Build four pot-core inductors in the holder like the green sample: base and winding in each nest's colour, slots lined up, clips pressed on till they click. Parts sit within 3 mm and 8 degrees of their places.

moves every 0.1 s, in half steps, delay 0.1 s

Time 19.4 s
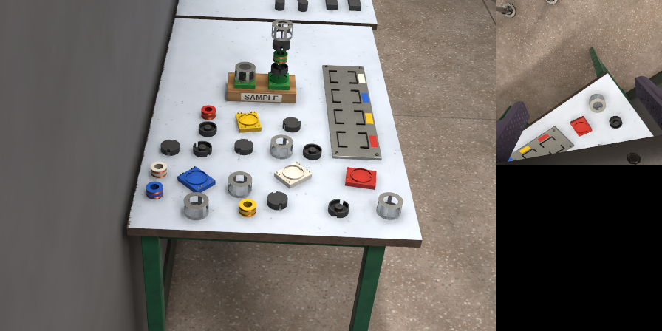C538 R621671512501600500458500409110e604636599

hold
B502502503
B508508512
B516516525
B523525537
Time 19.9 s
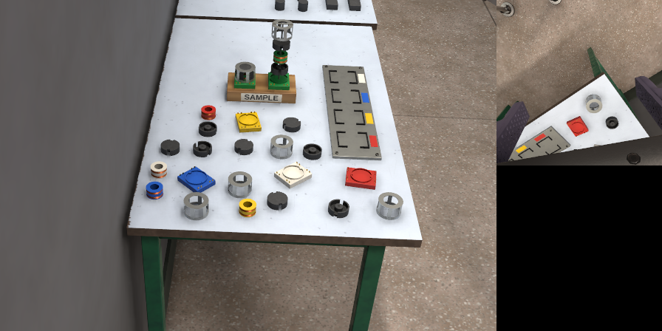C538 R620671509501600500460500408110e602636596

B528531546
B533536553
B536540558
B537542560
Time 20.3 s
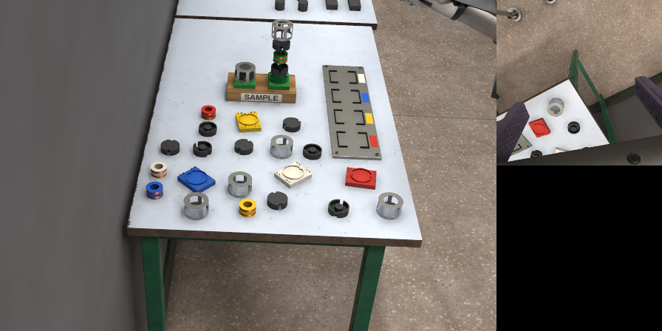C538 R608671485501600500473500404110e581636572

B536541559
B534538556
B530533550
B525528542
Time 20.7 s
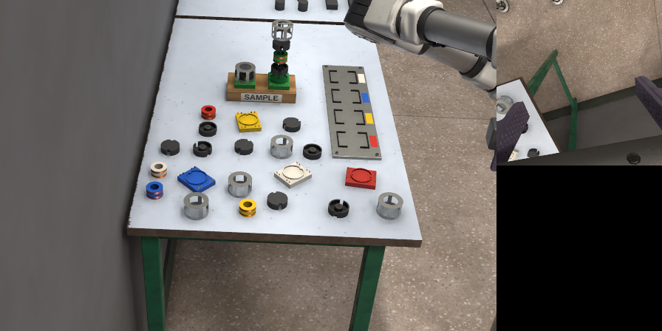C538 R600671458501600500488500401110e557636535

B519521532
B512513520
hold
hold
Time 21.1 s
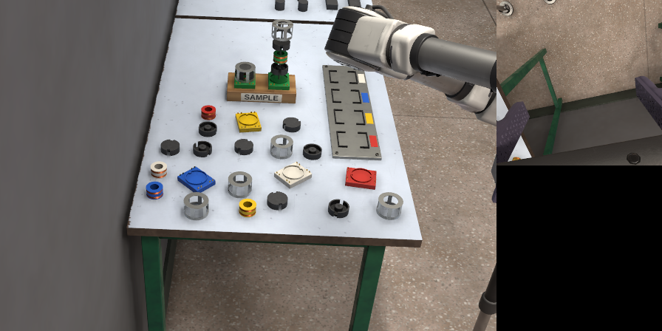C538 R597671439501600501498501400110e547636512

hold
hold
hold
hold
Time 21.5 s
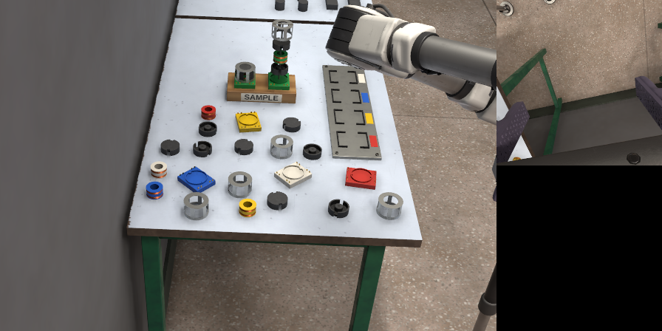C538 R598671440501600500498500400110e547636512

hold
R488506521499512502468
R472514546499524502500
R459528570499528502500
R452542580500526500500
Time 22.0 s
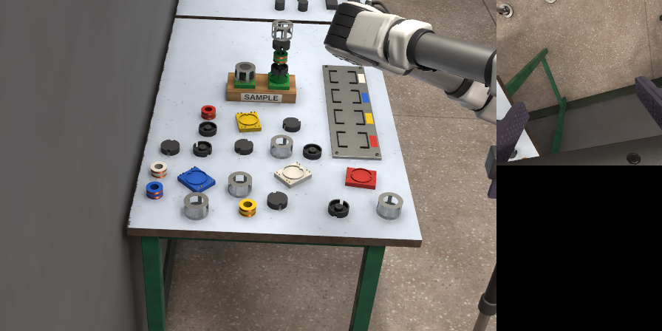C538 R595673444500600500489500401110e547637518

R449550583500524500500e511526622
R450552581502524501500e524514627
R447552578502522501500e529524616
R440552572500522500500e537528612
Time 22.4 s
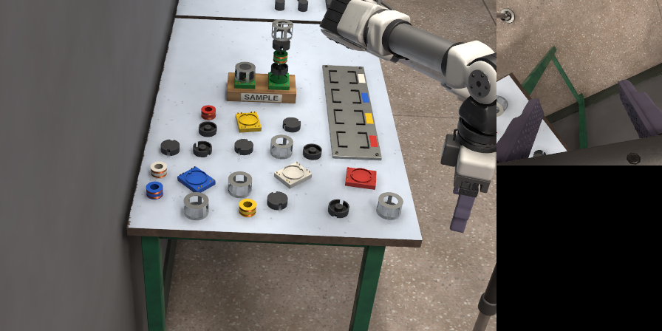C538 R585683461500600500471500404078e549642543

R437552574500520500500e549520612
R441552577502520501500e552526604
R448552581502518501500e553542598
R453552584502518501500
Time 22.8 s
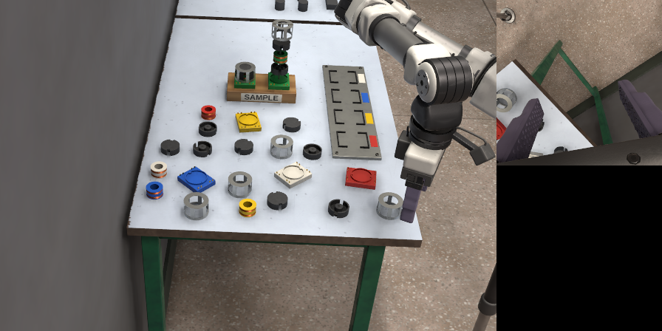C538 R572694477500600500457500410078e559649566

R458550588500518500500
R464552590500518500500
R466552590502518501500
R464552590502518501500
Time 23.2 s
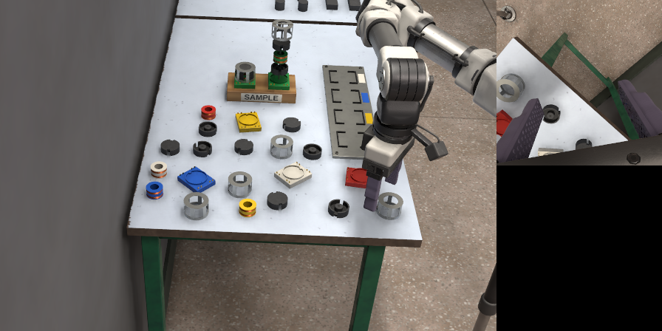C538 R563705496500600499445500416078e573660585

R459552586502518501500
R453552584500518500500
R451550584500516500500
R451550584501516502500
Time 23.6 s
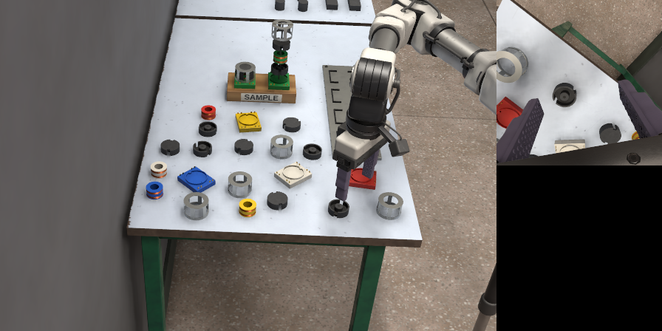C538 R555716514501600500435500424078e590670597

R451548586501516502500
R453546586502514501500
R451544586500514500500
R451542584500512500500
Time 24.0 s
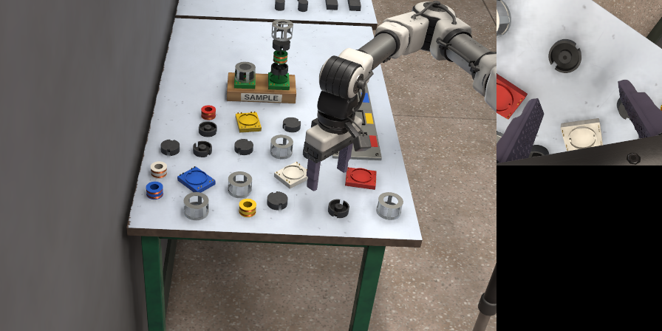C538 R544727532500600500427500432078e602676602

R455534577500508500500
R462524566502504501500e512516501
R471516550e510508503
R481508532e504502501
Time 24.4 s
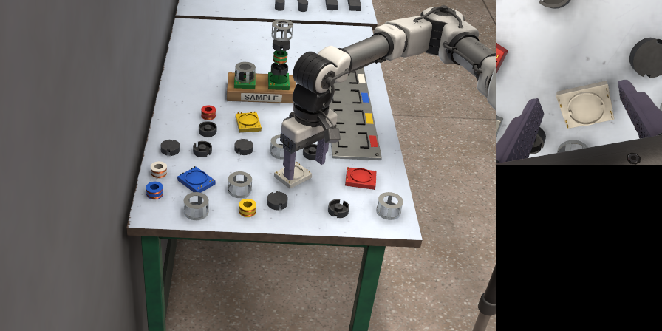C538 R535734548500600500422500437078e608679603

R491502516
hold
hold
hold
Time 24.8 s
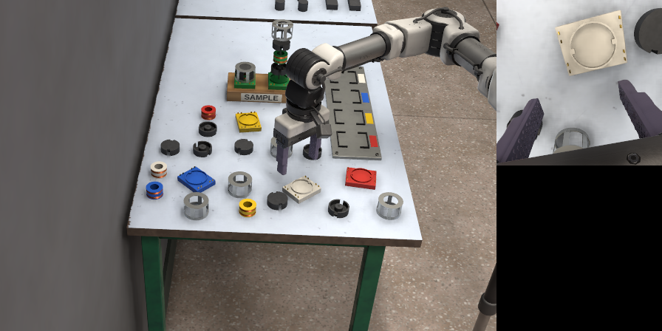C538 R533735553500600500422500437078e608679603

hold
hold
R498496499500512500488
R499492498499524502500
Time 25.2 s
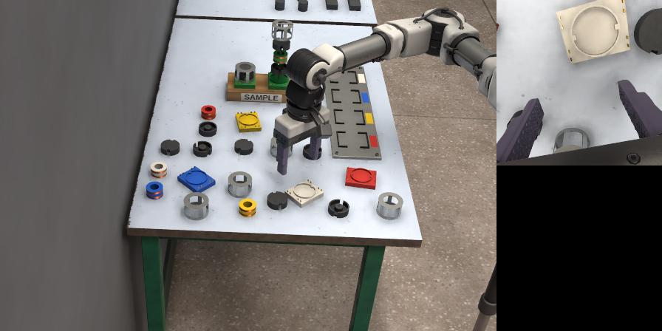C538 R533735553500600500422500437078e608679603

R499490496499532502500
R501492496500536500500
R501494496500536500500
R499496496500536500500
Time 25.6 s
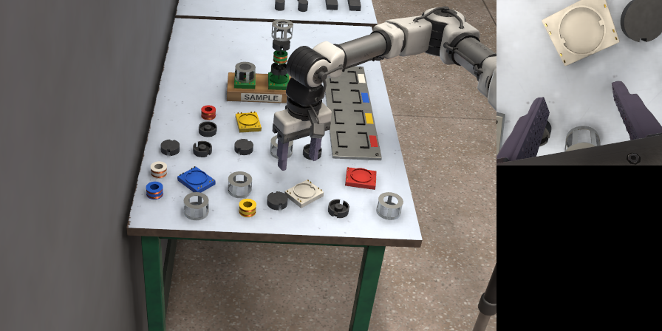C538 R533734552500600500411500455066e608679603

R500496494500536500500
R500498494500536500500
R500498494499536502500
R500498494499536502500
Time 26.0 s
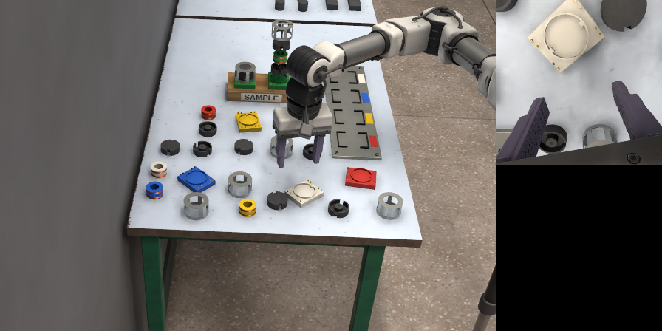C538 R532733551500600500402500480066e607679603

R500500494498534499500e495512496
R500500492498534499500
R500500492500536500500
R502500494502536501500
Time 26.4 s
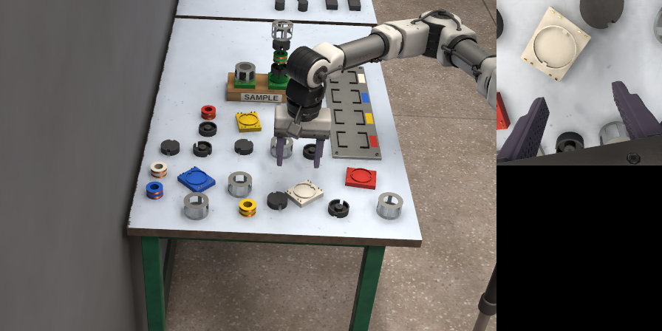C538 R532733550500600499400500506066e606681603

R502500494500536500500
R500502492500536500500
R500502492500536500500
R500502492500534500500
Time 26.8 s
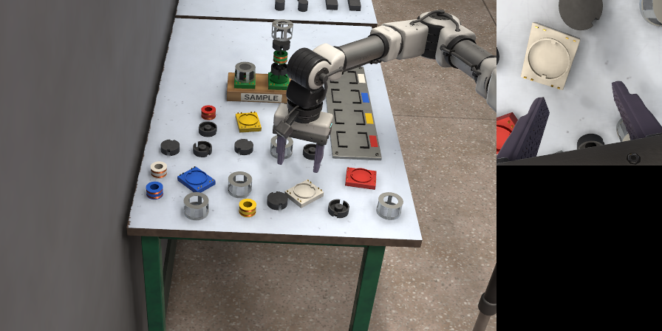C538 R533733548500600500405500530066e605681602

R500502492499534502500
R500502492499536502500
R500504492500536500500
R498504491500534500500
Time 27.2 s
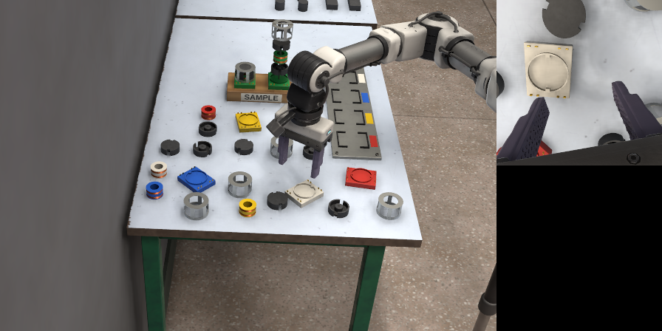C538 R533733546499600500417500556066e605682602

R498504491500532500500
R500504492500526500500e495514496
R500506492500518500500e495514496
R500506492500510500500
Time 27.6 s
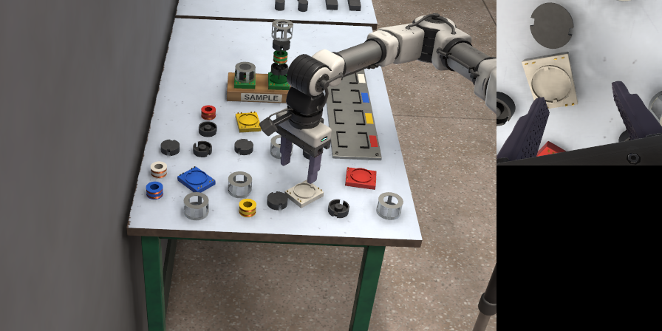C538 R533734545500600500432500574066e603683601

R502504494500504500500
hold
R500500500
hold
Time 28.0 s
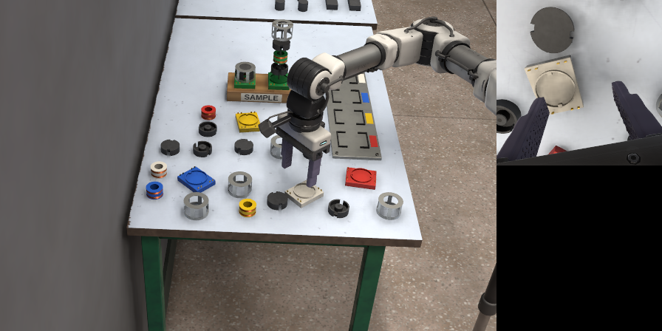C538 R533735543500600500436500577066e603684601

R498492499
R495456495
R490420491e481426501
R483418485e474418497
R476434481
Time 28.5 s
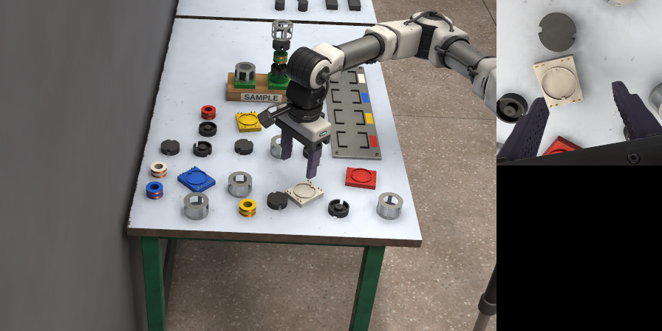C538 R532726543500600500436500577066e600677601

R475446478
R476452481
R485470487
hold
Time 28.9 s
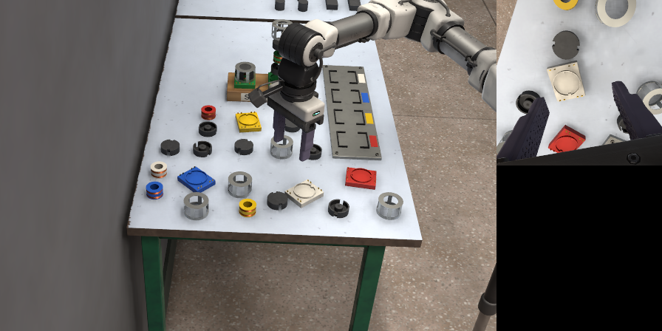C538 R527714539500600500436500577066e594668599

R500500500
hold
hold
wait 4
R513522499
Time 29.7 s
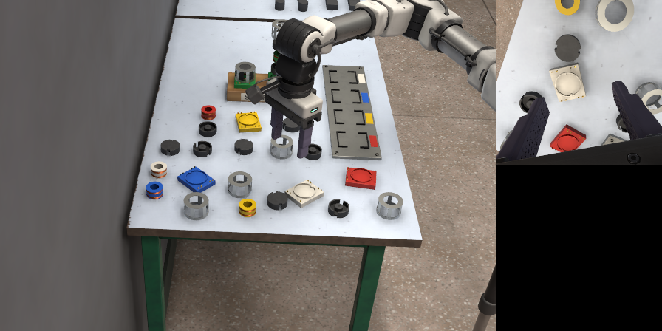C538 R526712538500600500436500577066e593667598

R523544498
R527564499
R526574497
R524570496
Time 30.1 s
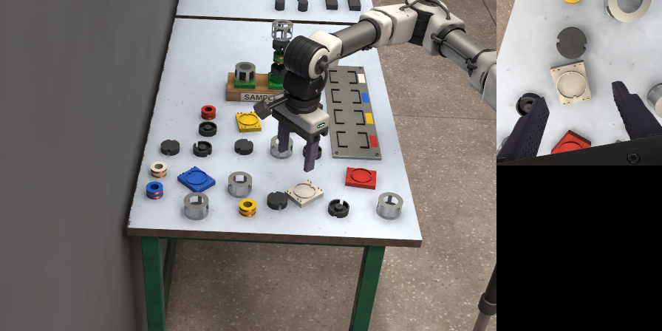C538 R531722538500600500436500577066e596671600

R521558498
R517542499
R513528499
R507514498
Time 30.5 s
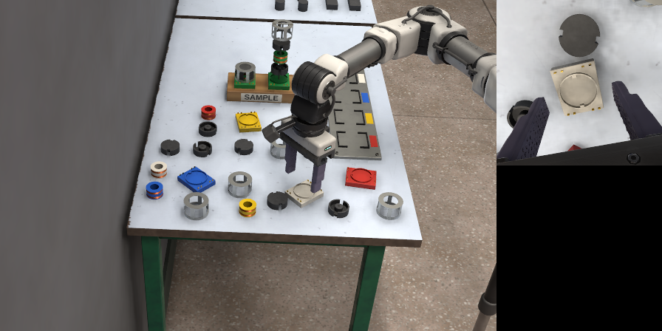C538 R534733537500600500436500577066e599677601

hold
R500500500
hold
R500502500
R501512502
R505526504
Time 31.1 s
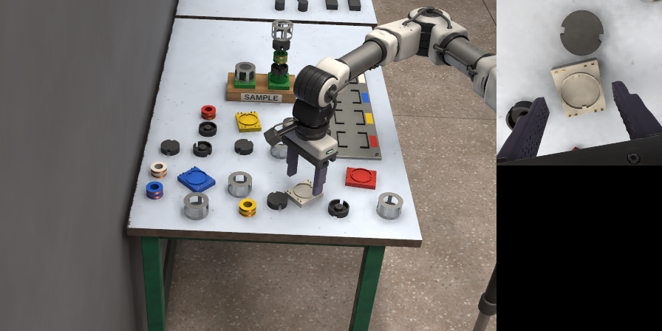C538 R535735537500600500436500577066e600678601

R505532504
R503532503e506524500
R499524502
R500514500
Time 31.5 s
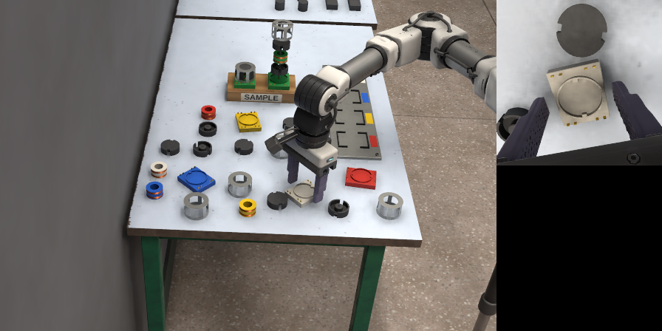C538 R536741537500600500436500577066e601682601

R500506500
hold
hold
R500500500500500500481
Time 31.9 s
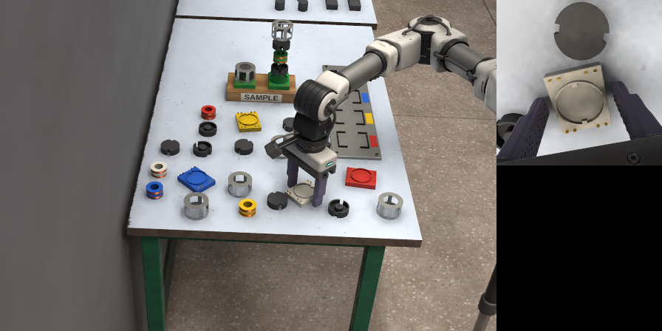C538 R536743538500600500436500577066e601683601

hold
hold
hold
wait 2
R500498500
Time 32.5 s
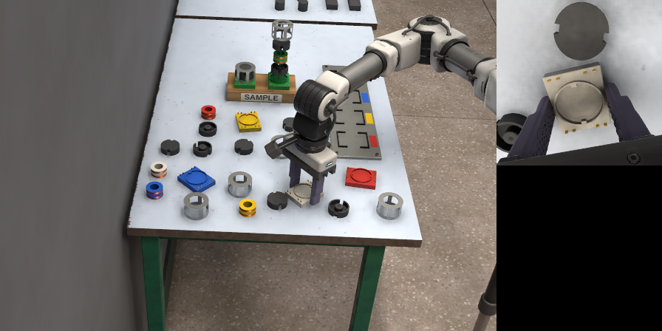C538 R536743538500600500436500577051e601683601

R500490500500500500494
R503480503
R521474522500510500500
R539474546500518500500
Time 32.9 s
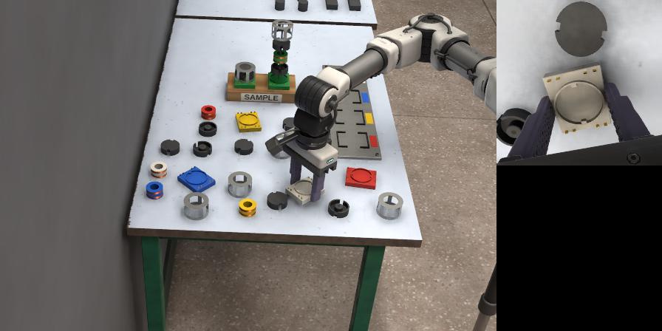C538 R537740538500600500436500577051e602682601

R554478567500522500500
R561482580500522500500
R561488586500520500500
R558490587500518500500
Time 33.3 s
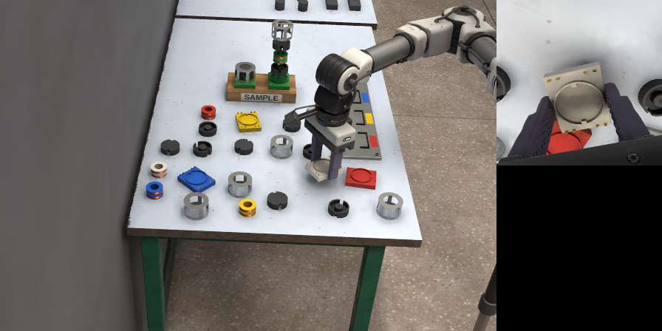C538 R548736553499600500450500586051e619679606

R555492591501518498500e604498500
R552492594501518498500
R547494597500518500500
R543494597500518500500
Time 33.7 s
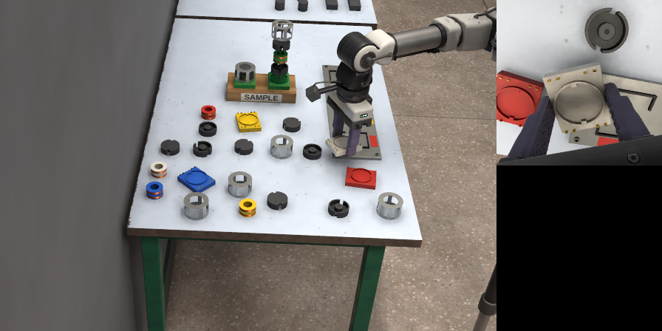C538 R560734572499600500462500592051e642678606

R539494598501518498500
R534496599501518498500
R530498600500516500500e543502487
R525498603500516500500
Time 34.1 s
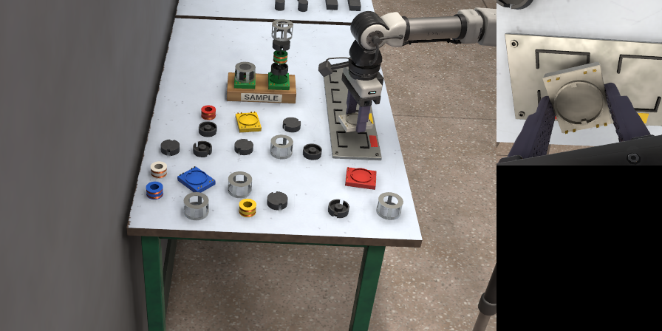C538 R567733593500600499474501597051e657676603

R520496604500516500500
R516496604502516501500
R510498603502516501500
R506498604500516500500
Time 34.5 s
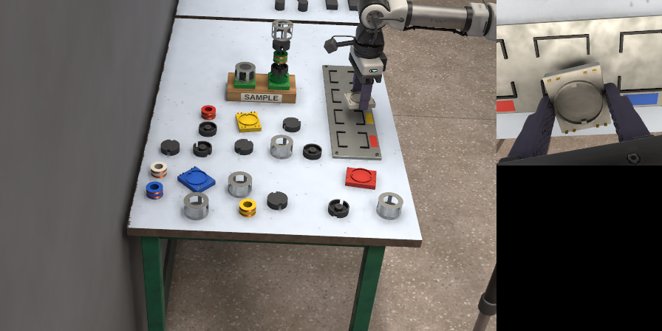C538 R571733613500600499484501599051e662676601

R502500604500514500500
R497500605502514501500
R494502600502514501500
R491502591502512501500e457504511
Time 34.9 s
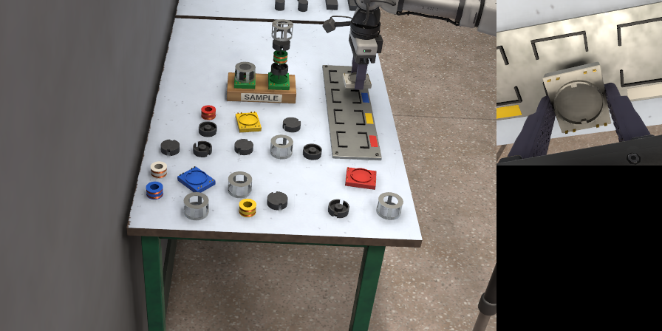C538 R572733635499600499495501600051e657675603

R491502576502508499500
R491504562
R492504543500502500500
R494504527
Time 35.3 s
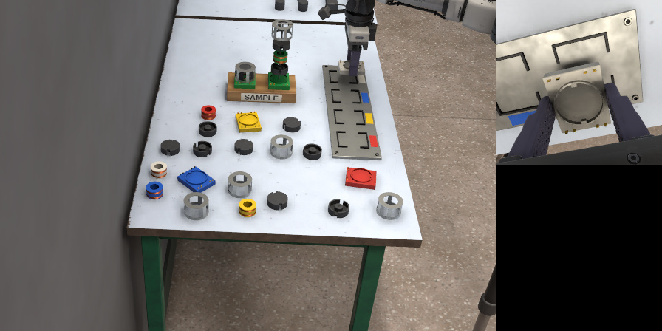C538 R570734653500600499502501600051e648675605

R496508513
R499510504
R498508499
hold
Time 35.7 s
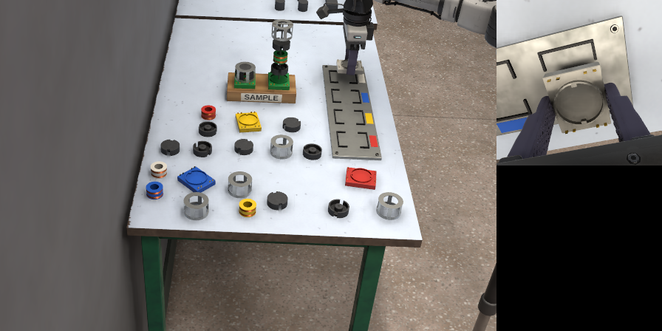C538 R570735656500600499502501600051e645676605

hold
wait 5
R485506494494498507500
R472514488488496511500
R476518489490498507500
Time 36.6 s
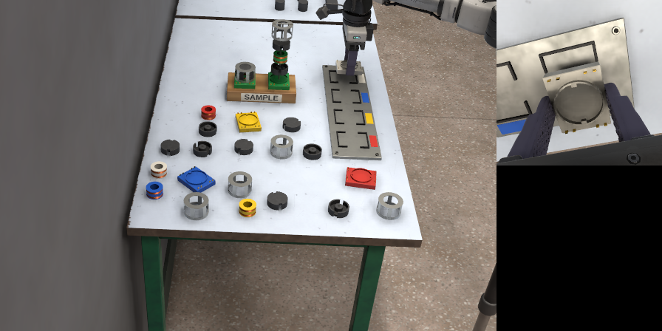C538 R568736655498600498502502600051e645676605

R491516495
R505512505
R512512510502500501500
R509510507508502494500
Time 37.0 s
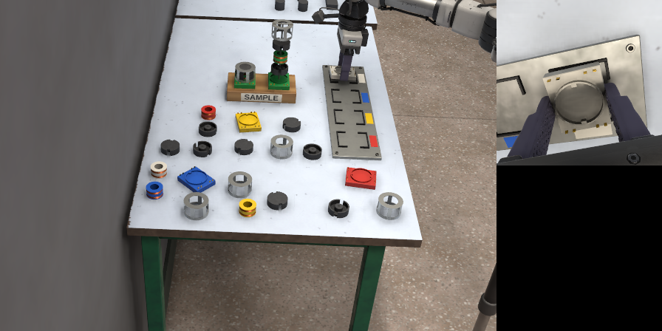C538 R566739654495600493501507600051e643679605

R501508502513502489500
R502506501511502491500
hold
hold
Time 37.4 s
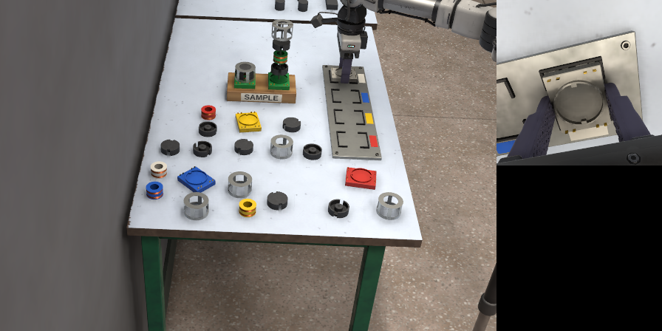C538 R566741655499600499502501600051e643678605

R500500500
R499502498500500500510
hold
hold
R500502500
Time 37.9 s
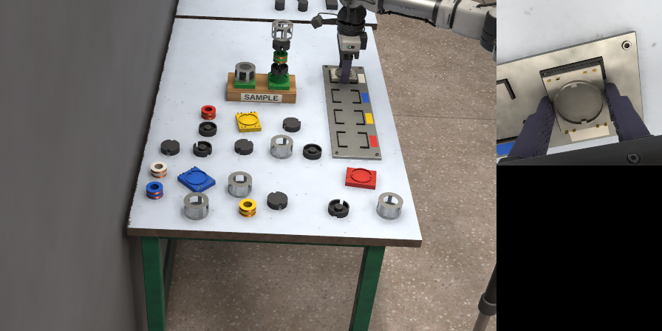C538 R566741655500600500502500600051e643678606

hold
hold
R500496500
R500482500
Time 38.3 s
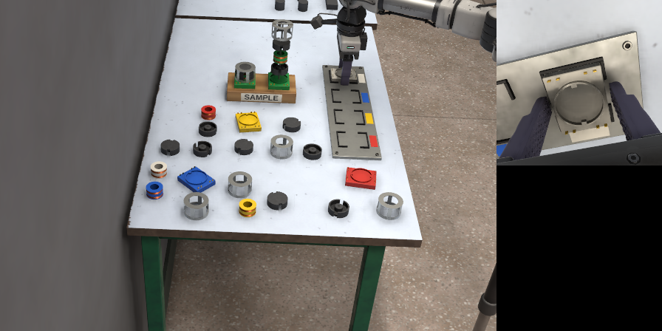C538 R566742655499600500502500600061e643678605

R500462500
R497438495500504500500
R492420483500510500505
R481412463500514500500
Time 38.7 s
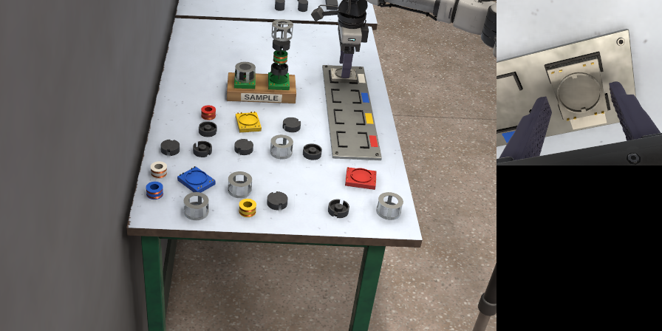C538 R566734655499600500503500600061e643675606

R472416444498518499500
R459434426500522500500
R452452414500522500500
R446470406500522500500e479494502
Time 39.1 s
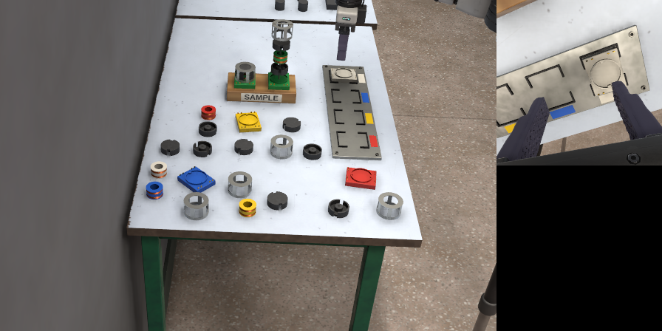C538 R560717644499600500516500599066e643666606

R442482404498522499500e472500503
R440496404498522499500
R439502406500520500500
R437508407500520500500
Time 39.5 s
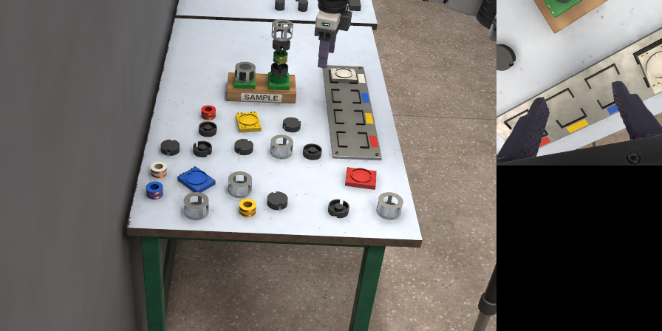C538 R549713624500600500532500595066e637665606

R435512407500520500500
R433516408500518500500
R432518410499518502500
R429520413499518502500
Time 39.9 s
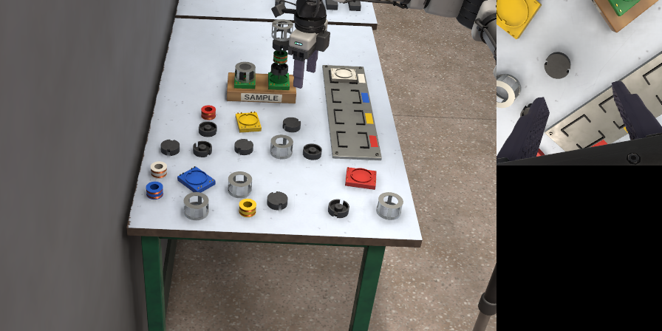C538 R535715604500600501545499589066e625664606

R428524415499516502500
R428526415500516500500
R428526417498516499500
R425528419499516502500
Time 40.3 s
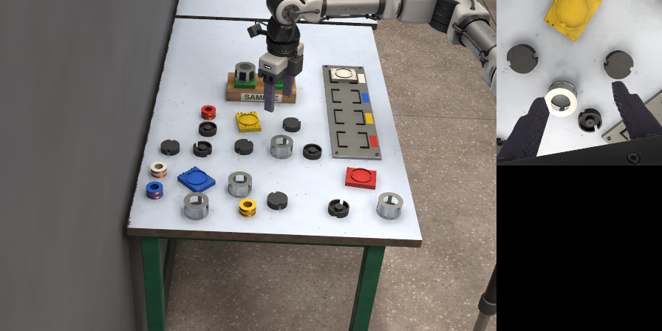C538 R520720585500600501556500583066e609666604

R425530420499516502500
R422530422499514502500
R422532424500514500500
R421532426500512500500
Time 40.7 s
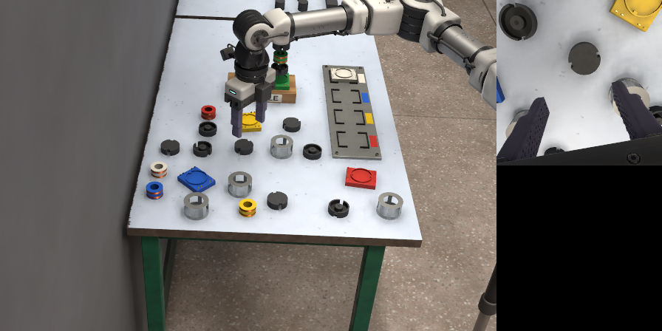C538 R504726568500600500565500576066e590668597

R421532428499512502500
R429528436e428524444
R440524448e438522447
R455516462e457510461
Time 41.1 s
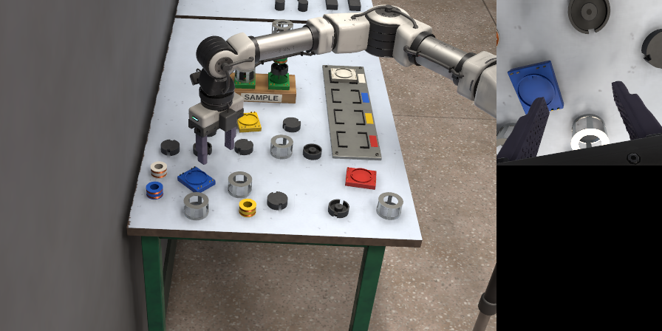C538 R487733553500600500571500571066e572672585

R470510475
R484506489
hold
hold
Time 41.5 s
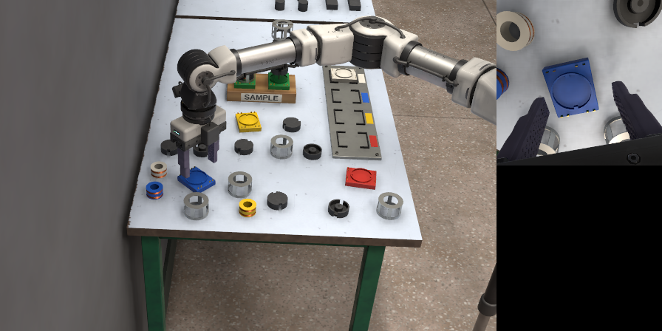C538 R480735547500600500571500571066e566674579

R502500501
R501502498
R497512495
R494524492500502500500
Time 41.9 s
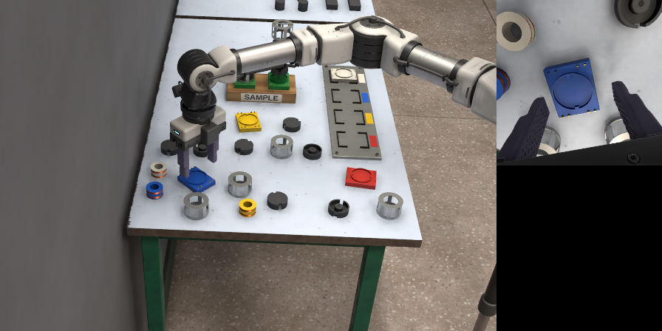C538 R480735548500600500571500571066e566674579

R496530493
R498530493
R499524496
R498514499
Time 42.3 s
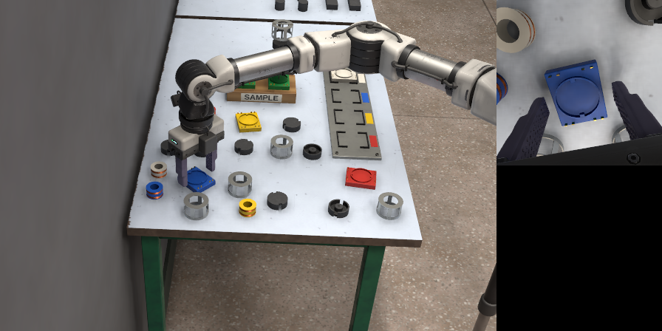C538 R479741546500600500571500570066e565676578

R499506502
hold
R500500500500500500481
hold
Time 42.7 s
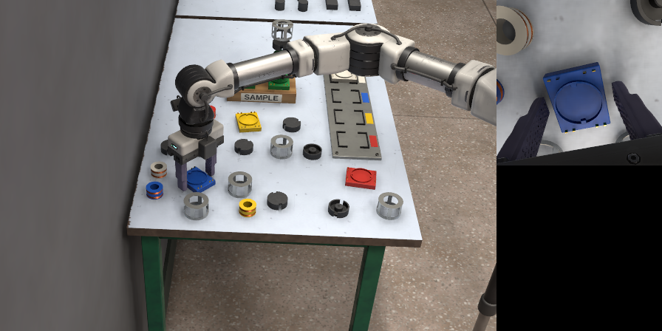C538 R479743546500600500571500570066e565677577

hold
hold
hold
hold
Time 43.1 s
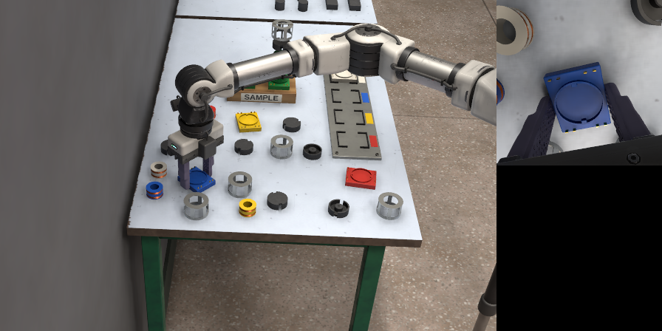C538 R479743546500600500571500570051e564677577

R500498500
R500490500500500500494
R504478499
R521458498500494500500
R540444497500486500500
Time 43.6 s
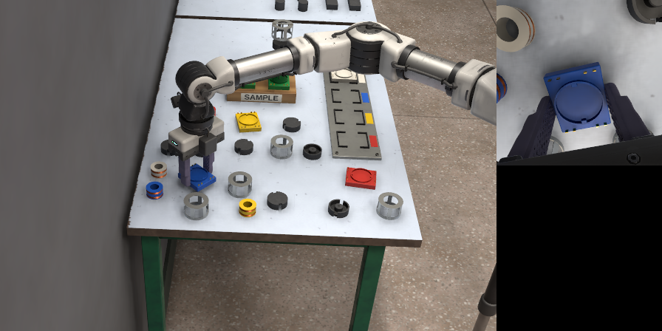C538 R480740546500600500571500570051e565676578

R568446496501484498500
R590456497501482498500
R602470500501482498500
R605478505499482498500
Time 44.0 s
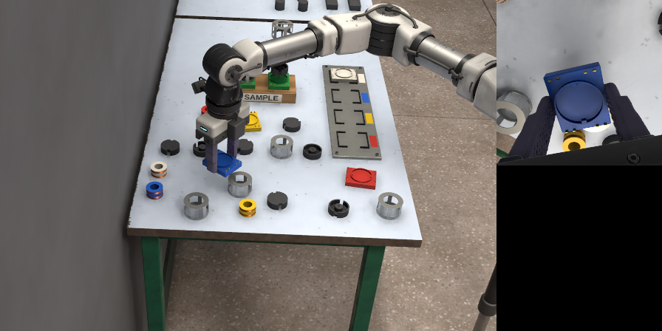C538 R495729545499600501562500579051e574670586

R606484509499484498500
R606488514498484499500e586502549
R607490520500482500500
R605494526501482498500
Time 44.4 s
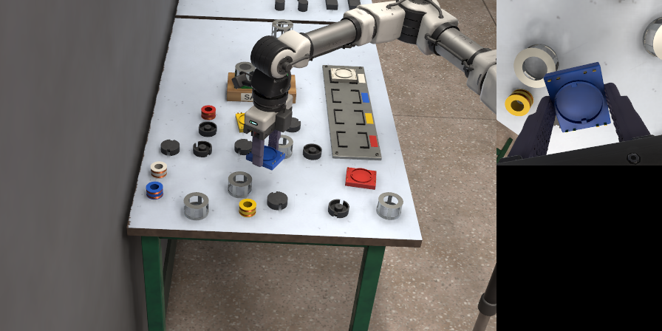C538 R518726547499600500551501586051e591668597

R602498535501482498500
R598500544499482498500
R595502554499482498500
R588504563501482498500
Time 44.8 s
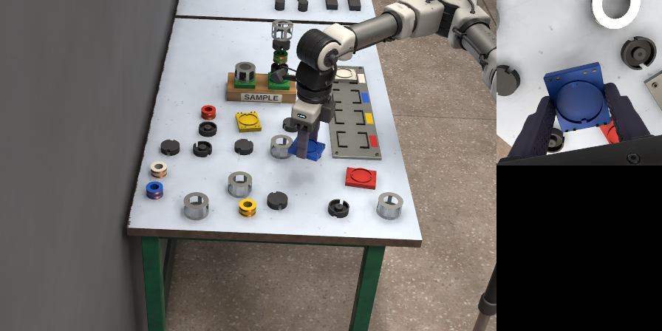C538 R539725555499600500540500592051e612668605

R581506573501480498500e614512508
R573506579501482498500
R563506586501482498500
R552506594501482498500
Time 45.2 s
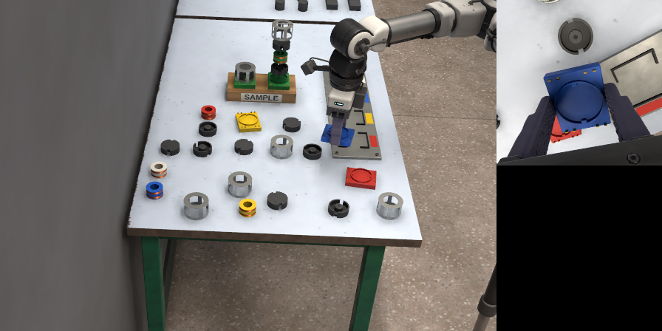C538 R556726570500600500527500596051e637671606

R545512598500484500500
R536512600500486500500
R527510603501486498500
R520510605501486498500
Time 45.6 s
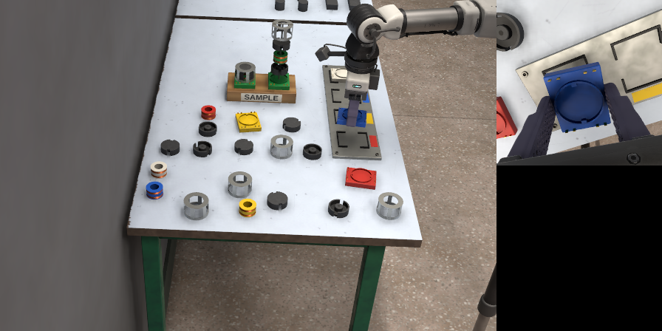C538 R564728591500600500515500599051e654672604

R514510606500486500500
R510512605500486500500
R505512601502488501500
R498510593502492501500
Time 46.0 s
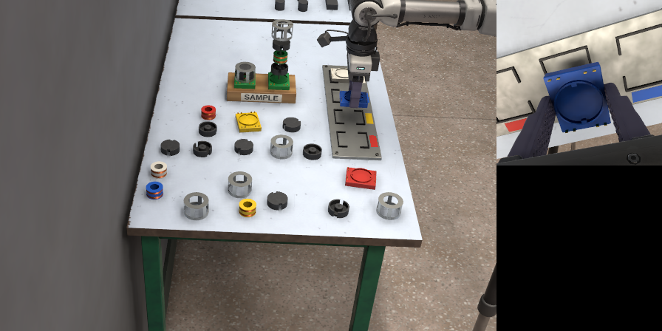C538 R567731614500600499505501600051e657672603

R497508578502494501500
R495508561
R496506543500500500500
R496504528
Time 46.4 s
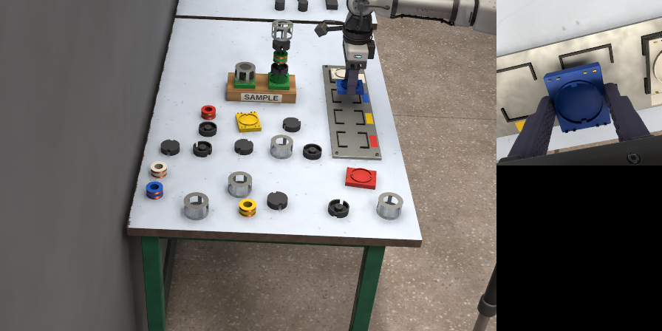C538 R567733629500600500502500600051e654673603

R498508514
R499510504
R500508500
hold
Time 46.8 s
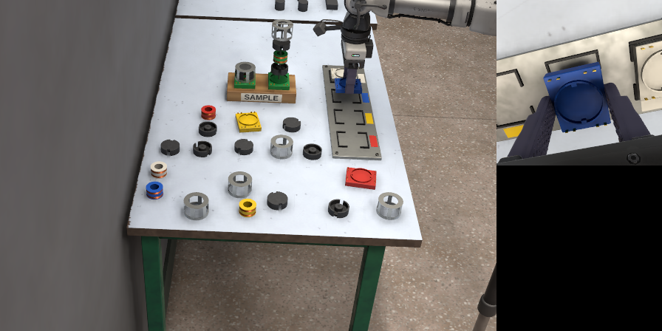C538 R566734632500600500502500600051e653674604

hold
hold
R495508496494498507500
R492516491487496511500
R493518494489498509500
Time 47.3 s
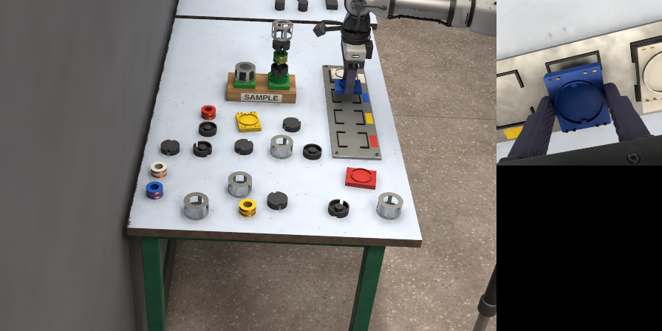C538 R566735632498600498501502600051e653675604

R497516497
R505514504
R512514510501500498500
R508512509508502494500
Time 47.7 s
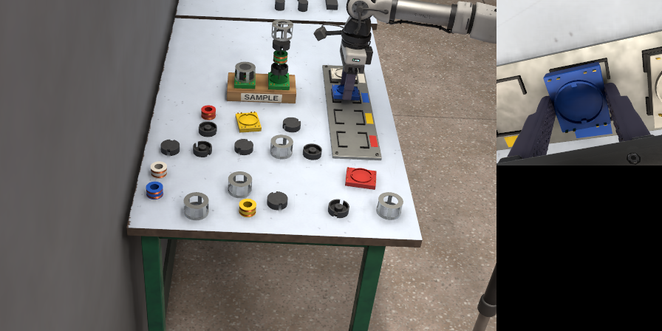C538 R565739631494600493500507600051e654678603

R501510502513502489500
R502504499511502491500
hold
R502500501
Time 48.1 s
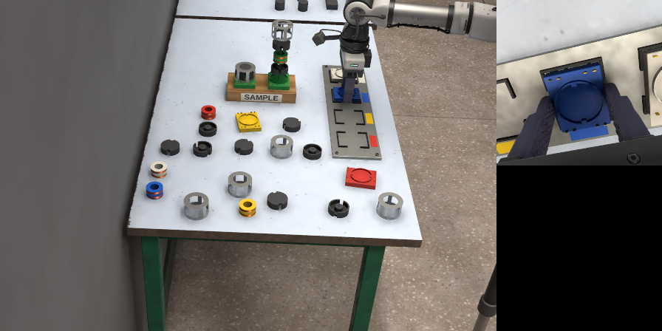C538 R566741632499600500502500600051e653677604

hold
hold
R500502500
R500504500501500498510
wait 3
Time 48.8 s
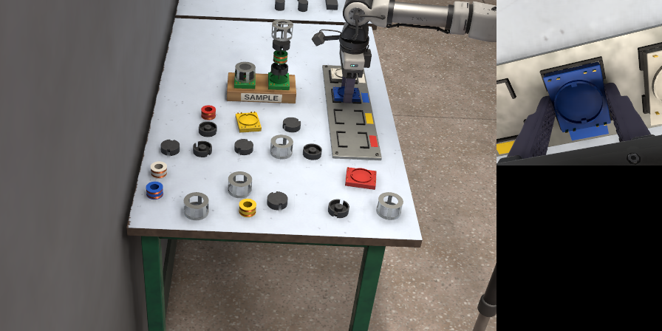C538 R566741632500600500502500600058e653677604

R498496499
R498482499
R500468494
R497466468500498500500
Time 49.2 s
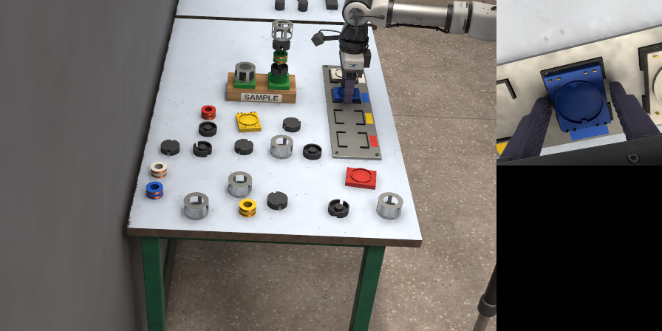C538 R566740632500600500502500600061e652676604

R488470438500494500517
R478478415500492500500
R472486403500492500500
R464492400498494499500
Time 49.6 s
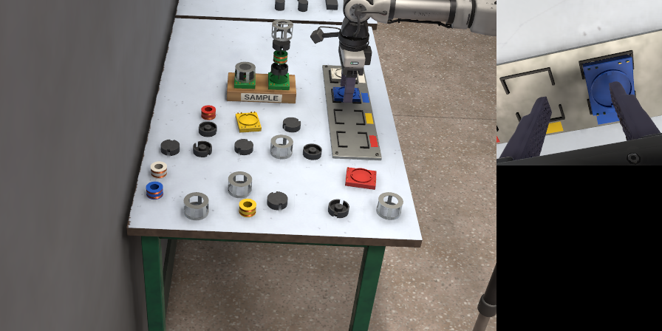C538 R564733620500600501498499600061e653673604

R455496404498494499500e458506509
R439498414500492500500
R426500425500492500500
R412502444499492502500
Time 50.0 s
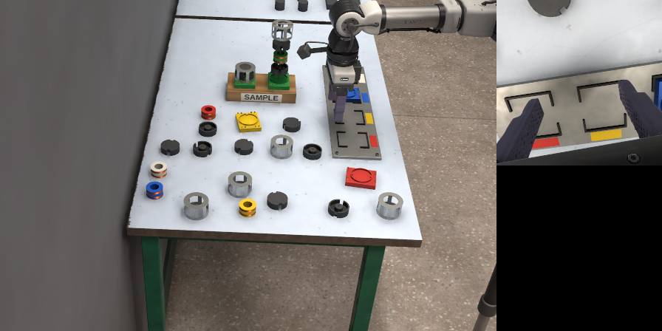C538 R554732600500600500493500600078e644673606

R403504462498492501500
R395506483498494499500
R394506501500494500500
R396506516
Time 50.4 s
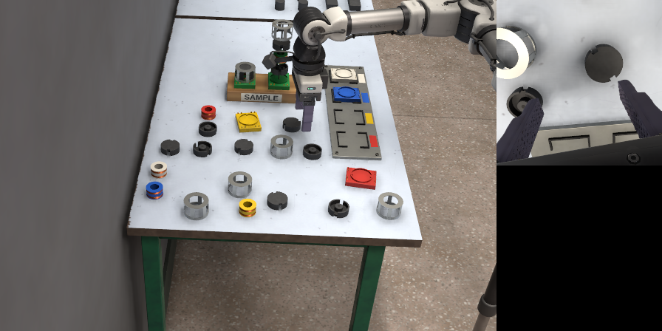C538 R534733592501600500488500599078e623673606

R401506528499496502500
R412508533
R429508532
R449506527
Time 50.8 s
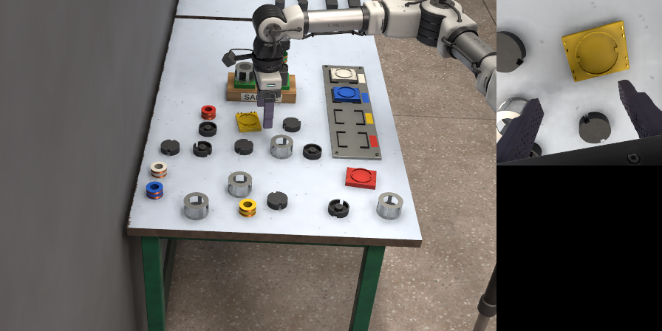C538 R513734597500600499485501599078e603673602

R465504519
R482502512
hold
hold
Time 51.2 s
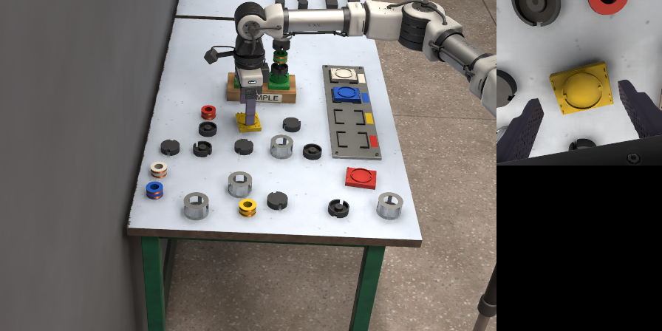C538 R505735600500600500485501599078e595674599

hold
hold
R504510501500498500500
R506522502500496500500
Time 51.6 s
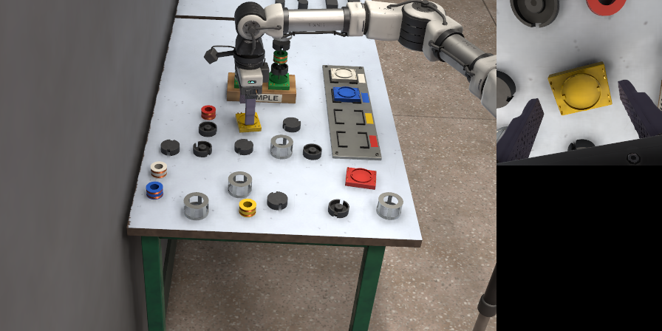C538 R505736601500600500485500599078e596674599

R506530502500496500500
R504528501
R502522501
R500514500
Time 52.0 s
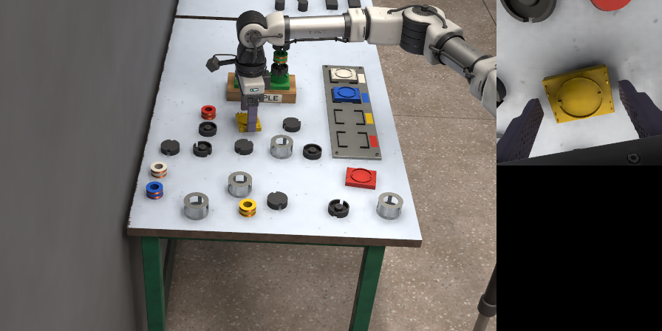C538 R506741601500600500483500598078e597676600

hold
hold
R500500500500500500480
hold
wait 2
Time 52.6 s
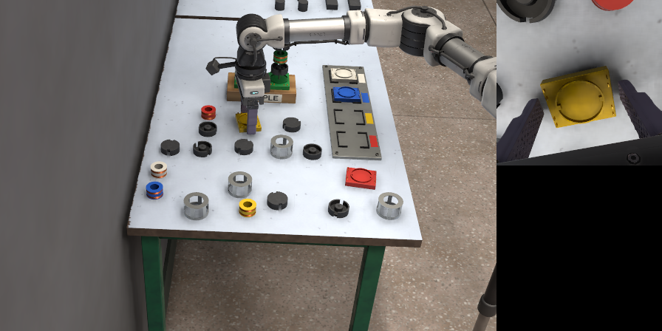C538 R506742601500600500483500598078e596677600

hold
hold
R500498500
R500490500500500500494
R502480501500498500500
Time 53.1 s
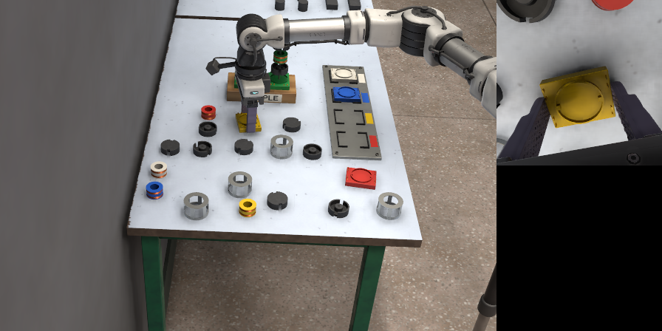C538 R506742601500600500483500598063e596677600

R507476498500488500500
R516478496500476500500
R527482493500468500500
R538482490500466500500e539498517
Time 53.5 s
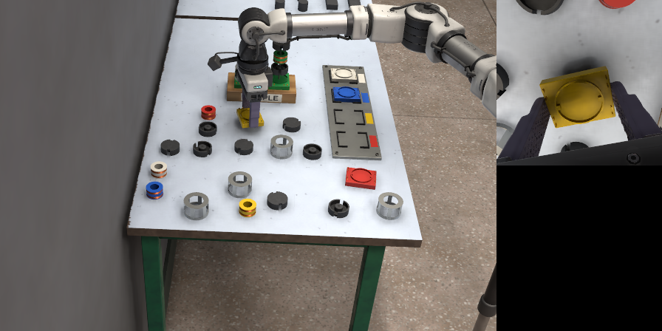C538 R507739601500600500477500597063e598675601

R544484490501464498500
R548488491501464498500
R550490491500464500500
R552492492498464499500
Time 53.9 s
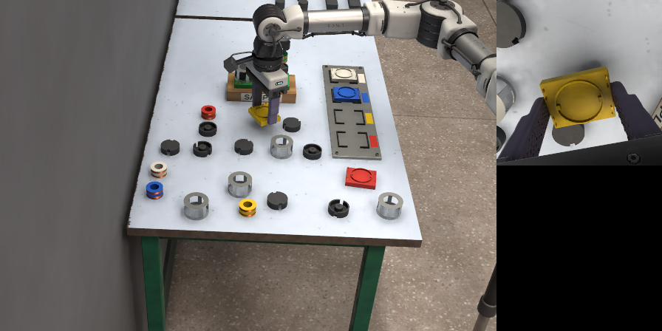C538 R516735598500600500450500587063e607674603

R553492496499464498500
R554492499501464498500
R558492502500462500500
R557494504500462500500
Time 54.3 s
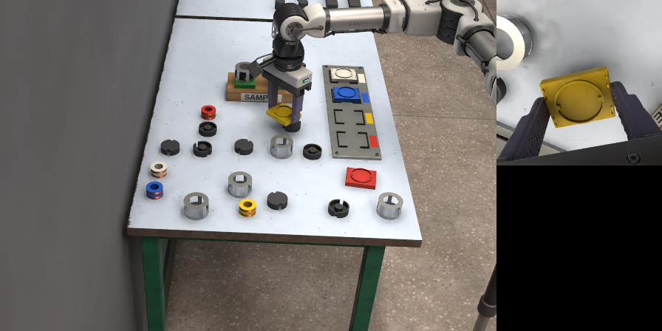C538 R526733597500600500431500572063e618673606

R559496506499464498500
R558496508499464498500
R559496513500464500500
R560496517500464500500
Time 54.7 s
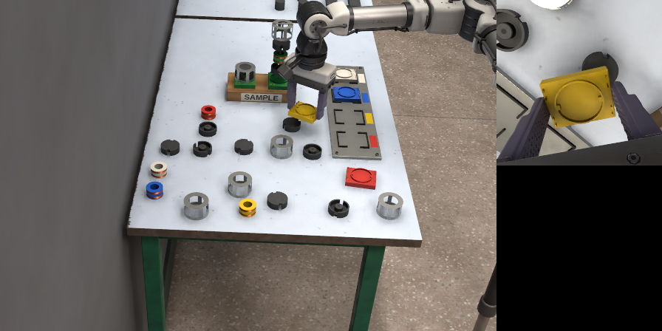C538 R540732598500600500412500548063e630672607

R559498519501464498500
R558500523501464498500
R557500525500466500500
R555500526498470499500
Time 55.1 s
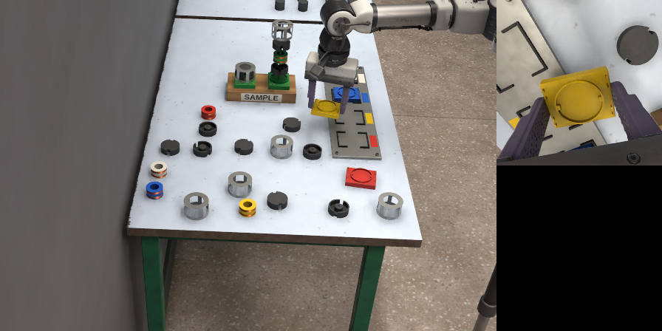C538 R552732602500600500403500523063e643671606

R547502526499474498500
R539504524501480498500
R530506519500490500500
R521506514
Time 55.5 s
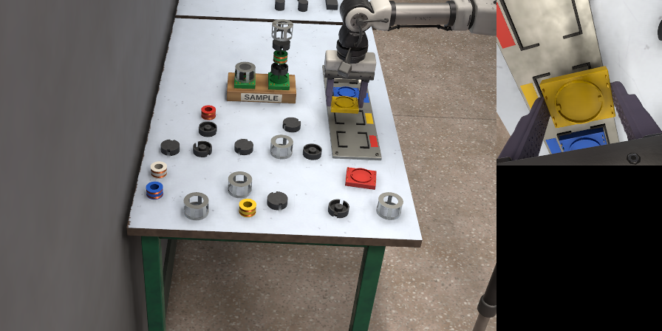C538 R563732607500600500400500503063e653671604

R510510507500500500500
R503512503
hold
R500502500
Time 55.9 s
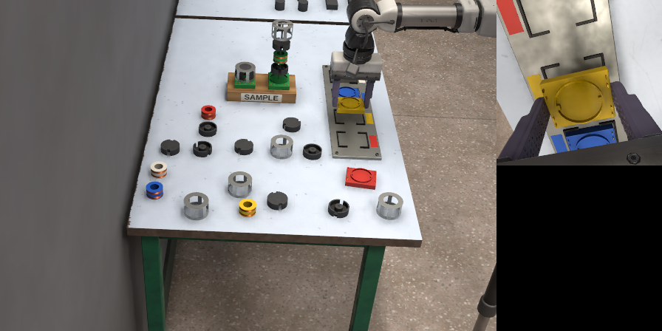C538 R565734609500600500400500502063e656673603

hold
hold
R504508495493502494500
R509516490486502490500
R507518491488502490500
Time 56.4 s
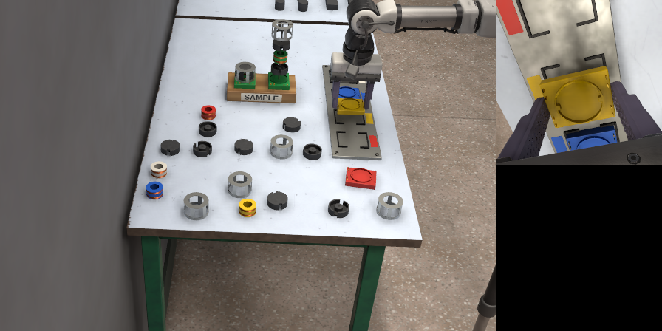C538 R566735609501600498400501502063e656673603

R504516495
R497516503e496514501
R491514510501500502500e496514501
R491512508509498507500e507512498
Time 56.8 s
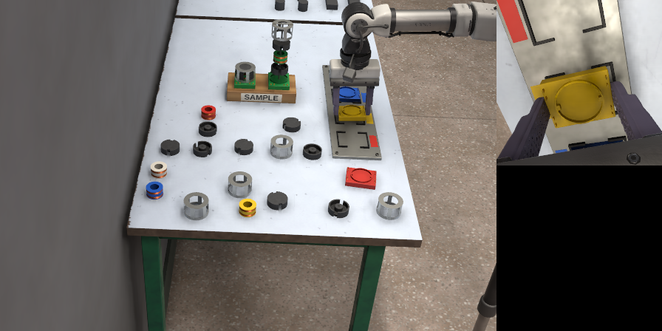C538 R567738608506600493400506503063e654675604

R498508501514496510500e518506495
R499504502512498510500
hold
hold
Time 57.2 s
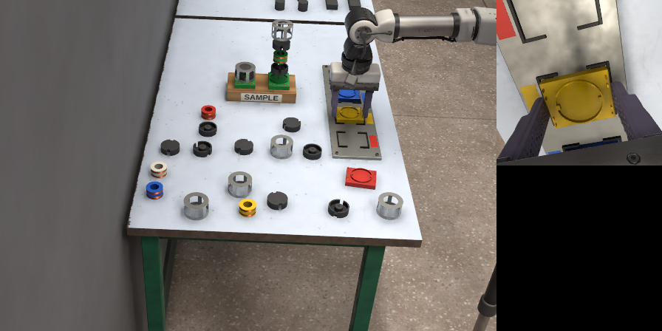C538 R566740609500600500400500502063e656677603

R500502500
R500504500500500500510
hold
hold
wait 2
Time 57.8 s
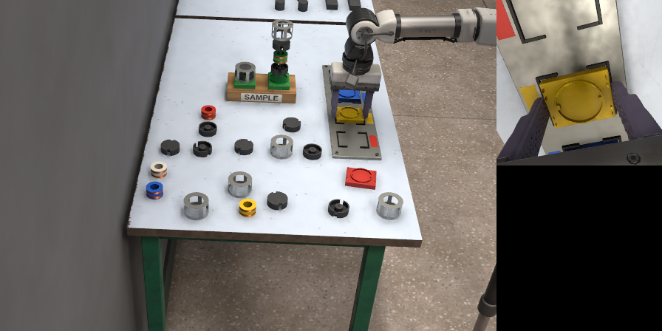C538 R566740609499600500400499502071e657677603

hold
R501496498
R501484498
R501472496
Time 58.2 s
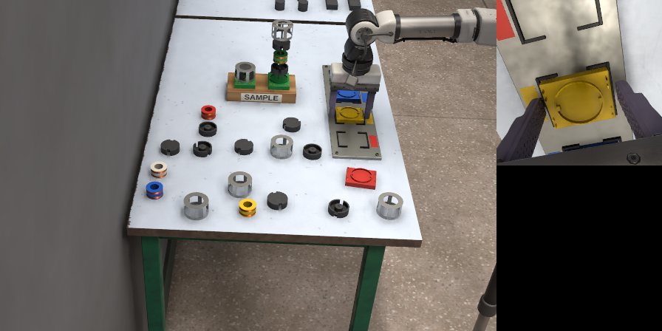C538 R566740609500600500400500502073e656677603

R501466475500504500500
R500466448500508500505
R499476423500508500500
R500486411500508500500
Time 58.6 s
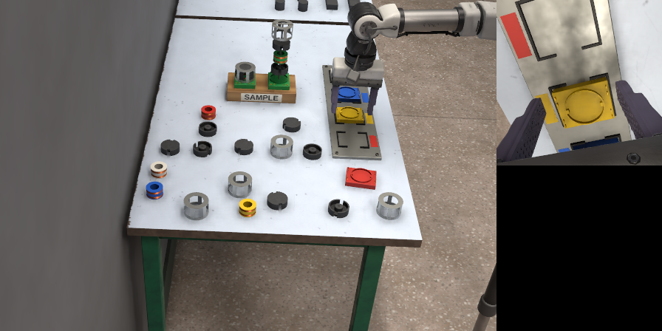C538 R566734603500600500400500504073e657673603

R500496404500508500500
R500500404500508500500
R500504404500506500500
R500504404500506500500e468510510
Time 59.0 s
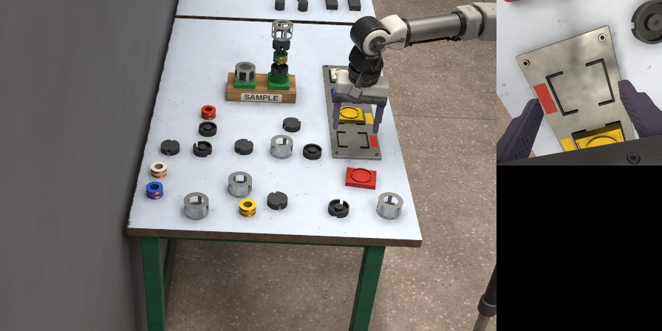C538 R566732581500600501401500511078e654672603

R500506404498506499500
R500508406498506499500
R499510415
R499510429499502502500
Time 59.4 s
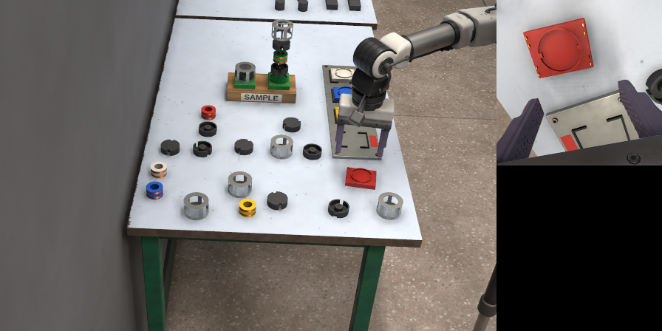C538 R566734561500600500401500515078e646673605

R500510448
R500506465
R499504483
hold
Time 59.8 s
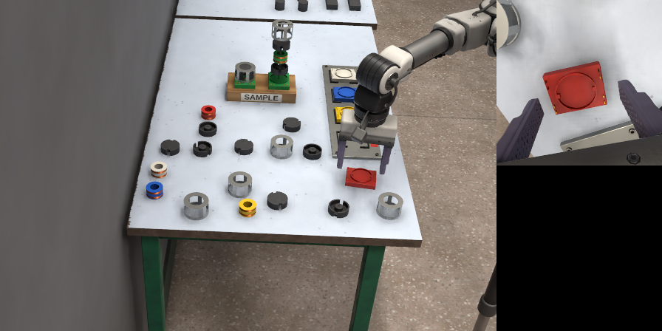C538 R566735551500600500401500516078e638674606

hold
hold
hold
R503510503
R507522506
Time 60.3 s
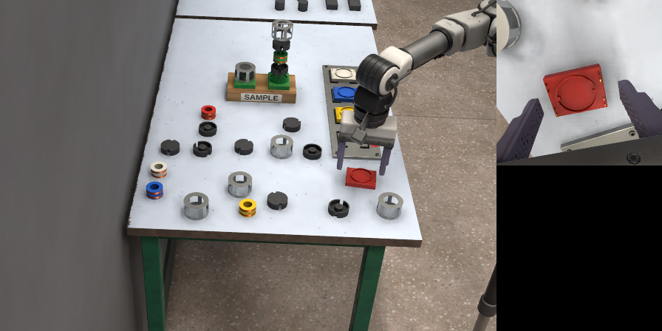C538 R566736551500600500401500516078e638674606

R507528506
R505526504500502500500
R503520503
R502512501
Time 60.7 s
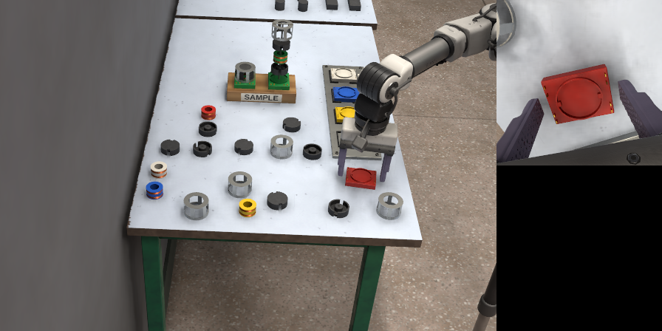C538 R567741552500600500401500516078e640676606

R500506500
hold
hold
R500500500500500500480
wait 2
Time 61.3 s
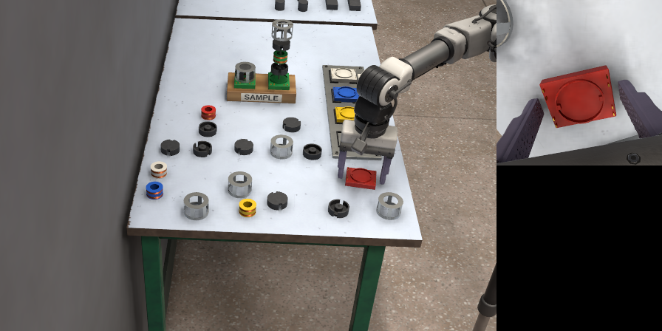C538 R567742552500600500401500516078e640677606

hold
hold
hold
R500498500
R500490500500500500494
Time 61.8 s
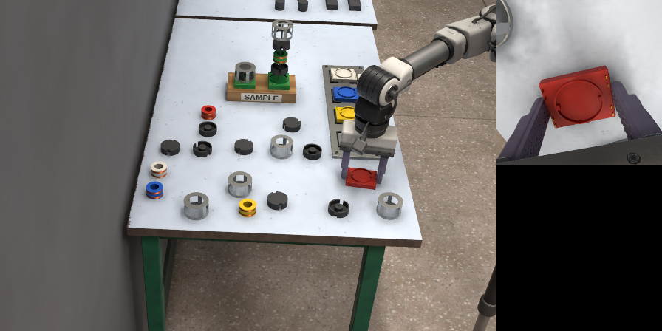C538 R567742552500600500401500516063e640677606

R499480504
R499466525501496498500e516486501
R498456549501490498500
R496460574500488500500
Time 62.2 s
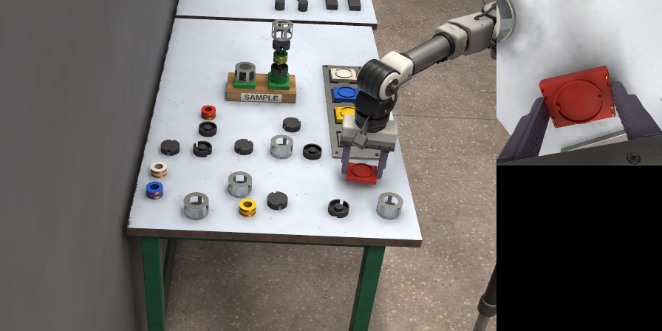C538 R567738554500600500401500515063e641675606

R493472590500488500500
R496484595500488500500
R495492590500490500500
R495498576500492500500
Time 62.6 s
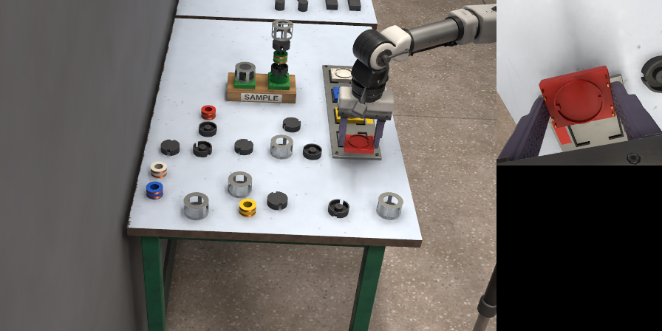C538 R566732571500600500400500506063e651672604

R497502562501494498500
R498504543
R499506527
R499510512
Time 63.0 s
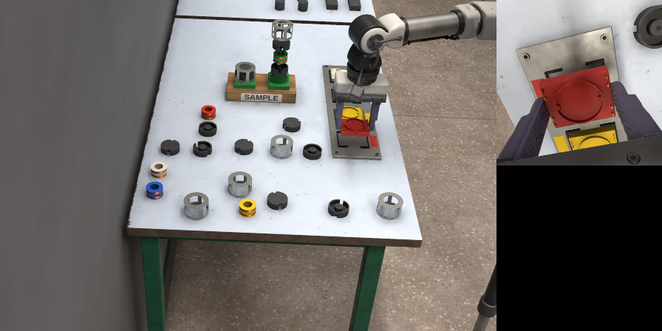C538 R565732585501600499400501502063e654672604

R499512504
R500508500
hold
hold
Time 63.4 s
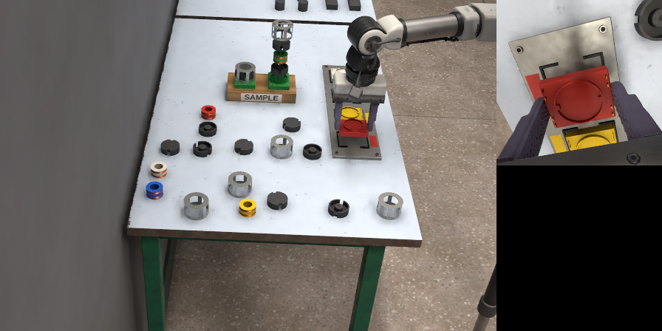C538 R565734587501600500400501502063e654672604

R504510493493502496500
R510518488486502490500
R509520490490502491500
R503518497
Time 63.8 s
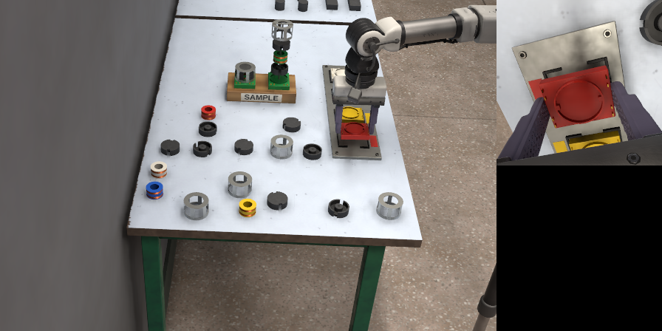C538 R566736585504600495400504503063e653674604

R495516505
R491514510
R494510507507498506500
R498508501513496512500
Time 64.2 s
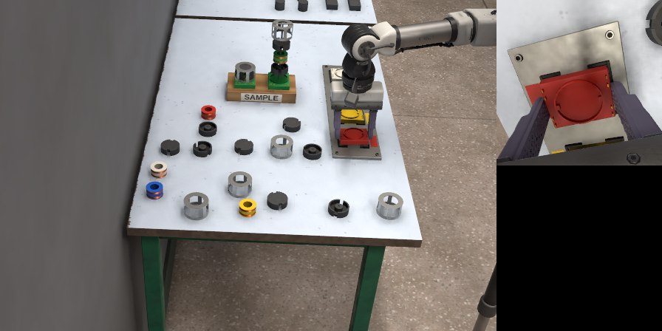C538 R566740586505600494400506503063e652675604

R500506500510498509500
R500502500503500503500
hold
hold
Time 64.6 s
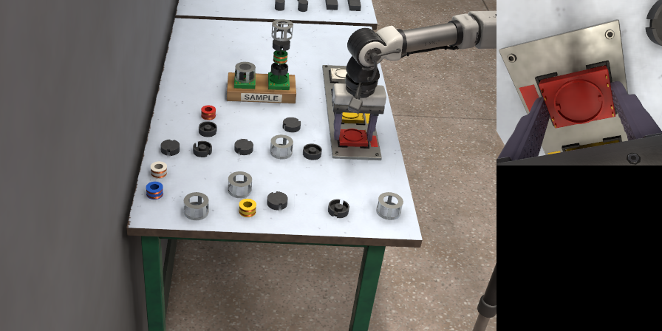C538 R566740586500600500400500502063e655676603

R500502500
R500504500500500500510
hold
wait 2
R502500501
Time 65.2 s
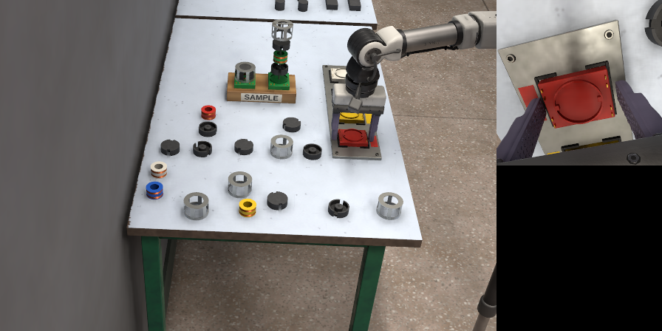C538 R565741586500600500400500502073e655676603

R502488501
R499472496500502500500
R494464471500508500500
R487464444500516500483
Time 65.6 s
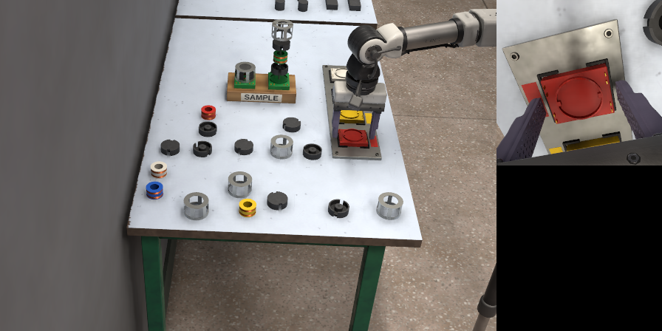C538 R566738586500600500400500502073e655674603

R483474422502520501500
R479486407500520500500
R477494400500518500500e428500511
R477498400499518502500e421502507
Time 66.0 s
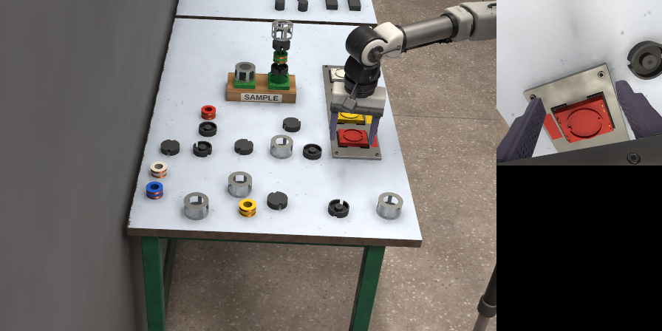C538 R562732570500600500401500515069e646671605

R477502400499518502500e417506506
R477504400499516502500
R477506400498514499500
R476508402498514499500
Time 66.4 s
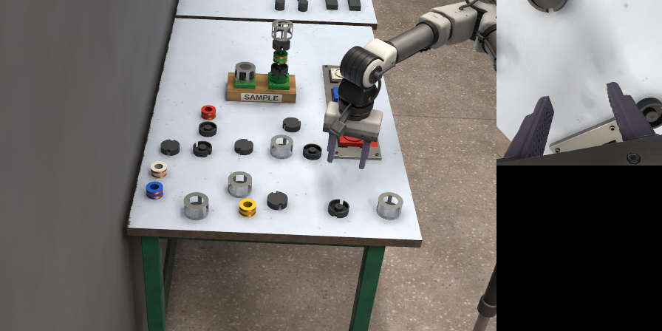C538 R558732552500600501404500526056e628671607

R480508411500512500500
R483508427499508502500
R488506447
R491506464
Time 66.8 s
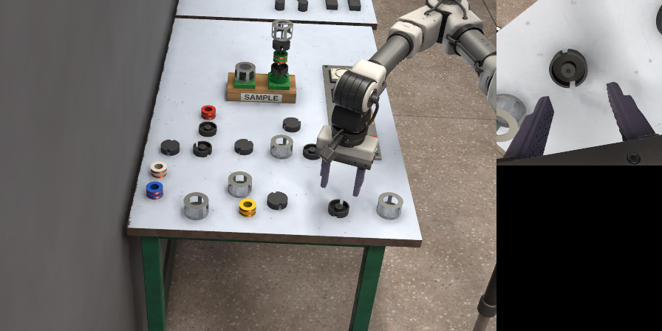C538 R553734531500600501407500536056e607671603

R495504482
hold
hold
hold
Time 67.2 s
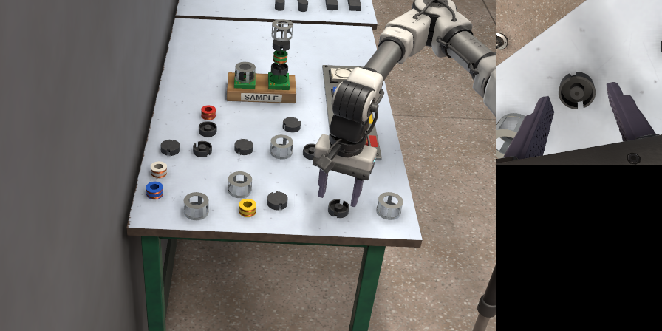C538 R552735526500600500407500536056e601672602

hold
R504512501
R507524504
R507528504
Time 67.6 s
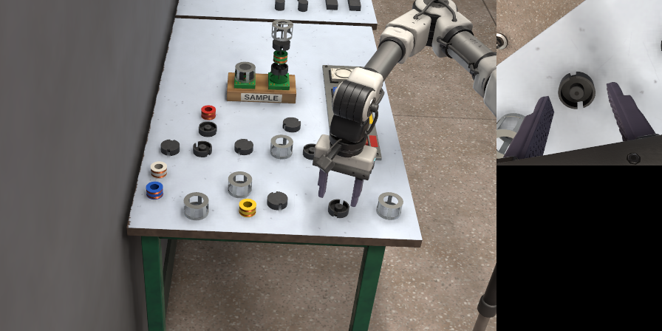C538 R552736526500600500407500536056e602672602

R505526504
R502522501
R500514500
hold
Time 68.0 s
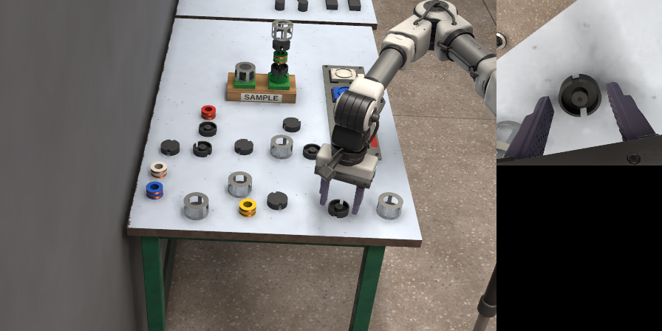C538 R553741526500600500407500536056e603675602

hold
R500500500500500500479
hold
hold
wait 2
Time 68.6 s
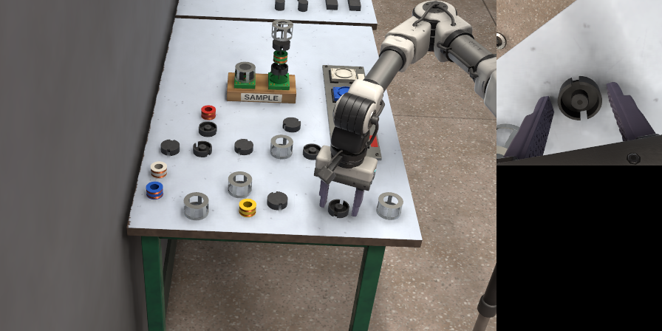C538 R553742526500600500407500536051e603675602

hold
R500498500
R500490500
R501480502500502500493
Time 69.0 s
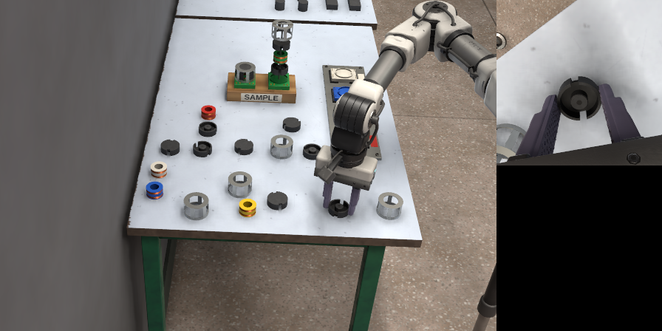C538 R553742526500600500407500536041e603675602

R502476513500512500500
R504476530500524500504e534498512
R508476552498532499500
R513478572498534501500
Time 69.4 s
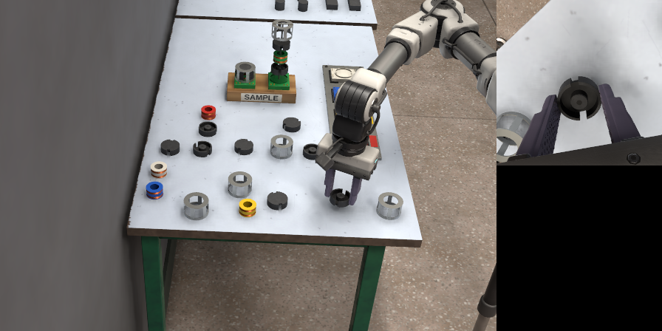C538 R554737531500600500411500546041e607673603

R515482585498534501500
R516484592498536501500
R516484598498536501500
R517484601499534502500
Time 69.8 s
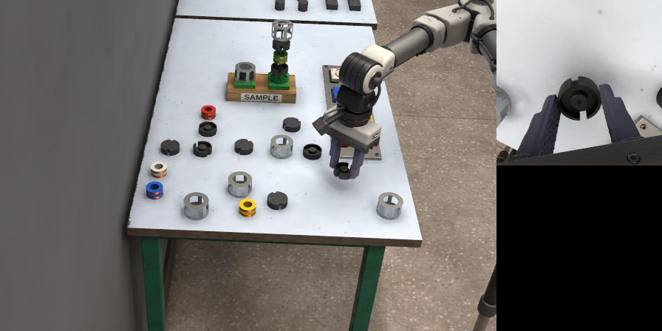C538 R557733549498600498427500568041e626672607

R517486601499534504500
R515488600499534504500
R515490602499532502500e567506490
R515490602499532502500
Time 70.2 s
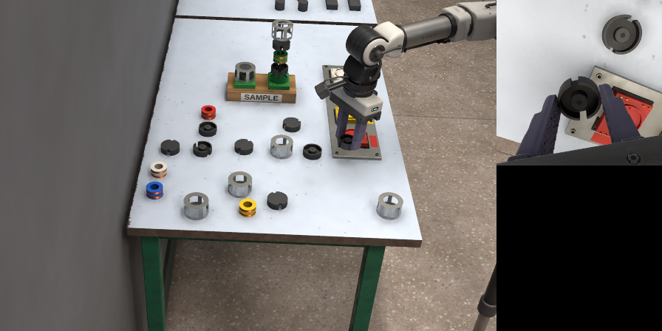C538 R560730570495600497446500584041e646671605

R517490602499532504500
R517490601499530504500
R517492601499530502500
R515494602499530502500
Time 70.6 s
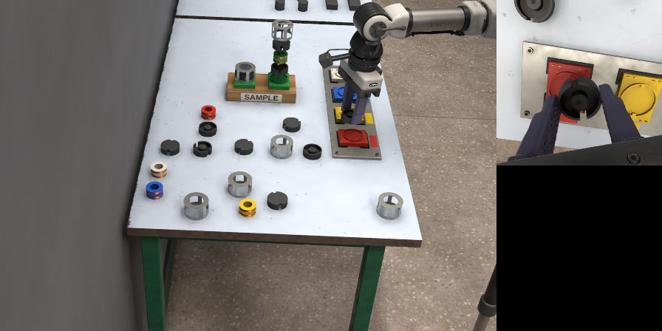C538 R564728592493600497466500594041e658672603

R515494602499530504500
R517494602501530504500
R516496598501528504500
R514498589501524504500
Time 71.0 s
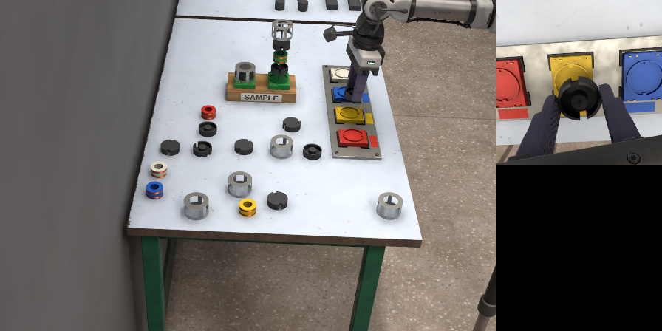C538 R567727614490599498488500599041e662672601

R512500576501518502500
R508500560501512502500e500510500
R505502541
R503504526501502504500
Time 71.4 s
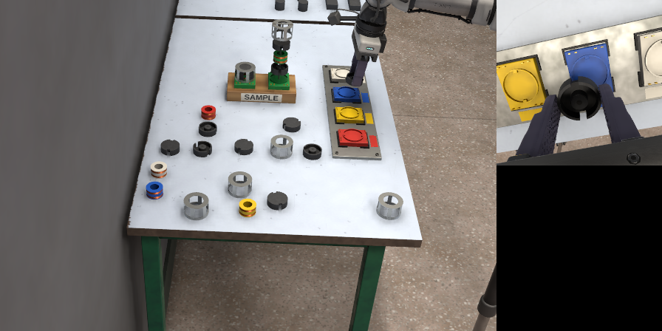C538 R569727629487599500500500600041e663673601

R502506513
R501510504
R498508499
hold
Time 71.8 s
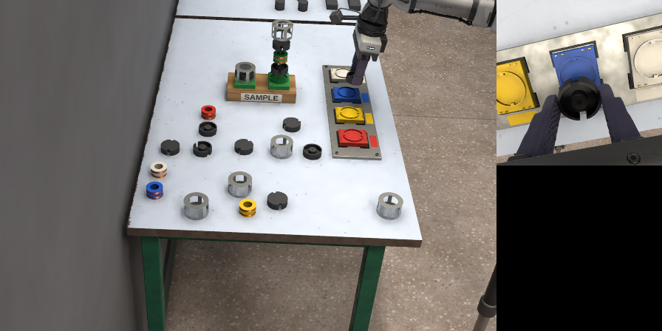C538 R570729632486599500500500600041e663675601

hold
hold
R494512500
R485524502
R481530501
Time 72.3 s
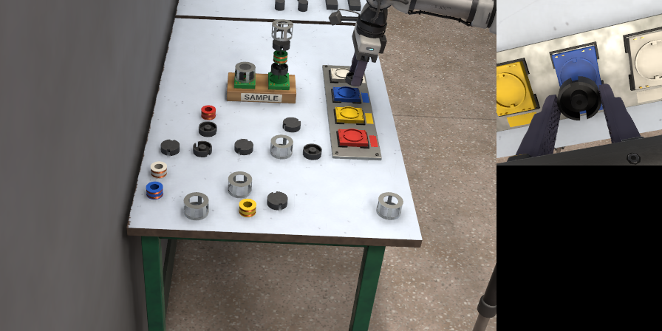C538 R569730632486599500500500600041e663675601

R483528501
R494522500
R504516499499500498500
R504510499500500485500
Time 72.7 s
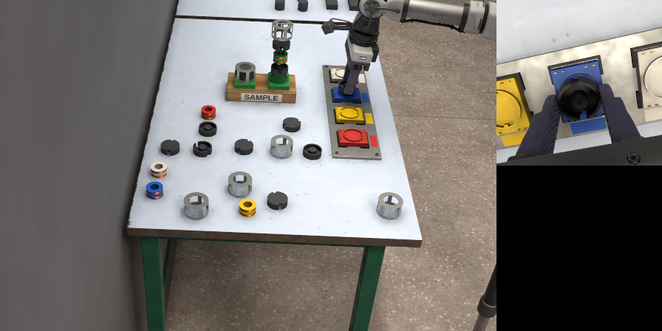C538 R566736632486599500500500600041e660678602

R498506499499500473500
R498504499500500477500
hold
R502500501
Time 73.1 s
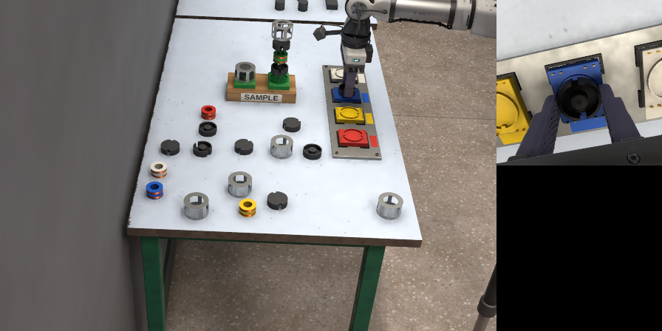C538 R566737632498600500500500600041e653675604

hold
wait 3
R500502500500500500510
hold
hold
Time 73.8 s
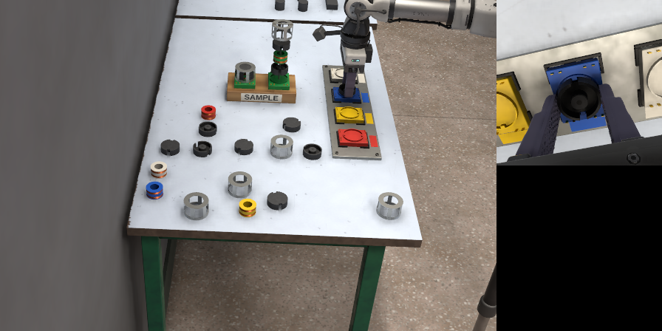C538 R566737632500600500500500600041e653675604

hold
hold
hold
R500498500
R500484500
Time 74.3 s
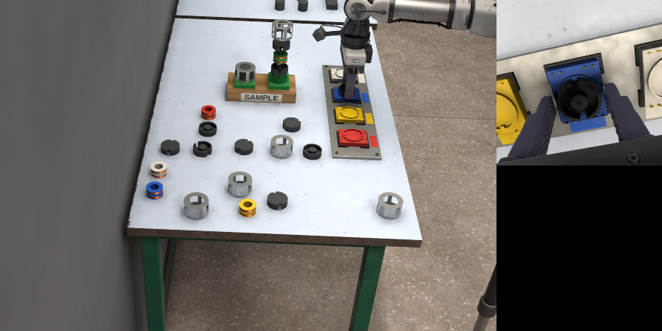C538 R566738632500600500500500600051e653675604

R499468496500502500500
R494466469500510500500
R488472438500518500505
R483484412500522500500
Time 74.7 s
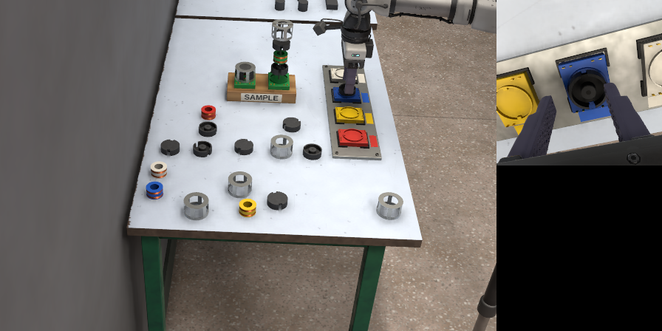C538 R565732627500600500505500600051e653672604

R481490399500522500500
R474494395500520500500e484502504
R467496397500520500500e473504507
R458500399500520500500e458496509
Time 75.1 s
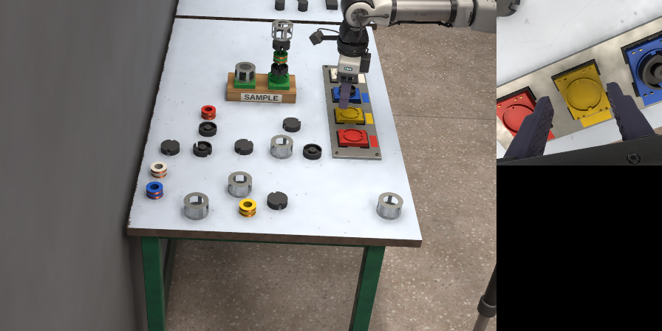C538 R561730606500600501520500598056e653670604

R451502403498522499500e439494510
R440502410498522499500e424498510
R430502418499524502500e413498506
R418504431499524502500e402500501
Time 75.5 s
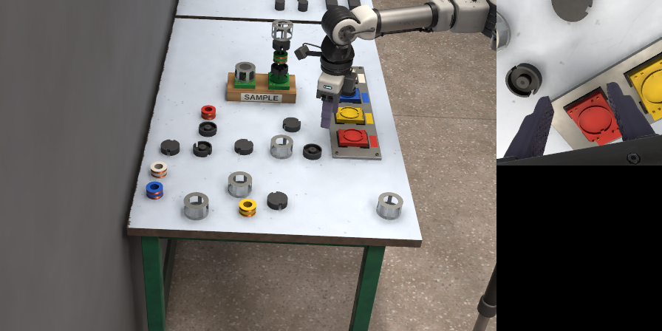C538 R549730586500600500536500593056e640670606

R408504445500524500500e395504497
R398506463500522500500
R395506483499520502500
R394510501499520502500
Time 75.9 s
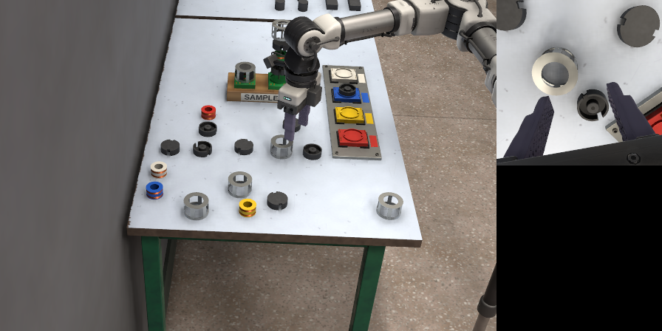C538 R529731576501600500551499586056e618670606

R394508516499518502500
R395508526499516502500
R396506535500514500500
R400506544500510500500
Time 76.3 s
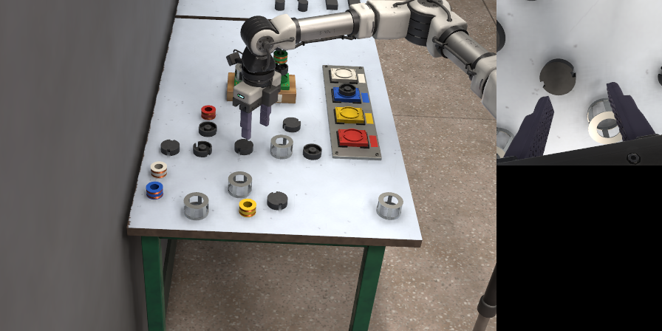C538 R507733580500600500562500579056e598671600

R405508550501508502500
R417508549501506502500
R432506543
R451506534
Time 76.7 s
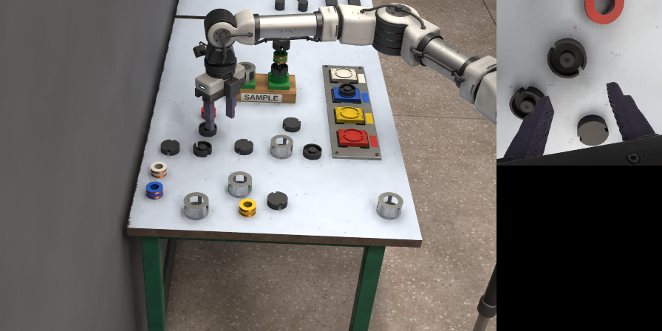C538 R488734589501600500566500575056e580672591

R468504526
R483502516
hold
hold
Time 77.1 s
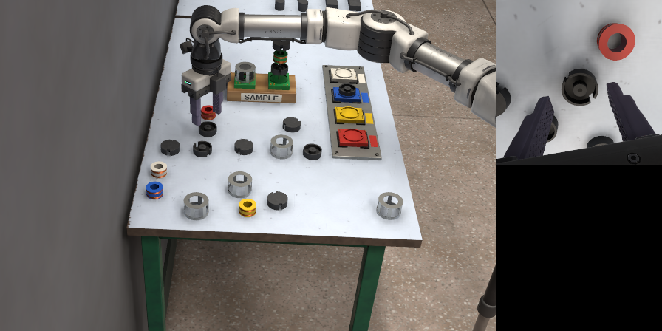C538 R482735593500600500566500575056e572673585

hold
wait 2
R501500502
hold
R499500502
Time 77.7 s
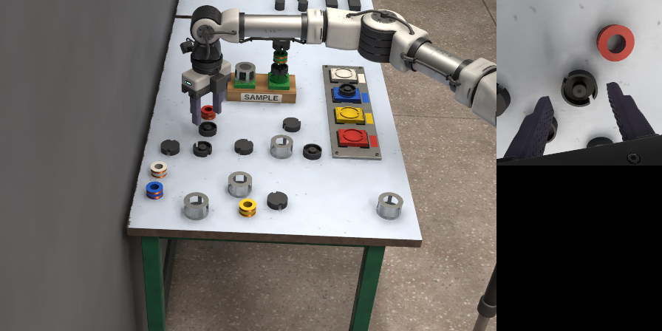C538 R482735593500600500566500575056e572673585

hold
hold
R501512498
R501524496
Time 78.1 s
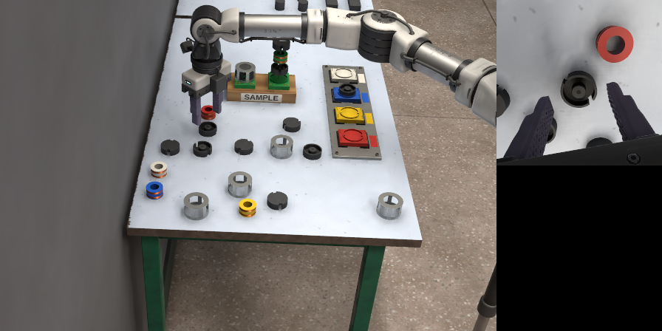C538 R482735593500600500566500575056e572673585

R501530496
R501528496
R501522498
R500514500
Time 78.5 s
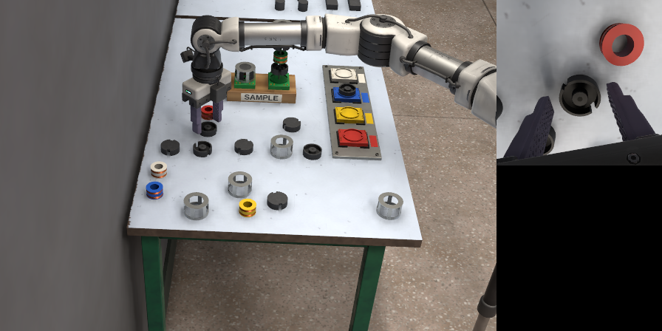C538 R482741593500600500566500575056e572676585

R500506500
hold
hold
R499500502500500500479
hold
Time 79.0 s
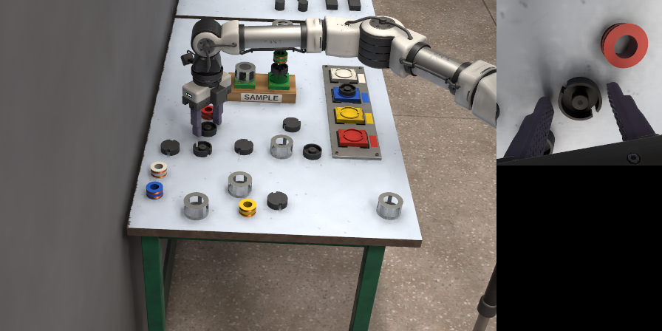C538 R482742593500600500566500575056e572677585

R500500500
hold
hold
hold
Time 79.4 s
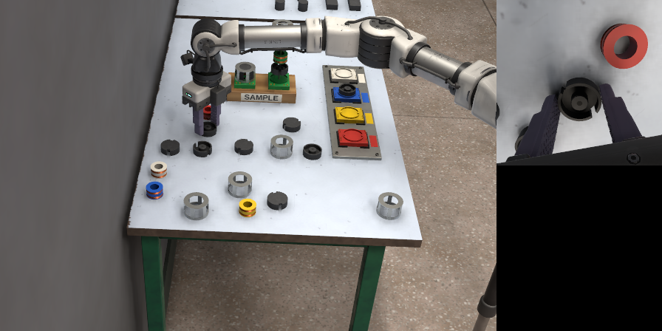C538 R482742593500600500566500575042e572677585

R500498500
R500490500500500500492
R502478501
R516454502500498500500
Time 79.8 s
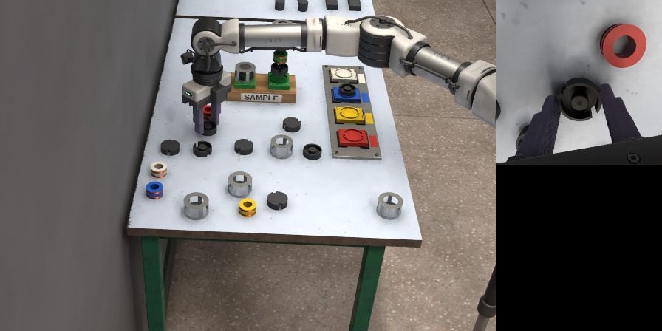C538 R482741593500600500566500575041e572676585

R532434503
R558428508500498500500
R580434512501496502500
R596448521501496502500e598476557
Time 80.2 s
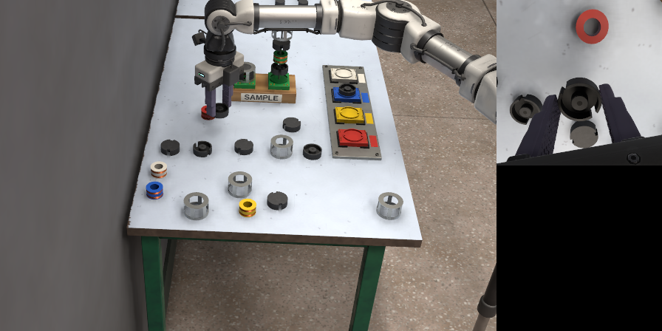C538 R491728594499600501565500576041e580670591

R601458525502496501500e600482549
R601468531
R602472535501496502500
R602478544
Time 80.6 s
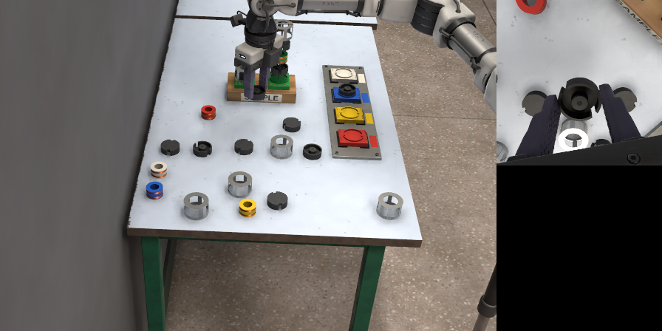C538 R512719599498600503563500578041e601665601

R600482549501496502500
R597488555
R593492560502498501500
R589494567502498501500
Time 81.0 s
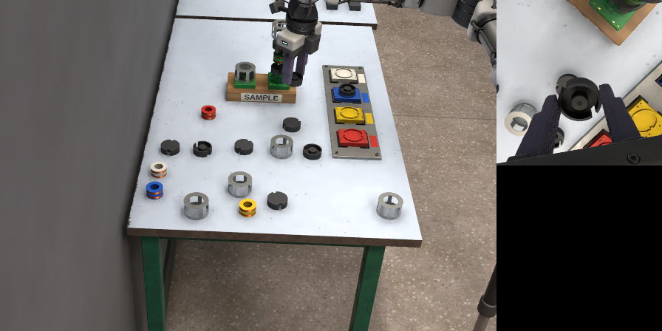C538 R533716610495600504561500579041e624663606

R586498572501496502500
R580504577501496502500
R575508580501498502500
R570514584501498502500
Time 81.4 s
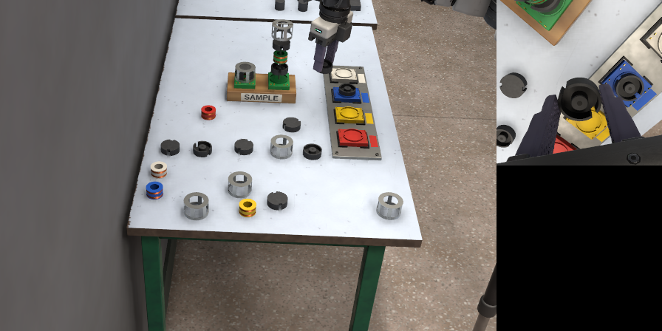C538 R551716625493600505559500581041e642664605

R565518587501498502500
R557524585504498501500
R550530579504498501500
R538532565503498503500e513528499
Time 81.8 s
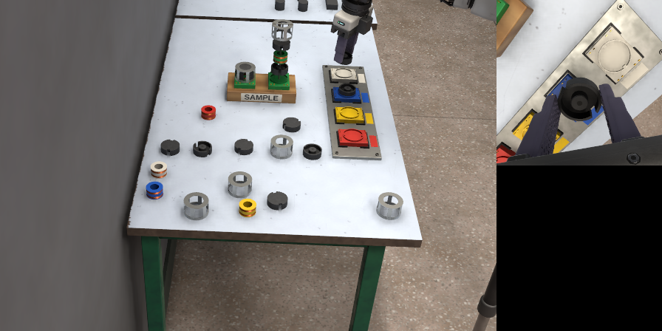C538 R564720643491599506557500582041e652667604

R526532549
R516528532503500503500
R509522519
R504518507
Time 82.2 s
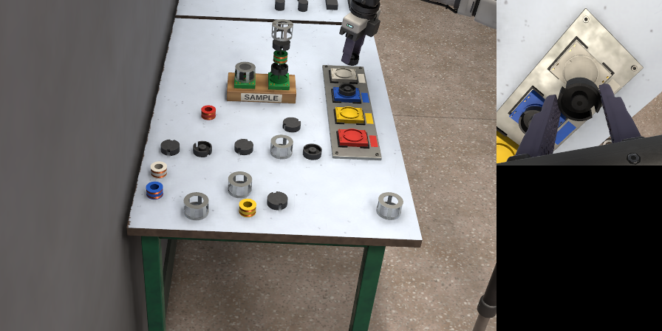C538 R569726653489599508557500582041e654672604

R499514502
hold
R500502500
hold
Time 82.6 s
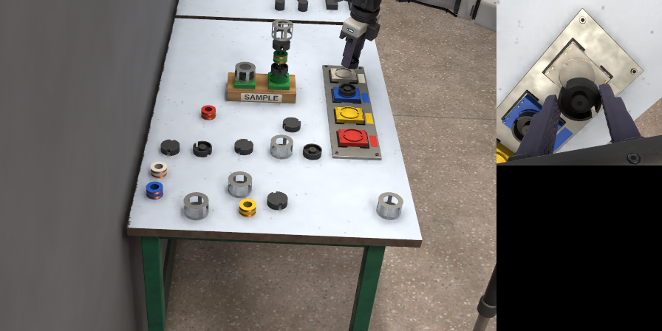C538 R569729653489599508557500582041e654674603

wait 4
R501498498
hold
hold
hold
R492512506
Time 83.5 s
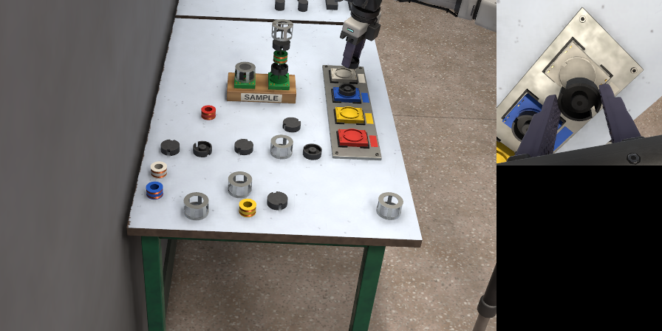C538 R569729653489599508557500582041e655674603

R485524510
R483530510499502502500
R485526508
R495520503
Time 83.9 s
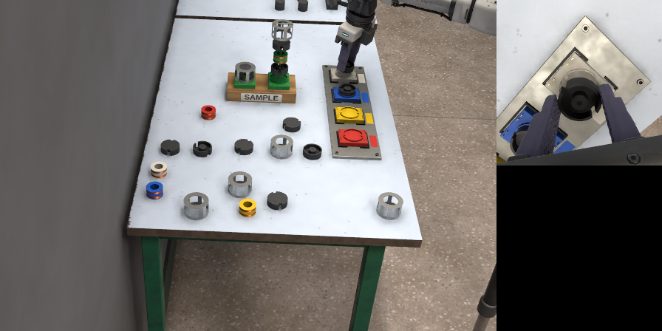C538 R566733655488599507558501582041e652676604

R502516499501500498500
R504512499491500487500
R500508500484500477500
R498504499488500482500
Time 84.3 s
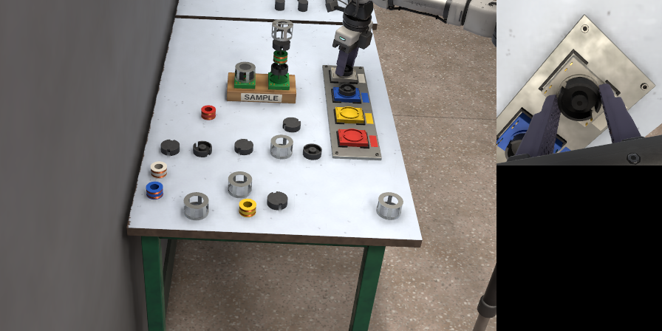C538 R566737655494600503558501582041e649677605

R498500499496500493500
hold
hold
R500502500
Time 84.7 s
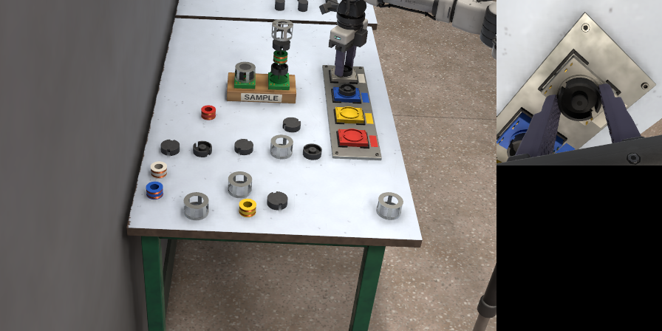C538 R566737655500600500558500582041e642675606

R499502502500500500510
hold
hold
hold
hold
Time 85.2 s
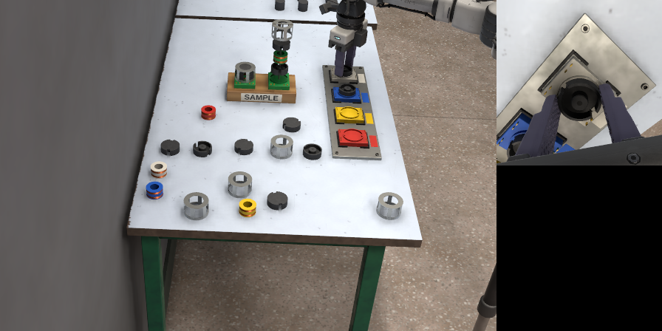C538 R566737655500600500558500582047e642676606

hold
R500498500
R500484500
R499466498
R493446488
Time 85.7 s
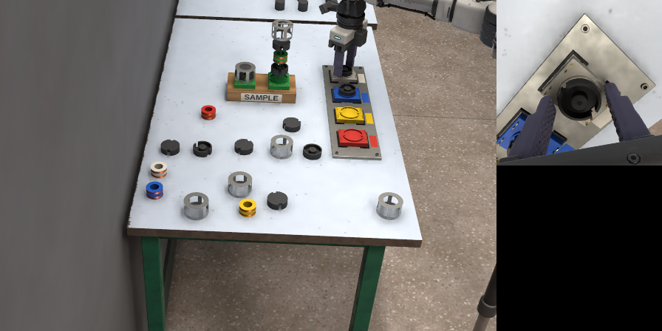C538 R566736655500600500558500582051e642675606

R484432475500498500505
R469430456
R456438436500498500500
R447452425500498500500
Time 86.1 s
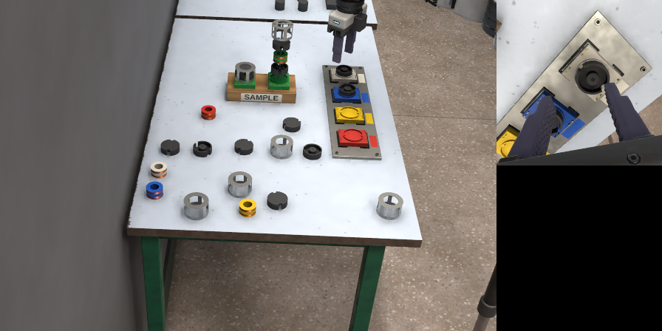C538 R563723650500600500557500582052e642668606

R442464419500498500500
R438474418500498500500
R434480419
R431486420498498499500
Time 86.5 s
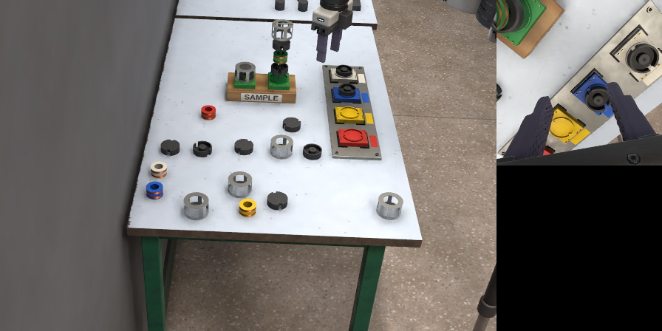C538 R552715636500600500556500583056e637663606

R429492422498496499500
R427496421
R426500423499498502500
R425504427e433506493
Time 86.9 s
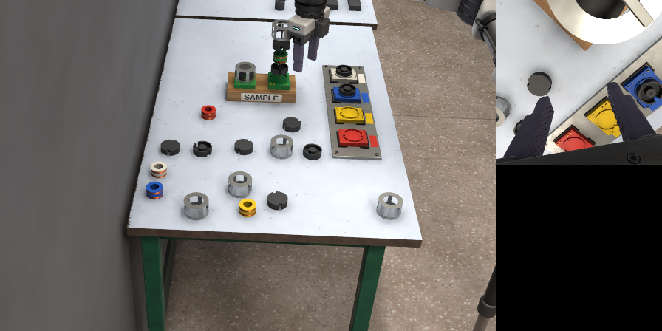C538 R537712619500600500554500584056e625661605

R423508428500498500500e426508489
R420512430500498500500
R420518431
R419520435
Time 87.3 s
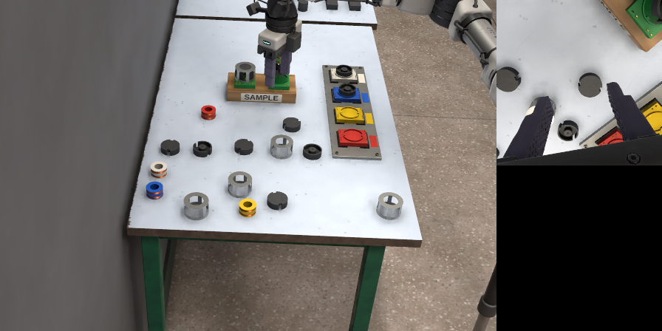C538 R519714601500600500553500585056e609662603

R418524437499498502500
R417530439
R419534442500498500500
R420542446
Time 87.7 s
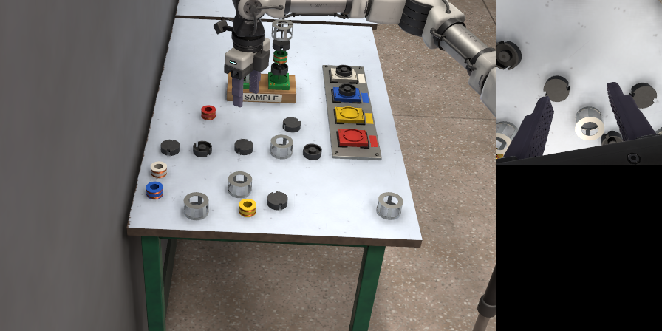C538 R502719588500600500552500585056e592665597

R422548451
R433548458
R447546468
R462538479
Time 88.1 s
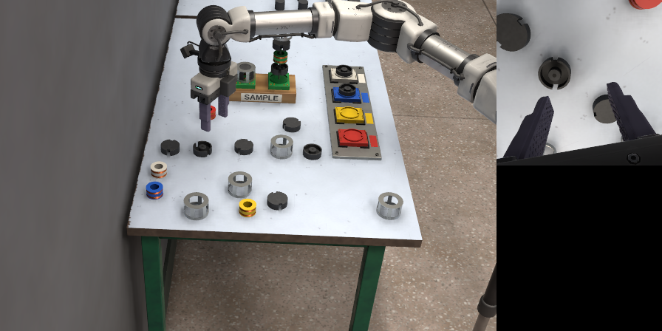C538 R485729577501600500552500585056e575669587

R477526487
R489514495
hold
hold
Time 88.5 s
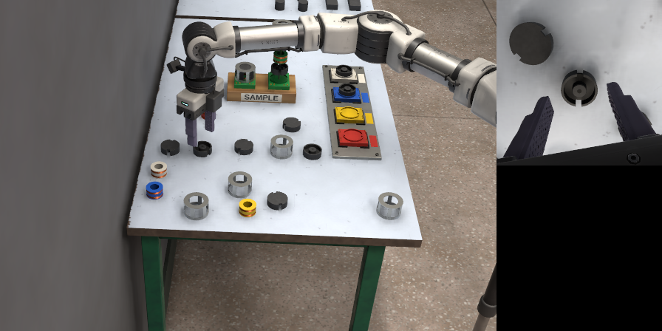C538 R480735574500600500552500585056e570673583

hold
R502510499
R503522497
R503530497
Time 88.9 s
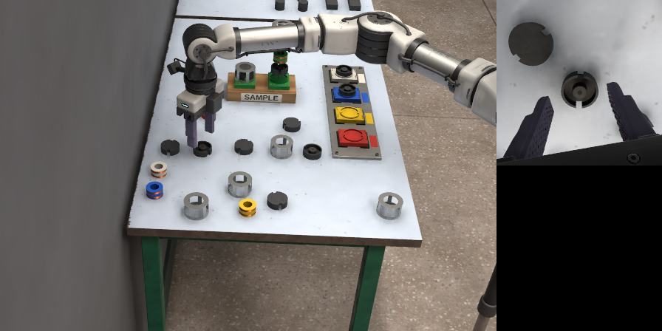C538 R480736574500600500552500585056e570673583

R502528499
R502522499
R500514500
R500508500
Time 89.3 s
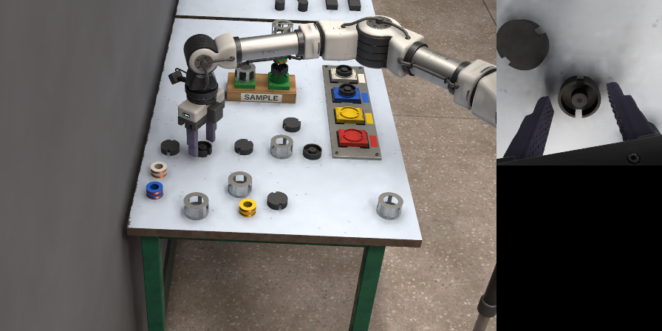C538 R480741573500600500552500585056e570676583

hold
R500500500
R500498500500498500479
hold
hold
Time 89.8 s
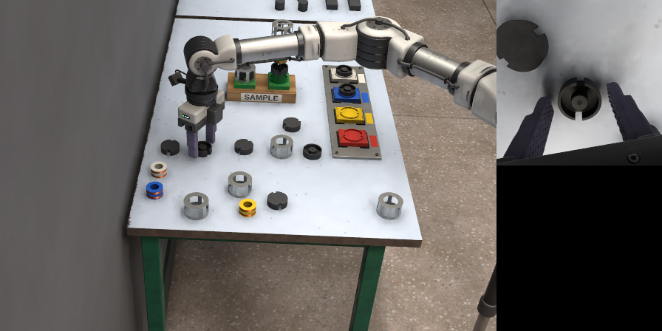C538 R480742573500600500552500586056e570676583

hold
hold
hold
hold
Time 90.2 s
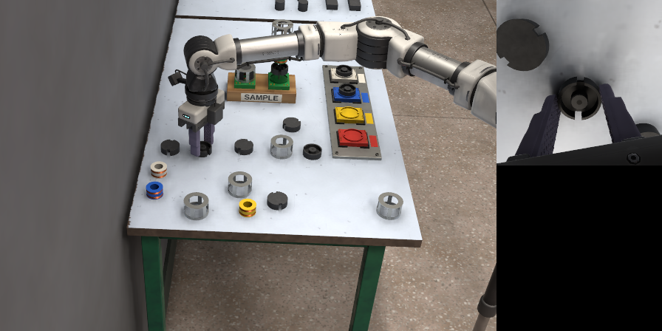C538 R480742573500600500551500586042e570676583

R500500500500500500492e500486500
hold
hold
R499500498
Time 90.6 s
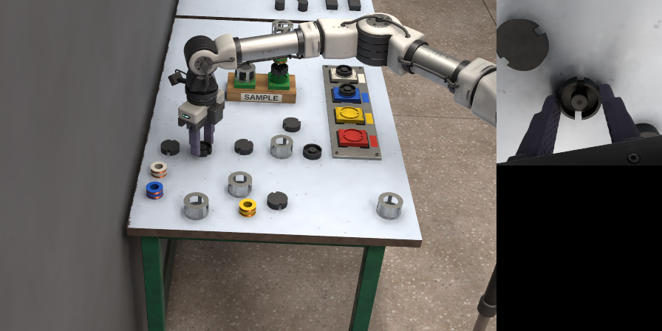C538 R480742573500600500551500586041e570674583

R498494499
R500484500
R515474506500492500500
R539468517500480500500e532410519
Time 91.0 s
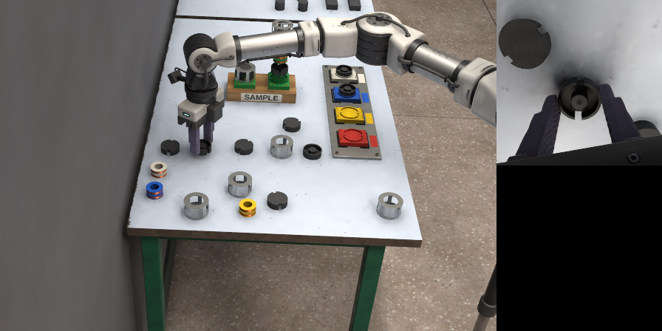C538 R481740573500600500551500586041e570674583

R565468529499472502500e560404538
R586468541501470502500e587442554
R599478541501470502500
R600480543501470502500
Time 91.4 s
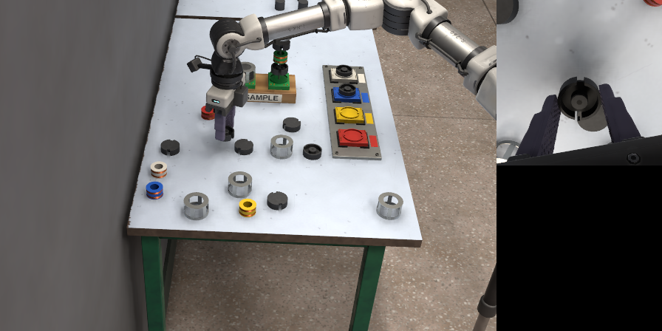C538 R495734579498600501532500595041e582660591

R602482544501472502500
R602484544501472502500
R602486544499474504500
R602488544499474504500
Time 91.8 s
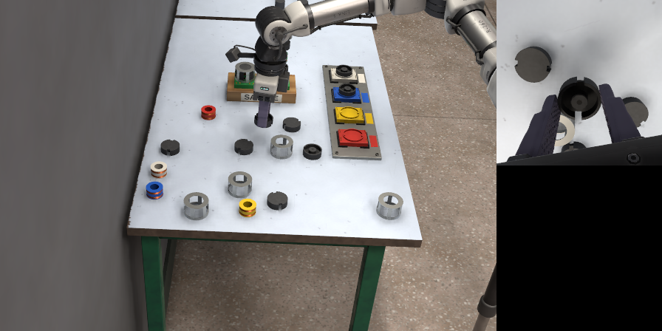C538 R517730588495600501512500599041e605654601

R602490544499474502500
R602492544499476502500
R600492543499476502500
R602492544499476504500
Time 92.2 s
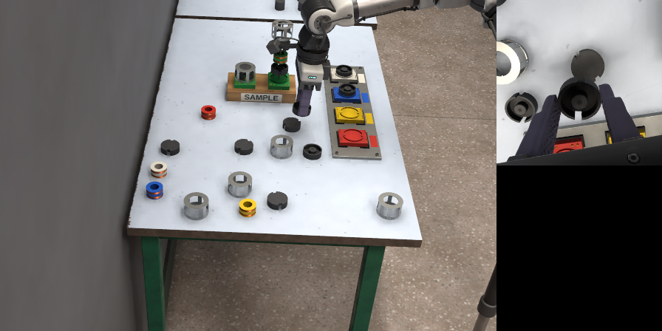C538 R539728597492600499494500600041e629652604

R599494541499476504500
R595496538499478502500
R582500534499484502500
R567502527499488504500
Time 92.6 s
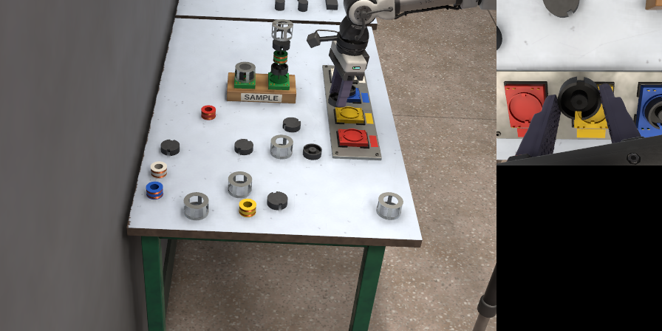C538 R559727605490599498477500597041e652653601

R548502520
R534502514499498502500
R518506509499500502500
R507512504
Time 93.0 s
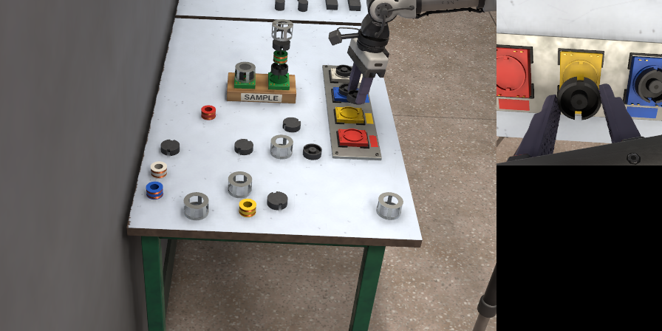C538 R568727609487599497473500596041e664655598

R500510500
R498504499
hold
hold
R492512498
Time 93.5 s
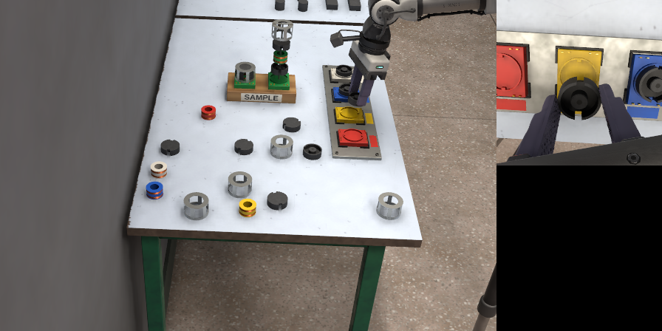C538 R569729610487599496474500596041e665656598

R484524498
R482528497
R487526496
R494520498
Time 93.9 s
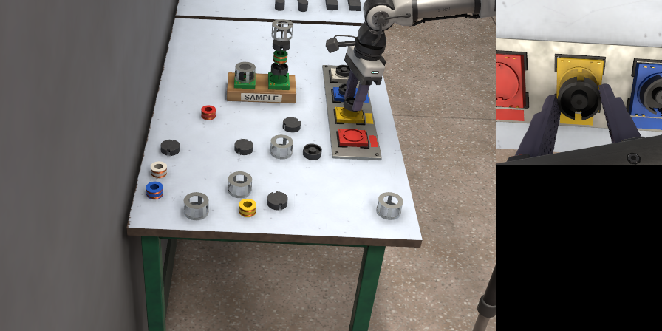C538 R566733609487599496474500596041e663658599

R504514501501498498500
R504510501504500487500
R498508499507500475500
R496504499506500479500
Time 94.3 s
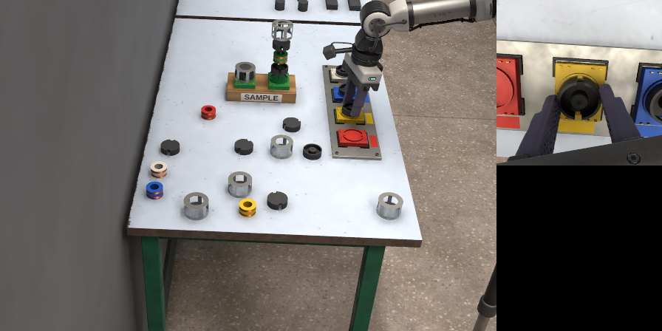C538 R566736609490600497473500596041e660658600

hold
hold
hold
R502502501
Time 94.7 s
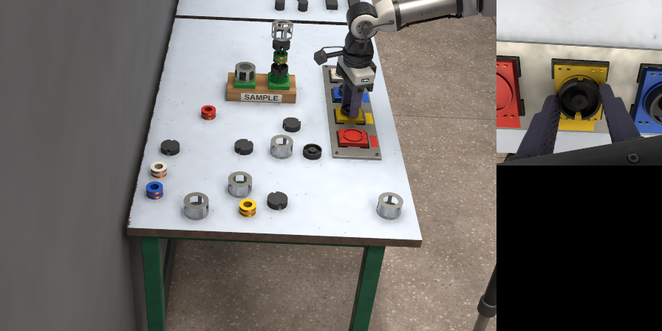C538 R566737609500600500473500596041e654655602

R502504499500500500510
hold
hold
hold
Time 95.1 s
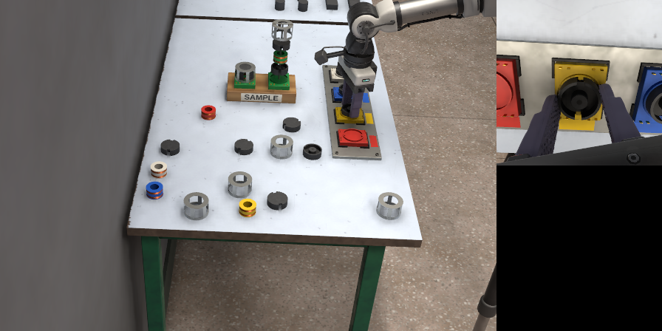C538 R566737609499600500473500596042e654655602

hold
hold
R500496500
R500484500
R497470495
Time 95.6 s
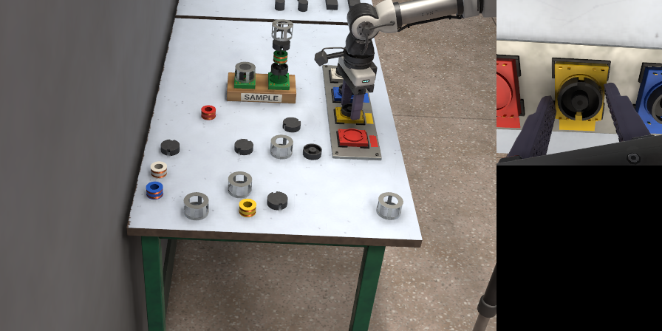C538 R566737609500600500473500596051e654655602

R482464474500498500500
R465468448500496500505
R448482427500494500500
R439498416500494500500
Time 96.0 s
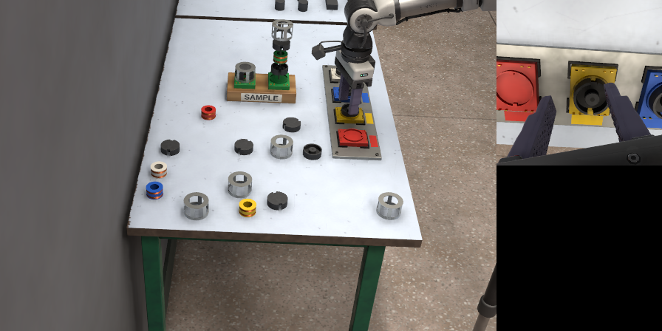C538 R562731603500600500472500596051e651652601

R436510411500496500500
R438516412500496500500
R444516420e425516508
R453516432e434516504
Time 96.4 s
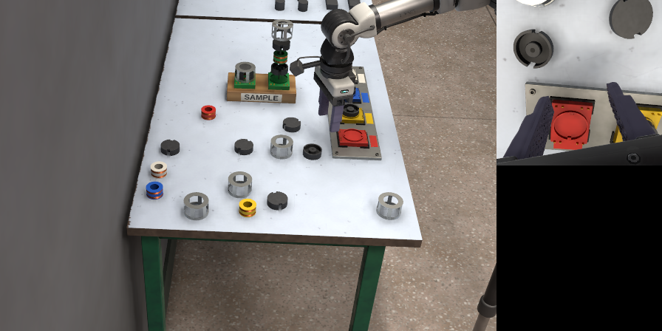C538 R549732585500600500469500595056e636651603

R466514451
R478510469499498502500
R488506484
hold
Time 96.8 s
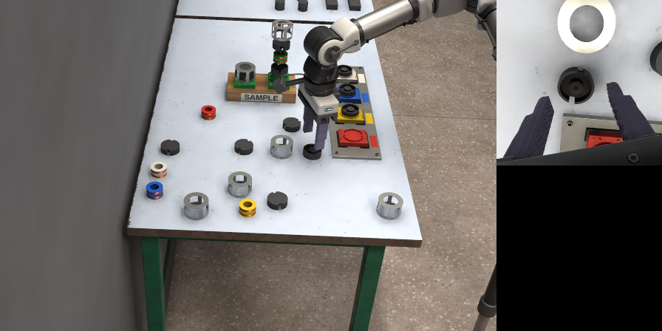C538 R542734574500600500468500595056e625653604

R500500500
hold
R502502501
R504512501
R506522502
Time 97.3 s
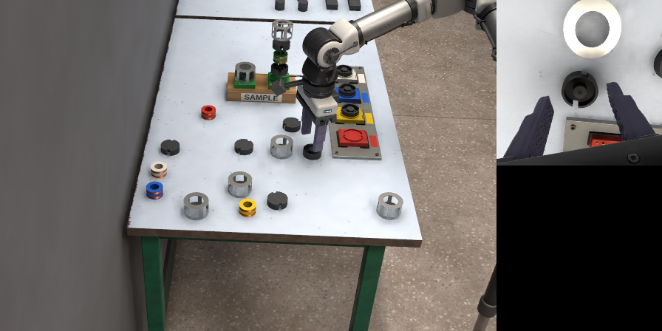C538 R541735573499600500467500595056e624654604

R504528501
R502528501
R502522501
R502514501
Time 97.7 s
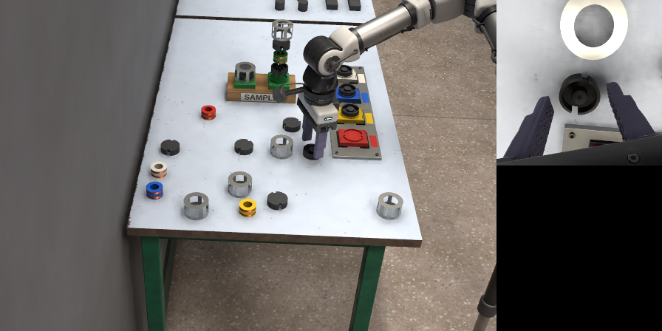C538 R542740574500600500467500595056e624656605

hold
hold
R498500499500500500479
hold
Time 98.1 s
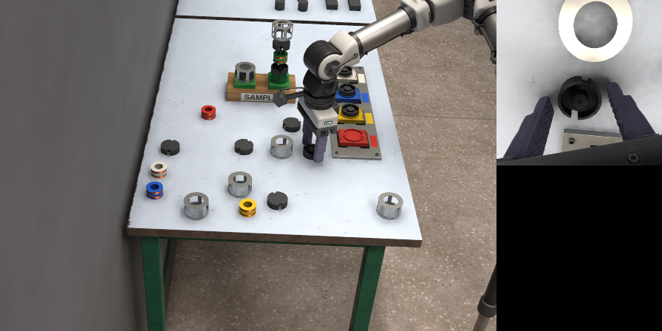C538 R542742574499600500467500595056e624657605

R500500500
hold
hold
hold
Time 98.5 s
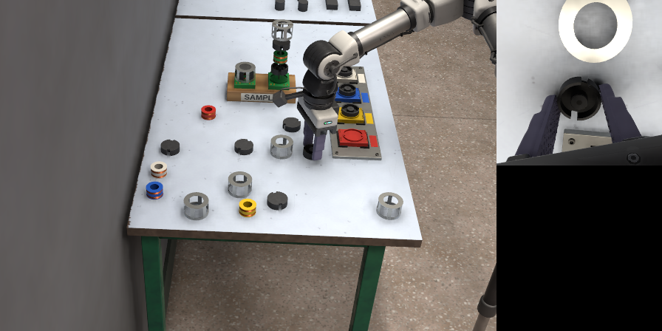C538 R542742574499600500467500595042e624657605

R500498500
R500490500500500500492
R504478501
R518464509501496498500
R536452519500492500500
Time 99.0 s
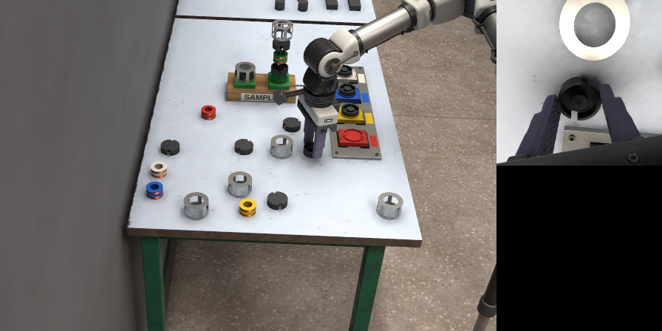C538 R542741574500600500467500595041e625656605

R554452530499488504500
R569460536496486505500
R573470537496488507500
R569476534496490507500
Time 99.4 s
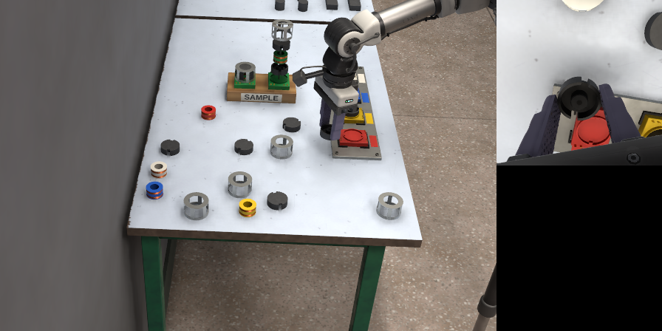C538 R553730579497600499460500592041e640651603

R560486532496490507500
R549494526496492507500
R532500518496496507500
R520504510496498507500
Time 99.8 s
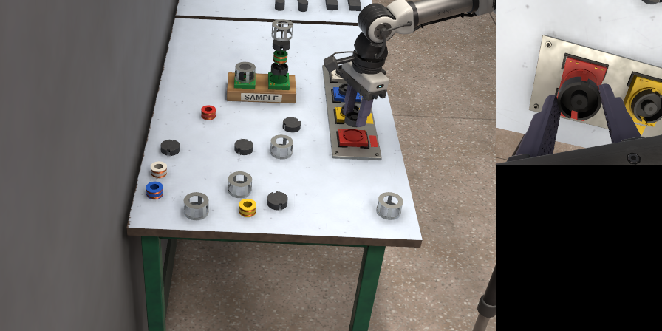C538 R565727585492600496454500589041e660652599

R509510505
R502512501498500501500
R500508500
hold
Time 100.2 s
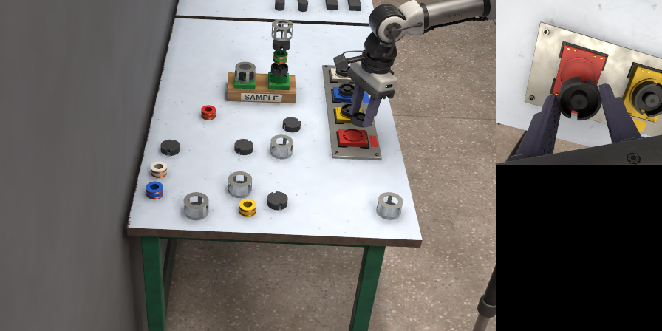C538 R568728587488599493453500588041e665655598

R500500500
hold
hold
hold
R492512498
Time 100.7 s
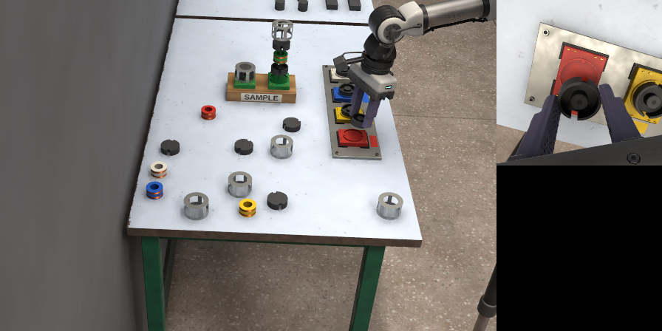C538 R568729587488599493453500588041e665655598

R485524494
R484528491500498500500
R488526492
R496520499
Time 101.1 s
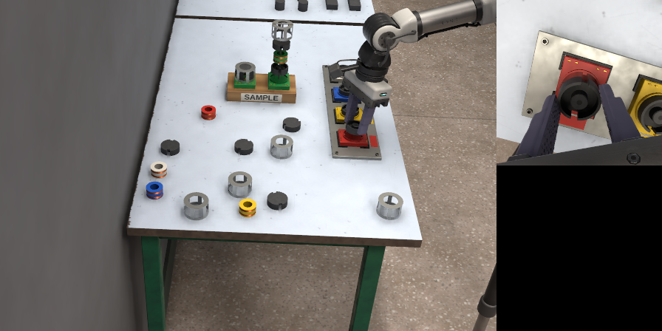C538 R566733586488599493452501588041e662657599

R503516503502500499500
R504510501508500488500
R499508498513500477500
R496504499512500480500
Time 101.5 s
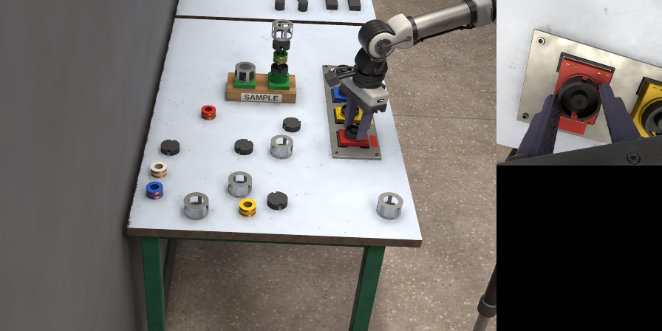C538 R566737586494600496452500588041e659657600

hold
hold
R502502501
R500504500500500500510
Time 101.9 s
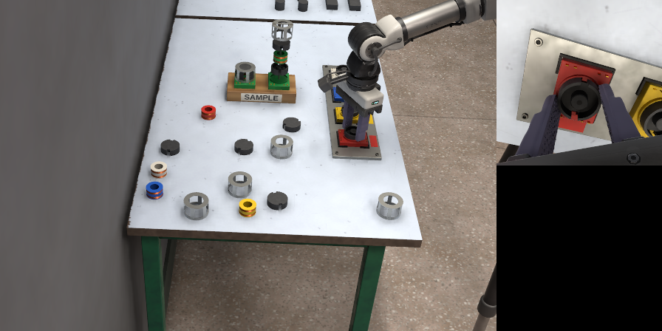C538 R566737586500600500452500588041e652654602

hold
hold
R500502500
R500496500
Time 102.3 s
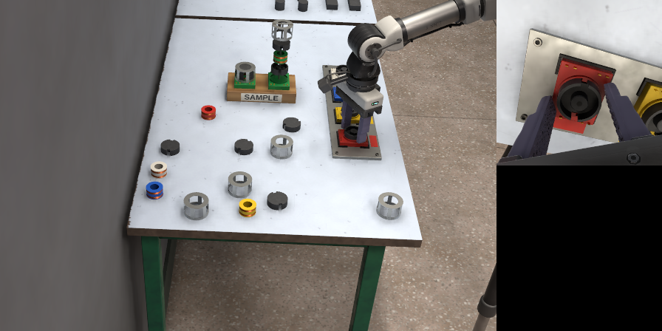C538 R566737586500600500452500588051e651654602

R500482500
R497470495
R479466478500492500500
R458468457500482500497
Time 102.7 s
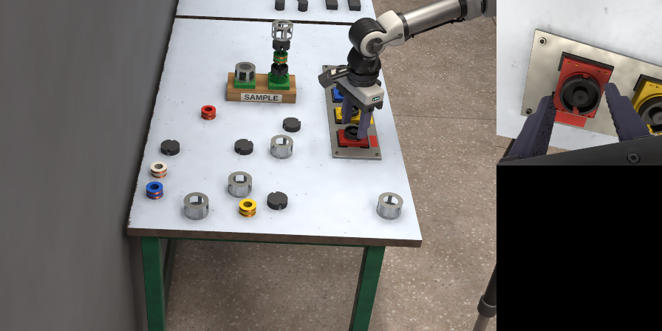C538 R565733585500600500452500588051e652652601

R441480437500478500500
R431490426500478500500
R426496423498480499500
R426498423498482501500
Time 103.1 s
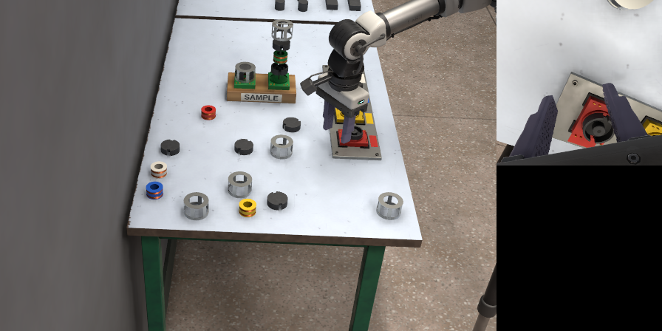C538 R552729571500600500438500579048e637650603

R426500423499484502500
R426502423500484500500
R427504421500484500500
R426506423499484502500
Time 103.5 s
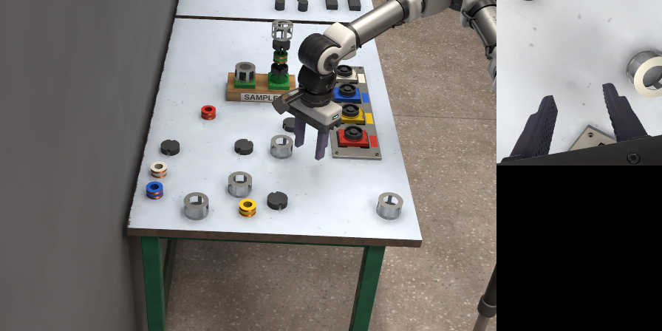C538 R537730555501600500429501571048e615651602

R428506423499486502500
R428506423500486500500e402520464
R426508423500486500500
R428510423499488502500
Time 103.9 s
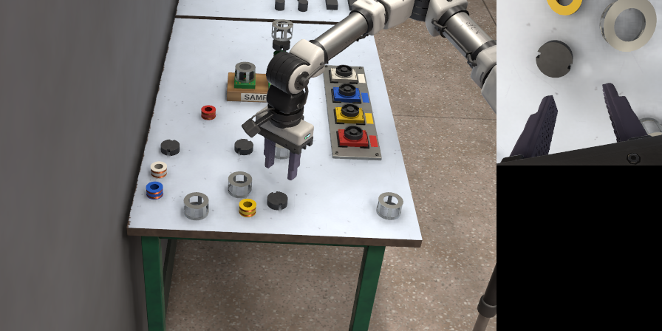C538 R521731539501600500422500563048e593654596

R438508433499492502500
R447508443499494502500
R461506460
R474504474
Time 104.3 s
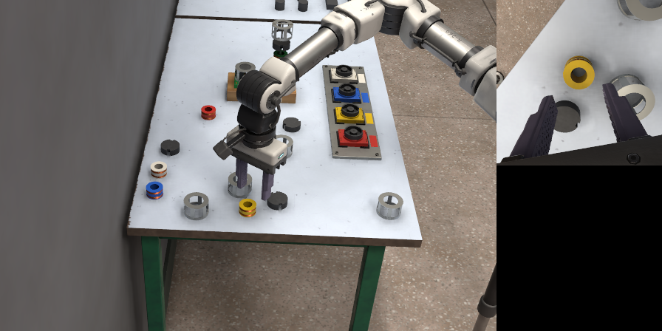C538 R508733526500600500418500558048e576657586

R487502488
hold
hold
R500500500
R500502500
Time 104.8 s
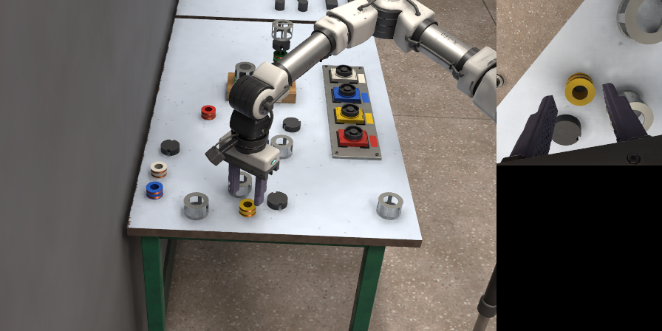C538 R506733523500600500418500558048e572658583

R503512503
R505522505
R505528505
R503528503
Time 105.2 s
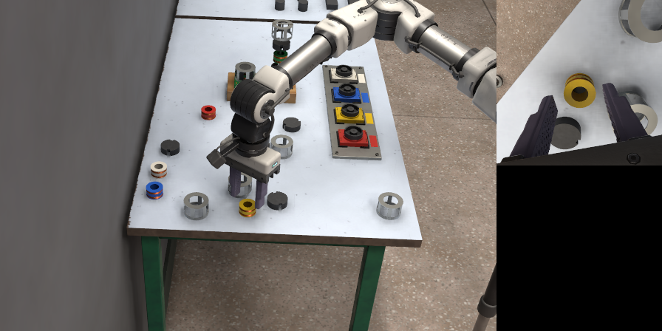C538 R507736524500600500418500558048e573659584

R502520501
R500512500
R500506500
hold
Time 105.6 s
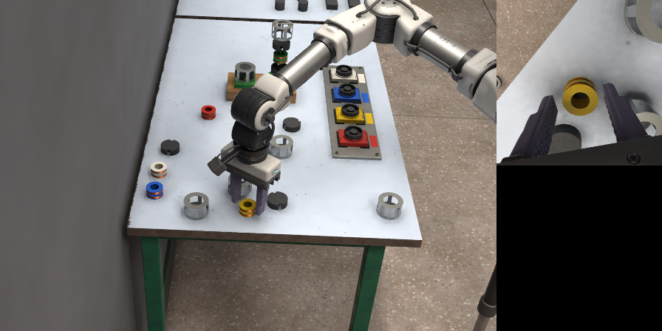C538 R507740524500600500418500558048e573661584

R500500500500500500482
hold
hold
hold
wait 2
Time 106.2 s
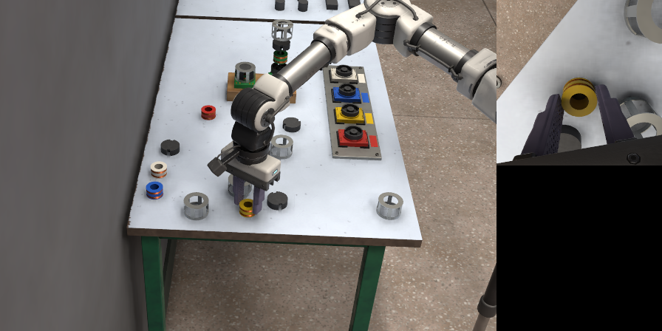C538 R507740524500600500418500558035e572661584

hold
R500490500500500500495
R503480505
R516466525500492500500
R531456546500484500500
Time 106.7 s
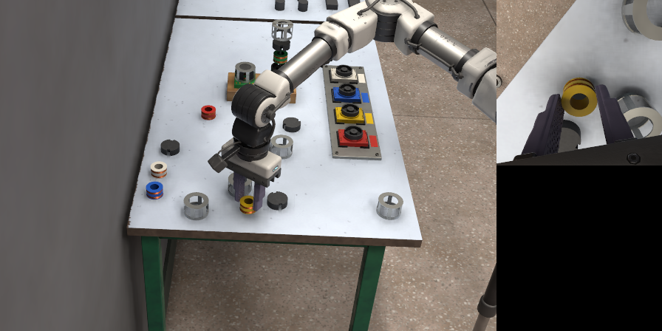C538 R507739524500600500418500558034e573660584

R545458569498482499500
R556468582498482499500
R560476590498482499500
R560480590498482501500
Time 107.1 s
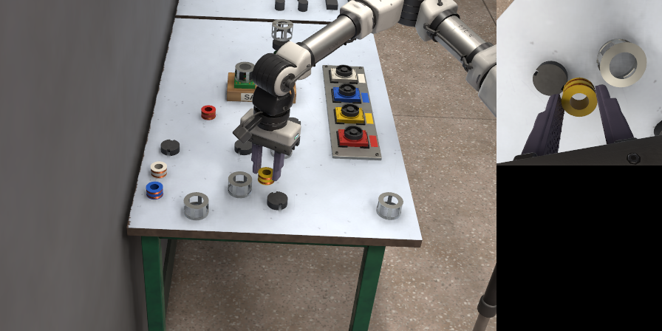C538 R517730540499600499411500546034e587656593

R560484590496484501500
R560486590496486499500
R560488590498486499500
R560488590498484499500
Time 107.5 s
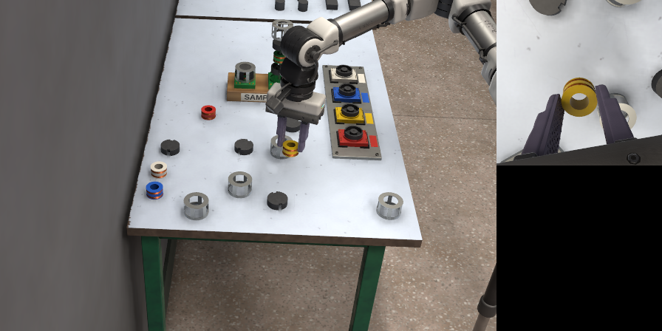C538 R530726559498600496406500535034e609655602

R562488590496486501500
R562490590496486501500
R562492590496486499500
R560492590498486499500
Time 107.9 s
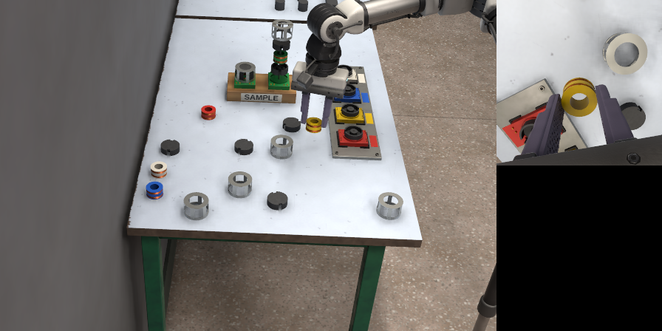C538 R543724578498600493403500525034e630656605

R559494592498486499500
R562496590496486499500
R559496585496488499500
R554498580496488499500
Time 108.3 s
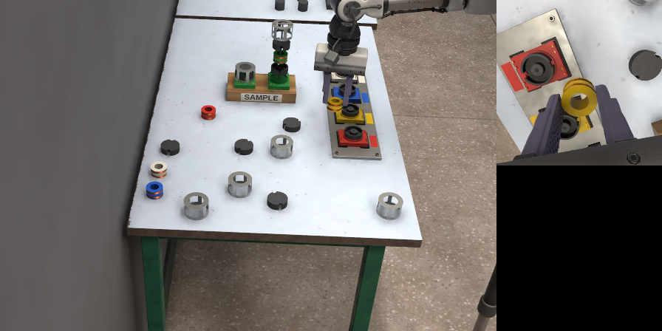C538 R556723597498599490401500515034e646658604

R545500567496492501500
R537502554498496501500
R525504538498498499500
R514504523498498499500
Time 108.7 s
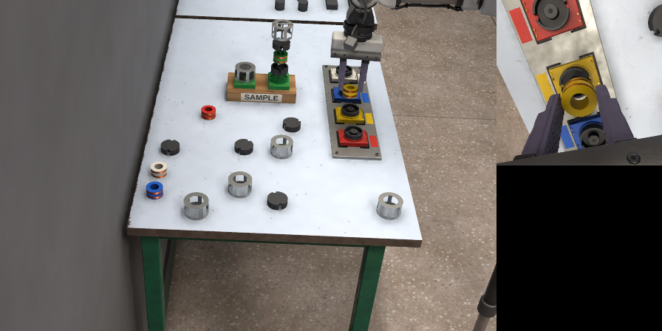C538 R564723609498599487401499510034e655661602

R507508510
R503510503
R500508500
hold
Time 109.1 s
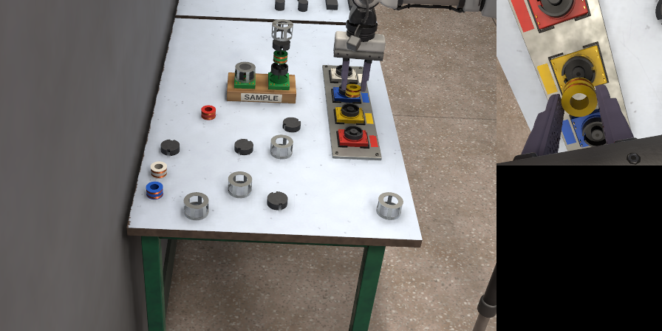C538 R566725613499599487400500509034e656662602

hold
hold
R498512491
R496524484
R497530480
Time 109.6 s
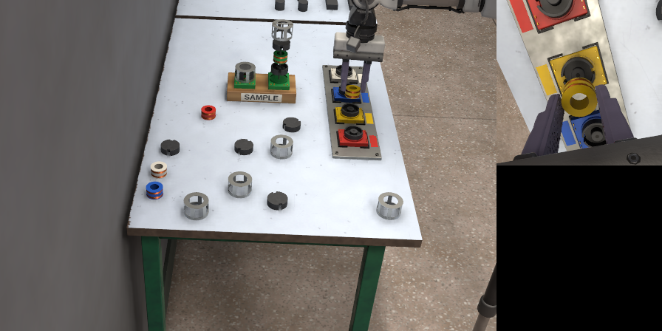C538 R566726612499599487400500509034e656663602

R499528483
R500522494
R499514504502500501500
R499510504515500500500
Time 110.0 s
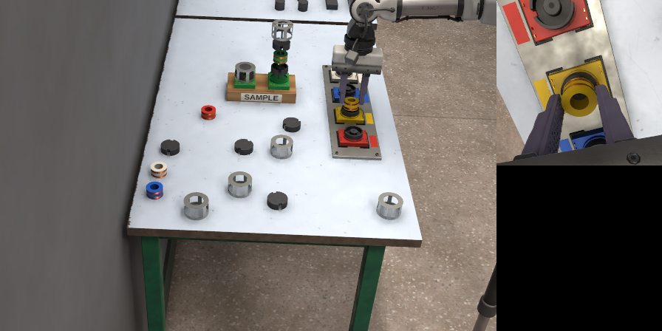C538 R566731609499599487400500509034e656665603

R501508498526500497500
R501504496521500498500
hold
hold
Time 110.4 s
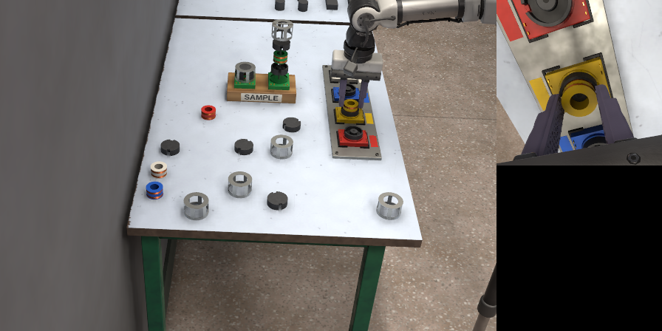C538 R566733609500600498400500509034e656662602

hold
R500506500
R502512501500500500510
hold
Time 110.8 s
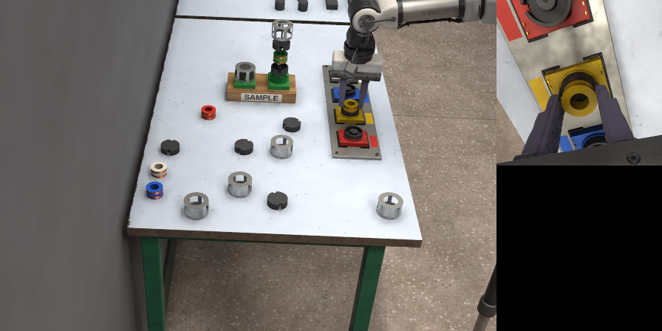C538 R566734609500600500400500509034e656662602

hold
hold
hold
hold
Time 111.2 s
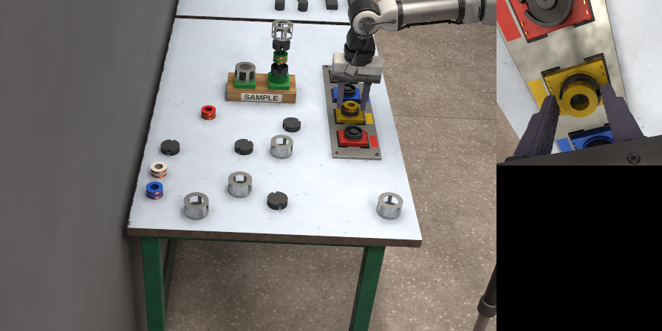C538 R566735609500600500400500509044e656663602

R500498500
R500486500
R497472497500498500500
R486470492501488498500
R469476483501476498505
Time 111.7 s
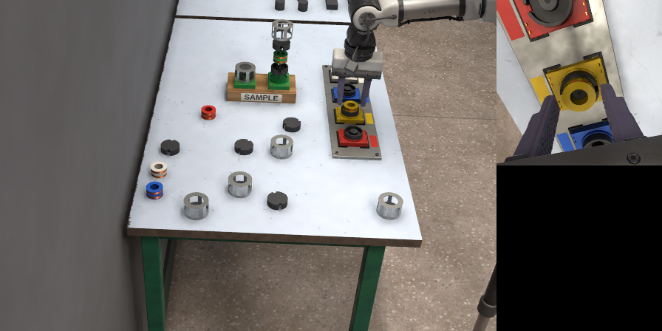C538 R566731609500600500400500508044e656661602

R447484473500466500500
R429490463500462500500
R415494455500462500500
R408496451500462500500
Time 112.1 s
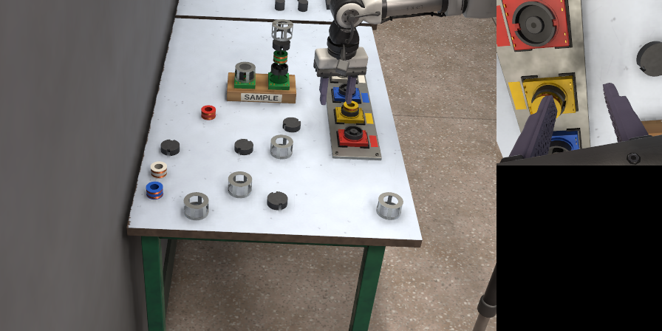C538 R553728602500600500402500483049e646660604

R405498448500462500500
R403502447500462500500
R401504447499464502500
R399504446499466502500
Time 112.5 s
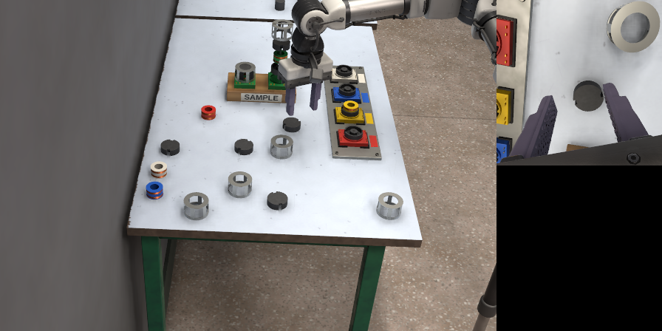C538 R533728591501600500410501456049e625661605

R399504446500466500500
R401504447500466500500
R401506447499468502500
R403506447499470502500
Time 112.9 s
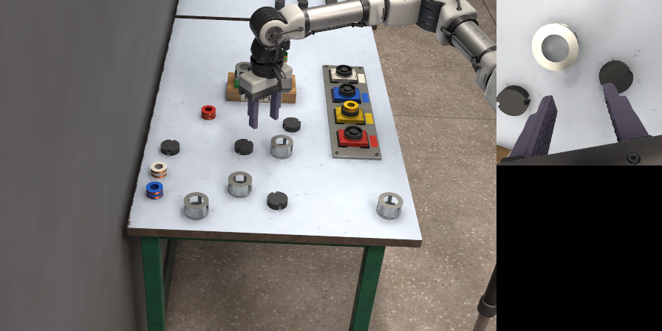C538 R512729580500600500424500435049e602663601

R401506445500470500500
R401508447500470500500
R401508447501472502500
R403508447501474502500
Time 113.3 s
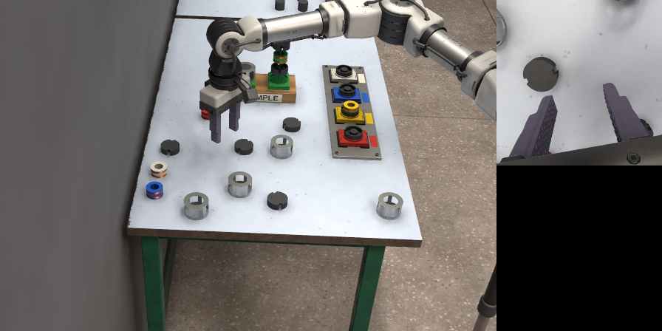C538 R491730569501600499440500420049e581666591

R401508447499474502500
R402510449500476500500
R413510455500484500500
R428508461501492502500
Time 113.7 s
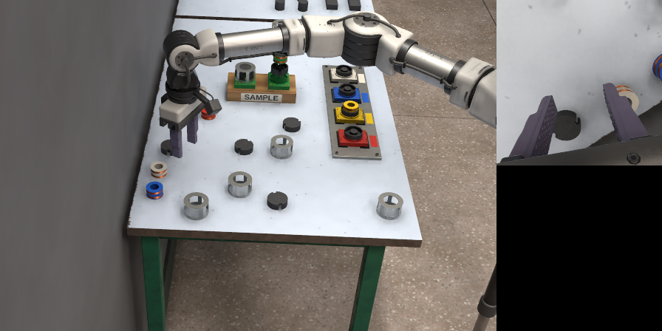C538 R470732558501600500456500410049e561669574

R447506473501498502500
R463504483
R481502493
hold
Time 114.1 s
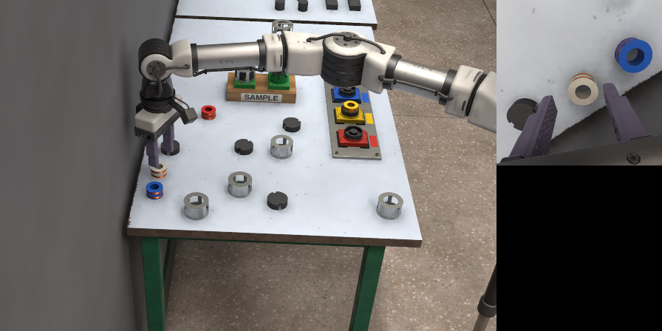C538 R460733552500600500457500410049e550672558

hold
hold
hold
R498512499
R496524501
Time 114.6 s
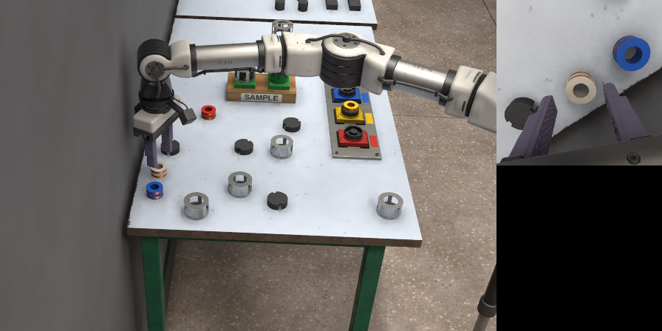C538 R459733552500600500457500410049e550672557

R496530501
R498528501
R498520499
R498514499
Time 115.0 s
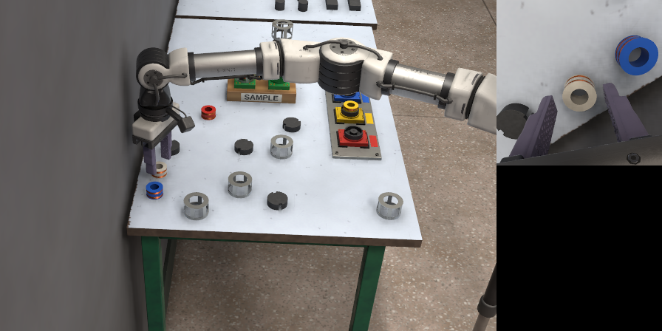C538 R459739553500600500457500410049e549675555

hold
hold
R500500500500500500481
hold
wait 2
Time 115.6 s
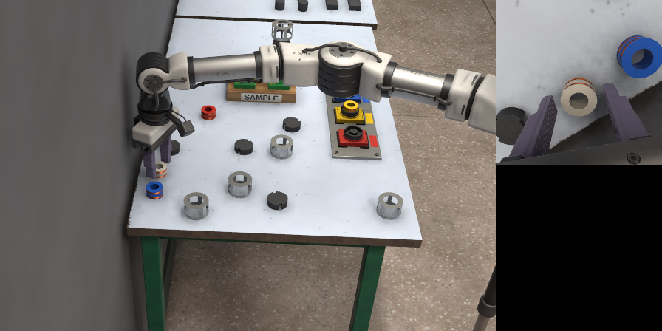C538 R458741553500600500457500410049e549676554

hold
hold
R500498500
R500490500
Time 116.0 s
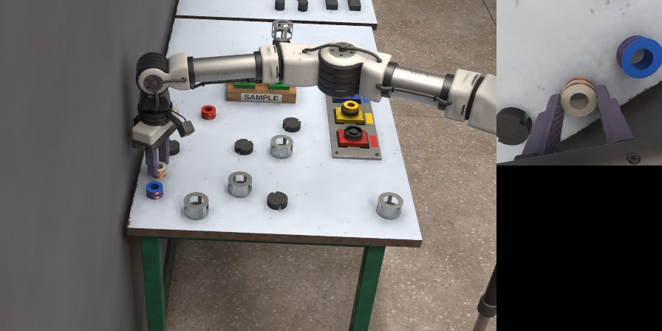C538 R458741552500600500457500410033e549676554

R503478503500502500496
R520460516500508500500
R543446531500516500500
R565444548498520499500
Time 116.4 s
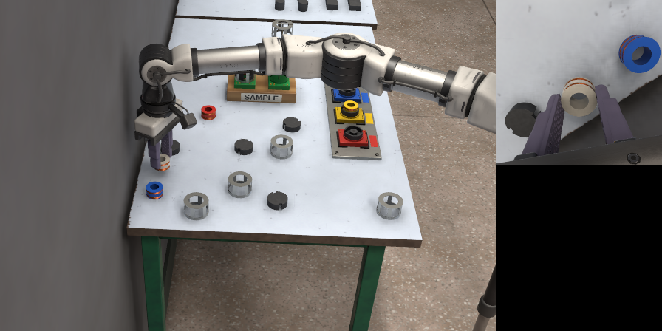C538 R461735555500600501454500411033e551673558

R580450556499522498500
R584458563497520497500
R585462566497518497500
R587468568497518497500
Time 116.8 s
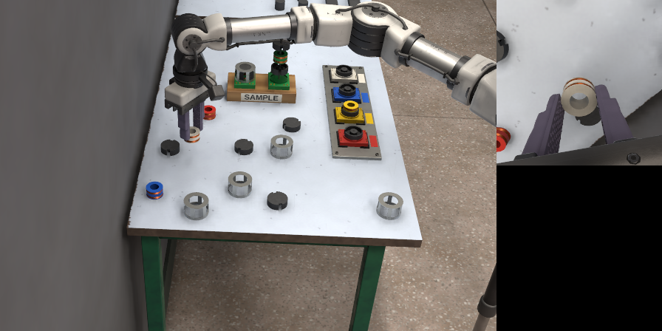C538 R478725566500600499441500419033e565666578

R587468568499518498500
R584472570499518496500
R584474572497518495500
R583476575497516497500
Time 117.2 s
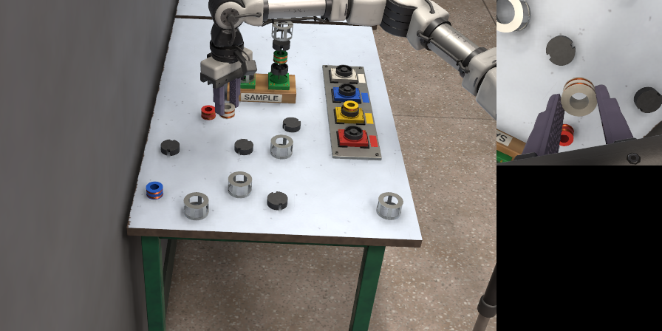C538 R494719579502600498432500427033e583661592

R583478575499516498500
R581480575499516498500
R580482577499516498500
R579484581497516497500
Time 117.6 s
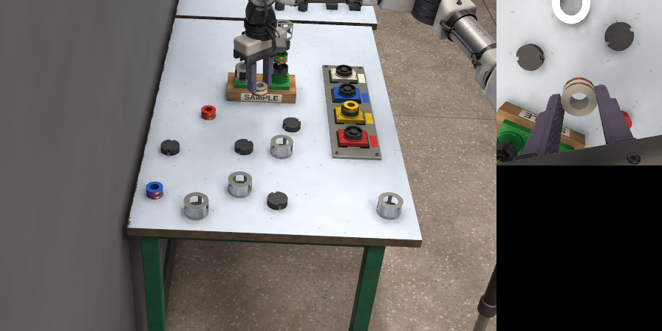C538 R513714597503600496423500437033e600658600

R577486580497516497500
R576488582499516498500
R575490581498516499500
R574494583498514499500
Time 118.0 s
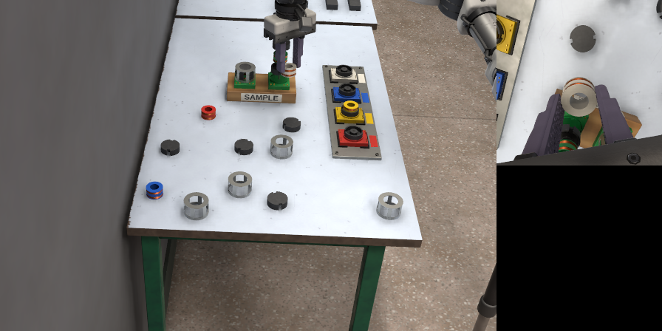C538 R530711614504600494416500446033e615657604

R573498585497514497500
R571500587497516497500
R569504588499516498500
R569510588499514498500
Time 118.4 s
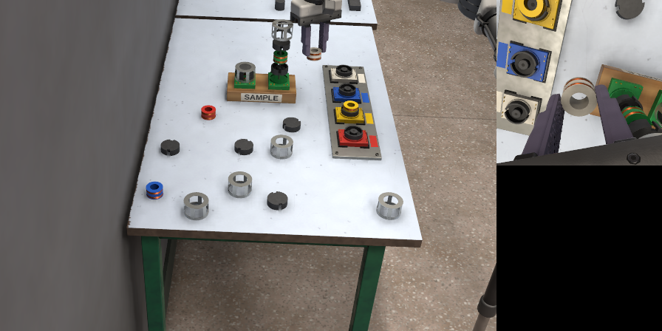C538 R545711632504600491410500456033e627658605

R567516588498514499500
R559524583498512499500
R551532575498510499500
R542538558
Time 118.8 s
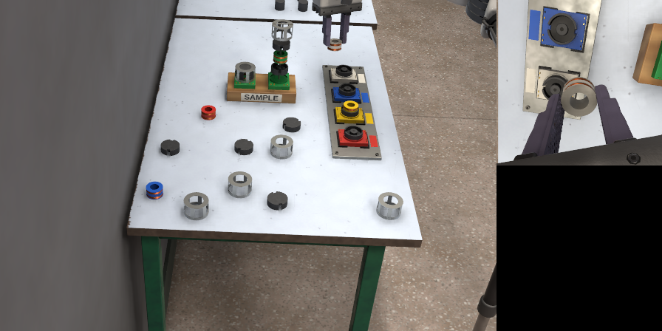C538 R559715650504599489406500465033e631660606

R530538542499502498500
R518532526
R508526515498500499500
R504518507
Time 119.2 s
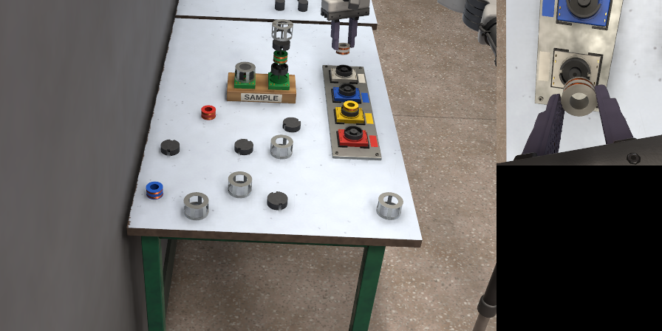C538 R564722658505599487406500466033e630665606

R501514502
hold
hold
hold
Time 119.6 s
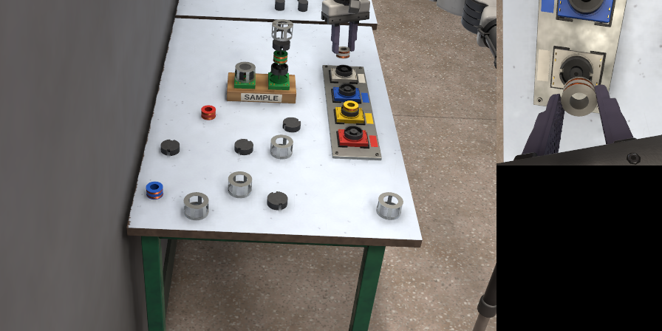C538 R565725659504599487406500466033e630667606

R503512490
R507524483
R509530482
R508526486
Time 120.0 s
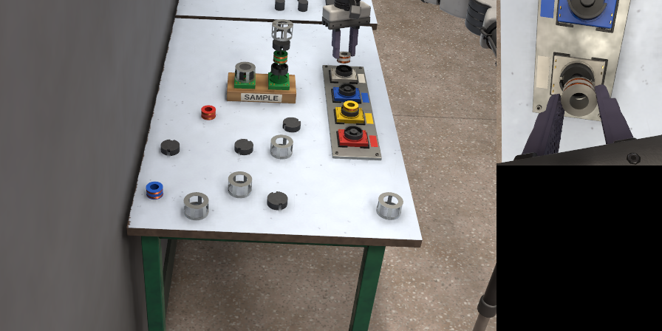C538 R566728657504599487406500466033e632668606

R504522495
R501516504502500501500
R499512504515500504500
R500508500527500508500
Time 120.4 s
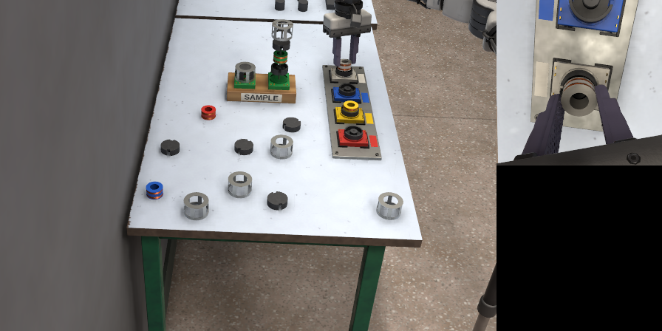C538 R566732656504599489406500466033e635670606

R501504496521500508500
hold
hold
hold
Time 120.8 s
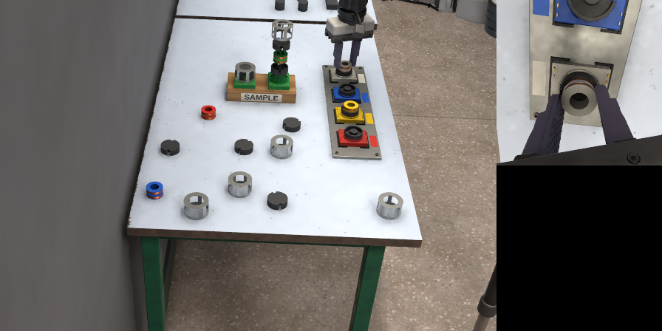C538 R566733655500600500406500466033e643669606

R500504500
R500510500500500500511
hold
R500504500
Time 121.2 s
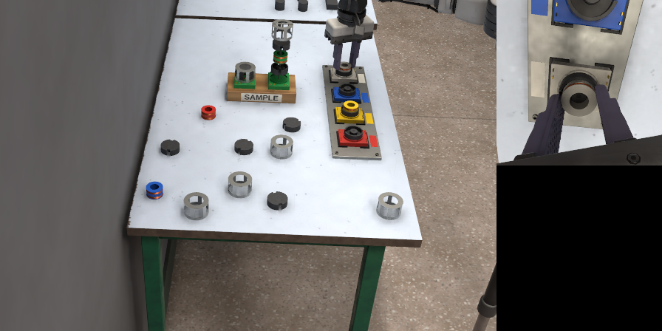C538 R566735655500600500406500466033e642669606

hold
hold
hold
R500496500
R500484500
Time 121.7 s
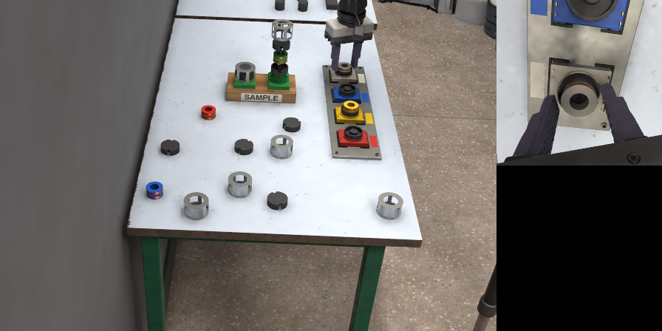C538 R566735655500600500406500466044e642670606

R500470494
R497468466
R494474434500498500505
R491484408500496500500
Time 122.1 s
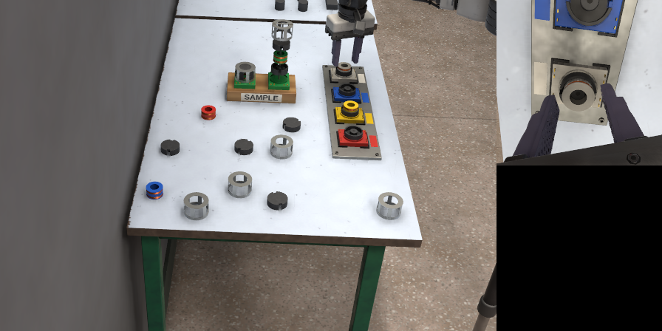C538 R566730652500600500406500466044e644667605

R486492396
R479496392500498500500e518498497
R472498392500498500500
R464502394498496499500
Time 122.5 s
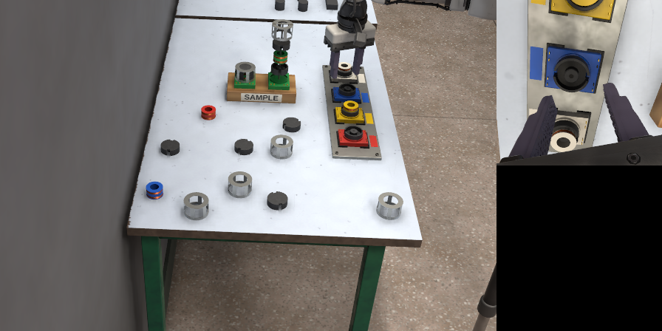C538 R563727632500600501407500465049e650664604

R456502398
R444504403
R434504411500498500500
R422506424500496500500
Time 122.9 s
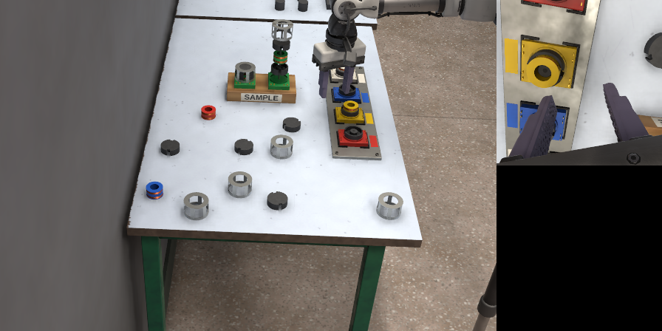C538 R554728610500600500407500463049e644664605

R412506437
R400508455498496501500
R394508472
R391508488500498500500
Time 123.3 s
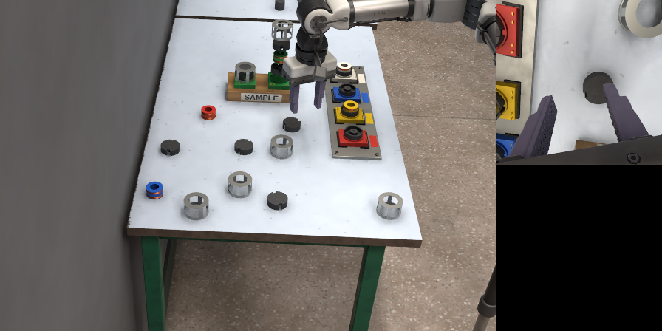C538 R535729596500600500408500461049e626664606

R389508502
R390508514499498502500
R393508524499498502500
R395508533
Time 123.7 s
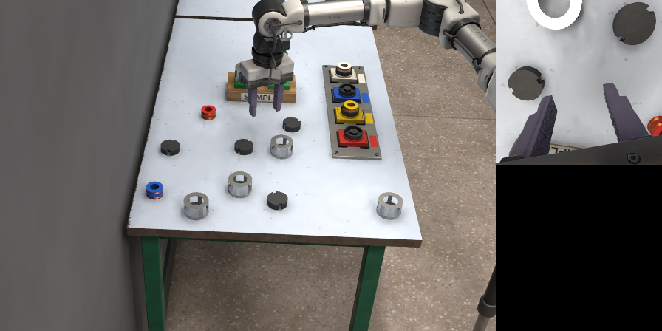C538 R515731595501600500408501460049e602667602

R398508538502498501500
R410508539
R426506535
R446504528
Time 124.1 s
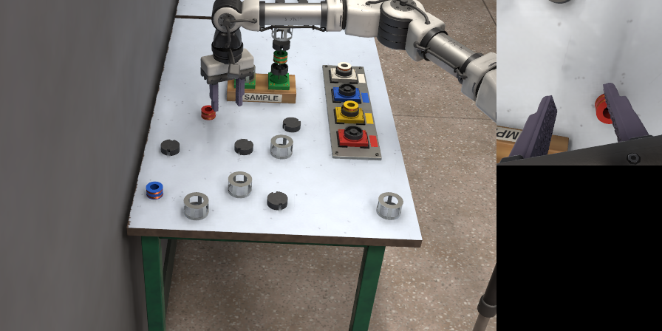C538 R493733602501600500409501458049e580670591

R465504521
R484502514
R494500507499500502500
hold
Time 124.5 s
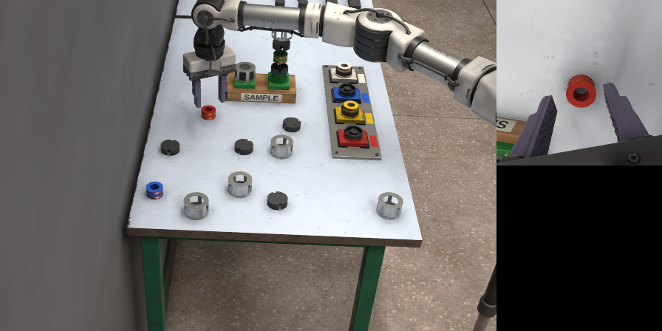C538 R482734607501600500409501458049e569672583

hold
R499512504
R496524507
R496530507
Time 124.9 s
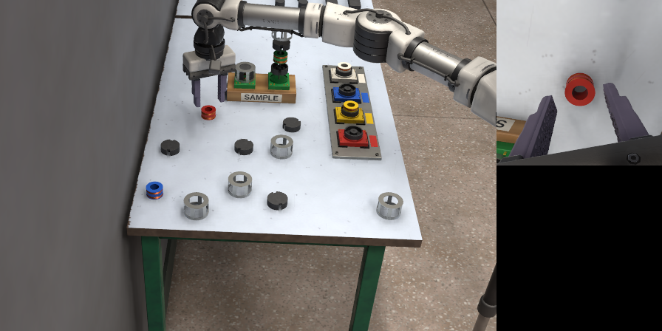C538 R482734608500600500409500458049e569672582

R496528505
R499520502
R500514500
hold
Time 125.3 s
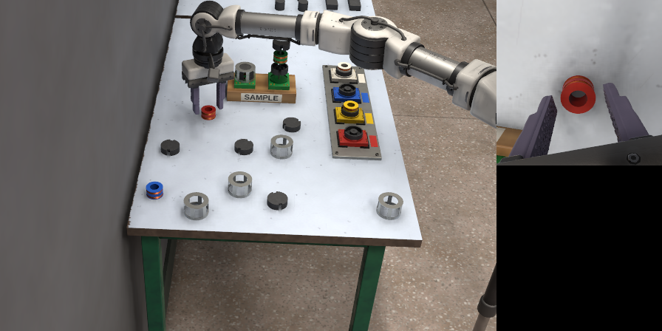C538 R482740609500600500409500458049e568675581

hold
R500500500500500500481
hold
hold
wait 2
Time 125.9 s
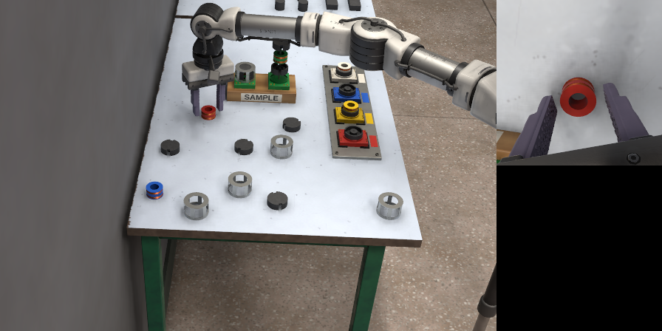C538 R482741609500600500409500458049e568676581

hold
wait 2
R500498500500500500495
R500490500
R504480499
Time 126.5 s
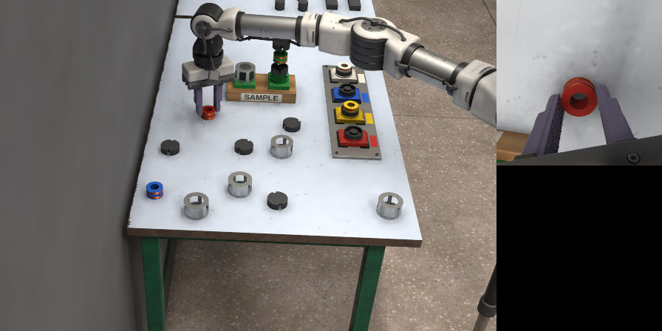C538 R482741609500600500409500458034e568676581

R528468496
R557460489
R583460484
R598468478496500499500
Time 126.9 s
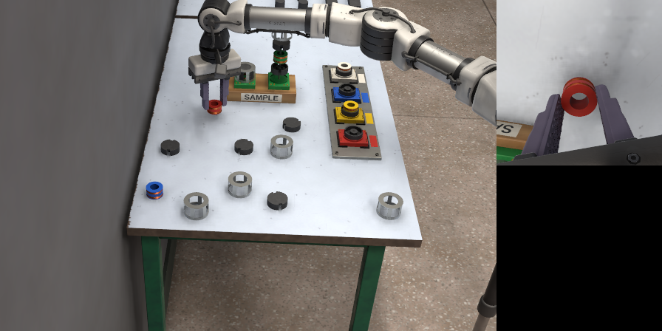C538 R487735608500600500409500458034e576671588

R605474476495500496500
R607476474495500496500
R607478476495500496500
R607482476495500496500
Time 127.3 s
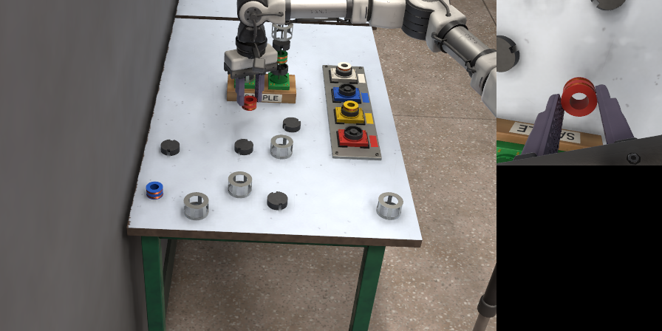C538 R509729602501600498409500458034e599666601

R607484474493500496500
R609484475
R608486477495500496500e599500511
R607488476495500496500e598500505
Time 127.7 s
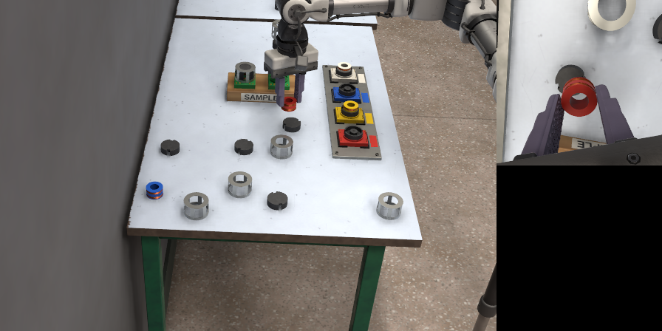C538 R531725597502600495409500458034e621663605

R602490477495500496500
R596492477495500496500
R581496479495500496500
R565500485494500498500
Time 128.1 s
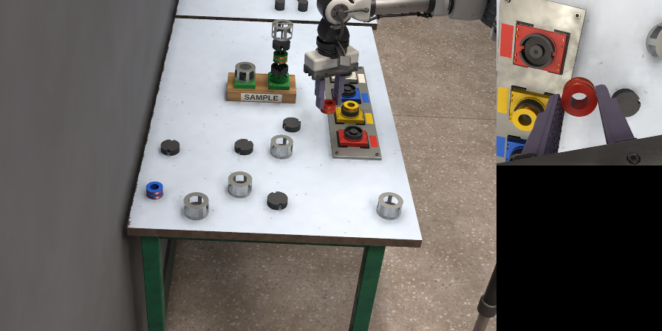C538 R553723592504600492409500458034e641663605

R544502490494500498500
R529504492495500496500
R514508496497500497500
R504510499
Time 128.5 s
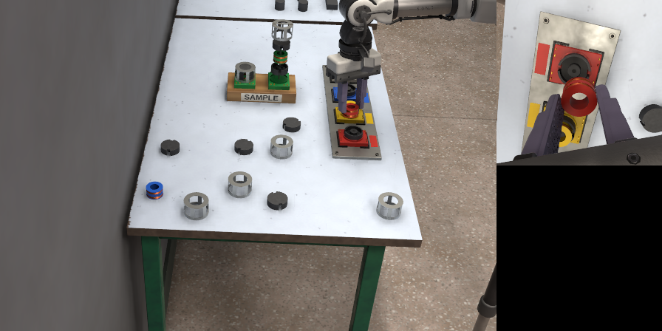C538 R563723589505599488409500458034e651663604

hold
R500502500
hold
hold
R504512493
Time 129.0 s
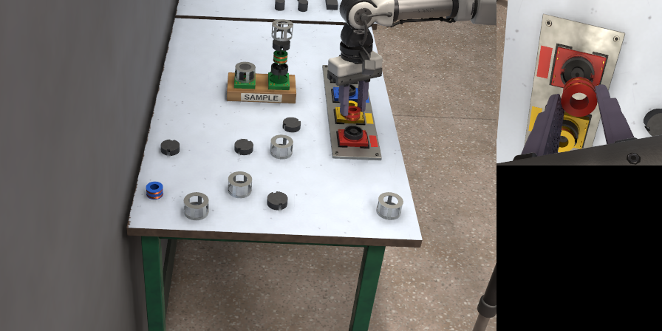C538 R564725589506599487409500458034e651664604

R506524485
R509530482
R508528486
R504522495
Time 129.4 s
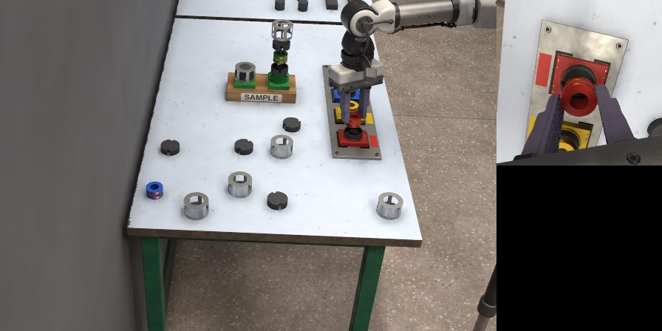C538 R565729587506599487409500458034e652666604

R497516503502500501500
R497512503515500506500
R501508498526500512500
R503502497520500510500
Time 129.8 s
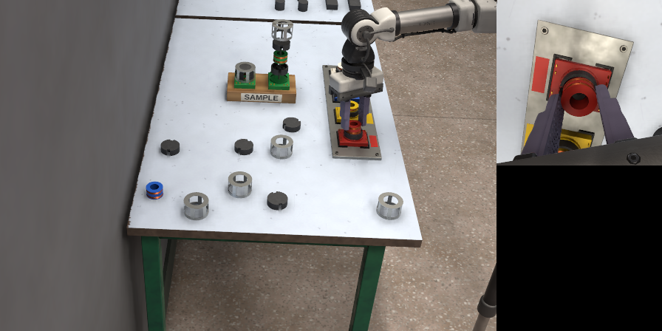C538 R565733586504600491409500458034e652667604

hold
hold
hold
R500506500
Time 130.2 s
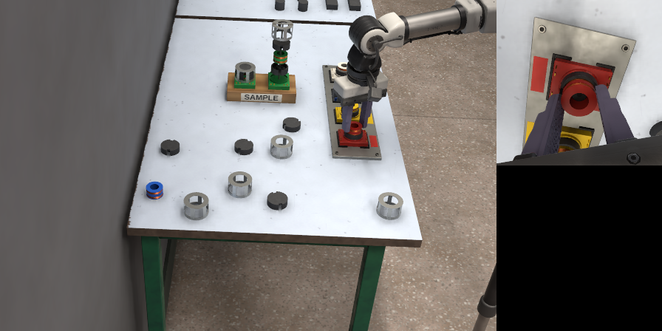C538 R566733586500600500409500458034e654666603

R502512501500500500510
hold
hold
R500504500
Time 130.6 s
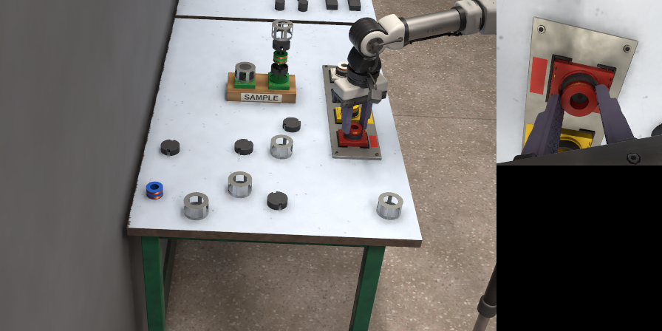C538 R566734586500600500409500458034e654666603

hold
hold
R500496500
R500484500
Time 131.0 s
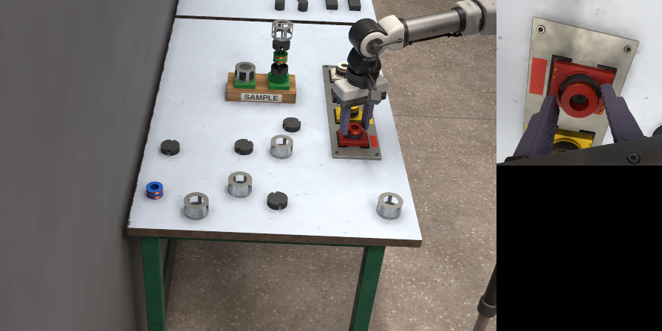C538 R566735586500600500409500458044e654667603

R497470497500498500500
R475468487500490500500
R449474475500480500505
R425482464500474500500
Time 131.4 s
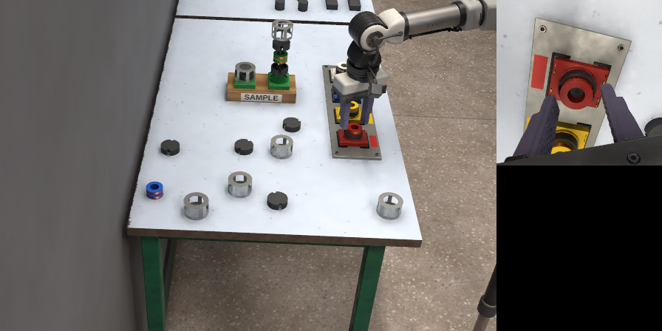C538 R564730585500600500410500456044e652664603

R412490458500474500500
R405496454500476500500
R405500454500478500500
R405502452499480502500
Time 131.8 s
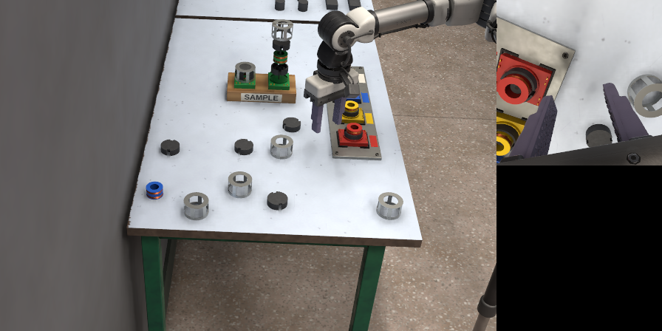C538 R546727577500600500420500440049e632663606

R407502455499482502500
R407502455500482500500
R405504454500482500500
R405504454499482502500
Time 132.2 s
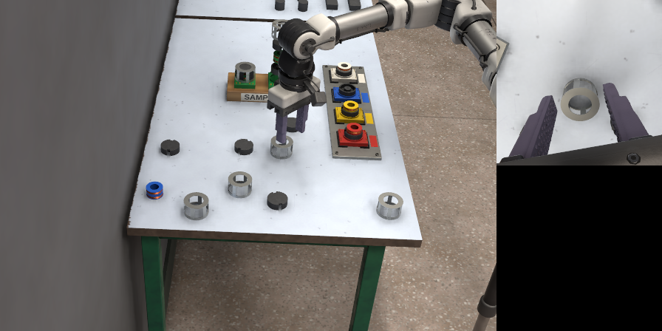C538 R526728567501600500429500429049e609664603

R407504455499482502500
R407506455499482502500
R407506455500482500500
R407506455500484500500
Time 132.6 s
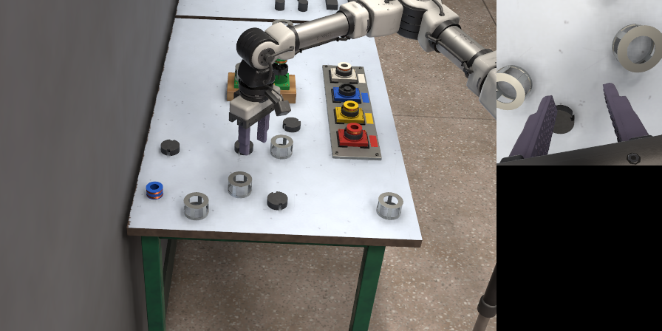C538 R506729558500600500439500420049e588666596

R407508455499484502500
R407508455501486502500
R407508455501486502500
R407508455499486502500
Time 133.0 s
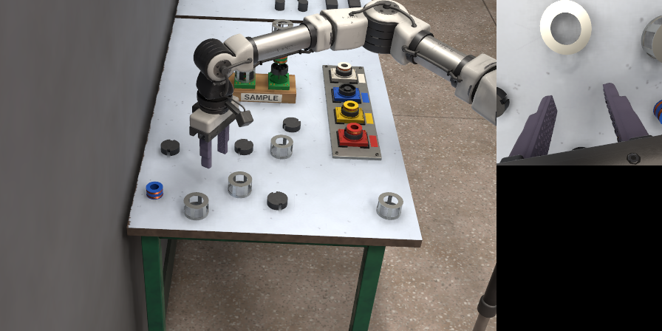C538 R486731548501600500449500414049e570668583

R408510457500488500500
R419508462500492500500
R432508468
R450506478
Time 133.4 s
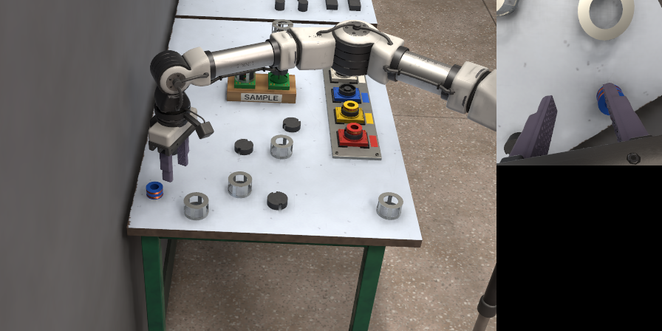C538 R467733539501600500457500410049e554670564

R465504486
R483502495
hold
R499500502
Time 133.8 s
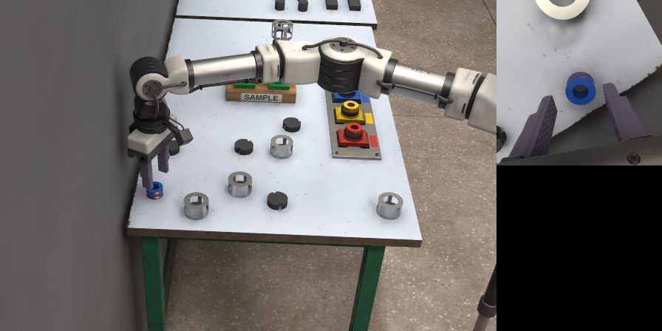C538 R459733535501600500457500410049e548672552

hold
R500502500
R498512501
R495522503
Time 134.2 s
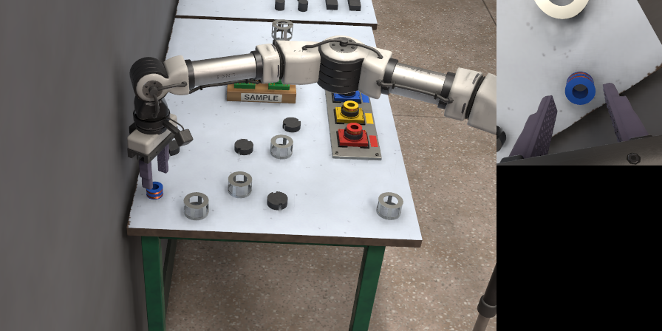C538 R459734535500600500457500410049e548672553

R496528501
R496528499
R498520499
R500512500
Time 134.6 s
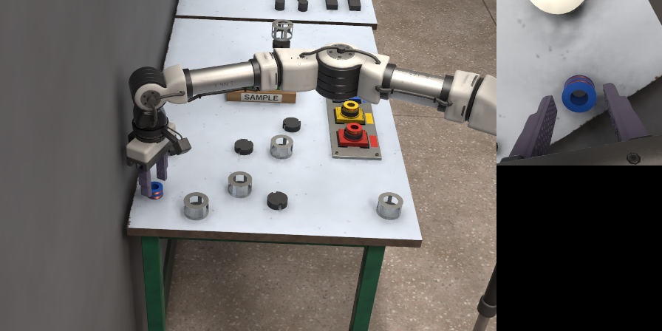C538 R458739535500600500457500410049e547675551

R499506502
hold
hold
R500500500500500500481
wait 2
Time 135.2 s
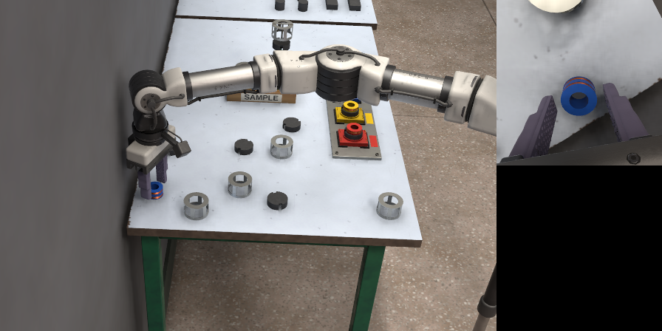C538 R458741536500600500457500410049e547676551

hold
hold
hold
R500498500
R500490500500500500495
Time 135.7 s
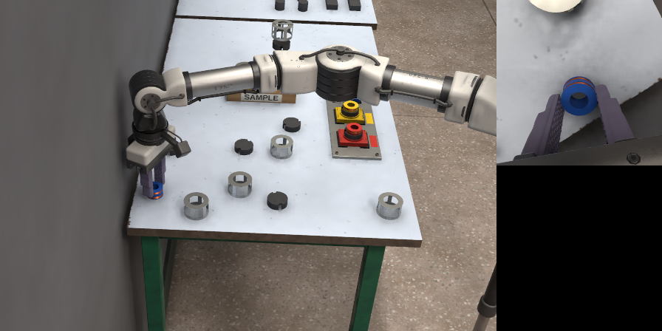C538 R458741536500600500457500410034e547676551

R506480502
R523468515500508500500
R546458530500518500500
R566458546500522500500
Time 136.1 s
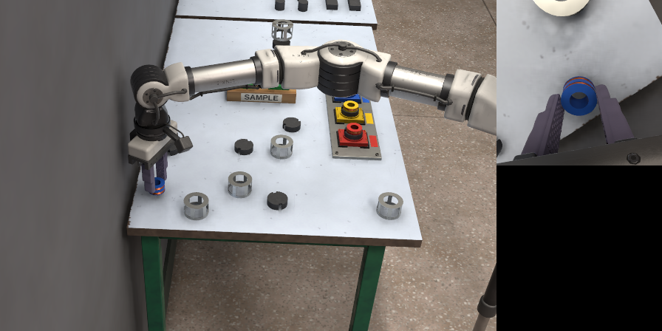C538 R459738536500600500456500410034e549673554

R580466554499520498500
R585474559497520497500
R584478561497520497500
R584478561499518496500
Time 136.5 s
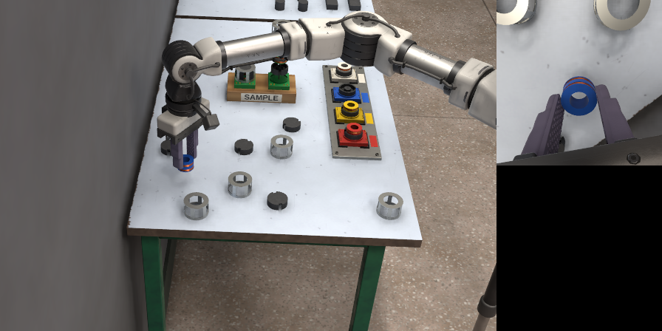C538 R473730546500600500443500417034e562668575

R584480563499516496500e575490567
R583482565497516497500e579496564
R583484567497518497500
R581486567499518498500
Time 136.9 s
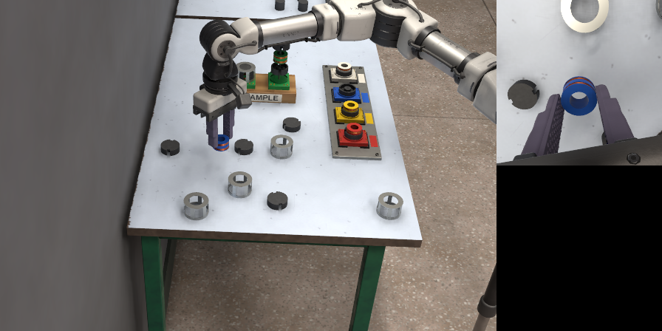C538 R493725560502600498432500427034e579666590

R580486569499516498500
R578486570497514497500
R577488572497516497500
R577490572499516498500
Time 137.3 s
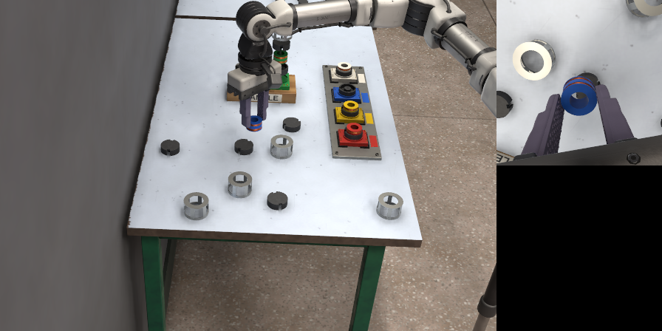C538 R511722575503600496424499435034e597664599

R577490574499516498500
R574490575497514497500
R572492577497514497500
R572494577499514498500
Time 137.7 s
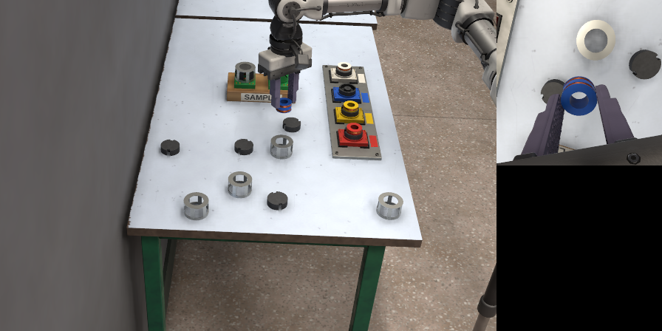C538 R527720590503600494417499445034e615663605

R572496577499514498500
R569496578499514498500
R567498579499516498500
R566500581498514499500
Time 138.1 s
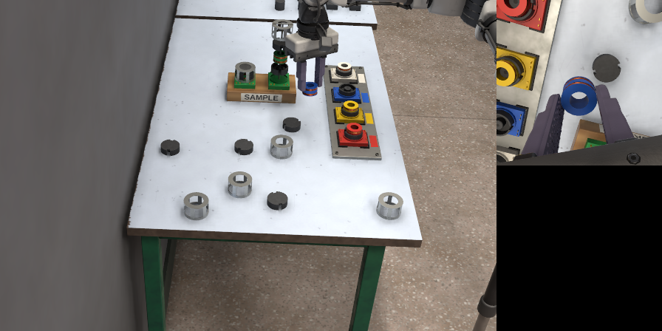C538 R542719607504600492411500454034e630663606

R566502581496514499500
R561506580496514499500
R554510574499512498500
R547512561499506498500
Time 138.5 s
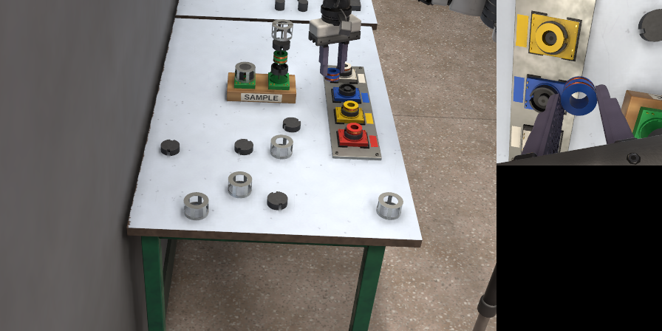C538 R556719624504599489407499463034e641664605

R536514548
R524514534498502499500
R513514520
R506514508
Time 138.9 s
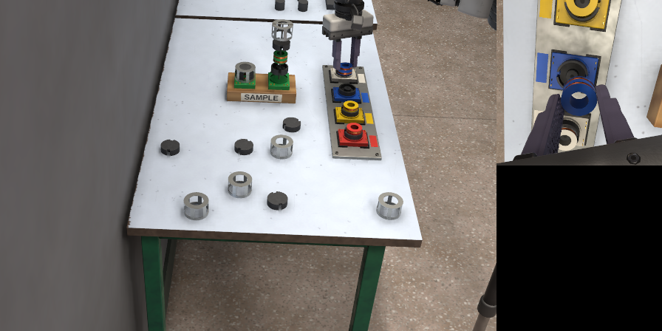C538 R564722635504599487406500467034e644666605

R501512502
R500508500
hold
hold
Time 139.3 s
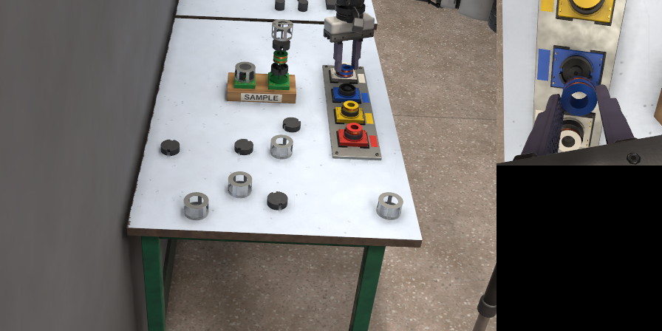C538 R564725636504599487406500467034e645667605

hold
R503510490
R507522483
R509530482
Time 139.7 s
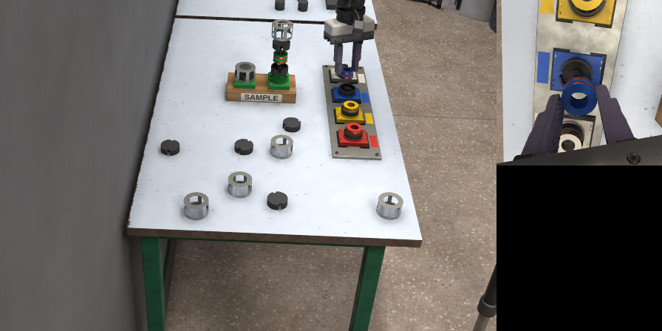C538 R565726634504599487406500467034e645667605

R508528486
R504522495
R499514504502500501500
R499510504513500504500
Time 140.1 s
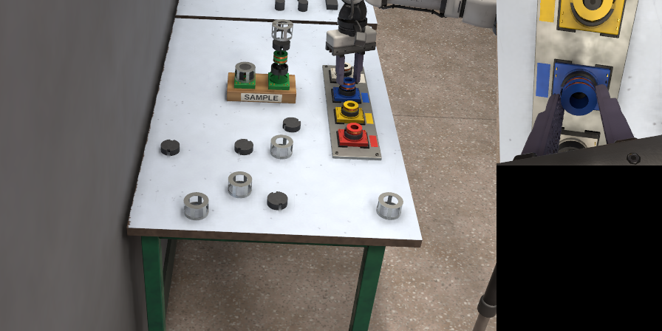C538 R566732632504599487406500467034e648670605

R501508498525500507500
R503504497521500508500
hold
hold
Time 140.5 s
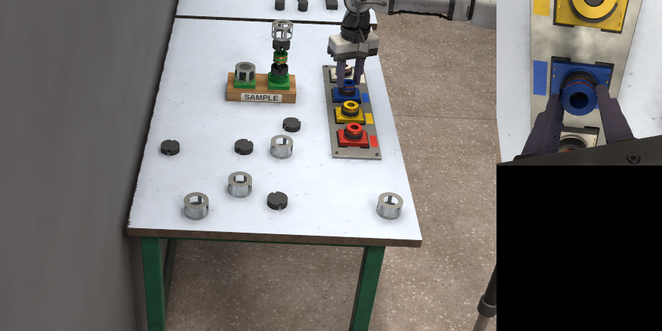C538 R566733632500600500406500467034e652669604

hold
R498506499
R498512499500500500510
hold
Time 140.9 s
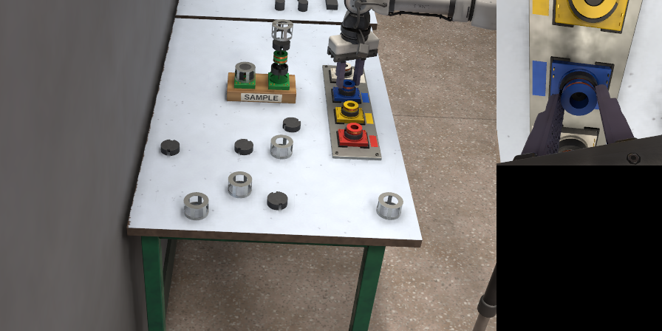C538 R566734632500600500406500467034e653670604

hold
hold
hold
hold
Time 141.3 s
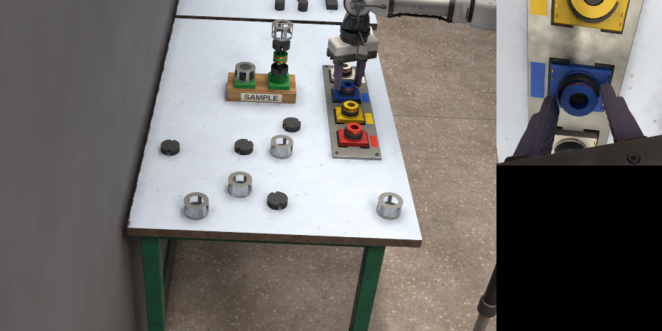C538 R566735632500600500406500467044e652670604

R500498500
R500484500
R497470497
R482468474500504500500
R463476446500506500512
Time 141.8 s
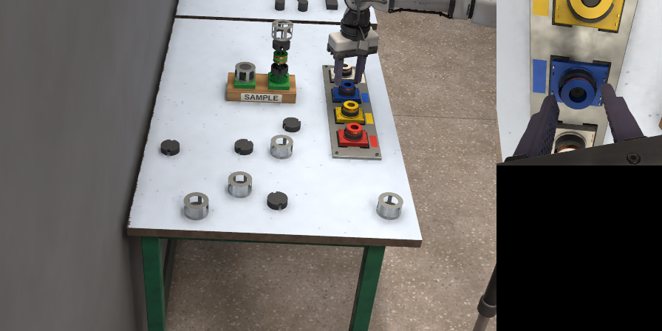C538 R565731631500600500406500467044e652669604

R446484426500506500500
R436492419500506500500
R428498417500506500500
R425502419500506500500
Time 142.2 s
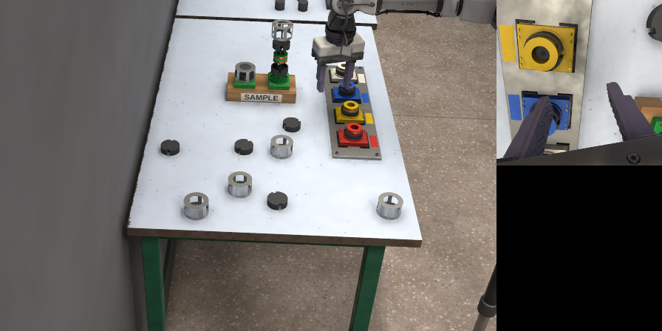C538 R555728618500600500404500471056e646666605

R422504424500506500500
R421504428
R416504430500504500500
R413504434500506500500
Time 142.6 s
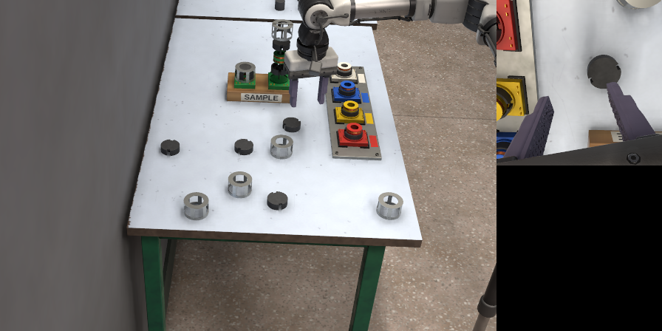C538 R537728600500600500403500475056e630665606

R409506439499506502500
R408508443499504502500
R405508448499504502500
R404508452500504500500
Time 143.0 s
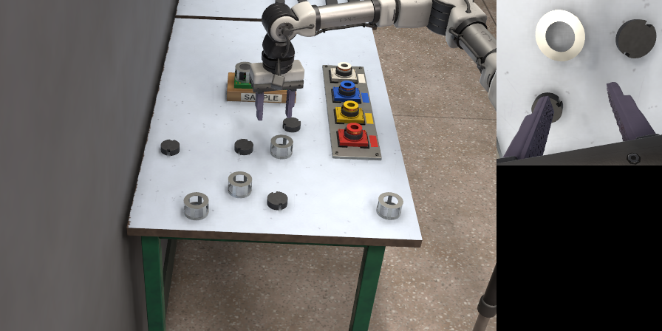C538 R518730587500600500402500479056e609666604

R400508457500504500500
R399508461499504502500
R397508467499504502500
R396508472
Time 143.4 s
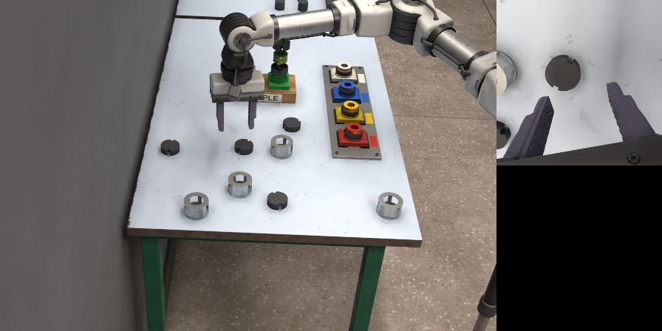C538 R496732578500600500402500482056e588668596

R394508476502504501500
R397510481
R406510486499502502500
R422508490
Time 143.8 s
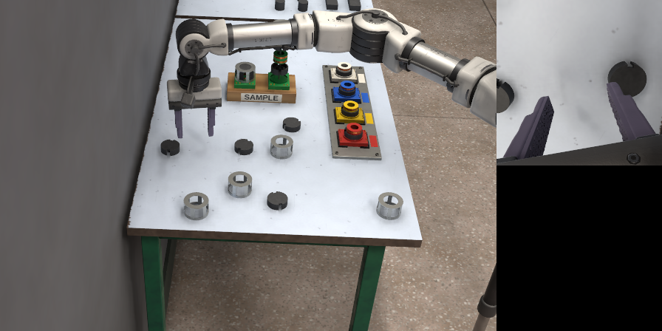C538 R474734574501600500401501484056e567670580

R443506496
R461504499
R479502502
hold
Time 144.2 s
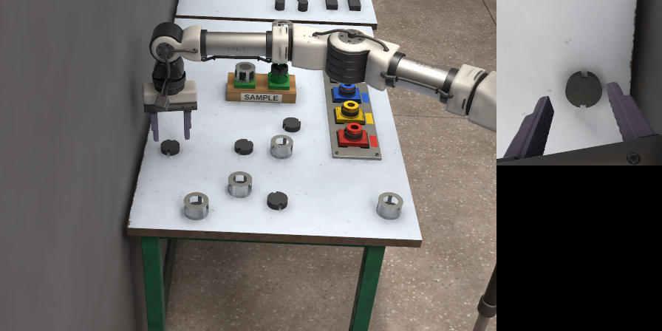C538 R463735572500600500401500485056e553673563

hold
hold
hold
R499514504
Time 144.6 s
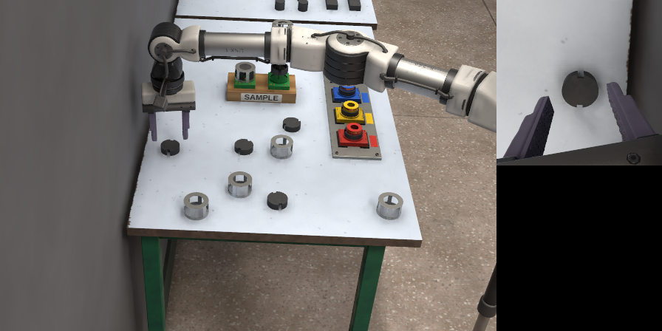C538 R463735573500600500401500485056e553673562

R498526506
R498534506
R499532504
R501526502
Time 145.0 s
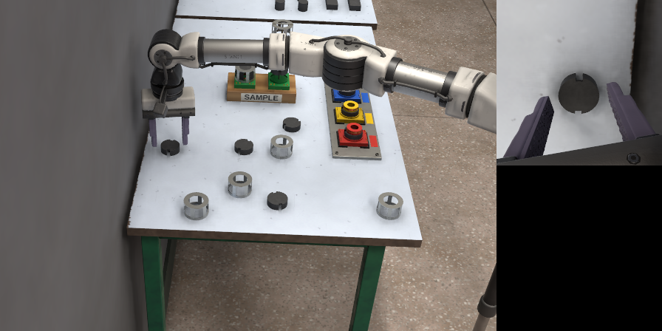C538 R462739574500600500401500485056e552675561

R500516500
hold
hold
hold
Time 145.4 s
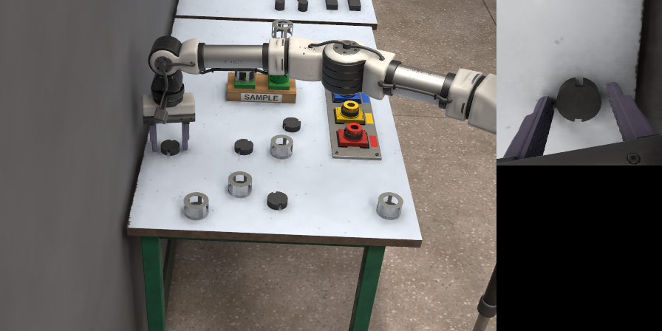C538 R462743574500600500401500485056e552677560

R500500500500500500480
hold
hold
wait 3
R500494500
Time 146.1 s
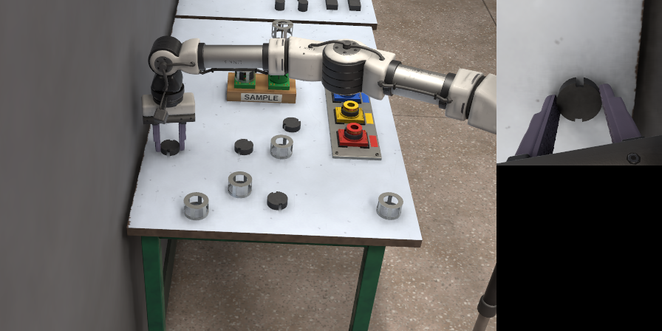C538 R462743574500600500401500485042e552677560

R500486500500500500493
R508470502500506500504
R521454506500518500500
R542444514500528500500
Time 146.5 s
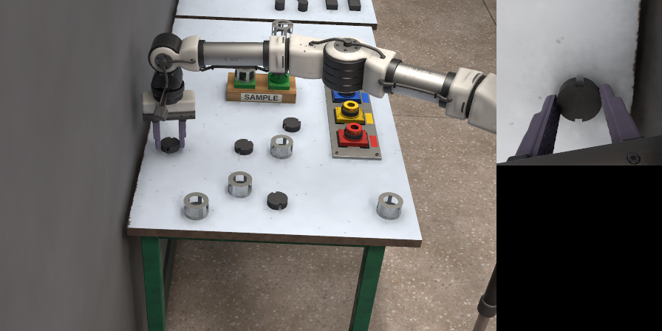C538 R462741574500600500401500485041e553676562

R563444520502534501500
R578448526502536499500
R587452531502536499500
R592458534502536499500e587474575
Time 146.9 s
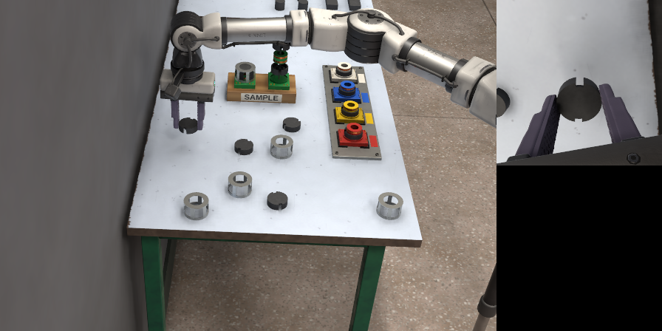C538 R475729578500600502400499509041e566668579

R595462538501536498500e587478566
R594466541501534498500e588476556
R591468545502534499500e584480549
R590472549502534499500e582482542
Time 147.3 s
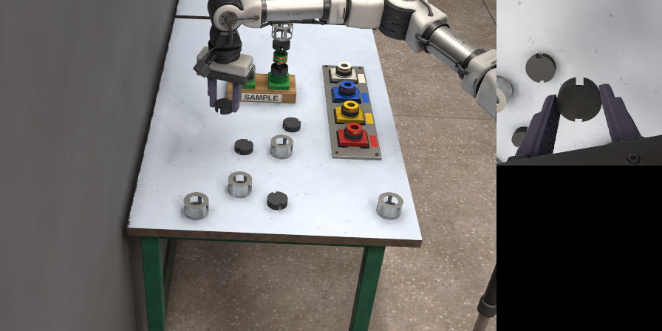C538 R495720585501600503406500534041e585662593

R589474552501534498500e586476535
R590478557501532498500e585476528
R587478558503532497500e581480523
R584480561503532497500
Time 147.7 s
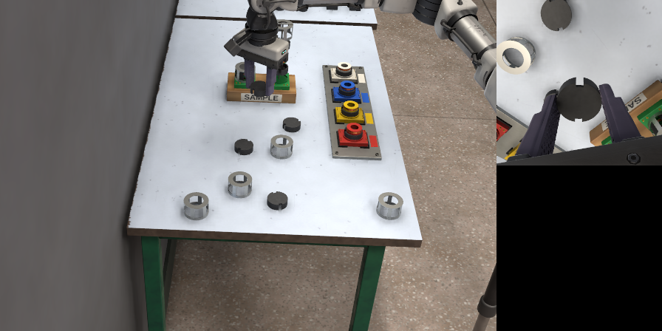C538 R514715596502600504417500556041e603658601

R583484565501532498500
R582486569501532498500
R580488570501532496500
R575492573503532497500
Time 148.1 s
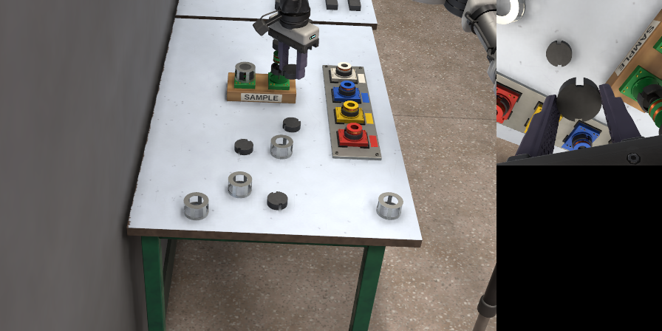C538 R532711610505600504433500574041e620655604

R572496577503530497500
R571498580501530498500
R568502582501530498500
R564510583501528496500
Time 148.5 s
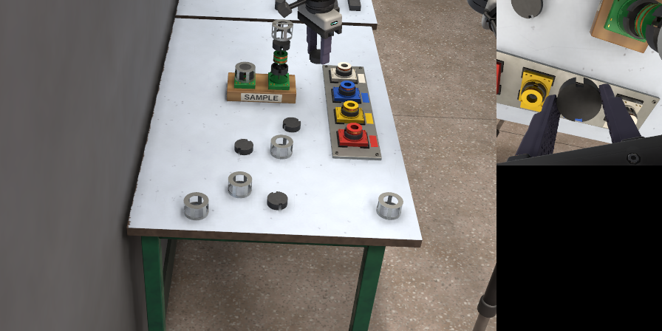C538 R545710623508600504449500586041e632654604

R561516584503526497500
R556522582503524497500
R549530576501522498500
R540538565501516498500
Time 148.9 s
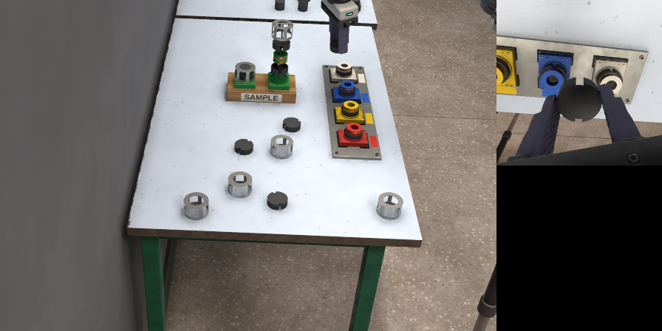C538 R560713643510599503470500595041e637656604

R529540550
R517534534503500497500
R511526520
R506520510501500498500
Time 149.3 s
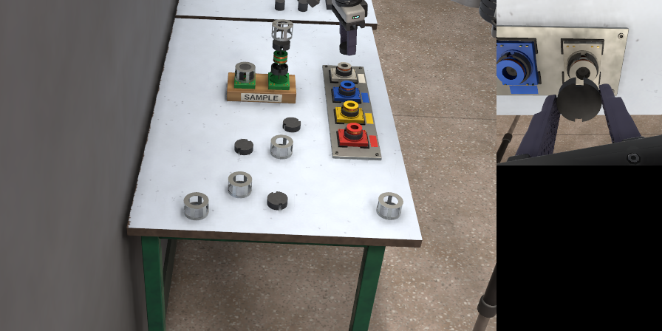C538 R567721654512599503476500597041e637660605

R503516503
R500512500
hold
hold
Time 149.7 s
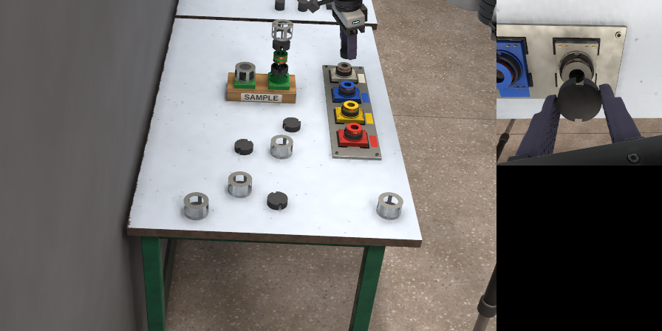C538 R568725656513599503476500597041e637662606

hold
R494510500
R488522499
R487528496501498498500
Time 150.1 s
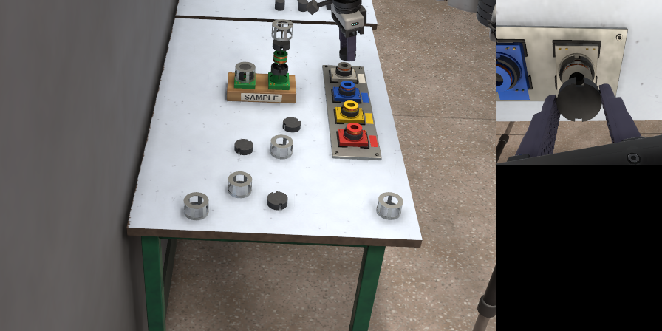C538 R568726656513599503476500597041e637662606

R488524497
R499518498
R506516500499500504500
R508514502496500515500
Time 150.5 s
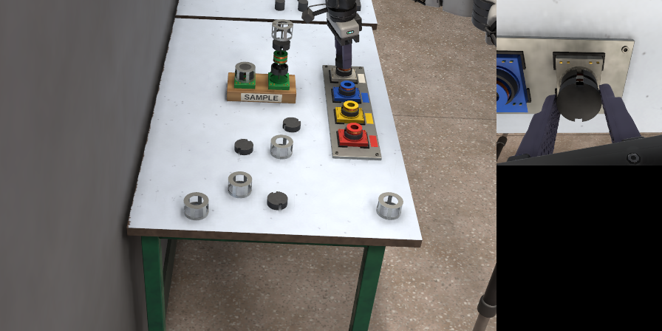C538 R566731655514599503475500597041e635665606

R501510502492500527500
R500504500494500521500
hold
hold
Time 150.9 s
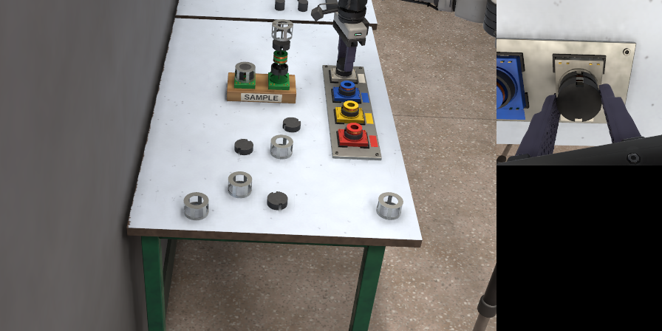C538 R566733655500600500475500597041e642668606

hold
hold
R500506500
R500510500500500500510
R500508500
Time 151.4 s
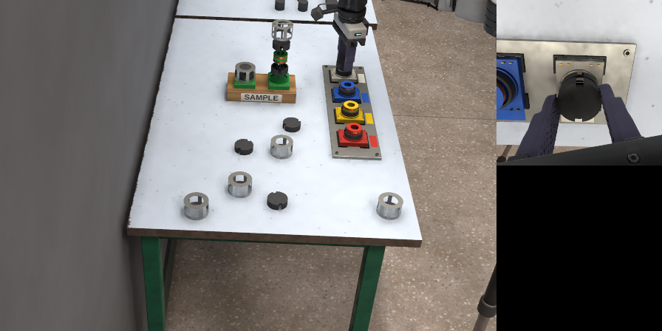C538 R566733655500600500475500597041e642668606

hold
hold
hold
hold
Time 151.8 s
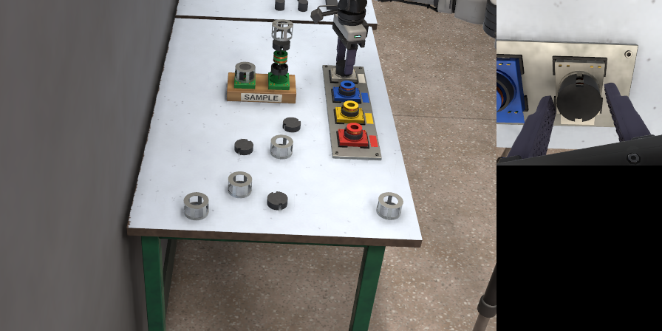C538 R566734655500600500475500597051e642669606

R500498500
R500480500
R500464494500498500500
R503462468502488501500
R505472439502478501505
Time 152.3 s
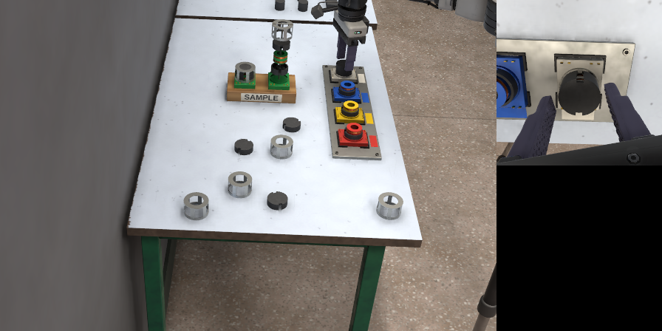C538 R566731655500600500475500597051e642667606

R504484412500474500500
R498494396498472499500
R492500390498474499500e529498494
R486504388500474500500e516500496
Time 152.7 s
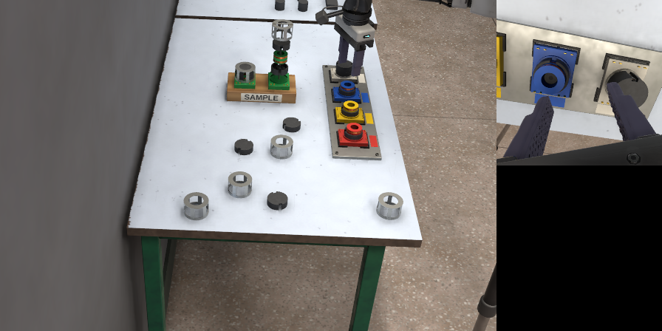C538 R567727638500600500458500591056e651663604

R475506389500474500500e500502500
R467506391498474499500
R455508394498474499500
R445510399498474499500
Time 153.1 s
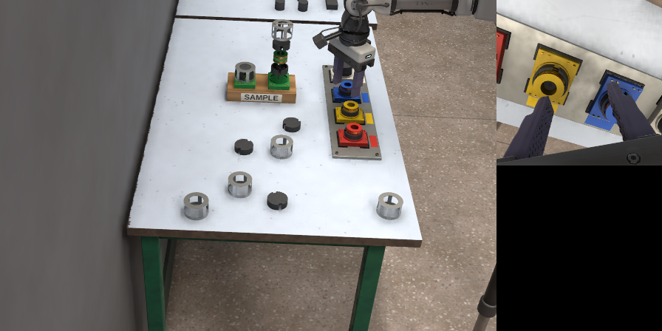C538 R562727614500600501442499581056e652663603

R434510409500476500500
R427512415500476500500
R417512425498478499500
R409512433498478499500
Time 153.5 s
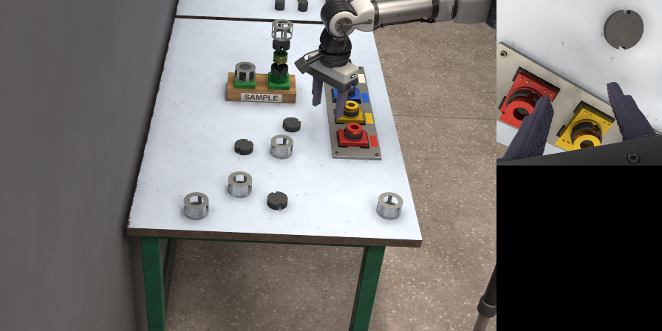C538 R549729594500600501428500569056e638664606

R402512443499480502500
R400512451499482502500
R395510460500484500500
R395510466500486500500
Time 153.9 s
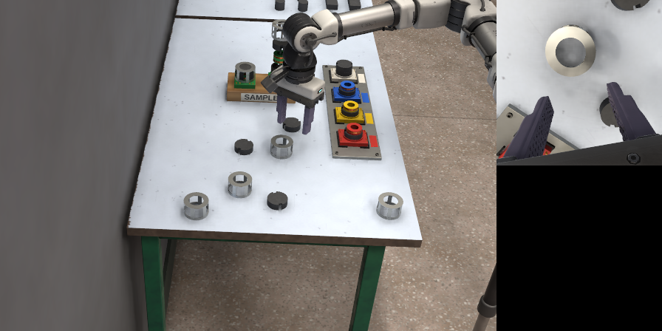C538 R529732582500600500418500558056e616666605

R405510475499490502500
R419508483
R440504491
R460504495
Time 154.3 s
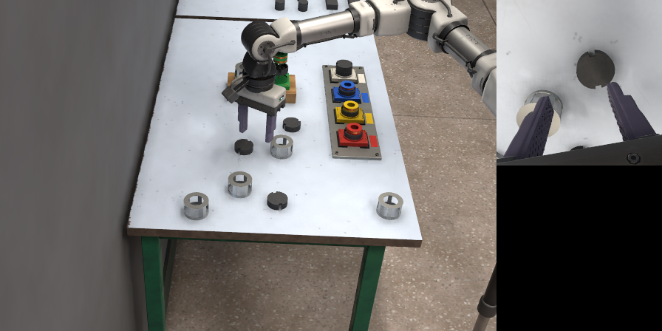C538 R508734576500600500414501552056e596668599

R480502498
hold
hold
hold
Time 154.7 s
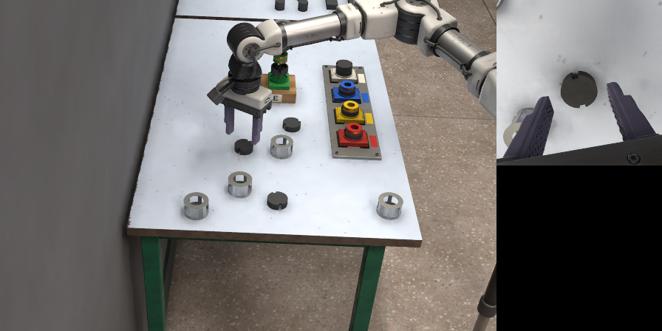C538 R503735575500600500414500552056e591668597

R501512502
R503526503
R505534504
R503532503e503526503
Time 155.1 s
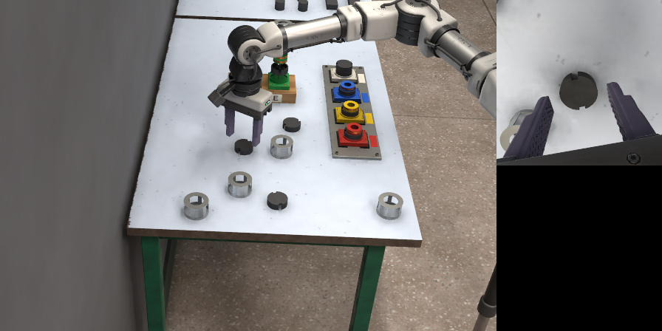C538 R503737576500600500414500552056e591670597

R502524501e499522502
R500516500
hold
R500502500
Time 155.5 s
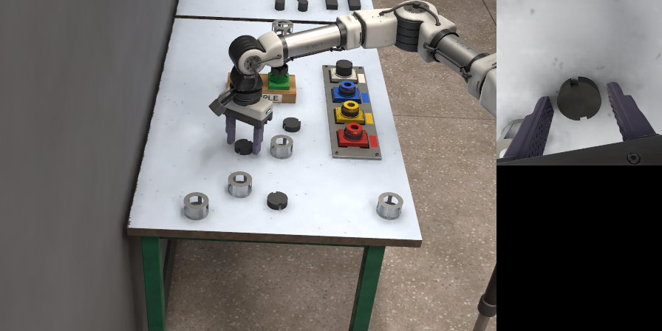C538 R504742576500600500414500552056e592673598

R500500500500500500480
hold
hold
hold
hold
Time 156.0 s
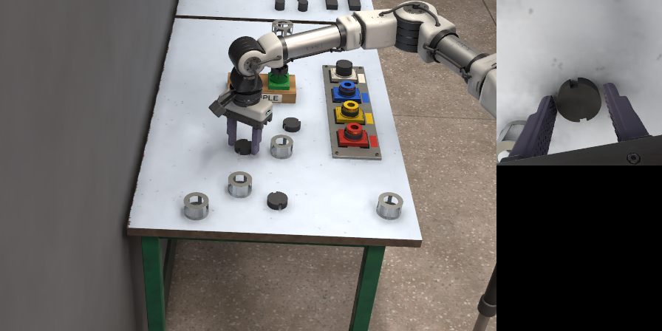C538 R504743576500600500414500552050e592674598

hold
R500498500
R500490500500500500494
R502480501500502500500
R512468510500512500500
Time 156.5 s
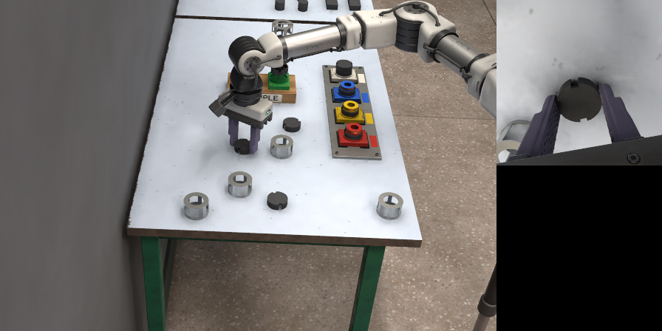C538 R504742576500600500414500552041e592673598

R527458522500524500500
R545450540502534499500
R558446552503536497500
R568446561503538497500
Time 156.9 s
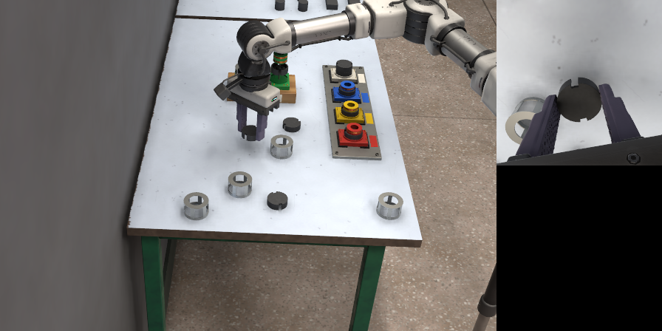C538 R509734581500600500423500564041e597668600

R573448564503538497500
R576452567501538496500
R578454568501536496500
R580460570501536496500
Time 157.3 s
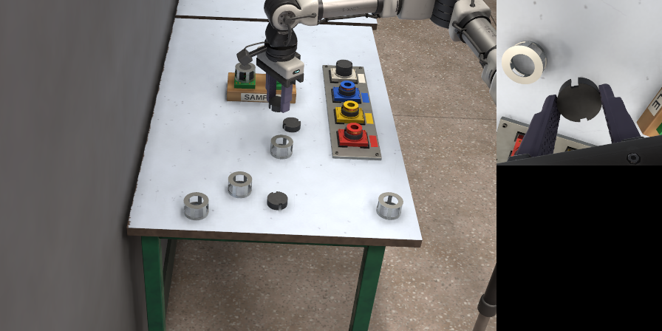C538 R524723594503600502444500583041e613661604

R580464570502536494500
R582470571502536494500
R582474571501536496500
R583482574501534496500
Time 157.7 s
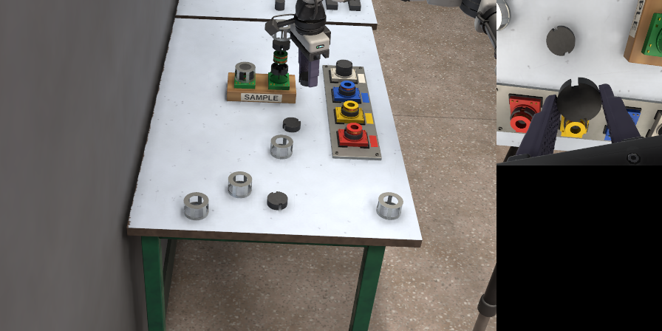C538 R541715609506600502468500595041e628656605

R583492574502534494500
R578510568502532494500
R570524560501526496500
R551538546501516496500
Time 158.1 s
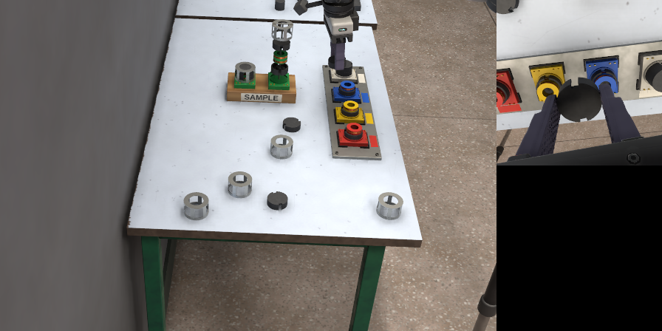C538 R559714624510600501493500600041e642654604

R535544531501508496500
R520538518502502494500
R512528510
R503518503
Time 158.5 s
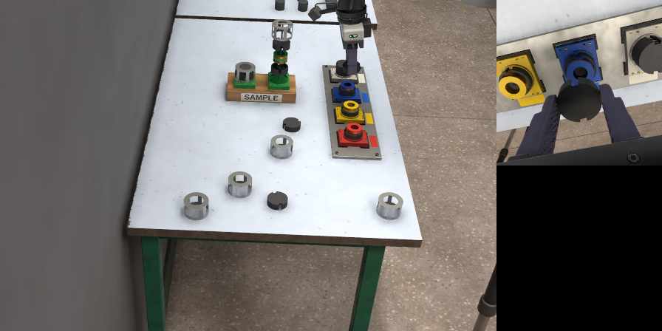C538 R567722631513599500501500600041e646658604

R500514500
R498508499
hold
hold
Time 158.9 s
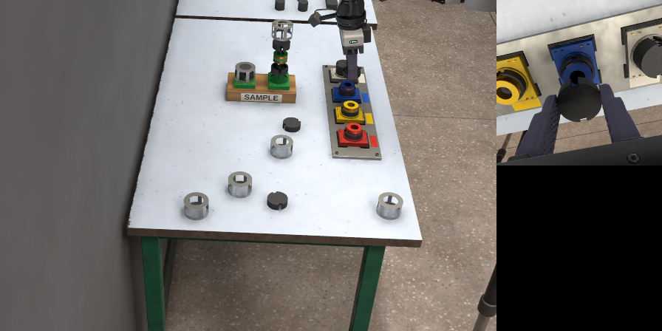C538 R568725632513599500500500600041e646659604

hold
R496510501
R491522502498502499500
R489528501
R489526501
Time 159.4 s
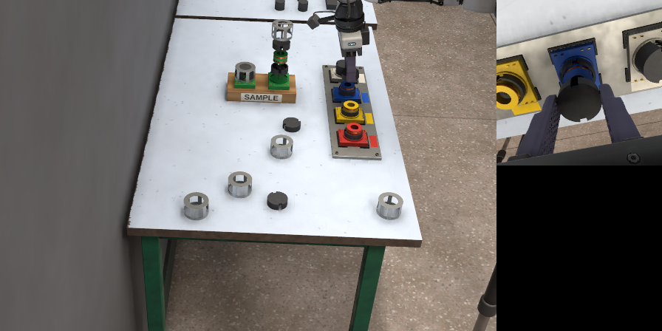C538 R567727632514599500501500600041e645660605

R498520499
R506514500501500502500
R506512500502500515500
R502510501501500527500
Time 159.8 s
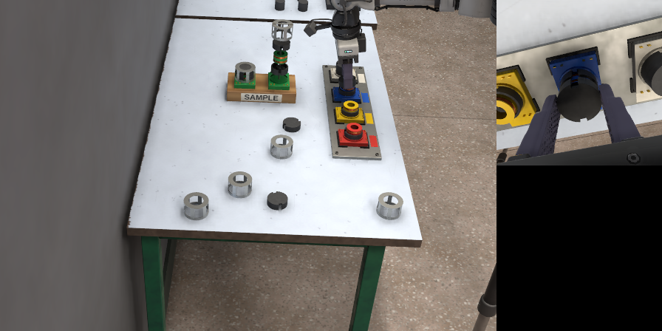C538 R566732632513599500501500600041e645663605

R502506501500500521500
R500502500500500508500
R498500499
hold
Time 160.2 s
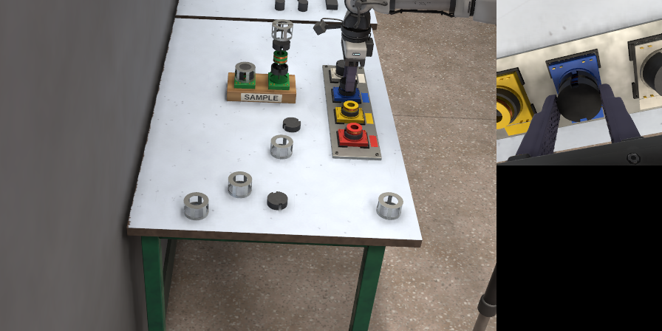C538 R566733632500600500501500600041e652666604

hold
R500504500
R498510499500500500510
hold
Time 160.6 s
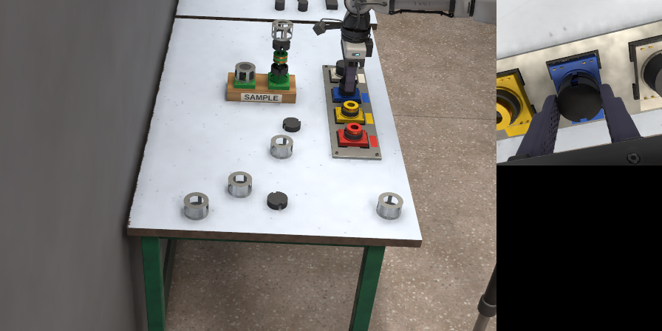C538 R566734632500600500501500600041e652666604

hold
hold
hold
R500502500
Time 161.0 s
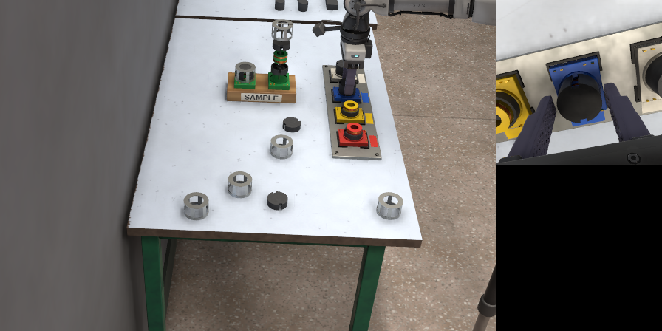C538 R566735632500600500501500600051e652666604

R500498500
R501480498
R500462494
R500462471
R499472446500500500505
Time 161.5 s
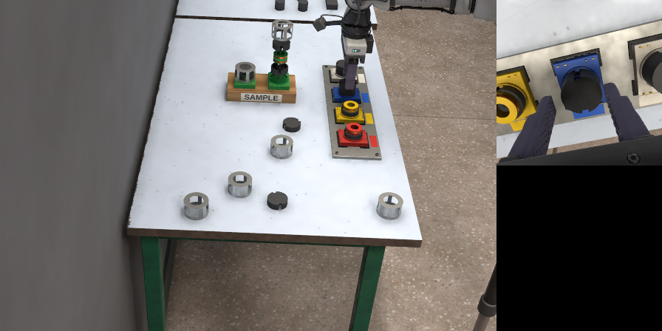C538 R566731631500600500501500600051e652664604

R493486423
R486498411
R471508411
R455512417
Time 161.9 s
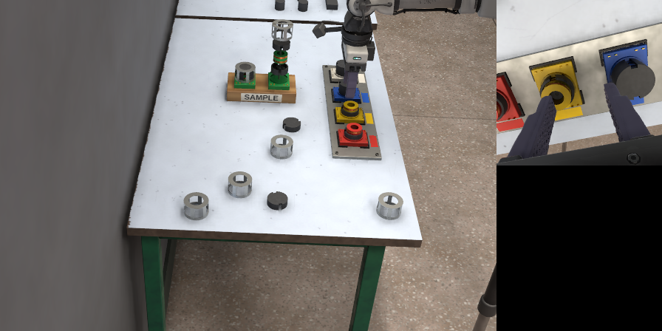C538 R564727614500600500501500600051e654661603

R439516431
R424518445
R413520463
R410520479e409520507
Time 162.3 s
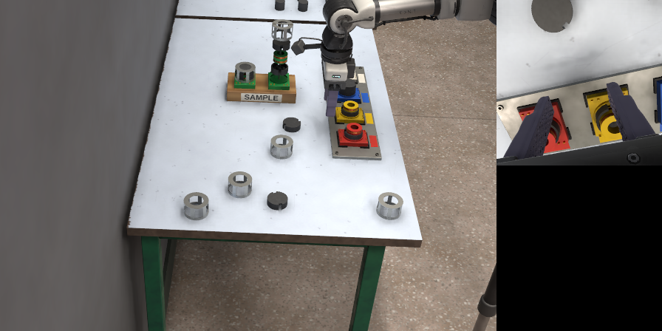C538 R550731600500600500501500600056e642662605

R417516491e422520503
R429514501
R449510504
R465506505
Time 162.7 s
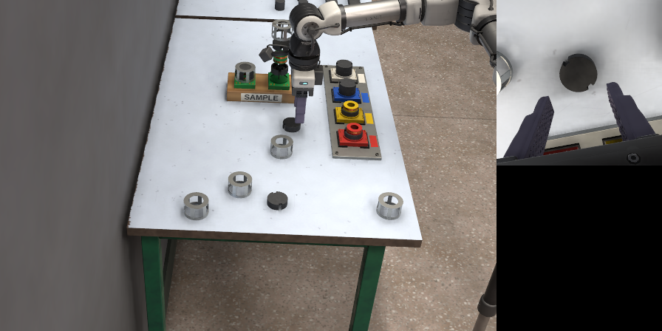C538 R533734599501600500501500600056e625665606

R482502503
hold
hold
hold
R504514501
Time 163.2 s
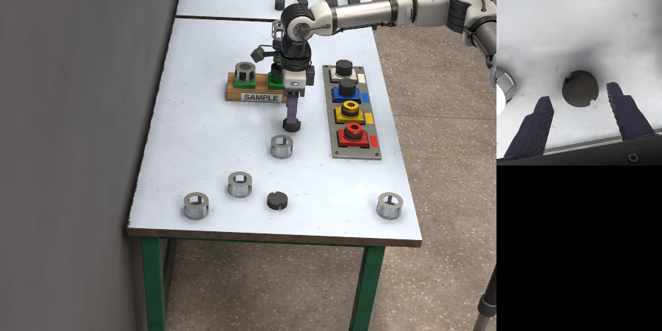C538 R530735599500600500501500600056e620666606

R506526500500502500500
R504534499
R502530501
R502524501
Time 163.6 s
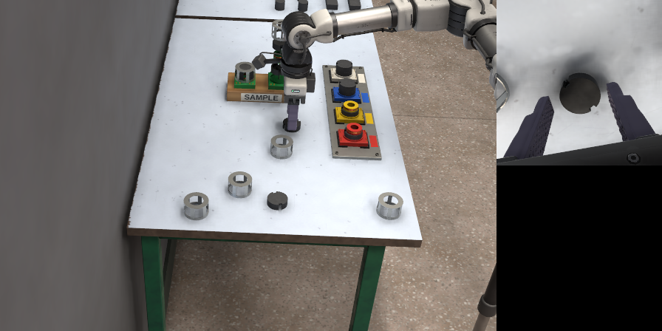C538 R531739599500600500502500600056e621668606

R502516501
hold
hold
R498500499500500500480
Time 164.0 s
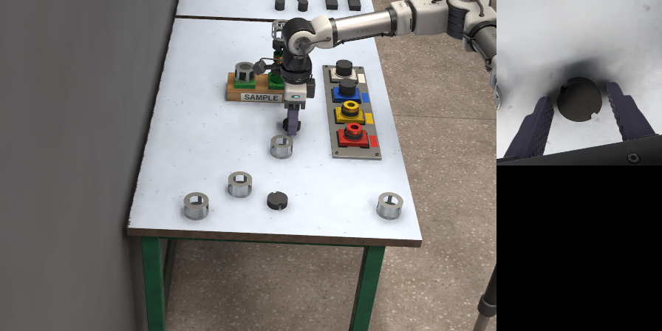C538 R531743599500600500502500600056e621670606

hold
R500500500
hold
hold
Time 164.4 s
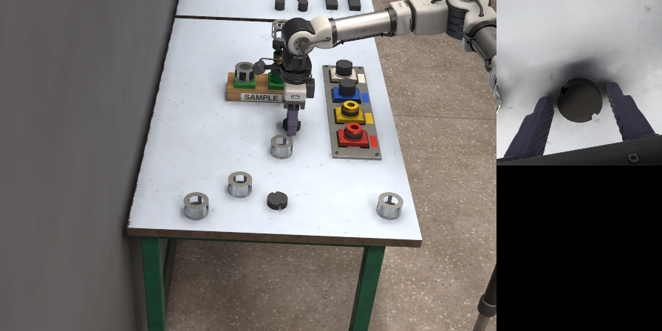C538 R531743599500600500502500600051e621670606

hold
R500498500
R500490500
R502478499499502502493
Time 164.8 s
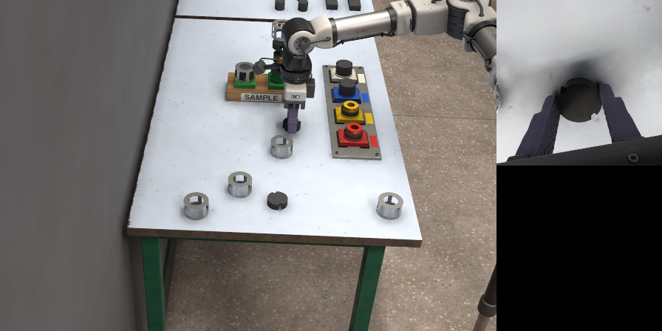C538 R531743599500600500502500600042e621670606

R519466493499510502504
R537456486500522500500
R559452483501530496500
R577454486500534494500
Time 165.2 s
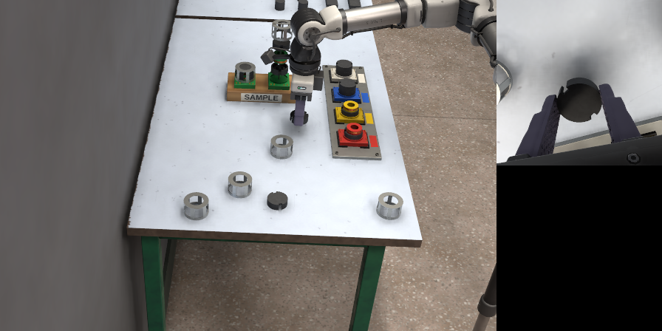C538 R535736598500600500510500599041e625666606

R584460499498534493500
R584464511496534493500
R582468527496532491500
R575474538496530491500e561488490
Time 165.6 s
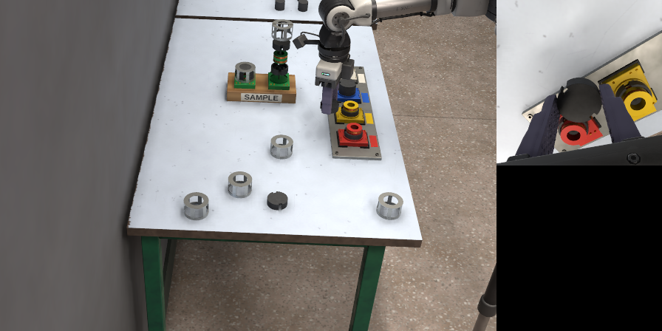C538 R554726598504600498537500593041e640659605

R559482540496526493500
R545492538496518493500
R529498531496510493500
R517502519496504493500
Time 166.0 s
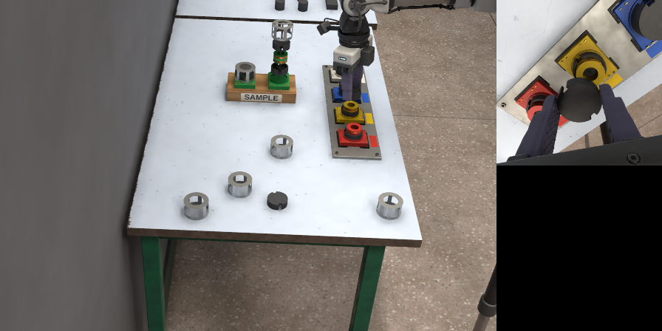C538 R566723606509599494552500586041e650657603

R508508509
R503512503
hold
hold
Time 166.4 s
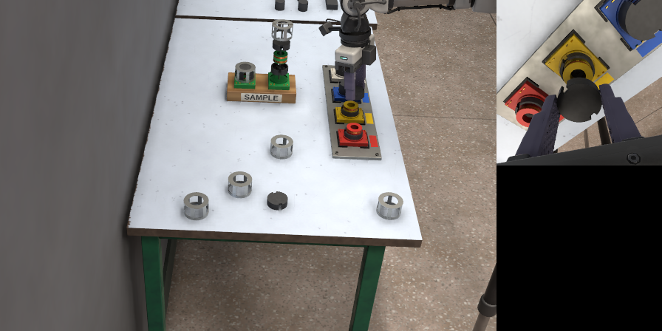C538 R567725608512599492553500585041e650657603

hold
R495512505
R490522507500502500500
R489528509
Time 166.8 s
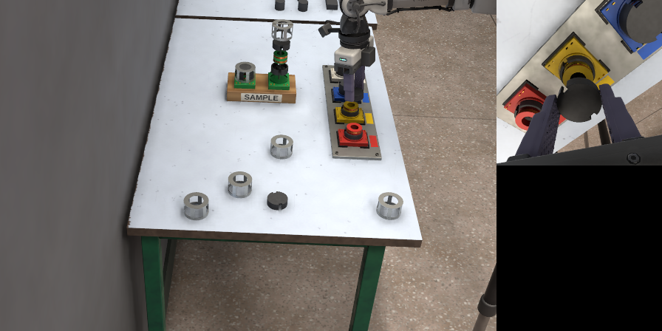C538 R567726608512599493553500585041e650658603

R491526508
R499520502
R505514495501502502500
R505512497509502513500
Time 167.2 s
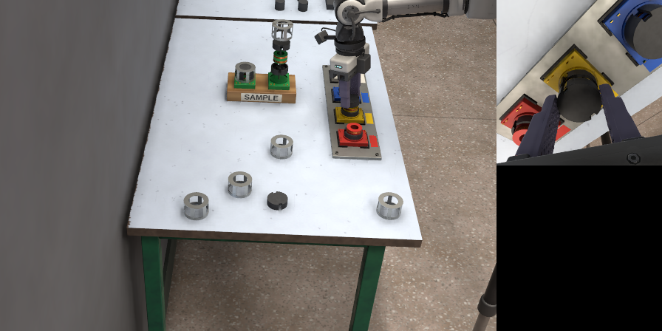C538 R565731609512599492553500585041e648661604

R502510501516500523500
R500504500512500518500
R500500500504500507500
hold
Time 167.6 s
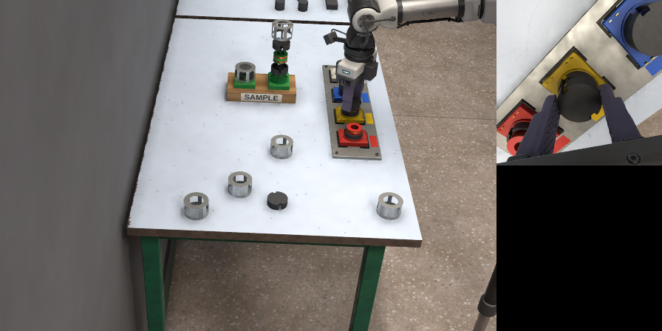C538 R566733609500600500554500584041e656662602

hold
R501506498
R499510498500500500510
R499508498
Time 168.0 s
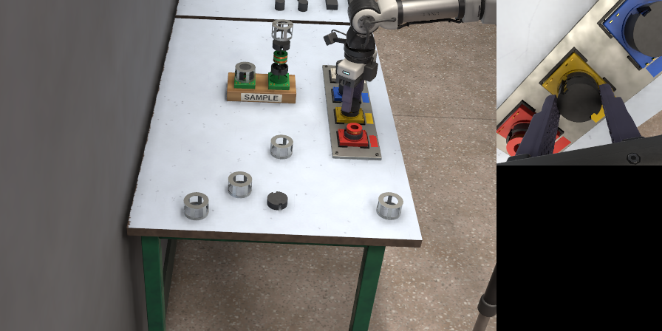C538 R566733609500600500554500584041e656662602

hold
hold
hold
hold
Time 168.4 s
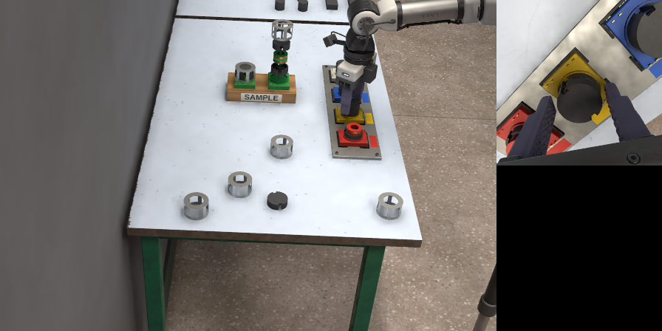C538 R566735609500600500554500584051e656663602

R500498500
R500480500
R497464495
R483462472
R468470445500502500505
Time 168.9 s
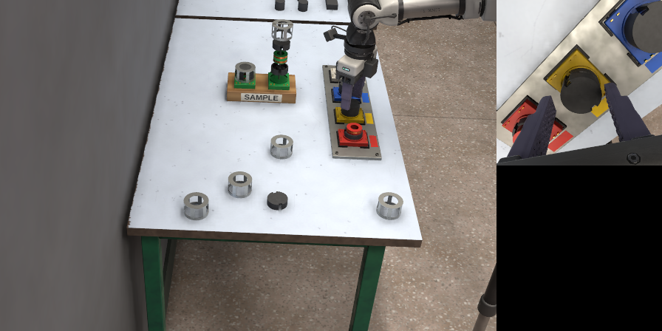C538 R565730608500600500554500584051e656661602

R453484422
R449494411
R446502406
R446506406500502500500
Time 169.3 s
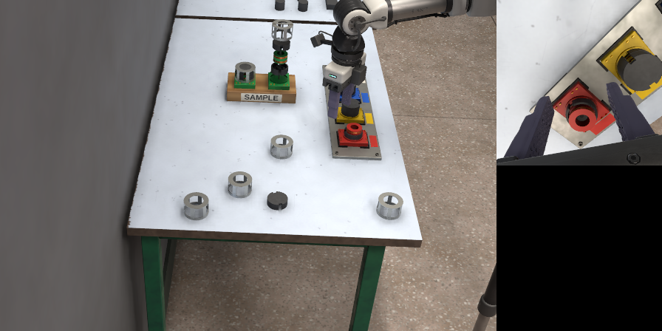C538 R556727591500600500555500584056e647657604

R446508406
R446508406e416508503
R444510405
R444510405499502502500
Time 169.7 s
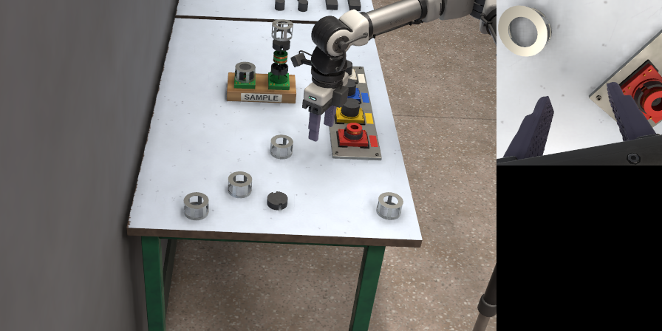C538 R544728571501600500555499583056e630657605

R445512407
R447512408
R446514406
R448514406
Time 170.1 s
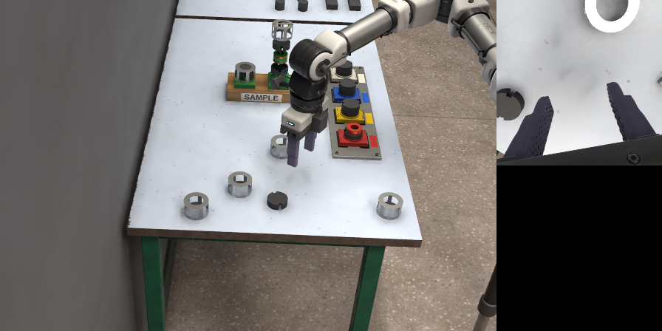C538 R533731551500600501556499583056e609658603

R453512418
R460510430
R471508450
R481506465
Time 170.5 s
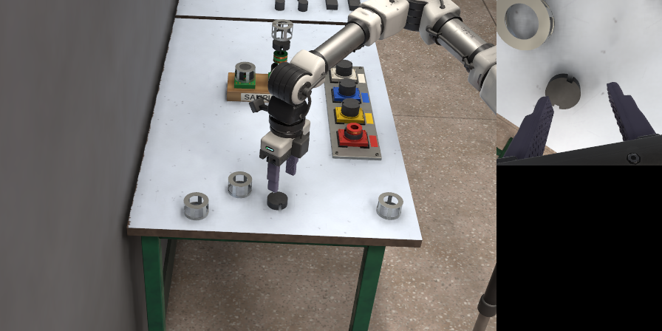C538 R523733535500600501556499583056e590660596

R490502485
R497500495
hold
hold
R502514499
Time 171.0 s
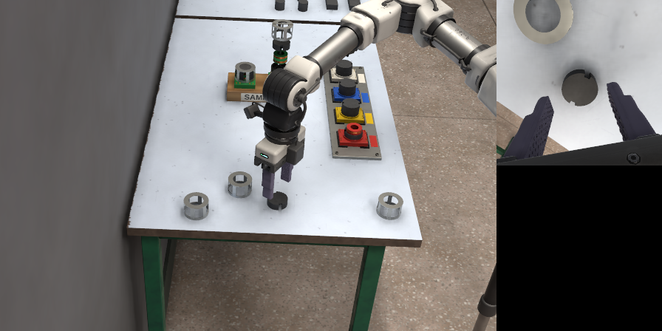C538 R521734532500600500556500583056e586660594

R505530497
R505536497
R502534499
R500526500
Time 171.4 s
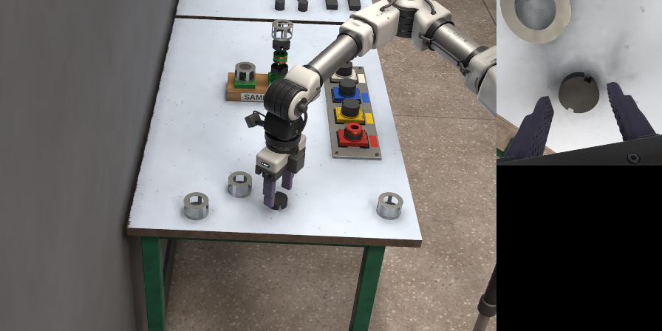C538 R522740531500600500556500583056e585663594

R500516500
R500506500
R500502500
R500500500500502500480
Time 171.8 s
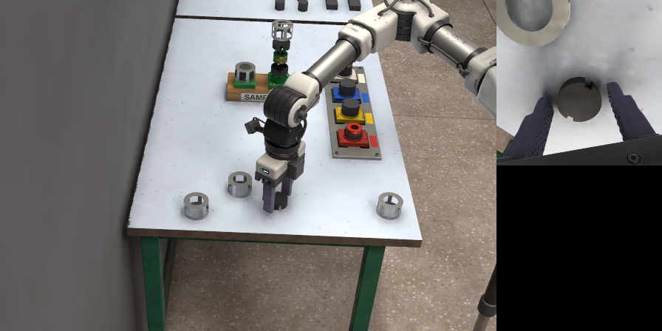C538 R522743531500600500556500583056e585665594

hold
hold
hold
hold
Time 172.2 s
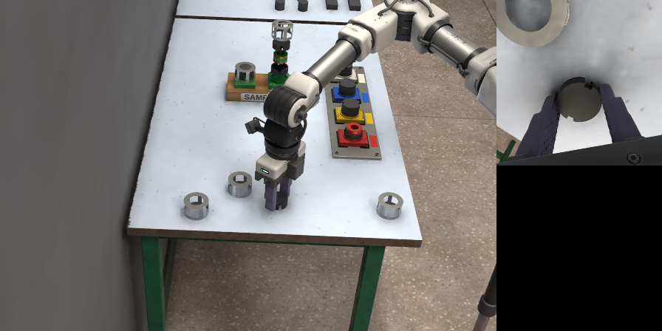C538 R522743531500600500557500582042e585665594

hold
R500498500500500500493
R500490500500500500504
R501482502500498500500
R506476508500486500500e514496508
R512474516500476500500
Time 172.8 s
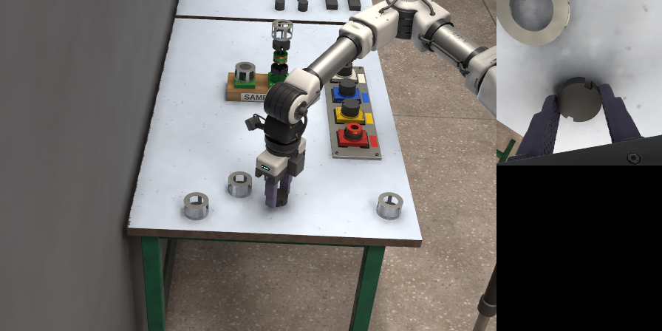C538 R522740531500600500555500583041e585664594

R523474527499468498500
R531474536499464496500
R537476544499462496500
R538478548499462496500
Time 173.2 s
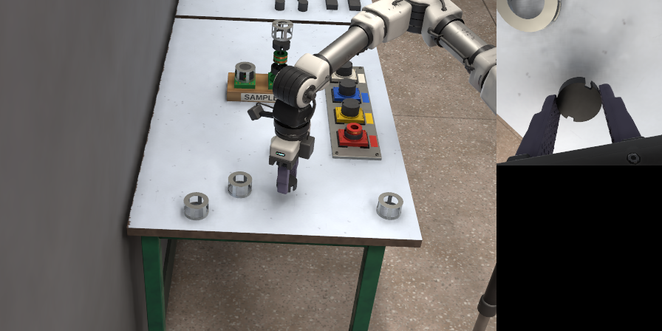C538 R527735538501600500534500594041e592662597

R542480551499464496500
R543482554499464496500
R546482557499462496500
R546482557500462494500
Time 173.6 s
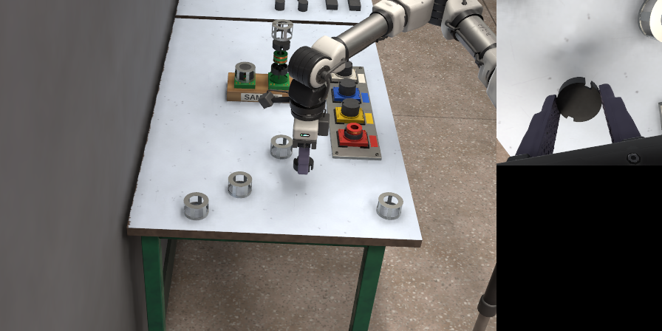C538 R536730549504600500507500600041e605659602

R548484557502462494500
R548484559501462496500
R549484562501464496500
R551484562502464494500
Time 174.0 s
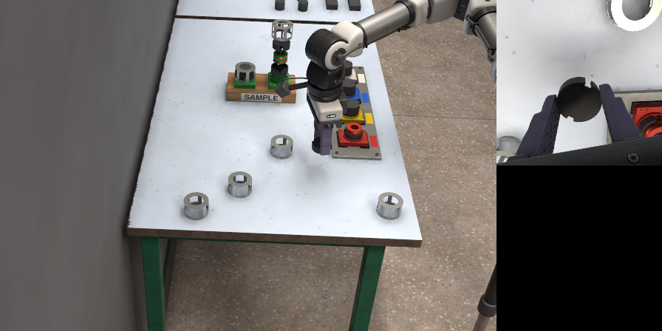C538 R547727561506600501479500598041e619658605

R551486562502462494500
R550488564502462494500
R549490562501464496500
R546492559501468496500
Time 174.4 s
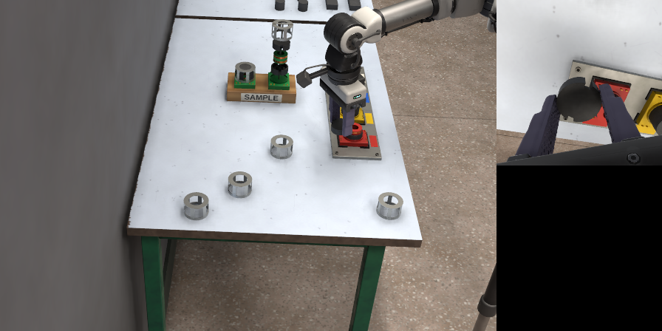C538 R557724574509600504453500589041e634656605

R542494551503474497500
R534496543503480497500
R525500530503488497500
R517504521503496497500
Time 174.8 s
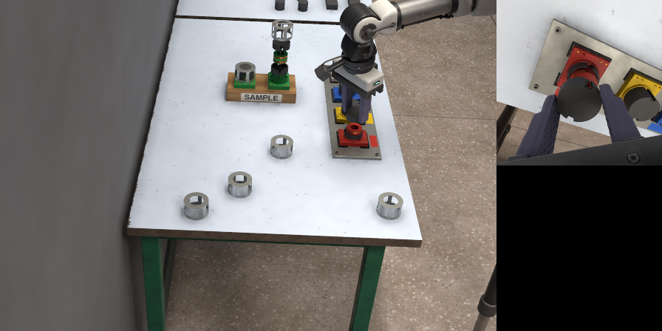C538 R565723585510599507438500579041e646656603

R509508513
R503510505
R500508500
hold
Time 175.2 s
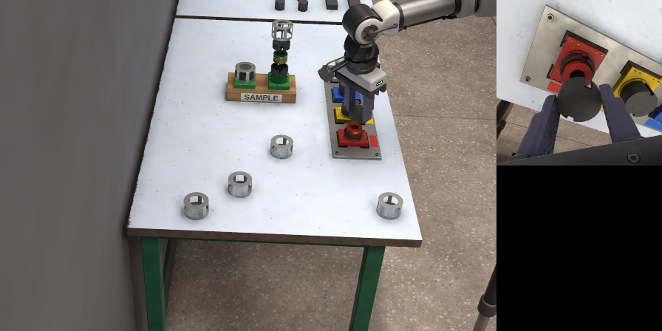C538 R567725587511599509438500578041e649656603

hold
hold
R497512497
R491522495500498500500
R489526495
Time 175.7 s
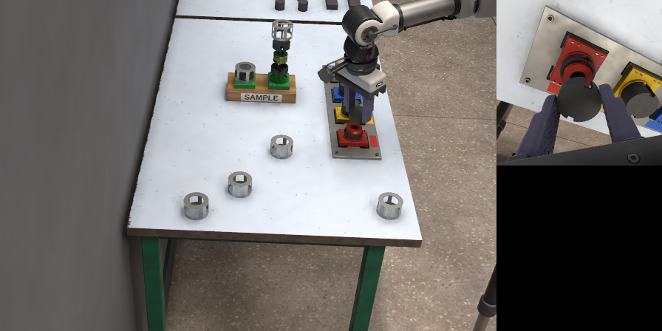C538 R567726586511599509438500578041e648656603

R493526496500498500500e488520505
R501520498
R505514504499500502500
R505512504490500512500
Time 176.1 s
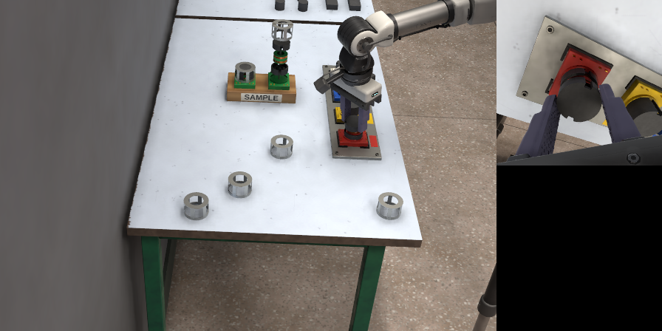C538 R565731586511599509437500578041e646660604

R502512501482500520500
R502506501487500517500
hold
hold
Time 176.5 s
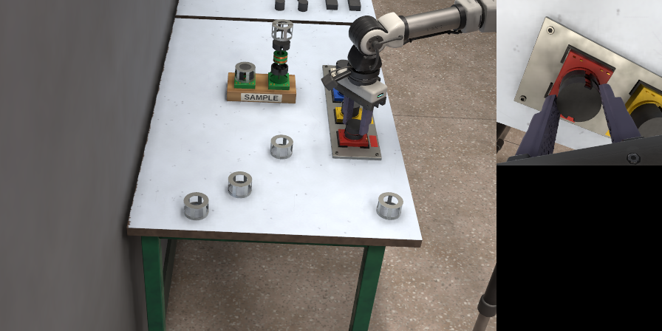C538 R566733586500600500437500578041e655665603

hold
R498506499
R499510498500500500510
R499508498
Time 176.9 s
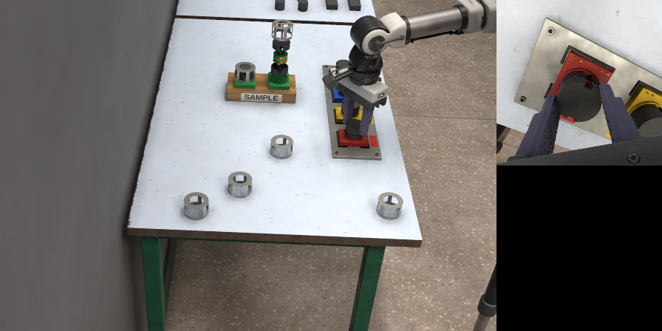C538 R566734586500600500437499578041e655666603

hold
hold
hold
hold
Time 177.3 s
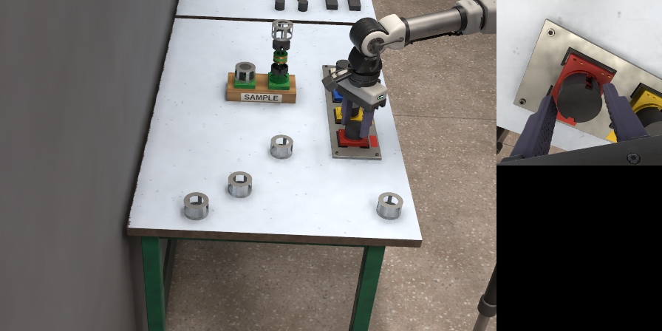C538 R566734586500600500437500578051e655666603

R500496500
R500480500
R497462497
R474460480
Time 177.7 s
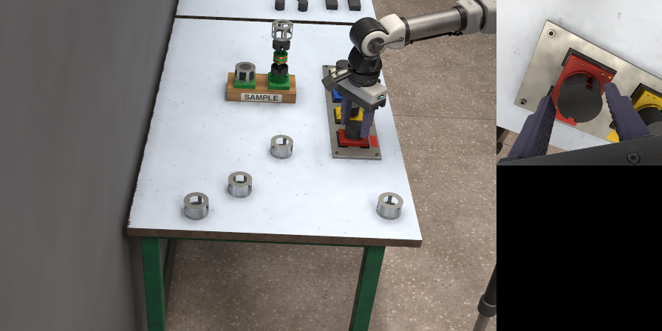C538 R566733586500600500437499578051e655665603

R444468461500504500513
R422480447
R412490437498504499500
R407498432498504499500
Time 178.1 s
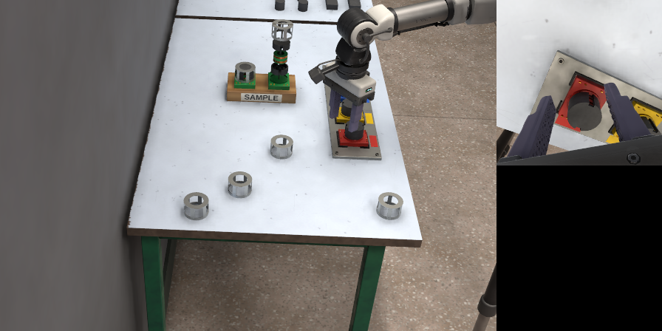C538 R556726579500600500438500579051e643661605

R407502434500504500500
R407504434
R408504434499502502500
R409506433499504502500e393514476
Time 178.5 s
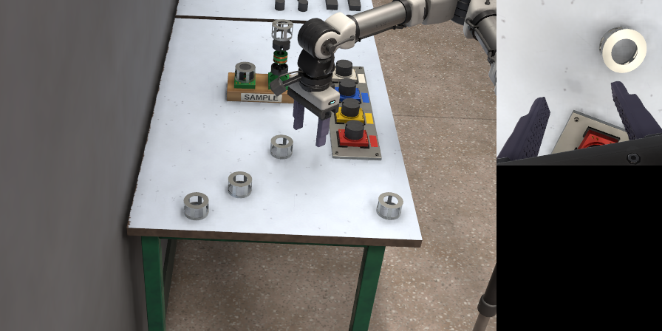C538 R536726565501600500440501580064e617661605

R407508434
R407510434499502502500
R410512435499502502500
R421512442
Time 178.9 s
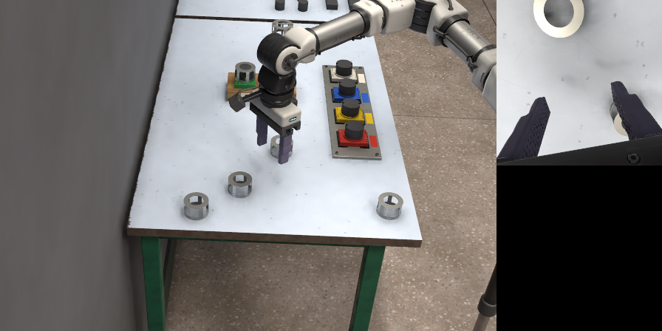C538 R516728551501600500442501582064e594663598

R433510452
R450506465
R467506476
R484504489
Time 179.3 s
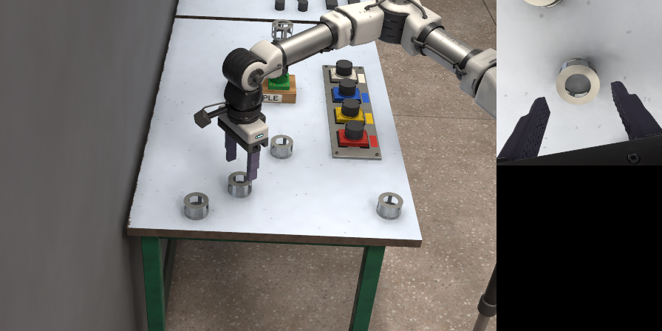C538 R502730540500600500443500582064e578665589

hold
R500500500500502500500
hold
R500500500
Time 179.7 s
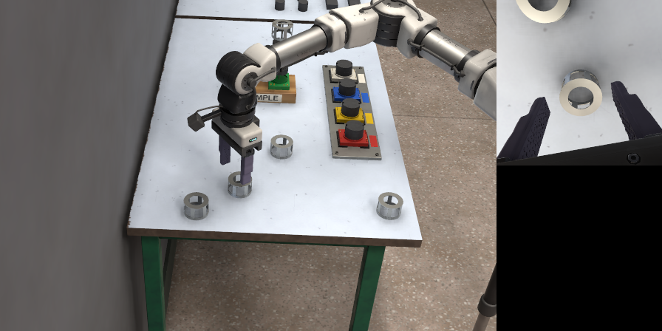C538 R500731539500600500443500582064e576665588

R501502502
R509516505500502500500
R515530506500506500500
R512538508
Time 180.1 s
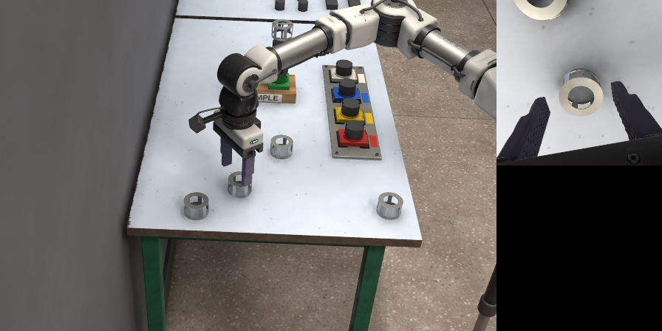C538 R500732539500600500444500583064e577665588

R507538504
R504530501500502500500
R502518501
R500508500
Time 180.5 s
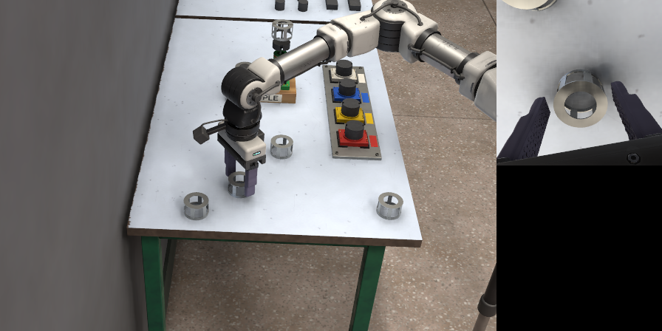C538 R502740540500600500446500584064e578669589

hold
hold
R500500500500500500474
hold
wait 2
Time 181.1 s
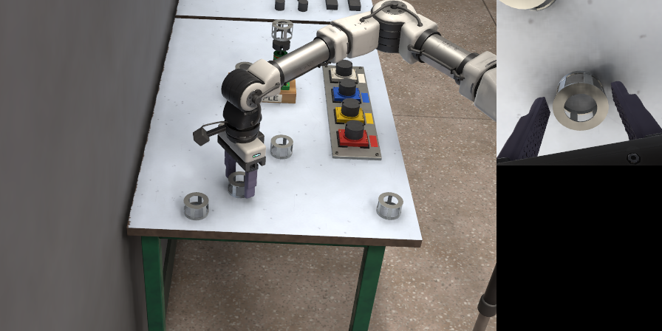C538 R502740540500600500446500584064e578670589

hold
hold
R500498500
R500490500
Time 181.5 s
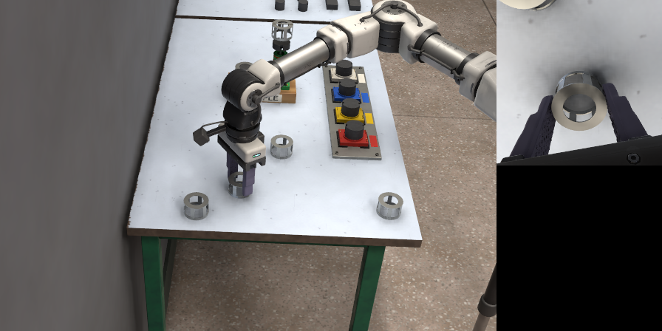C538 R502740540500600500446500584048e578670589

R503480503
R522468517500496500500
R545462532500492500500
R565464548500490500500
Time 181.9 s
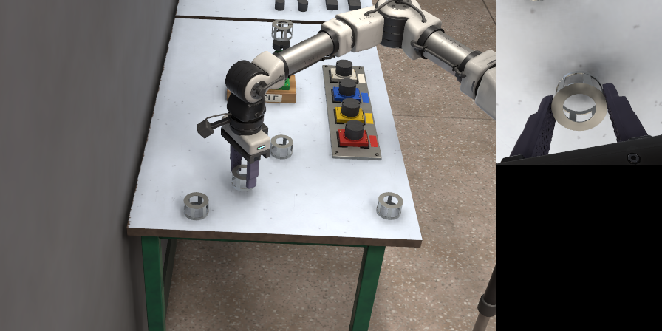C538 R504737541500600500445500584048e580667591

R576468555500492500500
R581474558501492498500
R583478561501492498500
R583482561501492498500e597492532
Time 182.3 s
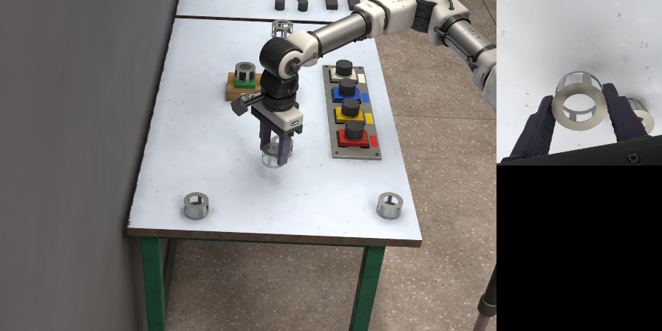C538 R522729554500600500439500580048e597663599

R583482559500492500500e601498527
R583484559501494498500
R583486561501494498500
R583488561501494498500
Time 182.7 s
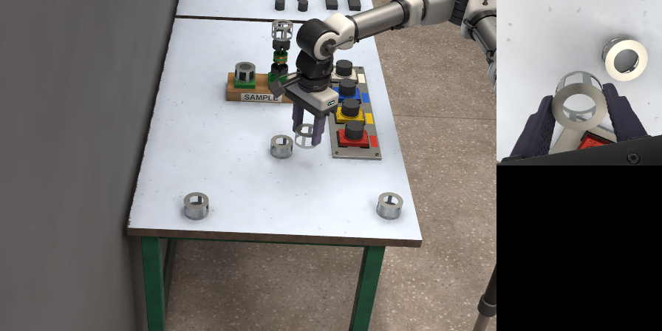C538 R539725566500600500435500576048e619661605

R583488561500492500500
R579490558500494500500
R574494554501494498500
R562496545
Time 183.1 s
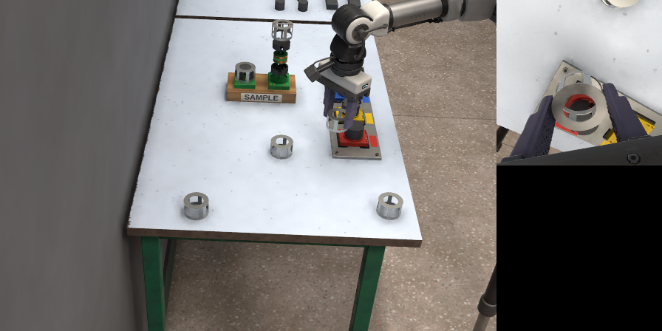C538 R556723579499600500432499573048e641660605

R550498535
R535502524498498499500
R522504517
R510508509501500498500
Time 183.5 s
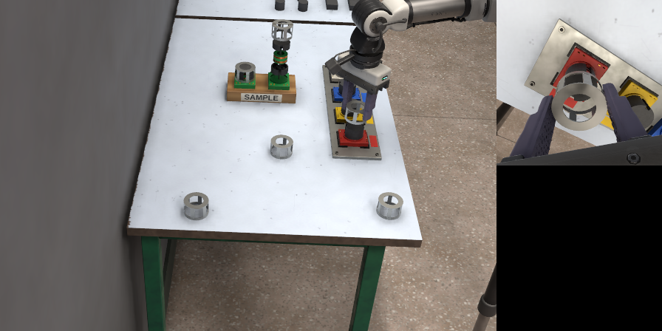C538 R565723585500600500430500572048e655661602

R503512503
hold
hold
hold
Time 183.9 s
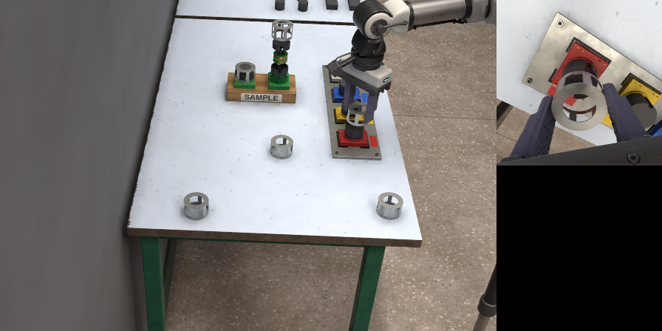C538 R567725586500600500430500572048e656661602

R497510497
R493520496
R493522496
R497518497
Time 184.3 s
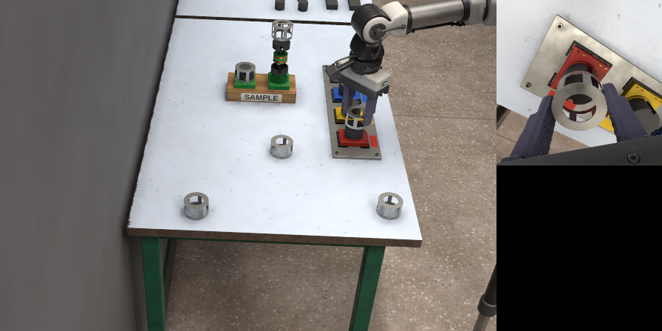C538 R566727586501600500430500572048e655662603

R498524499505502495500
R498530499511502491500
R496524499
R499516498
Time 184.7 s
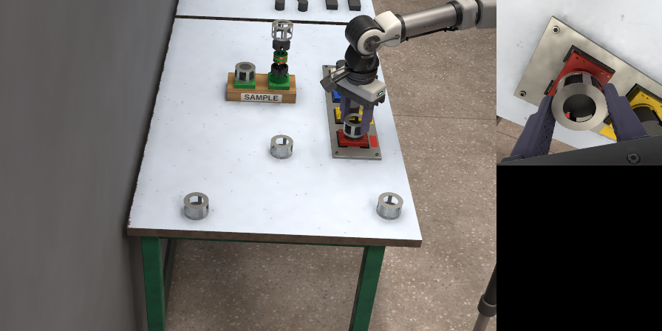C538 R565733585505600505431500572048e651663604

R502512501
R503510503
R503508503495500505500
R502506501491500510500
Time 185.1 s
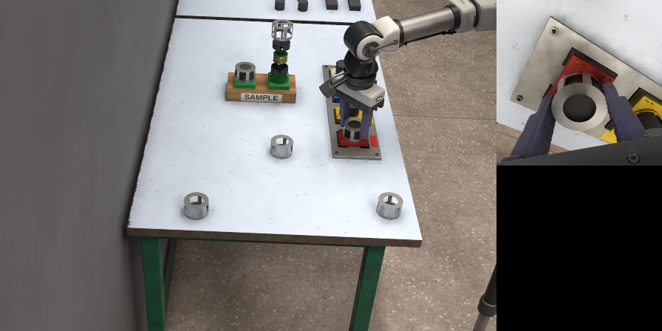C538 R566735585505600505431500572048e650664604

R502506501
R500506500498500501500
hold
hold
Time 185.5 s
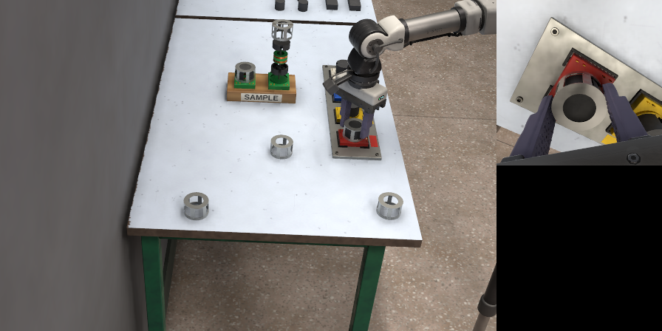C538 R566735586500600500431500572048e654666603

R500500500
R500496500
R500494500505498495500
R501492498509500490500
R499498498509500492500
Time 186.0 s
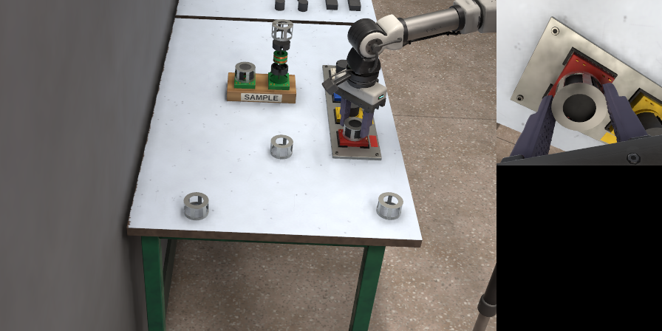C538 R566734586502600503430500572048e653665603

R498502499503500497500
R501506502
R503506503
R503508503495500505500
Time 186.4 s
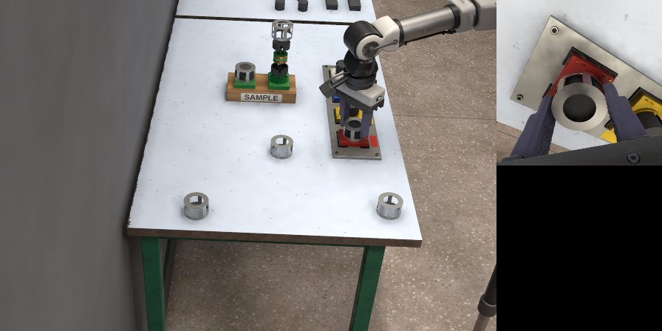C538 R566735586505600505431500572048e650663604

R503508503491500510500
R502508501
R502508501498500501500
hold
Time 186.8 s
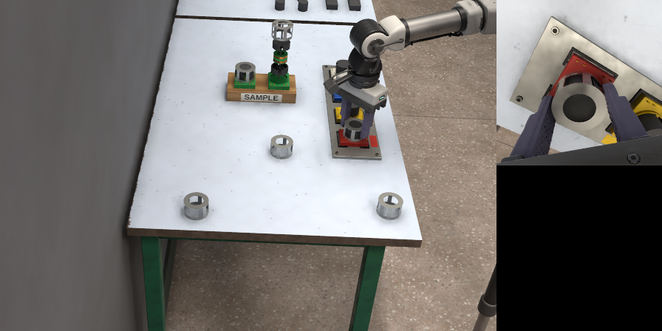C538 R566735586500600500431499572048e655666603

hold
R500502500
R500496500
hold
R502498501
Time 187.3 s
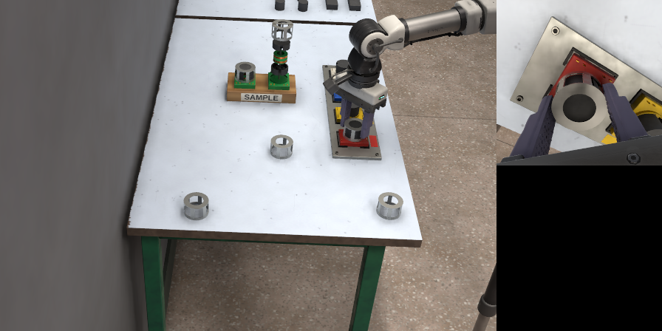C538 R566735586500600500431500572048e654666603

R502504501e500512500
R502510501e502512501
hold
hold
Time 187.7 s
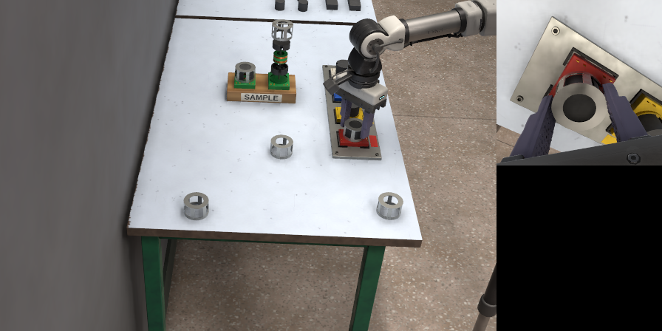C538 R566735586500600500431500572048e655667603

hold
R500502500
R500496500
R500494500506500493500
R500492500511500491500
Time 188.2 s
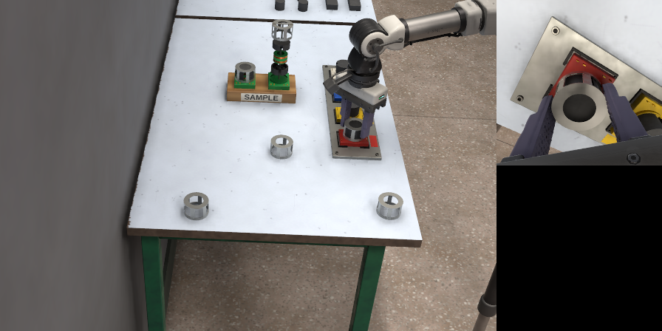C538 R566735586500600500431500572048e655667603

R498496499509500492500
R500502500
R502506501
R503510503
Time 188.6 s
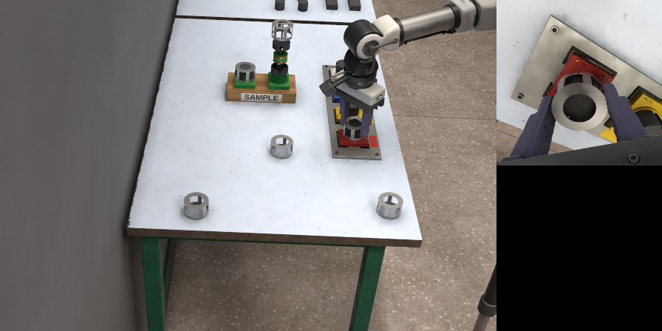C538 R566734586505600505431500572048e650664604

R503512503495500505500
R503514503491500508500
R504514501494500507500
hold
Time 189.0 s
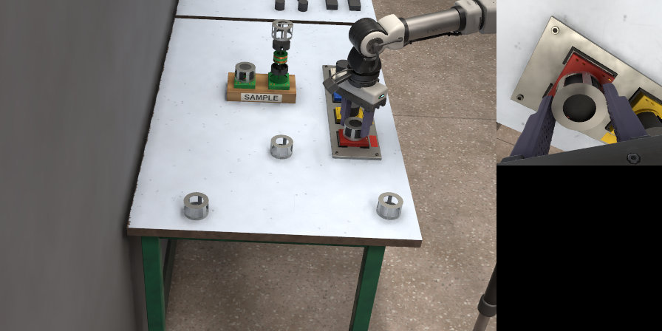C538 R566734586500600500431500572048e654666603

hold
hold
R502504501
R502498501
R500498500
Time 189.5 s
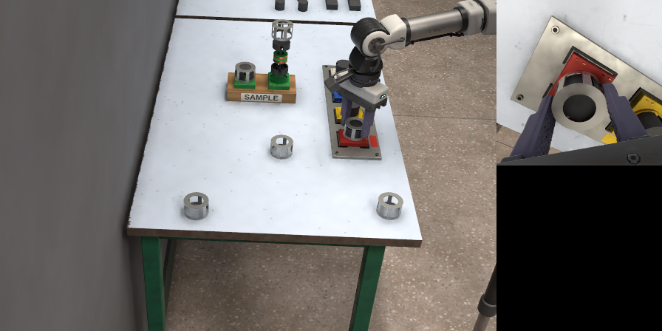C538 R566734586499600500431500572048e655667603

R500502500
R500506500
R500510500
R500512500
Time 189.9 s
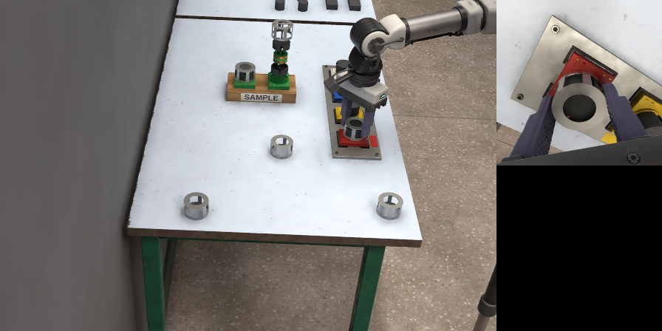C538 R566734586500600500431500572048e655666603

hold
hold
R500504500
R500496500501500498500
R499496498506500493500
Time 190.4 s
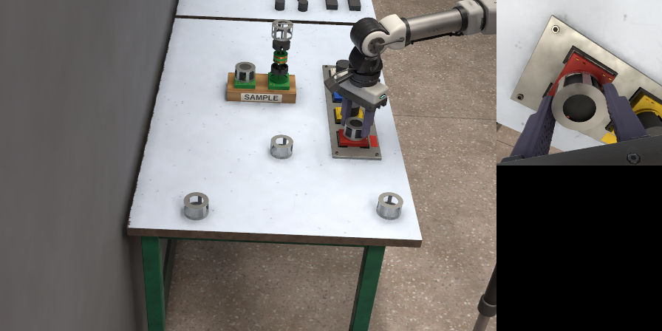C538 R566734586500600500431500572048e655666603

R499496498509500490500
R499500498509500492500
R498504499
R500506500
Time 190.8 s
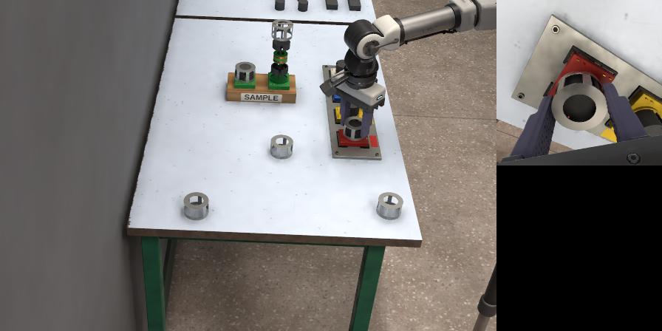C538 R566734585505600505431500572048e651663604

R501508502498500501500
R503512503495500505500
R503514503491500508500
R503514503492500506500
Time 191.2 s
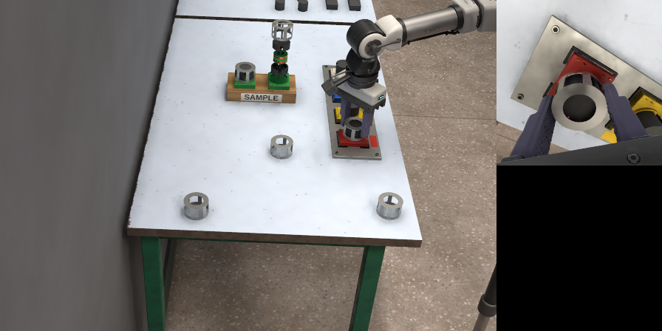C538 R566734586502600503430499572048e652664604

hold
hold
R502502501
R500496500
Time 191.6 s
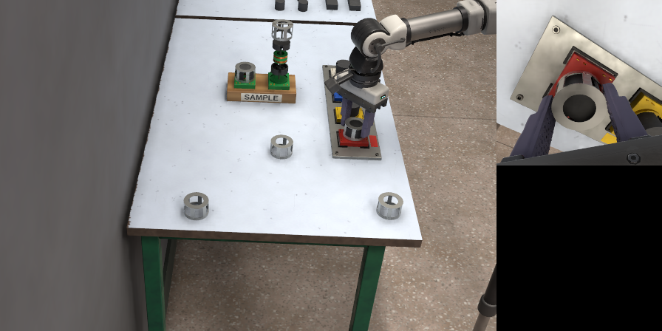C538 R566734586499600500430499572048e655666603

R500498500
R499502502
R499508502
R500510500
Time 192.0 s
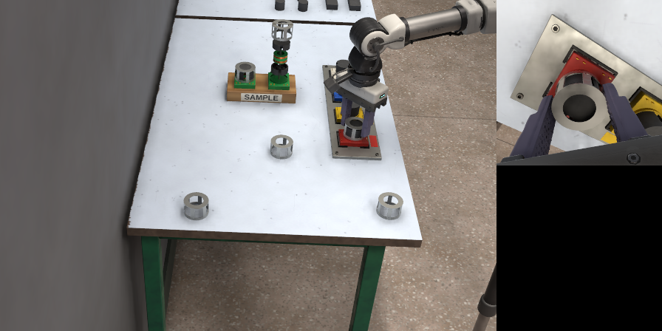C538 R566734586500600500430500572048e655666603

R500512500
hold
hold
R500504500
R500496500502500499500
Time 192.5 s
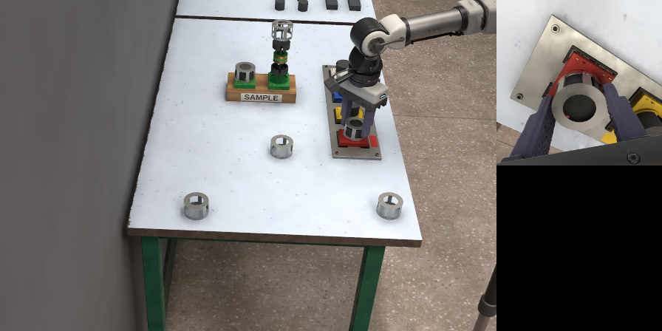C538 R566734586500600500430500572048e655666603

R499494498509500492500
R497496497514500487500
R497502497510500488500
R499504498504500495500
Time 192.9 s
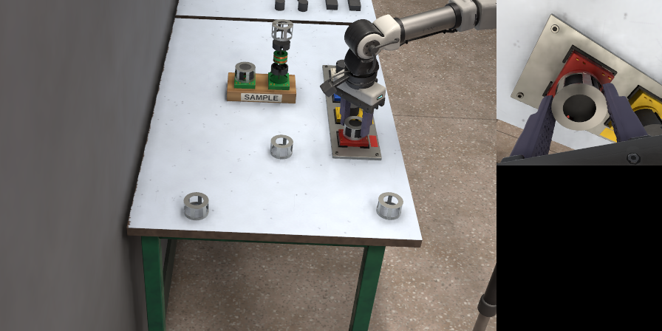C538 R566734586506600506430499572048e651663604

R502504501
R503506503499500502500
R503508503495500505500
R504508501491500508500
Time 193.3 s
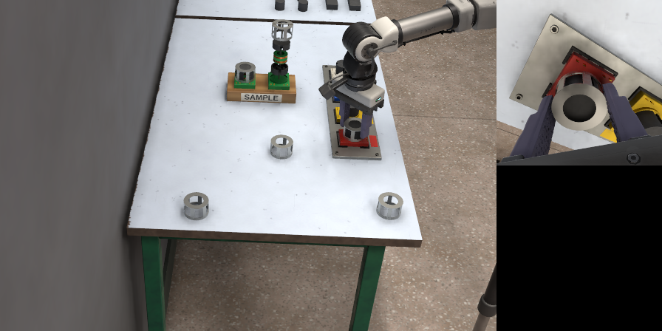C538 R566735586506600506430500572048e649662604

R504508501492500506500
hold
hold
R502512501
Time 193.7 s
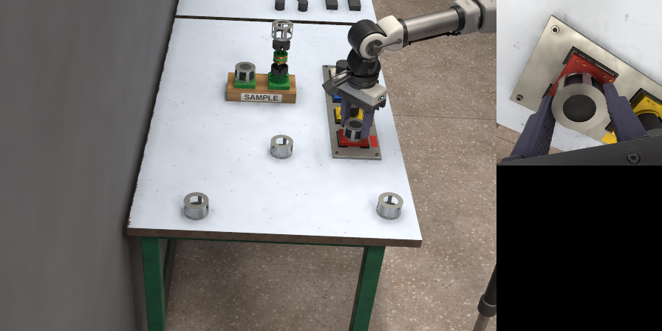C538 R566735586502600502430500572048e653665603

R500516500
R500522500
R500528500
R502528501
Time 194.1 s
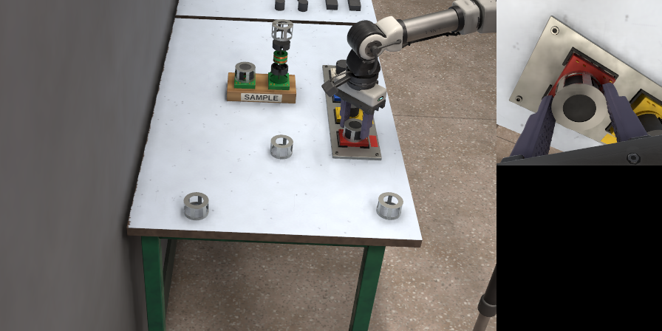C538 R566735586502600502430500572048e653665604

R502526501
R502514501
R502504501
R502502501
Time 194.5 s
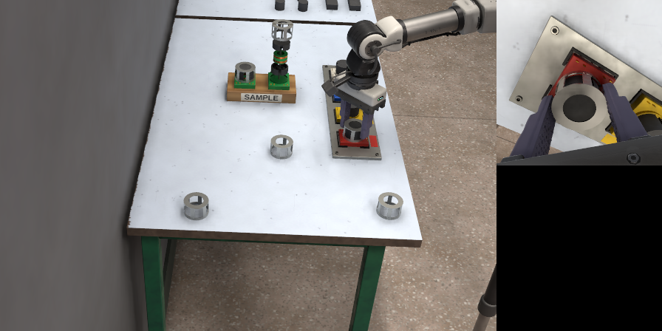C538 R566735586502600502430500572048e653665604

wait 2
R502500501
R502496501
hold
R502496501
R502496501
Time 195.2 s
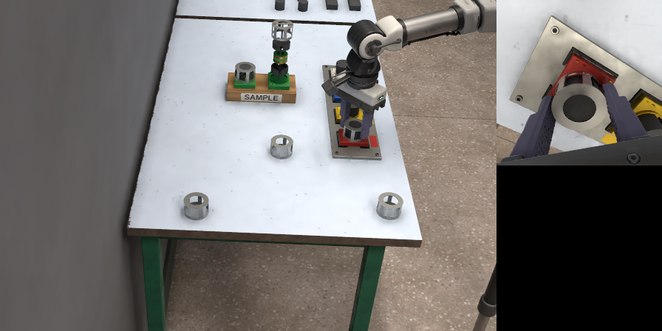C538 R566735586502600502430500572048e653665603

hold
hold
hold
R502500501
R502504501500500500511
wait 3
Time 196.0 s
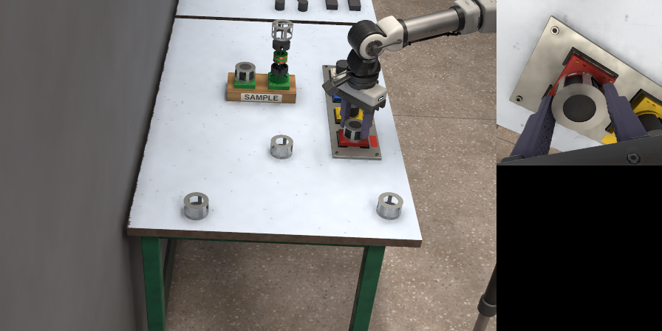C538 R566735586501600502430500572048e653665603

hold
hold
R500496500
R500474500e502494499
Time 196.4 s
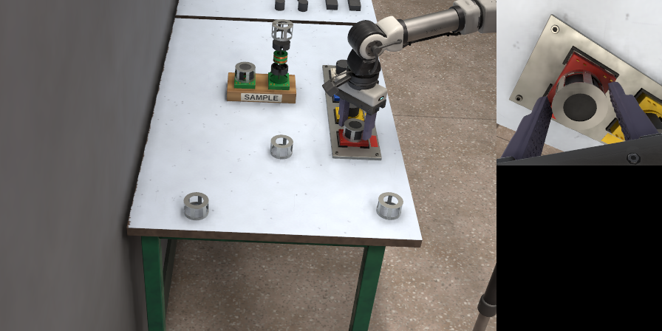C538 R566735586502600502430500572059e653665603

R495452496500500500505
R474454480499500502500
R448468462497500503500
R428482446
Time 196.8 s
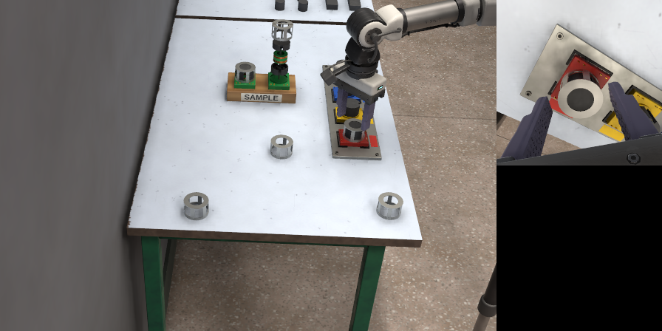C538 R563727583501600501430500572059e652662603

R419490440498500501500
R416496437
R414500436
R414502436
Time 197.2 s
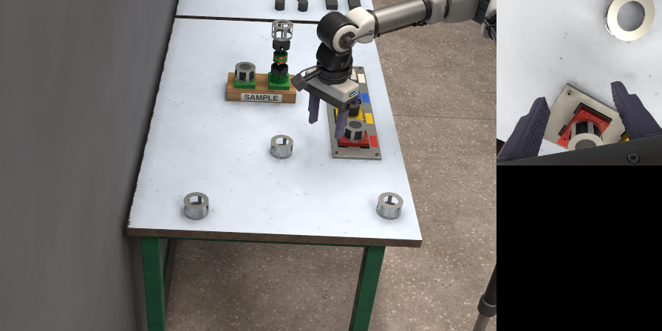C538 R546725571500600500430500572064e632661606

R414502436
R416502437
R416504437
R416506437499498502500
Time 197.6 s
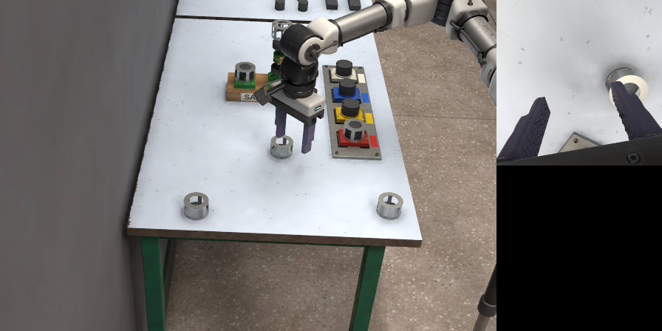C538 R527726557501600500430501572064e608660603

R415506434
R416506437e405514454
R416506437
R416508437
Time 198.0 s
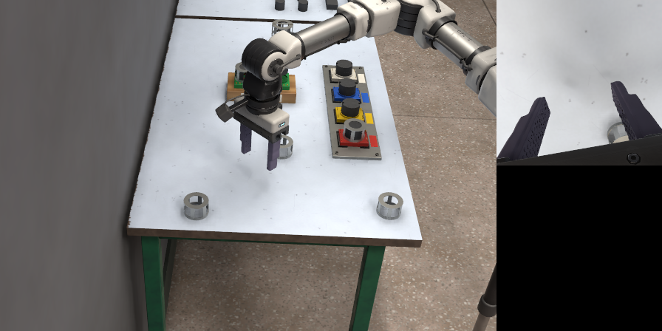C538 R509727544501600500430500571064e587662595

R416508437
R416508437
R418508437
R427508444
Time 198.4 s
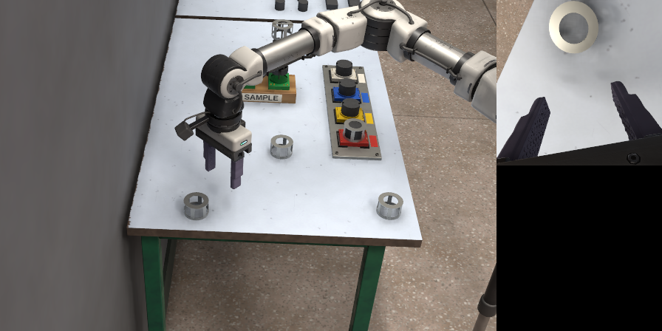C538 R491729530501600500430500571064e569664582

R438508453
R455506467
R471504479
R484502489
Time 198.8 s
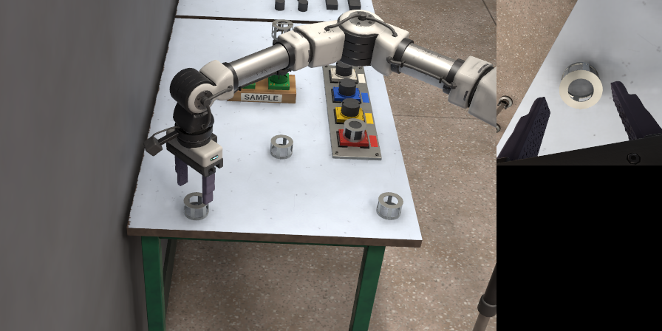C538 R480730521500600500430500571064e558666569

hold
hold
hold
R507516506500496500500
R513532512500494500500
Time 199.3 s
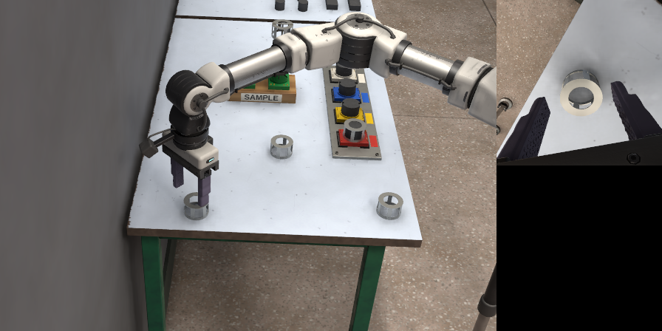C538 R478731520500600500430500571064e556667567

R511540512500494500500
R506538508
R504530501
R502518501
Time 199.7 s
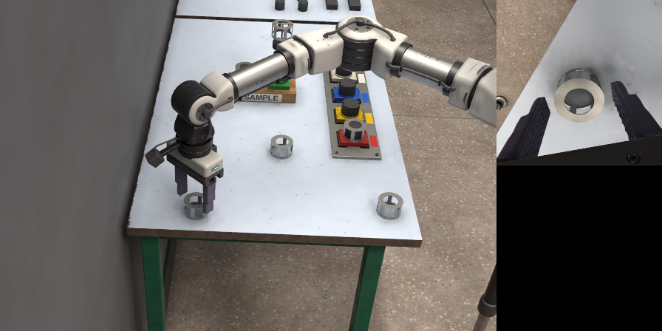C538 R480738522500600500427500569064e558670569

R500508500
hold
R500500500
R500500500500500500474
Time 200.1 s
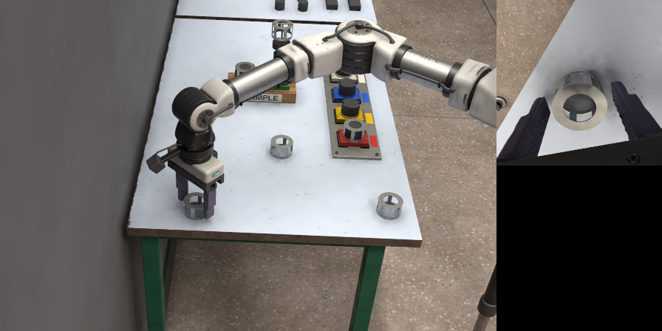C538 R481740522500600500427500569064e558671569

hold
hold
hold
hold
hold
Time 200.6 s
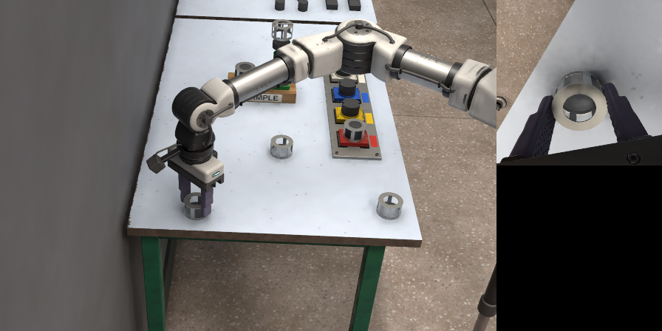C538 R481740522500600500427500569048e558671569

R500498500
R500490500
R505480504
R523470523
R545466548
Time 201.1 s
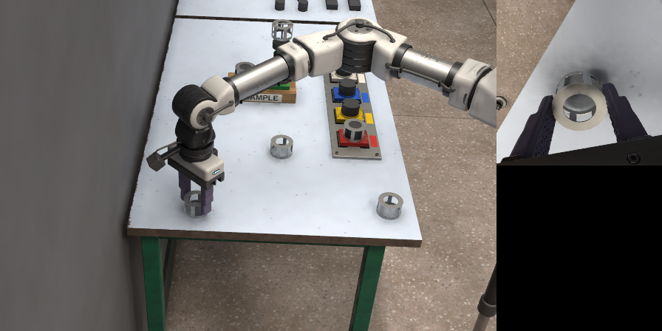C538 R481739522500600500427500568048e558670570

R562468566500502500500
R572476575
R578480578
R577482580499502498500
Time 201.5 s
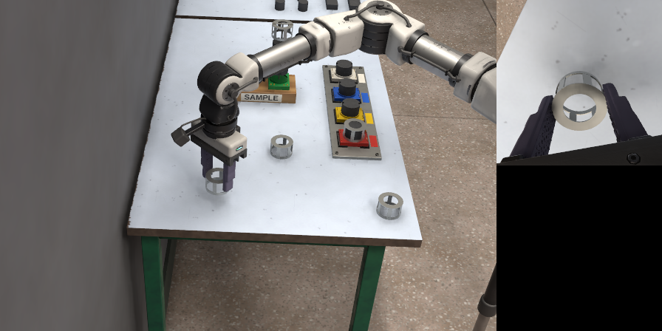C538 R493732535499600500428499569048e570665583

R577484580e587494560
R577486580501502498500e592494555
R579486581e593490547
R579486581e596490542
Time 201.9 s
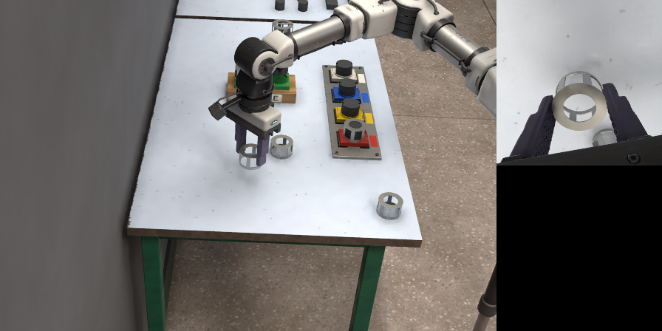C538 R510729552500600500429500570048e589663596

R578488578501502498500
R578490578
R577490580
R579488581500502500500
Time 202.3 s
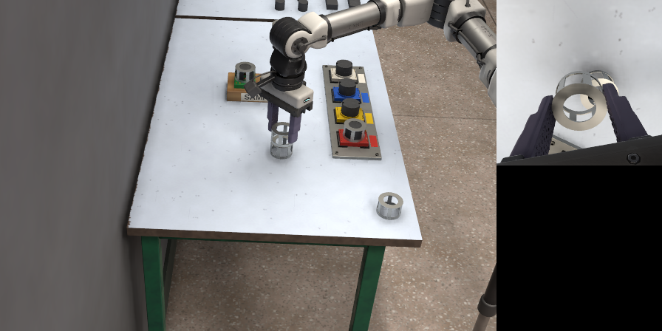C538 R524726566500600500429500571048e610661603

R579490581
R579492581
R577492580
R578492578501502498500
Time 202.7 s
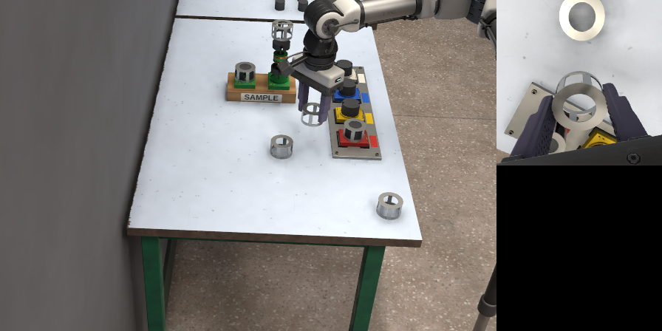C538 R543724586499600500430500571048e632661606

R574494575
R570498570
R558500560
R546500549
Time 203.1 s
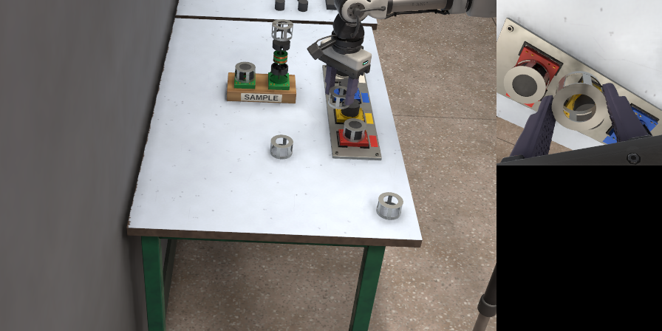C538 R559722601500600500430500572048e650660604

R532502534
R521504521
R512508510
R503510503
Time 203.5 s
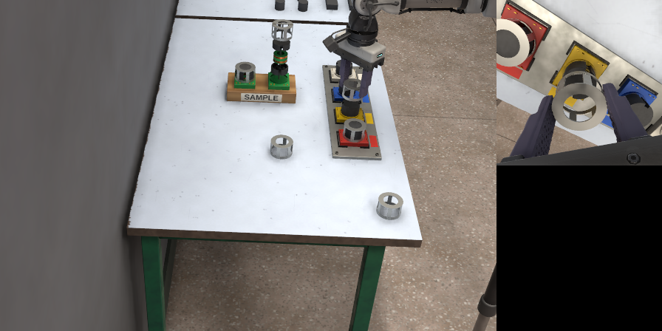C538 R566723609500600500430500572048e657661602

R500508500
hold
hold
hold
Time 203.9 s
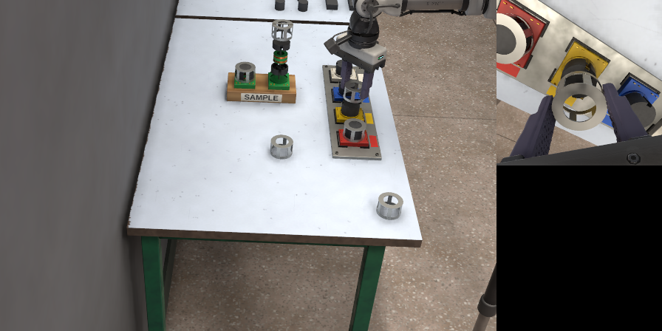C538 R567724610500600500430500572048e657662602

R495510496
R491520495
R493522496
R499518498
R498522499505500495500
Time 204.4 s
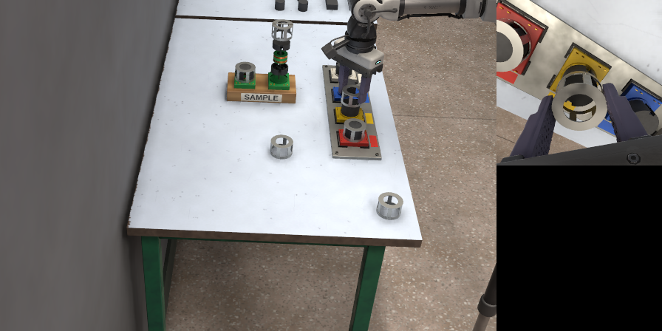C538 R566728609500600500430500572048e656663602

R498528499509502490500
R497526497507500491500
R498518499503500497500
R502512501
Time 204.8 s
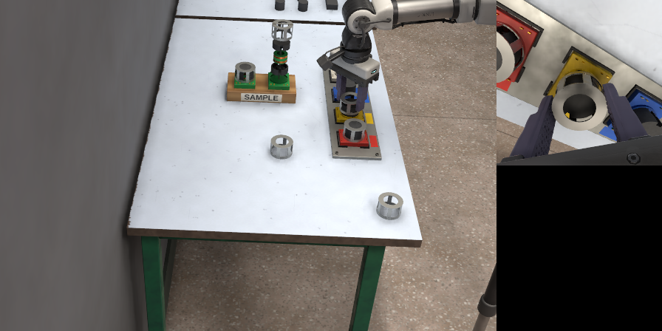C538 R565733609505600504431500572048e653663603

R503508503
R503508503495500505500
R501506502491500510500
R501504502493500509500
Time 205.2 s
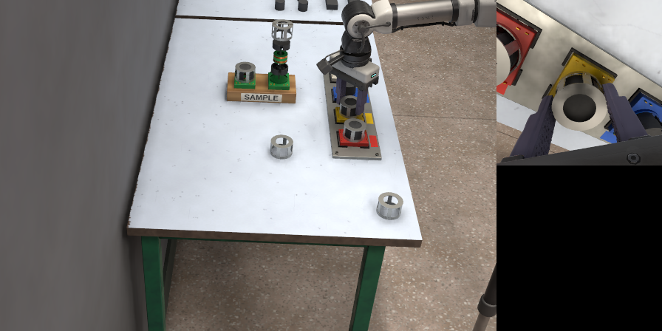C538 R566735609504600503431500572048e654665603

hold
hold
R500510500
R500516500
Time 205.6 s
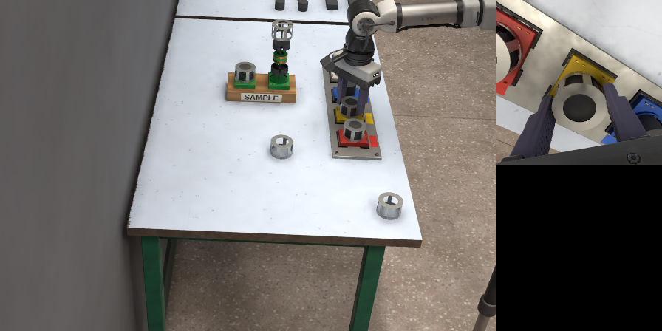C538 R566735609500600500431500572048e656667603

R500522500
R500528500e498518501
R499528502e498518501
R499526502e498516501
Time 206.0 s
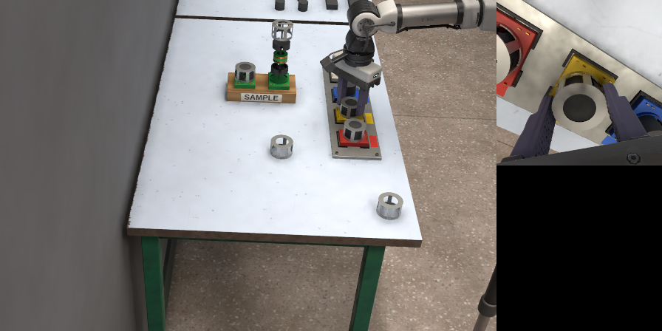C538 R566735609499600500431500572048e656667603

R499514502
R499504502
R499502502
hold
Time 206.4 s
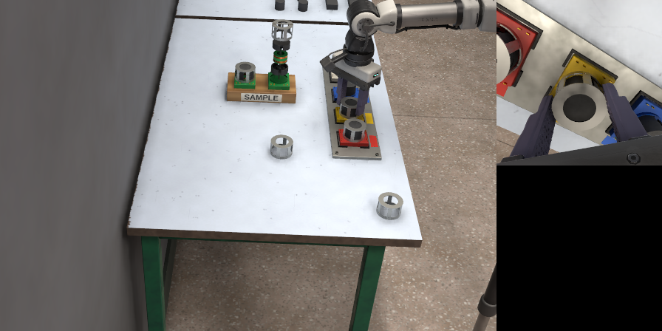C538 R566735609500600500431500572048e656668603

hold
R499500502
R499498502
R499496502
R499494502
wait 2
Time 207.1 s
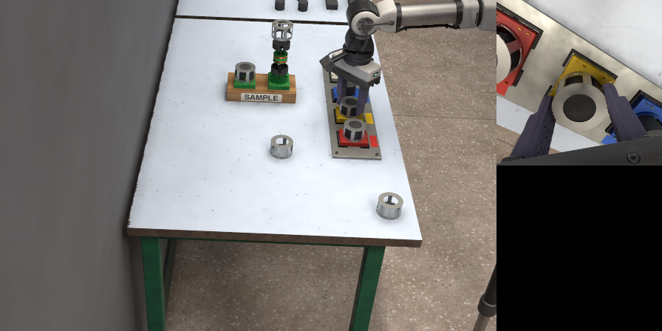C538 R566735609500600500431500572048e656667603

hold
R499502502
R499504502500500500511
R501504502
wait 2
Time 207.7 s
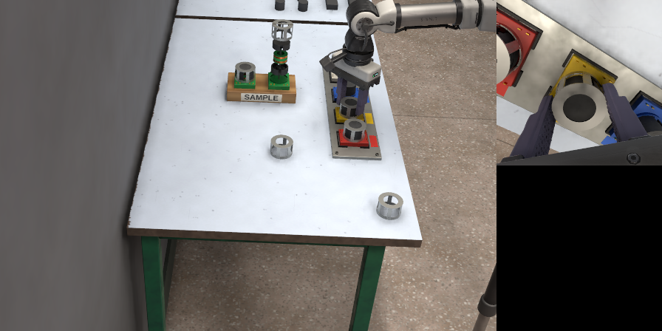C538 R565735609500600499431500572048e656668603

hold
hold
R499496498
R499474498
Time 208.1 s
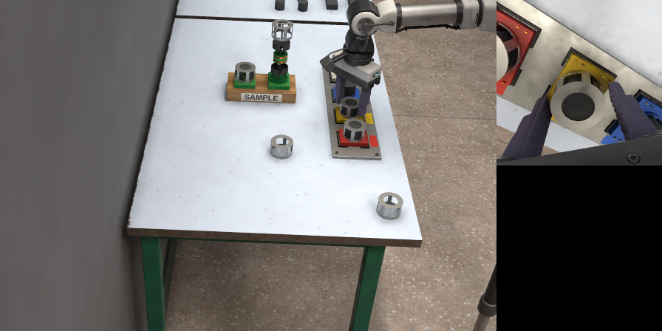C538 R566735609500600500431500572059e656668603

R495452496
R477452479
R452464457500500500505
R428482440
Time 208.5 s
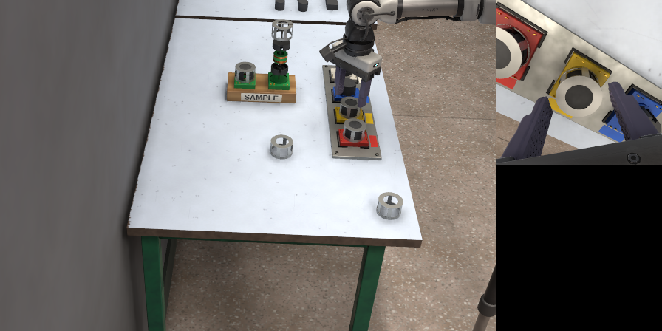C538 R564728607500600500431500572059e654664603

R418496431500498500500
R413506427
R413510427
R413512427
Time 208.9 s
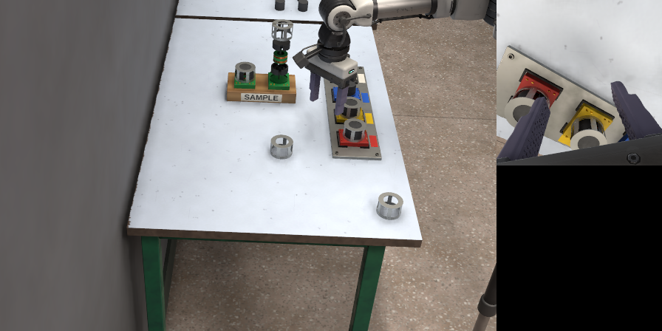C538 R547726593500600500430500572064e637662606

R414514428
R424514437499498502500
R438514447
R455512462
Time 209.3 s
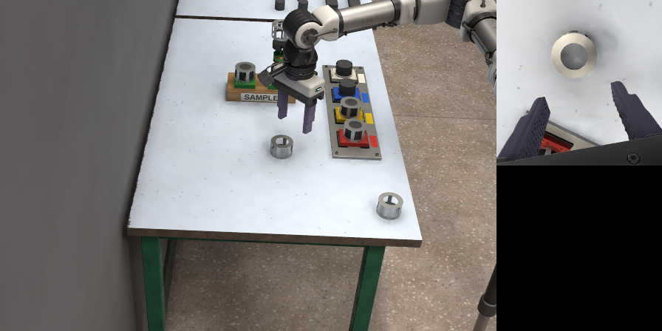C538 R531728580501600500430501571064e616663605

R468508474
R485504487
hold
R500500500
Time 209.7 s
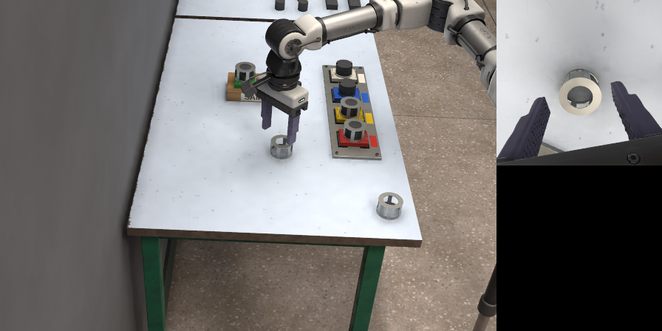C538 R522731573500600500430500571064e608664603

hold
R500502500
R507516504500504500500
R514532510500508500500
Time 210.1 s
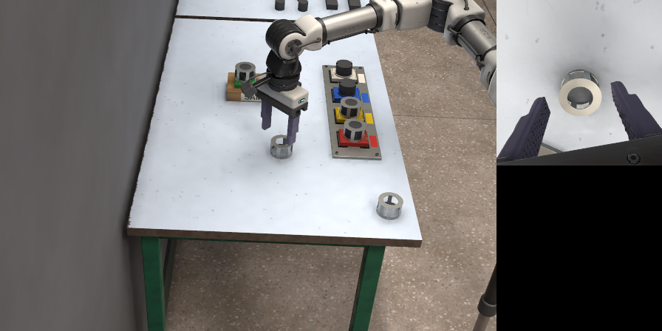C538 R522731573500600500430500571064e608664603

R512540510500508500500
R509538507500506500500
R503528503e502518501
R502518501e499516502
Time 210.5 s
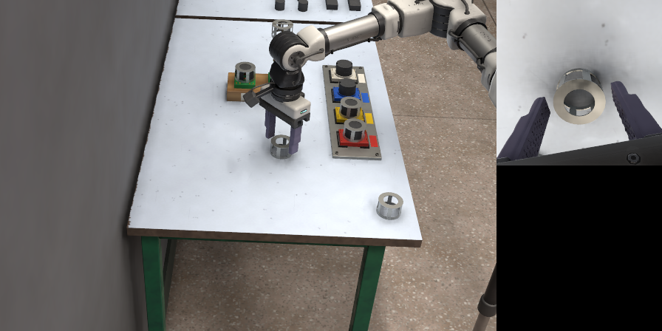C538 R525739574500600500434500575064e610668604

hold
hold
hold
R500500500500500500474
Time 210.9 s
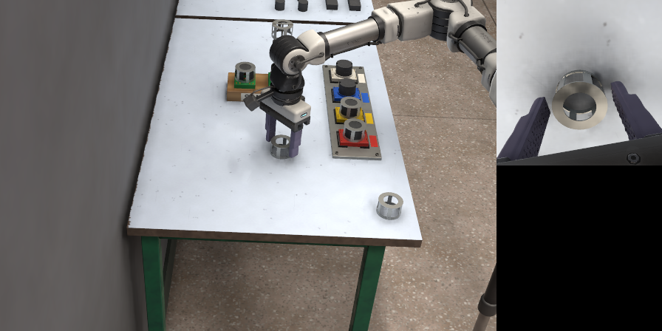C538 R525740574500600500434500575064e610670604

R500500500
hold
hold
hold
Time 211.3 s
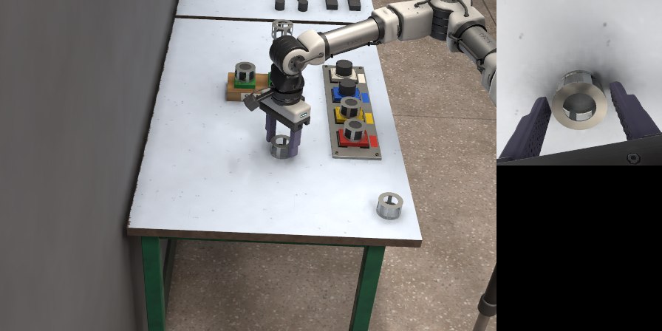C538 R525740574500600500434500575062e610670604

hold
R500498500
R500490500
R503480503
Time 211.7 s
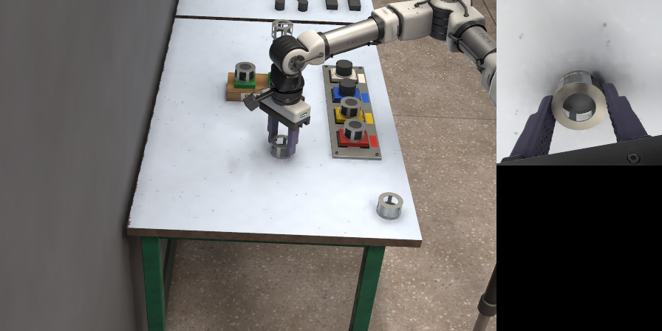C538 R525740574500600500434500575048e610670604

R516468523
R534460547500498500500
R549460568
R559466579
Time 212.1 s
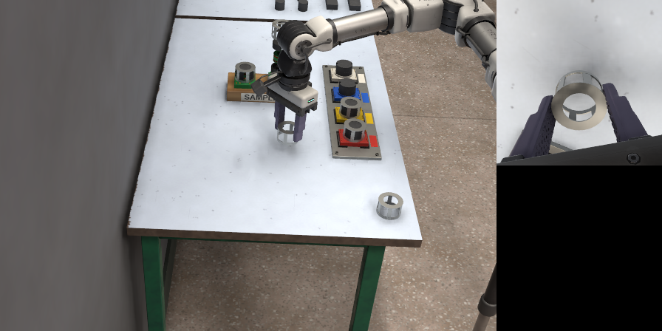C538 R530733581500600500433500574048e615666605

R563472586501498498500
R563476586
R563478586500498500500
R563480586500498500500
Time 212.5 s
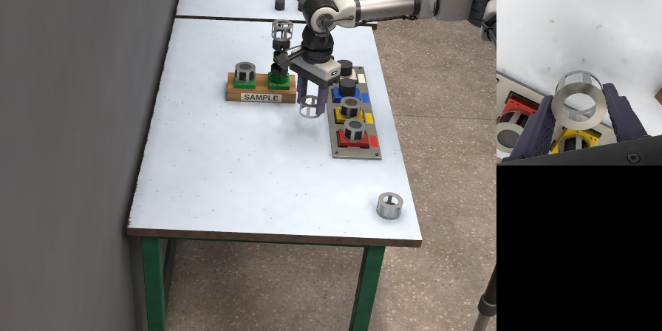C538 R543727599500600500432500573048e631663606

R563482586
R563484586
R559488583501498498500e548504493
R557490578
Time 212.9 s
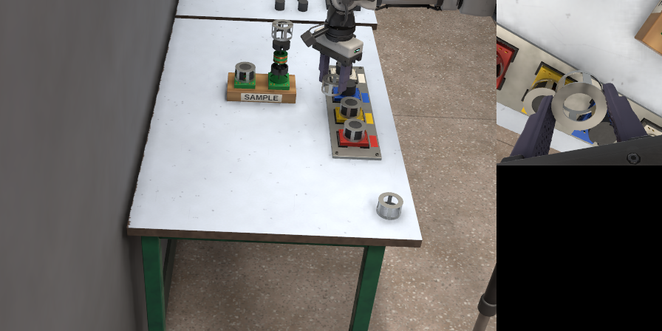C538 R556723617500600500431500573048e645661605

R548496566
R537498552
R525502536
R518504524
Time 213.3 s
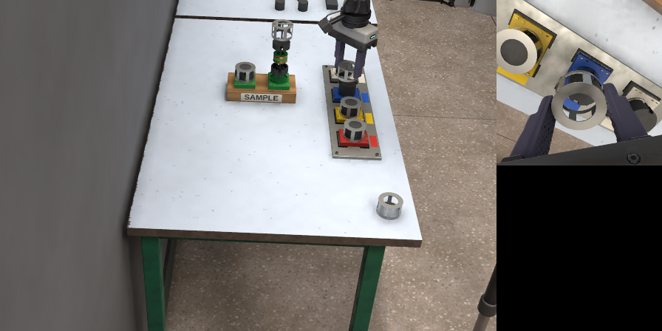C538 R565723630500600500431500572048e652662604

R509508511
R501512502
hold
hold
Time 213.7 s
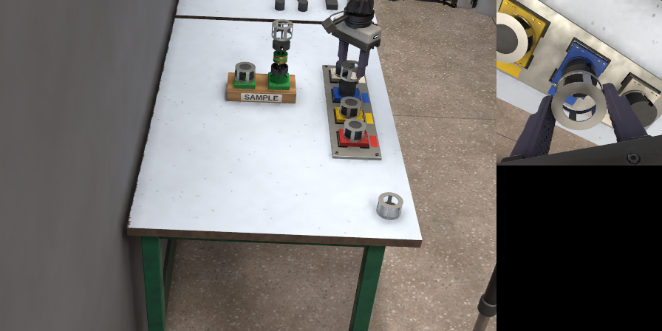C538 R567724633500600500431500572048e653663603

R500500500
hold
R500502500
R497508497
R495518496
R497520497
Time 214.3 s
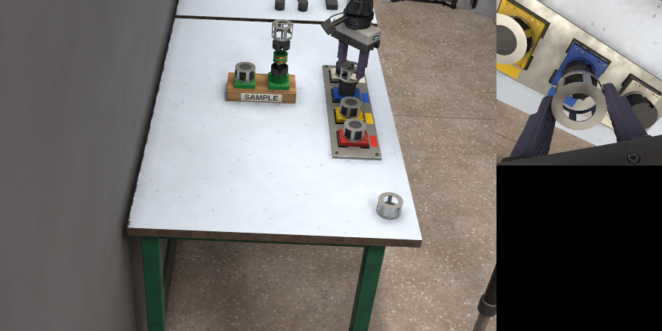C538 R567725632500600500431500572048e653664603

R498520499
R498524499505498495500
R498530499511498491500
R497524497509500492500
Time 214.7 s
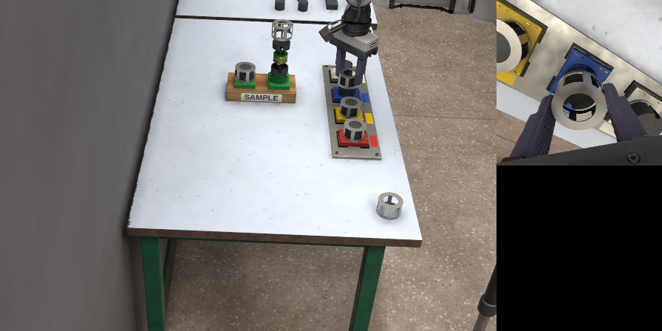C538 R566729632501600500431500572048e652665604

R499518498
R500512500
R503508503499500502500
R503506503494500507500
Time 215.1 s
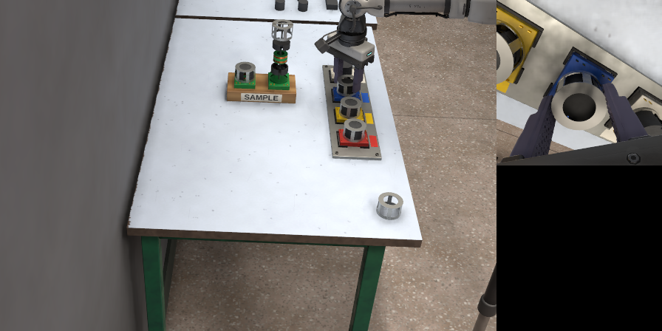C538 R566734632505600505430500572048e650666604

R501506502491500510500
R501504502493500509500
R500502500497500503500
R500502500
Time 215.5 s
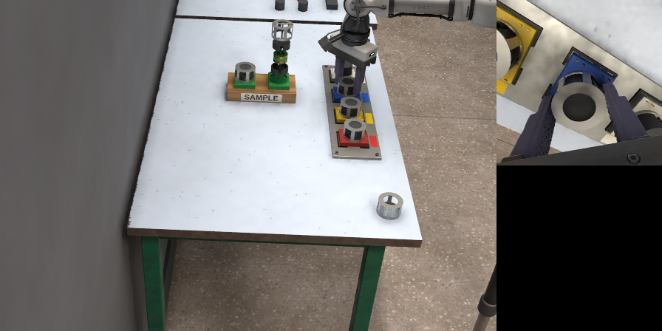C538 R566735632500600500430499572048e653668604

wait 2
R500508500
R500516500
R500522500
R500528500
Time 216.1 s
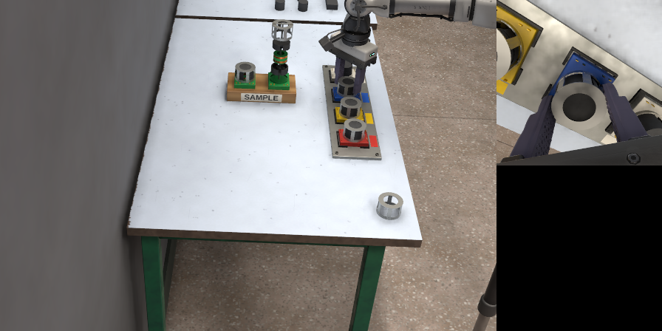C538 R566735632499600500430499572048e653669604

R500528500
R499526502
R500514500
R500504500
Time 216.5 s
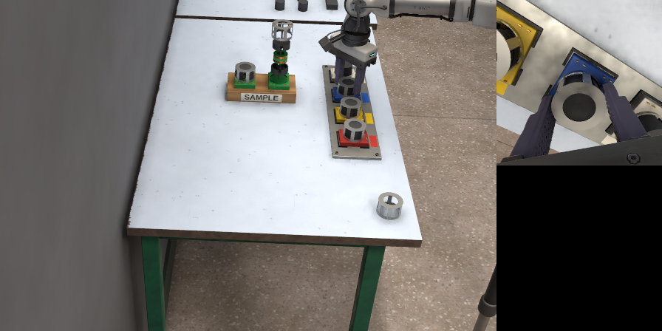C538 R566736632499600500430500572048e652669604

R500502500
hold
hold
R499498502
hold
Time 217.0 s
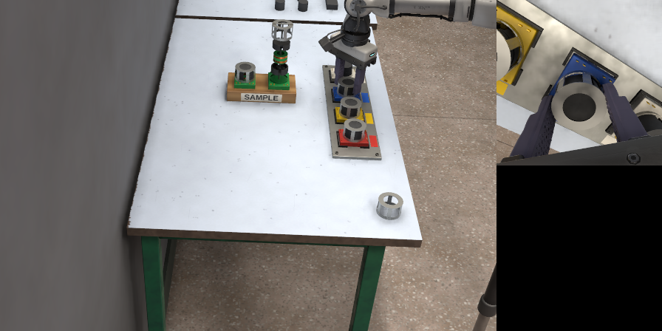C538 R566735632499600500430500572048e653669604

R500496500
R500494500
hold
hold
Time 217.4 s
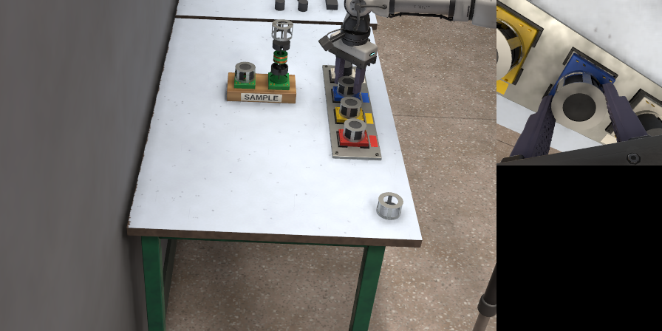C538 R566735632500600500430500572048e653668604

hold
R500502500
R500506500500500500511
hold
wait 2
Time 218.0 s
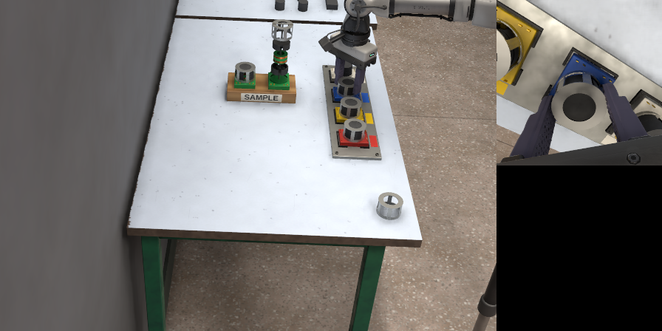C538 R566735632500600500430500572048e653668604

hold
hold
R500496500
R500474500
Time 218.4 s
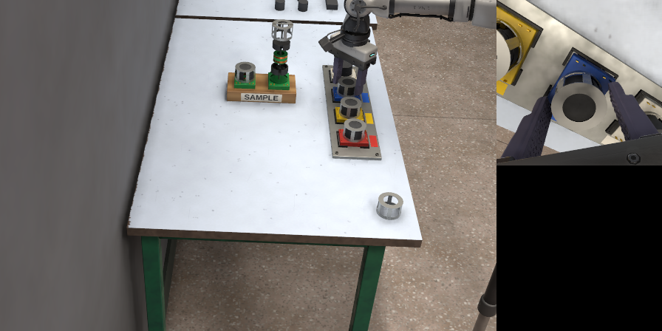C538 R566736632500600500430500572059e653668604

R499452496
R499454468
R496468434500500500505
R492482410
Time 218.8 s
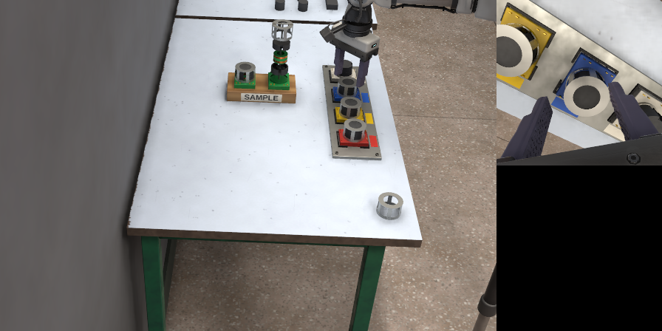C538 R566727628500600500430500572059e653664603

R492490398
R491496391
R491498391e496500501
R491500391
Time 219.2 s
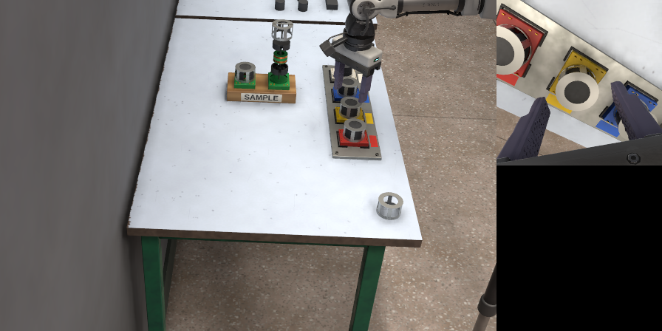C538 R564725609499600500430499572064e655661602

R491502391
R491502391
R491504391
R491504391500498500500
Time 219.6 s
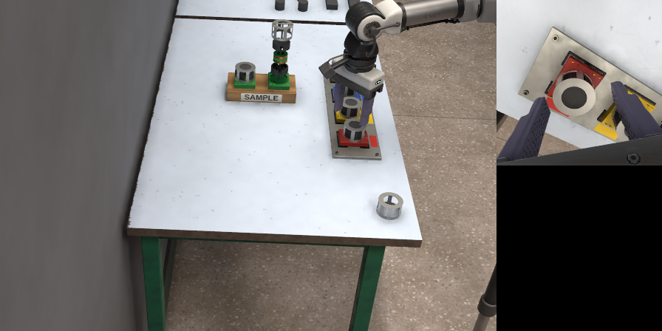C538 R562725583500600500430500572064e652661603

R491504393
R489504393
R489506391
R491506391
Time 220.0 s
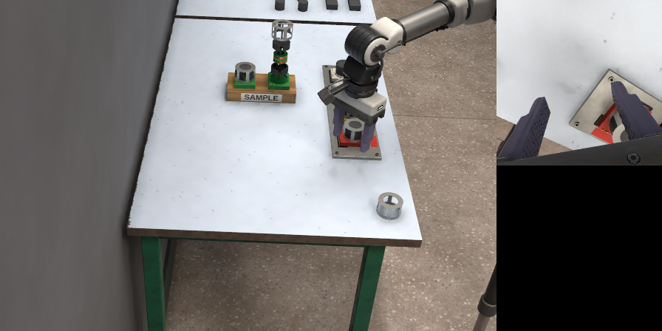C538 R560726560500600501430499571064e640659605

R491506391
R489506391e400500494
R489506391e390504485
R491506391498500501500
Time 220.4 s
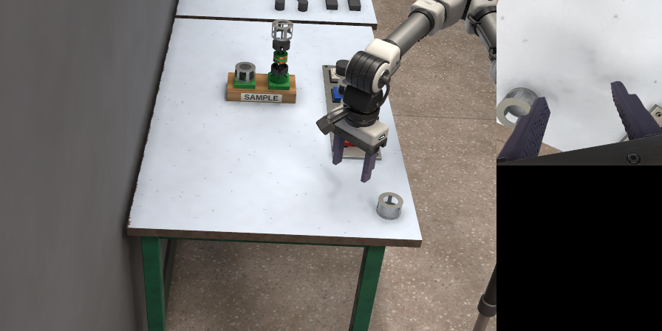C538 R559728536500600501430500571064e620657605

R491508391
R492508390
R491508391
R492508404
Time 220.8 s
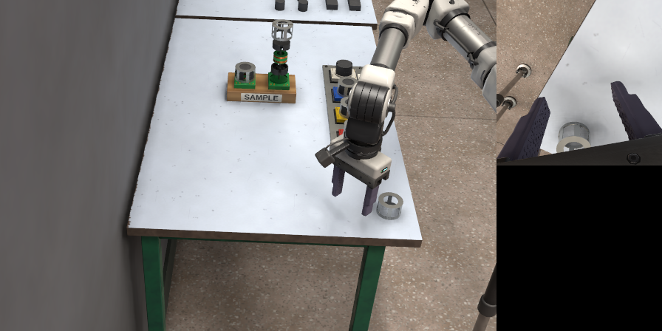C538 R557729513500600500430500571064e595657598

R494506419
R494504440
R496504462
R499502481
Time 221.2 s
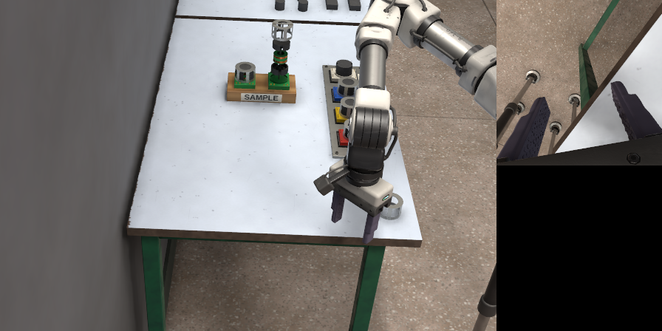C538 R556730498500600500430500571064e576657586

hold
hold
hold
B498498500
B494491500
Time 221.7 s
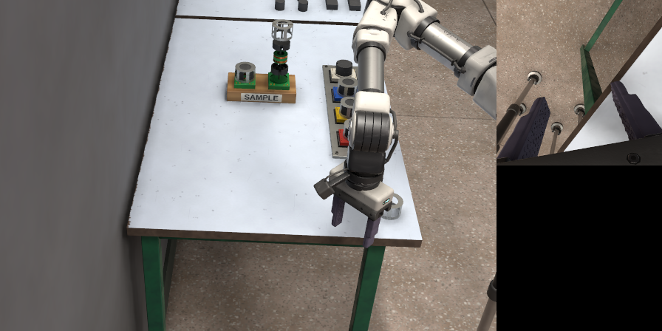C538 R556731497500600500430500571064e574657584

B488482500
B482474500
B477468499
B474464499
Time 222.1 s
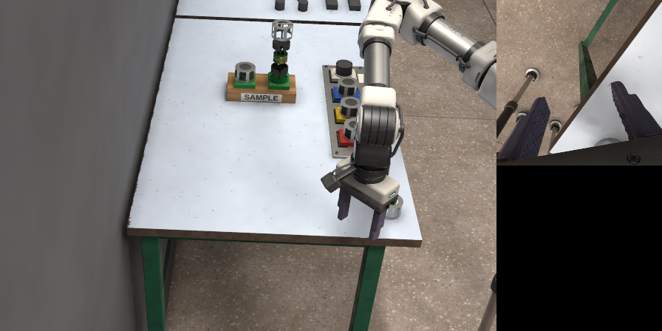C538 R560731503500600500430500571064e578657591

B473463500
B475465500
B478469500
B482475500
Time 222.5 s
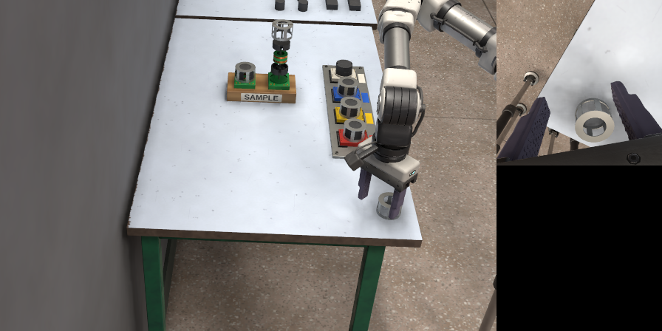C538 R572730518500600500430500571064e590657606

B488483500
B495492499
hold
hold
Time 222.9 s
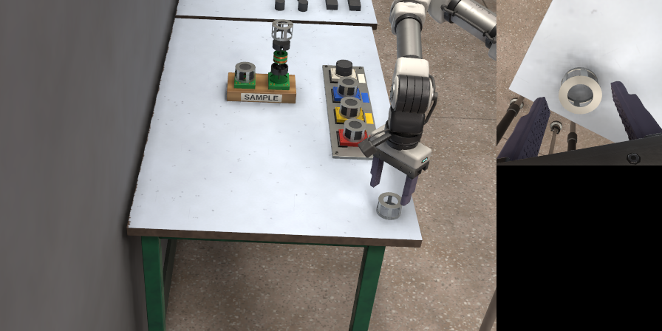C538 R578730526500600500430500571064e596657614

hold
hold
hold
R507516504500492500500
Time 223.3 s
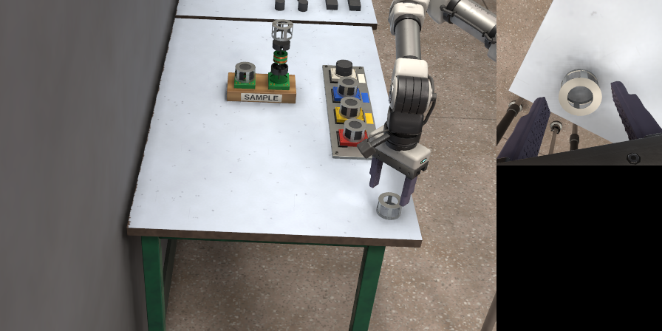C538 R577730526500600500430500572064e595657614

R514532510500484500500
R512540510500484500500
R507538506500490500500
R504530501500494500500
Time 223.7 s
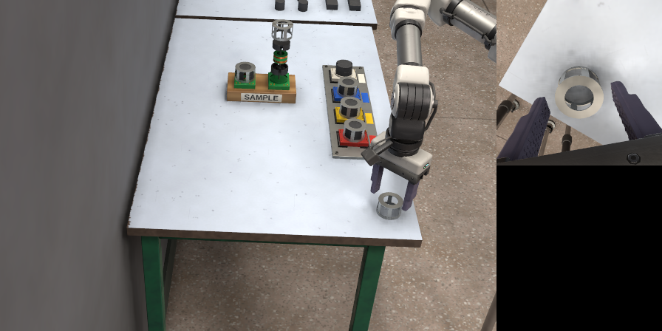C538 R579736527500600500424500565064e596660615

R502518501
R500508500
hold
hold
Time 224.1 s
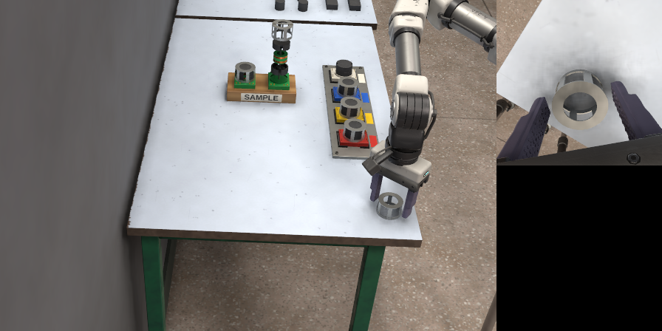C538 R580740528500600500423500563064e596662615

R500500500500500500474
hold
hold
hold
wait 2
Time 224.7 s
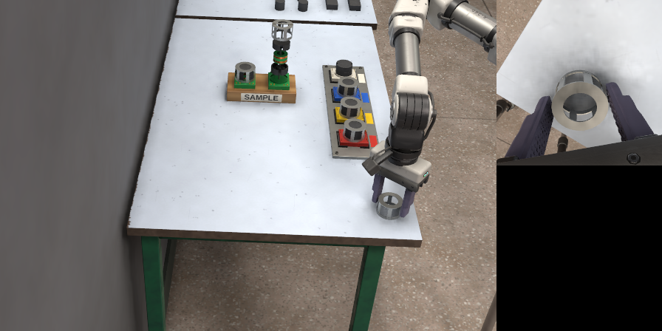C538 R580740528500600500423500563049e596662615

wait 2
R500498500
R500490500
R500480506
R498466529500502500500
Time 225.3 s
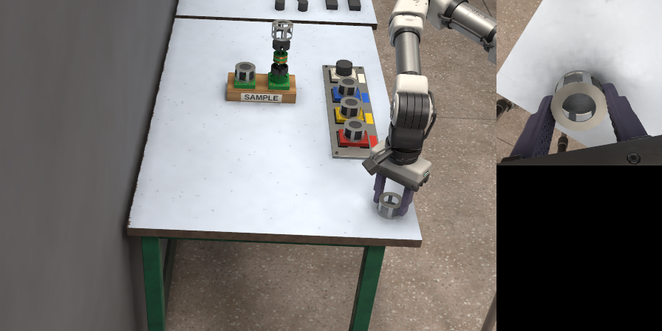C538 R580740528500600500423500563048e596662615

R494458557500504500500
R493460583500504500500
R491468597500504500500
R491476604
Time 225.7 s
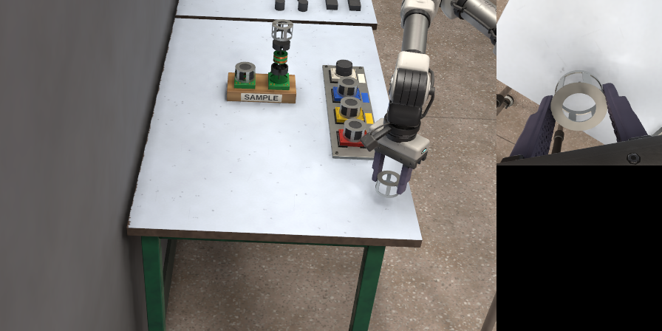C538 R579733536500600500424500565048e609657623

R490478607502502499500
R490480607502504499500e601502533
R490482607e595506525
R490486607500502500500
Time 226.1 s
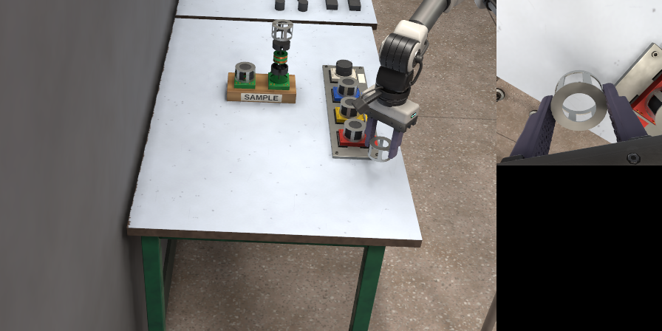C538 R576727561500600500425500567048e632656632

R490486607500502500500
R488488607500504500500
R488488607
R490488607502502499500
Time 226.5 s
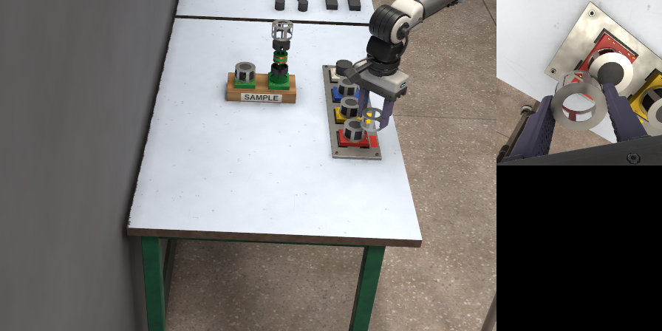C538 R574724583500600499427500568048e649657634

R491490606502502499500
R491492606500504500500
R490492607
R488492607
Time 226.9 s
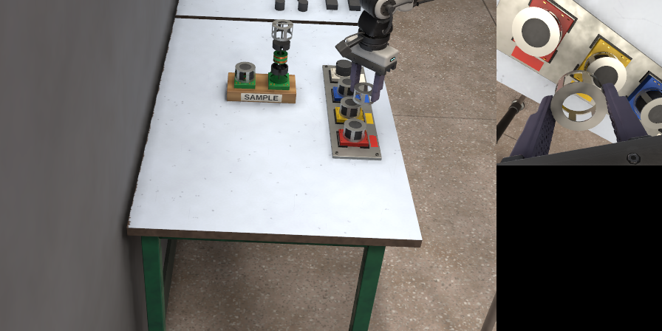C538 R572722606500600499428501569048e658657634

R488494607502502501500
R488496607502504501500
R488498607
R490500601500502500500
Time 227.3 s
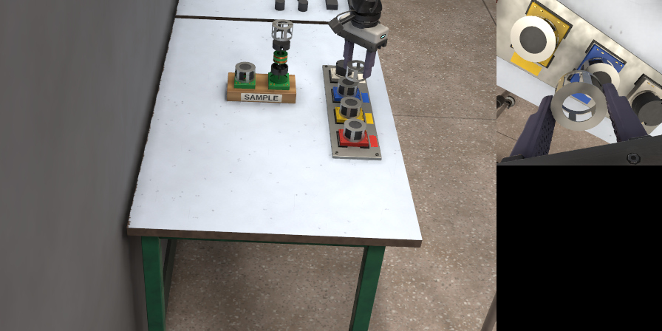C538 R570721629500600499429500571048e661658634

R490504593
R492508579502502501500
R493508562
R494508542
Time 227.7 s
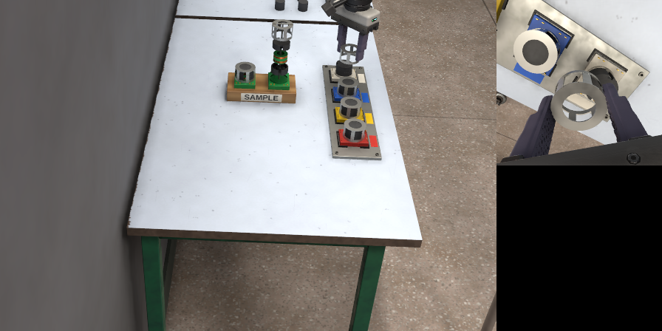C538 R568722649500600499430500572048e658660635

R496510528
R498512514
R499512504
hold
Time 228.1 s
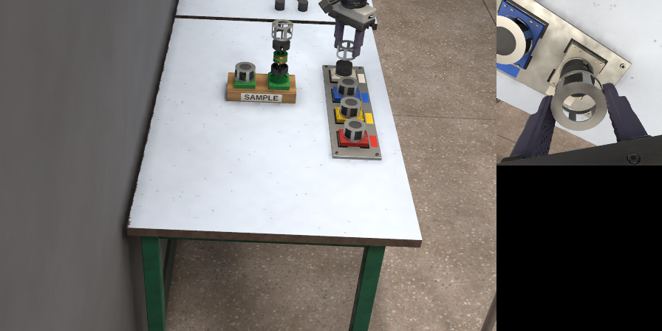C538 R567724656500600500430500572048e656662635

R501502498
hold
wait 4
R498500499
hold
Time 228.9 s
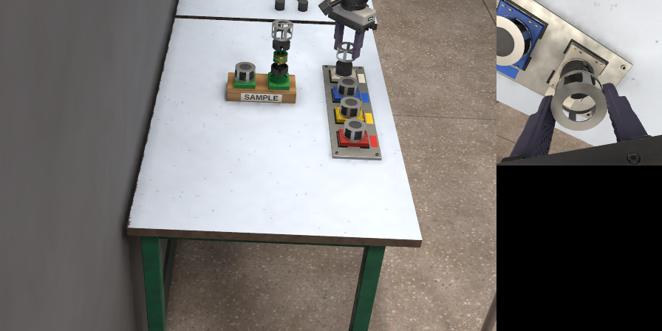C538 R567725656500600500430500572048e656662635

hold
hold
R501512496
R500522494
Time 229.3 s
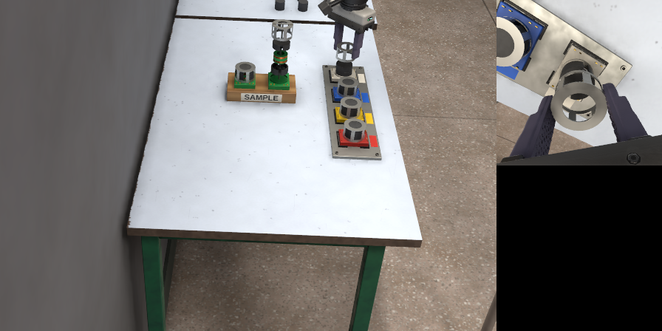C538 R567725656500600500430500572048e656662635

R499524496
R499520498501500498500
R499524498504500493500
R499528498509500490500
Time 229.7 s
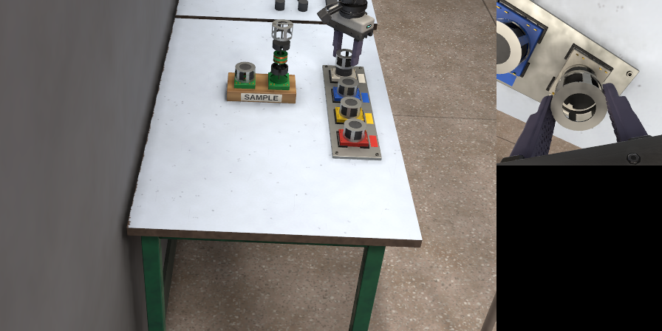C538 R567729655500600500430500572048e655664635

R498524499509500492500
R500516500
R502512501
R501510502499500502500
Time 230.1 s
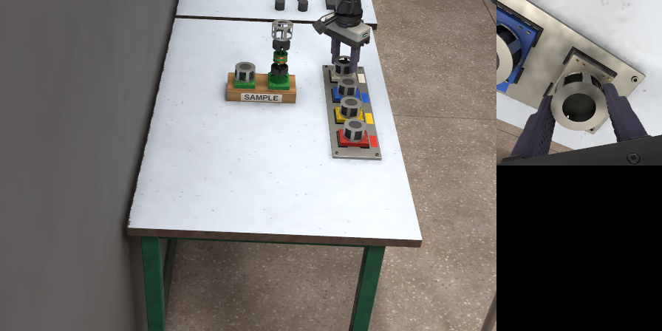C538 R567734655505600505430500572048e652665635

R501508502494500507500
R501506502489500509500
hold
R502504501497500503500
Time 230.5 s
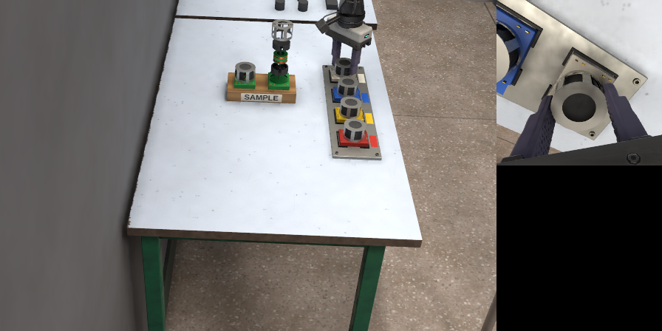C538 R567736655501600500430500572048e654667636

hold
hold
R500510500
R500516500
R500522500
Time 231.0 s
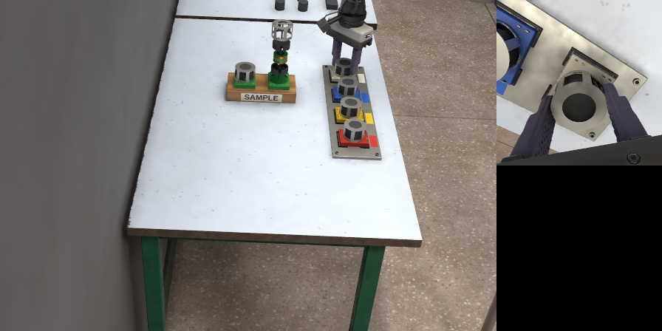C538 R567736655499600500430500572048e655668636

R500528500
R500530500
R500528500
R500518500
R500506500
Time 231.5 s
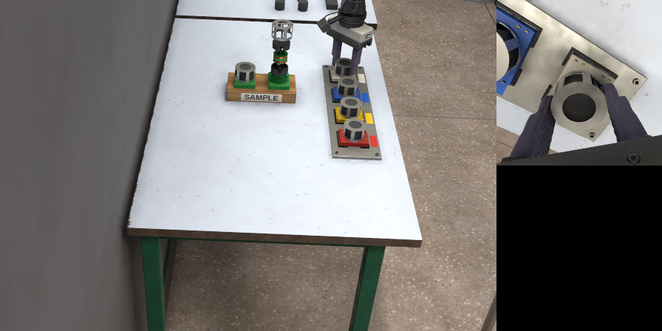C538 R567736655499600500430499572048e655668636

R500504500
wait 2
R500502500
R500500500
R500498500
hold
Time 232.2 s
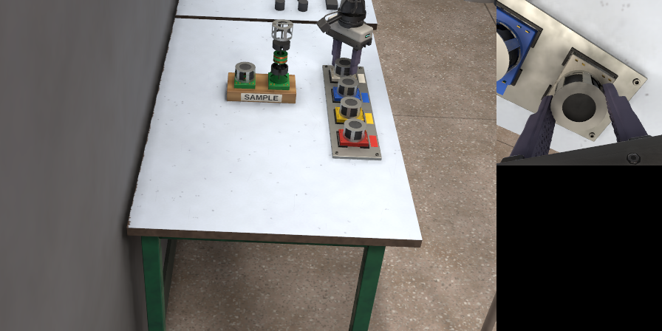C538 R567736655500600500430500572048e655668636

R500498500
hold
hold
R500494500
R500490500
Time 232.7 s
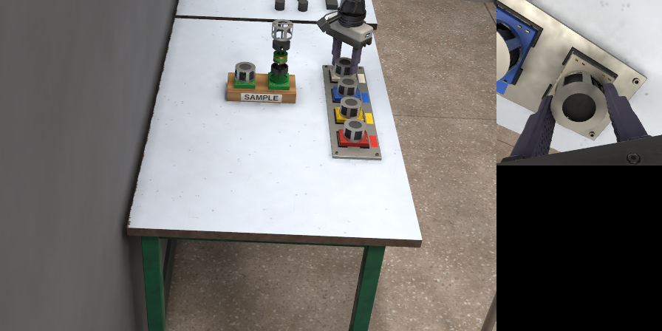C538 R567735655500600500430500572048e655667636

R500498500
R500510500e502514501
R500520500
R500524500
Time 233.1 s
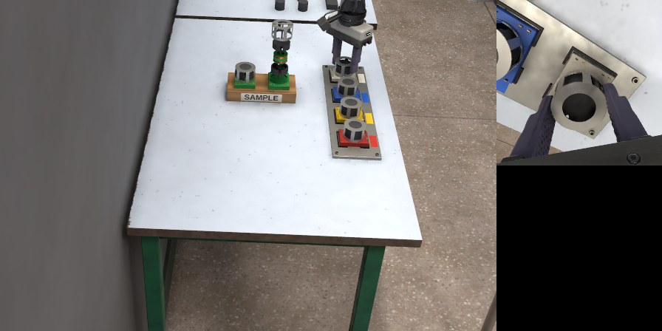C538 R567735655500600500430500572048e655668636

R500530500
R500536500
R500538500
R500536500
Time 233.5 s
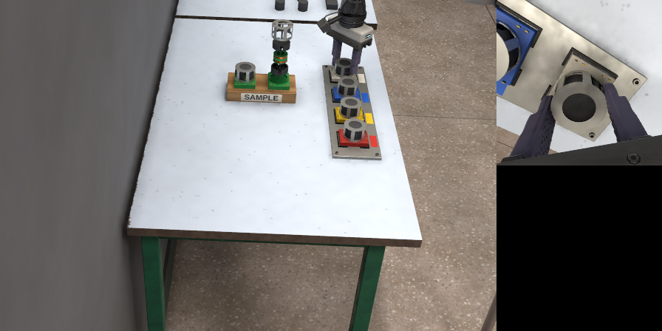C538 R567736655499600500430499572048e655669636

R500520500
R500506500
R500502500
R500502500501500498500
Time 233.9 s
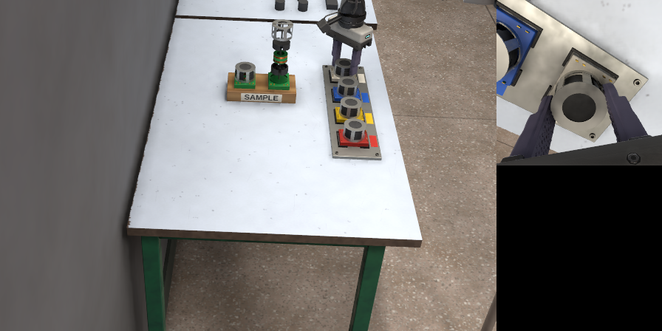C538 R567736655499600500430500572048e656669636

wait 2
R500500500
R502498501
R502496501
R500494500
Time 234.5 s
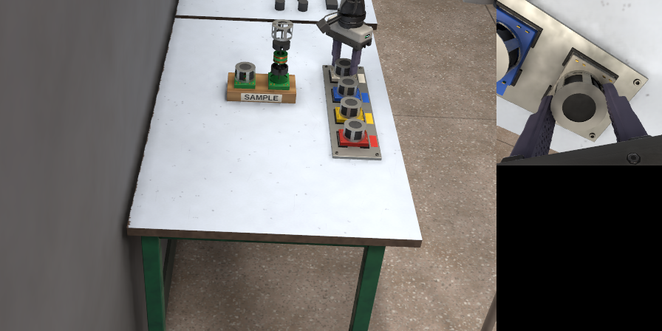C538 R567736655500600500430500572048e655668636

hold
hold
hold
R500502500
R500506500500500500511
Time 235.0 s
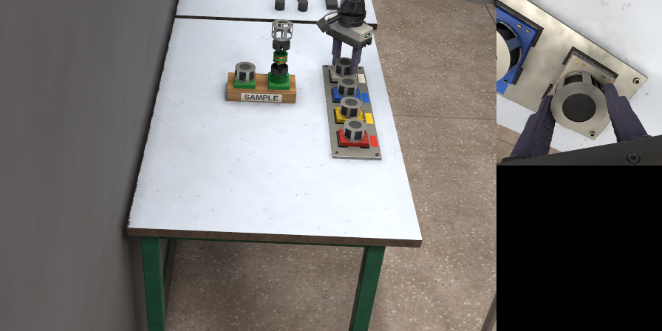C538 R567735655500600500430500572048e655668636

hold
hold
hold
hold
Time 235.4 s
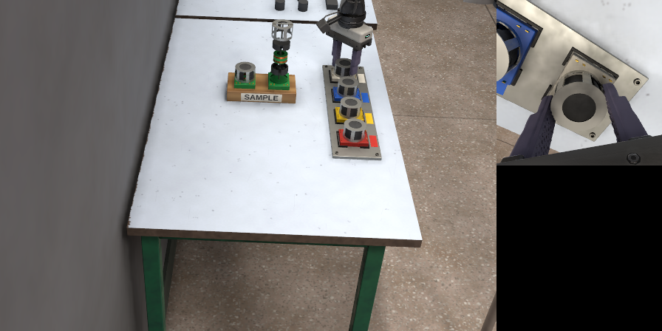C538 R567736655500600500430500572048e655668636

hold
R500496500
R500474500
R500448500500500500531
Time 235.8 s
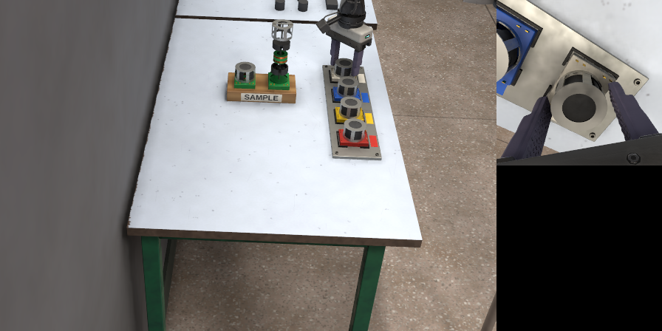C538 R567736655500600500430500572059e655668636

R506436500
R513436499
R515438500
R516436501
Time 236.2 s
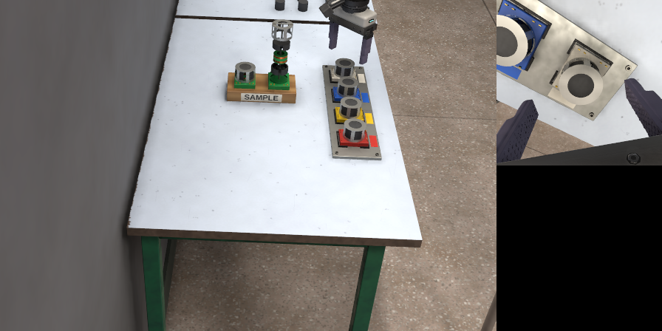C538 R568724655500600500430500572090e657662635

R525426499
R535420500
R535434500
R525454499
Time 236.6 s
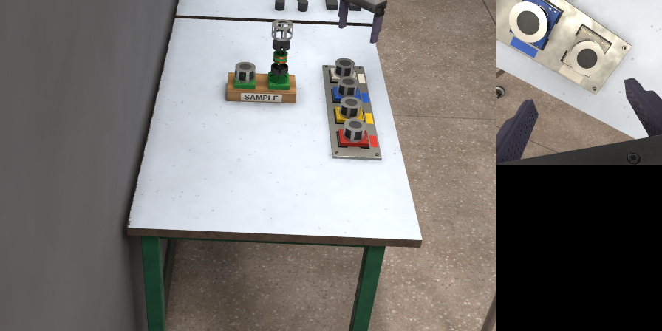C538 R573708655500600500431500572090e661654633

R513478499
hold
hold
hold
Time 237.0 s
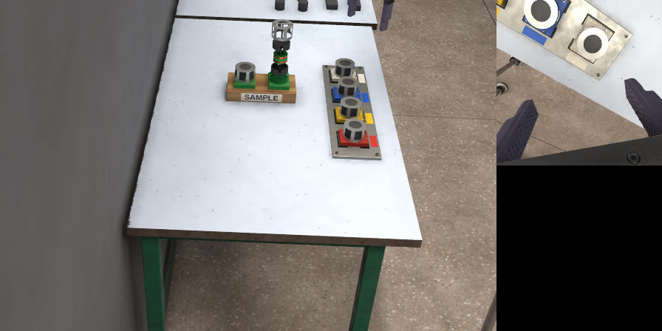C538 R577702655500600500430500572090e664651632

hold
hold
hold
hold
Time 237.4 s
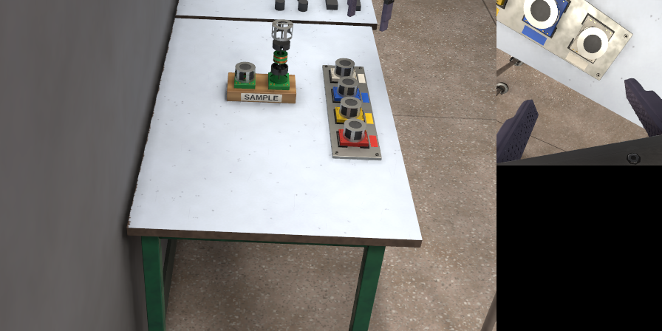C538 R577702655500600500430500572090e664651632

hold
hold
hold
hold
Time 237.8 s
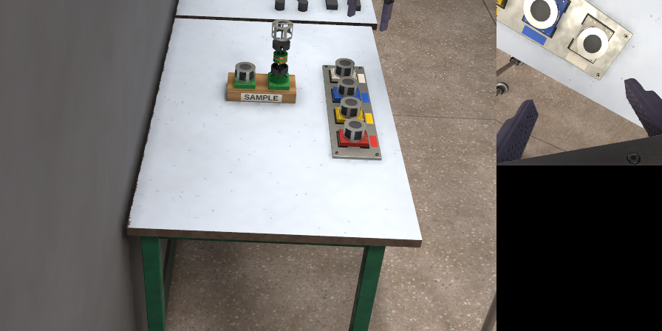C538 R577702655500600500430500572090e664651632

done
